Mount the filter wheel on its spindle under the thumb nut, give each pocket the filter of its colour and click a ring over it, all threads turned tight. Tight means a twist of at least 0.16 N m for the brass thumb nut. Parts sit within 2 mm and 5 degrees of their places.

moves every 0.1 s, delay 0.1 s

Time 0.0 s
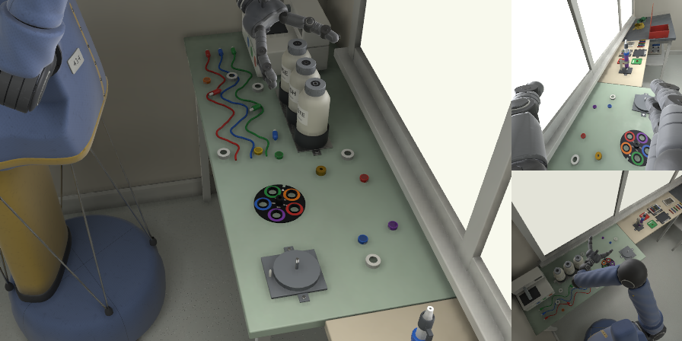C544 R527710562561532427420528446152t500408677i515590678m485590678e431595579

R499499501
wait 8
R498499501t500501500i500499500m500499500
R497506498503503503500t500509500i500491500m500491500
R497515494507506507500t500512500i500488500m500488500
R497522491511509510500t500511500i500489500m500489500
R497525490513510511500t500509499i500490499m500490499
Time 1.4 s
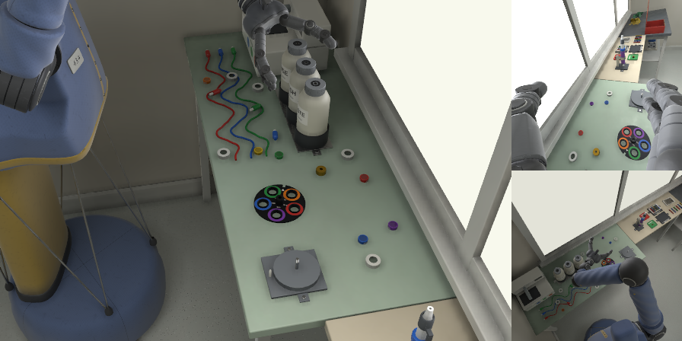C544 R526715560554541426416526453140t500418677i515580679m485580679e435596572

R496526489513510511500t500507500i500489500m500489500
R496526489513510510500t500506500i500489500m500489500e519507462
R495526490514510509500t500506500i500489500m500489500e519509459
R496525490515510508500t500507500i500489500m500489500e519510456
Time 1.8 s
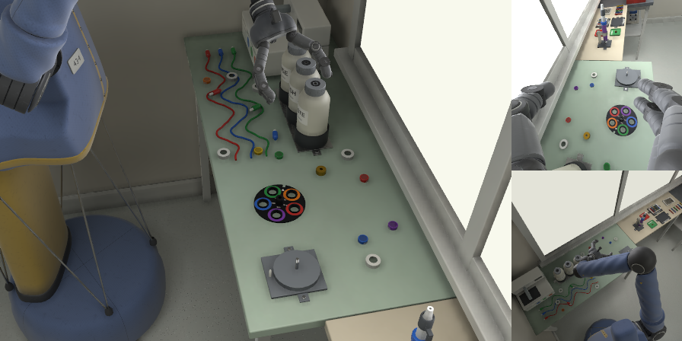C544 R524727555536562430407521471119t500427677i515568678m485568678e442599556

R496527489516510508500t500507500i500489500m500489500e519512451
R496527488516510507500t500508500i500489500m500489500
R496527489516510507500t500508500i500489500m500489500
R496526489516510506500t500509499i500488497m500488497
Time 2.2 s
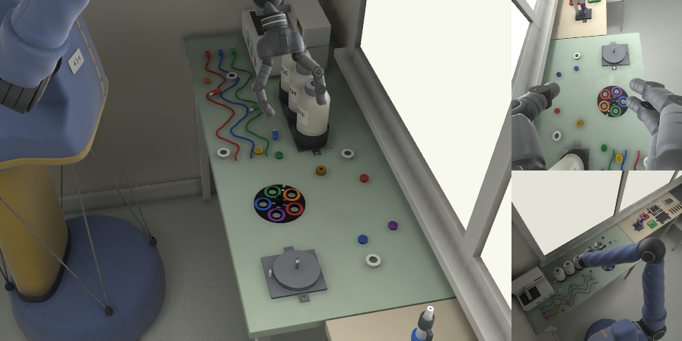C544 R522740550519579442402516489097t500435677i515555678m485555678e449604535

R496527490516510505500t500509499i500488492m500488492
R496527490516510504500t500509500i500488487m500488487
R496527490517510504500t500509501i500488485m500488485e508524442
R496528490517510503500t500512494i500489489m500489489
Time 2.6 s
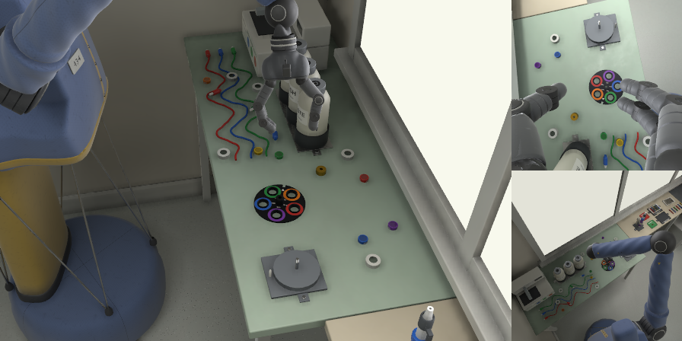C544 R521752546506591460401509506071t500446676i515539669m485539669e453613512

R496528490517510502500t500512490i500490494m500490494
R497528491517510501500t500512486i500491498m500491498
R497528491518510500500t500512486i500494499m500494499
R497529492517509499500t500510491i500495500m500495500
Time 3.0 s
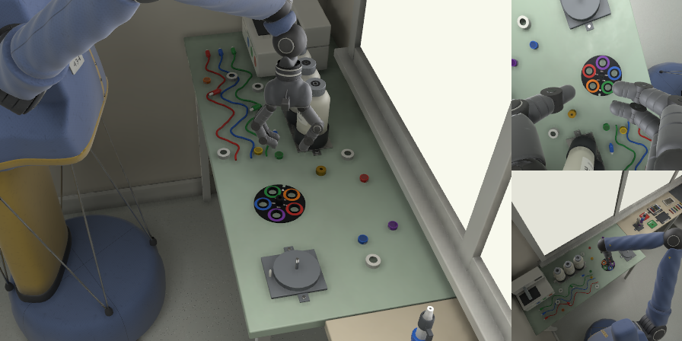C544 R520765542499599483403503523044t500461665i515527660m485527660e452626486

R497528494513507499500t500508496e498540448
R497524498508505499500t500506499e504540461
R498517501t500505500e506533473
R499509501t500504500e505522485
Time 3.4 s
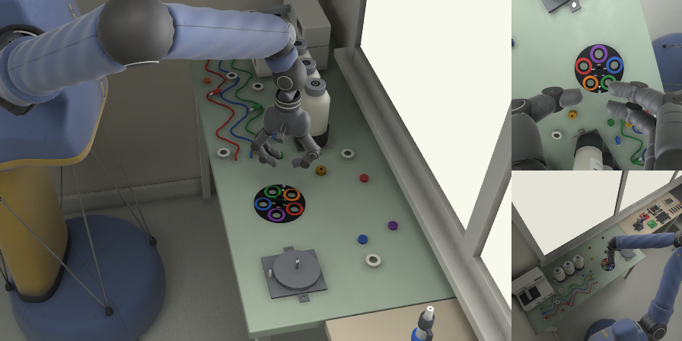C544 R519777540500600500405500532030t500471659i515524660m485524660e453641469

Rt500504499i500498499m500498499
R499499501t500502500i500500499m500500499
Ri500500499m500500499
Ri500501500m500501500
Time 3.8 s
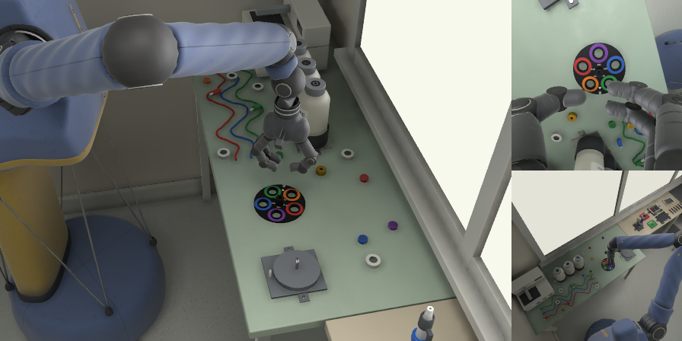C544 R519779540500600500405500532025t500475658i515523660m485523660e453643468

hold
hold
R498498502
R498497502
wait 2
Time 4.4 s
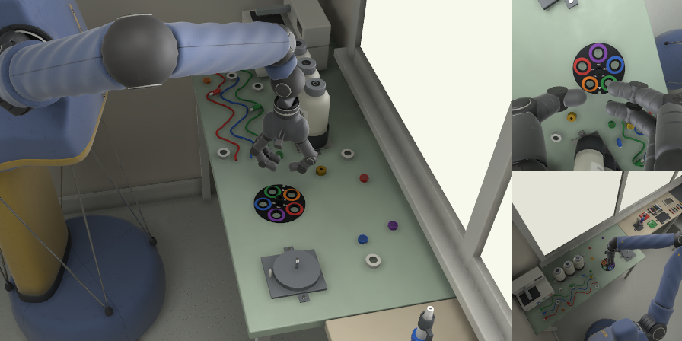C544 R519778541500600500405500532026t500475659i515523660m485523660e453643468

hold
R498506501e506516492
R498515501e511530486
R497527499e514543481
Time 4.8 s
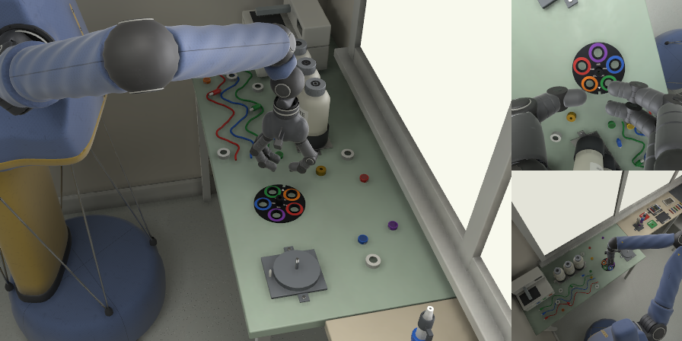C544 R518781541500600500405500532026t500475659i515523660m485523660e455648465

R497535500e516551481
R496541500e515552482
R496541501
R497534501
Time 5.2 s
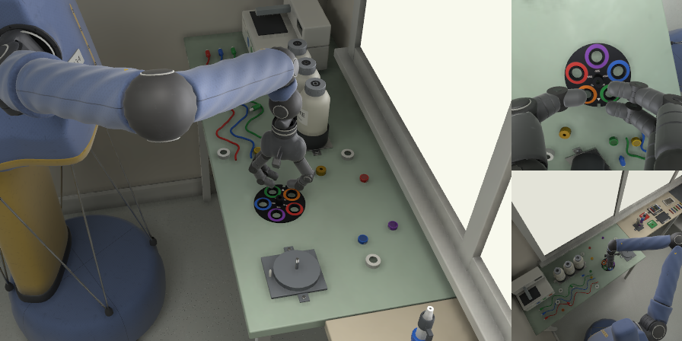C544 R517798540500600500405500532026t500475659i515523660m485523660e461667459

R498525501
R499515501
R499507501e501515493
R499501501
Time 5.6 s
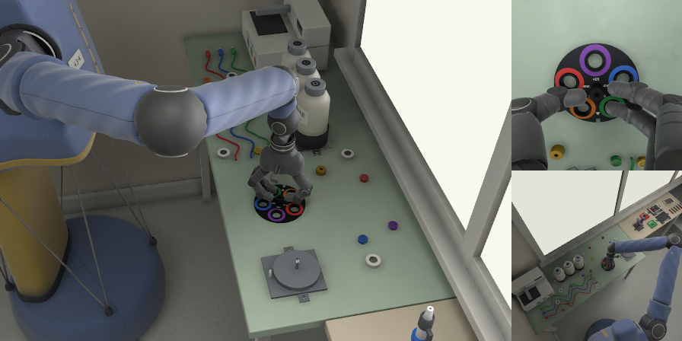C544 R517806540500600500405500532026t500475659i515523660m485523660e464673459

hold
R499498501500500500500
hold
Rt500504500i500496501m500496501
Rt500505500
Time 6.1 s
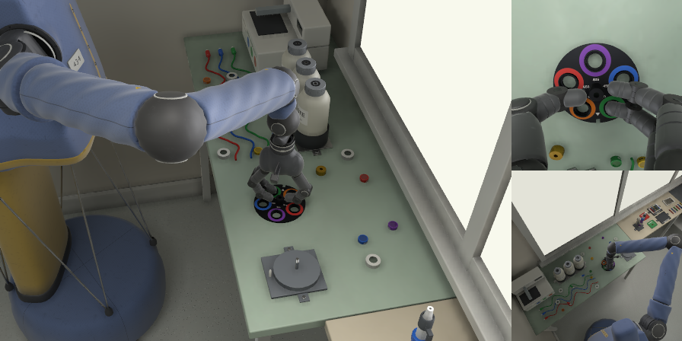C544 R517806540500600500405500532025t500476659i515523660m485523660e463674458

Rt500505500i500495500m500495500
Rt500504500i500495500m500495500
Rt500503500i500495500m500495500
Rt500503500i500495500m500495500
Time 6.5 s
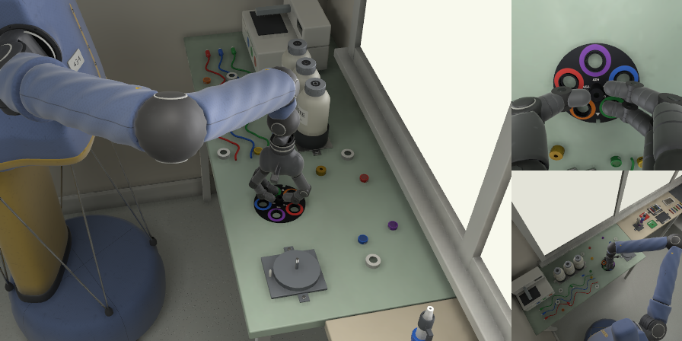C544 R517806540500600500405500532014t500481659i515517660m485517660e463674458

R499499501t500497500i500495500m500495500
Ri500495500m500495500
Ri500499500m500495500
Ri500501500m500495500
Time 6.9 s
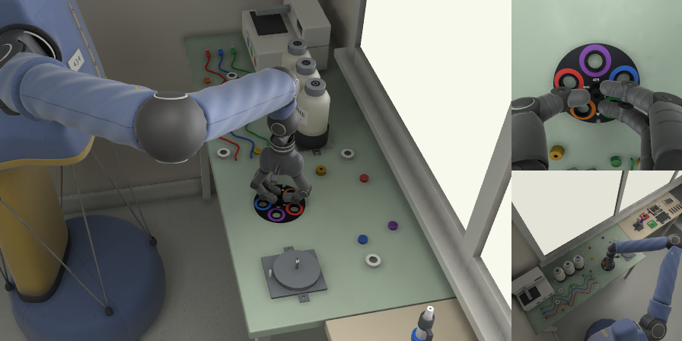C544 R517806540500600500405500532011t500478659i515512660m485512660e463674458

Rt500502500i500499500m500499500
Rt500507497i500495497m500497497
Rt500512494i500490495m500493495
Rt500511495
R499497501
R499489500
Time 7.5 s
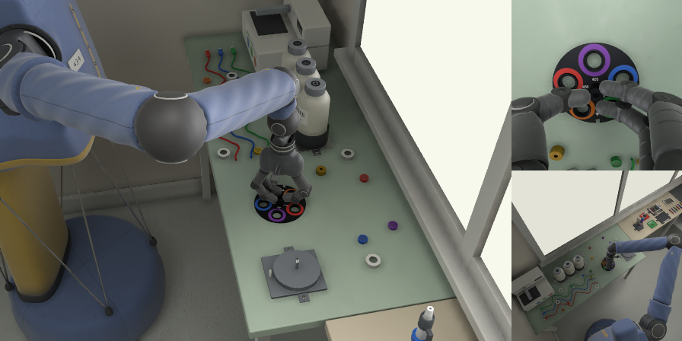C544 R517806540500600500405500532009t500480659i515513661m485510660e463674458

R500479498500498500500i500490495m500493496
R500475495500491500500t500511494i500489494
R500477493500484500500
R500481491500481500500t500512493i500488493m500491495e489489494
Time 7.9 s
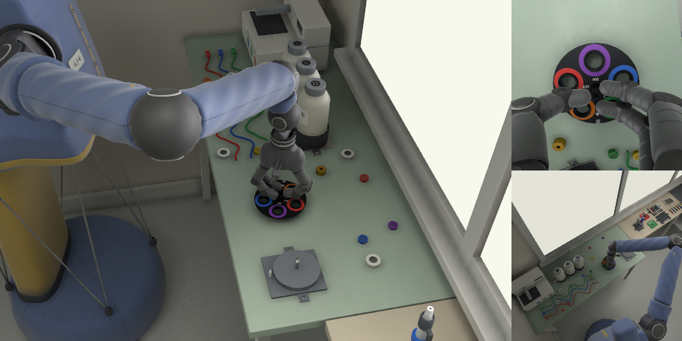C544 R517799538500600500403500524008t500481659i515513661m485510660e460670456

R501483488500481500500t500513493i500487493m500490495e488490493
R501486485500481500500t500514492m500490494e488493492
R501488483500480500500e488495491
R501491482499481500500i500486492e489497490
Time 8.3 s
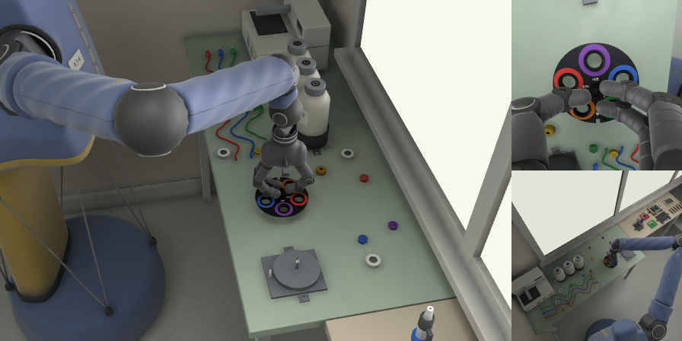C544 R518793533500600500400500495008t500481659i515513661m485510660e454666453

R501492482499481500500e489498489
R501494481499481500500e489499489
R501496481500481500500e489499490
R501496481500480500500e488500489
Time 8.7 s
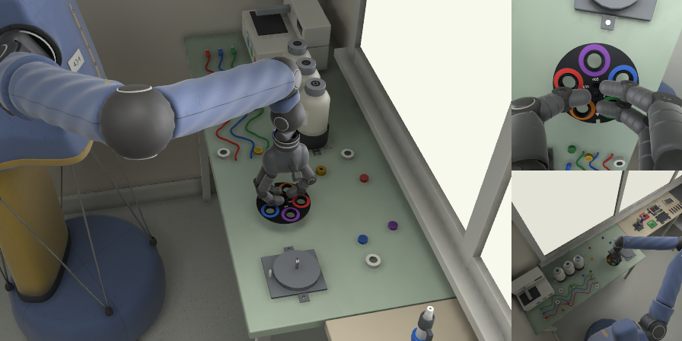C544 R518791524500600500405500468008t500481659i515513661m485510660e450665449

R501495481500480499500
R501496481499481499500e490513485
R501496480499481500500e491516485
R501497480499481500500e491510488
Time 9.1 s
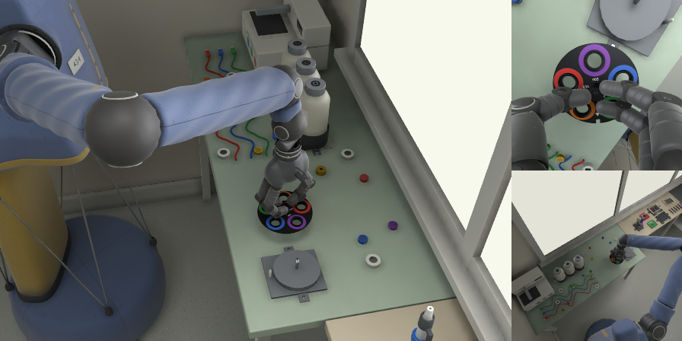C544 R519790516500600500419500442008t500481659i515513661m485510660e445668444

R502495481500481500500e490503491
R501495482500481500500e490500492
R501495481500480500500
R501496481499481499500
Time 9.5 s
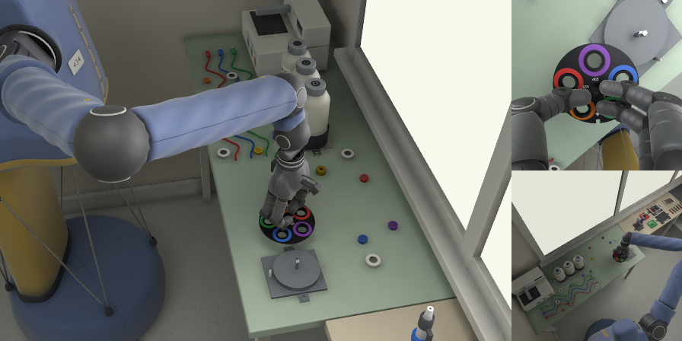C544 R520789507500600500438500421008t500481659i515513661m485510660e440668441

R502496480499480499500
R501496480499480500500
R501496481500481500500
R501496481500481500500e491499494
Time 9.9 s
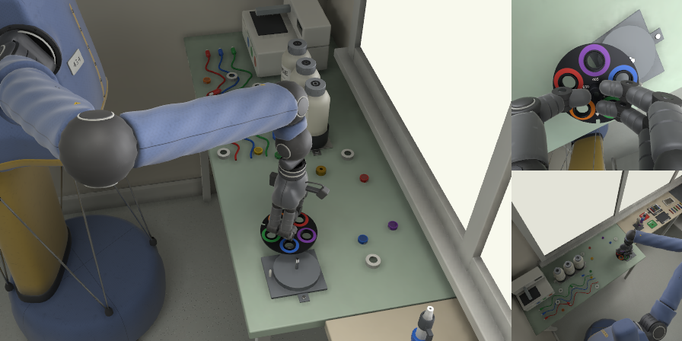C544 R520788498500600500464500407008t500481659i515513661m485510660e436668438

R501496480500480500500e491498495
R501496481499481500500i500486491m500491495
R501496481499481499500
R501498481499483499500
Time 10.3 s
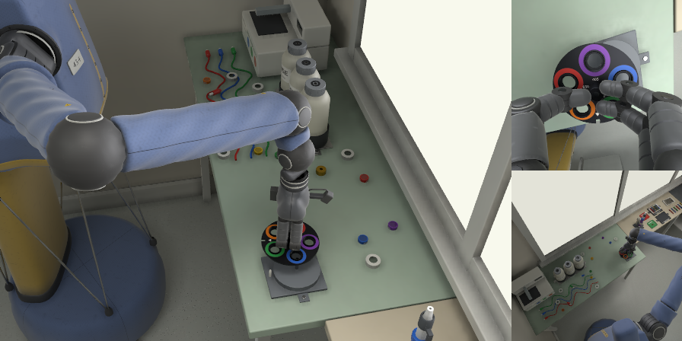C544 R521787490500600500491500400008t500481659i515513661m485510660e432667436

R501499481500486500500
R501500488500492500500
R500500494
hold
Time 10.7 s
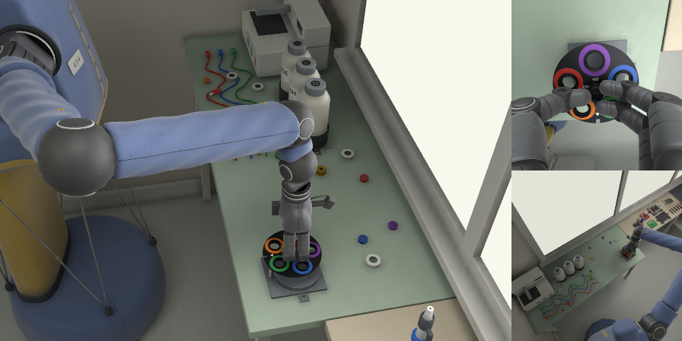C544 R522788483500600500508500400008t500481659i515513661m485510660e430668434

hold
R499498501
hold
hold
R501499501
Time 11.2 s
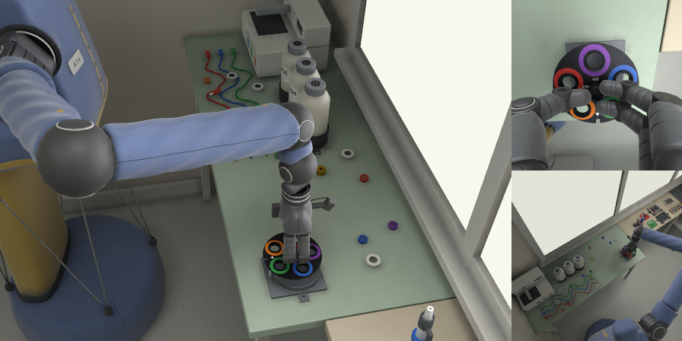C544 R522788482500600500508500400008t500481659i515513661m485510660e430668434

R503499502500499499500e503507499
R504500502e504511498
R503501501e504513497
R502503501499500499500
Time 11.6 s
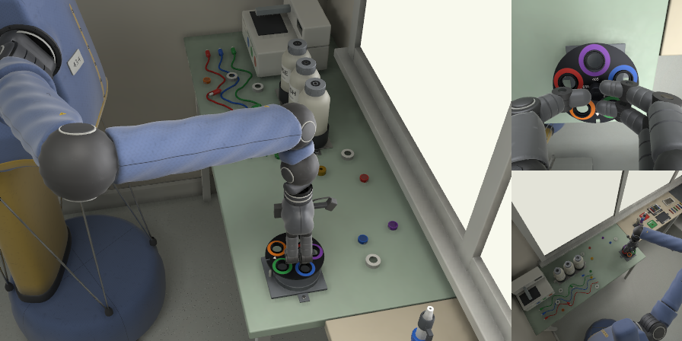C544 R523789483501600500509500400008t500481659i515513661m485510660e431671433

R502503502
R502503502
R501503501500500499500
R500503501
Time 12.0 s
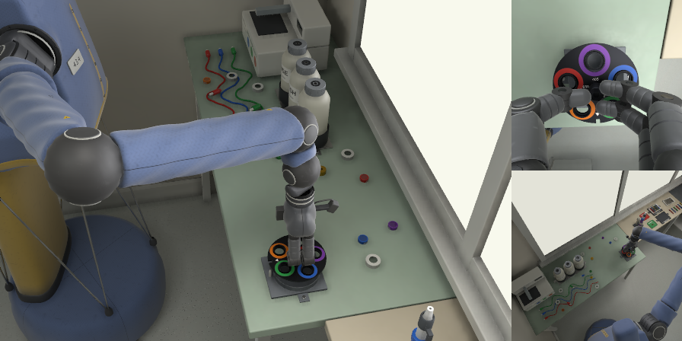C544 R524791483502600499509499400008t500481659i515513661m485510660e432673433

R499503501
R499503501
R499504501i500485490m500491496
R499504501
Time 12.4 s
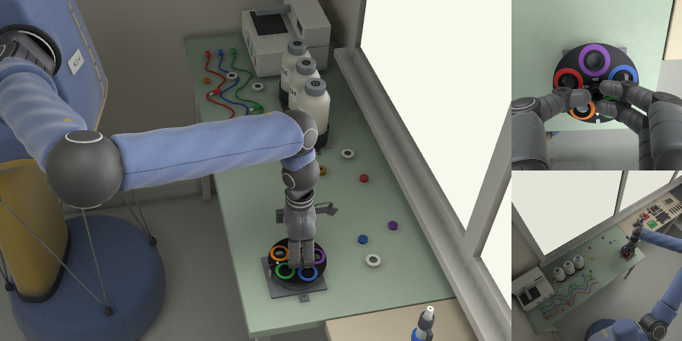C544 R525794483502600499509499400008t500481659i515513661m485510660e432674433

R499504501
R498504501
R499504501
R499504501
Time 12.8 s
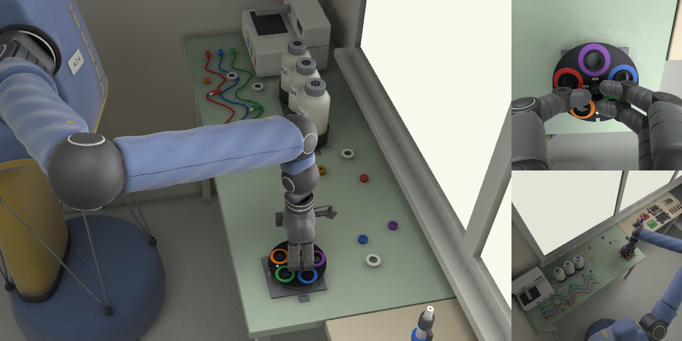C544 R524796483502600499509499400008t500481659i515513661m485510661e433675433

R499503501
R499503501
R499503501
R499504501
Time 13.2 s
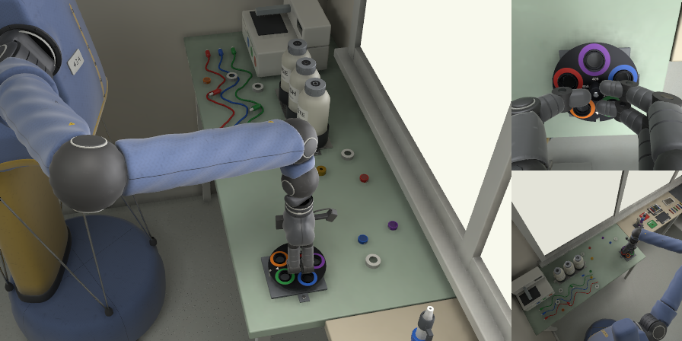C544 R524799483502600499509499400008t500481659i515513661m485510661e434676433

R499504501
R499504501
hold
hold
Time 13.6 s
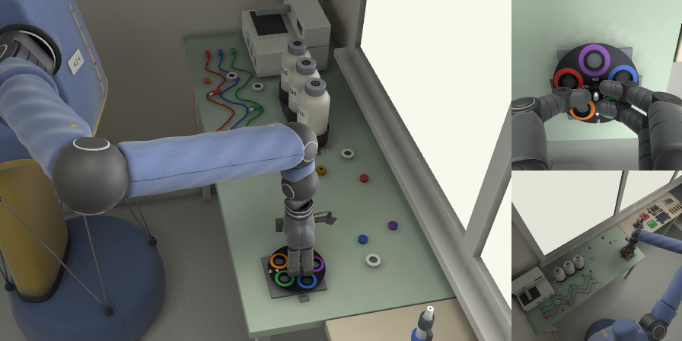C544 R525800483502600499509499400008t500481659i515513661m485510661e434677433

R499498501
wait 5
Rt500507496i500492495m500496498
R499498500t500500499i500499500m500499500
Rt500498500i500502500m500502500
Rt500497500i500503500m500503500
Rt500496500i500505500m500505500
Rt500493500i500509500m500512500
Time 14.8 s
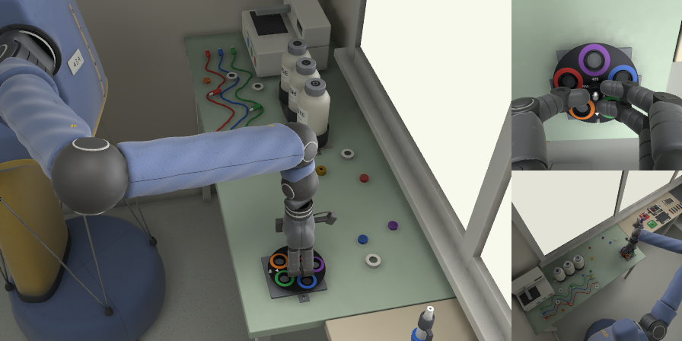C544 R524800483502600499509499400013t500478659i515515661m485512661e434677433

Rt500491500i500512499m500515499
Rt500495500m500512500
Rt500499500i500506499m500507500
hold
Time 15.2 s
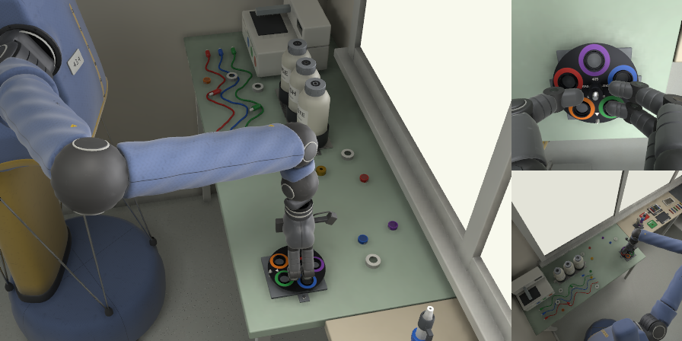C544 R525800483502600499509499400032t500471659i515526660m485525660e434677433

hold
hold
R499495502
R499487503
R501483512500499500500
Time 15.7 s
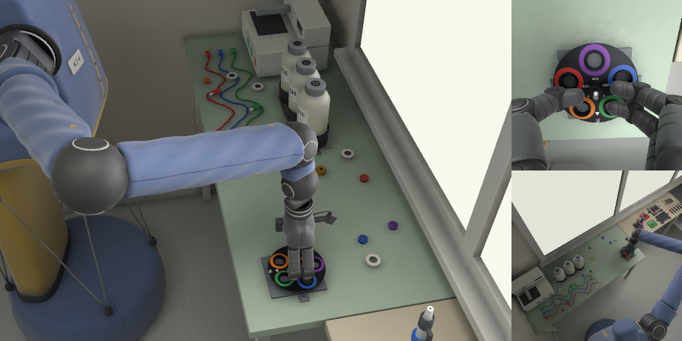C544 R524798483502600499509499400032t500472659i515527660m485526660e433676433

R505485527500497500500
R509490540500495501500
R511495549500494501500e532489527
R511498552500493500500
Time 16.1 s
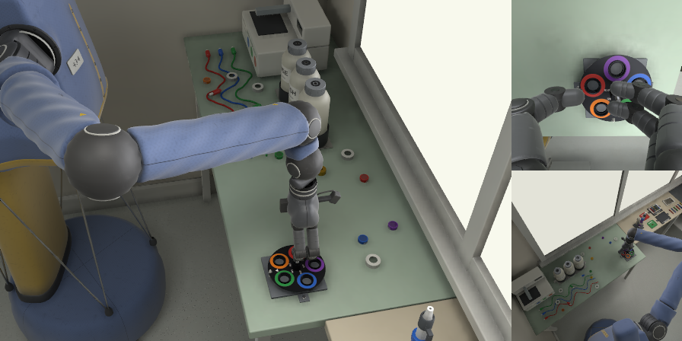C544 R528795498501600499515499401032t500472659i515527660m485526660e443672441

R511498553500493500500
R510498552500493500500
R511499553501493500500
R511498552501493500500e530497532
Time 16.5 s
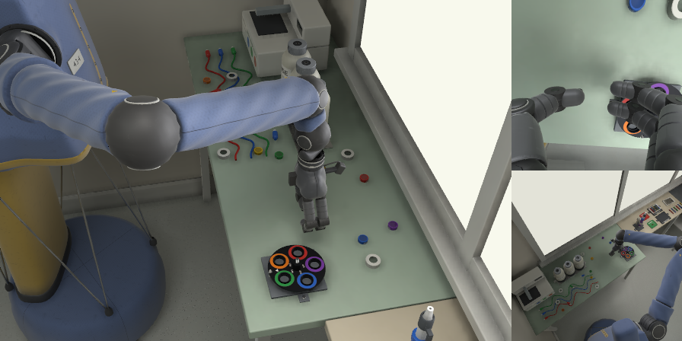C544 R534794519501600499525499403032t500472659i515527660m485526660e456669453

R511498553501493500500e530496535
R511498554500493500500e529496536
R511498552500493500500e528500536
R511498553501493500500e527501537
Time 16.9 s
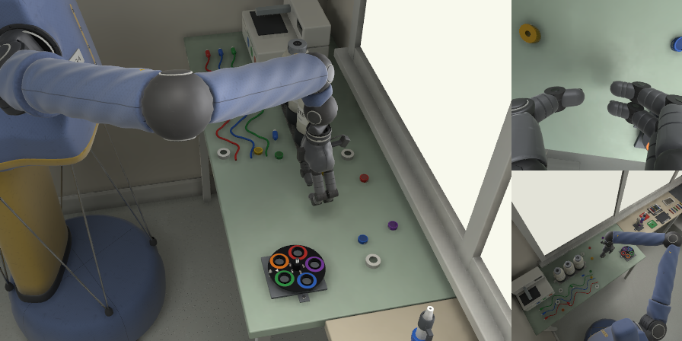C544 R539794541501600499535499406032t500472659i515527660m485526660e469667469

R510499552501494500500e525500537
R511499552501494500500
R511500550500493500500
R508506540500494500500
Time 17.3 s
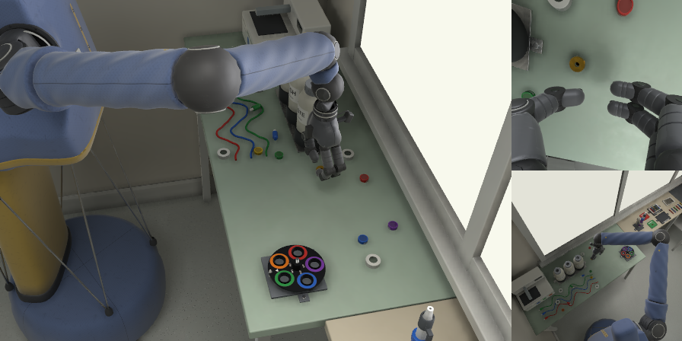C544 R545795563500600500544500410032t500472659i515527660m485526660e480666486

R504514525500496500500
R501515510
R499510503
R499504501
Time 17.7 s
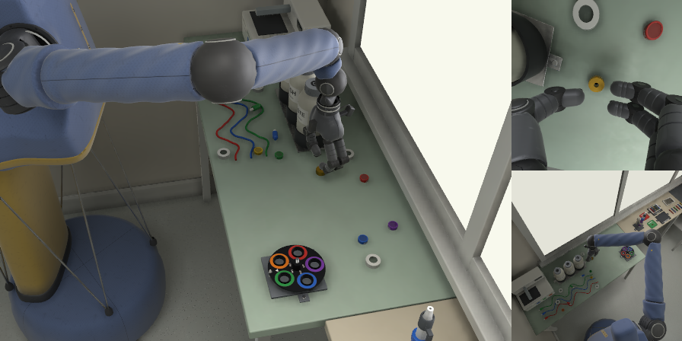C544 R546800569499600499547500412032t500472659i515527660m485526660e484670491

hold
hold
hold
hold
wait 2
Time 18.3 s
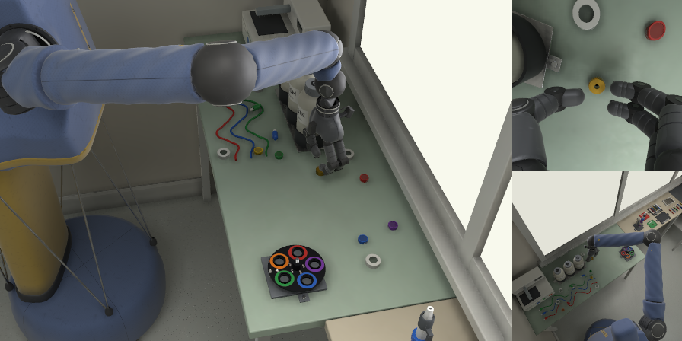C544 R546801569500600500547500412032t500472659i515527660m485526660e484670491

R499498500
hold
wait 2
R499505501
R499512502
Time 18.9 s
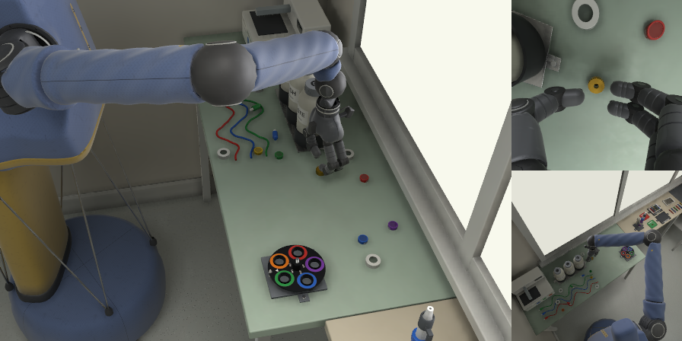C544 R546801569500600500547500412032t500472659i515527660m485526660e485671491

R500516502
R500515501
R499510501
R499504501
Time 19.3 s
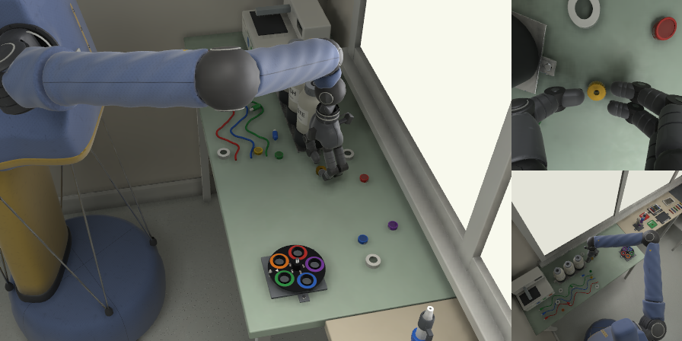C544 R547808569499600500547500412032t500472659i515527660m485526660e486675492

hold
R499499501
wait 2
Rt500508500i500495500m500495500
hold
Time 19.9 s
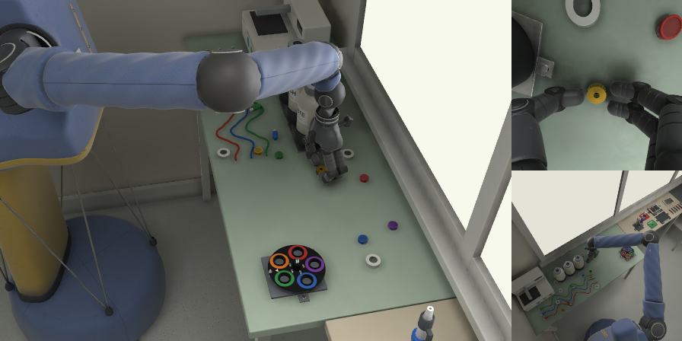C544 R547809569500600500547500412030t500473659i515526660m485526660e486675492

Ri500495500m500495500
Rt500498500i500495500m500495500
Ri500495500m500495500
Ri500495500m500495500
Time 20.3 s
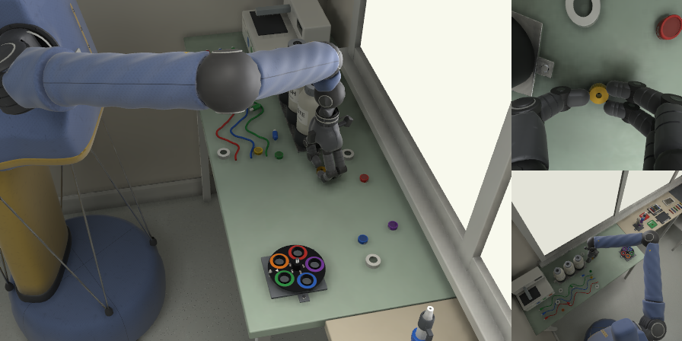C544 R546809569500600500547500412020t500477659i515520660m485519660e486675492

Ri500495500m500495500
Ri500495500m500495500
Ri500495500m500495500
Rt500503499i500499499m500499499
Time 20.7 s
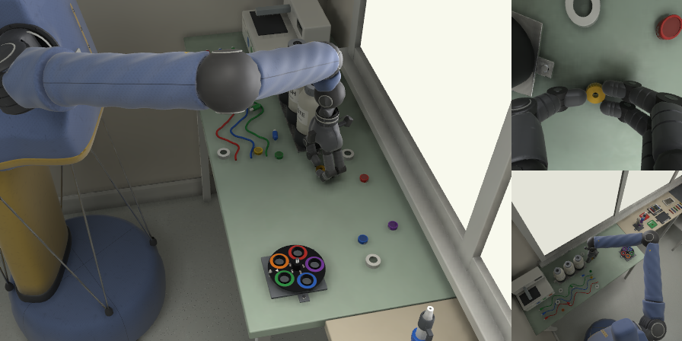C544 R547808569500600500547500412018t500475659i515515661m485515661e486675492

Rt500507497i500498498m500497498
Rt500511495i500496496m500495496
R499494500i500494496m500493496
R499486499t500510496i500492496m500492496
R497475493
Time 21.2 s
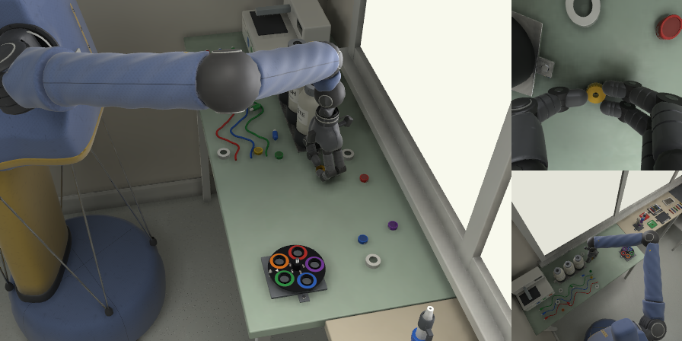C544 R546807569500600500547500412017t500476659i515517660m485516661e486674491

R495467483500502500500e486482484
R492468471500503500500t500510495e481483475
R490477460500504500500e478490467
R488486452500505500500e476496462
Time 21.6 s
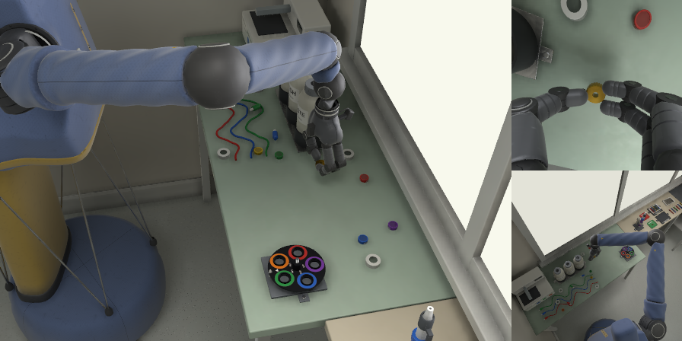C544 R544796560500600500545500410017t500477659i515516660m485516661e477667481

R488492450500505500500e475500461
R487494449500504501500e475502463
R487494449499504501500e474502464
R488494450499504500500e474503466
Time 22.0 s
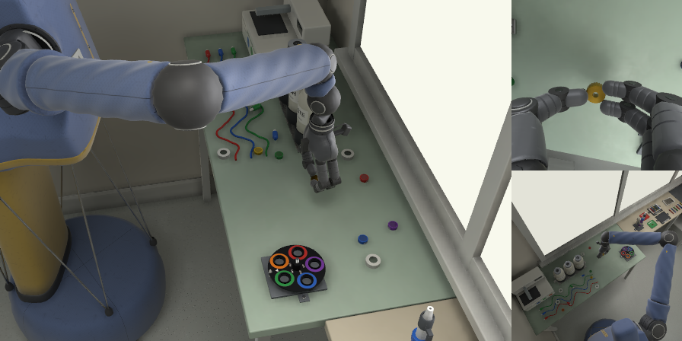C544 R539793539500600501538501408017t500477659i515516660m485516661e465666464

R488494450499505500500e472503466
R487495450500505500500e472505468
R487494449500504500500e471505469
R487494450499504500500e471506471
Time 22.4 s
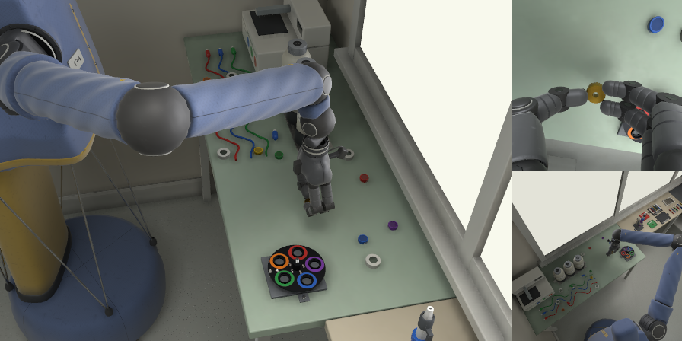C544 R533791517500600501532501405017t500477659i515516660m485516661e452667450

R488494451499504500500e472507473
R488495450499505501500e471507474
R488496452499505500500e473509476
R490498459499503500500e477509480
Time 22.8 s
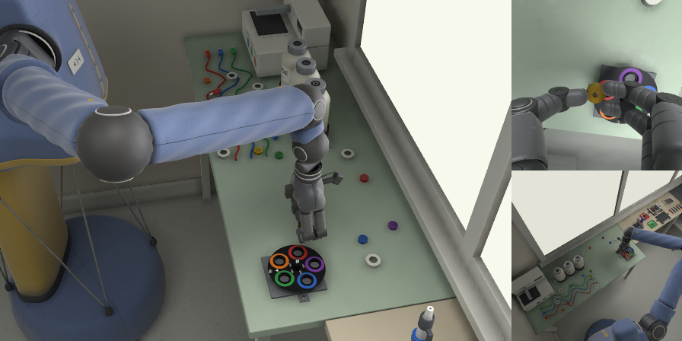C544 R528789495500600501526501403017t500477659i515516660m485516661e438670438

R492502468499502500500e484508486
R495504480e491508491
R497504491499501500500e497505496
hold
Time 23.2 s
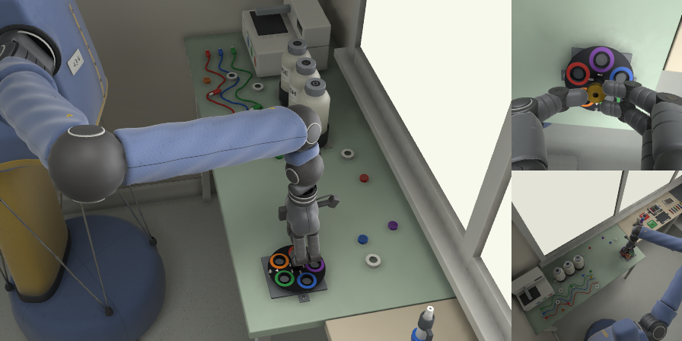C544 R525791483500600500523500403017t500477659i515516660m485516661e433672434

R499500501
hold
hold
hold
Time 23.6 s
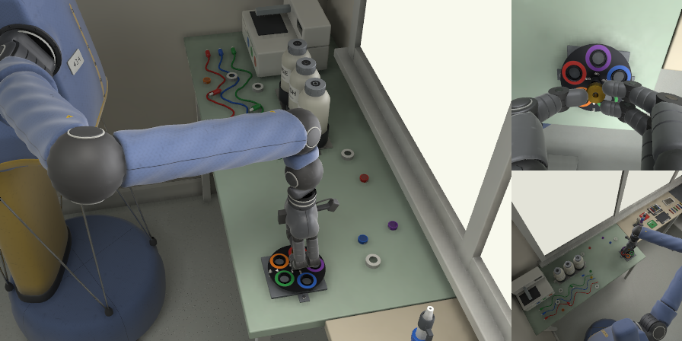C544 R525792483500600500523500403017t500477659i515516660m485516661e433672434

hold
hold
R499497502
hold
R499498502
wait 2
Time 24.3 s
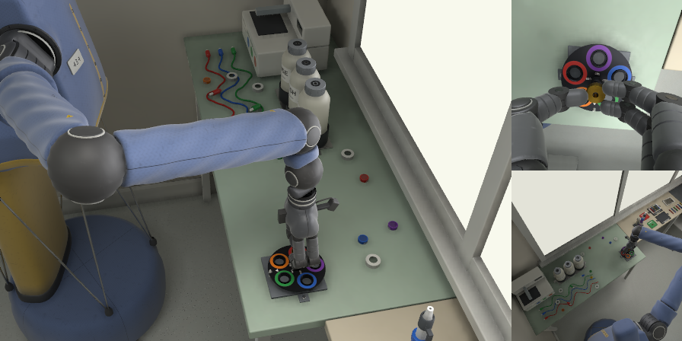C544 R525792483500600500523500403017t500477659i515516660m485516661e433672434

hold
R499499500
R499501500
R499503500
R499503500
R499502500
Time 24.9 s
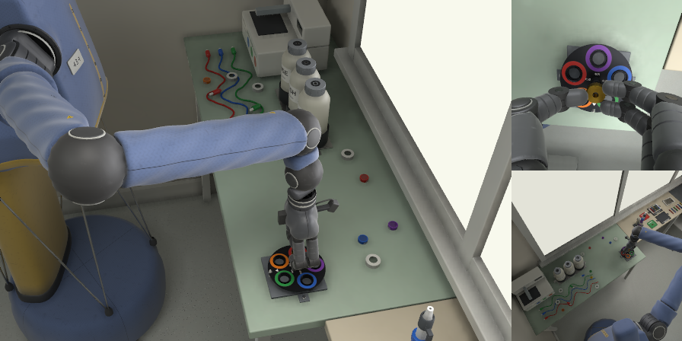C544 R525793483500600500523500403017t500477659i515516660m485516661e434673434

R499502501
R499503501
R499503501
R499502501
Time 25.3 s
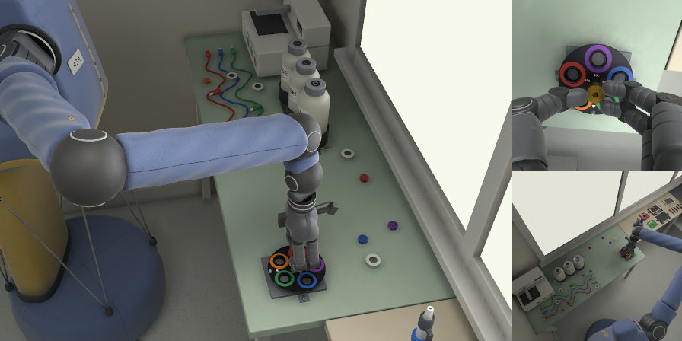C544 R525795483500600500523500403017t500477659i515516660m485516661e434674434

R499502501
R499502501
R499498501
hold
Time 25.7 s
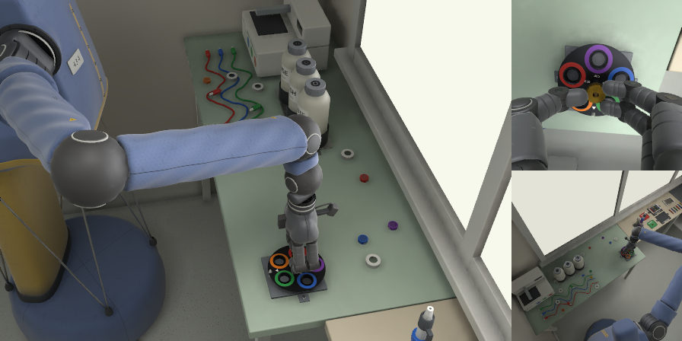C544 R525796483500600500523500403017t500477659i515516660m485516661e434674434

hold
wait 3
R499498500500520500500
R498498501500540500500m500491495
R498498501500548500500e500509497
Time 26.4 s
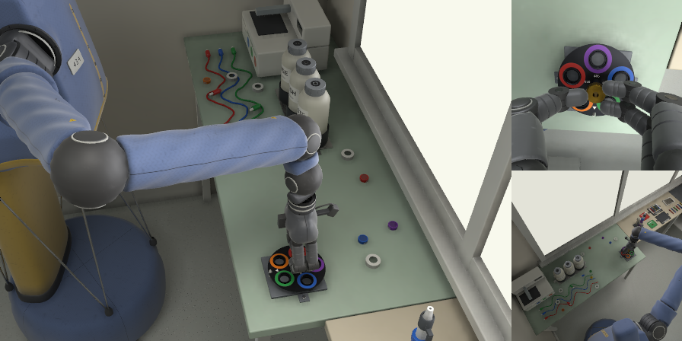C544 R525796483500600500504500400017t500476659i515516660m485516661e434676433

R498498501500549500500
R499498501500549500500
R499498501500550500500e501508498
R499498502500550500500
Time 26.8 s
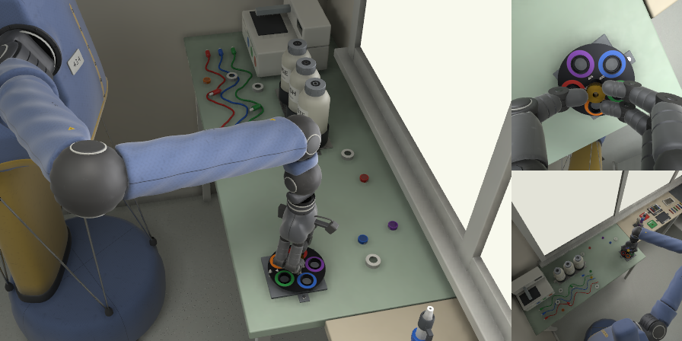C544 R524796483500600500438500422017t500476659i515516660m485516661e433679432

R499498502500548501500
R499498502500549501500e502507499
R500498502500549500500
R500498501500550500500
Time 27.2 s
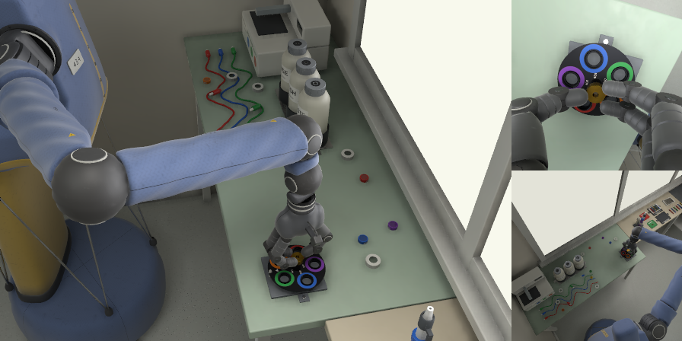C544 R524796483500600500402500482017t500477659i515516660m485516661e434682431

R500498501500549500500e501506499
R500498501500549500500
R500498501500549500500
R500498501500548501500e502507499
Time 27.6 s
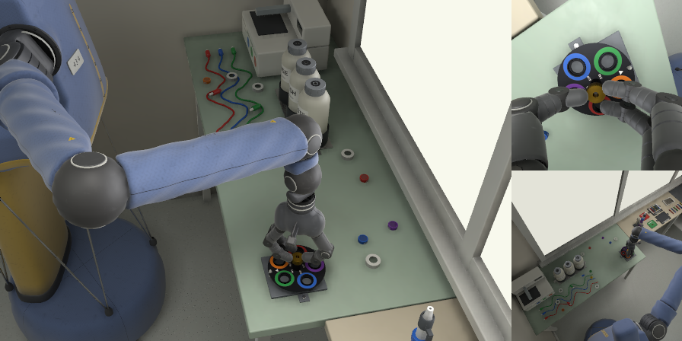C544 R525796483500600500414500552017t500477659i515516661m485516661e434685430

R500498501500548501500
R501498501500549500500e501506499
R500498500500549500500
R500498500500549500500e501506499
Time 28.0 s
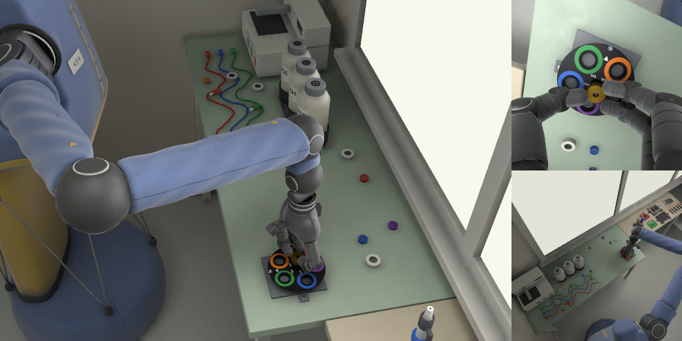C544 R525796484500600500468500595017t500477659i515517661m485516661e434687430

R500498500500550500500
R500498500500549500500e501507499
R500498500500549500500
R500498500500550500500e500505499
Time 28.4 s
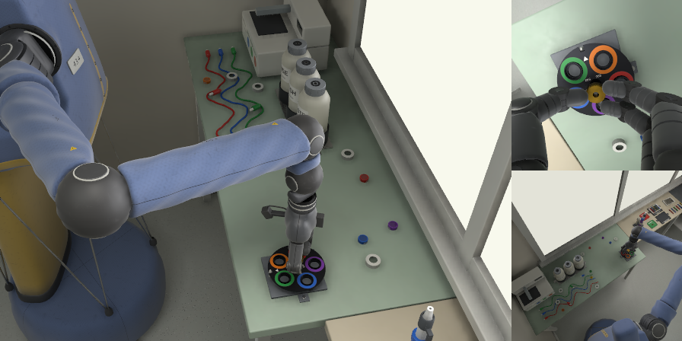C544 R525796483500600500538500592017t500477659i515517661m485516661e434689430

R500498499500549500500
R500498499500549500500e500505499
R500498499500549500500
R499498499501549500500e499507498
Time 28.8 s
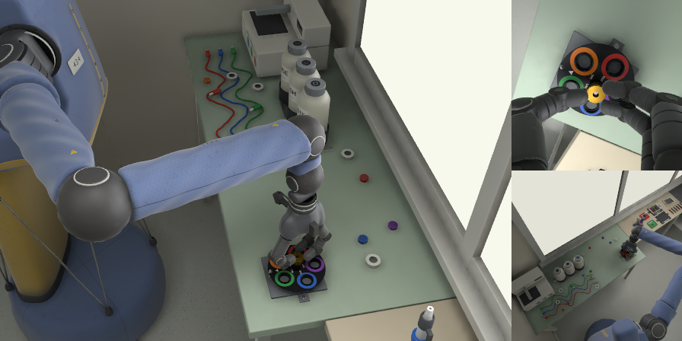C544 R525796483500600500590500544017t500477659i515516661m485516661e434691429

R499498499501549500500
R499498499500549500500e500505499
R499498499500549500500
R499498500500543500500
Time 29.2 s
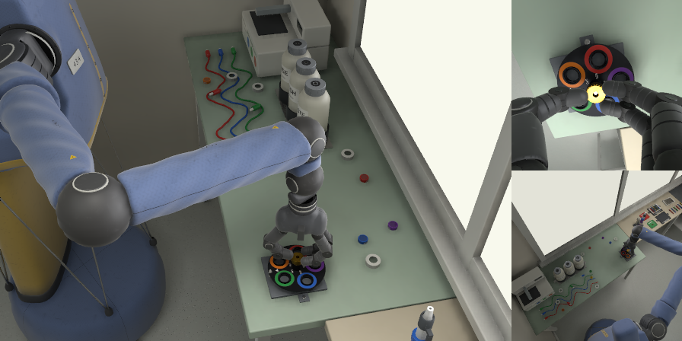C544 R525796483500600500597500474017t500477660i515516661m485516661e434693429

R499498500500525500500
hold
R499498500
hold
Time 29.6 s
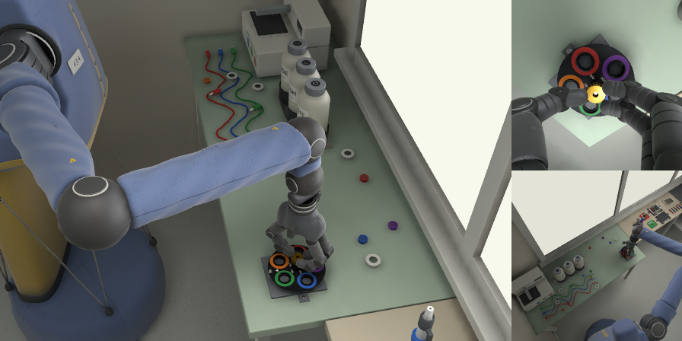C544 R525796483500600500584500446017t500477660i515516661m485516661e434694428

Rt500507497i500495498m500494497
Rt500502499i500499499m500498499
Rt500499500i500501500m500501500
Rt500497500i500503500m500503500
Rt500496500i500504500m500504500
Rt500495500i500507500m500507500
Rt500499500i500507500m500506500
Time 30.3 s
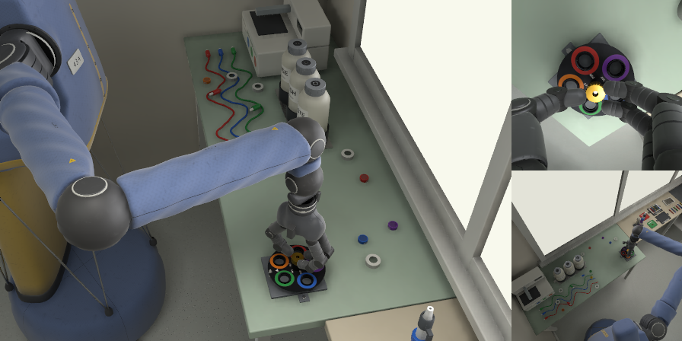C544 R525796482500600500584500446024t500473660i515520661m485519661e433694428

Rt500501499m500505499
Rt500503499i500501499m500502499
hold
R499499501500497500500i500499500e500495501
R499499502500487500500e501492502
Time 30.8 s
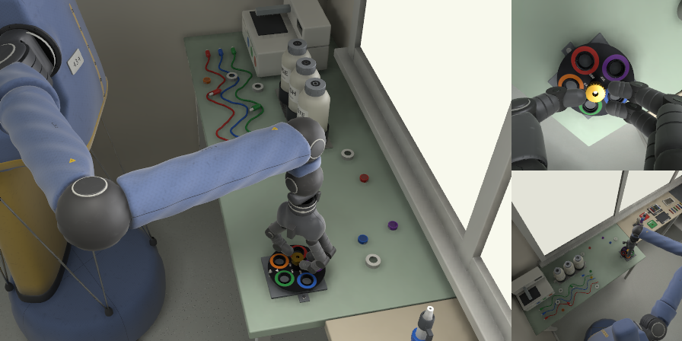C544 R525796483500600500584500446026t500475658i515524660m485523660e433693429

R499498502499474500500
R499498502500462499500e500496501
R499499501500454499500
R498499501500452500500
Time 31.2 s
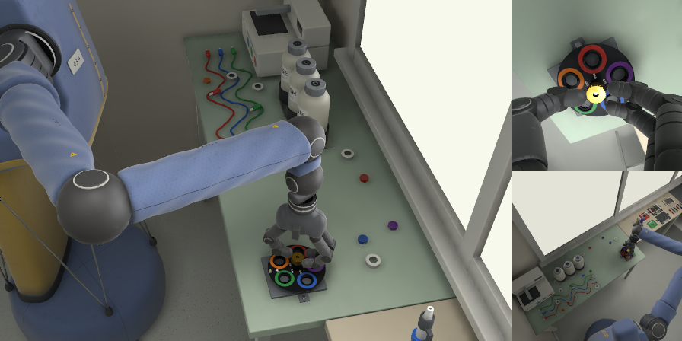C544 R525796483500600500599500486026t500475658i515523660m485523660e433690429

R498498502500451500500e502497502
R499498502500451500500
R499498501500451499500e501495502
R499499501500452499500
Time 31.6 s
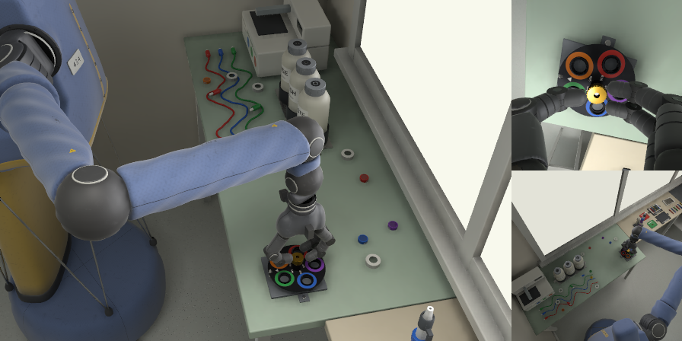C544 R525796483500600500584500555026t500475658i515523660m485523660e434688430

R499498501500452499500
R499498501499451500500e502496502
R499498501499452500500
R500498501500451499500e501494502
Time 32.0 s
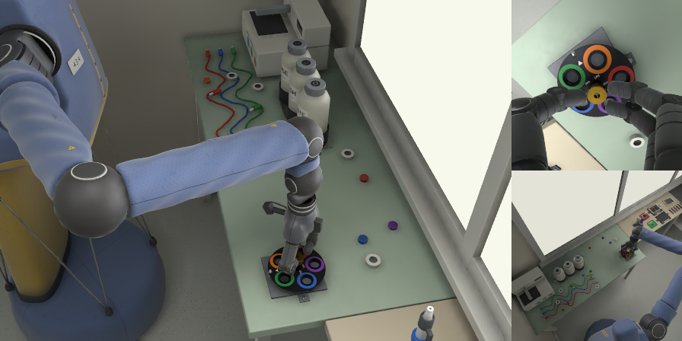C544 R525796483500600500528500596026t500475658i515523660m485523660e434686430

R499499501500451499500
R499498501500451499500
R498498501499451500500e501495502
R499498501499451500500
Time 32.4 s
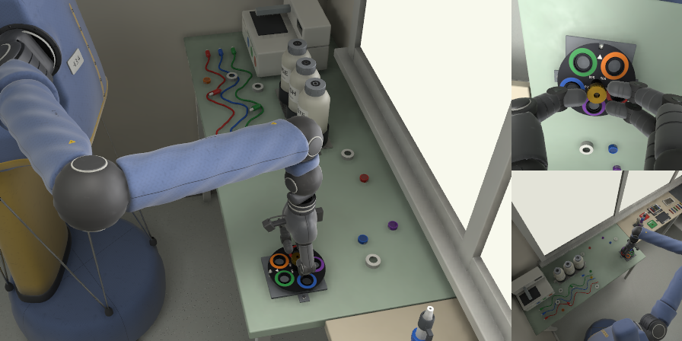C544 R525796483500600500458500591026t500475658i515523660m485523660e434684431

R499498502500451500500
R499499501500451500500e501495502
R499498500500451499500
R500497501500451499500
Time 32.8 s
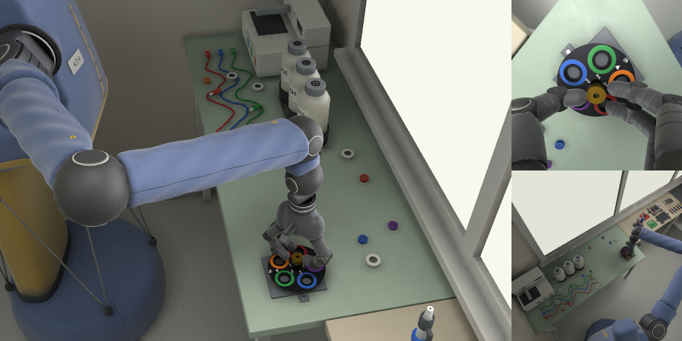C544 R525796483500600500409500541026t500475658i515523660m485523660e434681432

R499498501500451500500e501495502
R499498501500451500500
R499498501500452499500e501494503
R499499501500452499500
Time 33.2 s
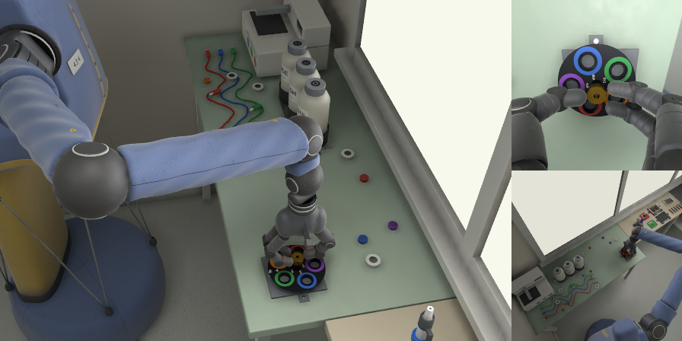C544 R525796483500600500404500471026t500475658i515523660m485523660e434678433

R499499501500451499500
R499498501500451499500e502492504
R499498501499451500500
R499498501499451500500
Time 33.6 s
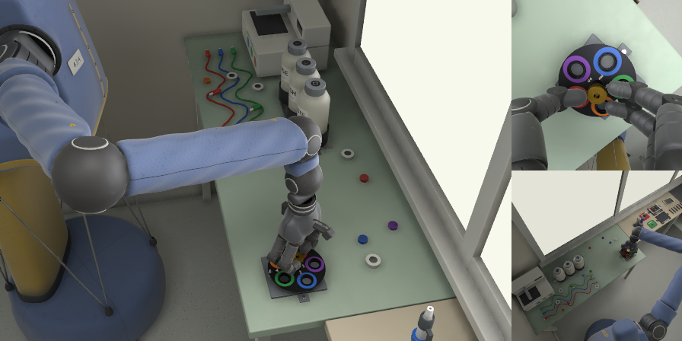C544 R525796483500600500447500415026t500475658i515523660m485523660e435674434

R499498501500452499500
R499498501500451499500e500494502
R499498501500451500500
R499498502500461500500
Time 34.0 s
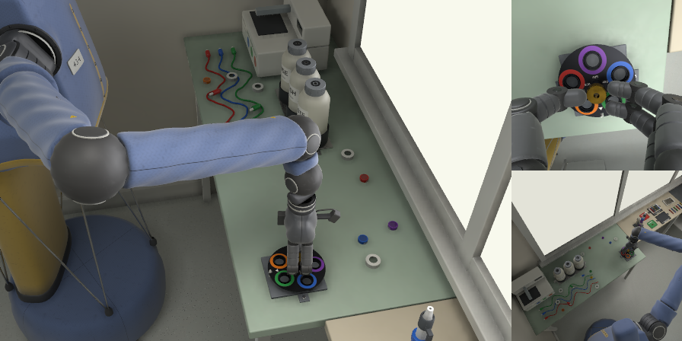C544 R525796483500600500515500401026t500475658i515523660m485523660e435671436

R499499501500479500500
hold
hold
R499498501
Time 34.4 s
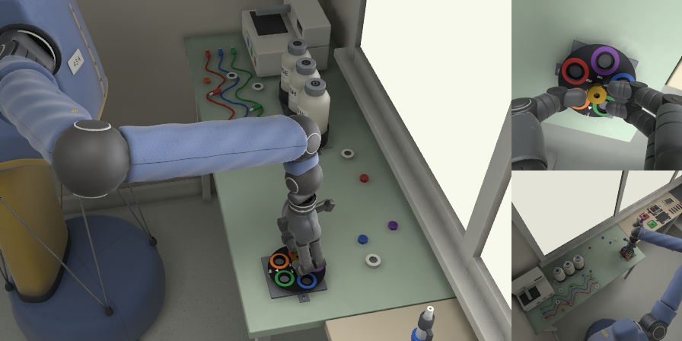C544 R525796483500600500542500409026t500475658i515523660m485523660e435671436

Rt500505500i500495500m500495500
hold
Ri500495500m500495500
Rt500498500i500495500m500495500
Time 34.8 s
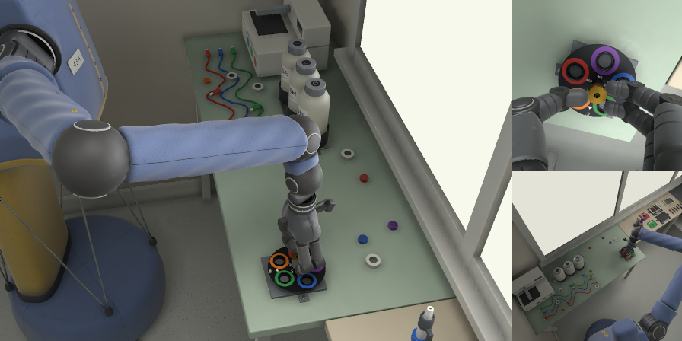C544 R525796483500600500542500409018t500478659i515519660m485519660e435671436

Rt500498500i500495500m500495500
Rt500499500i500499500m500499500
Rt500503499i500498499m500499499
Rt500507497i500496497m500497497
Rt500509495i500494496m500494496
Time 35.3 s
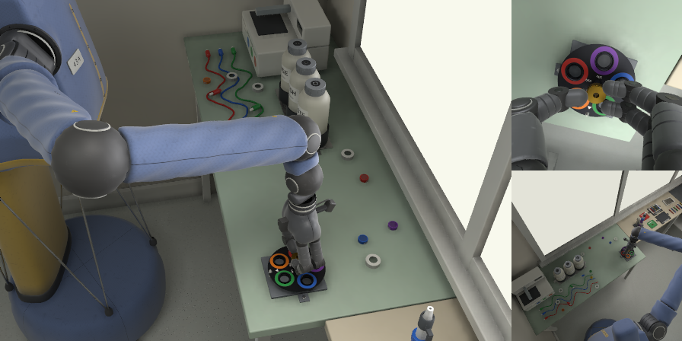C544 R525796483500600500541500409018t500477659i515517661m485517660e435671436

Rt500508496i500493496
R499498501500504500500t500509496i500492496m500492497
R499498501500513500500e499517493
R499498501500526500500
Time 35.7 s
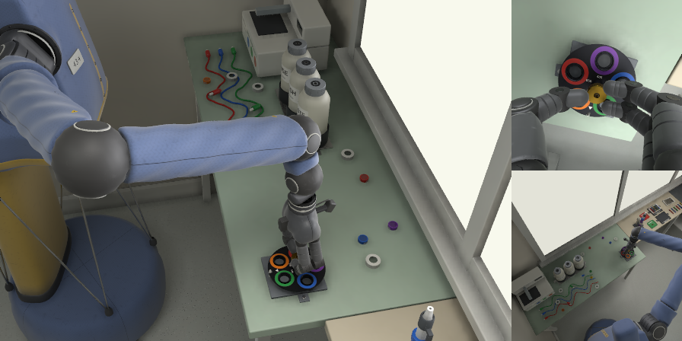C544 R525796483500600500534500406017t500478659i515518660m485518660e435673435

R499499501500539500500
R499499501500546500500
R499499501500549500500e500509497
R499499501500549500500
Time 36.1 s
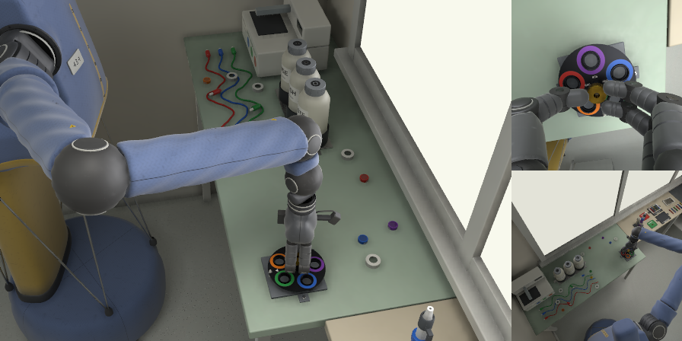C544 R525796483500600500473500404017t500478659i515517660m485518660e434678433

R499499501500549500500
R499499501500549500500e501508498
R499499501500548501500
R499499501500547501500e502502501
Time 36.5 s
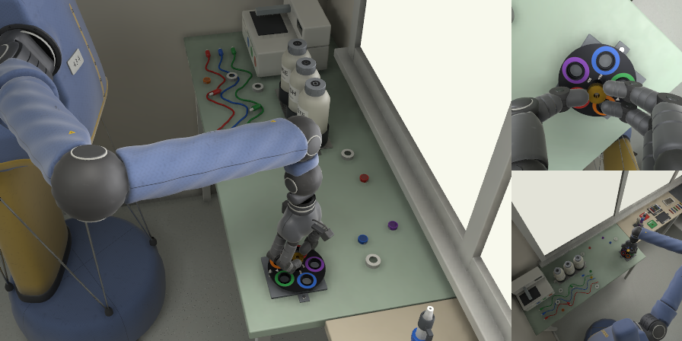C544 R525796483500600500417500445017t500478659i515517660m485518660e434680432

R499499501500546500500
R499499501499547500500e501502500
R499499501500549501500
R499499501500550501500
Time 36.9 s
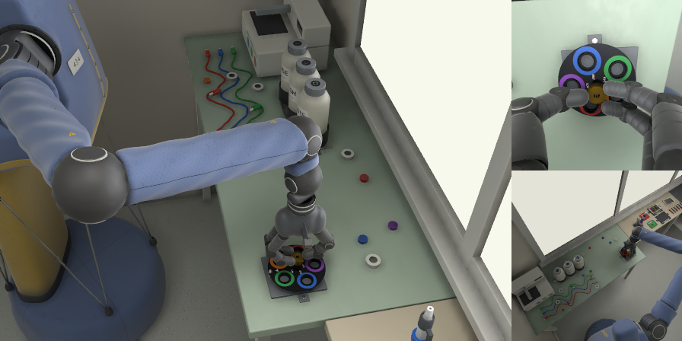C544 R525796483500600500401500511017t500478659i515518661m485518661e434681432

R499499501500549500500e500507498
R499499501500549500500
R499499501500549500500
R499499501500548501500e502508499
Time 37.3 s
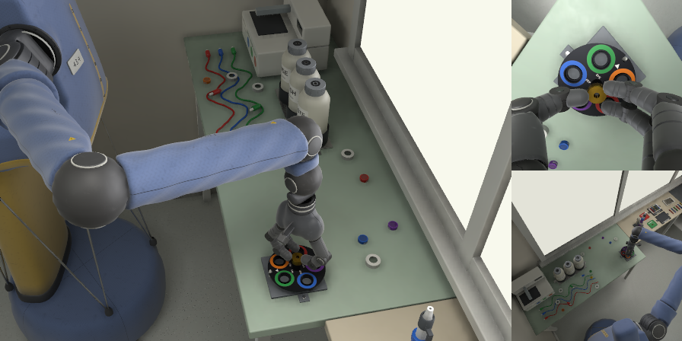C544 R525796483501600500432500573017t500478659i515518661m485518661e433684431

R499499501500549501500
R499499501500549501500e501506499
R499499501500549500500
R499499501500549500500
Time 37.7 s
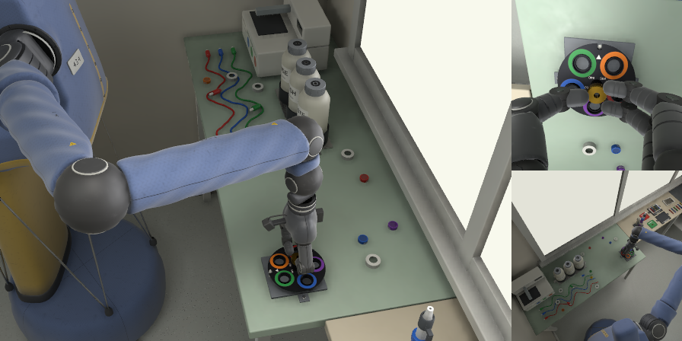C544 R525796483500600500497500600017t500478659i515517661m485518661e434686430

R499499501500549500500e501506499
R499499501500550501500
R499499501500550500500
R499499501500549500500e499506498
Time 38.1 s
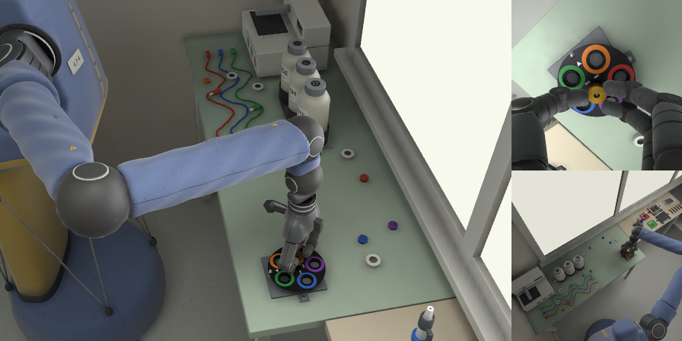C544 R525796483500600500563500577017t500478659i515518661m485518661e434689430

R499499501501549500500
R499499501501549500500
R499499501500550500500e500505499
R499499501500549500500
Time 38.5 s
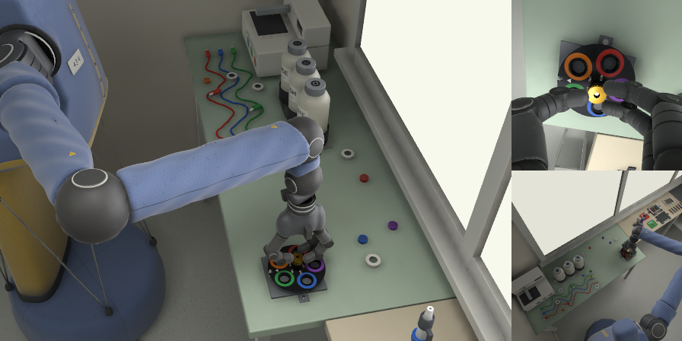C544 R525796483500600500599500516017t500478659i515518661m485518661e434690429

R499499501500549500500
R499499501500549500500e501507499
R499499501500541500500
R499499501500521500500
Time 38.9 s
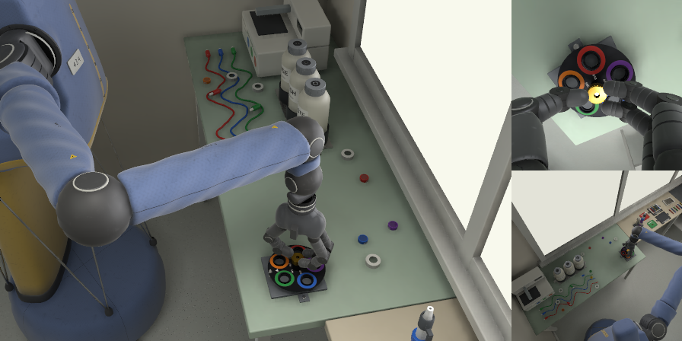C544 R525796483500600500587500451017t500478659i515517661m485518661e434692429

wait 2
R499499501500500500500t500507497i500494497m500493497
Rt500503499i500497499m500497499
Rt500499500i500501500m500501500
Rt500498500i500502500m500502500
Rt500496500i500504500m500504500
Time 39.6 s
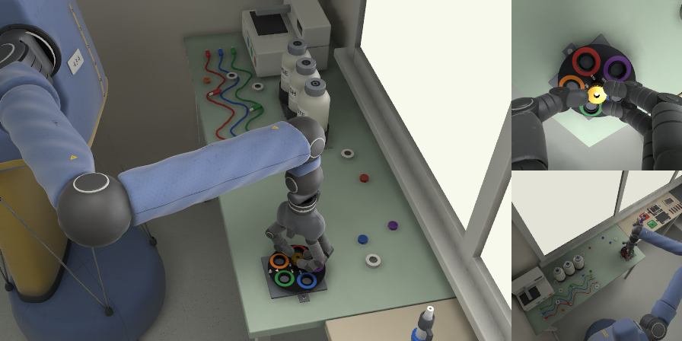C544 R525796483500600500585500447018t500477659i515518661m485518661e434693429

Rt500495500i500505500m500505500
Rt500498500i500505500m500505500
hold
Rt500501500
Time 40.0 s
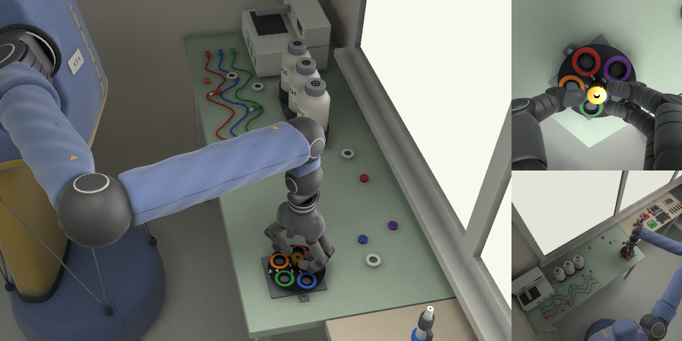C544 R525796483500600500585500447027t500474659i515524661m485524661e434693429

Rt500501500
R499498501500499500500
R499498501500490500500e499492501
R499498501500478499500
R500497501500465499500
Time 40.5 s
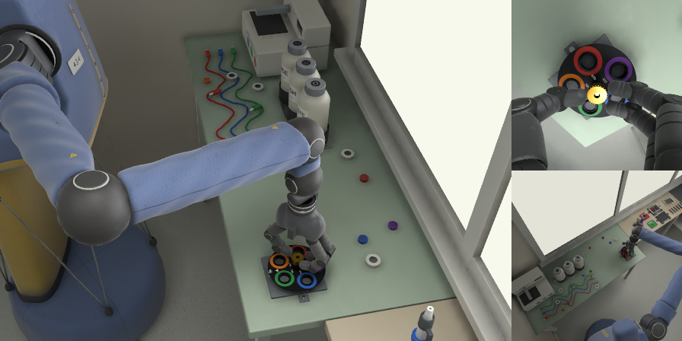C544 R525796483500600500592500460027t500475659i515524661m485524661e434690429

R499498501500456500500e501497501
R499498501500453500500
R499498501500451500500e501497501
R499499501500451500500
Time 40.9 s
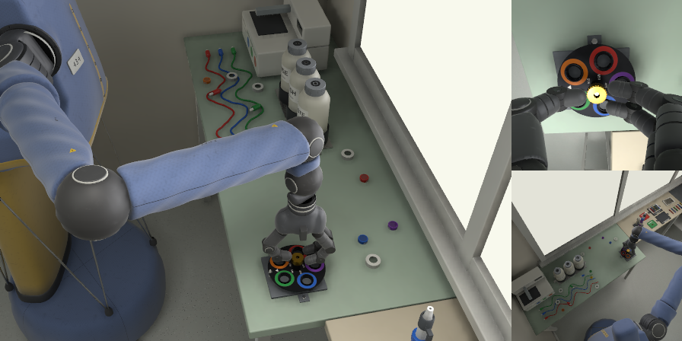C544 R525796483500600500597500526027t500475659i515524661m485524661e434689430

R500498501500451499500e501495502
R499498501500451499500
R499498501500451499500
R499499501499451500500e502496502
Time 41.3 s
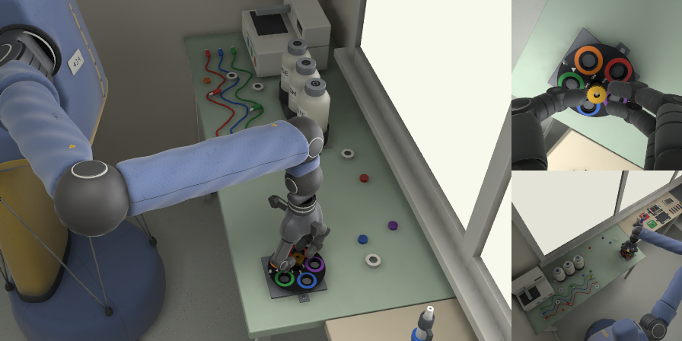C544 R525796483500600501556499583027t500475659i515524661m485524661e433687430

R499499501499451500500
R499498502500452500500e501494502
R499498501500451499500
R499498501500451499500
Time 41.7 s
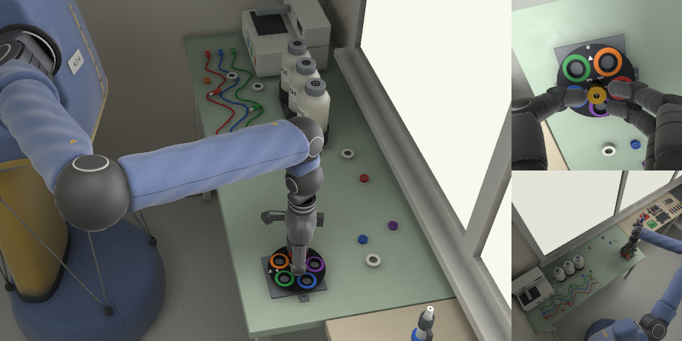C544 R525796483500600500488500599027t500475659i515524661m485524661e434684431

R499498501500452500500e501495502
R499498501500452500500
R499498501499451499500e501495502
R499498501499451499500
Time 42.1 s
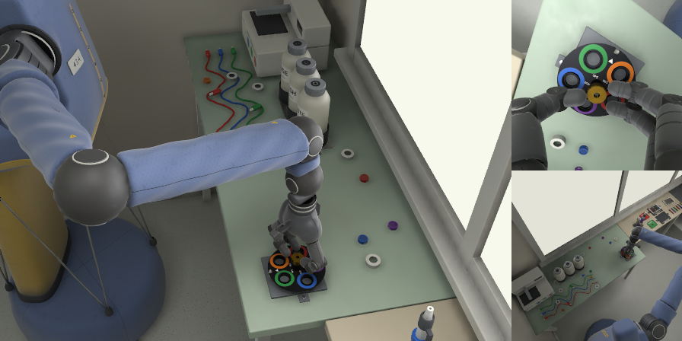C544 R525796483500600500426500568027t500475659i515524661m485524661e434681432

R499498501500450500500e502494503
R499499501500451500500
R499498501500452499500e501494503
R499498501500452499500
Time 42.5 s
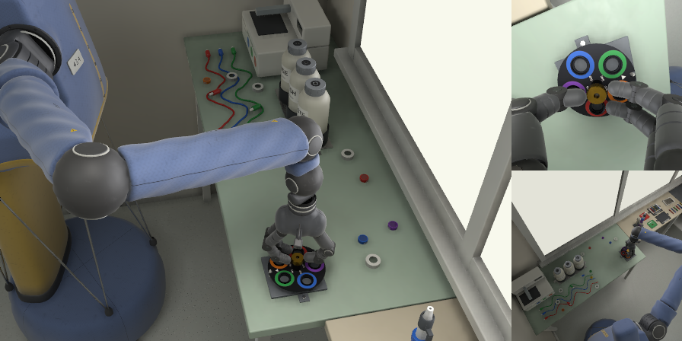C544 R525796483500600500400500503027t500475659i515524661m485524661e434678433

R499498501500451500500
R499498501500451500500e502494503
R499498501500450499500
R499498501500451499500e501493503
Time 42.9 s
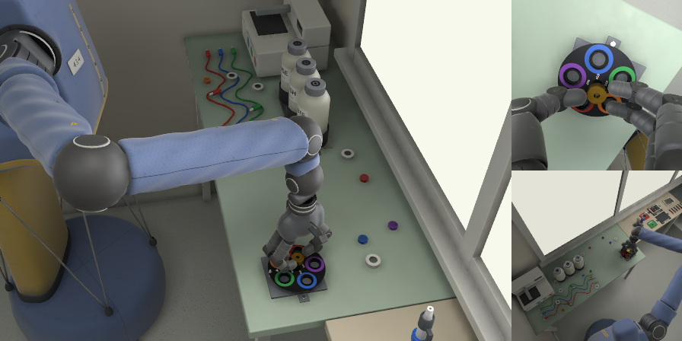C544 R525796483500600500423500436027t500475659i515524661m485524661e434675434

R499499501500451499500
R500498501500452499500e502492504
R499498501499452500500
R499498501499451500500
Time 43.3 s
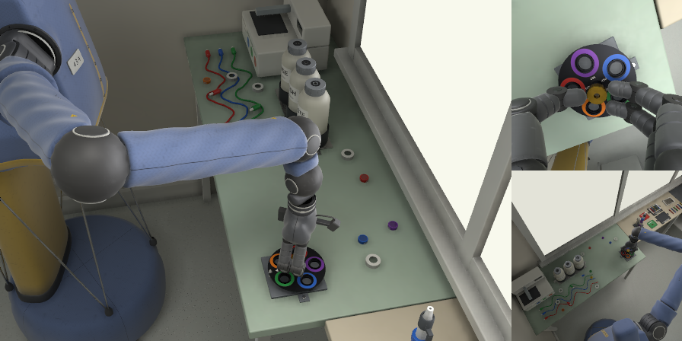C544 R525796483500600500483500401027t500475659i515524661m485524661e435671436

R499498501500450500500e502494504
R499498500500455499500
R499498501500474499500
R499499501500491500500
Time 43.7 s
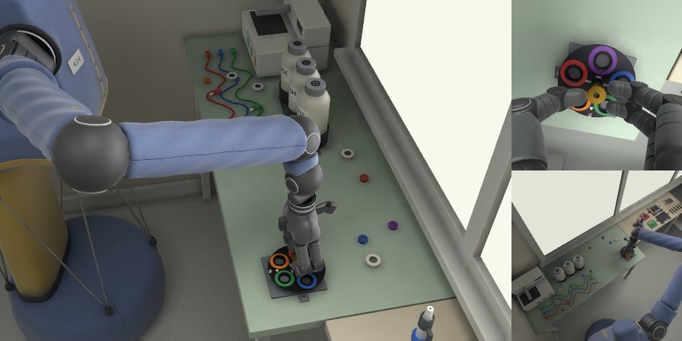C544 R525796483500600500541500409027t500475659i515524661m485524661e435669437

hold
R499498501
Rt500505500i500494500m500494500
hold
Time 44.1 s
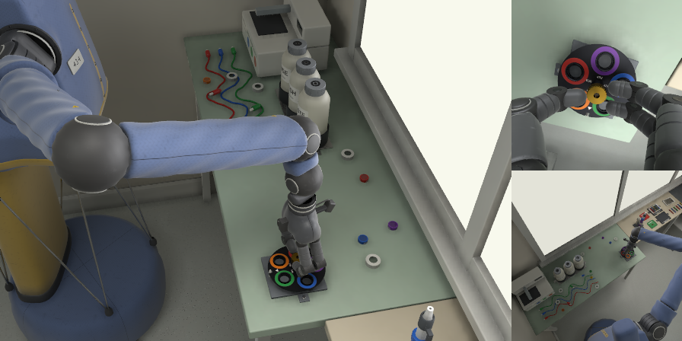C544 R525796483500600500542500409026t500475659i515523661m485523661e435669437

Rt500505500
Rt500499499i500494499m500494499
Rt500498499i500494499m500494499
Rt500501499i500498499m500498499
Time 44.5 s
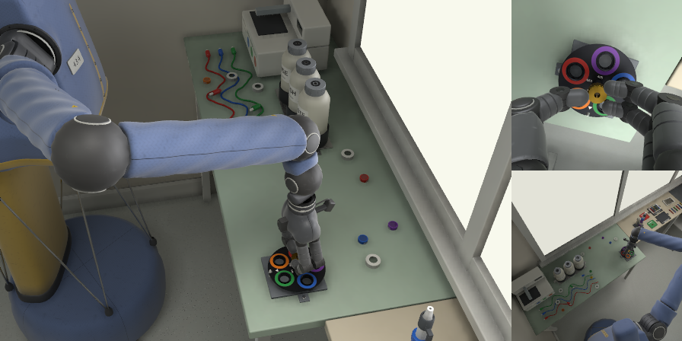C544 R525796483500600500542500409018t500477659i515517661m485517661e435669437

Rt500505498i500497498m500497498
Rt500509496i500495497m500495497
R499499502500502500500t500509496i500494496m500494496
R499499501500511500500t500509496i500492496m500492496e500514494
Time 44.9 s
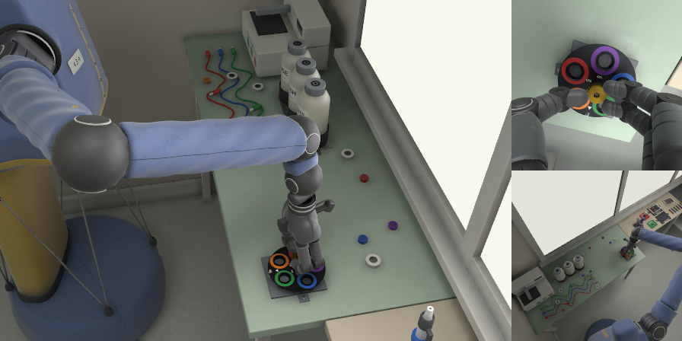C544 R525796483500600500541500409017t500478658i515518661m485518661e435669437

R499498501500522500500t500509496
R499499501500534500500
R499499501500544500500
R499499501500549500500
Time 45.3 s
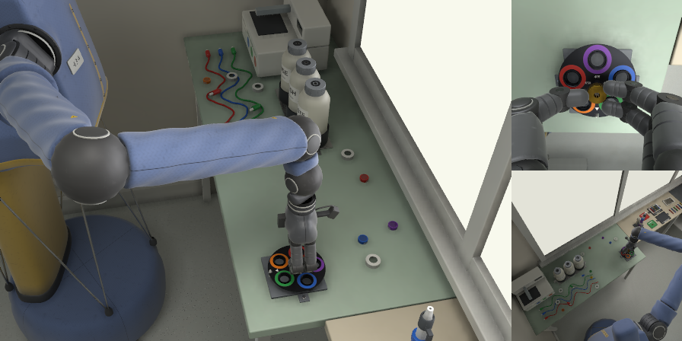C544 R525796483500600500497500400017t500478659i515518661m485518661e434674434

R499499501500549500500
R499499501500549500500e501509498
R499499501500549501500
R499499501500549501500
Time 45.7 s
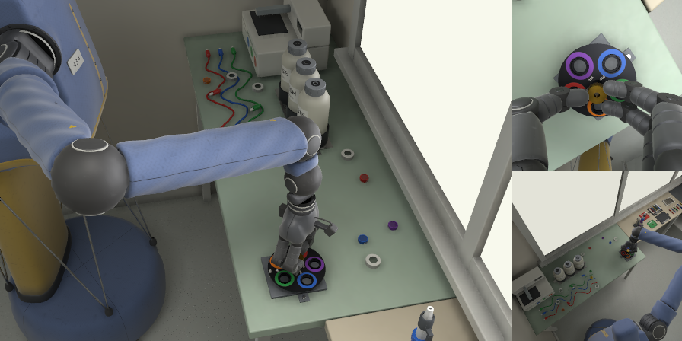C544 R525796483500600500432500427017t500478659i515518661m485518661e434678433

R499499501500549500500e501509498
R499499501500549500500
R499499501500547500500
R499499500500545501500e502501501
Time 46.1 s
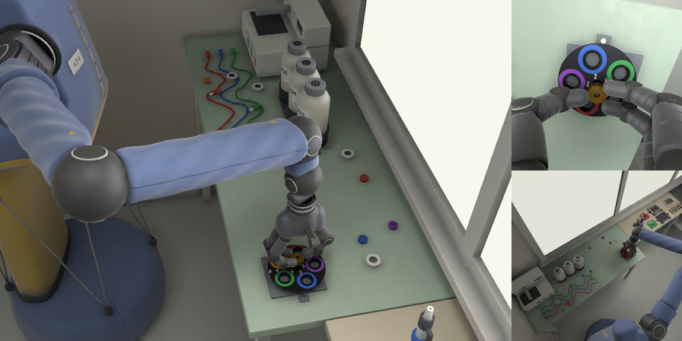C544 R525796483500600500401500489017t500478659i515518661m485518661e434681431

R499499500500546501500
R499499501500548501500e502504500
R499499501500549500500
R499499501500548500500e501506499
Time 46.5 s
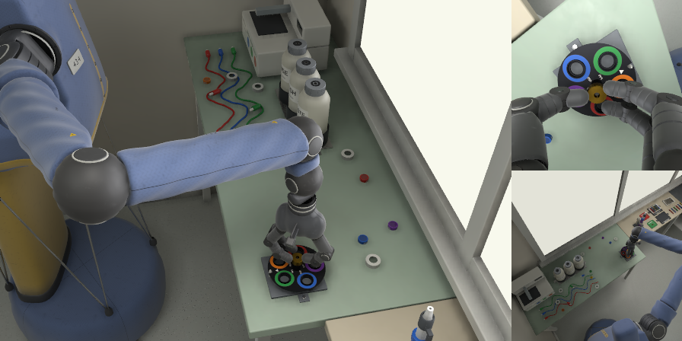C544 R525796483500600500417500556017t500478659i515518661m485518661e434682431

R499499501500548500500
R499499501500548501500
R499499501500549501500e502508499
R499499501500550501500
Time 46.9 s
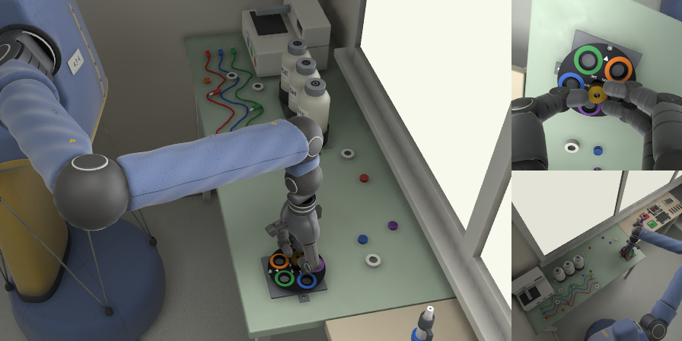C544 R525796483500600500473500596017t500478659i515518661m485518661e434684431

R499499501500549500500e500507498
R499499501500549500500
R499499501500550500500e499505498
R499499501500550500500
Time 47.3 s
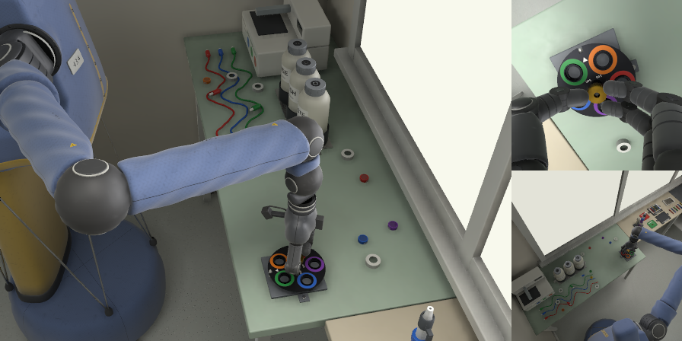C544 R525796483500600500543500590017t500478659i515518661m485518661e434687430

R499499501500549500500
R499499501501548500500e499506498
R499499501501549500500
R499499501500549500500
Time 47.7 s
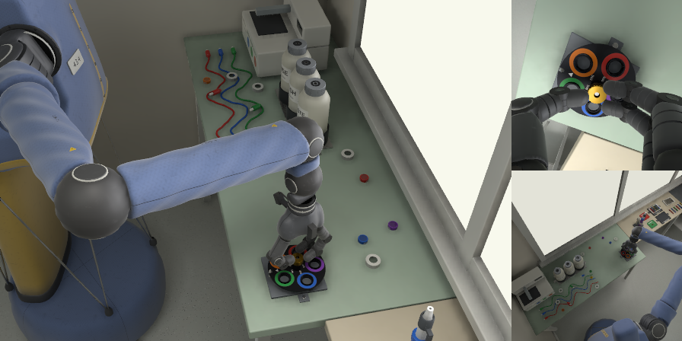C544 R525796483500600500592500539017t500478659i515518661m485518661e434689430

R499499501500549500500e501508499
R499499501500549500500
R499499501500548500500e500505499
R499499501500544500500
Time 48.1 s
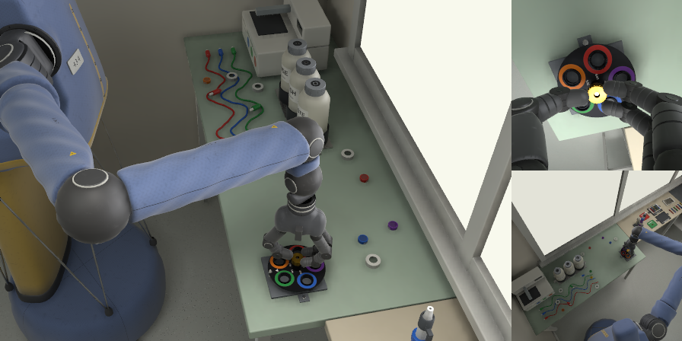C544 R525797483500600500595500470017t500478659i515518661m485518661e434691429

R499499501500528500500
hold
hold
Rt500508497
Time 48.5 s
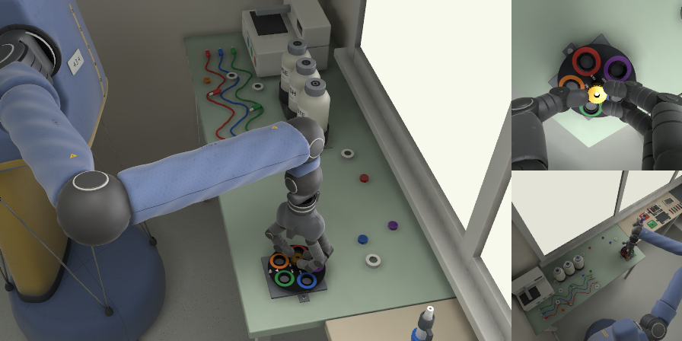C544 R525797483500600500585500447018t500478659i515518661m485518661e434692429

Rt500504498i500496498m500496498
Rt500499500i500501500m500501500
Rt500498500i500502500m500502500
Rt500497500i500503500m500503500
Rt500495500i500505500m500505500
Rt500497500i500505500m500505500
Rt500499500
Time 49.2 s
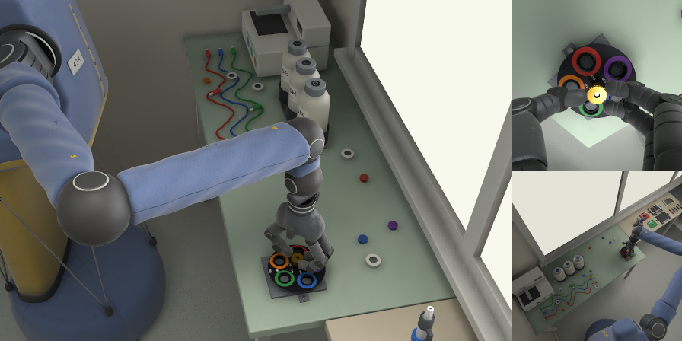C544 R525797483500600500585500447026t500474659i515522661m485522661e434692429

Rt500501500
R500498501500493500500m500500499e501493502
R500498501500482500500t500501500i500500499e500485503
R499497501500469500500
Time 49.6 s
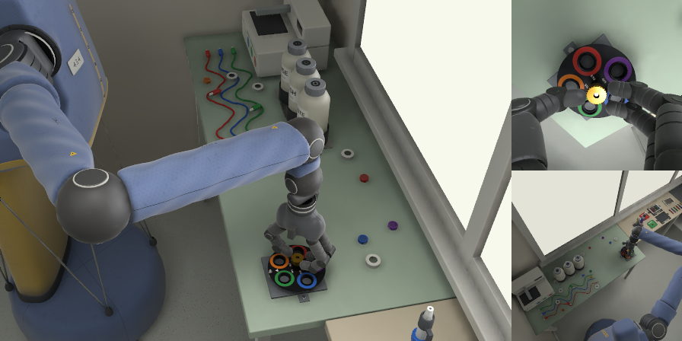C544 R525797483500600500591500458027t500474659i515524661m485524660e434688430

R498498501500459500500e500494501
R499499501500452499500
R499498501500451499500e501495502
R499499501500451500500
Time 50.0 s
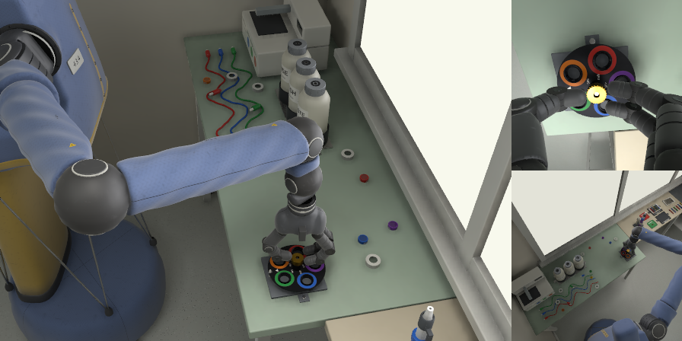C544 R525797483500600500598500522026t500475659i515523660m485523660e434686430

R500498502500452500500
R499498501500451500500e501496502
R499498501500451499500
R499498501500451499500e501495502
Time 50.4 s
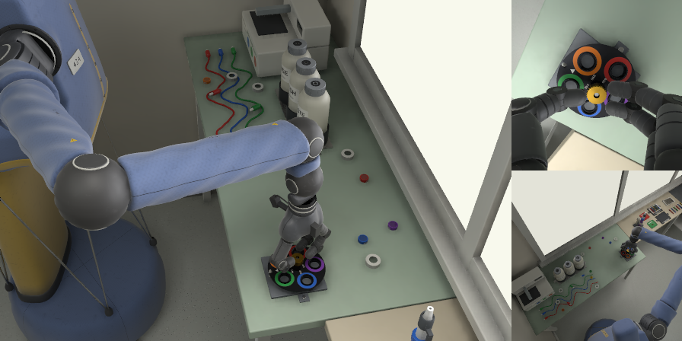C544 R525797483500600501560500580026t500475659i515523660m485523660e434683431

R499499501499452499500
R499498501499451499500e502494503
R498498501500451500500
R499498501500453500500
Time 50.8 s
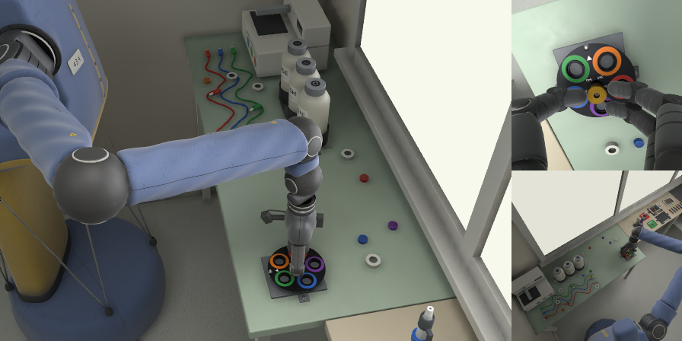C544 R525797483500600500493500600026t500475659i515523660m485523660e434681432

R499498501500453500500
R499498501500452499500
R499498501500451499500
R499498501499451499500
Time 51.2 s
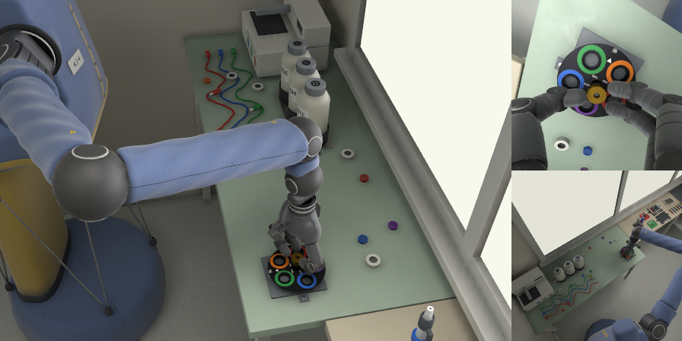C544 R525797483500600501430500572026t500475659i515523660m485523660e434680432

R499498501499452500500e503494504
R499498501500451500500
R499499501500451500500e502494503
R499499501500451499500
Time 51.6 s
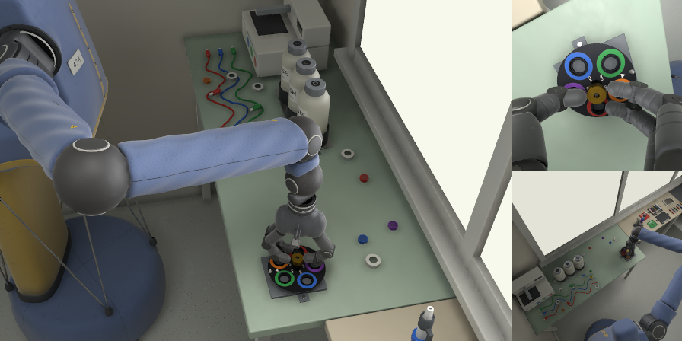C544 R525797483500600500400500508026t500475659i515523660m485523660e434677433

R499498501500452499500e501492503
R499498501500451499500
R500498501500451500500
R499498501500452500500e503493505
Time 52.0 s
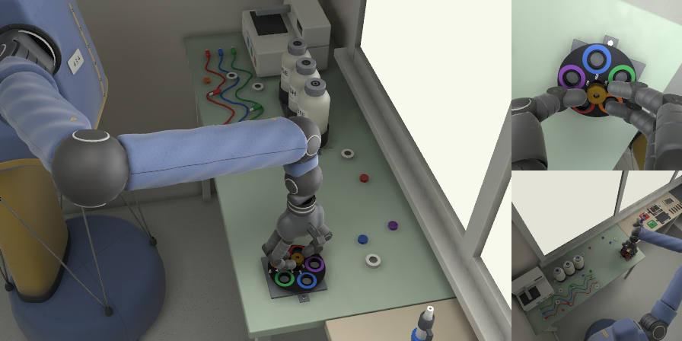C544 R525797483500600500419500441026t500475659i515523660m485523660e435673435

R499498501500451499500
R499498501500451499500
R499498501500452499500e503493505
R499498501500451500500
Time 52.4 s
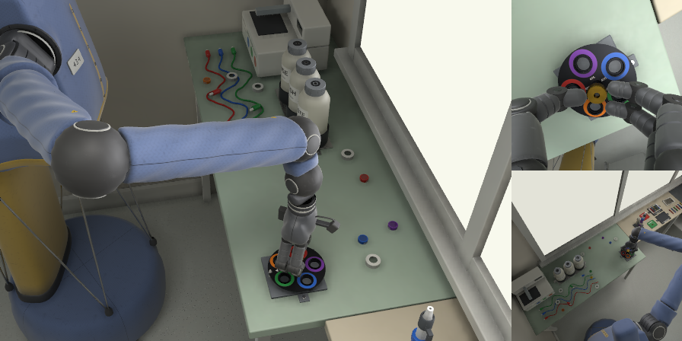C544 R525797483500600501477500403026t500475659i515523660m485523660e435669436

R499498501499451499500
R499498501500451499500e502492505
R499499500500466500500
R499498501500485500500
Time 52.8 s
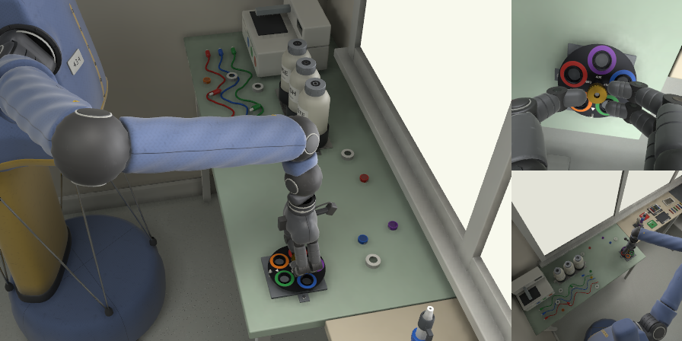C544 R525797483500600500540500409026t500475659i515523660m485523660e436665438

hold
R499498501
Rt500502500i500498500m500498500
Rt500505500i500495500m500495500
hold
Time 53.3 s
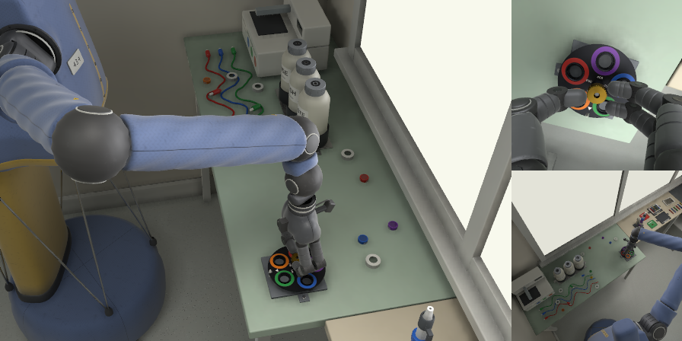C544 R525797483500600500542500409023t500476659i515522660m485522660e435665438

Rt500504500i500495500m500495500
Rt500498500i500495500m500495500
Rt500500499i500499500m500499500
Rt500505497i500496498m500496498
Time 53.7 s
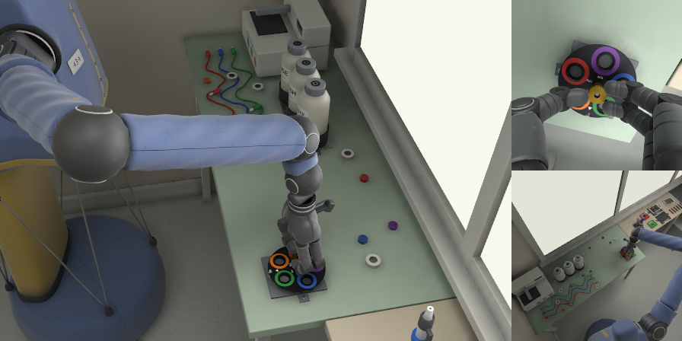C544 R525796483500600500542500409018t500477659i515518660m485518660e435665438

Rt500511495i500493496m500493496
Rt500513493i500490494m500490494
R499499501500507500500i500491495e501510496
R499499501500518500500t500514493i500489495m500488494
R499499501500531500500
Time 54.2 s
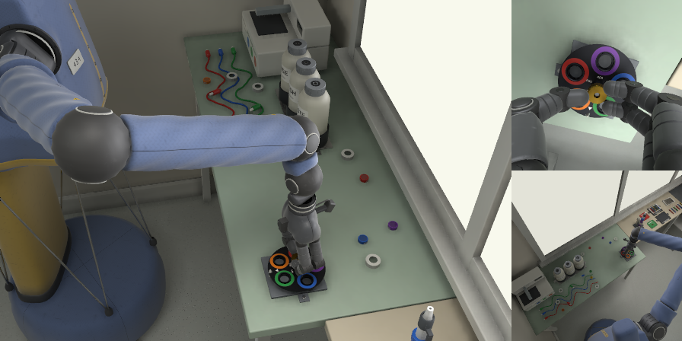C544 R525797483500600500536500407018t500478659i515518660m485519660e435668437

R499499501500542500500
R499499501500548500500
R499499500500549500500e501510497
R499499500500549501500
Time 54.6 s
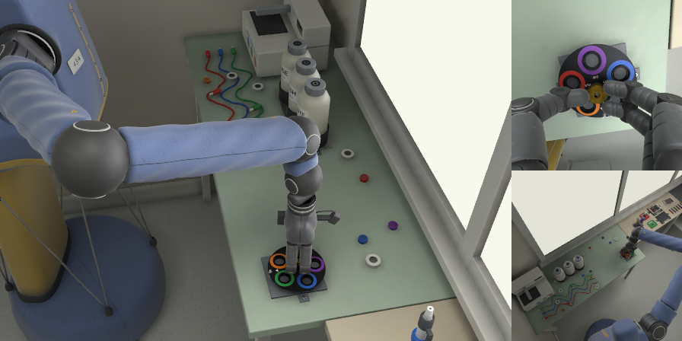C544 R525796483500600501475501403017t500478659i515518660m485519660e434672435

R499499501500548501500
R499499501499549500500e501511497
R499499501499549500500
R499499501500549500500e502510498
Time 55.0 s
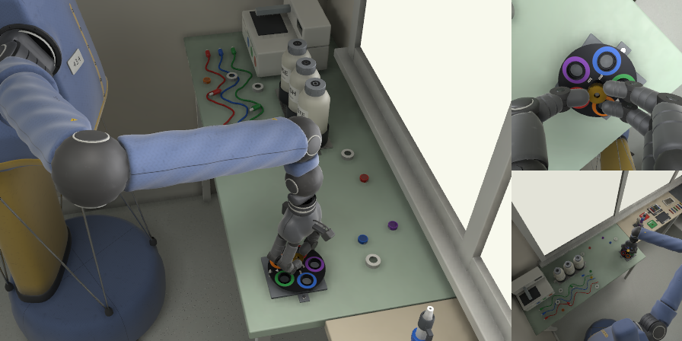C544 R525796483500600500418500443017t500478659i515518660m485518661e434676434

R499499501500550501500
R499499501500549501500e502509498
R499499501500549500500
R498499501500548500500e500507498
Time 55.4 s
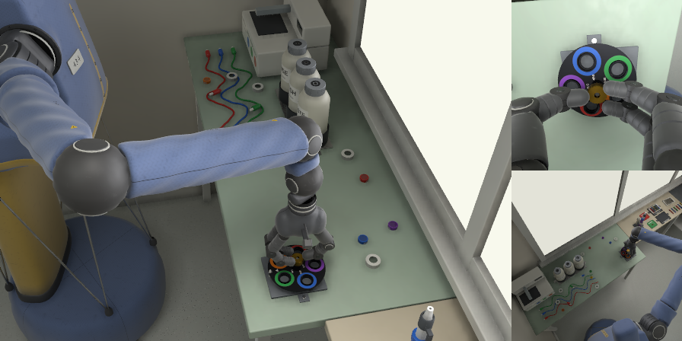C544 R525797483500600500401500511017t500479659i515518660m485519661e434679432

R498499501500549501500
R499499501500550501500
R499499501500549500500e501509498
R499499501500548500500
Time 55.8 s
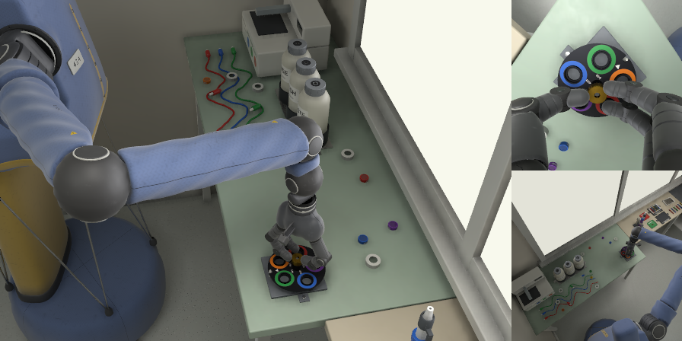C544 R525797483500600500433500574017t500479659i515518660m485519661e434682432

R499499501500548500500e500506498
R499499501501549500500
R499499501501549500500
R499499501500549501500e502508499
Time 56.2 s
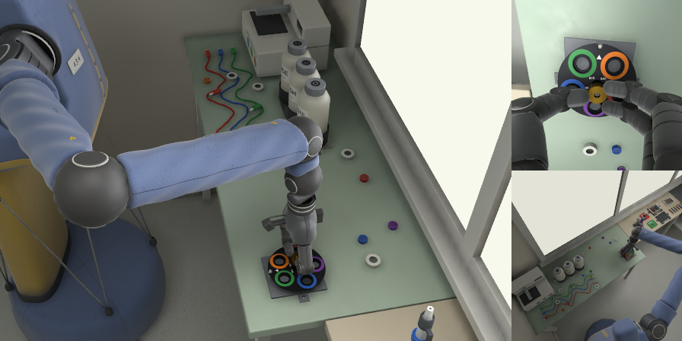C544 R525797483501600500496500600017t500479659i515518660m485519661e433685430

R499499501500550501500
R499499502500549500500e501507499
R499499501500549500500
R499499501500549500500e501507499
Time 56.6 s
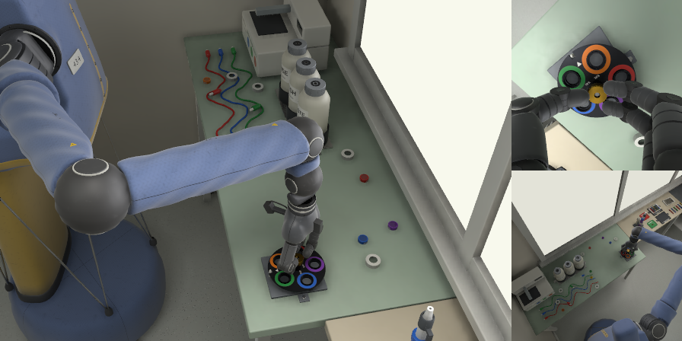C544 R525797483500600500563500577017t500479659i515518661m485519661e434687430

R499499501500549500500
R500499501500549500500e500504499
R500499501501549500500
R500499501500549500500
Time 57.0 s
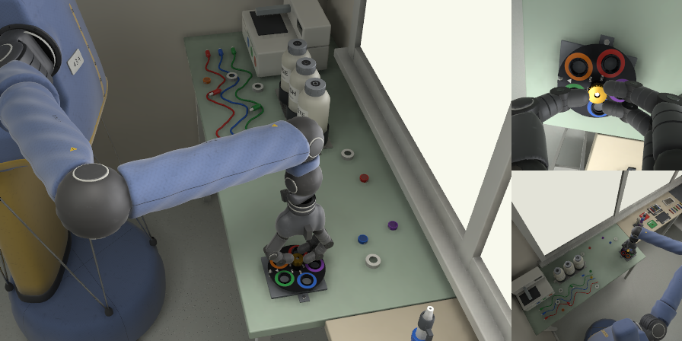C544 R525797483500600500599500516017t500478659i515518661m485518661e434689430

R500499501500548500500e501507499
R500499501500546500500
R499499501500530500500
R499499500500512500500
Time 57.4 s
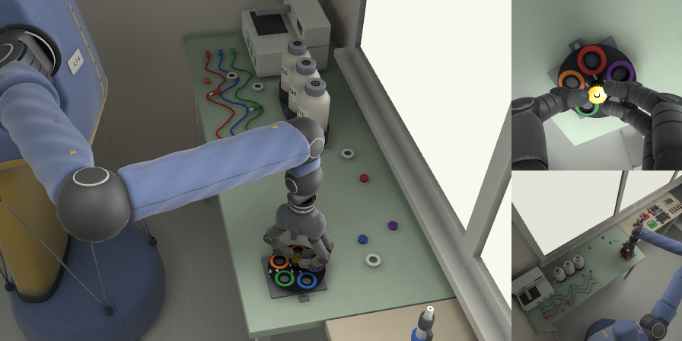C544 R525797483500600500588500452017t500478659i515518660m485518661e434691429

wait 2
Rt500510494i500491495m500491495
Rt500504499i500497499m500497499
Rt500499500i500501500m500501500
Rt500498500i500502500m500502500
Rt500496500i500504500m500504500
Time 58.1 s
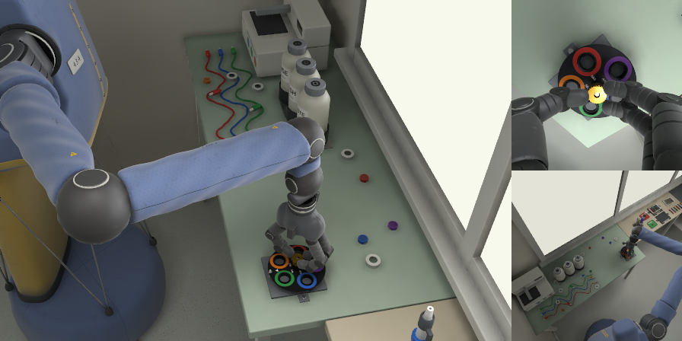C544 R525797483500600500586500448018t500478659i515518660m485519661e434691429

Rt500495500i500505500m500505500
Rt500497500i500506501
Ri500504500
Rt500501500
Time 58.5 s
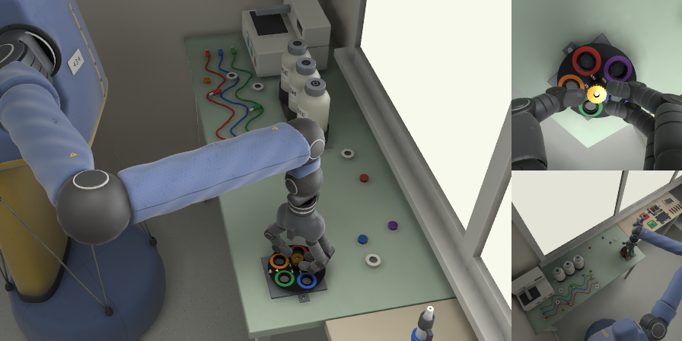C544 R525797483500600500586500448028t500474659i515523661m485524661e434691429

hold
R500498502500498499500e500496501
R500498502500488499500e500487503
R499498501500476500500
R499498501500464500500e502493503
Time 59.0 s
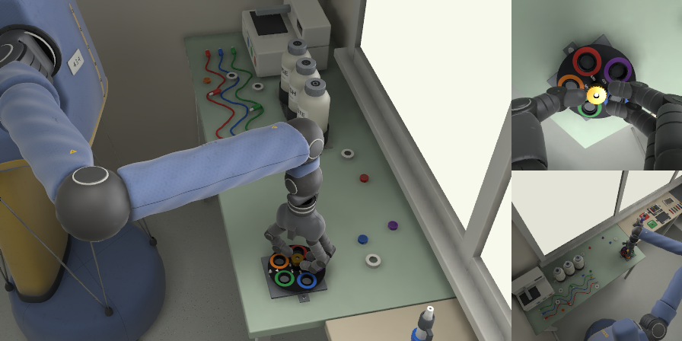C544 R525797483500600500591500459027t500475659i515524660m485524661e434687430

R499499501500455500500
R499498501500452499500e501495502
R499498501500451499500
R499497501500450499500e501495502
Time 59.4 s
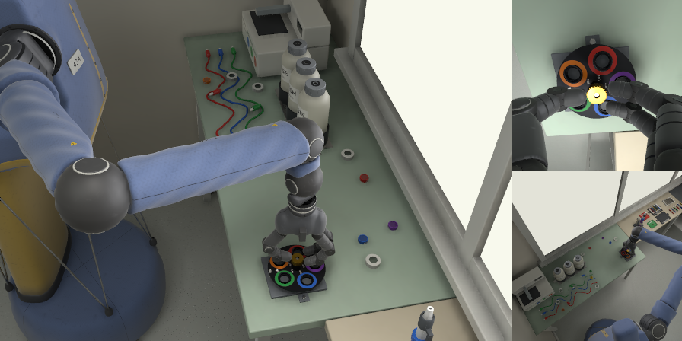C544 R525797483500600500598500521027t500475659i515524660m485524661e434684431

R499498501499450500500
R499498501499450500500e502494503
R499499501500450500500
R499498501500451499500e500494502
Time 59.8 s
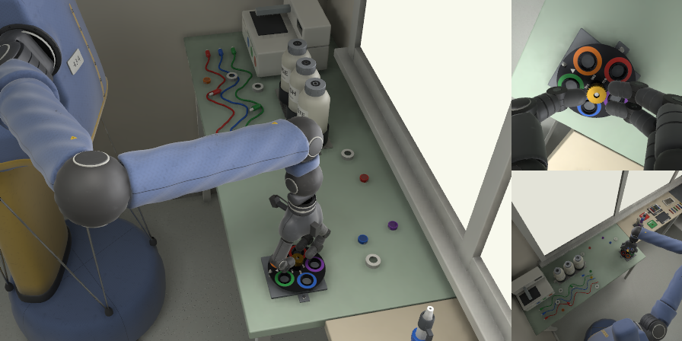C544 R525797483500600500558500581027t500475659i515524660m485524661e434682432

R499499501500453499500
R499498501500453500500e501501500
R499498501500453500500
R499498501500452499500
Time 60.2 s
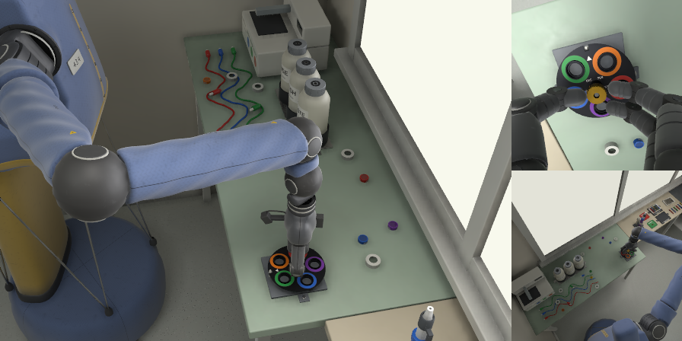C544 R525797483500600500493500600027t500475659i515524660m485524661e434681432

R499498501499451499500e501495502
R499498501499451499500
R499498502500451500500e502494503
R499499501500450500500
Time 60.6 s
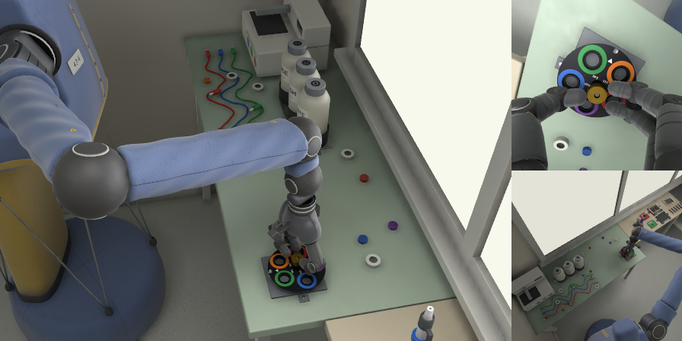C544 R525797483500600500429500571027t500475659i515524660m485524661e434678433

R499499501500451500500e502493504
R499498501500451499500
R499498501500451499500e501493503
R499498500499451499500
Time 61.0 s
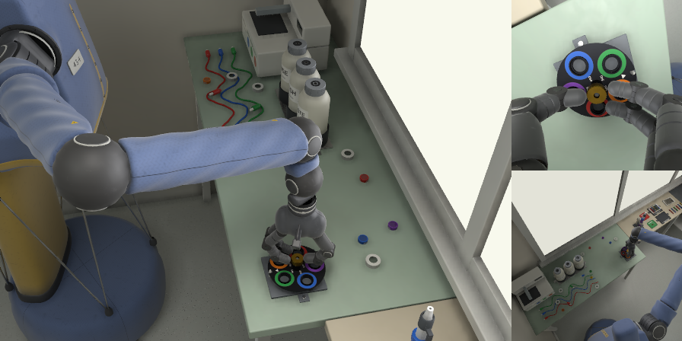C544 R525797483500600501400500506027t500475659i515524660m485524661e434675434

R499498501499450499500
R499499501500452500500e502493504
R499498501500466500500
hold
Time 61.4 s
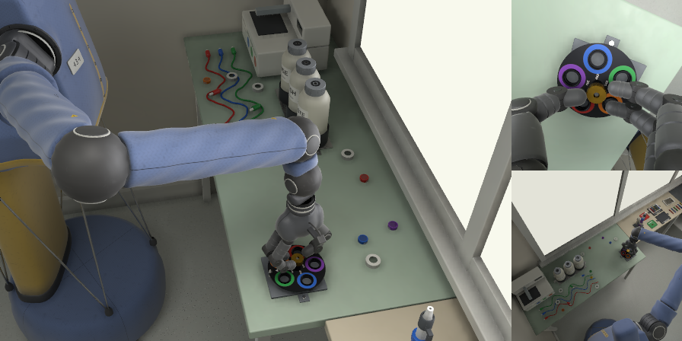C544 R525797483500600500420500441027t500475659i515524660m485524661e435671436

R499498501
R499499500500500500500
hold
hold
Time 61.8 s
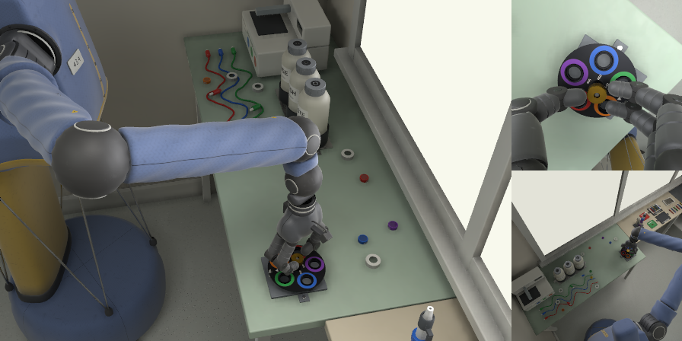C544 R525797483500600500423500436027t500475659i515524660m485524661e435671436

Rt500503500i500497500m500497500
Rt500506500i500495500m500494500
Ri500495500
Rt500499500i500495500m500494500
Rt500498499i500495500m500494499
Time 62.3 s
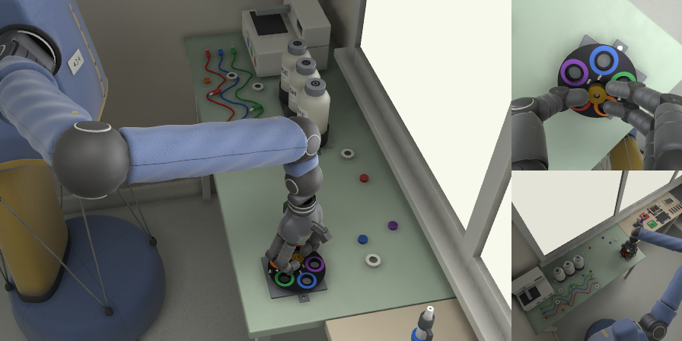C544 R525797483500600500423500436019t500478660i515520660m485519661e435671436

Ri500495500m500499499
Rt500502499i500499500m500498499
Rt500508496i500496497m500495497
Rt500511495i500493496m500492496
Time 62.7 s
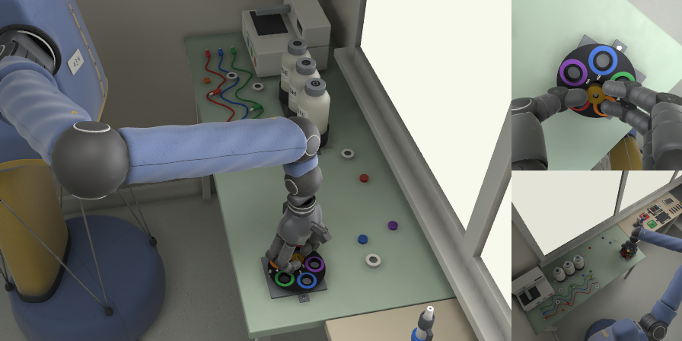C544 R525797483500600500423500436018t500477659i515517661m485517661e435671436

hold
R499498501500501500500t500511495i500491495m500490495
R499498502500508500500t500510495e500513495
R499498501500518500500e500519493
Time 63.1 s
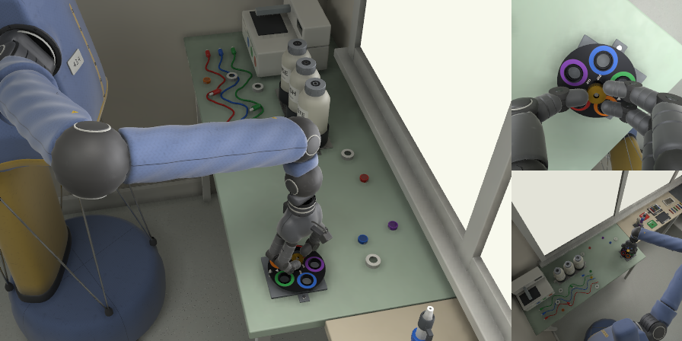C544 R525797483500600500420500440018t500477659i515518661m485518661e435673435

R499498501500531500500t500511495i500490495m500489495
R499498501500542500500t500513494i500489494m500488494
R499499501500548500500t500514493m500487493
R499499501500550501500i500488493e502509498
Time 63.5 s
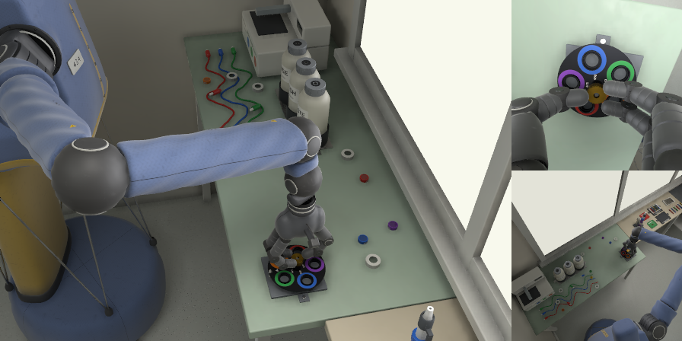C544 R525797483500600500400500491018t500478659i515518661m485518661e434678432

R499499501500550501500
R499499501500549501500e502507499
R499499501500549500500
R499499501500547500500e502506500
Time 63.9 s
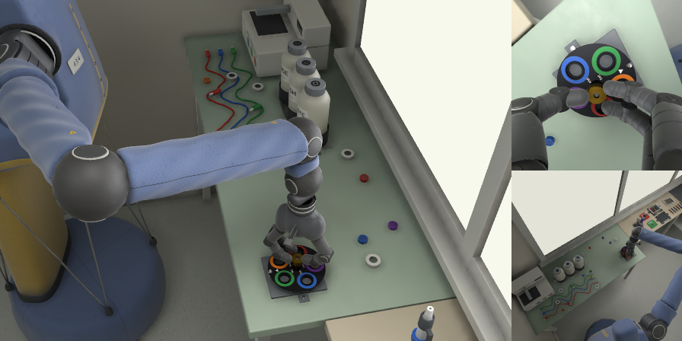C544 R525797483500600500419500559018t500478659i515518661m485518661e434681432

R499499501500546501500e502501501
R499499501500547501500
R499499501500548500500e501506499
R499499501500546500500
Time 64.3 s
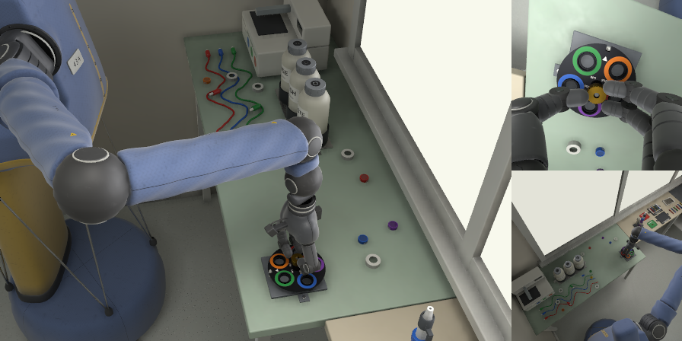C544 R525797483500600500476500597018t500478659i515518661m485518661e434682431

R499499501500541501500
R499499501501534501500t500512494i500489494m500488494e501506499
R499499501501528500500t500513493m500488494
R499499501500522500500i500488493
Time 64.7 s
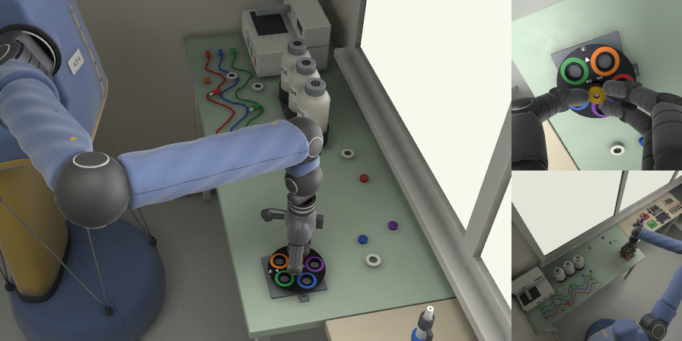C544 R525797483500600500526500596017t500478659i515517661m485518661e434683431

R500499500500516500500
R500499500500510500500
R500499500500505500500
hold
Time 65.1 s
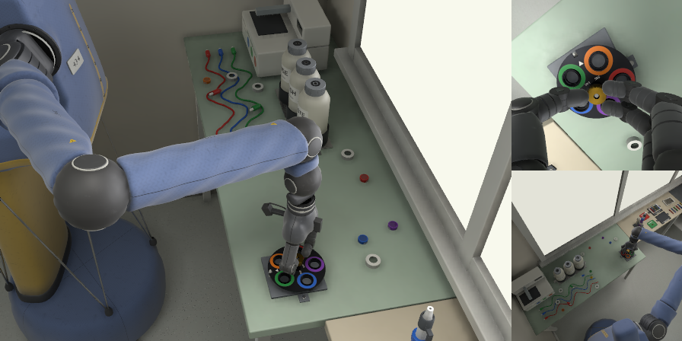C544 R524797483500600500541500591017t500478659i515516661m485518661e434684431

hold
R499498501500500500500
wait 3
Rt500511494i500492495m500489495
Rt500504498i500497498m500496498
Rt500499500i500501500m500501500
Rt500498500i500502500m500502500
Rt500496500i500504500m500504500
Rt500494500i500508500m500507500
R499499501t500497500
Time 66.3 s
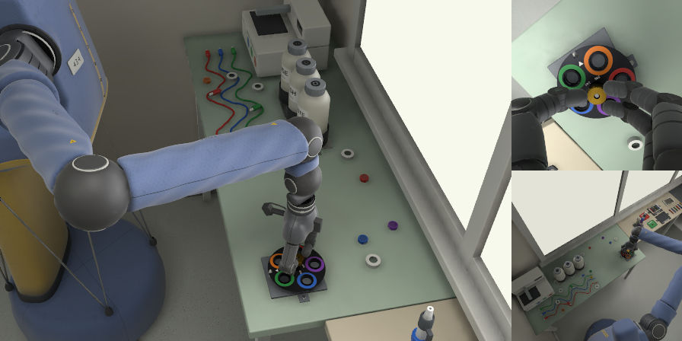C544 R524797483500600500541500591024t500474659i515520661m485522661e434684431

Rt500499500m500503500
Rt500501500m500501499
hold
R499497502i500500499
R498494507
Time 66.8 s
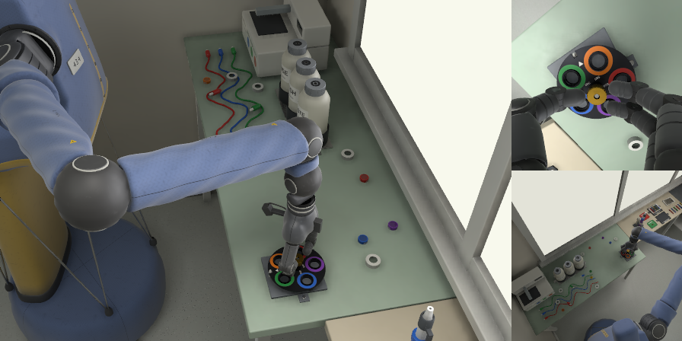C544 R524797483500600500541500591029t500474659i515525661m485525660e434684431

R496491514
R490491528
R485494541e510497507
R482497551e514496510
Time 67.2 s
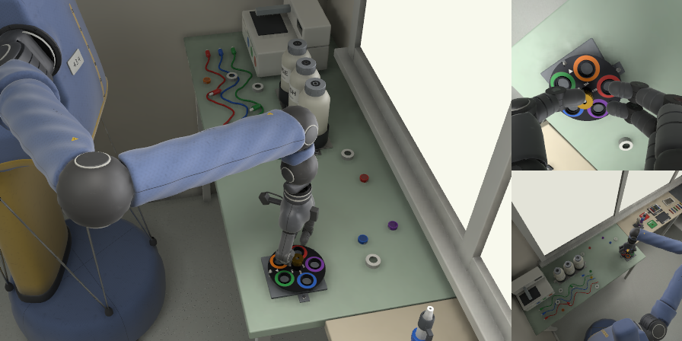C544 R521794494500600500541500591029t500473659i515524660m485525660e436683433

R481498555e518494514
R480499556e520496515
R481499555e521496516
R481499555e523496519
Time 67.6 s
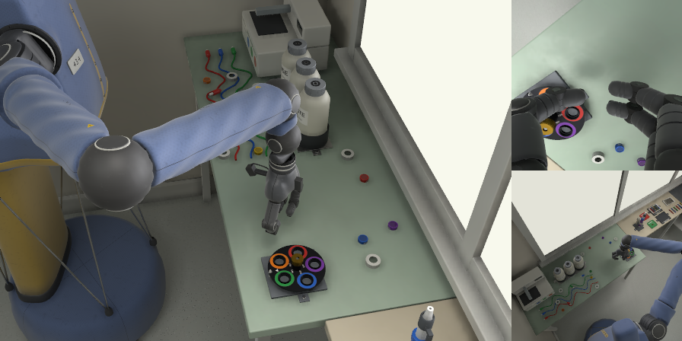C544 R514794517500600499541501591029t500473659i515524660m485525660e445680440

R480499555e524496521
R480499555e525489526
R480499555501499501500e526481532
R480499557e527482534
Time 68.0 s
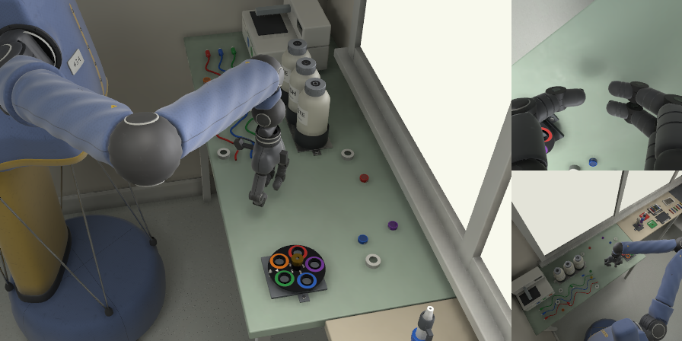C544 R506794540500600499541501591029t500473659i515524660m485525660e457674452

R480499555e527491533
R481499554e527496533
R481499555e528498537
R480499556e528499540
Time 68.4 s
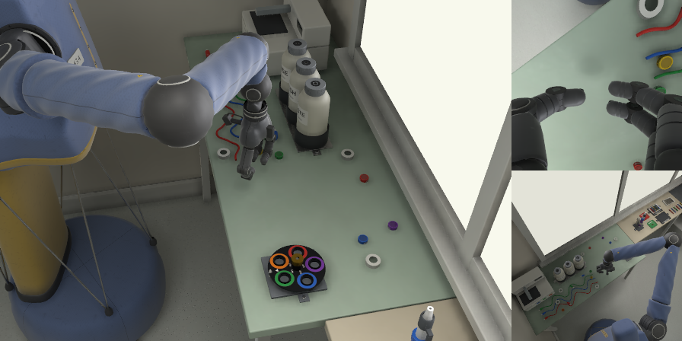C544 R499795563500600499541500591029t500473659i515525660m485525660e470669468

R479500556e527499541
R480499555501499500500e525498543
R480499556e525499546
R481499555e523501547
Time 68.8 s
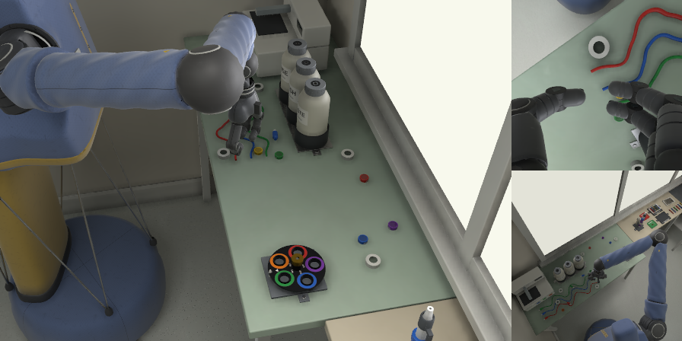C544 R491795587500600499540500592029t500473659i515525660m485525660e482667489

R481500554e521502548
R480500554e519502550
R480499555e517502552
R480499555e515502553
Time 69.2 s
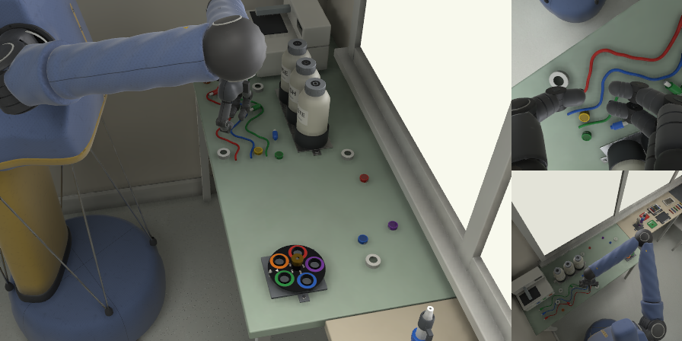C544 R484795610500600500540500592029t500473659i515524660m485525660e491667512

R481499555e513503553
R480500555501499500500e511505553
R480500554e508506553
R480499555e505504555
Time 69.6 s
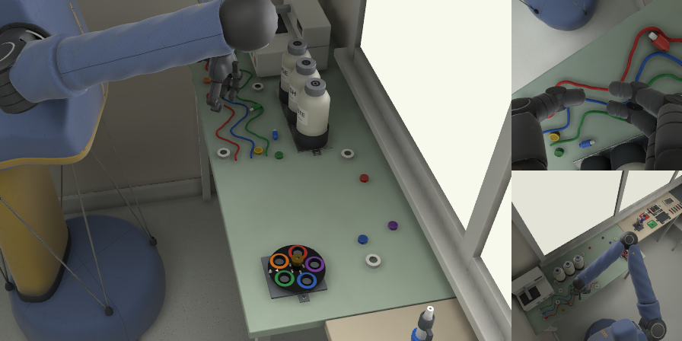C544 R476795633500600500539500592029t500473659i515524660m485525660e496668536

R481499555e503505554
R481500555e500505555
R481500554500499500500e498505554
R480501555e496506555
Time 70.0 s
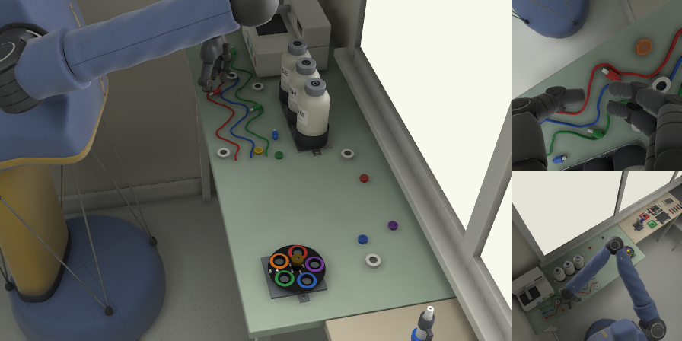C544 R469796657500600500539500592029t500473659i515525660m485525660e496669561

R481503552e495508550
R484507543e496511541
R488511531e498512529
R493511517
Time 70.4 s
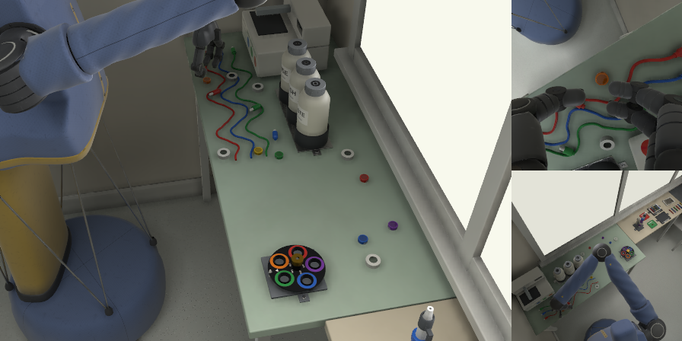C544 R463799675500600499538501592029t500473659i515525660m485525660e494672580

R497507506
R499503500
R500500499
hold
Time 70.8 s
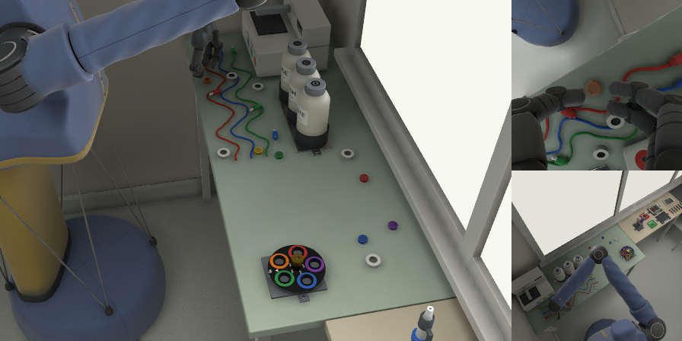C544 R463801677500600500538500592029t500473659i515525660m485525660e495674582

hold
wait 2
R499500499
hold
R499500499
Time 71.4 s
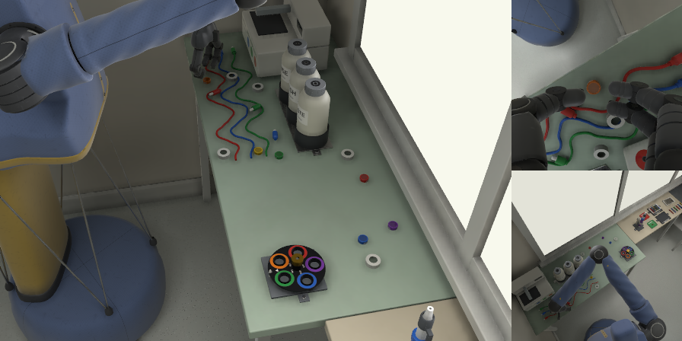C544 R463801676500600500538500592029t500473659i515525660m485525660e495674582

hold
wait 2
R499505499
R500512497
R500516497
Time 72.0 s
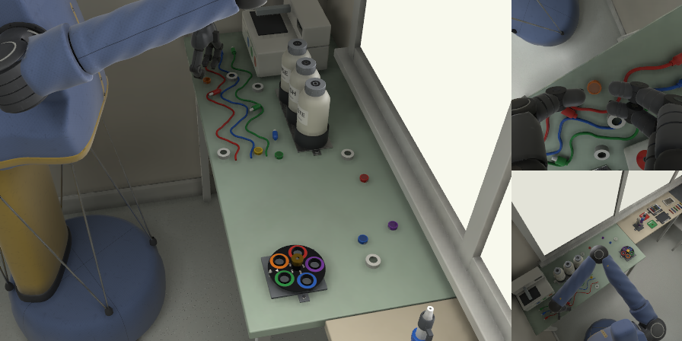C544 R463803676500600500538500592029t500473659i515525660m485525660e495676582

R500515498
R500511499
R499506500
hold
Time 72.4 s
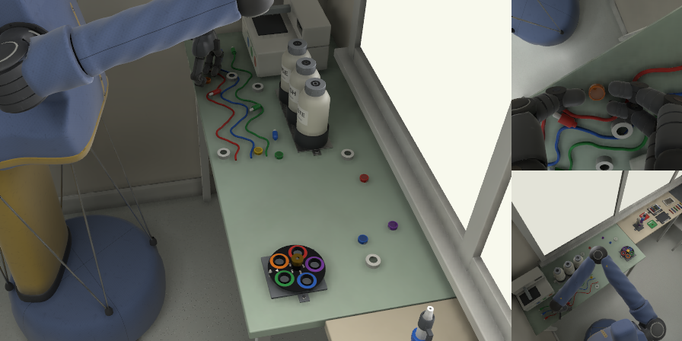C544 R463809675500600500538500592029t500473659i515525660m485525660e496679582

hold
hold
Rt500505500i500495500m500495500
hold
Rt500505500m500495500
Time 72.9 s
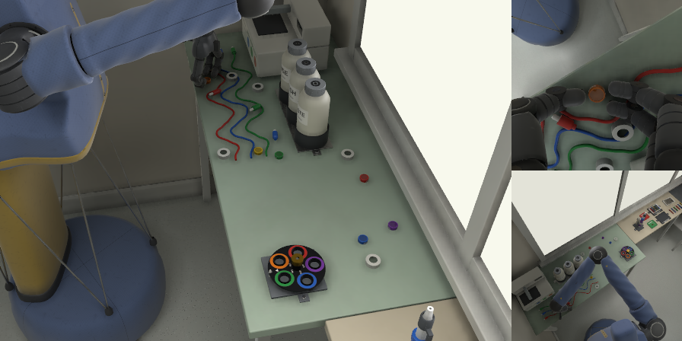C544 R463809675500600500538500592025t500476659i515523660m485523660e496680582

Rt500503500i500495500m500495500
Rt500503500i500495500m500495500
Rt500503500m500495500
Rt500504500i500495500m500495500
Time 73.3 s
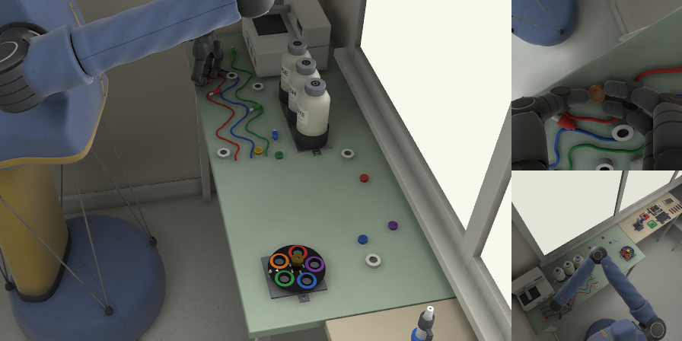C544 R463809675500600500538500592015t500480659i515517660m485517660e496680582

Rt500499499i500499500m500499500
Rt500501498i500499499m500499499
Rt500504497i500497498m500497498
Rt500506497i500496498m500496498
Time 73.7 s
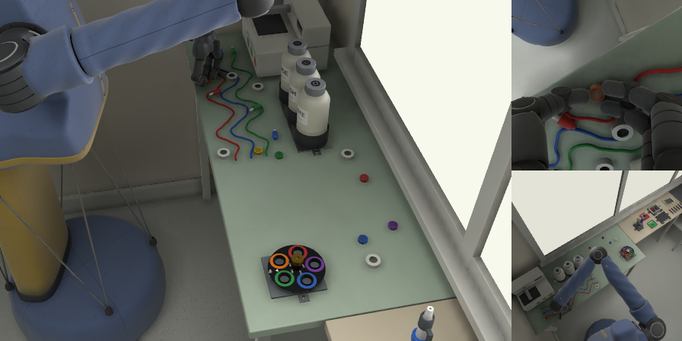C544 R463809675500600500538500592013t500480659i515516660m485516660e496680582

Rm500496498
R499494499t500507497i500495498m500495498
R500485497e499489492
R503478488e500483482
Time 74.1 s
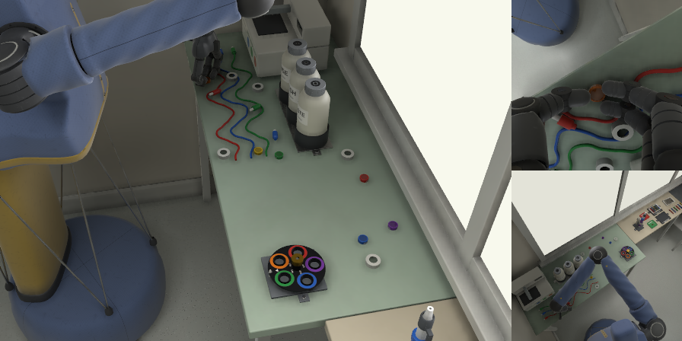C544 R463808675500600500538500592013t500480659i515516660m485516660e496678581

R507474473i500494497e502481467
R512478460e504483454
R514488451e506491446
R515495447500499501500e505496444
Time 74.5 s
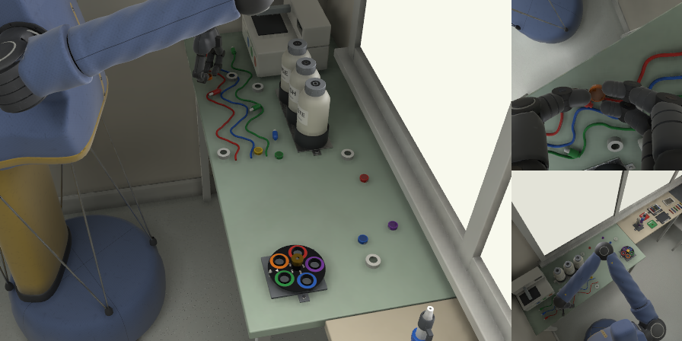C544 R467799662501600500538499592013t500481659i515516660m485516660e497671564

R515498446e503497442
R515498447e500497444
R515498447e498498443
R515498447499499500500e496498443
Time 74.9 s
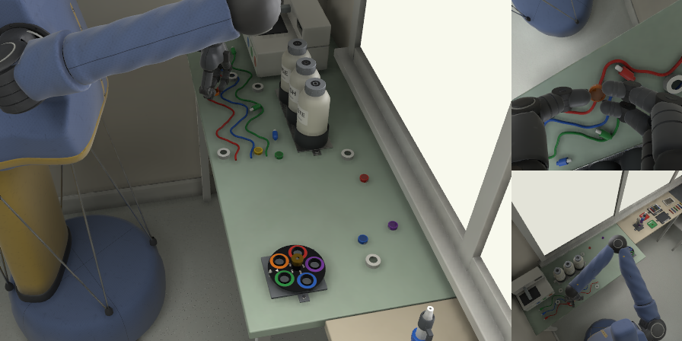C544 R473798639500600501537499593013t500481659i515516660m485516660e497669539

R515499448e494500444
R515498448e491499444
R515498447e488500442
R516498447e485500443
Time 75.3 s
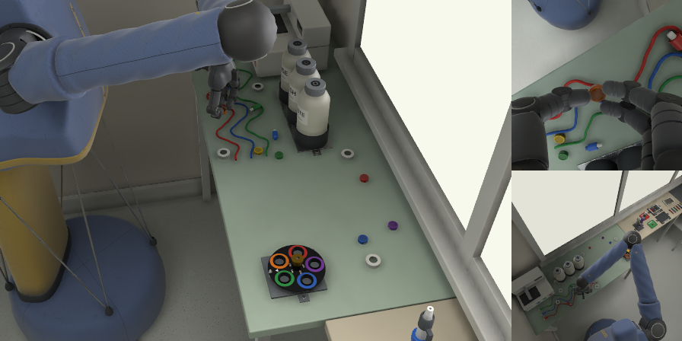C544 R479798616500600501537499593013t500481659i515516660m485516660e492668515

R516498447499499499500e483502443
R515497448e480500445
R515498448e478501446
R515498448e476503446
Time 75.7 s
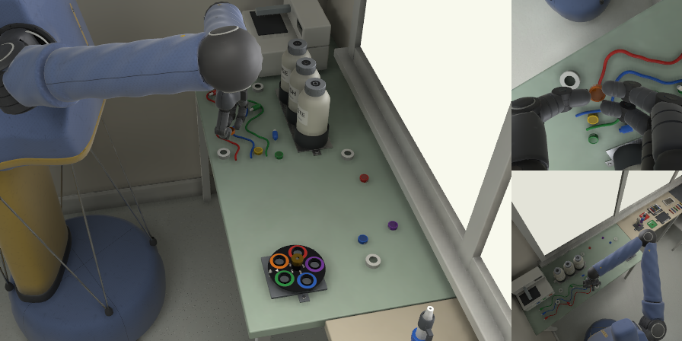C544 R485797593500600501536499593013t500480659i515516660m485516660e483668491

R516497448499499500500e474504448
R515498447e472504450
R515498448e471506452
R515498448e469505453
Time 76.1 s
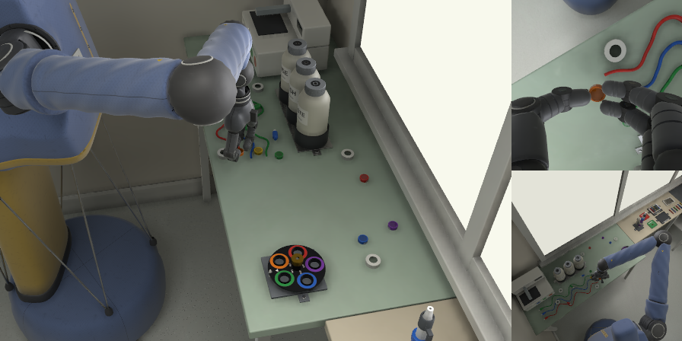C544 R492797570500600501535499594013t500480659i515516660m485516660e471670469

R515497448e468506457
R515497447499499500500e467506458
R516498447e467507460
R516497447e469508466
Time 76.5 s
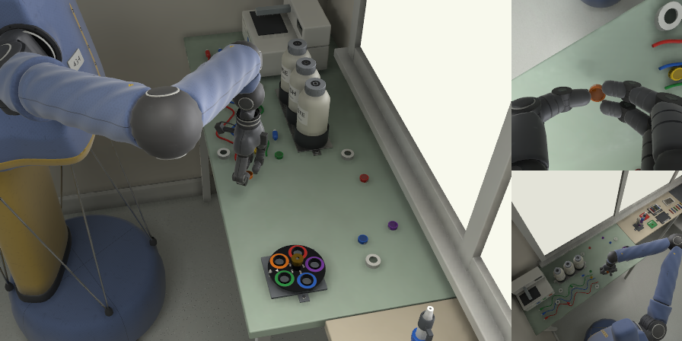C544 R498796547499600501534499594013t500480659i515516660m485516660e457672452

R516497447499500499500e468510467
R515498448e469510470
R515497447e470509473
R515497447499499500500e473509477
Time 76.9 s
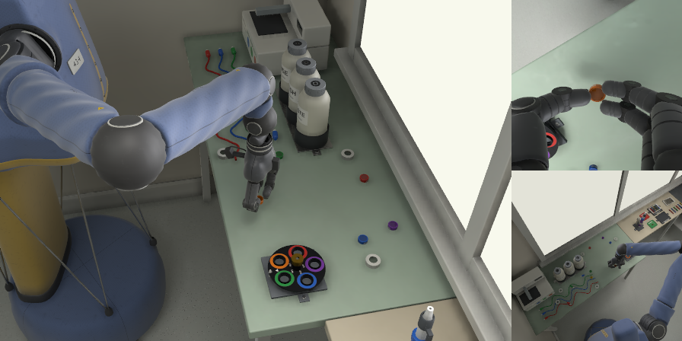C544 R504796524500600501534499594013t500480659i515516660m485516660e443676439

R516497448e475509479
R516498447e476509481
R515499449e479508484
R513501455e483508487
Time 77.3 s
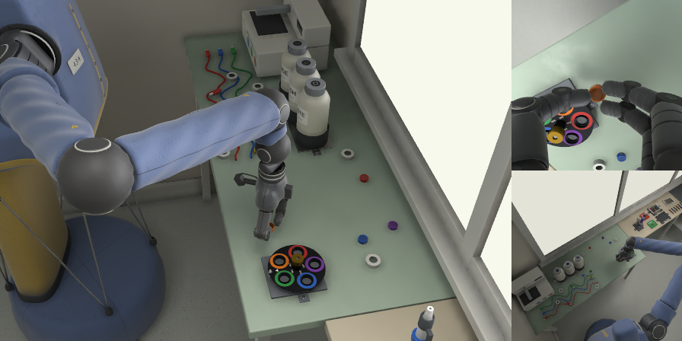C544 R511795501499600501533499594013t500480659i515516660m485516660e432679431

R510504465
R506505479
R503505491
R500503497499499499500
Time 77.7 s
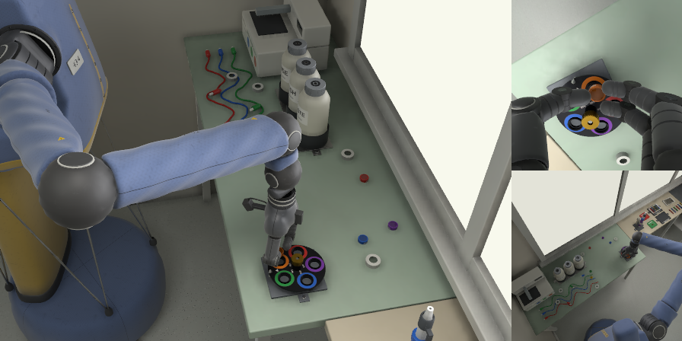C544 R514798488499600501533499594013t500480659i515516660m485516660e429682429

hold
hold
hold
hold
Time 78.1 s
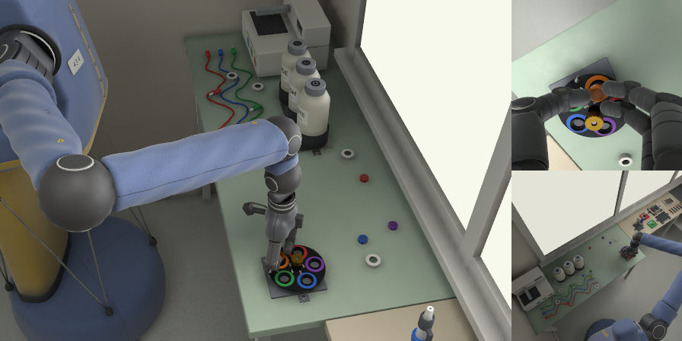C544 R514799487500600500532500595013t500480659i515516660m485516660e429682428

R500498502
hold
R500498502
R499498502
hold
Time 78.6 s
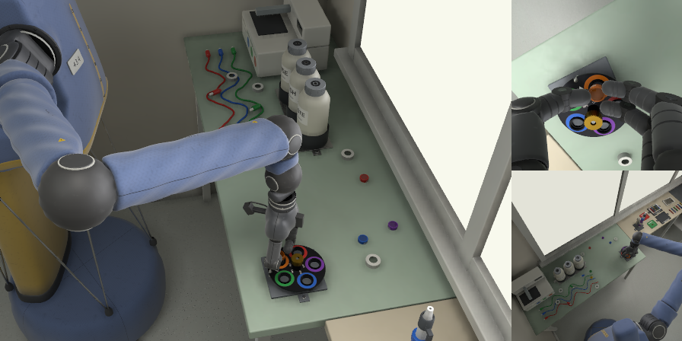C544 R515798487500600500532500595013t500480659i515516660m485516660e429682429

hold
R500500501
R500502500
R500504500
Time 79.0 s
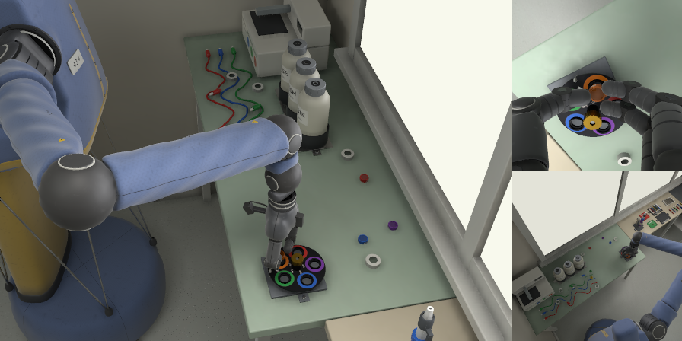C544 R515799487500600500532500595013t500480659i515516660m485516660e429682429

R500504501
R499503501
R499502501
R499502501
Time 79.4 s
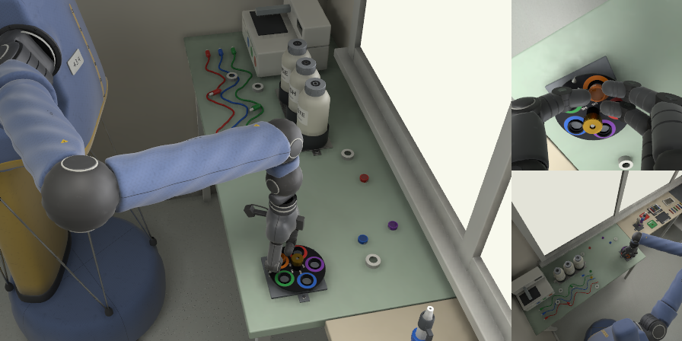C544 R515801487500600500532500595013t500480659i515516660m485516660e430683429

R499502501
R499501501
R499501501
hold
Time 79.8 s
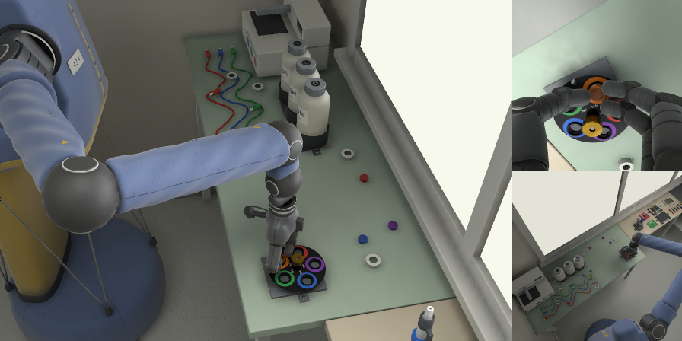C544 R515802487500600500532500595013t500481659i515516660m485516660e430684429

hold
hold
Rt500503499i500497499m500497499
Rt500500499i500499500m500500501
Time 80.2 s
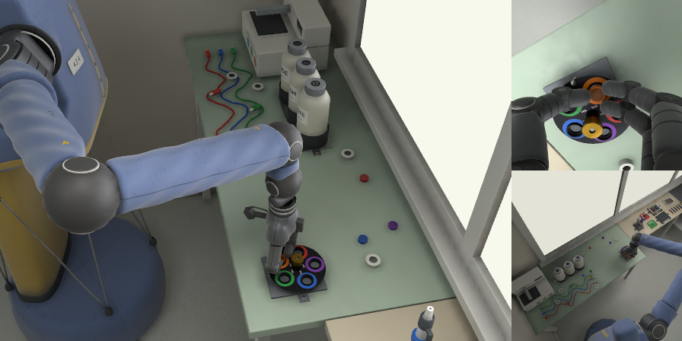C544 R515802487500600500532500595013t500480659i515516660m485516660e430684429

Rt500498500i500502500m500502500
Rt500497500i500503500m500503500
Rt500495500i500505500m500505499
Rt500494500i500508500m500508500
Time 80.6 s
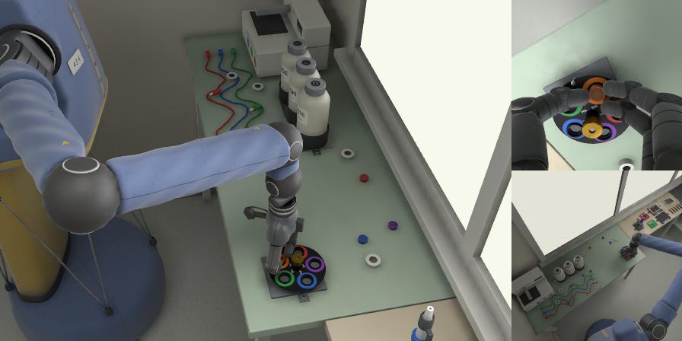C544 R515802487500600500532500595018t500478659i515518660m485518661e430684429

Rt500496500i500506500
hold
hold
hold
hold
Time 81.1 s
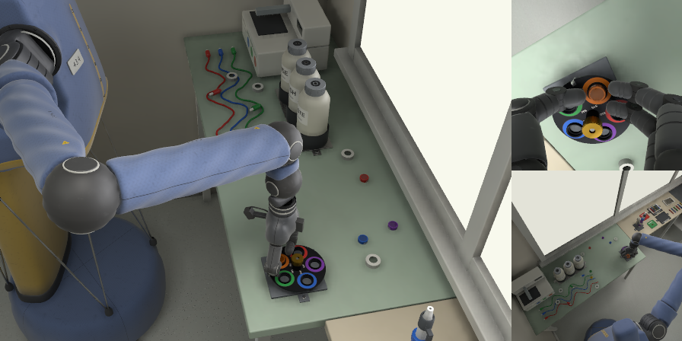C544 R515802487500600500532500595028t500474659i515524660m485525661e430684429

hold
R499496504
R499491509
R500489521500499500500e510492508
R500490535500497500500e518490514
R500493547499495500500e526490519
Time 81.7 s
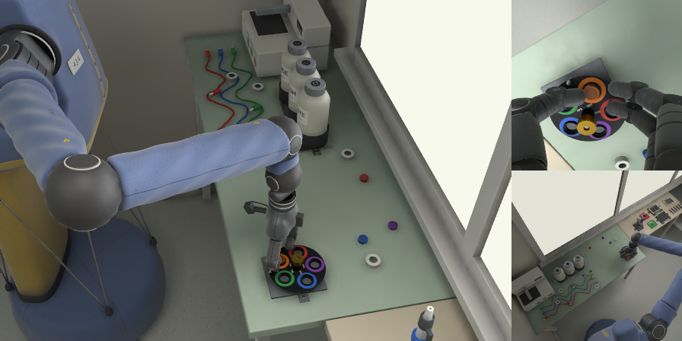C544 R515800493500600501531500595028t500474659i515524660m485525661e434680432

R500496551500494500500e529493522
R500498554500493500500e531494524
R499499555500493500500e531494526
R500498556501493500500e531494528
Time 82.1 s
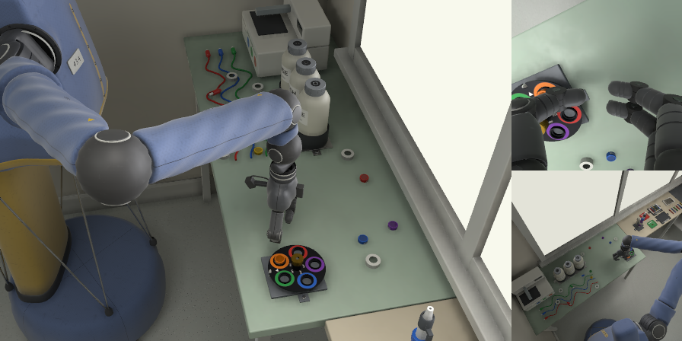C544 R516799515500600499522501597028t500474659i515524660m485525661e448676443

R499498555501493500500e531495530
R499498555501493500500e531496531
R500498556501493500500e531497533
R500498554501494500500e529497534
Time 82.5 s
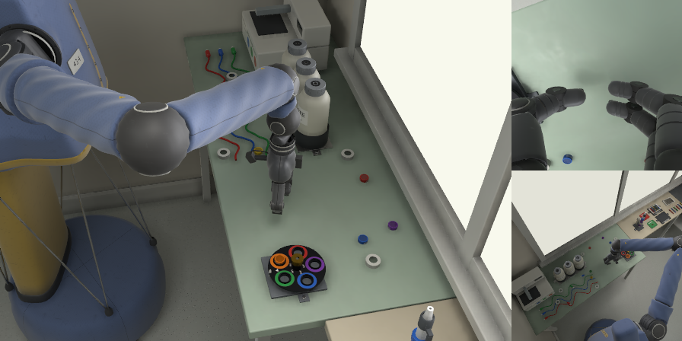C544 R517799538500600500512500599028t500474659i515524660m485525661e462673457

R499498555500494500500e529498536
R499498556500493500500e529498538
R500498555501493500500e527500539
R500498555501493500500e525499539
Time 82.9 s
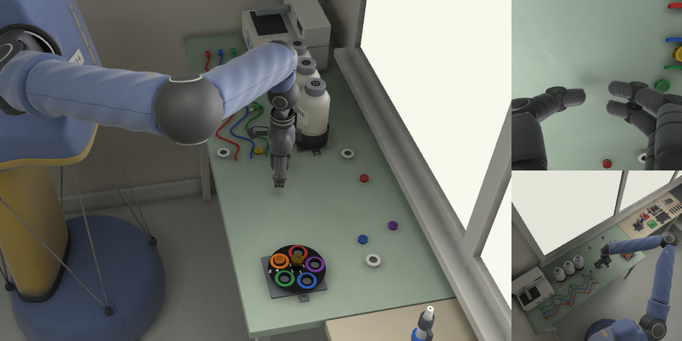C544 R517798561500600499503501600028t500474659i515524660m485525661e475671474

R500500553501494500500e524501540
R500501546500495499500e520502534
R499504536500496499500e516505528
R499505523e510506516
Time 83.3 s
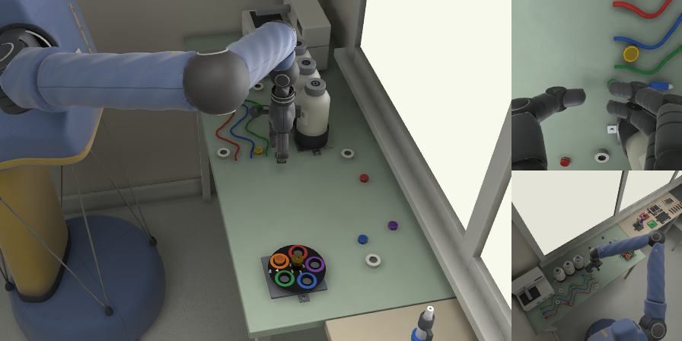C544 R518799582500600499494501600028t500474659i515524660m485525661e484671490

R499504511501499500500
R499503504
hold
hold
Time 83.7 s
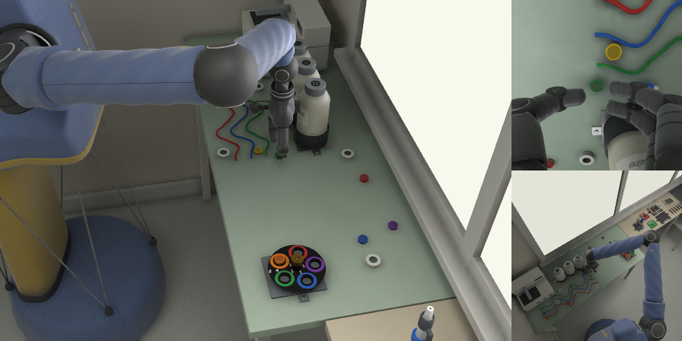C544 R518801586500600500493500600028t500474659i515524660m485525661e486672492

hold
R499504501
R499511500
R499515500
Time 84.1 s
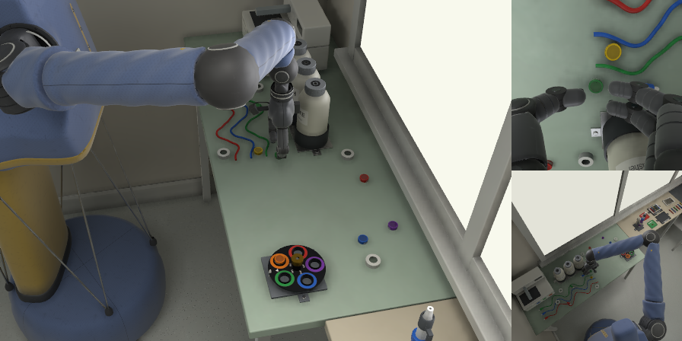C544 R518804586500600500493500600028t500474659i515524660m485525661e486674492

R499515500
R499511501
R499505501
R499500501
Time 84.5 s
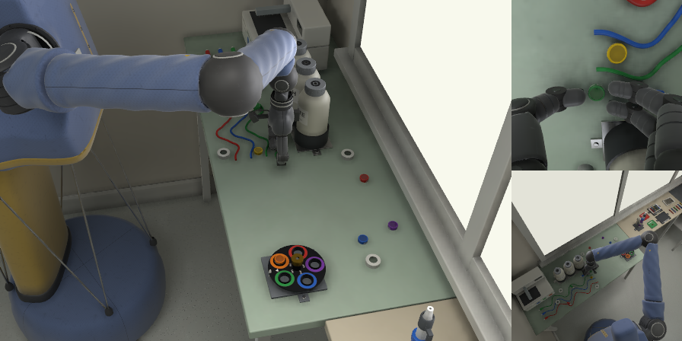C544 R518809586500600500493500600028t500474659i515524660m485525661e487677493

hold
R499499500
hold
hold
R499499501
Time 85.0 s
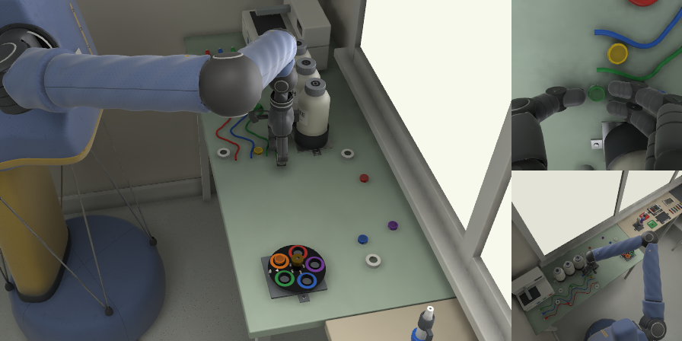C544 R518809586500600500493500600028t500474659i515524660m485525661e487678492

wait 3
Rt500507500i500495500m500494500
R499499501
Ri500495500
Rt500504499i500495499m500494499
Ri500495500m500494500
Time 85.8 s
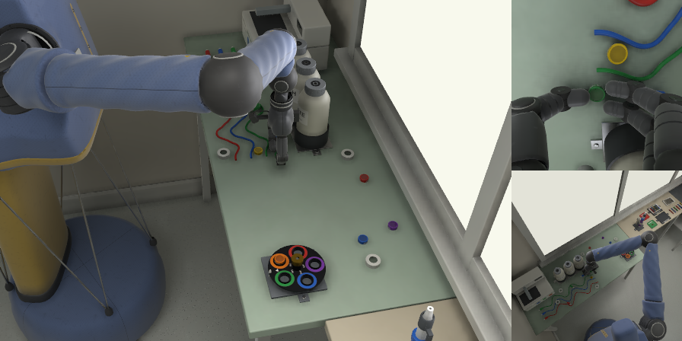C544 R518809586500600500493500600017t500480659i515520660m485519661e487678492

Rt500502500i500495500m500494500
Rt500499499i500499500m500499499
Rt500502498i500499499m500498498
Rt500504496i500498497m500497496
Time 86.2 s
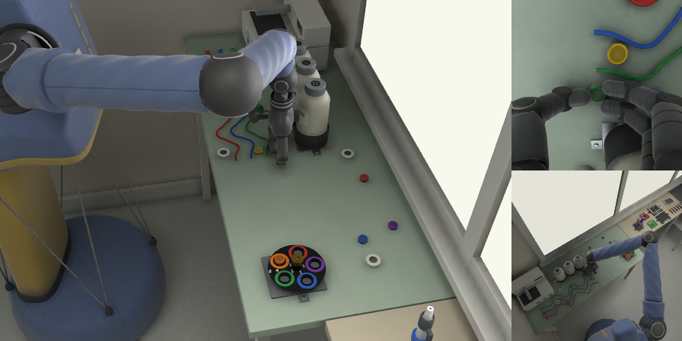C544 R518809586500600500493500600014t500480659i515516661m485516661e487678492

Rt500505497i500497498
R499494500t500506497i500495498m500494498
R499485500e496490498
R499473496500498500500
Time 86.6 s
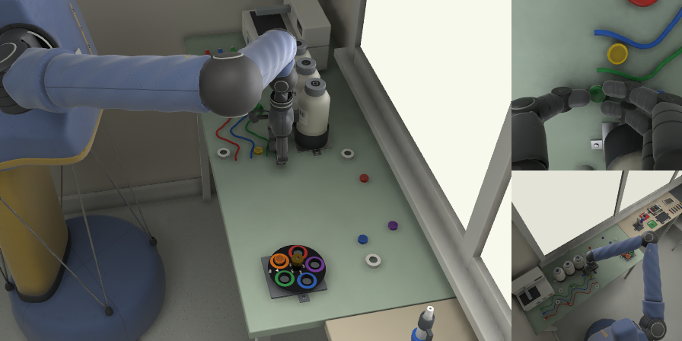C544 R518808585500600500493500600014t500480658i515517660m485516660e487676492

R499463489500494500500
R499464476500491500500
R500472462500489500500e476483467
R500484451500489500500e473490460
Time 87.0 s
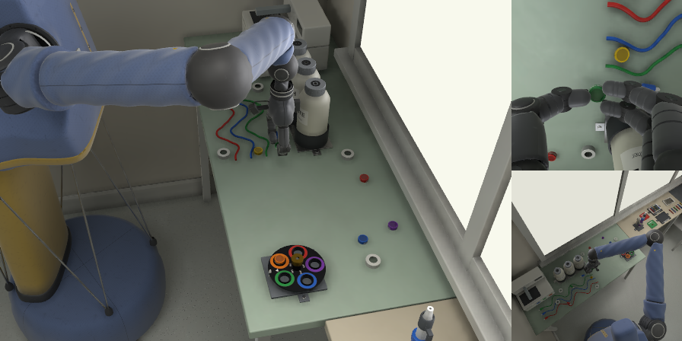C544 R518794578500600500483500599013t500480658i515516660m485516661e478667483

R500493447499488500500e474497460
R500498447499489500500e474502460
R501499447499489500500e473503461
R500498447499489500500e472504462
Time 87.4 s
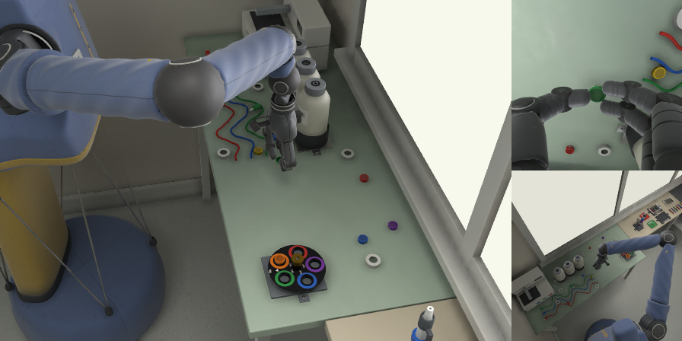C544 R518792556500600501467500594013t500480658i515516660m485516661e466666465

R499499446499489500500e471504464
R500498447499489500500e471504466
R500499447499489500500e471506468
R500499447499489500500e470506469
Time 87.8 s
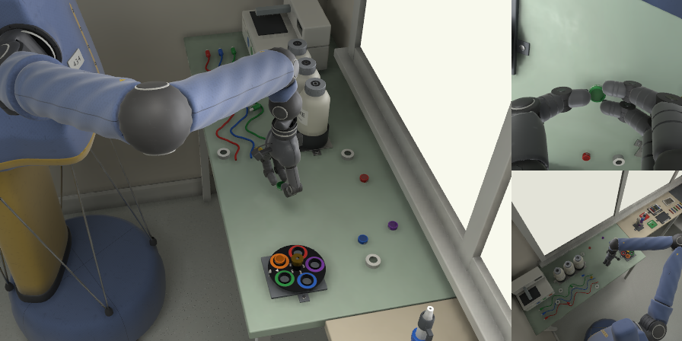C544 R518792532500600501452499588013t500480658i515516660m485516661e453668451

R500498447499489500500e470507470
R500498447499489500500e471507473
R500498447499489499500e471507475
R500499447499489499500e472508477
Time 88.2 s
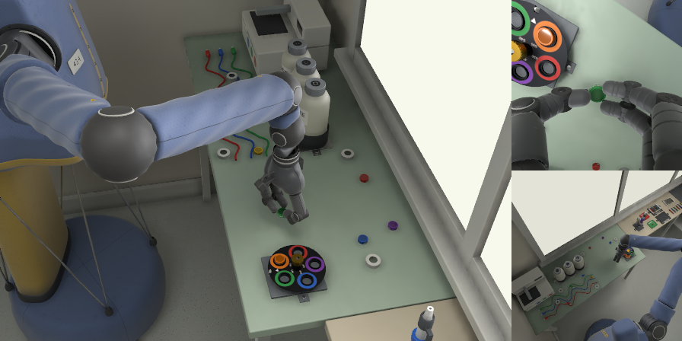C544 R517792509500600501438499578013t500480658i515516660m485516661e440670439

R500498447499489500500e474509479
R500500448499489500500e476510481
R500503449499489500500e478511483
R500507456499490499500e482511486
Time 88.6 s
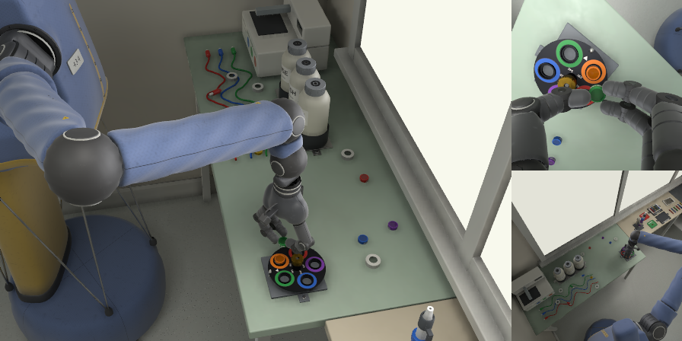C544 R517792487500600501426499567013t500480658i515516660m485516661e428674431

R500512470499493499500e490515490
R500512484499496500500e497517493
R499510494e501517495
Re501511497
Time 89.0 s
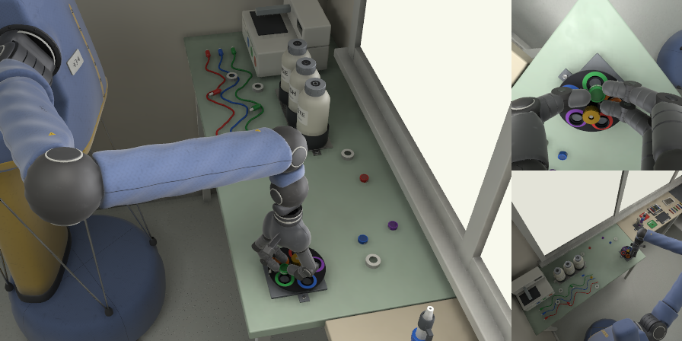C544 R517798475500600501420499560013t500480658i515516660m485516661e425680427

R499500502499500499500
hold
R499498501
hold
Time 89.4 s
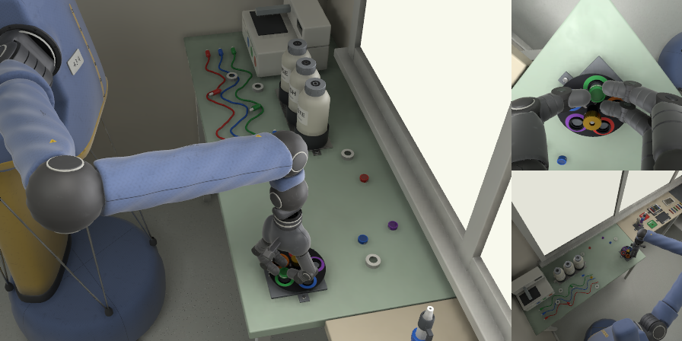C544 R517798475500600500420500560013t500480658i515516660m485516661e425681427

R499500501
R500502501
R500503501
R500504502
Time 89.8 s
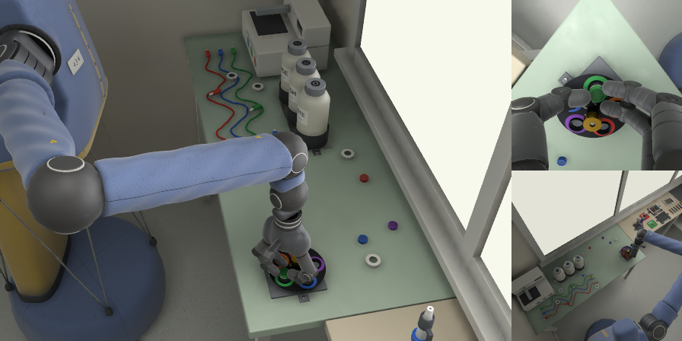C544 R517800475500600500420500560013t500480658i515516660m485516661e425681427

R499504502t500506498m500494496
R499503501
R499502500
R499502501
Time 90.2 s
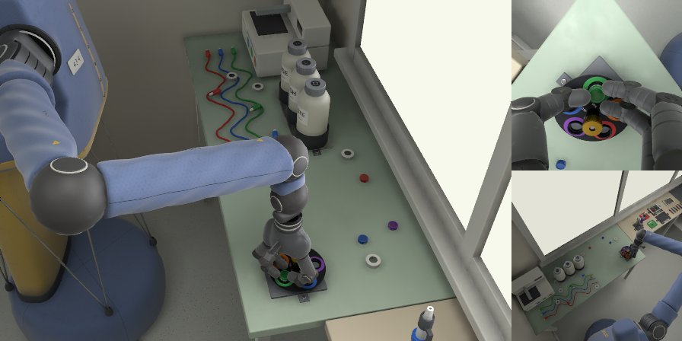C544 R517802475500600500420500560013t500480660i515516660m485515660e426682427

R499501501
R499500501
hold
hold
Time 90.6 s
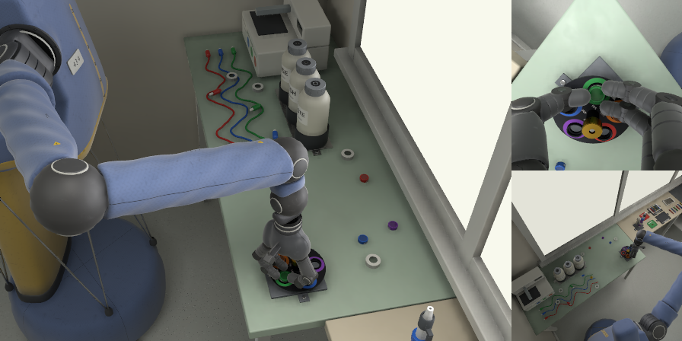C544 R517802475500600500420500560013t500480660i515516660m485515660e426683427

Rt500503498i500498499m500497499
Rt500501500i500499500m500499500
Rt500498500i500502500m500502500
Rt500497500i500503500m500503500
Rt500495500i500505500m500505500
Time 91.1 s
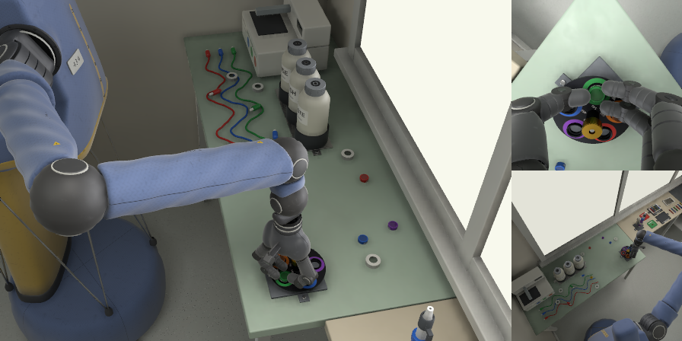C544 R517803475500600500420500560014t500479660i515516660m485516660e426683427

Rt500494500i500508500m500508500
Rt500496499i500506500
Rt500498499
hold
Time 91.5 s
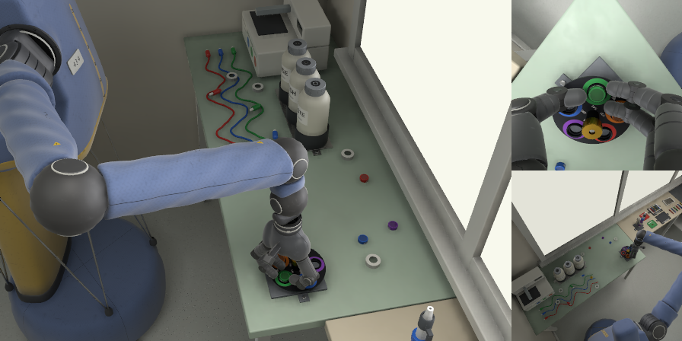C544 R517803475500600500420500560027t500474659i515523660m485523660e426683427

hold
R499494501
R499487501
R504479504500502500500
R511473509500505500500
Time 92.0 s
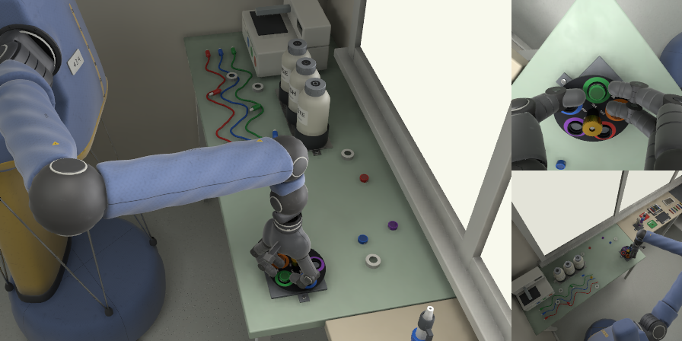C544 R518799475500600500420500560028t500473659i515524660m485524660e426681427

R523476517501508500500e521487516
R535487525501510500500e534488524
R542496529501511500500e541493528
R544499531501511499500e542499529
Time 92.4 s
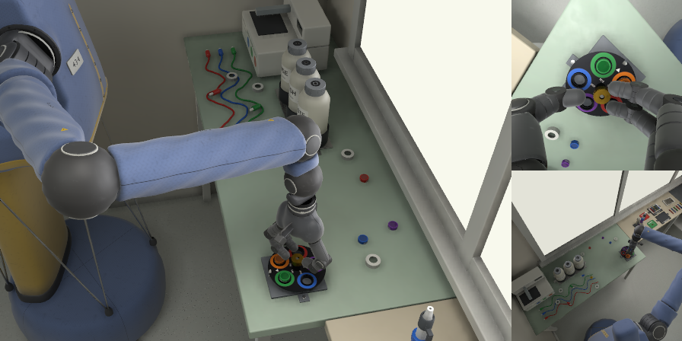C544 R529792482500600501428499570028t500473659i515524660m485524660e438676436

R544499530501510499500e539500529
R543498530501510498500e538500531
R543498530501511498500
R544497530501511498500
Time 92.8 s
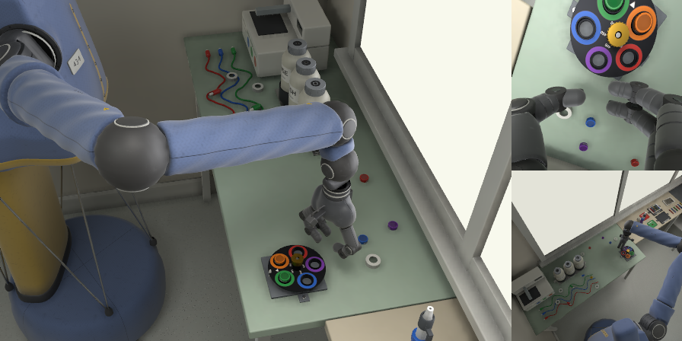C544 R548793494501600502440499580028t500473659i515524660m485524660e455675449

R544499530501511499500
R543499530501511498500
R543498530500511498500e533507537
R543498530500510498500e533507540
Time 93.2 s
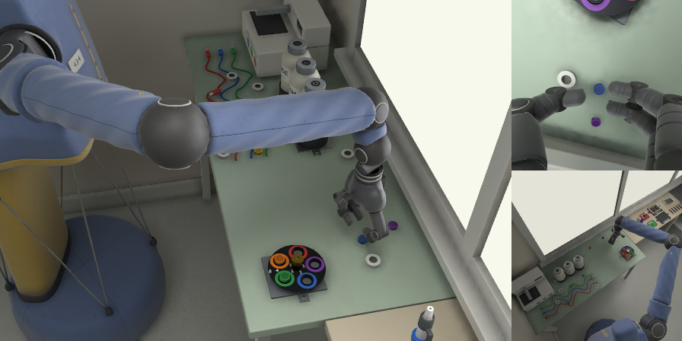C544 R568793506503600503454498589028t500473659i515524660m485524660e470678464

R542500530500510498500e532510541
R539506527501510498500e530515539
R529512520501509498500
R514519510500507498500
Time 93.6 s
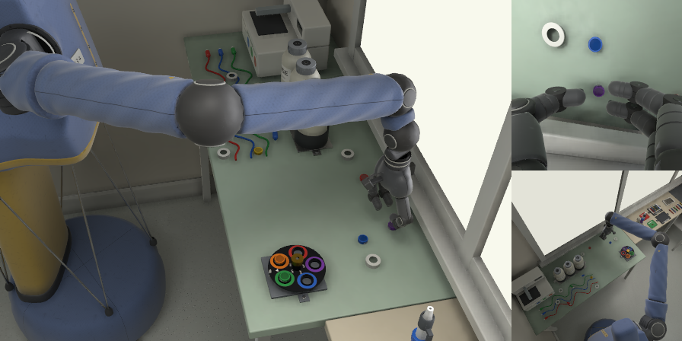C544 R586795518504600504467498594028t500473659i515524660m485524660e482682479

R503519502
R498511500
R498503501500500499500
hold
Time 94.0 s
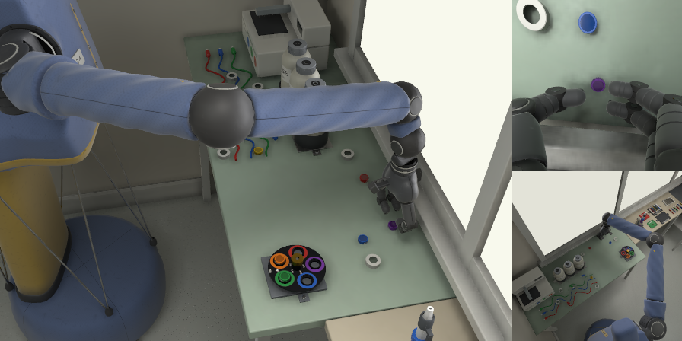C544 R588801519506600503472498596028t500473659i515524660m485524660e483686480

hold
hold
hold
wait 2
R499498500
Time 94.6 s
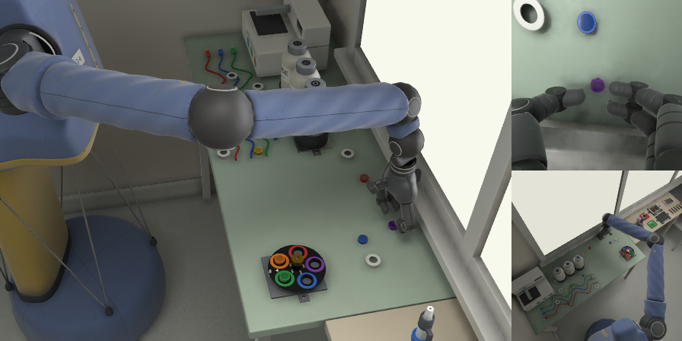C544 R588801519506600503472498596028t500473659i515524660m485524660e483686479

hold
hold
hold
R499504502
R499510503
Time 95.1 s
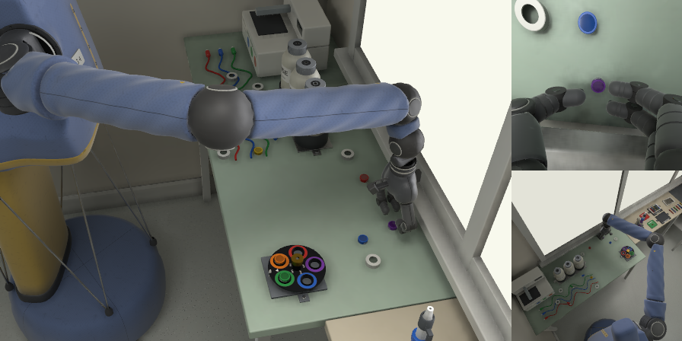C544 R588802519506600503472498596028t500473659i515524660m485524660e483686479

R499515503
R499514502
R499510502
R499504501
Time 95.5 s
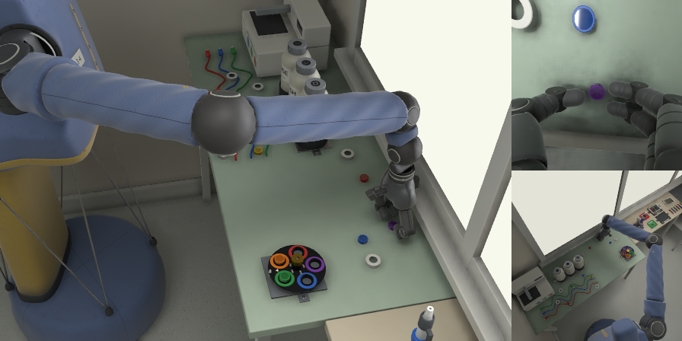C544 R588808520506600503472498596028t500473659i515524660m485524660e484690480

R499500501
hold
hold
Rt500507500i500495500m500495500
hold
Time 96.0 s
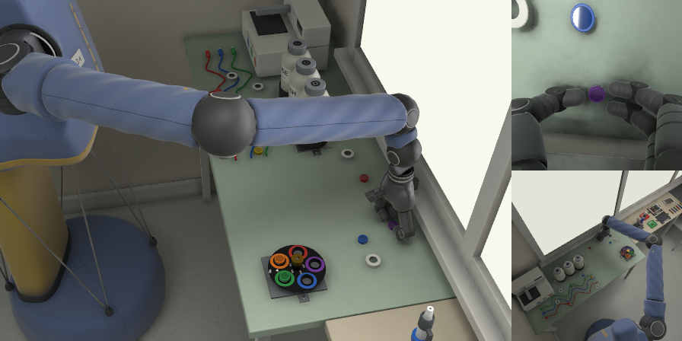C544 R588809520506600503472498596027t500474659i515524660m485524660e484690480

Ri500495500m500495500
Rt500504500i500495500m500495500
Ri500495500m500495500
Rt500502500i500495500m500495500
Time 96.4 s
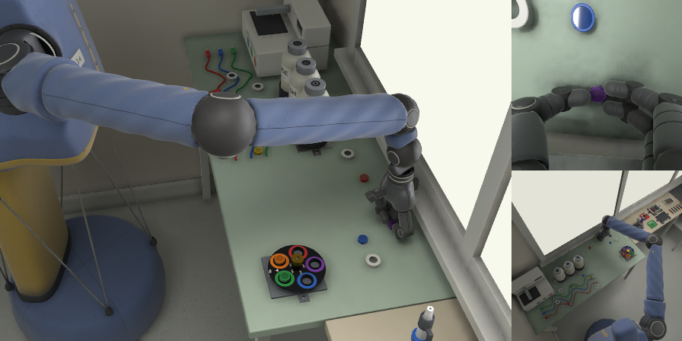C544 R588809520506600503472498596014t500481659i515517660m485518660e484690480

Rt500498500i500499500m500499500
Rt500501498i500499499m500498498
Rt500504496i500498498m500497497
Rt500506497i500496498m500496498
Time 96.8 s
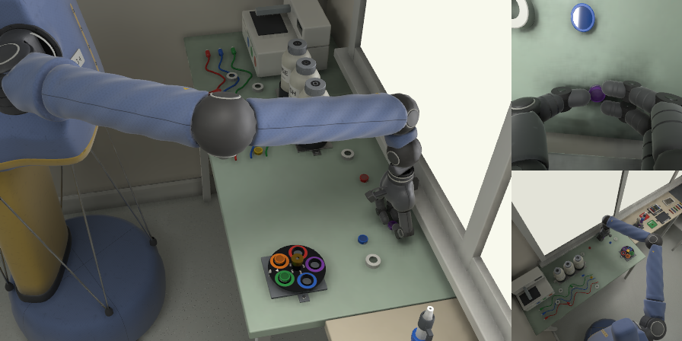C544 R588809520506600503472499596014t500480658i515516660m485517660e484690480

R498493500t500505497
R496484499t500506498i500495498m500494498
R489476494500501500500
R476473486499503501500e485485481
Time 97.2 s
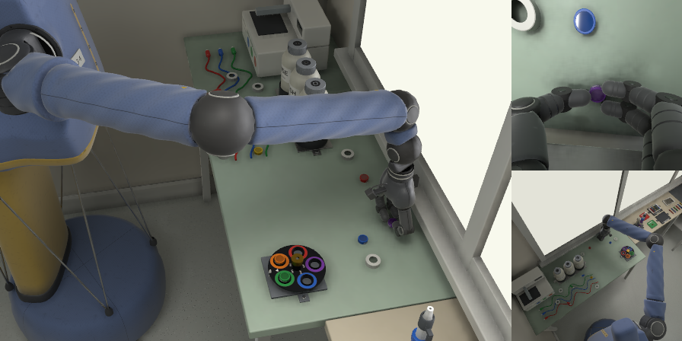C544 R586804519506600503472499596013t500480659i515516660m485517660e482687477

R465477477499505502500t500506497e479486472
R458484472499505502500e474491465
R454492469500505502500e471497462
R454495469500505502500
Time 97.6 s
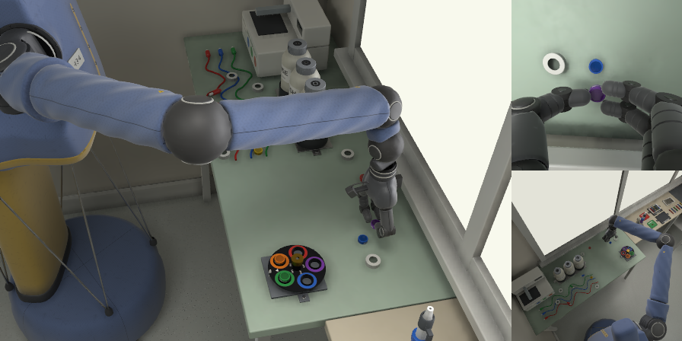C544 R570797508505600502479499598013t500480659i515515660m485516660e469682462

R454495469499505503500
R454495470499505503500
R454496470499505503500e468501468
R454497470499505503500e467502469
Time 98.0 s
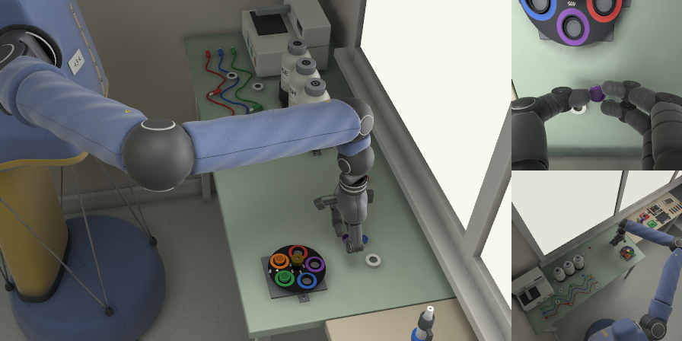C544 R550796495503600501486500599013t500480659i515515660m485516660e454681446

R460498473499505502500e471504474
R468503479500504502500e477506480
R480505488e487507488
R489505495
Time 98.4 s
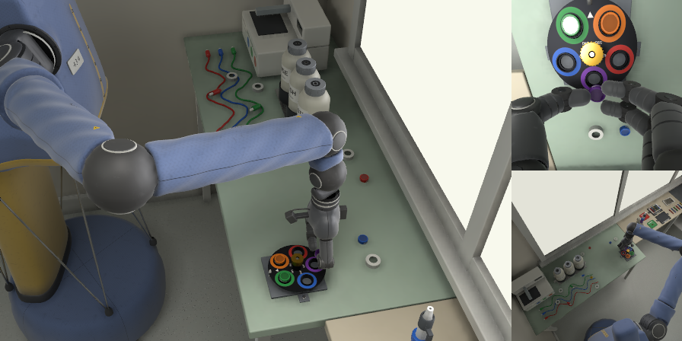C544 R536797486501600500492500600013t500480659i515515660m485516660e443683437

R496503499
hold
hold
hold
R499500501
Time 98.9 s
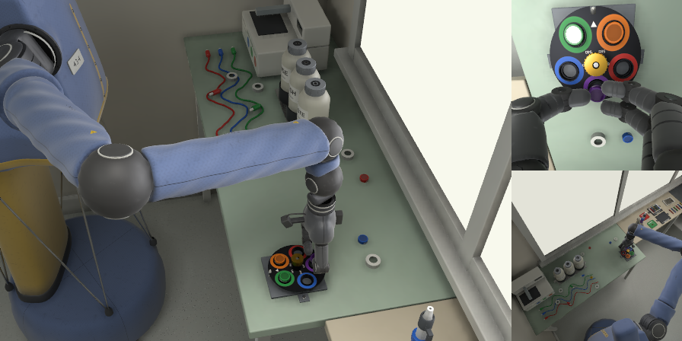C544 R535798485500600500492500600013t500480659i515515660m485516660e442684436

R498502501
R498503500
R498503500
R499502501
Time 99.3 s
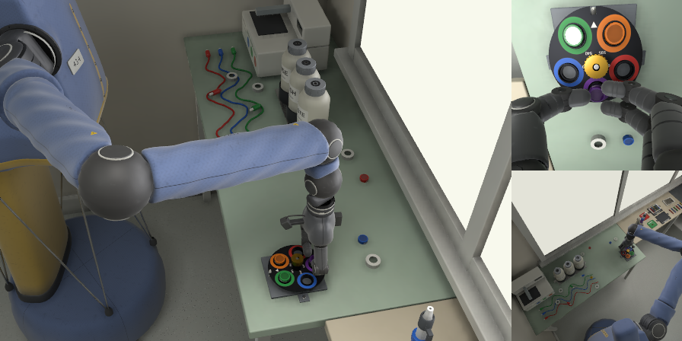C544 R535800485500600500492500600013t500480659i515515660m485516660e442684436

R499502501
R499502501
R499502501
R499501501
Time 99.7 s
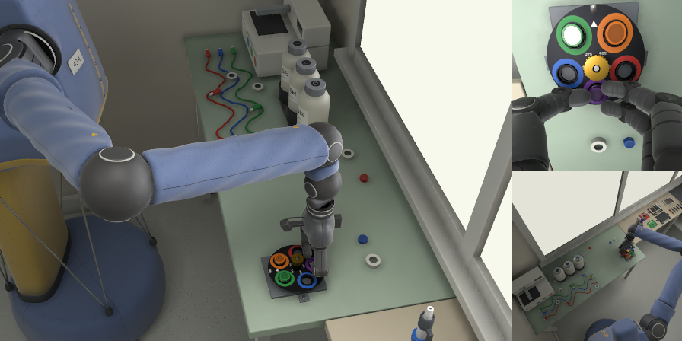C544 R535802485500600500492500600013t500480659i515515660m485517660e443685436

R499500501
hold
hold
Ri500497499m500495498
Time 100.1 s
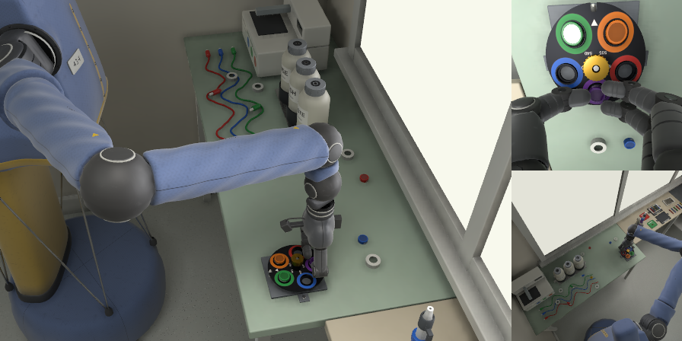C544 R535802485500600500492500600013t500480659i515515660m485517660e443685436

R499499501t500503498i500498499m500498499
Rt500499500i500501500m500501500
Rt500498500i500502500m500502500
Rt500496500i500504500m500503500
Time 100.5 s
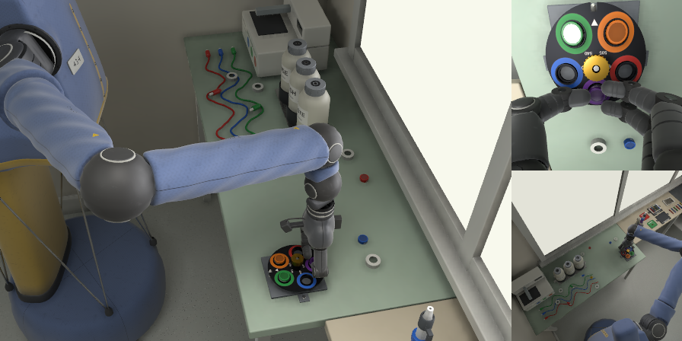C544 R535802485500600500492500600014t500480659i515516660m485517661e443685436

Rt500495500i500505500m500504500
Rt500494500i500507500m500507500
Rt500497499i500506500
hold
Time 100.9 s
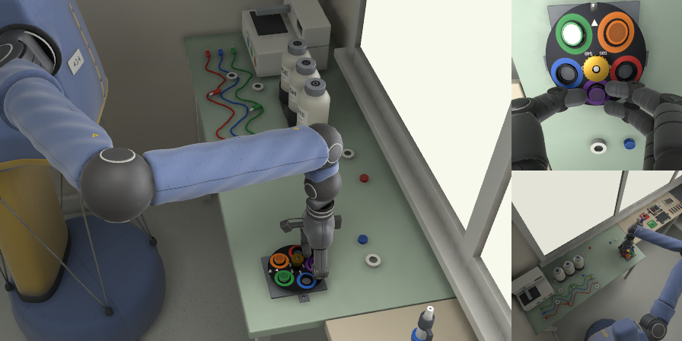C544 R535802485500600500492500600027t500474659i515522660m485523661e443685436

Rm500501499
hold
R501495505
R504491510
R509489522499499500500
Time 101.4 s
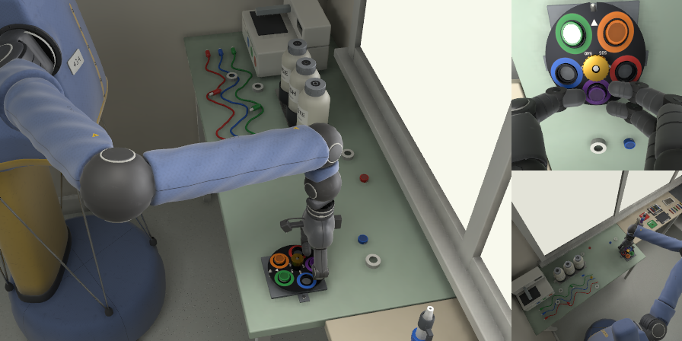C544 R536801486500600500492500600028t500474658i515524660m485524660e444685437

R515491533499498500500e525493522
R520495543500498500500e532493529
R522497548500498500500
R522498550500497500500
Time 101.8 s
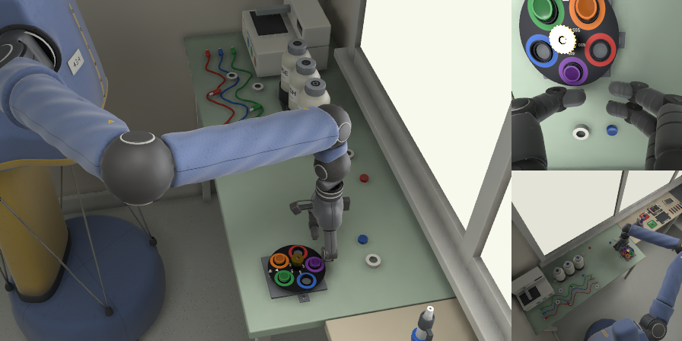C544 R543799500500600500489500599028t500474658i515524660m485524660e456681448

R523498550500497500500
R523498549500497500500e532500536
R523498550500497499500e531499538
R523497550500497499500e530501539
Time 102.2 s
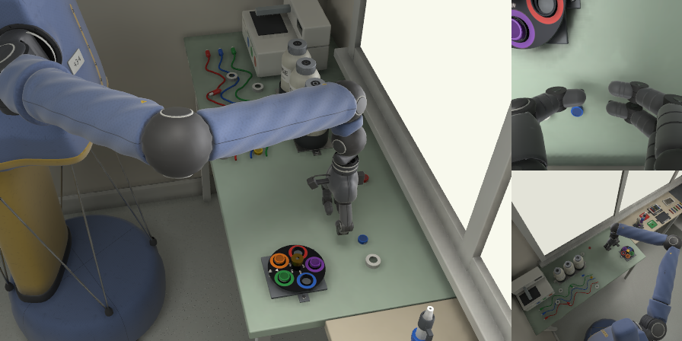C544 R554799520499600500485500599028t500474658i515524660m485524660e470680464

R522498550501497500500e529502540
R523499549501497500500
R523498549500497499500
R522499548500498499500
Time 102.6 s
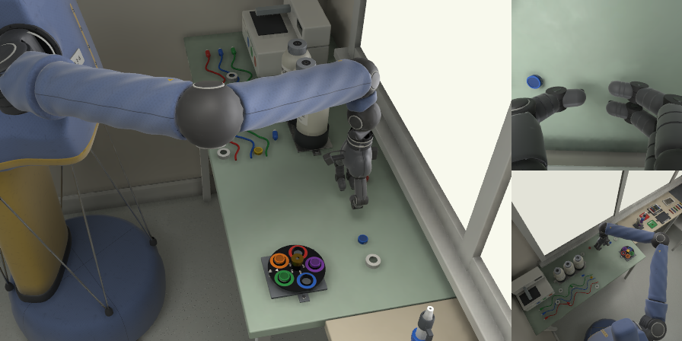C544 R565799541499600500481500598028t500474658i515524660m485524660e483681481

R521500547500498499500
R519502541500498499500e520507540
R514504531500498499500e514505531
R507504518
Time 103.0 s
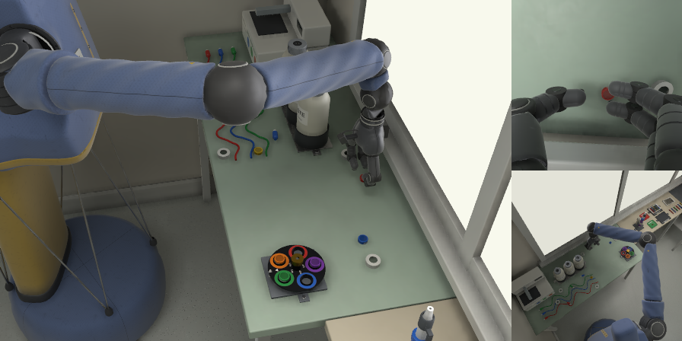C544 R574799559499600500478500597028t500474658i515524660m485524660e491682497

R503504509
hold
R499500501
hold
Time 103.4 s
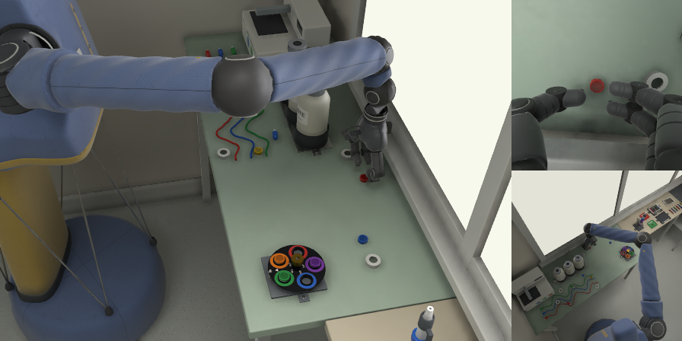C544 R576801562500600500477500597028t500474658i515524660m485524660e492683499

hold
R499505500
R499511500
R499515500
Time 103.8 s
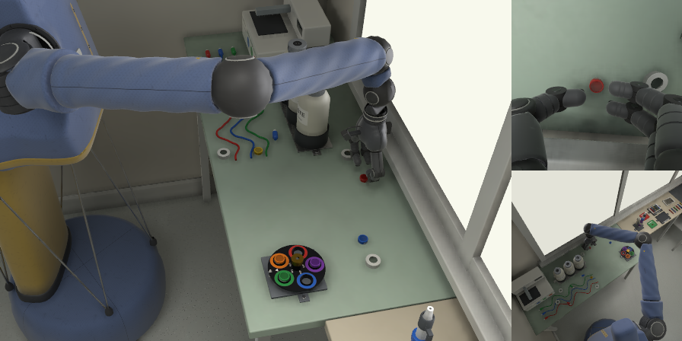C544 R575803562500600500477500597028t500474658i515524660m485524660e492685499

R499514501
R498510501
R499505501
hold
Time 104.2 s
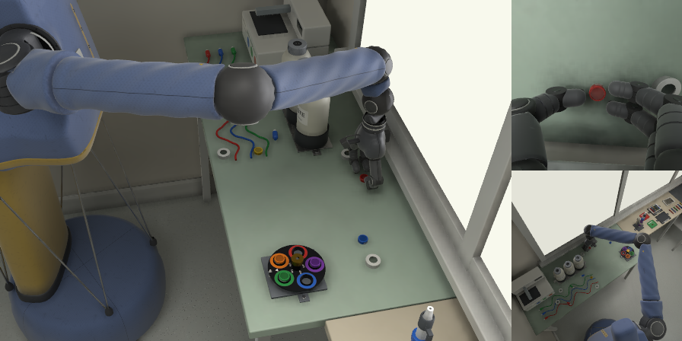C544 R575809562500600500477500597028t500474658i515524660m485524660e493688499

hold
hold
hold
Rt500505500i500496500m500496500
Ri500495500
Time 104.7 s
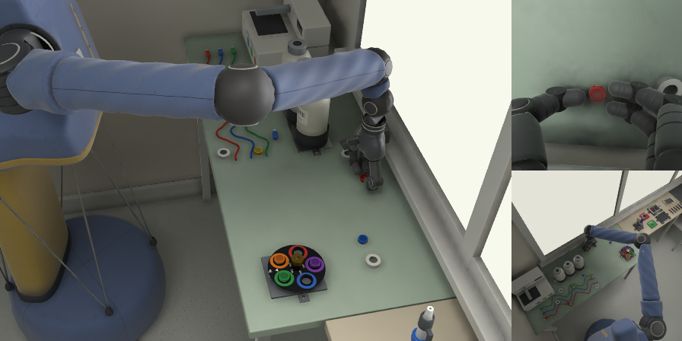C544 R575809562500600500477500597027t500475658i515524660m485524660e493688499

Rm500495500
Rt500503500i500495500m500495500
Ri500495500m500495500
Rt500502500i500495500m500495500
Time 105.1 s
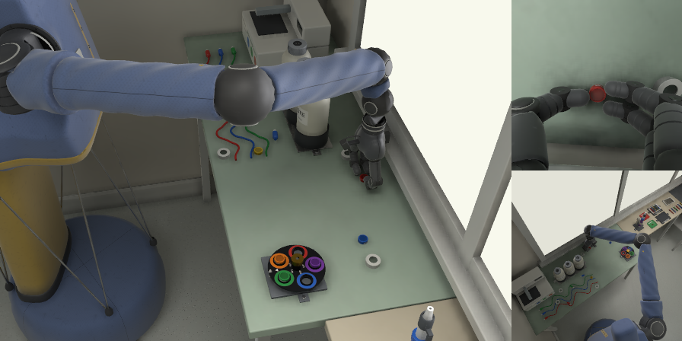C544 R575809562500600500477500597016t500480658i515518660m485518660e493688499

Rt500503500i500495500m500495500
Rt500499500i500500501m500501500
Rt500501499i500499499m500499499
Rt500504497i500498498m500497498
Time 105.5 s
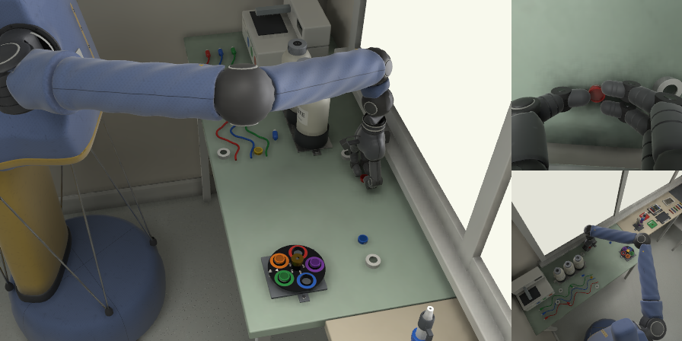C544 R575809562500600500477500597014t500480658i515515660m485517660e493688499

R499497501t500507497i500495497m500494498
R498490500
R495481496500499500500
R489475487500493500500m500494497
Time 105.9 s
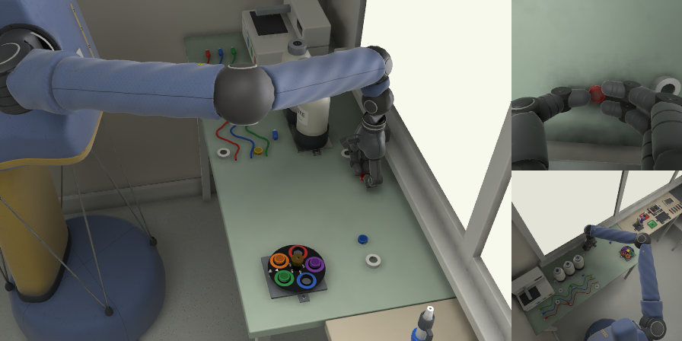C544 R575805562500600500476500597013t500480659i515515660m485516661e492686498

R482475476500487500500e486481477
R476481468500484500500i500495498
R473489464500483501500
R473495462500482501500
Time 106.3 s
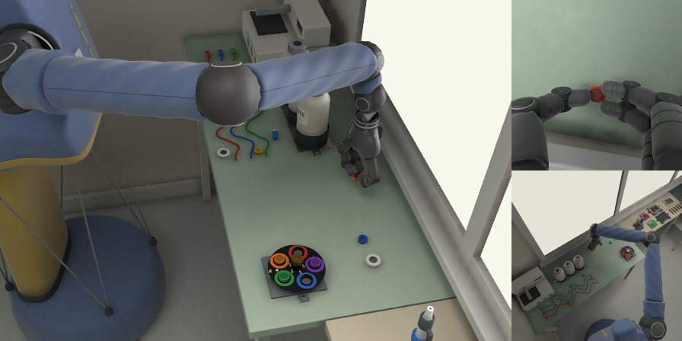C544 R566798549500600500456500590013t500480659i515515660m485516661e484679484

R473497462500482500500
R472496462500482500500e477493466
R472496462499482501500e477493469
R472495462499482501500e475493469
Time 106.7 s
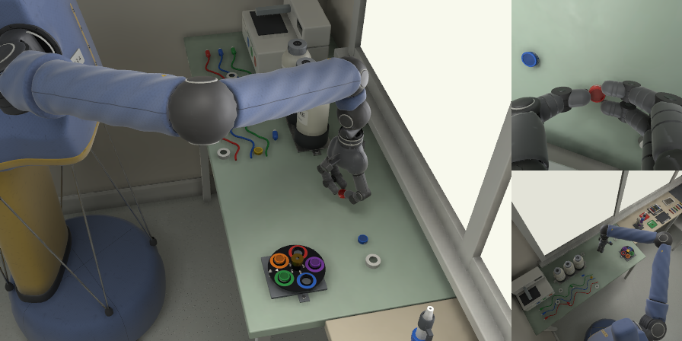C544 R554797533500600500434500575013t500480659i515515660m485516661e473675469

R472497461500482500500e473495468
R472496461500482500500
R472496462500482501500
R472496462499482501500
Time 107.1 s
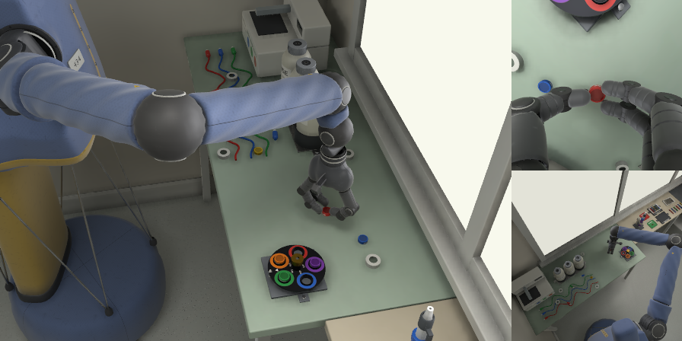C544 R542796516500600500416500555013t500480659i515515660m485516661e460673455

R473496462499482500500
R473497462500482500500e469500472
R473499463500484500500
R478502471499487500500
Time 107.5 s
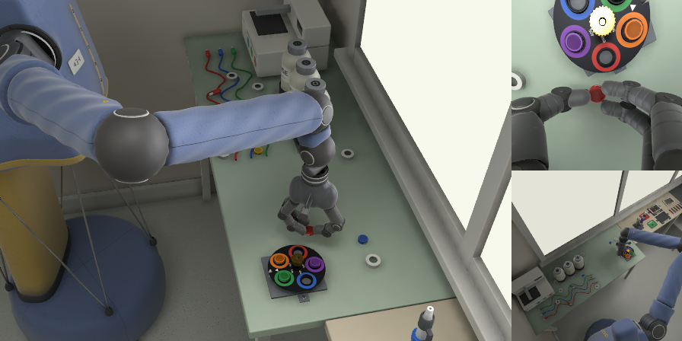C544 R531796500501600501405500532013t500480659i515515660m485516661e445672442

R484505479499491501500
R492505489
R496503496
R498501500
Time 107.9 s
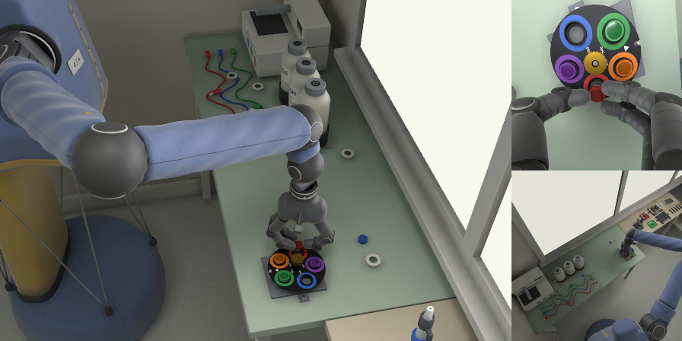C544 R526798494500600500403500524013t500480659i515515660m485516661e441674439

hold
hold
Ri500496499
hold
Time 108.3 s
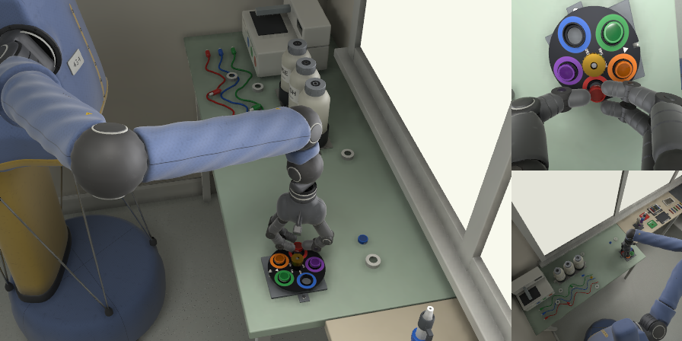C544 R526799494500600500403500524013t500480659i515515660m485516661e441674439

hold
hold
R500498502
hold
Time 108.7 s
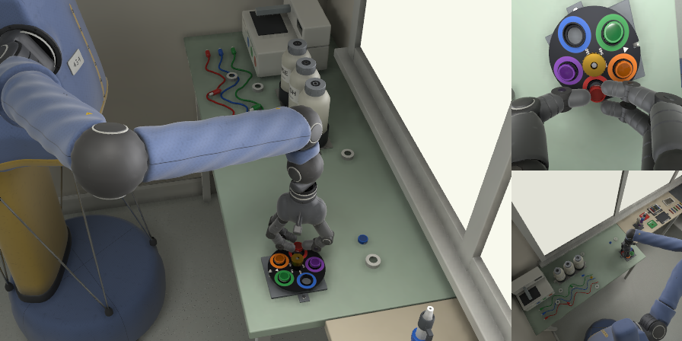C544 R526799494500600500403500524013t500480659i515515661m485516661e441674439

hold
hold
R499500500
R499503500e500510496
R499504500e500515494
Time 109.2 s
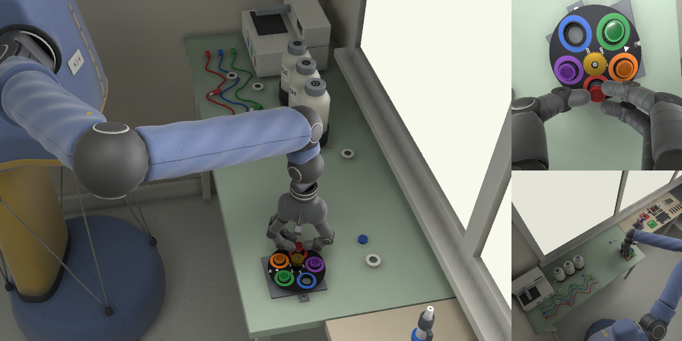C544 R526799494500600500403500524013t500480659i515515661m485516661e441675438

R499505500e501515495
R500503501
R499503501
R499501501
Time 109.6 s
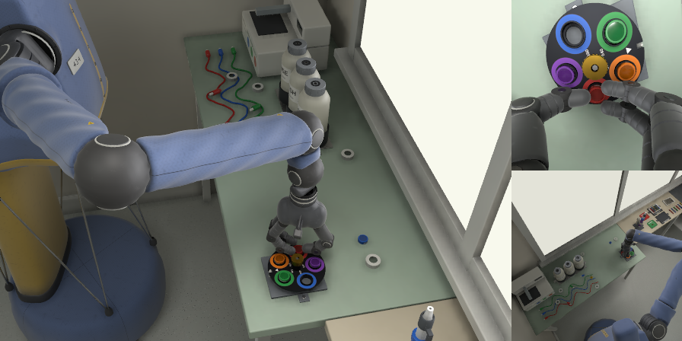C544 R526802494499600500403499524013t500480659i515515661m485516661e442679437

R499501501
R499501501
Rm500493496
hold
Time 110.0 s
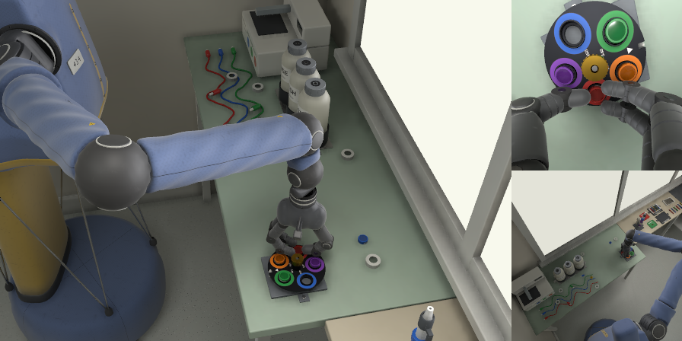C544 R526803494499600500403500524013t500480659i515515661m485516660e442679437

hold
Rt500503498i500498499m500496498
Rt500501500i500500501m500500501
Rt500498500i500502500m500502500
Rt500497500i500503500m500503500
Rt500495500i500505500m500505500
Rt500495500i500509500m500507500
hold
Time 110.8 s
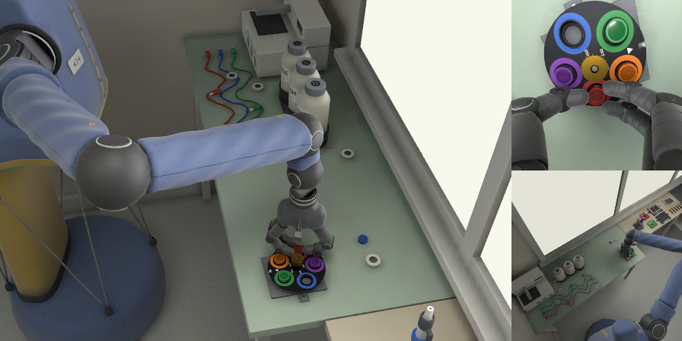C544 R526803494499600500403500524020t500477659i515519661m485520661e442679437

Ri500505499
hold
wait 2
Rm500500499
R503496502
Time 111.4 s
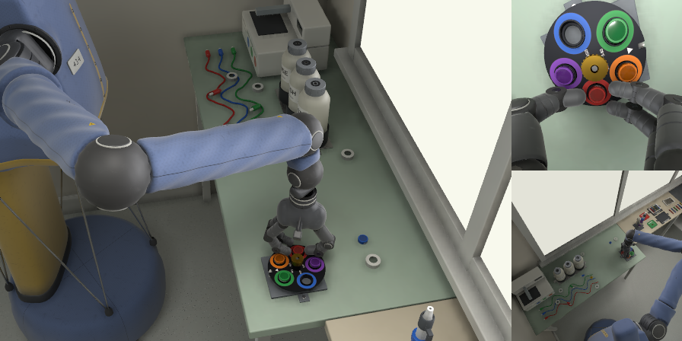C544 R526803494499600500403500524028t500474659i515525660m485524661e442679437

R508491504
R519489509500499499500
R532490514500498499500
R543493518500498500500e535495531
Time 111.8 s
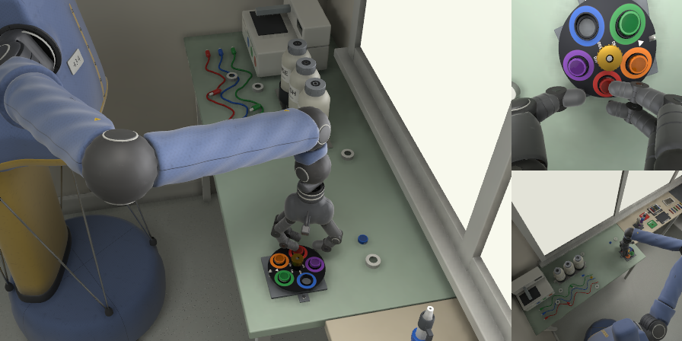C544 R535799497500600500403500523028t500474659i515525660m485524660e448678442

R549496520500498500500
R552497521
R551499520500498499500
R544500518e534504537
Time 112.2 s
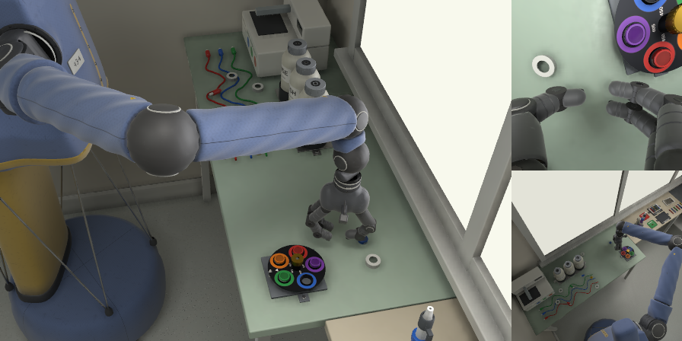C544 R556799504499600500402499520028t500474659i515525660m485524660e464677458

R534503514
R522503509499499499500
R510504505
R503503503
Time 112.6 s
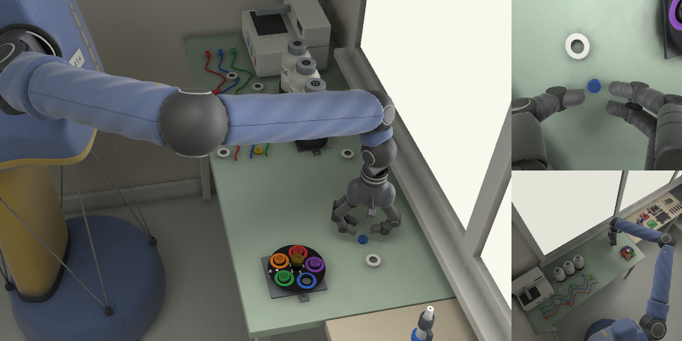C544 R567801508499600500402499518028t500474659i515525660m485524660e473678467

hold
hold
hold
R499504501
R499511500
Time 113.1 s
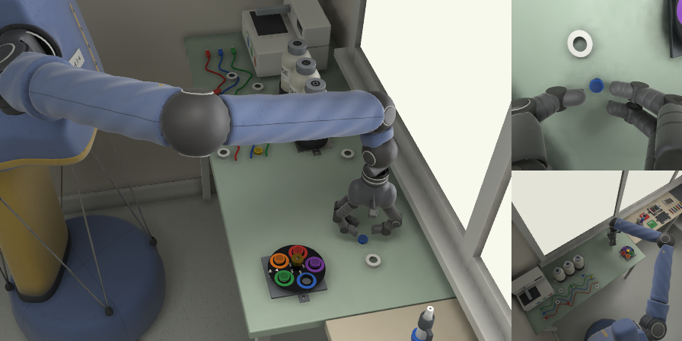C544 R568801509500600500402500518028t500474659i515525660m485524660e473679467

R499515500
R499514501
R499510501
R499504501
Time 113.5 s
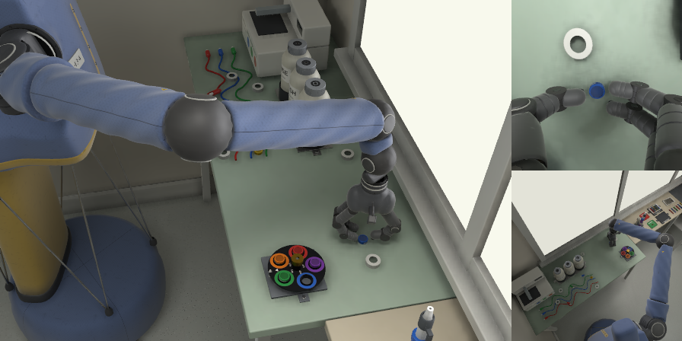C544 R568808508499600500402499518028t500474659i515525660m485524660e474683467

hold
hold
hold
Rt500505500i500495500m500495500
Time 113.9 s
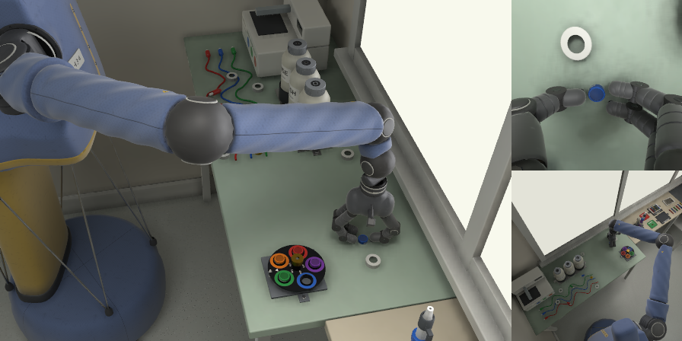C544 R568809508500600500402500518028t500474659i515525660m485524660e474683467

hold
Rt500505500i500495500
Rt500503500i500495500m500495500
Rt500503500i500495500m500495500
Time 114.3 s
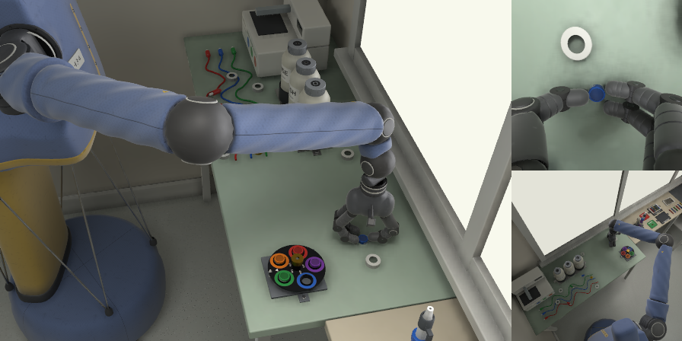C544 R568809508500600500402500518018t500479659i515519660m485519660e474683467

Rt500503500i500495500
Rt500504500i500495500m500495500
Rt500500499i500499500m500499500
Rt500502497i500498498m500498498
Rt500505496i500496497m500496497
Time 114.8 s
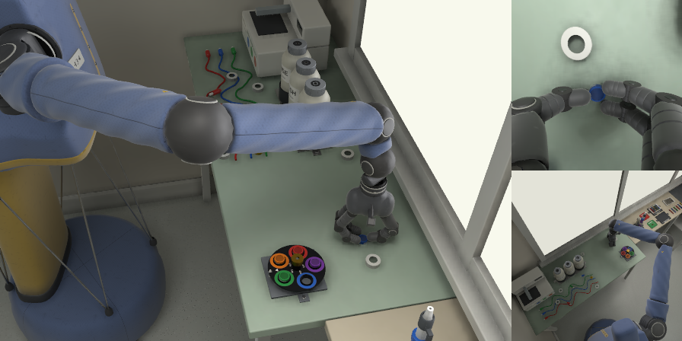C544 R568809508500600500402500518013t500480660i515516661m485516661e474683467

R499494500
R498484498
R493476491500496499500
R487473480500488500500
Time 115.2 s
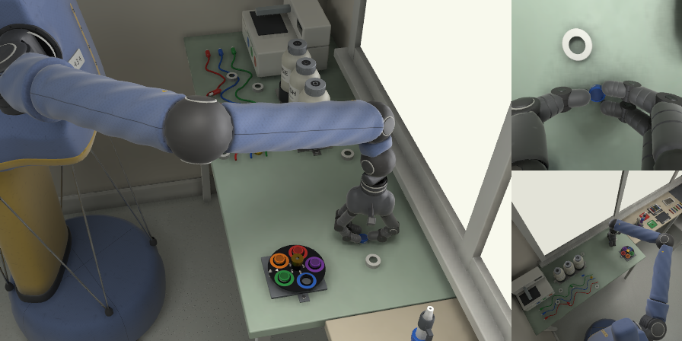C544 R567805508500600500402500518014t500480659i515516660m485516660e472680465

R481478471500483500500e480484482
R479485466500481500500e478490478
R475491464500480500500e475505470
R473495465500481500500e474509469
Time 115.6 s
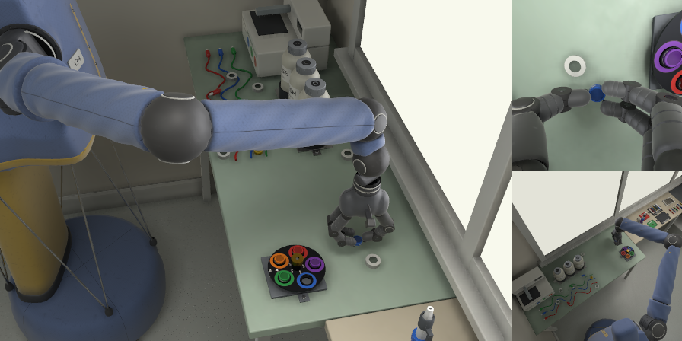C544 R559798495501600500400501493014t500480659i515516660m485516660e461676454

R469496468500481500500
R467494473500481500500
R463494475499481500500
R461496478499481501500
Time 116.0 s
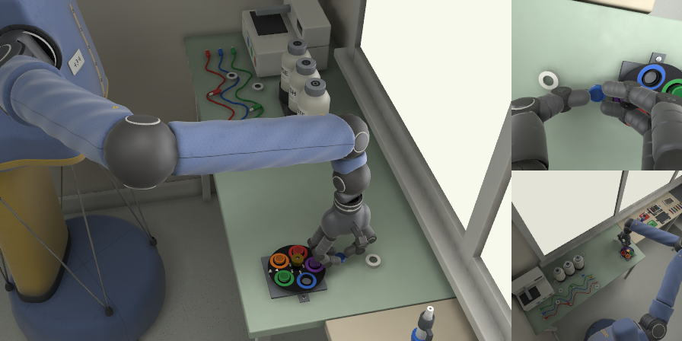C544 R546796482501600501406501466014t500480659i515516660m485516660e447676442

R463499481500483501500
R469503484500486501500
R478505489500491500500e485503489
R489504496e495502496
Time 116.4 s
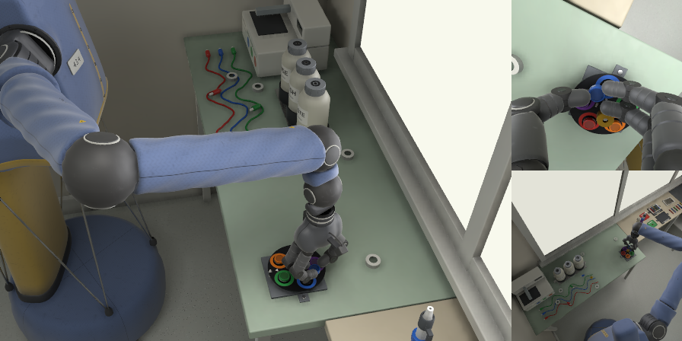C544 R532797474501600500417501445014t500480659i515516660m485516660e435677434

R496502500
hold
hold
hold
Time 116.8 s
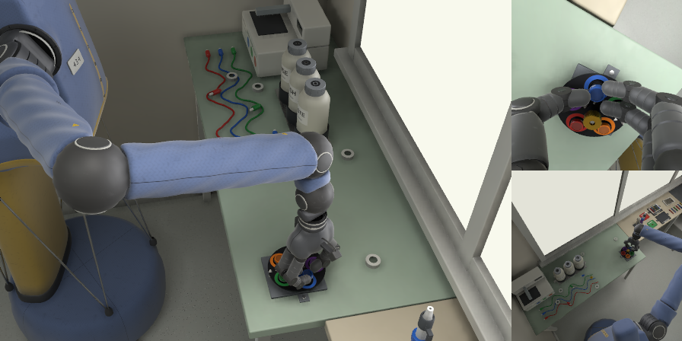C544 R530799473501600501417501444014t500480659i515516660m485516660e434677433

hold
hold
R498500501
R498502501
R498504501e503509499
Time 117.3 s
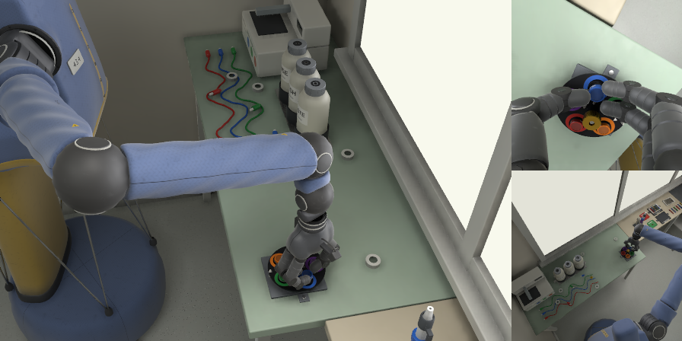C544 R530799473500600501417501444014t500480659i515516660m485516660e434677433

R499504501e502510498
R499503501e503513498
R499502501e501512497
R499502501e502508499
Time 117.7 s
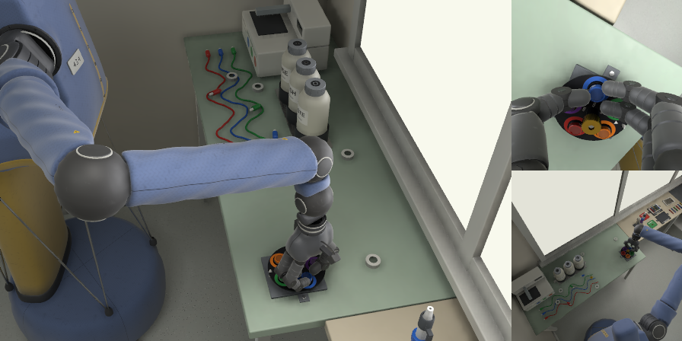C544 R530801473500600501417501444014t500480659i515516660m485516660e435681432

R499502501e503506500
R499501501e502504500
Re502504500
hold
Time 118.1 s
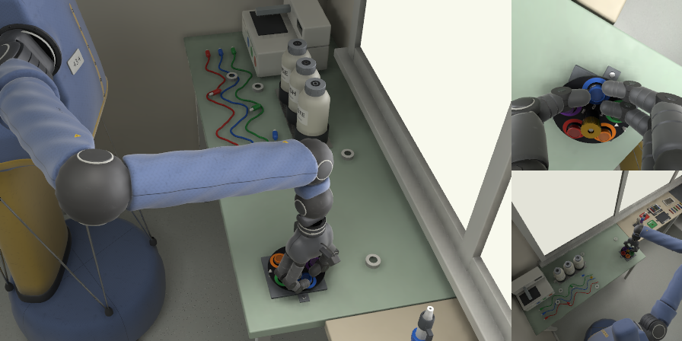C544 R530802473500600501417501444014t500480659i515516660m485516660e435682432

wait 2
Rt500503499i500498499m500498499
Rt500500499i500499500m500499500
Rt500498500i500502500m500502500
Rt500497500i500503500m500503500
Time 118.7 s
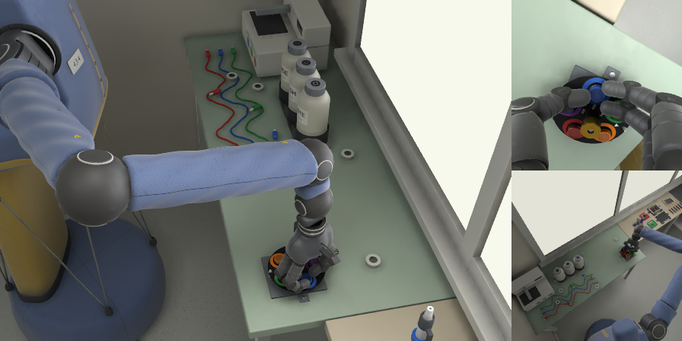C544 R530802473500600501417501444014t500480659i515516660m485516660e435682432

Rt500495500i500505500m500505500
Rt500489501i500513500m500512500
Rt500491501i500511500
Rt500494500
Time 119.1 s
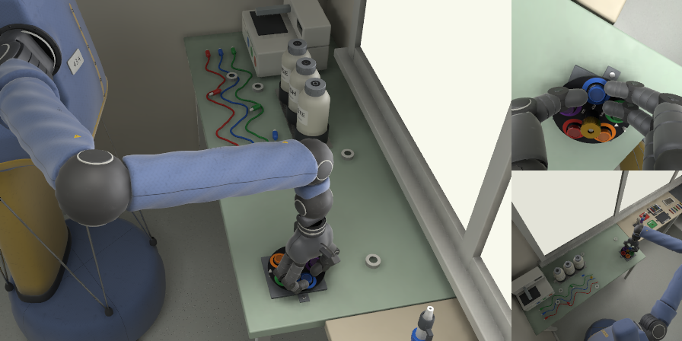C544 R530802473500600501417501444029t500472659i515524660m485523660e435682432

Rm500504500
hold
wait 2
R502496502
R507491505
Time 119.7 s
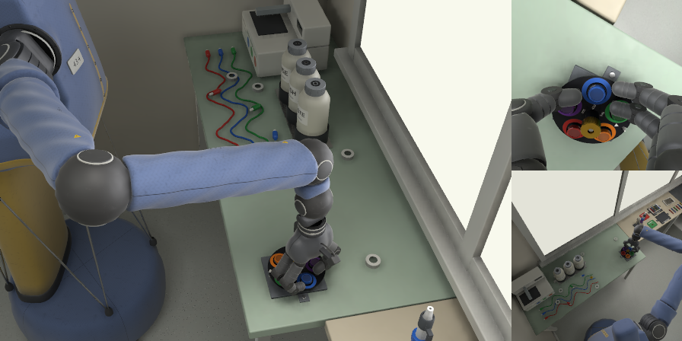C544 R530802473500600501417501444038t500468659i515529660m485529660e435682432

R519488510499499500500
R533489517
R544493522500498500500
R549496524500498500500e544497537
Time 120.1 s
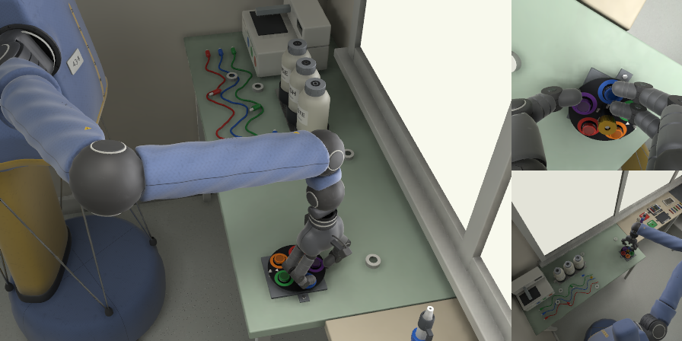C544 R540799478500600500418500443038t500468659i515529660m485530660e446680440

R551497524500498500500e546497542
R550498524499498499500
R545499521500498499500
R535502517
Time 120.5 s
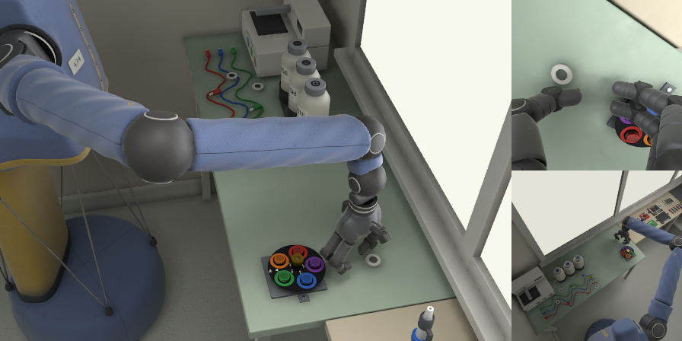C544 R562798487499600500420500440038t500468659i515529660m485530660e465679457

R523504511
R511505506
R503502502
hold
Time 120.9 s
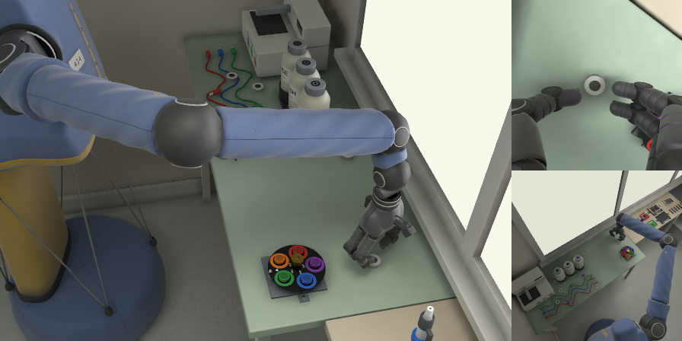C544 R571801491499600500420500440038t500468659i515529660m485530660e470681463

hold
hold
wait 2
R498499500
hold
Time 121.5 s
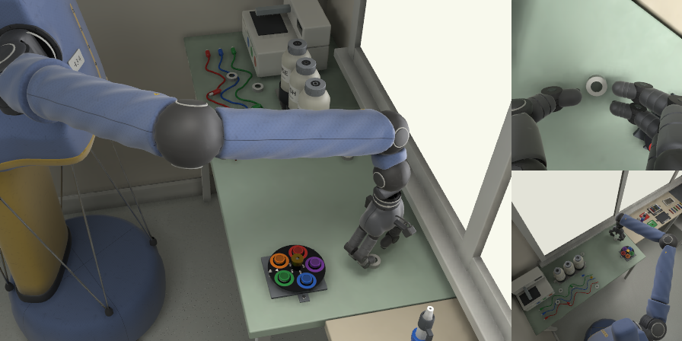C544 R571801491500600500420500440038t500468659i515529660m485530660e470681463

hold
hold
R499504502
R500510503
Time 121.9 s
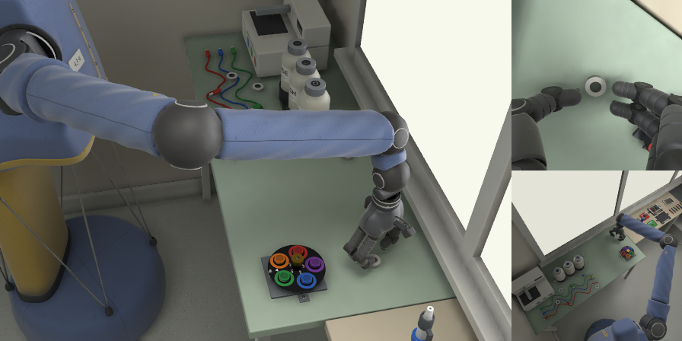C544 R571802491500600500420500440038t500468659i515529660m485530660e470682462

R500514502
R499515501
R499510501
R499504501
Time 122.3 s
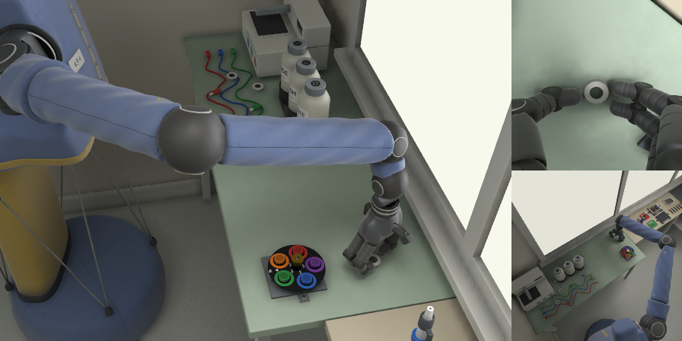C544 R571808491500600500420500440038t500468659i515529660m485530660e471685463

hold
hold
hold
Rt500507500i500495500m500495500
hold
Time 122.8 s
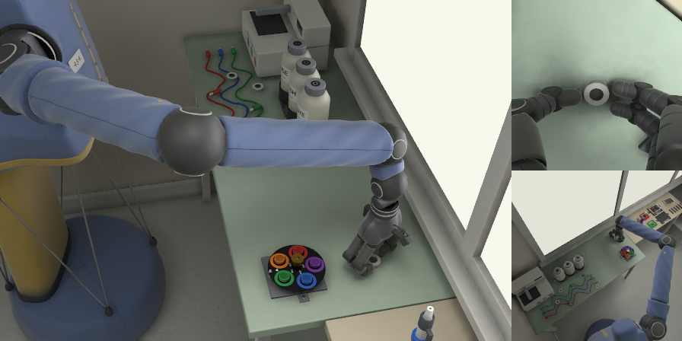C544 R571808491500600500420500440037t500469659i515529660m485529660e471685463

Ri500495500
Rt500503500i500495500m500495500
Ri500495500m500495500
Rt500498500i500499500m500495500
Rt500499498i500499499m500500499
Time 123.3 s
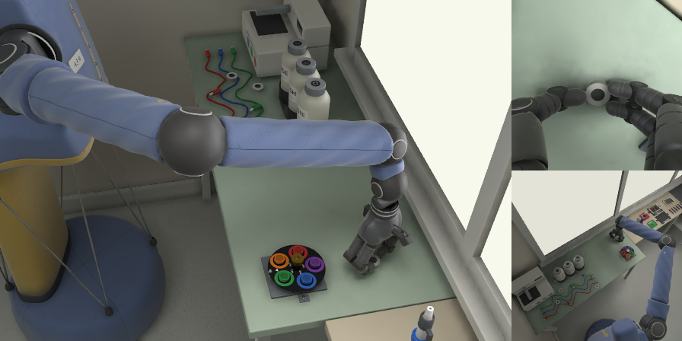C544 R571808491500600500420500440026t500475659i515523661m485523660e471685463

Rt500503497i500498498m500499498
Rm500499499
Rt500501500m500499500
R498494501t500502500
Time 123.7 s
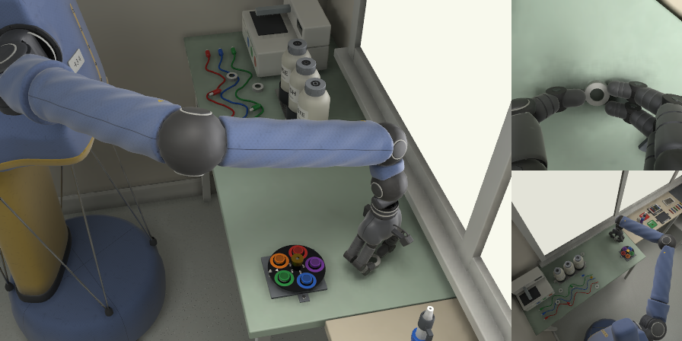C544 R571809491500600500420500440026t500474658i515523660m485523659e471685463

R497485500i500497499m500498499
R490477497499499500500t500503499
R479471492t500504498i500496499m500497499
R467473486500499500500t500505498e474484476
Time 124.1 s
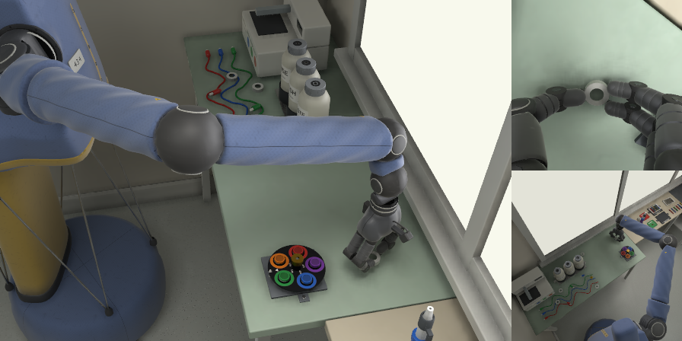C544 R569802490500600500421500439026t500474659i515522660m485522659e467681459

R459481481500499500500i500495499m500496499
R454489479500498500500t500506498
R452493479i500494498m500495498
R452494480500499501500
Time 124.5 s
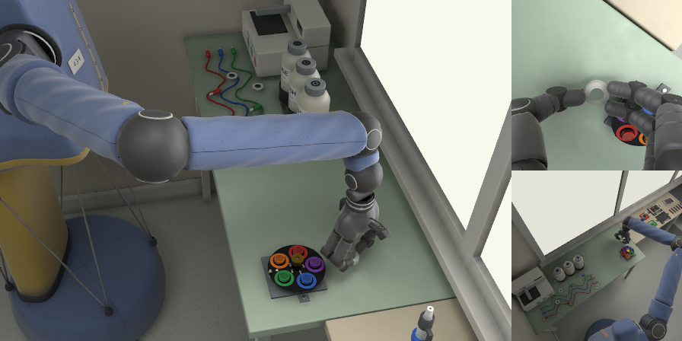C544 R551796482501600500422501437026t500474659i515522660m485522660e450677444

R453495480500499501500t500507497m500494498
R460498483500499501500e470504477
R470502487500499501500e478504484
R481504493
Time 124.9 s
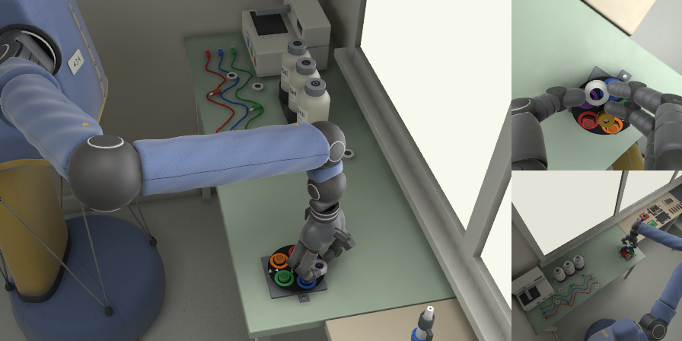C544 R533795475501600500423501436026t500474659i515522660m485522660e435678433

R491504497
R496502500
hold
hold
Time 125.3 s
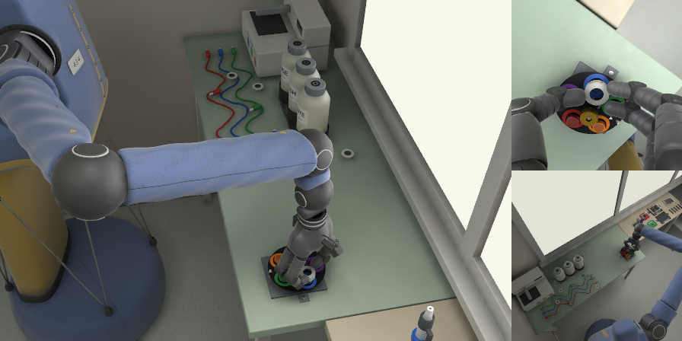C544 R530797473500600500423500436026t500474659i515522660m485522660e434679432

hold
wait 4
R500498501
hold
hold
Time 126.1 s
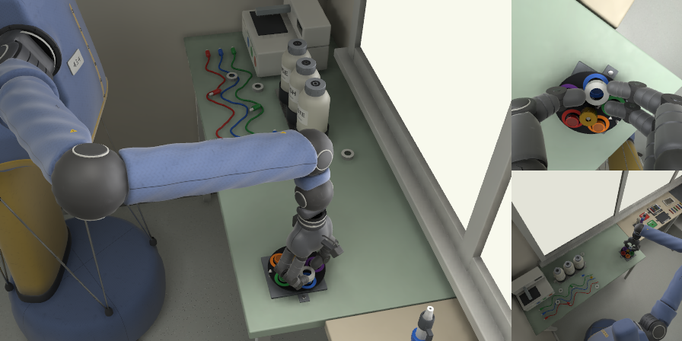C544 R530797473500600500423500436026t500474659i515522660m485522660e434679432

hold
R498500502
R498502502
R499504502
R499504501
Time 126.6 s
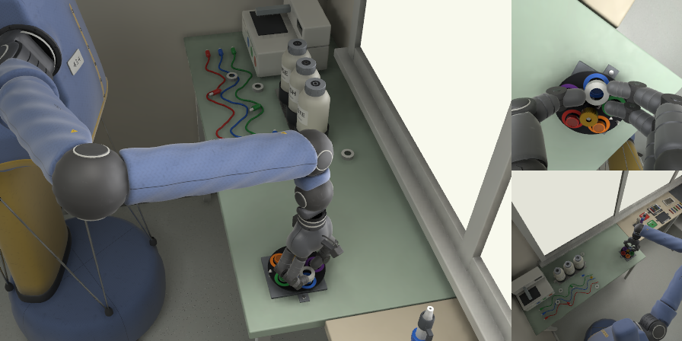C544 R530798474500600500423500436026t500474659i515522660m485522660e434680432

R499504501
R499504501
R499504501
R499503501
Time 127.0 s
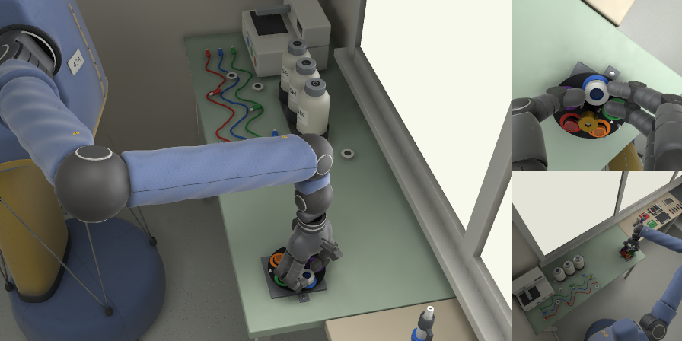C544 R530801474500600500423500436026t500474659i515522660m485522660e435681432

R499502501
R499501501
hold
hold
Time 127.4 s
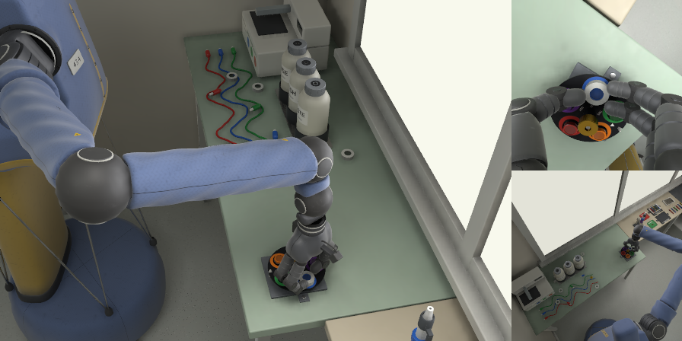C544 R530802474500600500423500436026t500474659i515522660m485522660e435682432

Rt500504499i500497499m500497499
Rt500500501i500499500m500499500
Rt500498500i500502500m500502500
Rt500497500i500503500m500503500
Rt500495500i500505500m500505500
Rt500497500i500505500m500505500
Rt500499499i500503500
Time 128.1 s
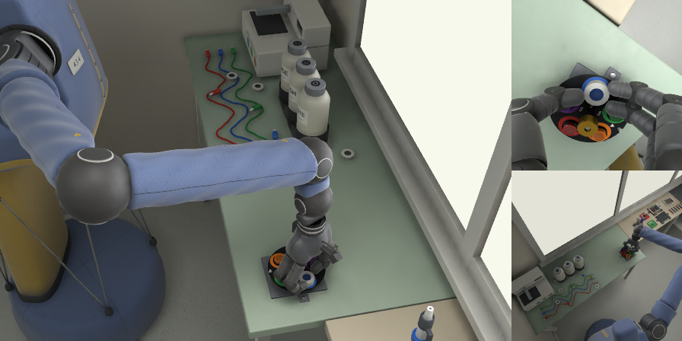C544 R530802473500600500423500436032t500470659i515525660m485525660e435682432

Rt500501499
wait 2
R499497501
R499494501
R499492502
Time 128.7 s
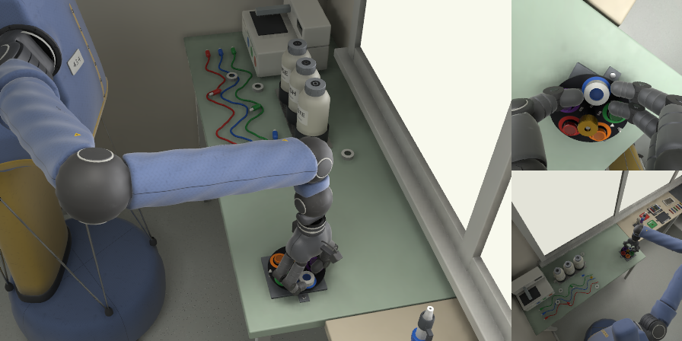C544 R530802473500600500423500436034t500471658i515527660m485528660e435681432

R500492502500502500500
R504494503500505500500
R508496505500510500500
R510498507500512500500
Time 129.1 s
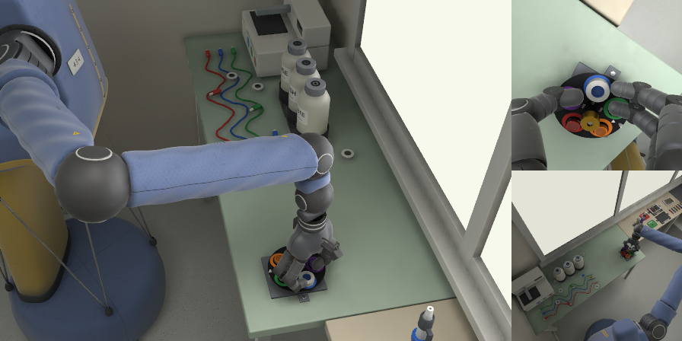C544 R531799474500600500420500440034t500471658i515527660m485528660e436681433

R509500506500512500500
R507501504500509500500
R503504503500505500500e507501504
R500506502
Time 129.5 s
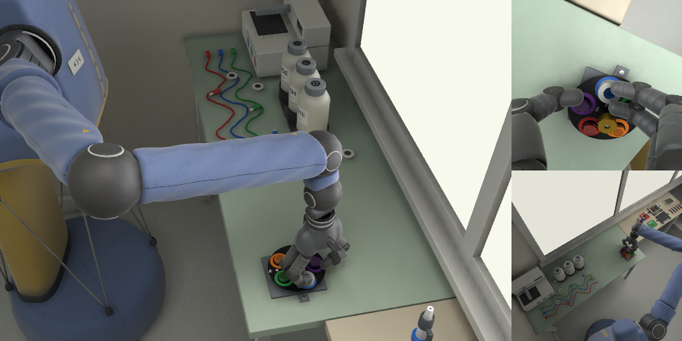C544 R535800476500600500412500453034t500471658i515527660m485528660e440681435

R499506501
R499508501
R499511501
R499512501i500502502
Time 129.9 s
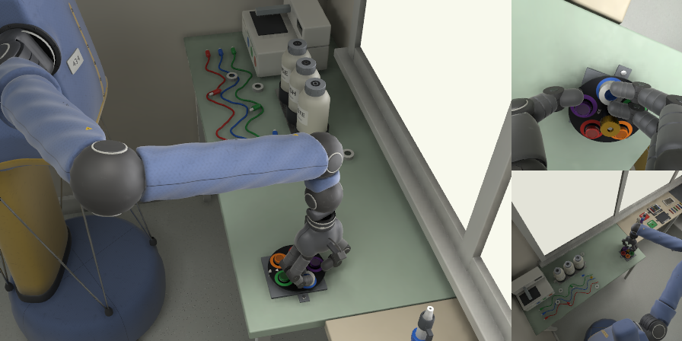C544 R535802476500600500412499453033t500471658i515526658m485527658e441681436

Ri500502503m500501503
Ri500503504m500502504
Ri500503505m500502505
hold
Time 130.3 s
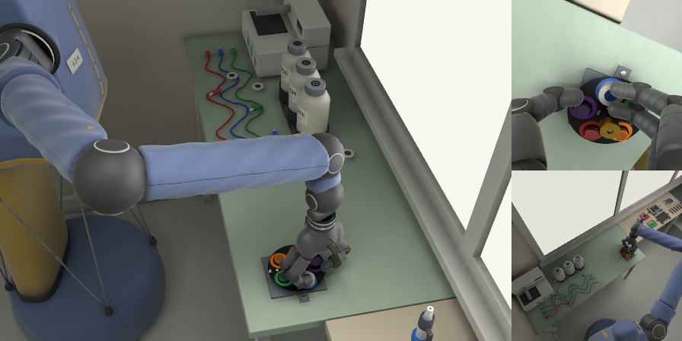C544 R535802476499600499412499453034t500471658i515527657m485527657e441682436

R499507501t500498500i500506506m500505506
R499504501i500506506m500505506
R499499501i500507506m500506506
R498494501
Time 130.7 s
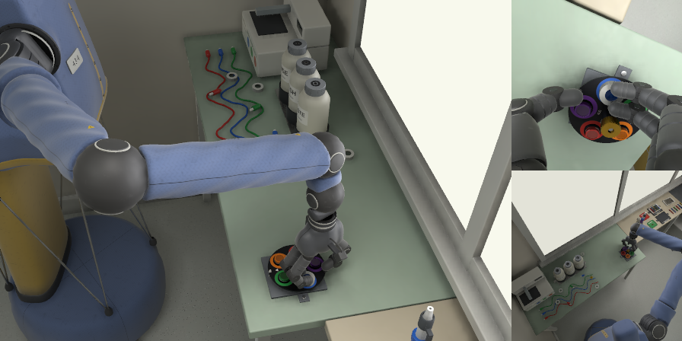C544 R535802476499600499412499453036t500469658i515528659m485528659e441681436

R497486500i500506504m500505504
R497475500
R498462501i500499498m500499498e493486500
R499451502i500496496m500497496e494480503
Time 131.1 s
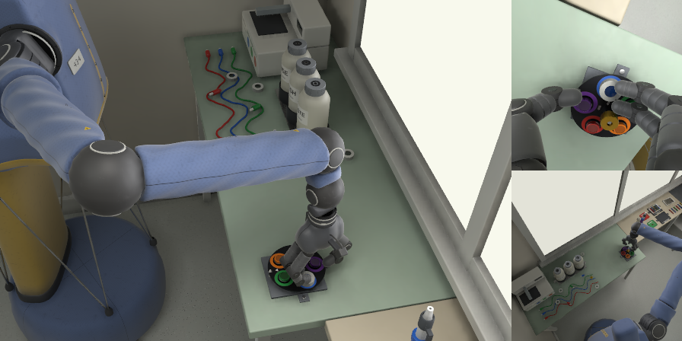C544 R535795476500600500412500453042t500469658i515534664m485533664e438678435

R499446502500501500500e495479504
R500442502m500498498e496479505
R498447508e497472510
R494453520500501501500e499467514
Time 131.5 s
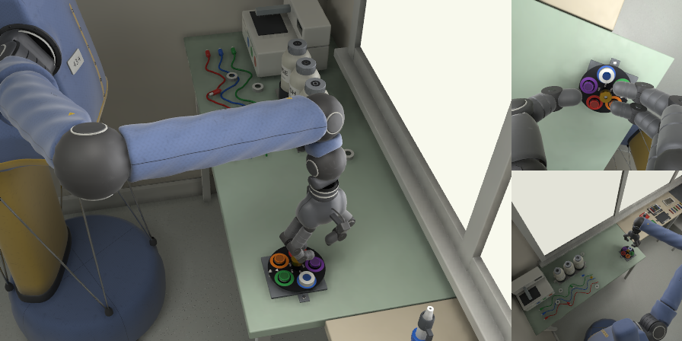C544 R535773476501600500411501454039t500469658i515530660m485530660e434667437

R490467535e503474514
R487484548499501501500e509487512
R485496554e512494512
R485499555500501500500e514496512
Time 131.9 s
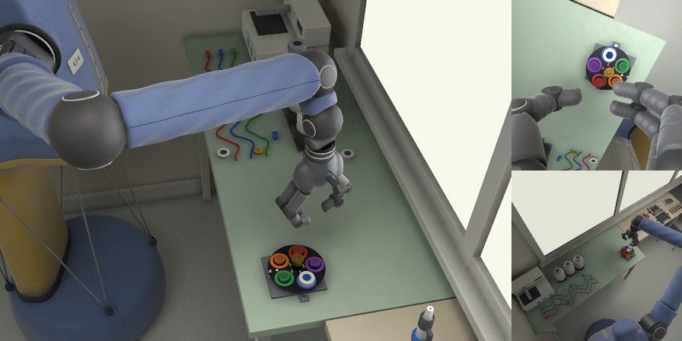C544 R531761492500600499410500456039t500469658i515530660m485530660e437659443

R485499555e513488516
R484499556501501500500e512480521
R484499556501501501500e515484522
R484499556e517492520
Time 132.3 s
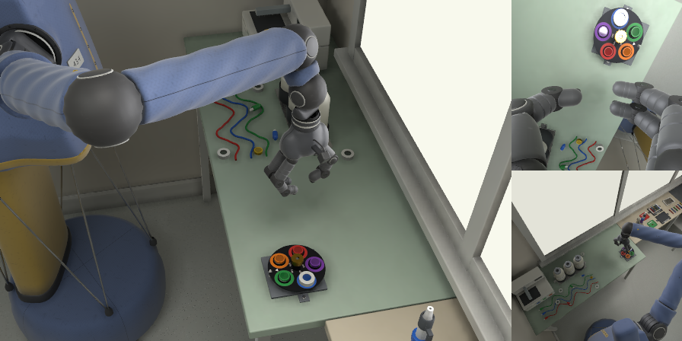C544 R525762515501600499410500457039t500469658i515530660m485530660e442651451

R484500556501501501500e519496520
R485499557e520496522
R486498556501501500500e521495524
R485499557e522496525
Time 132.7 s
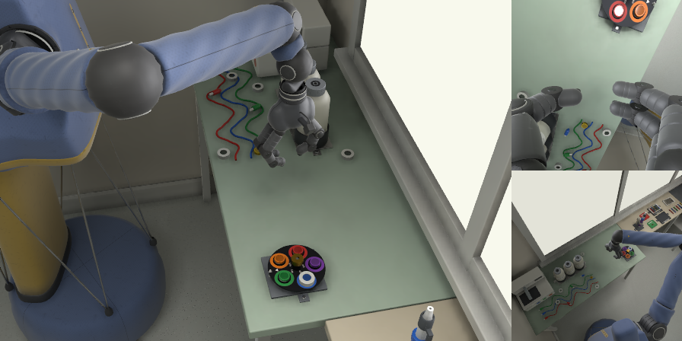C544 R520762538500600499409500458039t500469658i515530660m485530660e451648462

R486499556501501500500e522497527
R487500555e523497530
R488499556501501500500e523496533
R488499556e523497534
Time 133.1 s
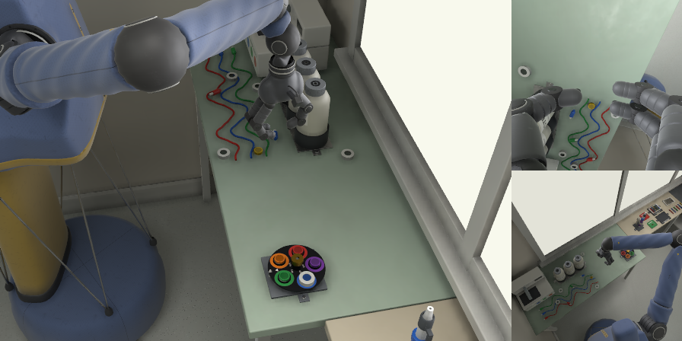C544 R515762561500600499409500459039t500469658i515530660m485530660e461644475

R489499557e523498537
R490499557501501500500e522499539
R491499557e521500540
R491499555501501501500e520500541
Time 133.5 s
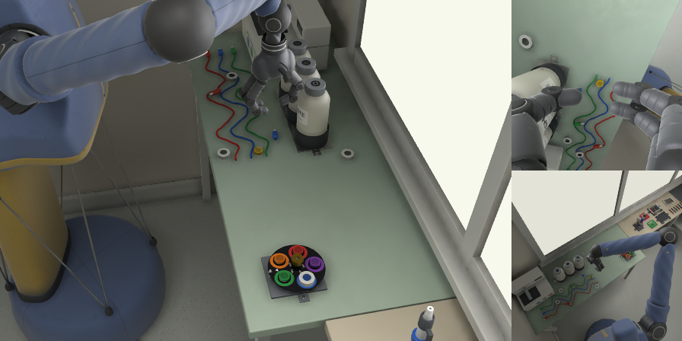C544 R511762585500600499408500461039t500469658i515530660m485530660e471642493

R491498556
R492499557501501500500
R493499557
R493499556500501500500e514501547
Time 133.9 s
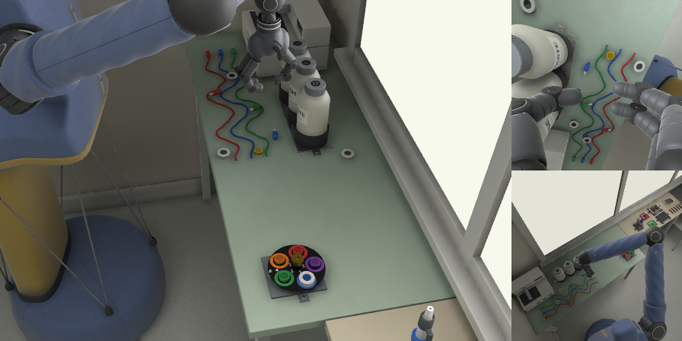C544 R509762609500600500408500462039t500469658i515530660m485530660e479642512

R493499557e512500550
R493499557500501499500e511502549
R493499557501501499500e510504548
R493499556501501500500e508505548
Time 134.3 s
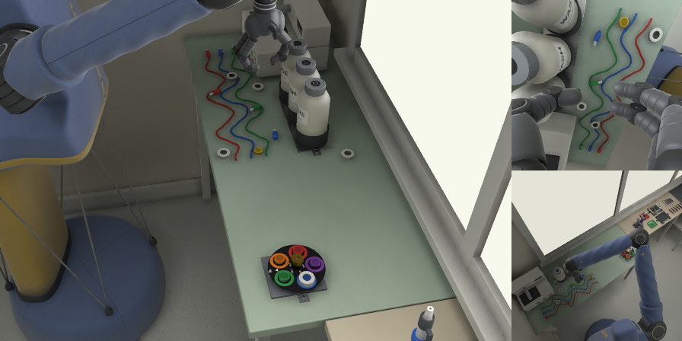C544 R507762633500600499407500463039t500469658i515530660m485530660e483642535

R493499555e506506549
R493500556501501500500e504507550
R494509551
R495524542500501499500
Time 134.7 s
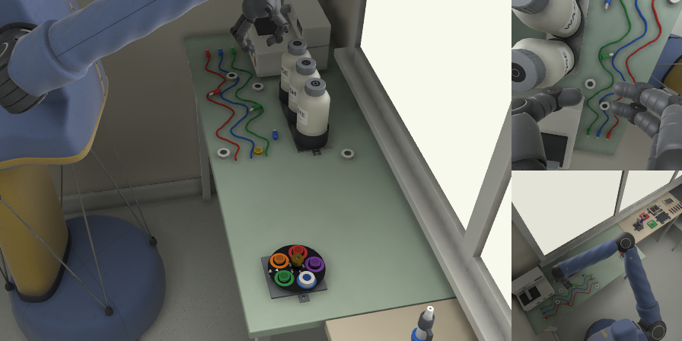C544 R505762656499600500407499464039t500469658i515530660m485530660e486644556

R497538527
R498549513501501500500
R499554502e516535506
R499554499501501499500
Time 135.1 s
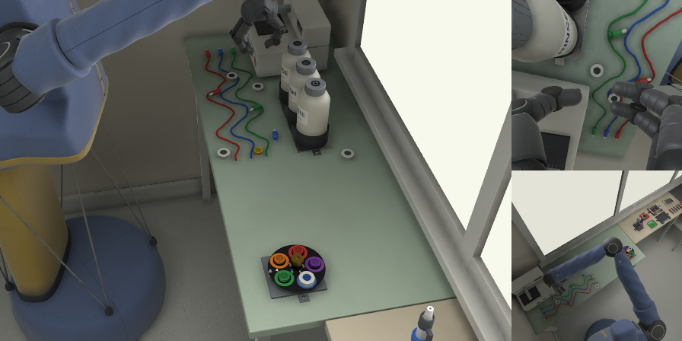C544 R504780666499600499406499466039t500469658i515530660m485530660e491657565

R498547499e515536503
R498537500e514535500
R499526500500501500500
R499514500
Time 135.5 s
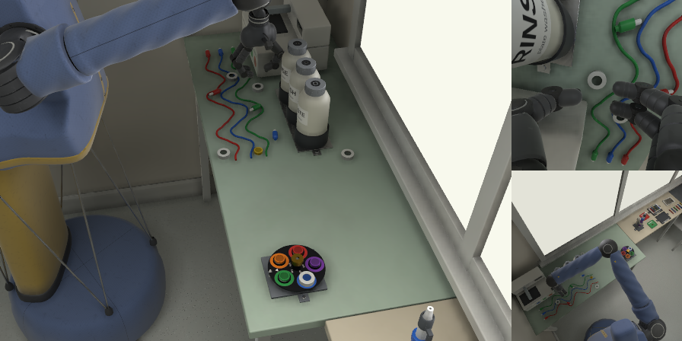C544 R504799666500600500406500466039t500469658i515530660m485530660e496670567

R499504500
hold
R499500501
hold
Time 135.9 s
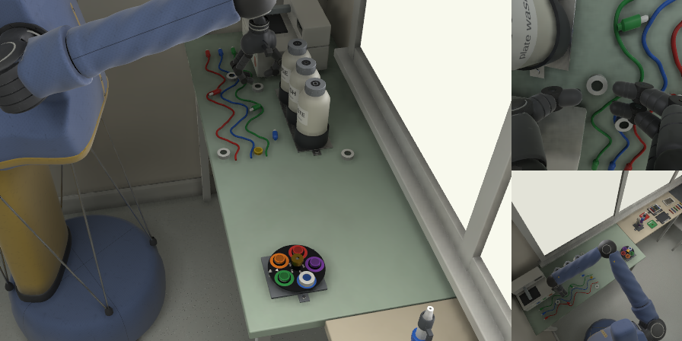C544 R504801665500600500406500467039t500469658i515530660m485530660e497671567

hold
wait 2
R498499500
hold
R499499500
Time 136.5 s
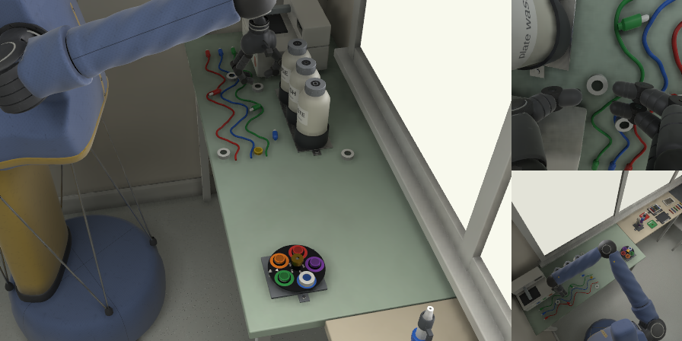C544 R504801666500600500406500467039t500469658i515530660m485530660e497671567

hold
hold
R499505500
R500512499
R500516499
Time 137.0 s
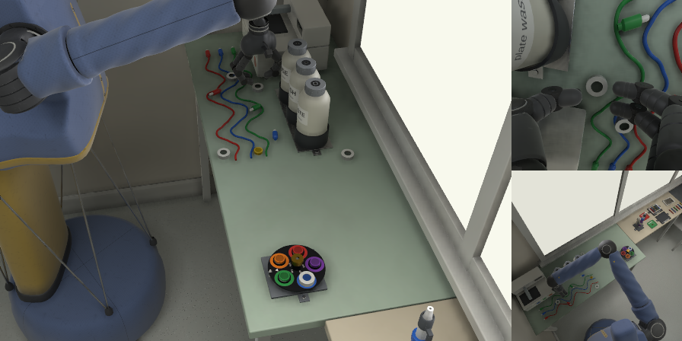C544 R504804665500600500406500467039t500469658i515530660m485530660e497673567

R500515500
R499510500
R499505500
hold
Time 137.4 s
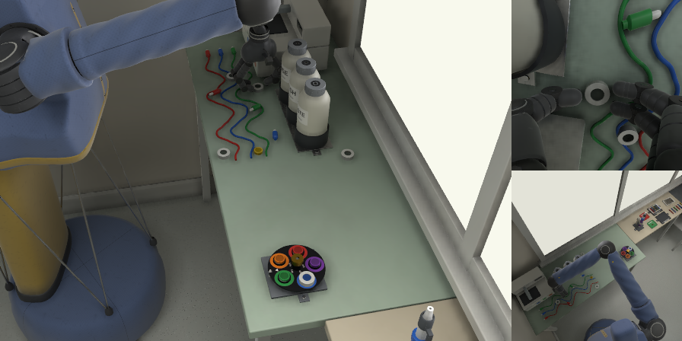C544 R504809665500600500406500467039t500469658i515530660m485530660e498676567

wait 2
Rt500505500i500495500m500495500
hold
Ri500495500m500495500
Rt500503500i500495500m500495500
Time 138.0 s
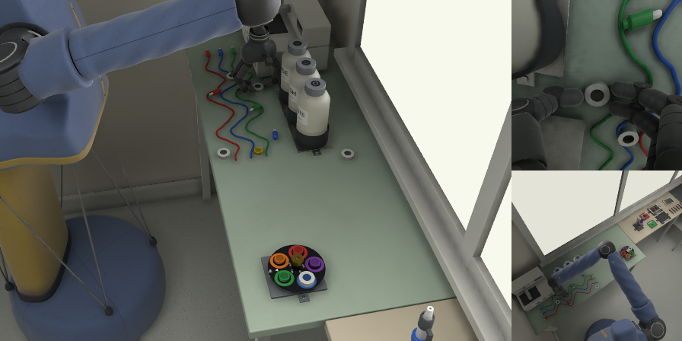C544 R504809665500600500406500467031t500473659i515526660m485526660e498676567

Ri500495500m500495500
Rt500502500i500495500m500495500
Rt500498500i500495500m500499500
Rt500501499i500499499m500499499
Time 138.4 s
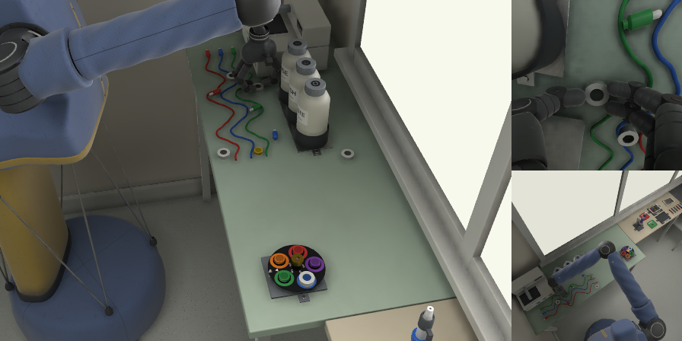C544 R504809665500600500406500467026t500473659i515521660m485522660e498676567

Rt500504497i500498498m500497498
hold
R499494501t500504498
R499484501t500505498i500497499m500495498
R499471500500501500500
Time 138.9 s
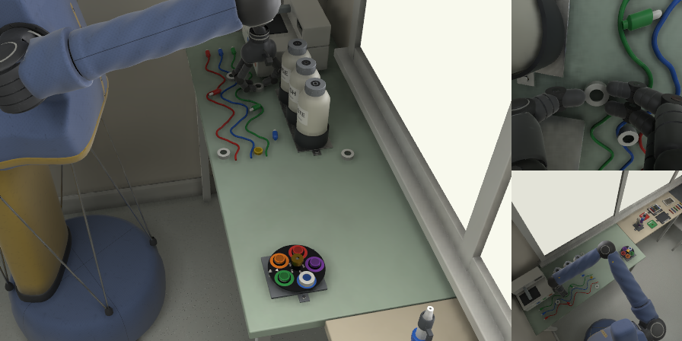C544 R504807665500600500406500467026t500474658i515522660m485522660e498674567

R499459500500502500500e493475493
R499449501500504500500i500496499e490469492
R499444501500505500500
R499444500500504500500t500506498m500494498
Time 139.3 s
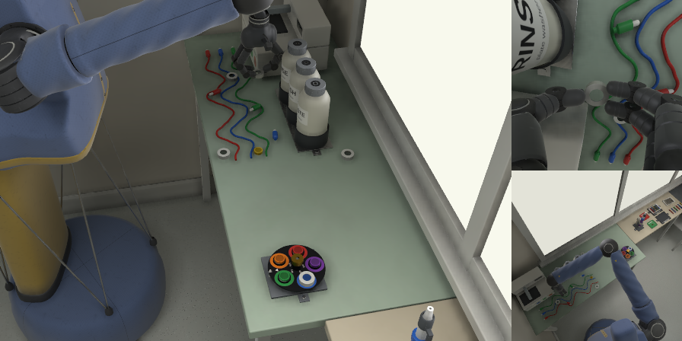C544 R504789665500600500404500471026t500473658i515521660m485522660e494662563

R500444499500504500500t500507498i500495498
R501446492499505500500
R503451480499505500500t500507497e486469479
R504463466499504501500e482462470
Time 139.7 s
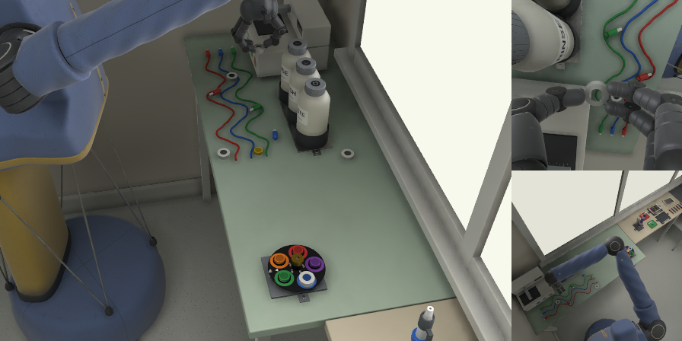C544 R505767662501600500403501478026t500474659i515521660m485522660e488649556

R506478454500504501500e485471459
R507491447500505500500e492487452
R508498445500505500500e497499449
R508499444499505500500e496501449
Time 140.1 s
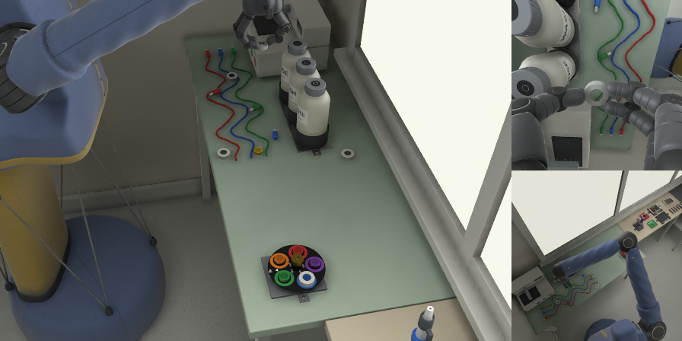C544 R507759643501600500401501484026t500474659i515521660m485522660e483641537

R507499444499504501500e494502450
R506499446499504501500e492502451
R507499446499505500500e491502451
R507499446499505500500e489503453
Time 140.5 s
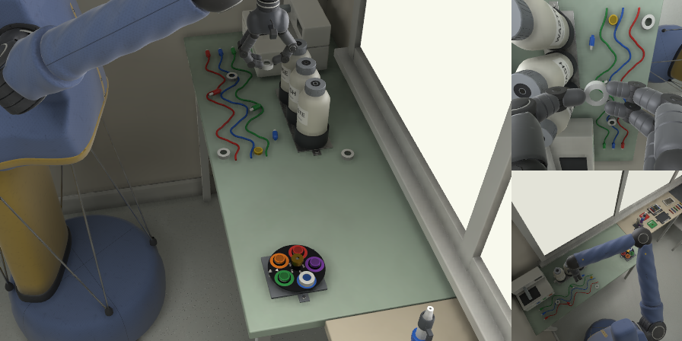C544 R510759618500600501400500490026t500474659i515521660m485522660e479641515

R508499446499504500500e487504454
R508499446499504500500e486505455
R507499446499505500500e484505455
R507499446499505500500e483505456
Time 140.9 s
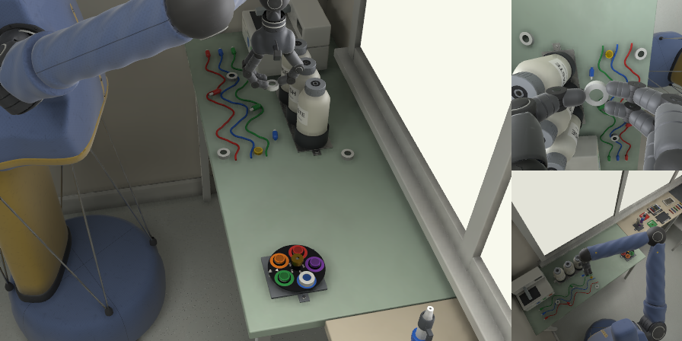C544 R513759595500600500400500497026t500474659i515521660m485522660e472643495

R508498447499505500500e482506458
R508498447499504500500e480506459
R507499445499505500500e479507460
R507499445499505500500e478507462
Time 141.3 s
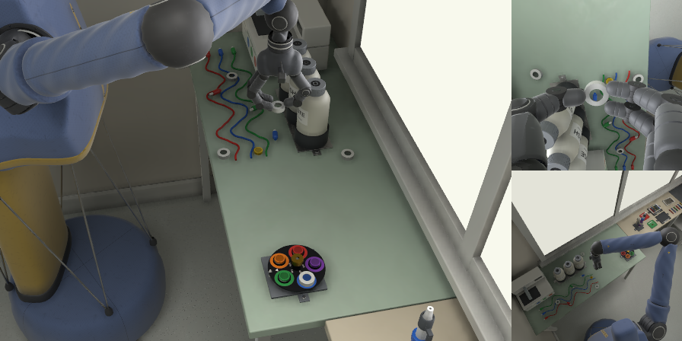C544 R516759571500600501400500504026t500474659i515521660m485522660e463645477

R508498446499504500500e478509463
R508499446499504500500e478510465
R507499447499505500500e478509467
R507498446499505499500e477509469
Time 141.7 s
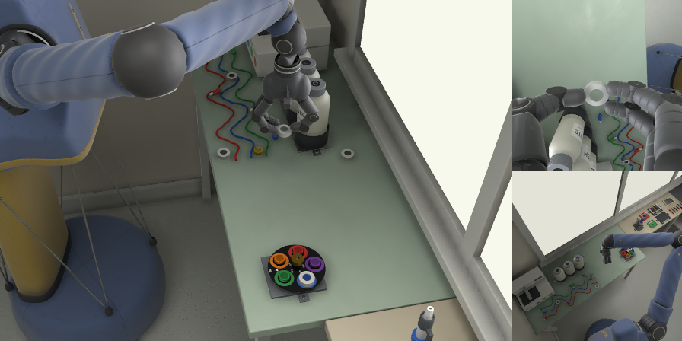C544 R519759548500600501401499511026t500474659i515521660m485522660e452648462

R508498446499505499500e477510470
R507498446499505500500e479511473
R507499445499505500500e480511475
R508499445499504500500e480511476
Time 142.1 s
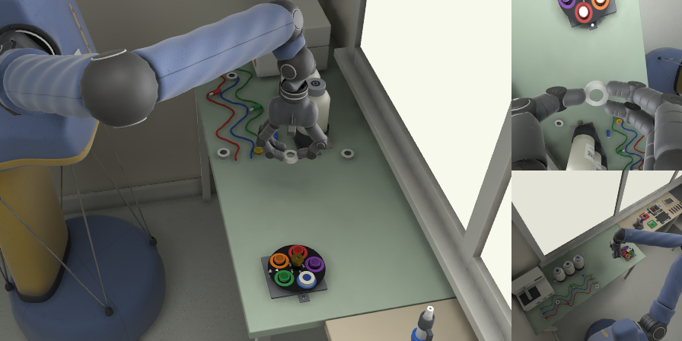C544 R522759524500600501402499518026t500474659i515521660m485522660e442652450

R508500445499504500500e481512478
R507507449499505499500e485514481
R506520455499505499500e490518483
R504534467499505500500
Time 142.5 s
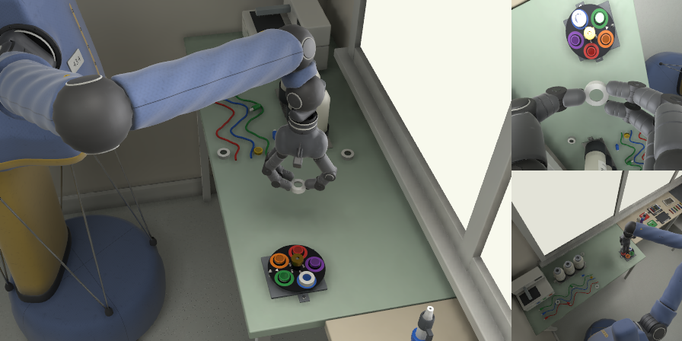C544 R525761501500600501403500524026t500474659i515521660m485522660e435658441

R503546483499504500500
R501552495499504499500
R499554500499505499500e511524497
R498548501499504499500e510527496
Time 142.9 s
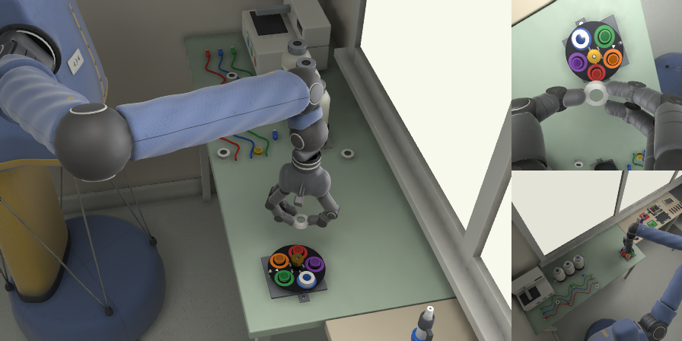C544 R526782494499600501405499531026t500474659i515521660m485522660e438668439

R499536502500503499500e508526495
R499525501500502499500
R499513501
R498505502
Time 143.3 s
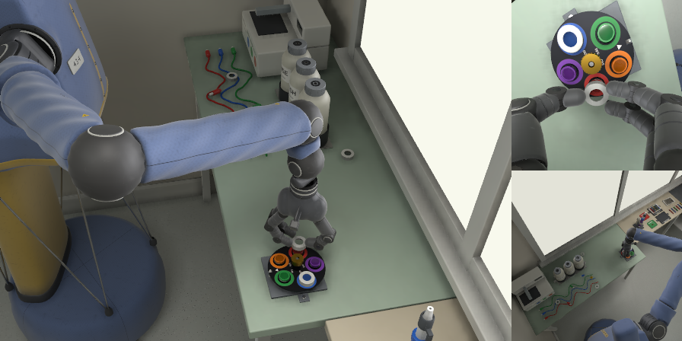C544 R526796494500600500406500534026t500474659i515521660m485522660e440675437

hold
hold
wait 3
R500498501
hold
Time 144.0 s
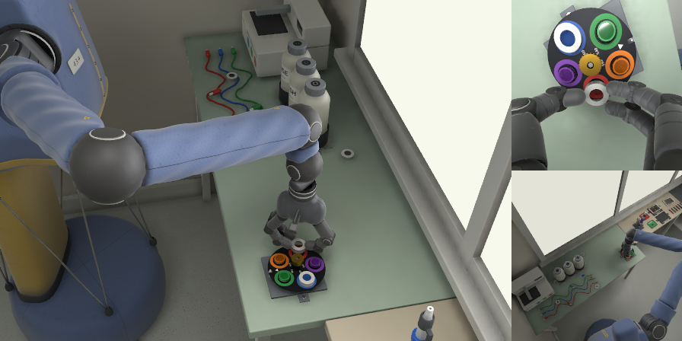C544 R526797494500600500406500534026t500474659i515521660m485522660e440676437

hold
hold
R498500501
R498501501
R498503501
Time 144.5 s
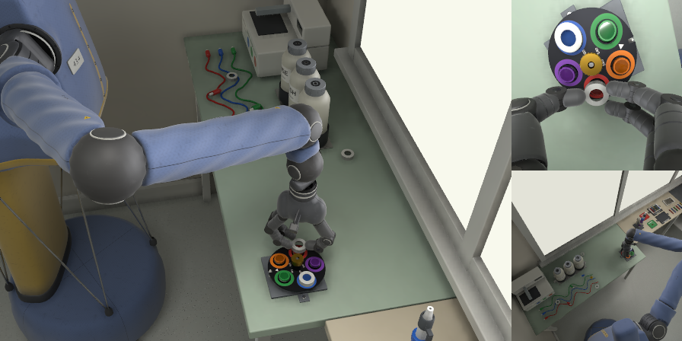C544 R526798494500600500406500534026t500474659i515521660m485522660e440676437

R499503501
R499504501
R499504501
R499504501
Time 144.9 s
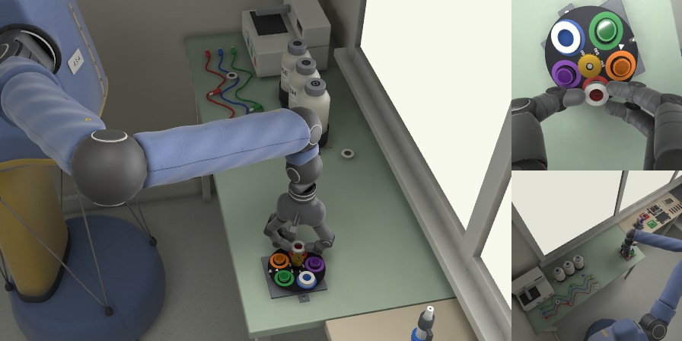C544 R526800494500600500406500534026t500474659i515521660m485522660e441677437

R499504501
R499503501
hold
hold
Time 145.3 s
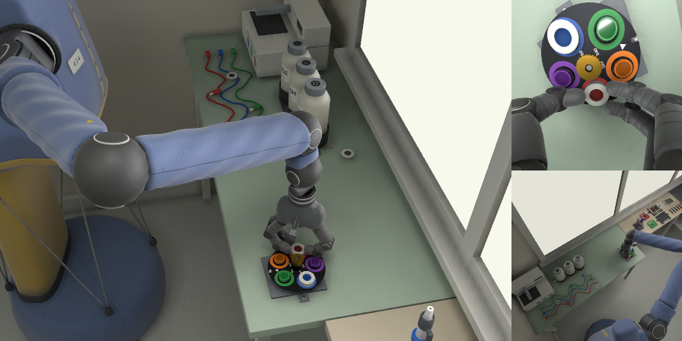C544 R526802494500600500406500534026t500474659i515521660m485522660e441678437

Rt500505497i500497498m500496498
Rt500502499i500499499m500498499
Rt500499500i500501500m500501500
Rt500498500i500502500m500502500
Rt500496500i500504500m500504500
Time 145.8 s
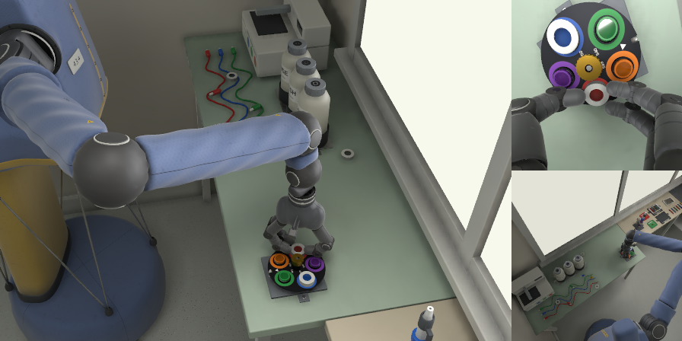C544 R526802494500600500406500534027t500473659i515522660m485523660e441678437

Ri500506500m500505500
Rt500498500
Ri500503500
Rt500501500
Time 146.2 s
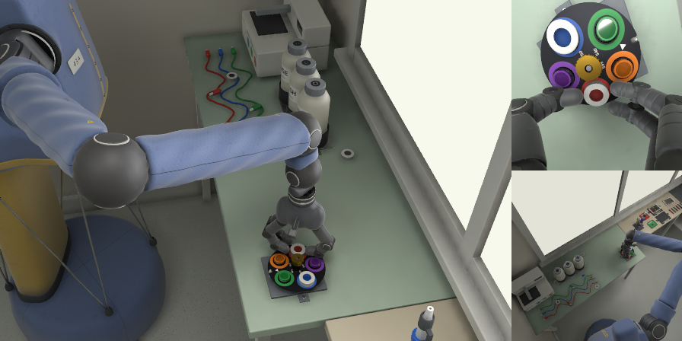C544 R526802494500600500406500534034t500471659i515528660m485528660e441678437

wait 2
R499495501
R500492501
R500492501500499500500
R502494501500497500500
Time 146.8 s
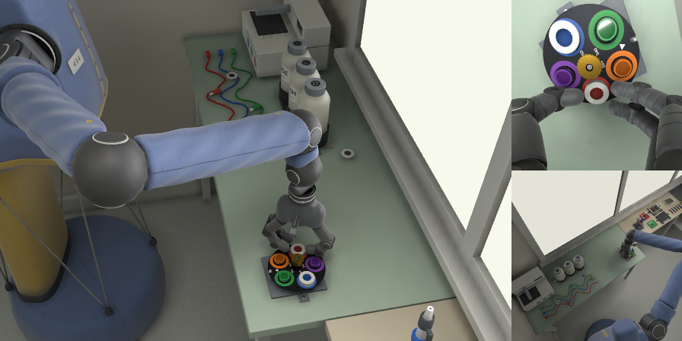C544 R526800494500600500406500534034t500471659i515528660m485528660e441677437

R507496500500492500500
R511497500500488500500
R512499500500486500500
R509500500500488500500e508498507
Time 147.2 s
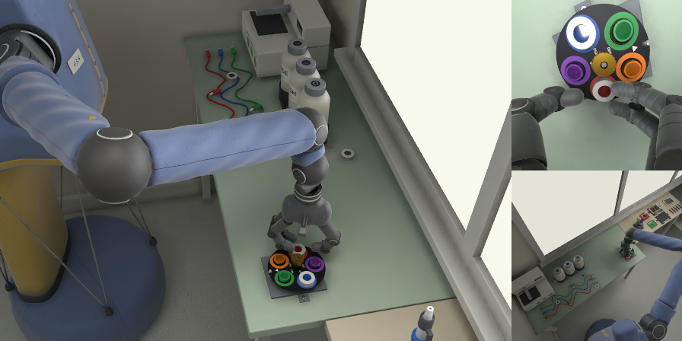C544 R530799494500600500402500519034t500471659i515528660m485528660e443676439

R505503500500493500500
R501504500
R499506501
R499507501
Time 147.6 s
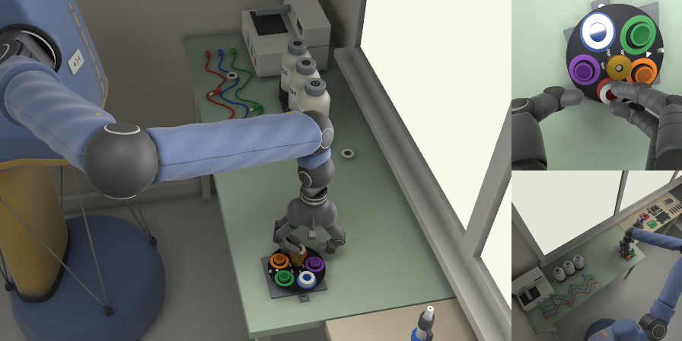C544 R532801493499600500401499513034t500471659i515527659m485527659e445676440

R500509501
R500511501i500501502e502514497
Re501514496
Ri500502504m500502504
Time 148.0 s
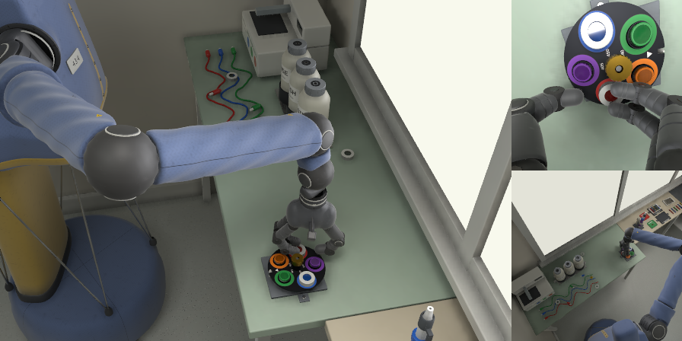C544 R531802493499600501401499512033t500471659i515527657m485526657e446679440

Ri500502505
Rm500502505
Rt500498500i500505506m500505505
R500505501i500505506m500505506
R500501501m500506506
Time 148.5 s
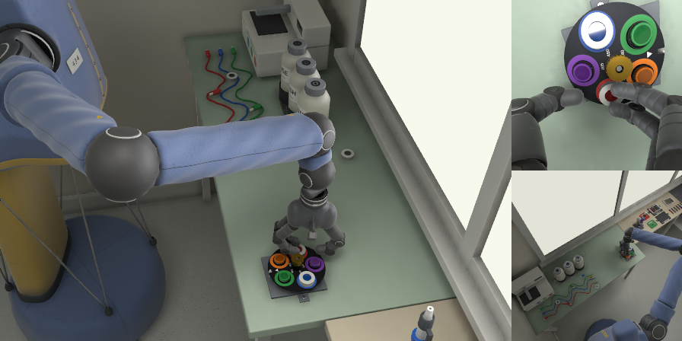C544 R532802493498600501401498512034t500470659i515527658m485527658e446679440

R499496501i500506506m500506505
R498492503m500506504
R495488512
R491486524499501498500m500501500
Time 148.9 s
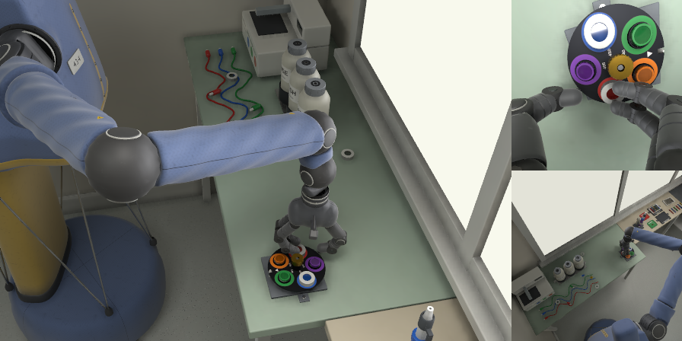C544 R532800494499600500401499513041t500469659i515532664m485533663e445678440

R488489538499502499500i500498497m500497497e508492509
R485493549500503500500i500497496
R485497554500503500500
R484499556500503500500e521498519
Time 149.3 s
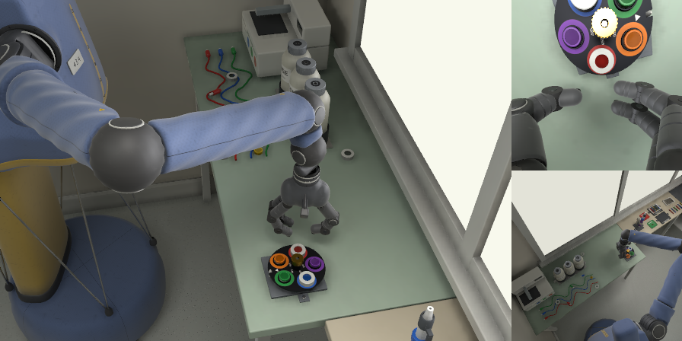C544 R527796510500600500401500516039t500469659i515531661m485531661e450675445

R483499556501503501500e522497521
R483499557501503501500e523498523
R483499555501503500500e523500524
R484499556501503500500e524499527
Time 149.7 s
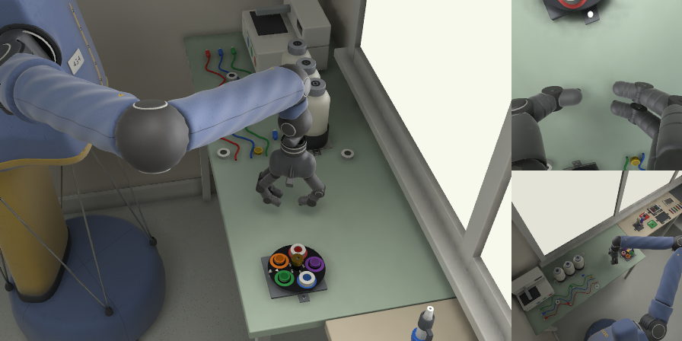C544 R521797534500600499402500520039t500469659i515530660m485530661e460673456

R484499556501504500500e525498530
R483499556500504501500
R483499555500503501500
R483499556501503500500
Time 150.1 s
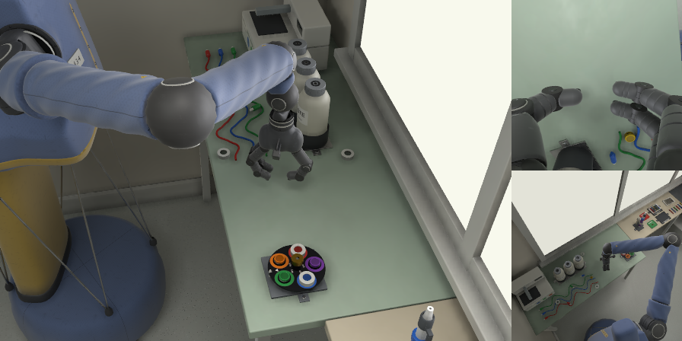C544 R515797557500600499403500525039t500469659i515530660m485530661e472671470

R484499556501503500500e524500537
R483499556501503500500e523499540
R483499557500503500500e523499542
R484499555500503500500e521501541
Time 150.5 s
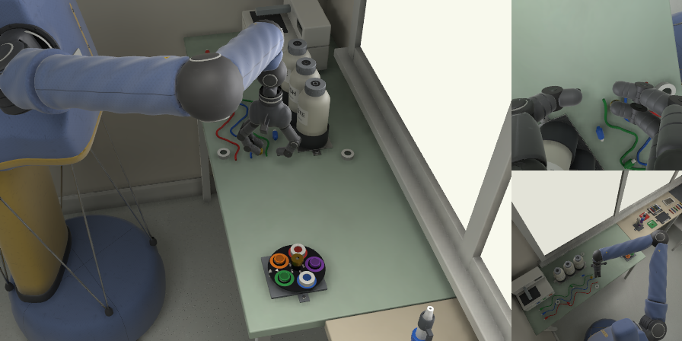C544 R509797581500600499405500530039t500469659i515530660m485530661e483670488

R484499555501503500500e520503543
R484499555501503501500e519505544
R484499555501503501500e517504547
R484499555500503500500
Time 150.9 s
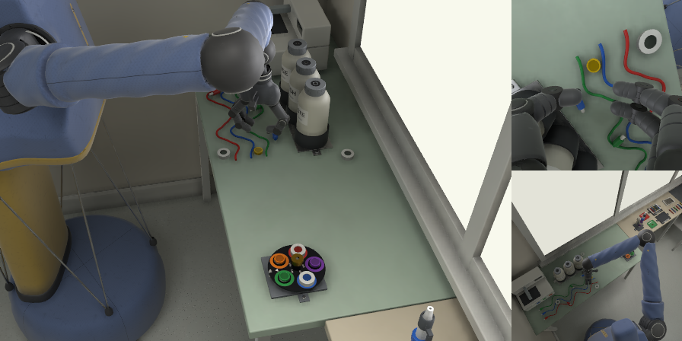C544 R503797604500600500406500534039t500469659i515530660m485530661e491670508

R483499556500503500500
R483499556501503500500
R483500555501503500500e509504550
R484500554501503500500
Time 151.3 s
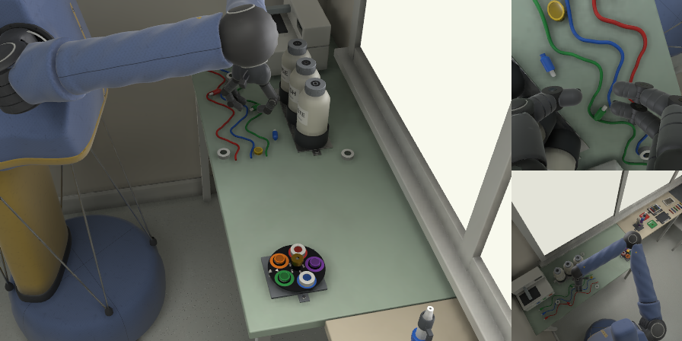C544 R497797628500600500408500539039t500469659i515530660m485530661e497671531

R484499556500503500500
R484499557500503500500
R483499556500503499500e501505553
R483500555501503499500e498504552
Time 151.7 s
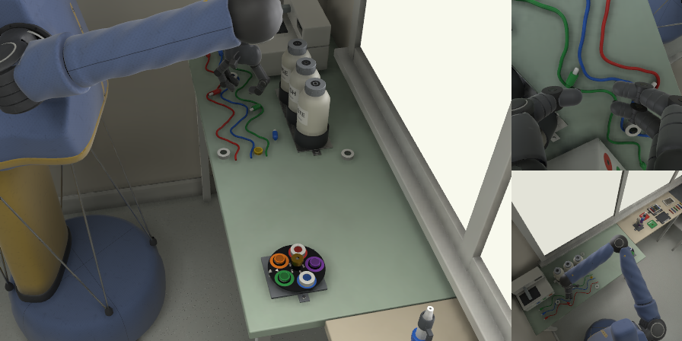C544 R491797651499600499410500543039t500469659i515530660m485530661e498673554

R484500554501503500500
R485501552501503500500
R488505542500503500500
R490507532
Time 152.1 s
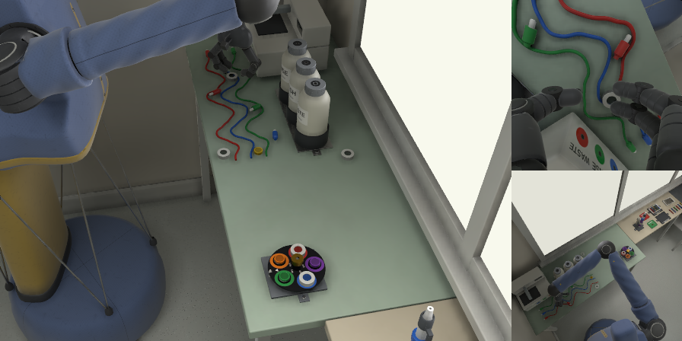C544 R485798673500600499412500547039t500469659i515530660m485530661e497676575

R494507518501501499500
R497505507
hold
hold
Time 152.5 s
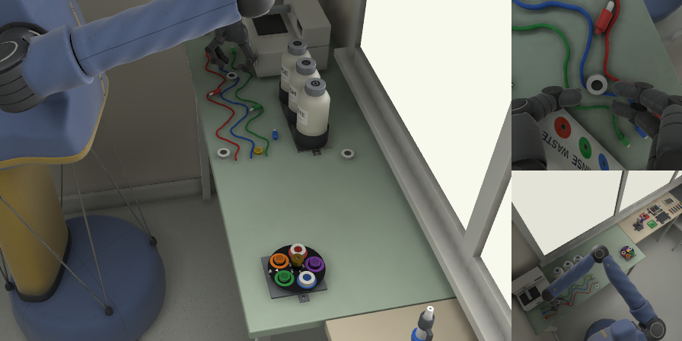C544 R483801680500600500412500548039t500469659i515530660m485530661e497678579

R499499500
hold
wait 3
R499500499
hold
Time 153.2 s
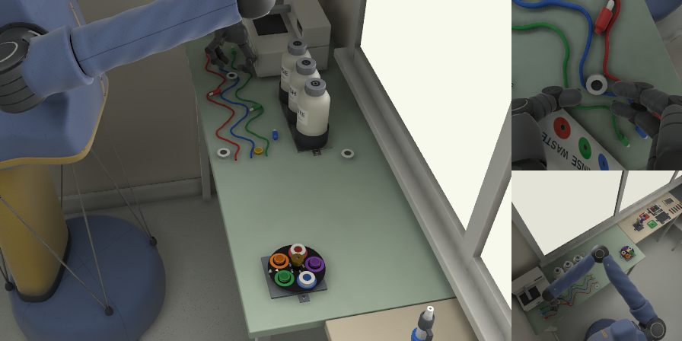C544 R483801680500600500412500548039t500469659i515530660m485530661e497678579

hold
hold
R499505500
R499512500
R499516500
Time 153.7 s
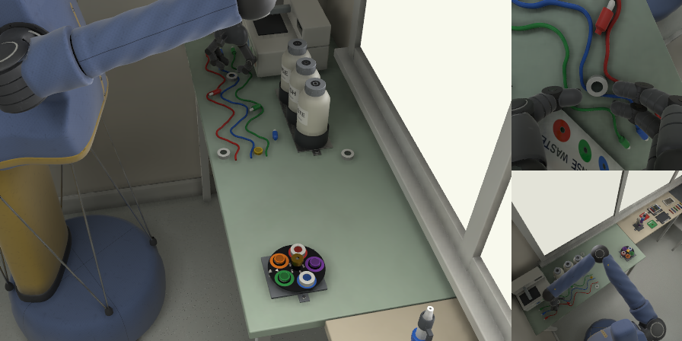C544 R483804680500600500412500548039t500469659i515530660m485530661e497680579

R499515500e502509502
R499510500500500500500e501505501
R498505500
hold
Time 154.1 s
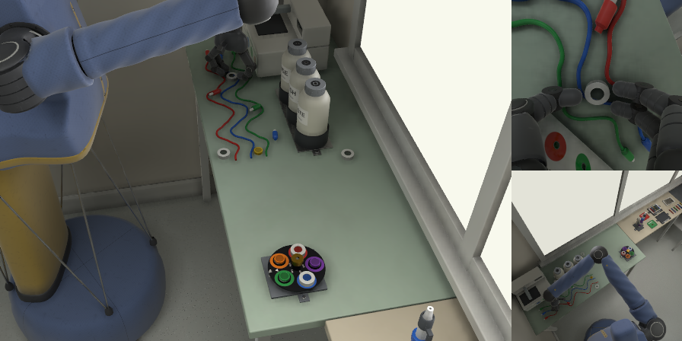C544 R483809680500600500412500548039t500469659i515530660m485530661e498683580

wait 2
Rt500504500i500495500m500494500
hold
Rt500504500i500495500
Rt500503500i500495500m500494500
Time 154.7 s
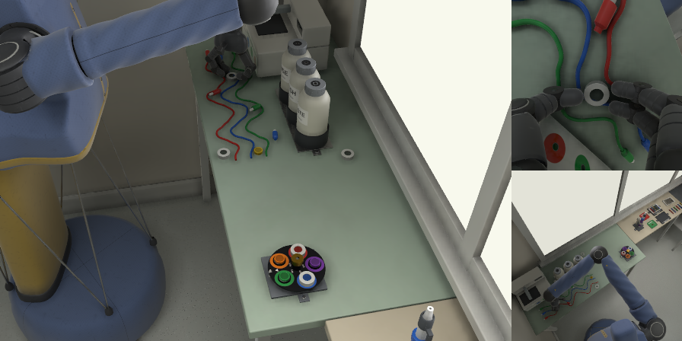C544 R483809680500600500412500548032t500472659i515526660m485526661e498683580

Rt500503500i500495500m500494500
Ri500495500
Rt500499500i500495500m500499500
Rt500500498i500499499m500498498
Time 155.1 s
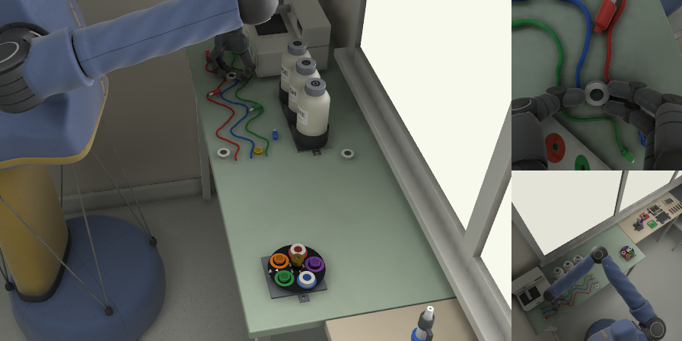C544 R483809680500600500412500548026t500474660i515522661m485522661e498683580

R500500500t500503497i500497498m500496497
Rt500505497
R499494499t500505498m500497499
R499485497t500506498i500497499m500496499
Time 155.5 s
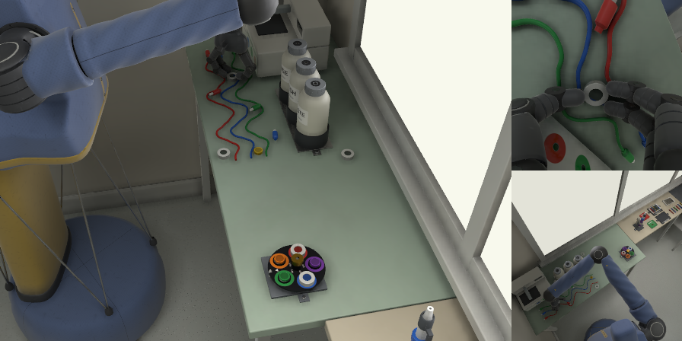C544 R483809679500600500412500548026t500473658i515521660m485521660e498682580

R500476488
R501473473m500495498
R501478457i500496498
R501487448i500495498m500494498e504488450
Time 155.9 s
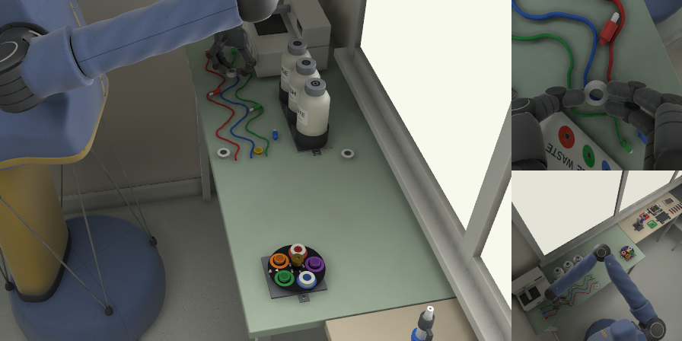C544 R484800672500600500412500548026t500474659i515522660m485522660e498676568

R502494444t500506498
R502497444t500507497
R501499444499501501500m500494497
R501498443e498497445
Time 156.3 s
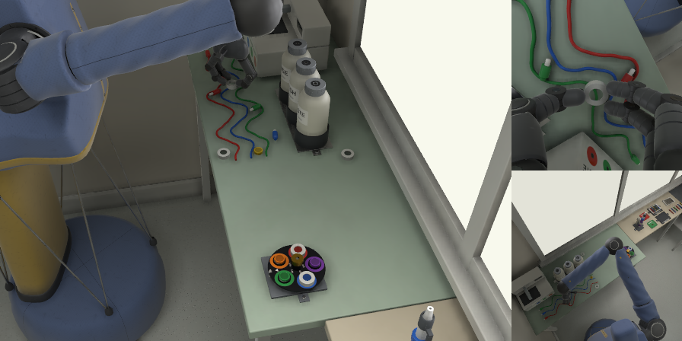C544 R484797648500600501412500548025t500473659i515521660m485521661e499674544

R501498444e495496446
R502498445e493497444
R502498445e491500443
R502498445499501500500e488499444
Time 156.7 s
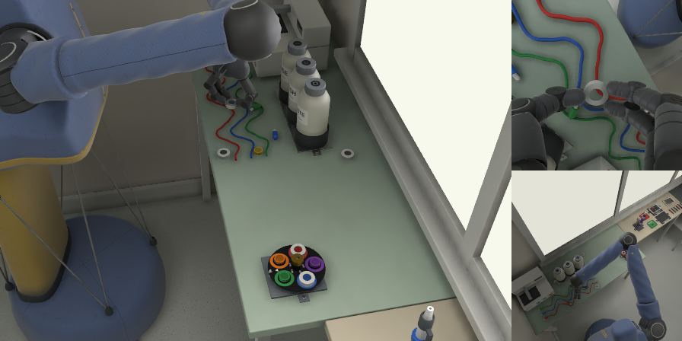C544 R484797624500600501413500549025t500473659i515521660m485521661e495672521

R502498444e485499442
R503498445e483501442
R504498445e480501442
R505498444e476500442
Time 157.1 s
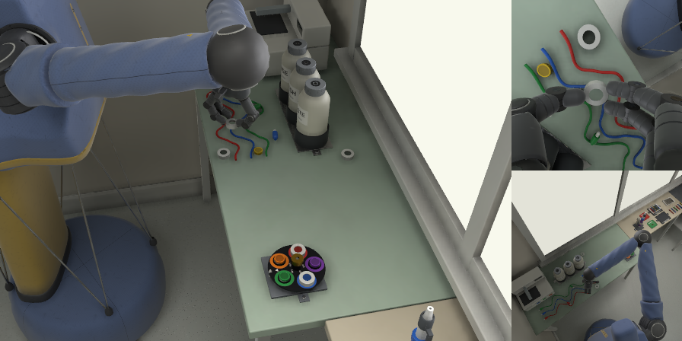C544 R485796600500600501413500549025t500473659i515521660m485521661e487672496

R507497444e473502443
R508497445e472504445
R510497446499501500500e470505446
R511498446e468507448
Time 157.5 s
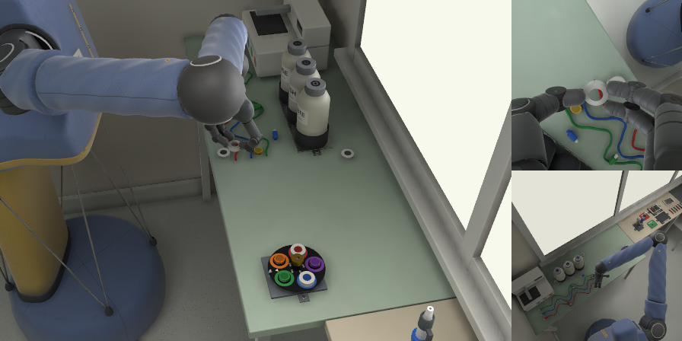C544 R488796576500600501413499550025t500473659i515521660m485521661e475673473

R512498446e466507450
R513497445e464506453
R514497446e464507456
R515498447499501499500e465509461
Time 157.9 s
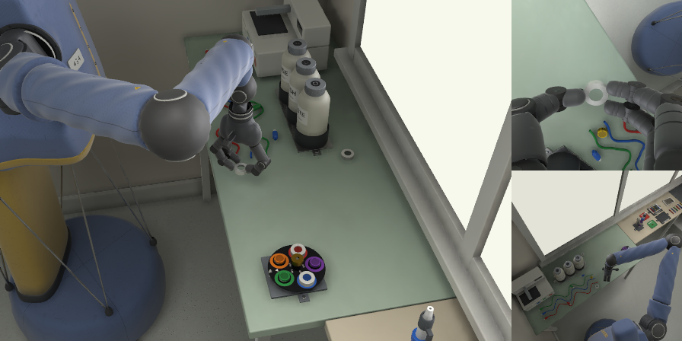C544 R493795552499600501413499550025t500473659i515521660m485521661e459675453

R517498448e467508466
R518497447e467509468
R518497447e468510470
R517497448e470509474
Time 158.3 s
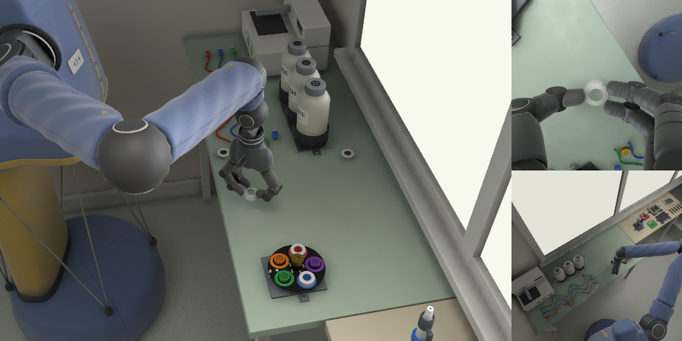C544 R500795529500600501414499551025t500473659i515521660m485521661e445679439

R518497447e472509477
R518497448e474509480
R518497447499501499500e476508483
R518497447
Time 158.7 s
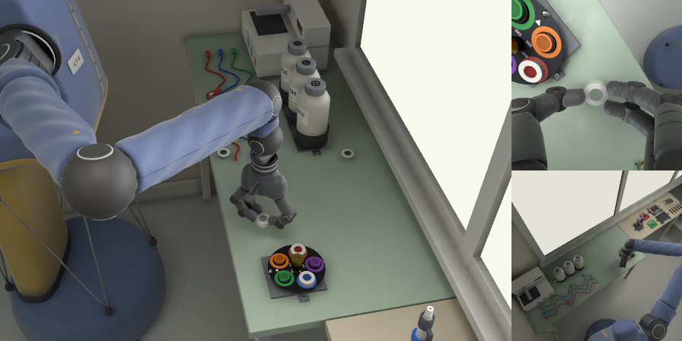C544 R507794506499600501414499551025t500473659i515521660m485521661e433682431

R518497447
R517499449
R515501456e489505493
R512504465
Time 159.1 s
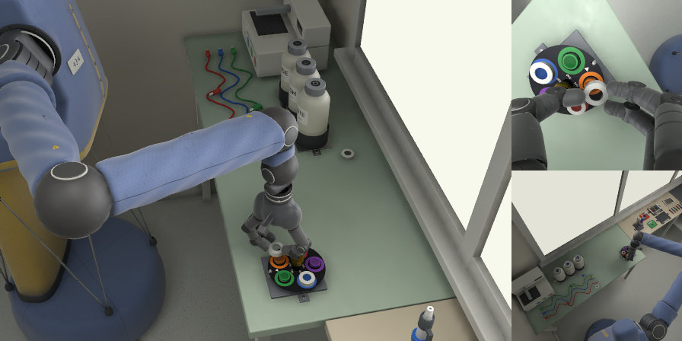C544 R514794483500600501414499551025t500473659i515521660m485521661e425685426

R508505478
R503505490
R501503498499501500500
hold
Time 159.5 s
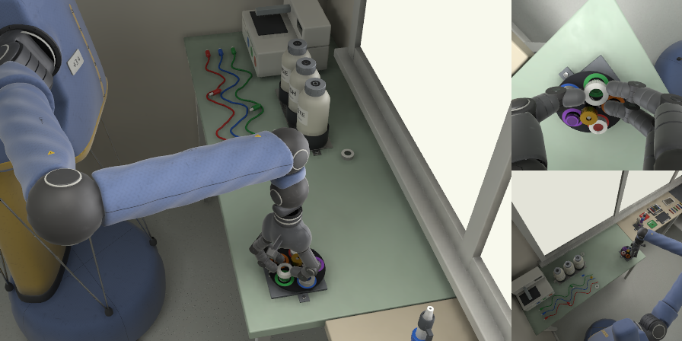C544 R517797475500600501414499552025t500473659i515521660m485521661e425687425

R499499501
hold
R499498501
hold
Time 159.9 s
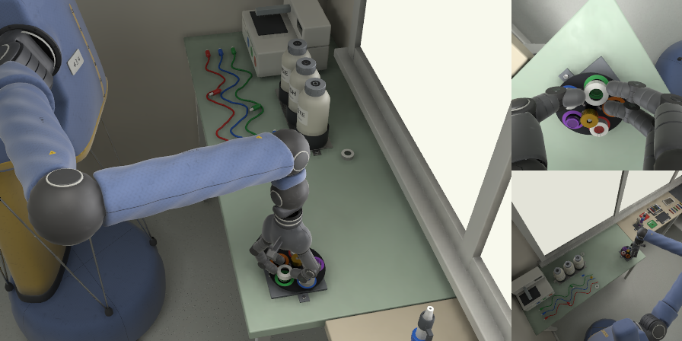C544 R517797475500600500415500552025t500473659i515521660m485521661e425687425

hold
R500497502
R500497503
hold
hold
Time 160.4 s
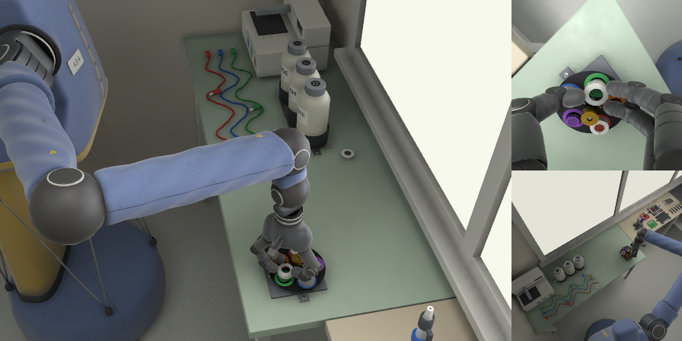C544 R517797475500600500415500552025t500473659i515521660m485521661e425686426

hold
R498500500
R497502500
R498504501
R498504501
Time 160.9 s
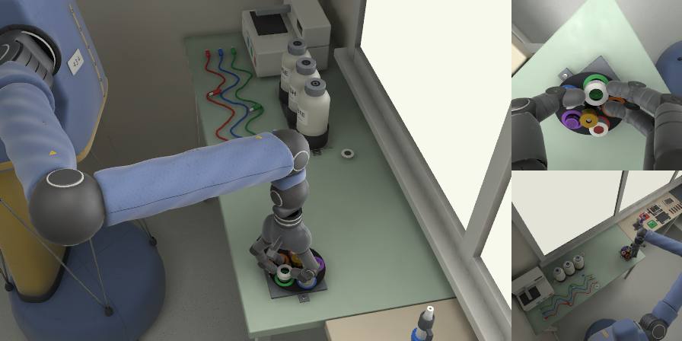C544 R517798475500600500415500552025t500473659i515521660m485521661e425687425

R499504501
R499504501t500507497i500494497
R499504501
R499504501
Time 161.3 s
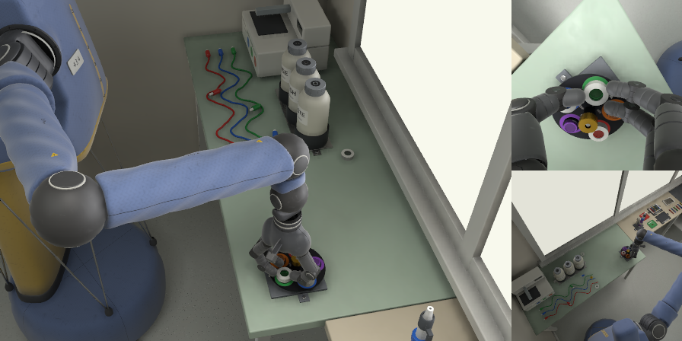C544 R517801475500600500415500552025t500473659i515521660m485521660e425688425

R499503501
hold
R499499501
hold
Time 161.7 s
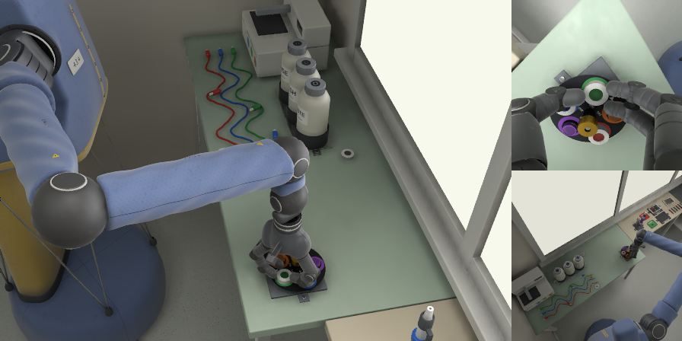C544 R517802475500600500415500552025t500473659i515521660m485521660e425689425

hold
Rt500503499i500497499m500497499
Rt500500499i500499500m500499500
Rt500498500i500502500m500502500
Rt500497500i500503500m500503500
Rt500496500i500505500m500505500
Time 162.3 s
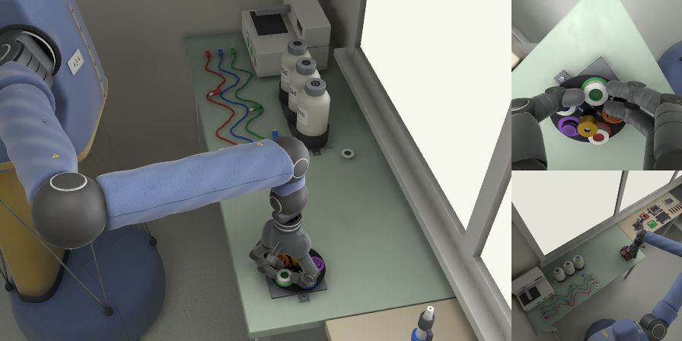C544 R517802475500600500415500552028t500472659i515522660m485522660e425689425

Rt500498500i500505500m500506500
hold
Rt500501500
Rm500501500
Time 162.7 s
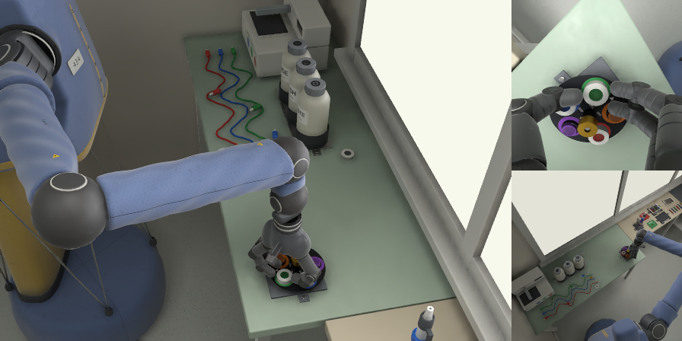C544 R517802475500600500415500552035t500470659i515527660m485528660e425689425

hold
R499497501
R499494501
R499492501
R500492500500501500500
R503494498500505500500
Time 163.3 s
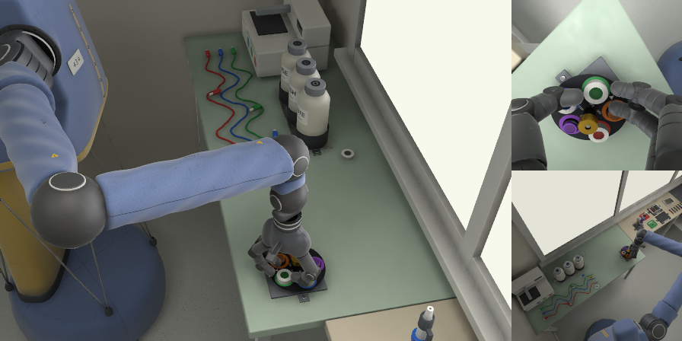C544 R517800475500600500415500552034t500471659i515527660m485528660e425688425

R507496494500510500500e502499501
R509498492500512500500e504499502
R509499493500512500500
R506502495499509499500
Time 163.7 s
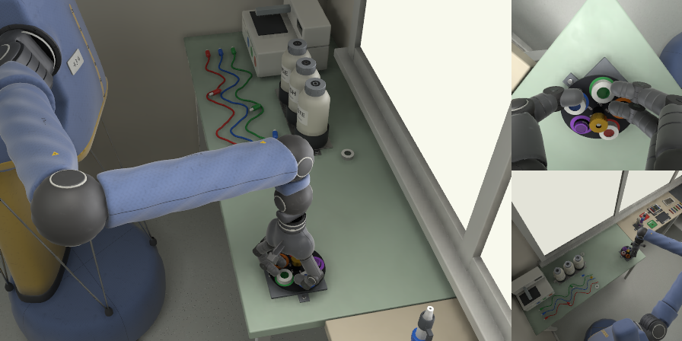C544 R520799472499600500423499564034t500471659i515527660m485528660e426687426

R502504498
R499506500500501500500
R499506501
R499508501
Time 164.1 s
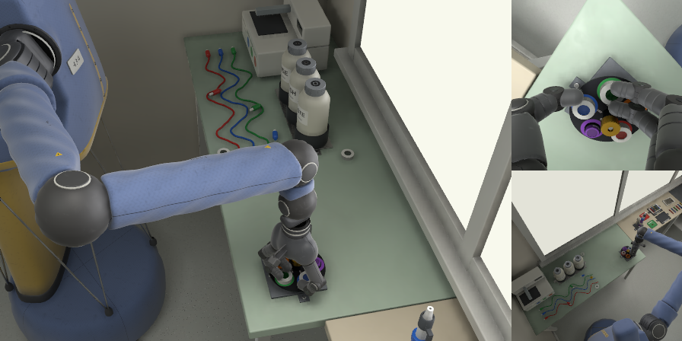C544 R521801471500600500427499568034t500471659i515526659m485527659e427689426

R499510501i500502501
R499511500i500503502
Ri500503503m500502503
Ri500504504
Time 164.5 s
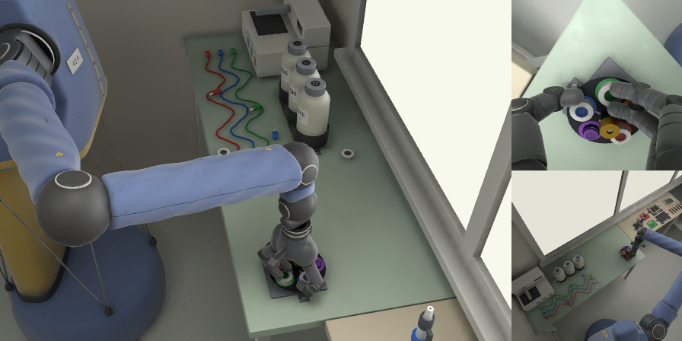C544 R521802471499600501427499568033t500471659i515526657m485526657e428689426

Ri500504506m500503505
hold
R499506500t500498500i500507507m500506506
R499503500i500508507
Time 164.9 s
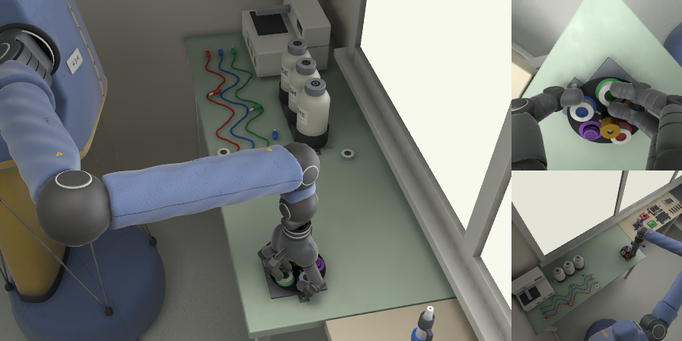C544 R521802471499600501427498568033t500470659i515526658m485527658e428689426

R499499500i500509507m500507506
R499493500m500507505
R498485502i500509504
R498476503m500504502e496491500
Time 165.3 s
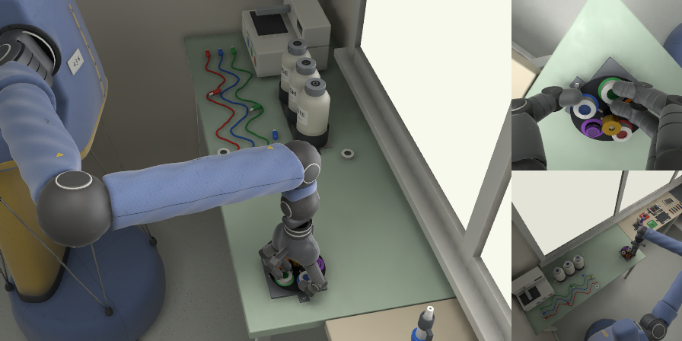C544 R522799471499600501427499568042t500469659i515534664m485533663e427688426

R503472512499503499500i500498498m500498498e504487505
R512478528499506500500i500495497m500496497e520488514
R520487541500508500500i500494497e531488521
R524495548500508500500i500497498m500498498
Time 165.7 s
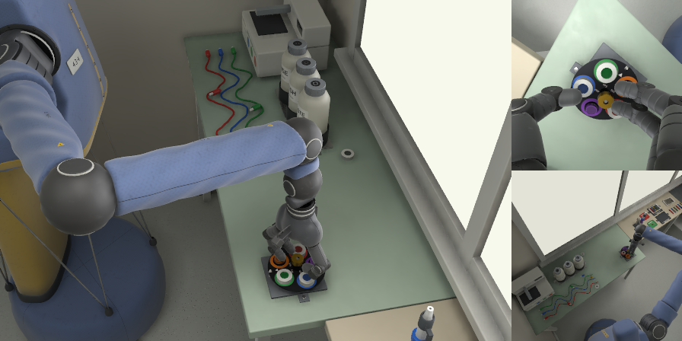C544 R526791481500600500432500573040t500469659i515531662m485531661e433682431

R524497549500509500500
R523498549500509500500i500499499e538490531
R523498549500509500500e536484534
R523498551500509499500e536486536
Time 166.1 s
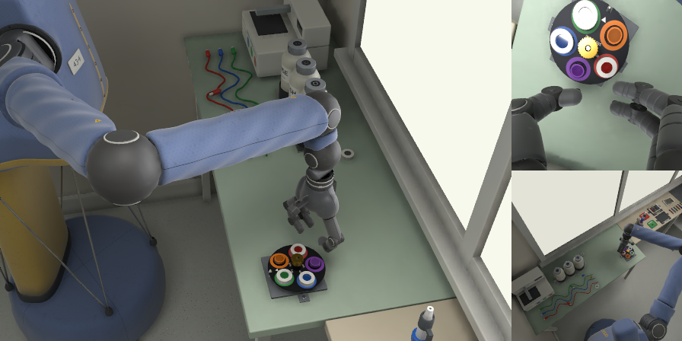C544 R537791501499600500442500582039t500469659i515530660m485530660e450677444

R522498551500508499500e534496533
R521498550501508500500e532500532
R520499550501509500500e531501533
R519499551500509499500
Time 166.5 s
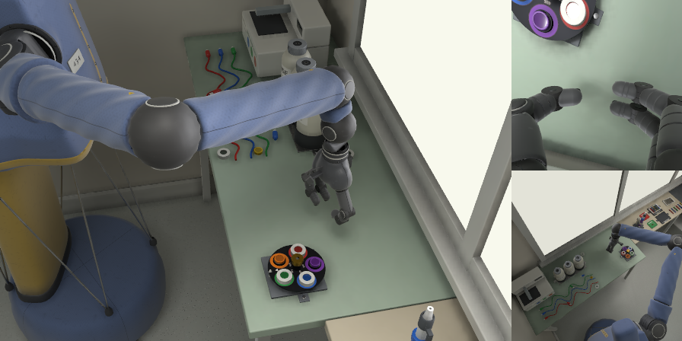C544 R547791522499600500453500588039t500469659i515529660m485530660e464674459

R517498552500509499500
R516499553501509500500
R515499553501508500500e527504538
R514499554500508499500e525494544
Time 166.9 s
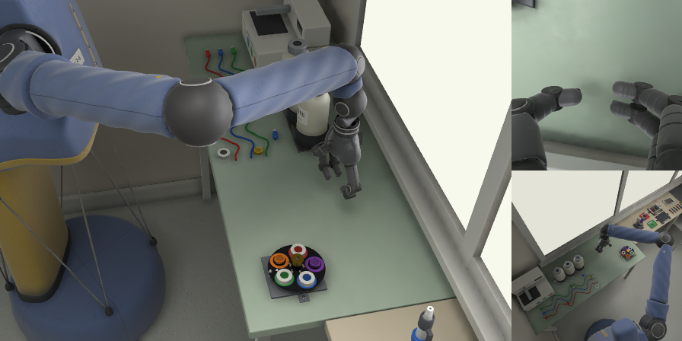C544 R555791544499600500465500594039t500469659i515529660m485530660e477675475

R513498553500509499500e522489546
R512497555500509500500e522495546
R511499553500509500500e521504542
R511500553500509499500e520508541
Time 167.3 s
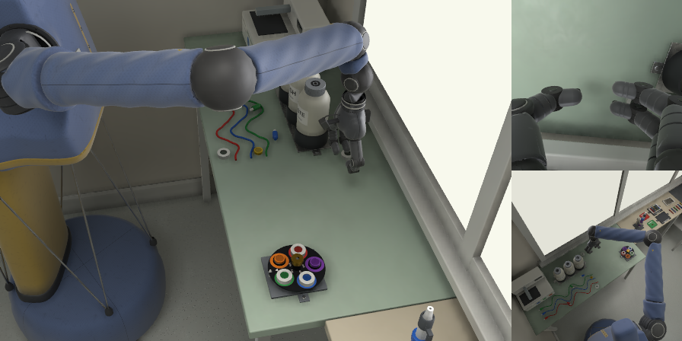C544 R561791566499600499478500598039t500469659i515529660m485530660e487672494

R511502551501508499500e519511540
R510507549501508499500e518513540
R507516535500507500500e515519530
R503522519500505500500e511521517
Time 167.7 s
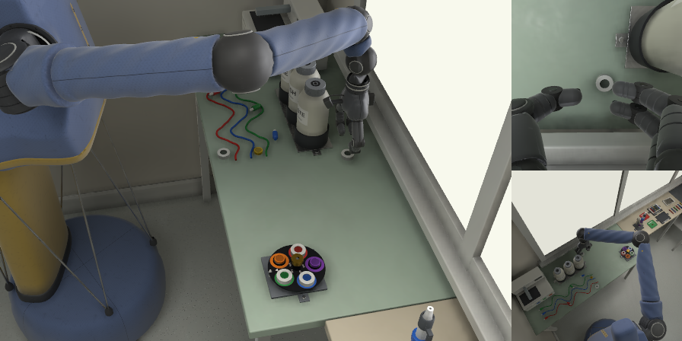C544 R566794585499600500489500599039t500469659i515529660m485530660e494677510

R500520504500503499500
R499512499
R499504500
hold
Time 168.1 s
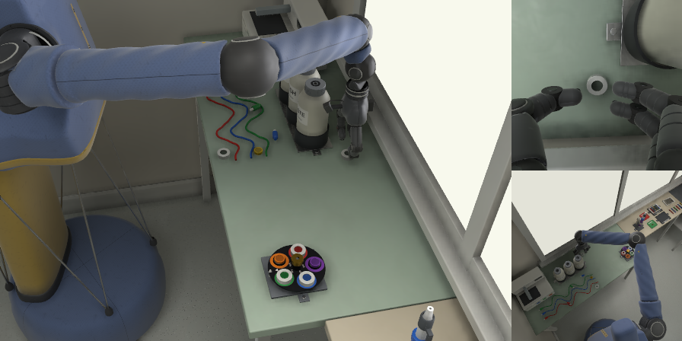C544 R567801586500600500492500600039t500469659i515529660m485530660e495681511

hold
hold
hold
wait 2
R498499500
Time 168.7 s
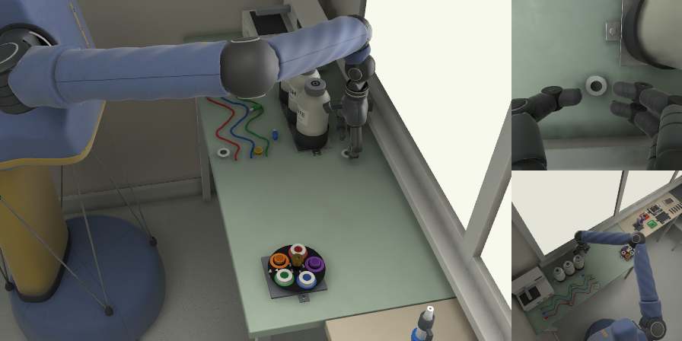C544 R567801586500600500492500600039t500469659i515529660m485530660e495681511

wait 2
R499499501
hold
R499500501
R499505501
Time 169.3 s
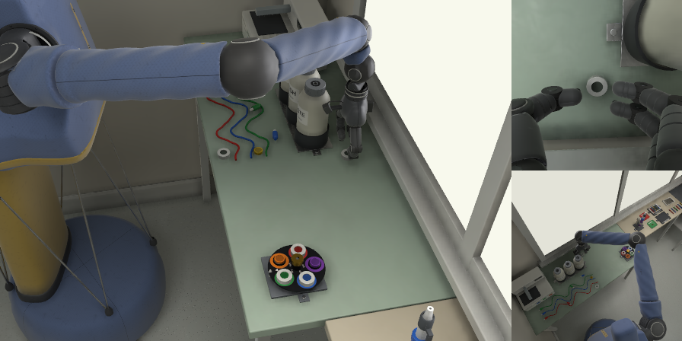C544 R567801586500600500492500600039t500469659i515529660m485530660e495681510

R499511501
R499515501
R500514501
R499510501
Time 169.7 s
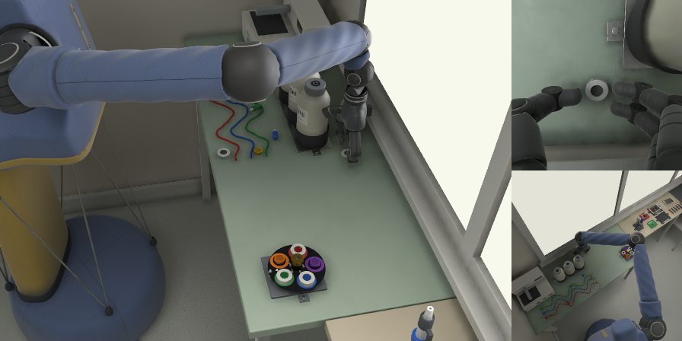C544 R567806586500600500492500600039t500469659i515529660m485530660e496685511

R499505501
hold
hold
hold
Rt500505500i500495500m500495500
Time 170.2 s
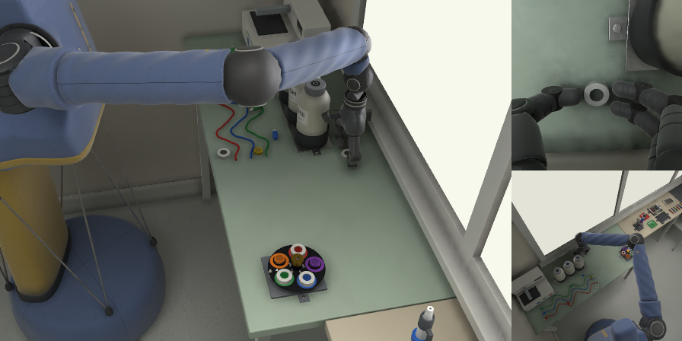C544 R567809586500600500492500600039t500469659i515529660m485530660e496686511

hold
Ri500495500m500495500
Rt500503500i500495500m500495500
Rt500503500i500495500m500495500
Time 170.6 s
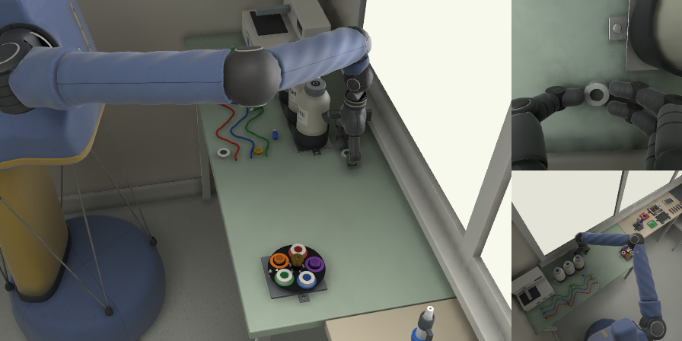C544 R567809586500600500492500600028t500473659i515524660m485524660e496686511

Ri500495500m500495500
Rt500499499i500499500m500499500
Rt500501498i500498499m500498499
Rt500504497i500497498m500497498
Ri500496498m500497498
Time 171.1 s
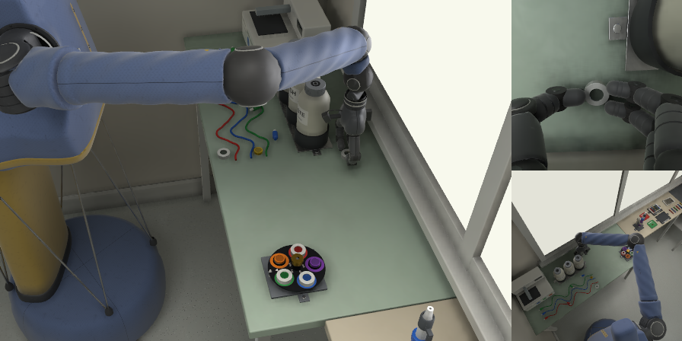C544 R567809586500600500492500600026t500473659i515522660m485522660e496686511

R498494500t500506498i500495498m500495498
R498485498
R496477490500501500500t500507498e494487490
R492473477t500507497e490485479
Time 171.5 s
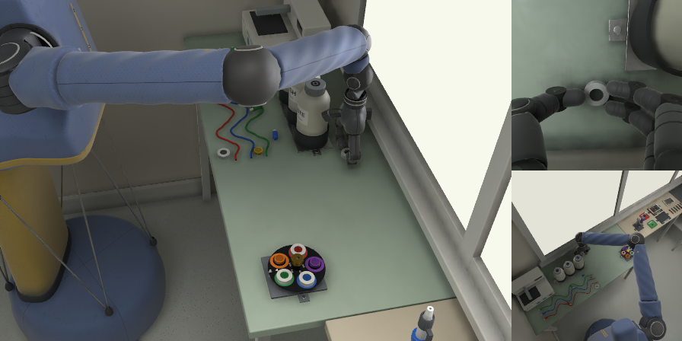C544 R566805585500600500492500600026t500474659i515522660m485522660e495683508

R489476464500501500500e486487467
R486485454i500494498m500494498e483491460
R485493449500502501500e482496458
R485496449i500494497e481500458
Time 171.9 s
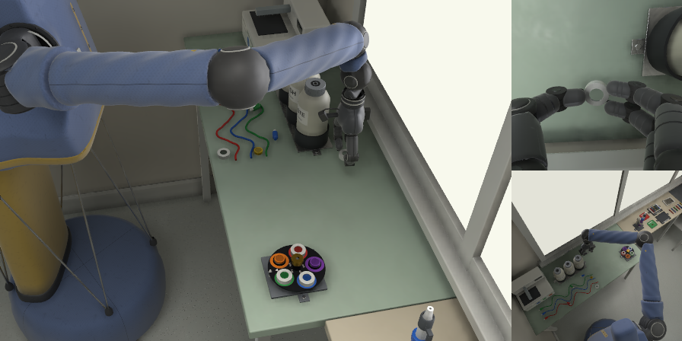C544 R561797569501600500494500600026t500474659i515522661m485522661e487678492

R485496449e479500458
R484496450500501500500e478500460
R483496449500502500500e477500461
R484496449
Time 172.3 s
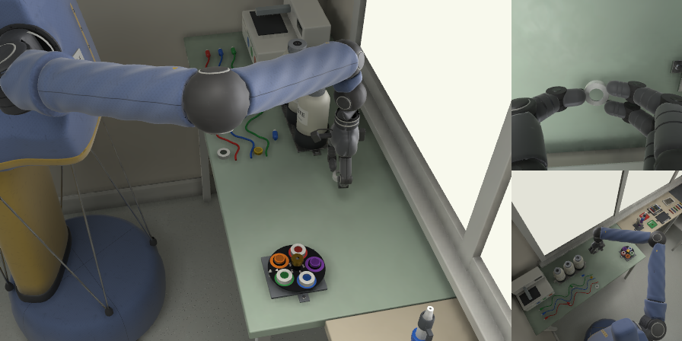C544 R555796547501600501496499600025t500474659i515522660m485522661e477677474

R485496449499502501500
R484496449
R484497449499501500500e473502466
R484496449500501500500e471500467
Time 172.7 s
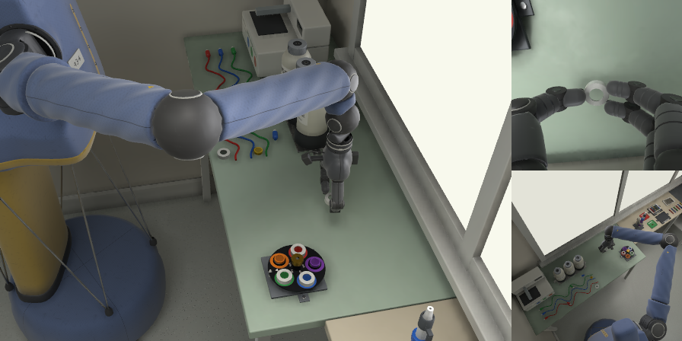C544 R548795525500600500498500600025t500474659i515522660m485522661e465677458

R484496449500502500500
R485496450
R485497450499501500500
R485497450499501500500e473505475
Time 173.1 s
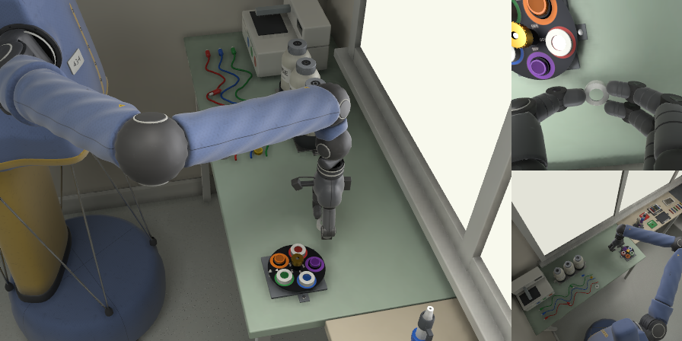C544 R541795503500600501500499600025t500474659i515522660m485522661e451679444

R486500458e477504480
R489503467499501500500e483505485
R493505480
R497505491
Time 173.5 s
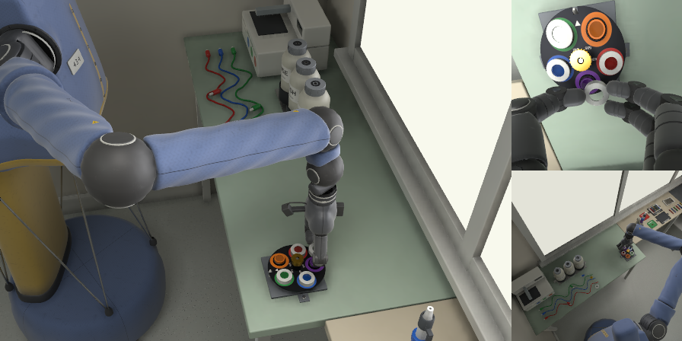C544 R535796486500600501501499600025t500474659i515522660m485522661e442680437

R499503498
hold
hold
hold
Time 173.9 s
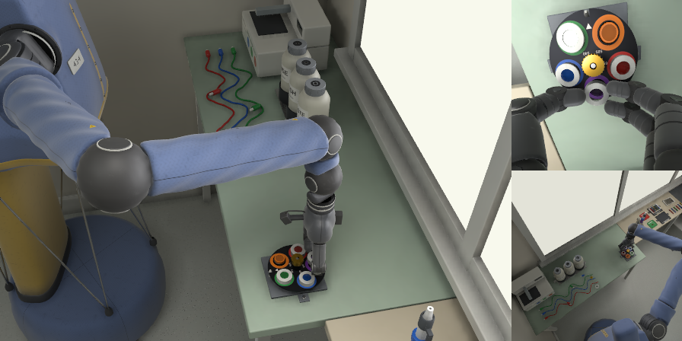C544 R535797485500600500501500600025t500474659i515522660m485522661e442681437

hold
hold
R499498502
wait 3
R500500502
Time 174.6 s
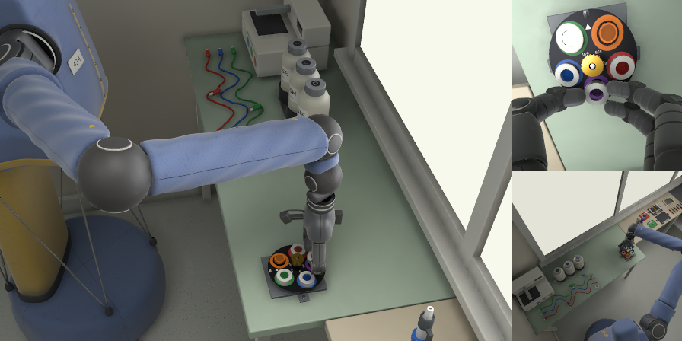C544 R535797485500600500501500600025t500474659i515522660m485522661e442681437

R501502502
R500503502
R500503502
R499503501
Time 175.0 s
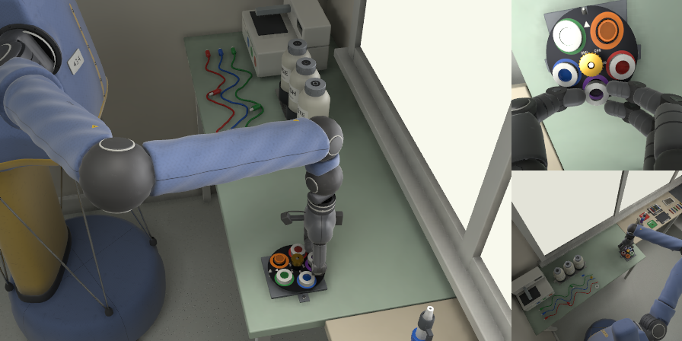C544 R536799485500600500501500600025t500474659i515522660m485522661e443681438

R499504501
R499505501
R499504501
R499503501
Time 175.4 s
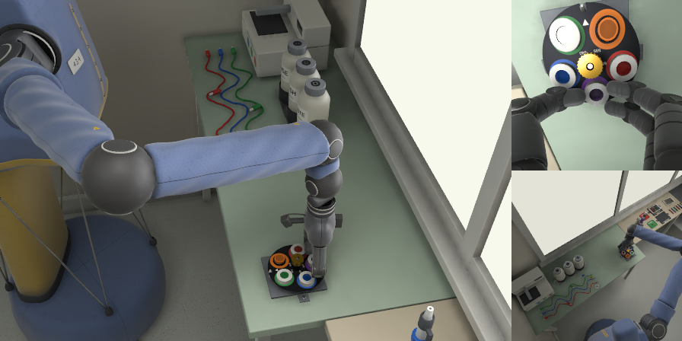C544 R536801485500600500501500600025t500474659i515522660m485522661e444683438

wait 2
Rt500505498i500496498m500495498
Rt500502499i500498499m500498499
Rt500499500i500501500m500501500
Rt500498500i500502500m500502500
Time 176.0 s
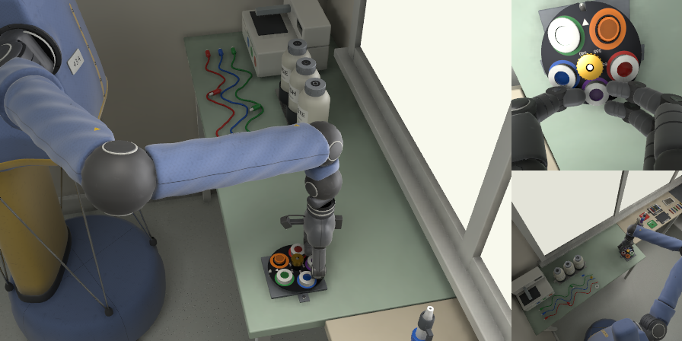C544 R536802486500600500501500600026t500474659i515522660m485522661e444683438

Rt500496500i500504500m500504500
Rt500495500i500505500m500505500
Rt500498500i500505500m500505500
hold
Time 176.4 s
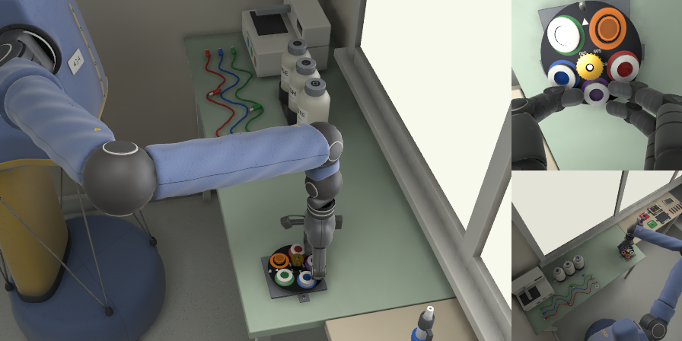C544 R536802486500600500501500600034t500469659i515525660m485526661e444683438

hold
R499498501
Ri500503500
R499495501
R499492501
R499490500500499500500
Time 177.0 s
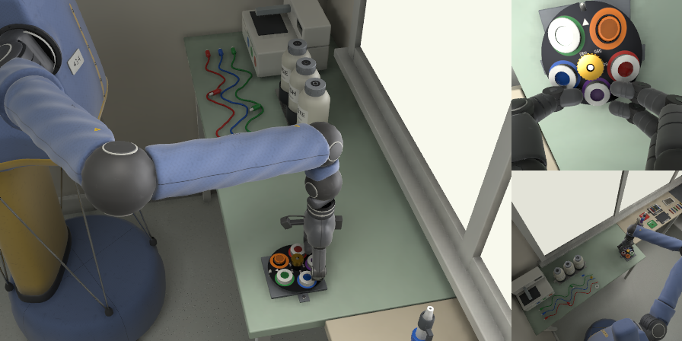C544 R536802485500600500501500600036t500470659i515527661m485528661e443683437

R500489499501498500500i500502499
R500494494500493500500i500499500
R501499490500489500500t500501500
R502500488500488500500e501500501
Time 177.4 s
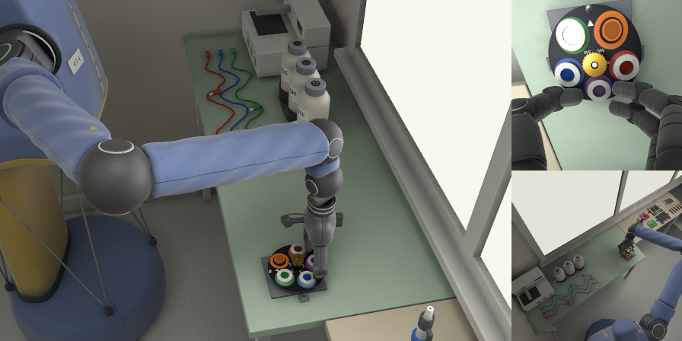C544 R536799483500600500494500600036t500470659i515529660m485528661e442682437

R501500489500489500500e500498501
R500502495500493500500
R499505499
R499507501
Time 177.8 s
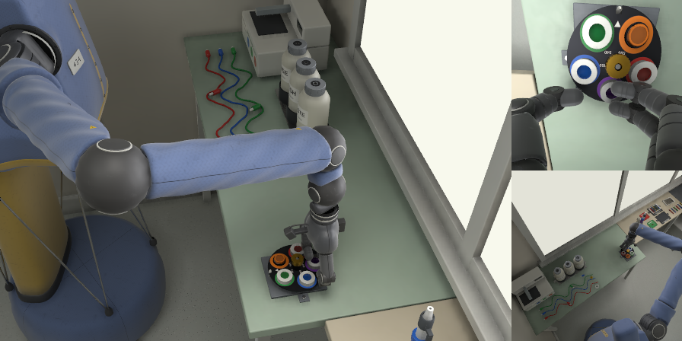C544 R537801480500600501481499598035t500471659i515528660m485528661e442681437

R499507501m500499500
R499510500
R499511499m500501501
hold
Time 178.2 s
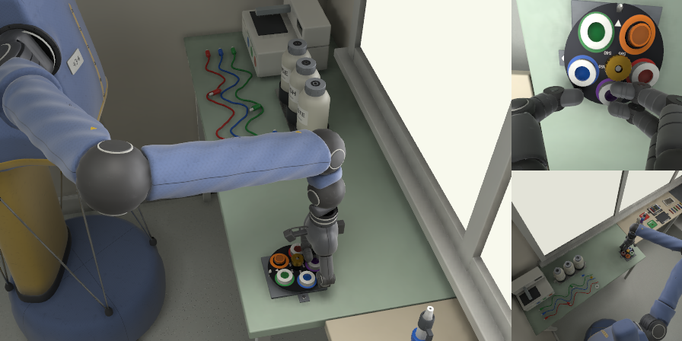C544 R536802480500600501481499598033t500471659i515526658m485526658e442683437

R500510498i500502504m500502504
Ri500503504m500502504
Ri500503505m500502505
R499509499t500498499i500505505m500505505
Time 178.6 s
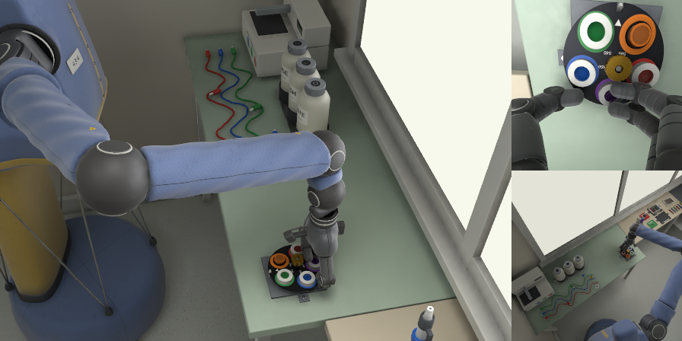C544 R537802480500600502481498598033t500471659i515526657m485527657e442683437

R499505499i500506506
R499501499t500498500i500507507m500506506
R499496499i500507506m500506506
R498491502498501500500m500506505
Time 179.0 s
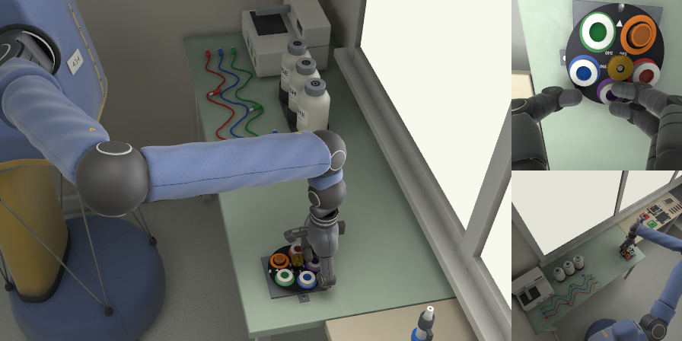C544 R537801479500600502481498598038t500469659i515529661m485529661e442682436

R496488512i500506503
R493486523499502500500i500502501m500502500
R489489536499503500500i500497497m500497497e508493508
R486494546499504500500e512493511
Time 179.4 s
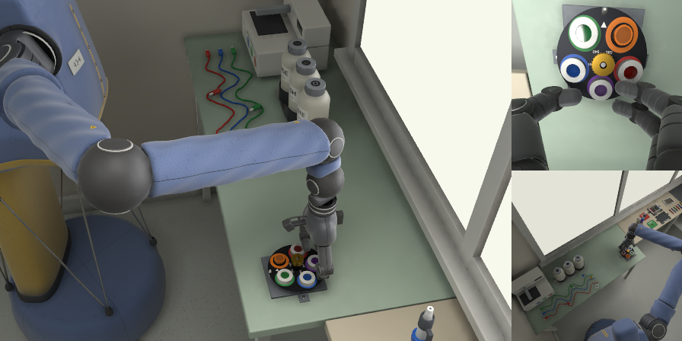C544 R535797488500600500484500599042t500469659i515533663m485533663e443680438

R485497553500504500500i500496497m500497497e515497512
R484499554500505500500e516501512
R484499553500505500500e518500515
R484499552501505501500e518499516
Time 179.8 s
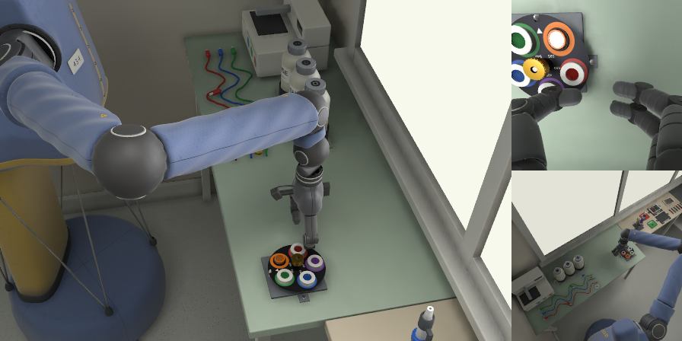C544 R529797510500600499491501600039t500469659i515530660m485530660e450678444

R482498552501504501500e518498516
R480499551501504500500e518499517
R478499550501505500500e517500517
R475499550501505501500e518501518
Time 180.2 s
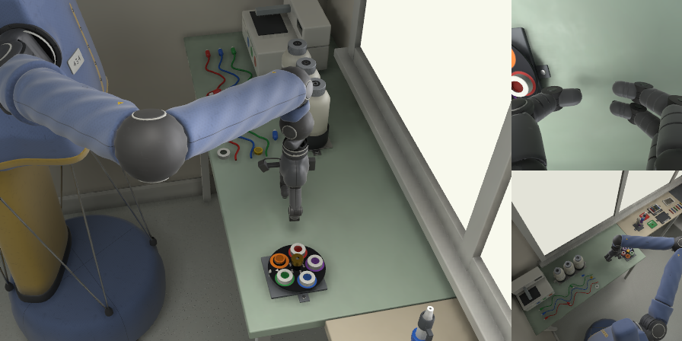C544 R522797531500600500498501600039t500469659i515530660m485530660e458676452

R472499549501505501500e517500518
R471498548501504500500
R469499546500504500500
R468499544500505500500
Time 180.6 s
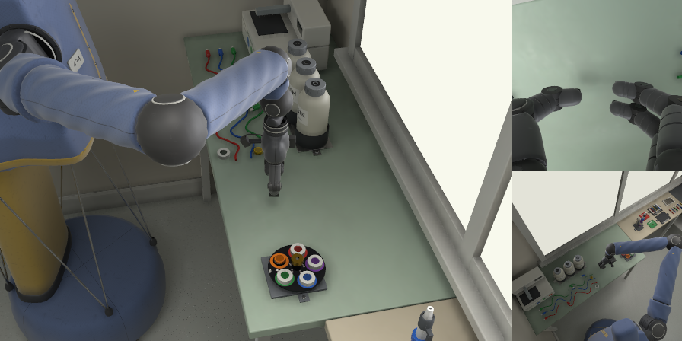C544 R510797551501600499504500600039t500469659i515530660m485530660e466675460

R465500544501505501500e517499522
R463499542501505501500e516497523
R462498541500505501500e518498526
R462499541500505501500e519500527
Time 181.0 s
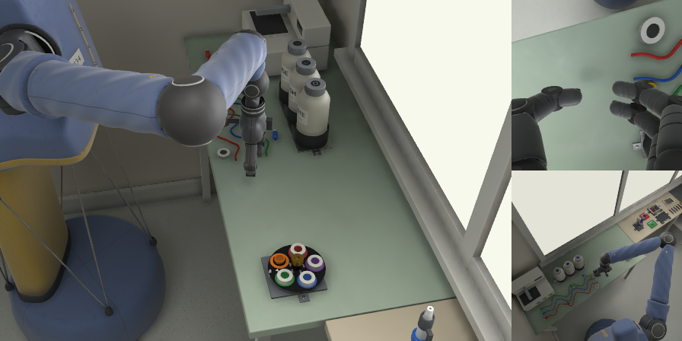C544 R496797569500600499512501599039t500469659i515530660m485530660e474673472

R464500540501504500500e518501529
R465502537501504500500e517501529
R471505530501503501500
R479507522500502501500
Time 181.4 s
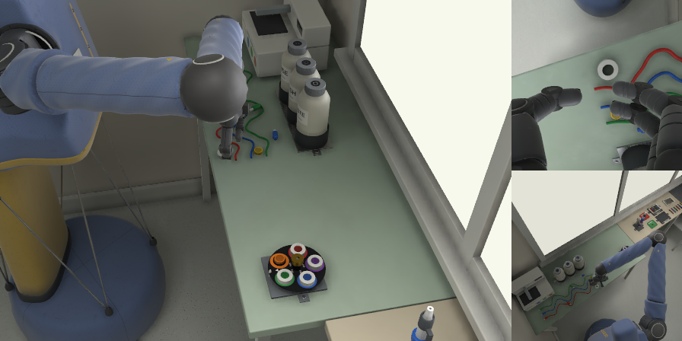C544 R482798585501600500518500598039t500469659i515530660m485530660e482673485

R489507512
R495505505
hold
hold
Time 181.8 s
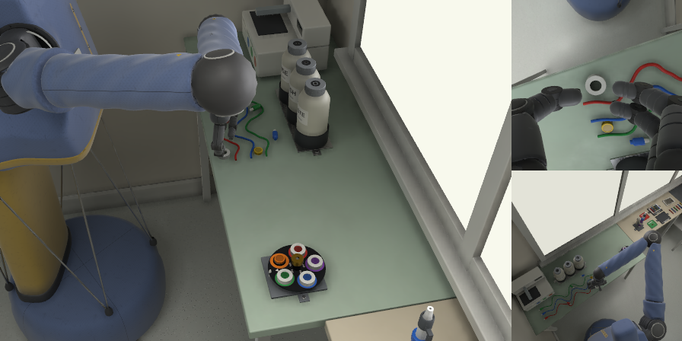C544 R479801588500600500519500598039t500469659i515530660m485530660e485674489

hold
R499505501
R499512500
R499516500
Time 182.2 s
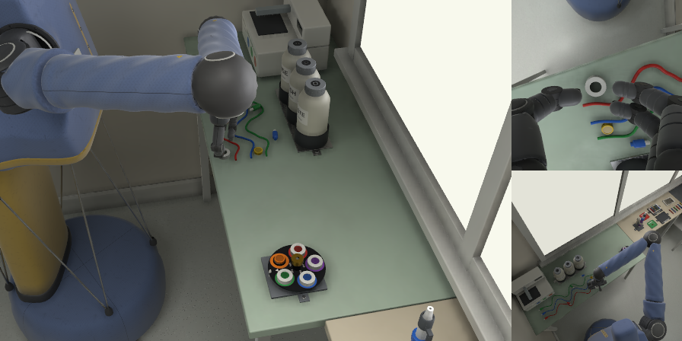C544 R479803588500600500519500598039t500469659i515530660m485530660e486677489

R499515500
R499511500
R499505501
hold
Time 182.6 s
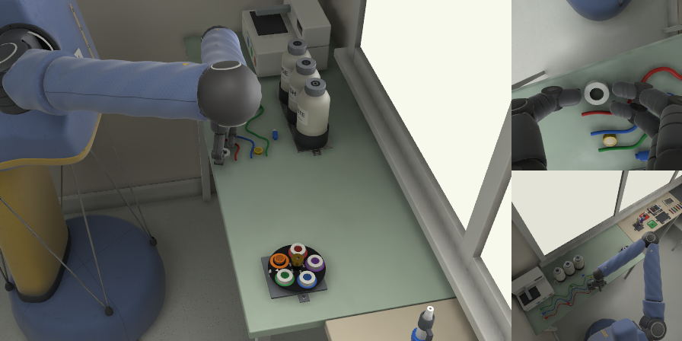C544 R479809587500600500519500598039t500469659i515530660m485530660e487681489

R499499501
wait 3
Rt500504500i500495500m500496500
Rt500505500m500495500
Ri500495500m500495500
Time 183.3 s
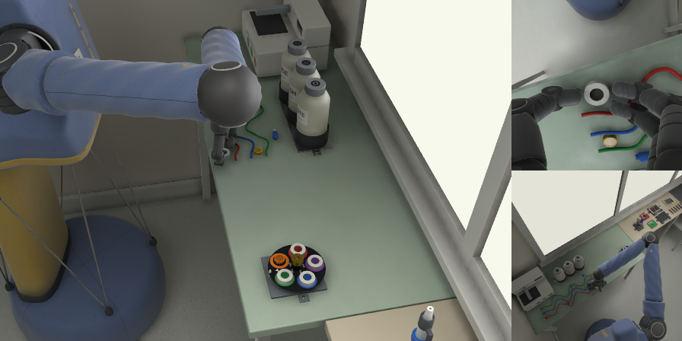C544 R479809587500600500519500598035t500470659i515528660m485528660e487681489

Rt500503500i500495500m500495500
Rt500503500i500495500m500495500
Ri500495500m500495500
Rt500500499i500498500m500495500
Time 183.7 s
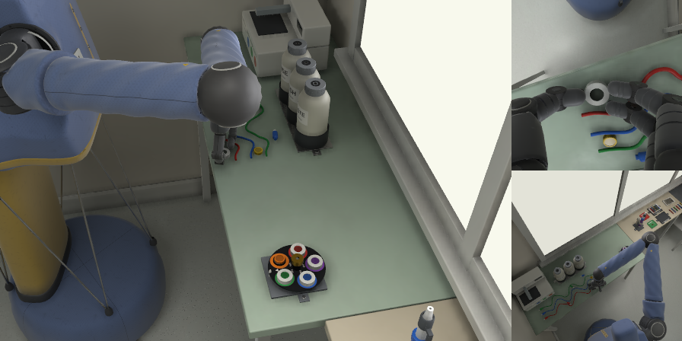C544 R479809587500600500518500598026t500474659i515522661m485523660e487681489

Rt500501498i500498499m500499499
Rt500504497i500497498m500498498
hold
R499497501e498497497
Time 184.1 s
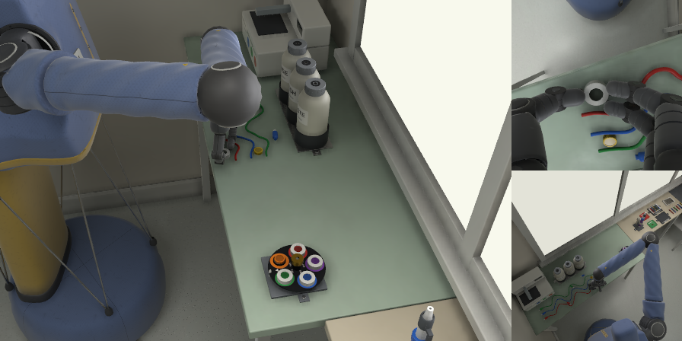C544 R479809587500600500518500598026t500473659i515522661m485522660e487681489

R500490499t500505498i500495498m500496499e495491494
R501481496
R505475485t500506498
R510474472500501500500
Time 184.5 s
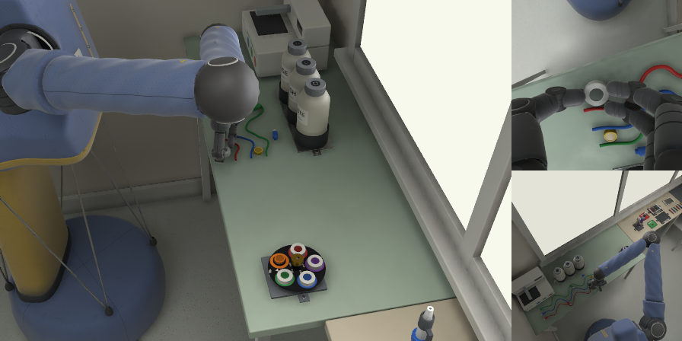C544 R480804586500600500518500598026t500473659i515522660m485522660e483676485

R515481459
R517490453e468498449
R519495451500501500500m500495498e467502452
R519496451t500507497i500494497e467505455
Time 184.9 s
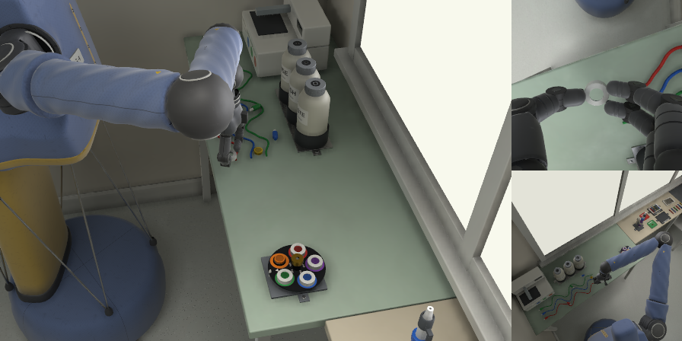C544 R486797568500600501519499598026t500474659i515522661m485522660e470674465

R519497451e468508459
R519496450e467507461
R518497450499501500500e468508464
R519496451e469508468
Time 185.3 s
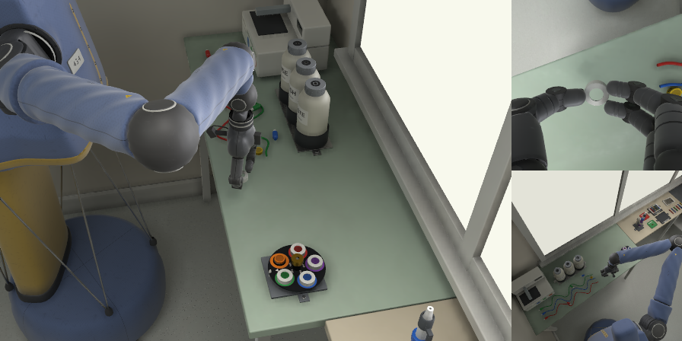C544 R494796546499600501520499598026t500474659i515522660m485522660e455677449

R519496451499501499500e469508470
R518496451e470508473
R518496451499501499500e472508476
R519497451e475507480
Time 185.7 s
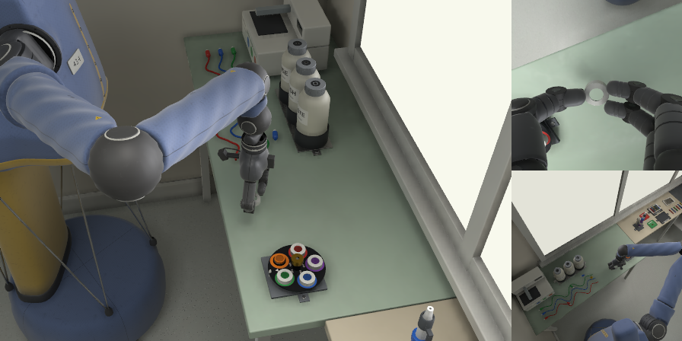C544 R502795525500600501521499598026t500474659i515522660m485522660e442680437

R519497450
R518497451499501500500
R519497451
R518498455499501499500e484505489
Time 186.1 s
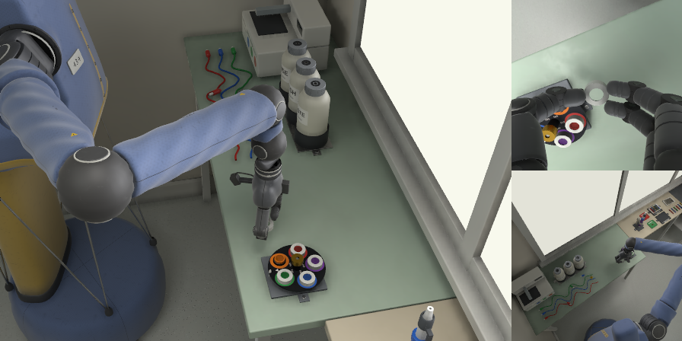C544 R509795503499600501523499597026t500474659i515522660m485522660e432683430

R514502464
R510504475
R505505486
R502503496
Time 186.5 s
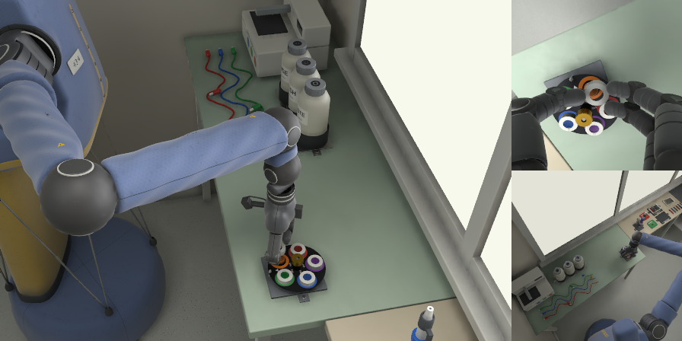C544 R515796488499600501523499597026t500474659i515522660m485522660e429685428

R500501500
hold
hold
R499500502
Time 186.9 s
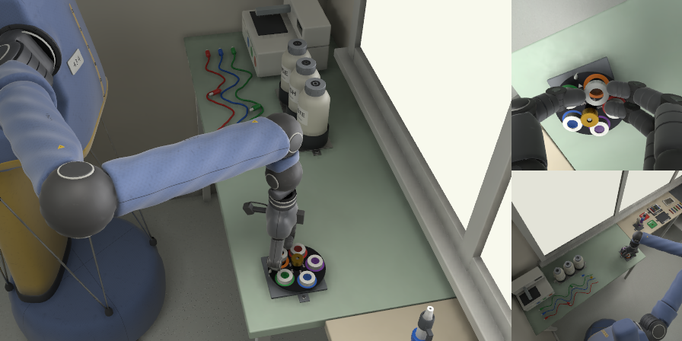C544 R515797488500600501523500597026t500474659i515522660m485522660e429685428

R500502502
R500503501
R499503501
R499504501
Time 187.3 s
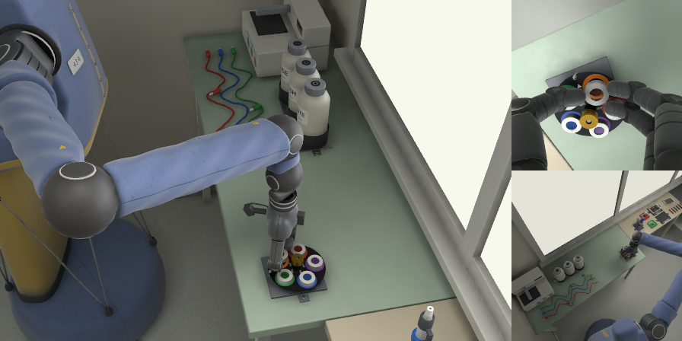C544 R515799488500600500523500597026t500474659i515522660m485522660e429686428

R499504501
R499504501
R499504501
R499503501
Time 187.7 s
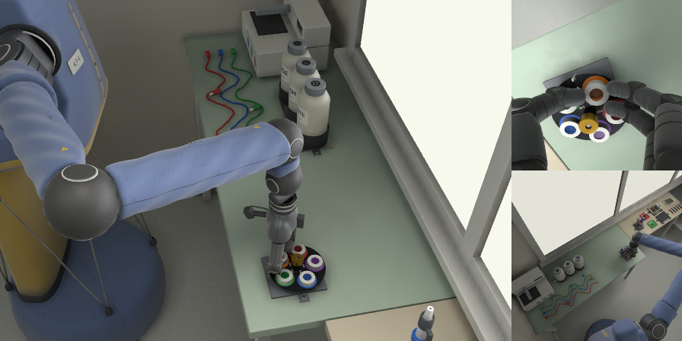C544 R515801488500600500523500597026t500474659i515522660m485522660e430687428

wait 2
Rt500505498i500495498m500496498
Rt500502499i500498499m500499499
Rt500499500i500501500m500501500
Rt500498500i500502500m500502500
Rt500496500i500504500m500504500
Ri500506500m500506500
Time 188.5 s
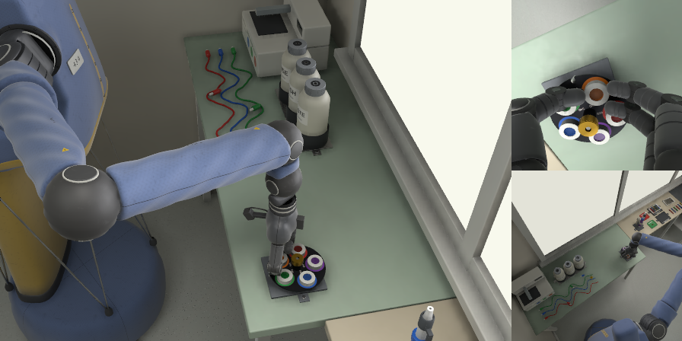C544 R515802488500600500523500597028t500473659i515523660m485523660e430687428

hold
Ri500503500m500505500
hold
hold
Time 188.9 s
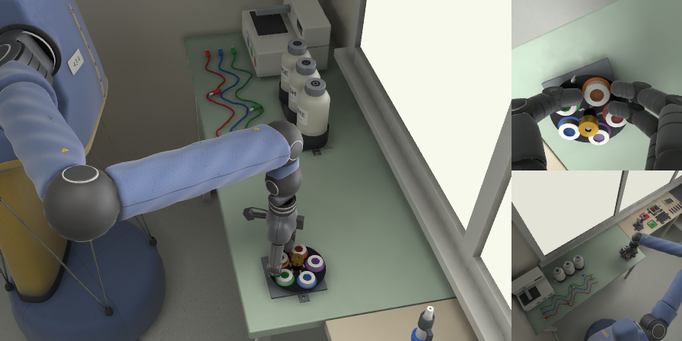C544 R515802488500600500523500597036t500470659i515528660m485528660e430687428

Rm500502501
R499495501
R499492501
R499492500500501500500
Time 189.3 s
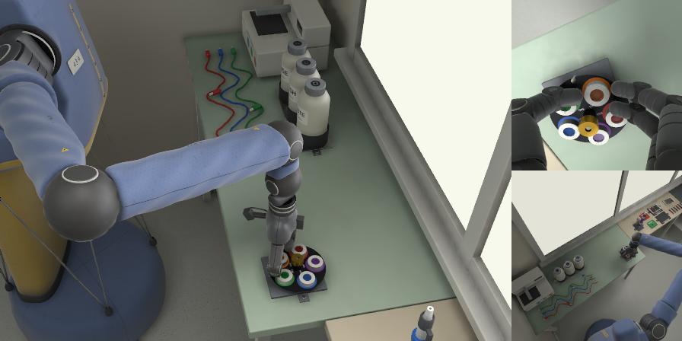C544 R515801488500600501523499597037t500469659i515528661m485529660e430687428

R498493498500503500500m500499500
R496495494499507500500t500501500
R494497491499511500500m500498500e493501496
R493500489500512500500
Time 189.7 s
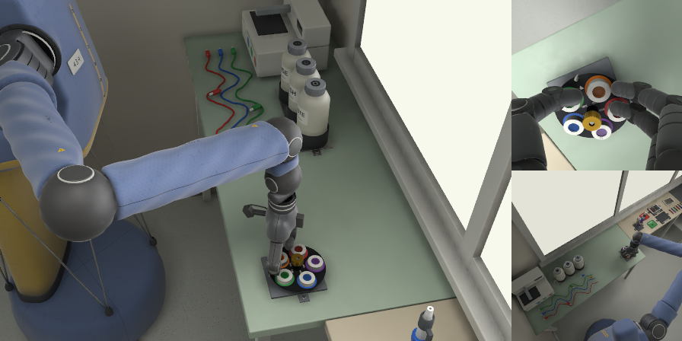C544 R514799486500600500530500595036t500470659i515528661m485529661e427687427

R494501490500511500500t500501500
R496503494
R499505499500502500500
R500507502
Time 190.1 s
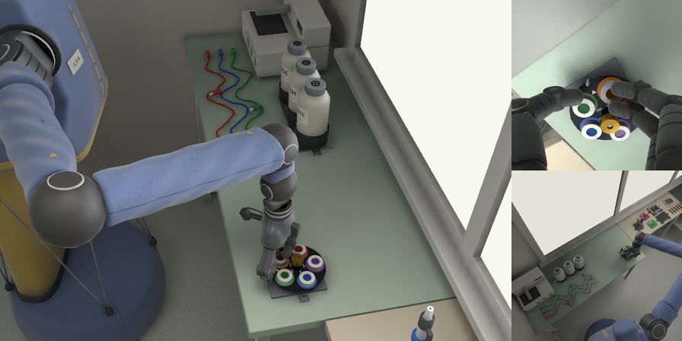C544 R512801482500600500541500591035t500471659i515528661m485528660e425688425

R499507501
R499509500i500501501m500501501
R498511500m500502502
hold
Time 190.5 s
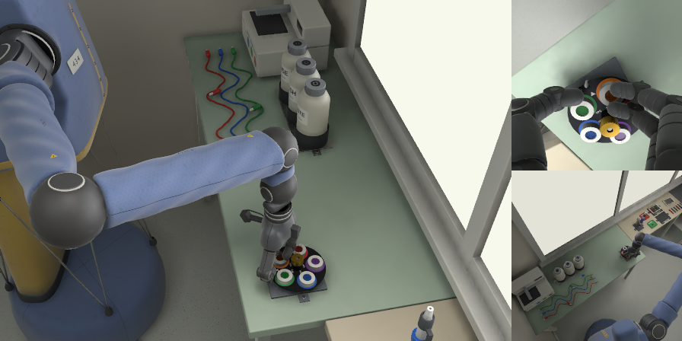C544 R513802483501600501541499591032t500471659i515526658m485526658e425689425

R498509499i500503504m500504504
Ri500504505
Rm500505505
R498508499t500496500i500509506m500510506
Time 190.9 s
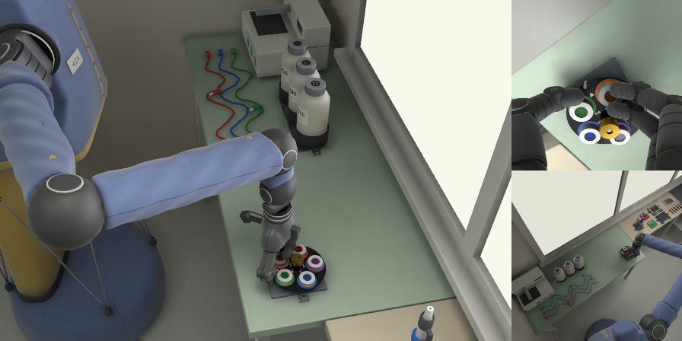C544 R513802483501600502541498591032t500471659i515526657m485525657e425690424

R498505499t500491504i500521514m500522514
R498500499t500486513i500528522m500528522
R499496500t500477517i500542522m500543522
R500494503e505493504
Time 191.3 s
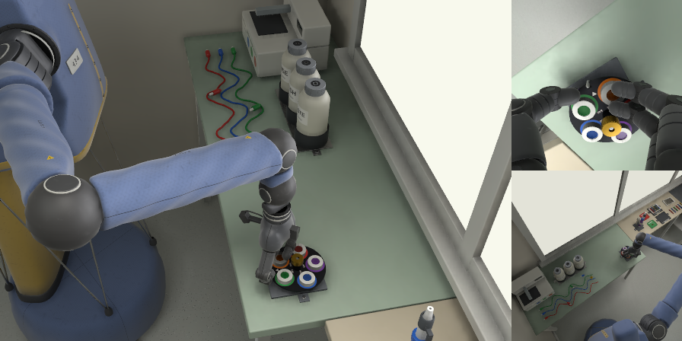C544 R512799482501600502542498591047t500460667i515530667m485530667e423689424

R500491505i500539509m500540508
R502485508497500501500t500495502i500541503m500542503
R500478506495500496500i500518498m500520498
R497472503494500491500i500493498m500505498
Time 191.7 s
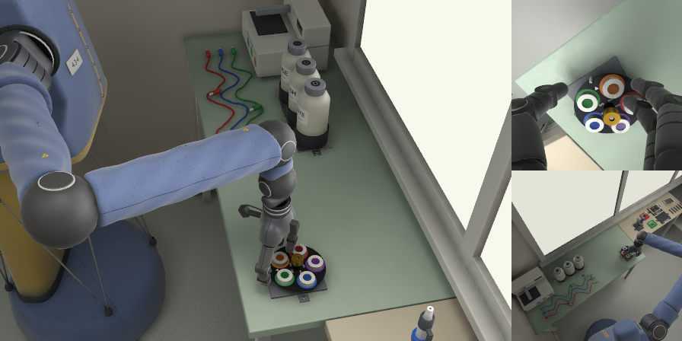C544 R513794483501600500542499591102t500444678i515570680m485568681e423686425

R494474501494500486500t500499499i500485498m500488498
R495479501493500484500i500487499m500485499
R497482501493500483500i500493499m500489499e478502491
R498483503493500484500
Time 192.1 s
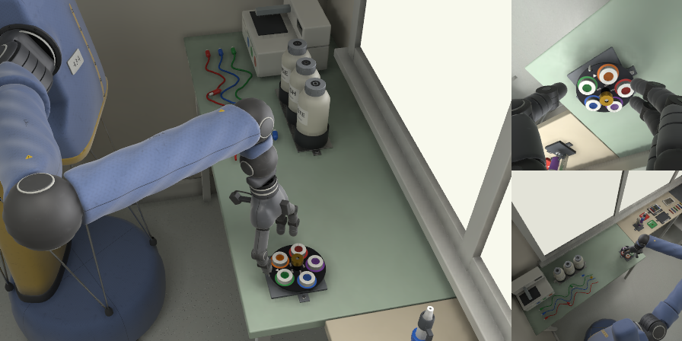C544 R512784483522597491542499591093t500443676i515557678m485559678e413686421

R498482503493500484500
R497482502492500483500
R497483501493500483500
R497484502493500483500
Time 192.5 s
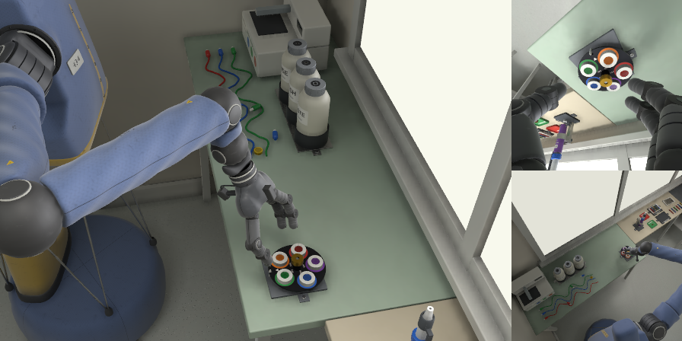C544 R512777483544588480541500591091t500443676i515556678m485556678e407688418

R497483502493500483500
R497483502493500483500
R498483502493500483500
R498484502493500484500e495504498
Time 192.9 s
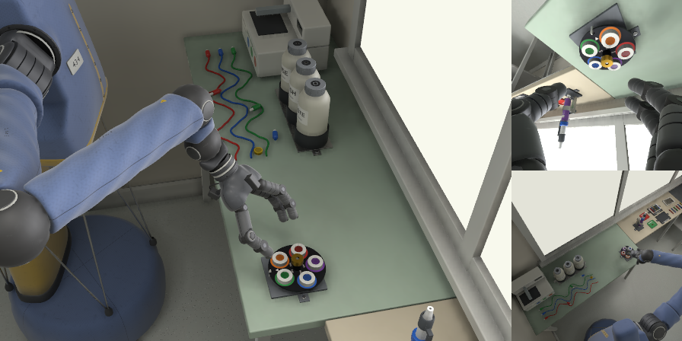C544 R512770483563572472541499591091t500443676i515556678m485556678e403690416

R498487502494500486500
R498491502495500490500
R498495501
hold
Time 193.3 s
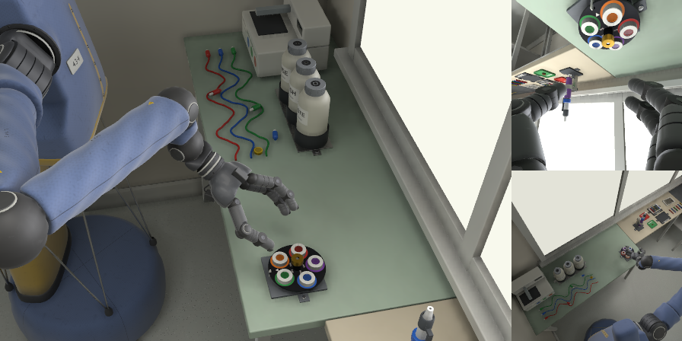C544 R512765483575558467541499591091t500443676i515556678m485556678e404690416

hold
hold
R501501505502505503500t500504500i500491500m500491500e517484509
R503504508503509506500t500507500i500488495m500488496e537459523
R505504510504512509500t500507500i500488493m500488494e543443533
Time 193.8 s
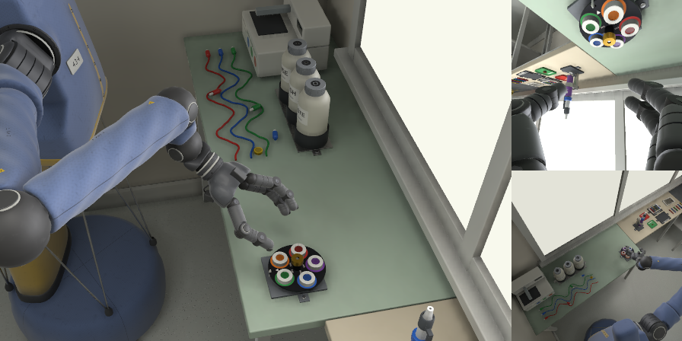C544 R512766483572560465545498590085t500444676i515552678m485552678e412682421

R504504509505514510500t500511494i500488486m500488487e539447535
R504505507506515511500t500512488i500488486m500487485e534456534
R504506507507515511500t500512485i500488489m500488488e529462534
R504506507507515510500t500512487i500491495m500490494e523467530
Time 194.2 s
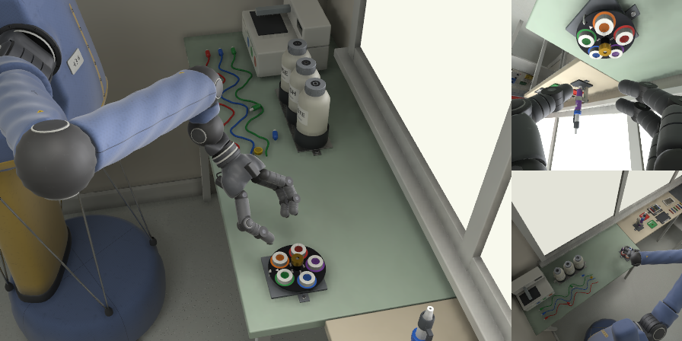C544 R514769486555572458562499579054t500458669i515535663m485535664e428660436

R504507507508515509500i500497498m500498498e519476526
R504506507508515509500t500505497i500497500m500497500e516488517
R504507507509515509500t500503499e514498510
R504508506510515508500t500495505i500498500m500497500e511504505
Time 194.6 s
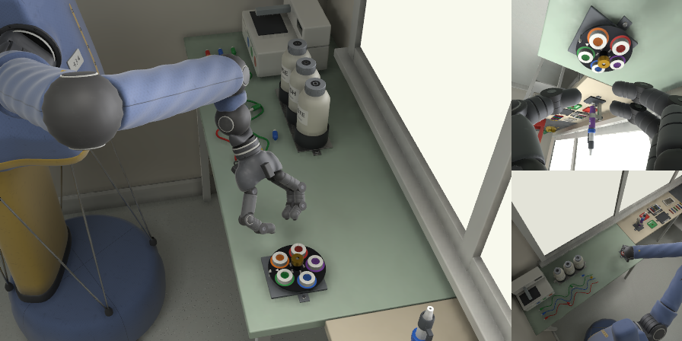C544 R516773488536583457577500563039t500468658i515529660m485529660e436653445

R504507506510515507500t500499502m500499500
R503507506510514506500t500503499
R503508505510514506500
R503508504511514505500
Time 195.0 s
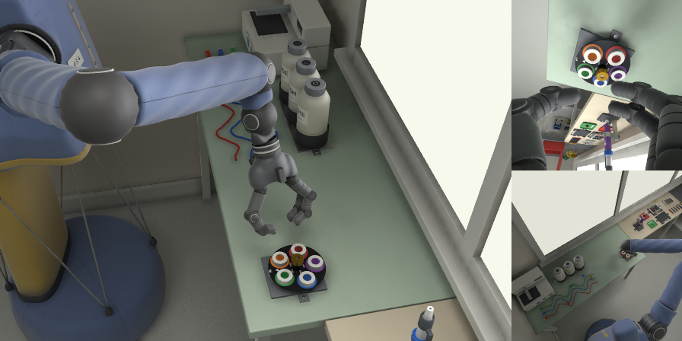C544 R517777491519591464589499545037t500468660i515528660m485527660e440655447

R503508504511515505500
R503508504511515504500
R503509504511514503500e497515490
R502509503512515502500e494517487
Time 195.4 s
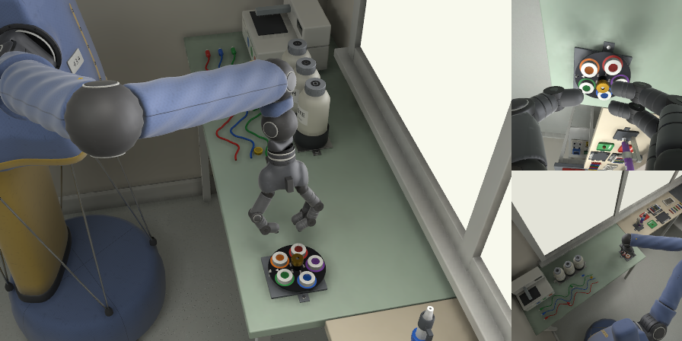C544 R519781492506597476597500524034t500471658i515528660m485527660e440660444

R501509502512515502500e492518485
R501509502512514501500e491524482
R501510502512514501500e488531478
R501513502510512500500e491527483
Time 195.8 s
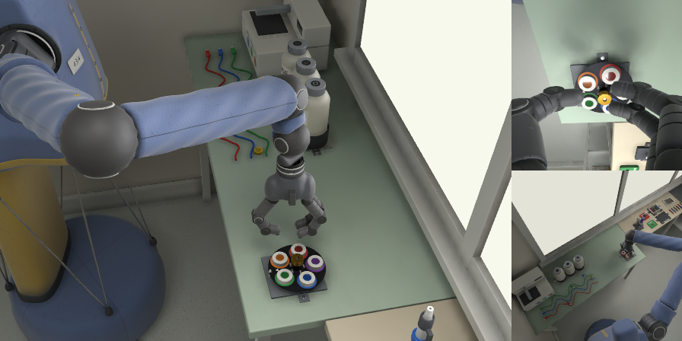C544 R520786493500600492600500503034t500471658i515528660m485527660e436669437

R501523503506507500500e499521491
R501525504
R500518504
R499508502
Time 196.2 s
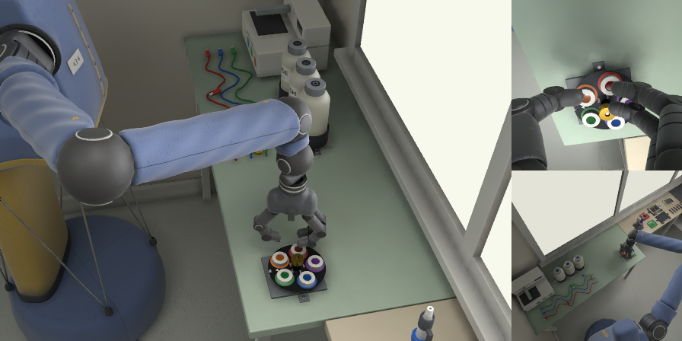C544 R521796494499600500600501494034t500471658i515528660m485528660e437675435

hold
hold
hold
hold
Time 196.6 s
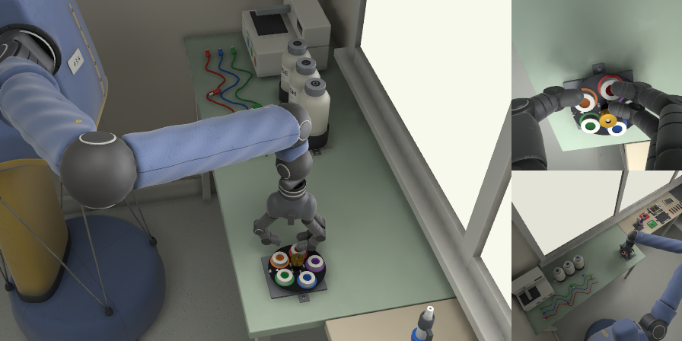C544 R520797494500600500600500494034t500471658i515528660m485528660e437676435

R500502501500501500500
R501505500
R500506500
R499505500
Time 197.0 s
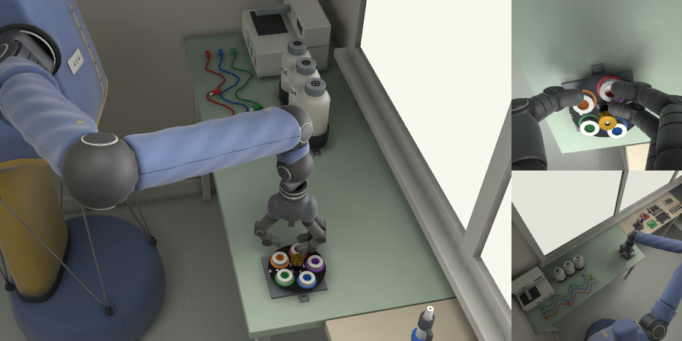C544 R521799494500600500600500493034t500471658i515528660m485528660e438677435

R499505501
R499505501
R499505501
R499506501
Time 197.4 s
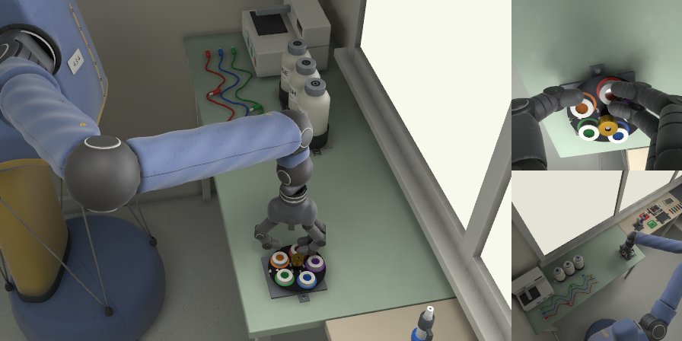C544 R521801494500600500600500493034t500471658i515527659m485527659e438678435

R499509501
R498510501i500501502e503504501
R497510501i500502503m500502503
Rm500503504
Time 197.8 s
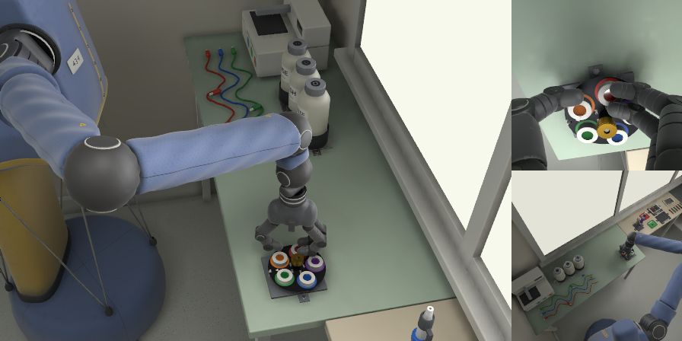C544 R521802494501600500600499493032t500471658i515526657m485526657e438678435

Ri500503505m500503505
Ri500504505m500504505
R497508501t500495500i500509505m500509505
R497505501t500491505i500521515m500521515
R497500501t500486514i500528523m500528523
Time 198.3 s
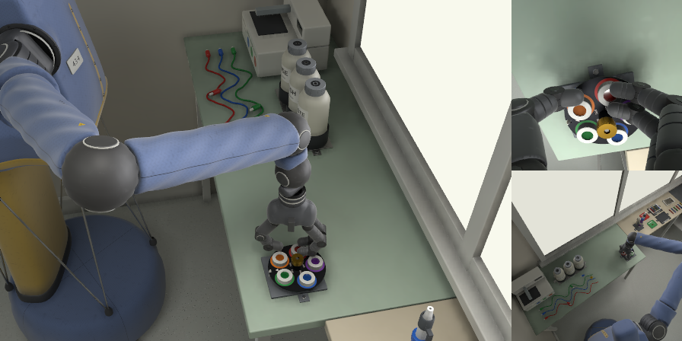C544 R521802494502600500600498493035t500469658i515526657m485526657e438678435

R498496501t500477517i500543522m500543522
R501495500
R502492500i500540507m500540507
R501485500500500502500t500495502i500516500m500520500e499493502
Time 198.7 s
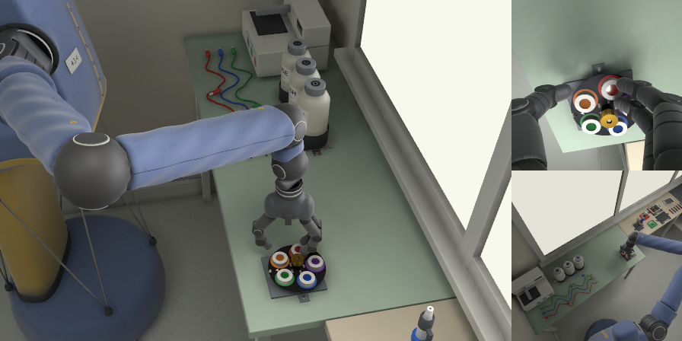C544 R520797495502600500600498493085t500446676i515560681m485548680e436677435

R500474500499500497500i500494498m500521499e489489497
R496470501497500491500t500499499i500488498m500506498e481491491
R493472503495500486500i500489498m500492498e477496487
R493478503494500484500m500489499e477500486
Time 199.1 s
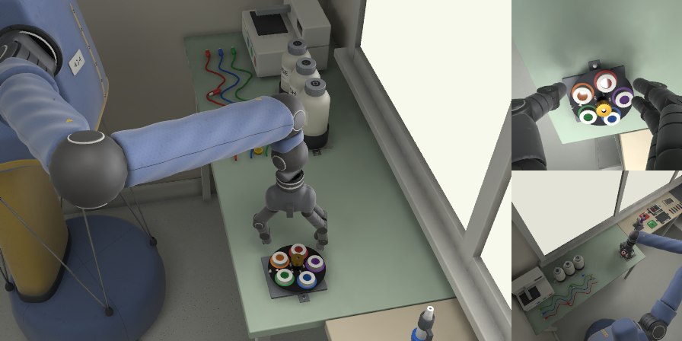C544 R521788494510599497599490494097t500443677i515559679m485566679e429673431

R494482503494500483500m500491499e477502487
R494482503494500483500e478505487
R493482503494500483500e479507487
R492482504495500483500e480508488
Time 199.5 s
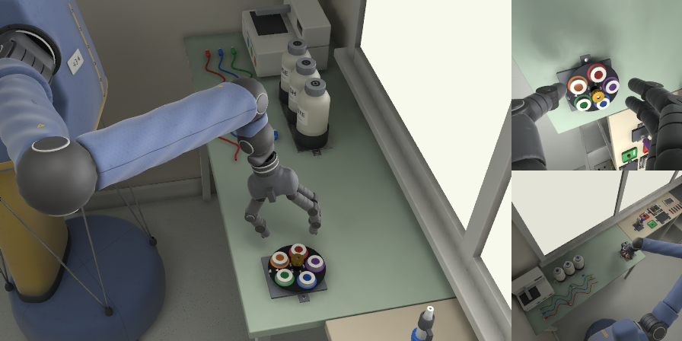C544 R519780495534593488594465496090t500443677i515556678m485556678e420674427

R491482504495500483500e482507490
R490483504494500483500
R489484504494500483500
R488485505494500483500
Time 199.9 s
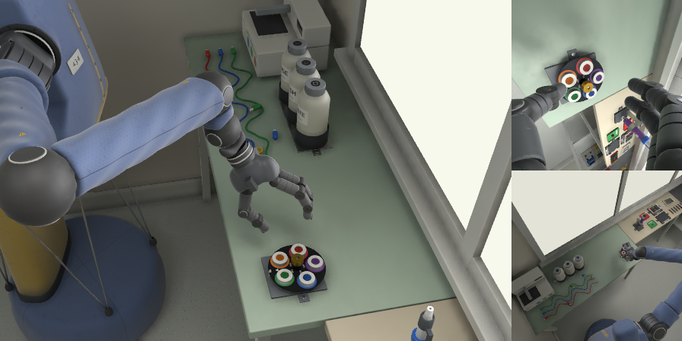C544 R516772496556580481582443500090t500443676i515556678m485556678e414675424

R488485505494500483500
R489486506494500483500e500499500
R492491507496500488500e503479508
R495494505498500493500e500460515
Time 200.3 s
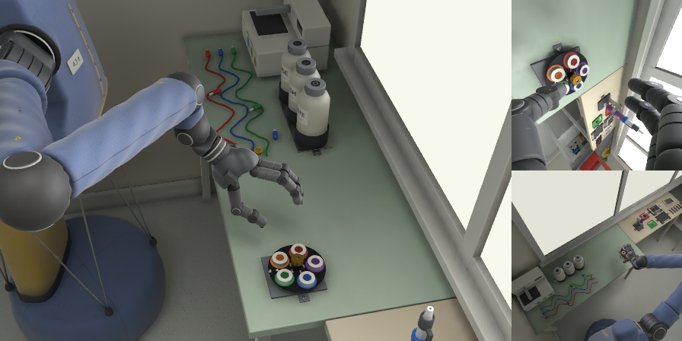C544 R512767498574563475566425505090t500443676i515556678m485556678e415672425

R496495501498501496500e498459515
R497496499e494478506
R498498500
hold
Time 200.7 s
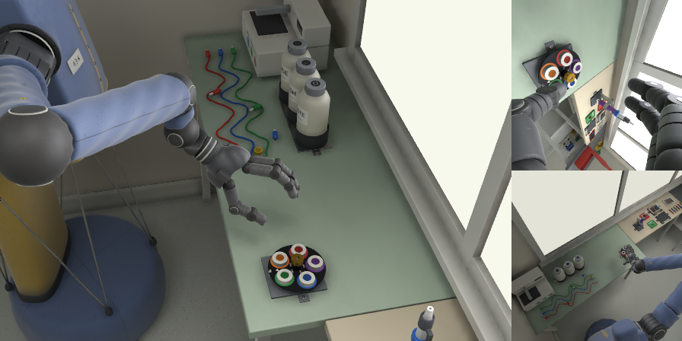C544 R511765498577558473562422507090t500443676i515556678m485556678e416658431

hold
hold
hold
hold
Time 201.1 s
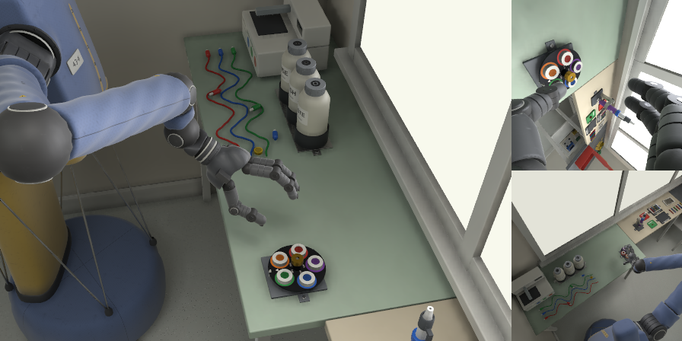C544 R511765497576559473562422507090t500443676i515556678m485556678e416658431

hold
hold
hold
hold
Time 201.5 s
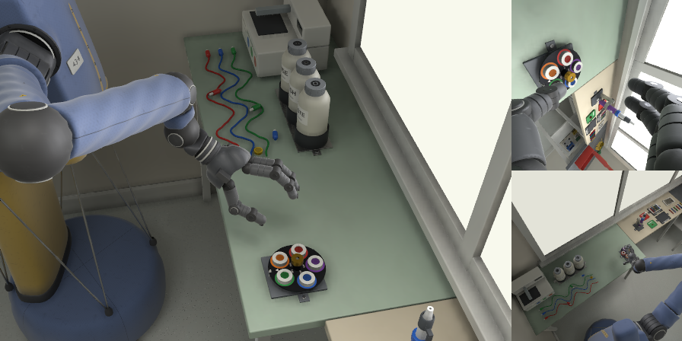C544 R511765498576559473562422507090t500443676i515556678m485556678e416658431

hold
hold
hold
hold
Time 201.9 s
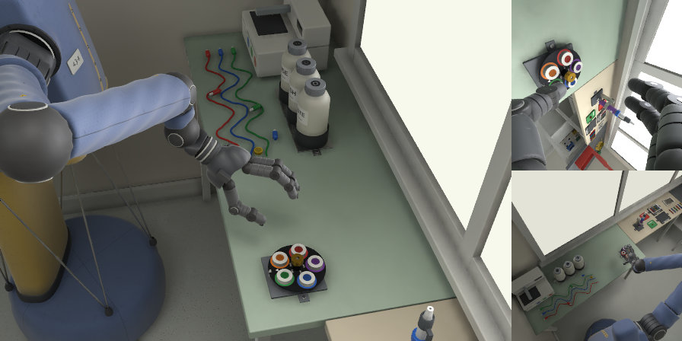C544 R511765498576559473562422507090t500443676i515556678m485556678e416658431

done
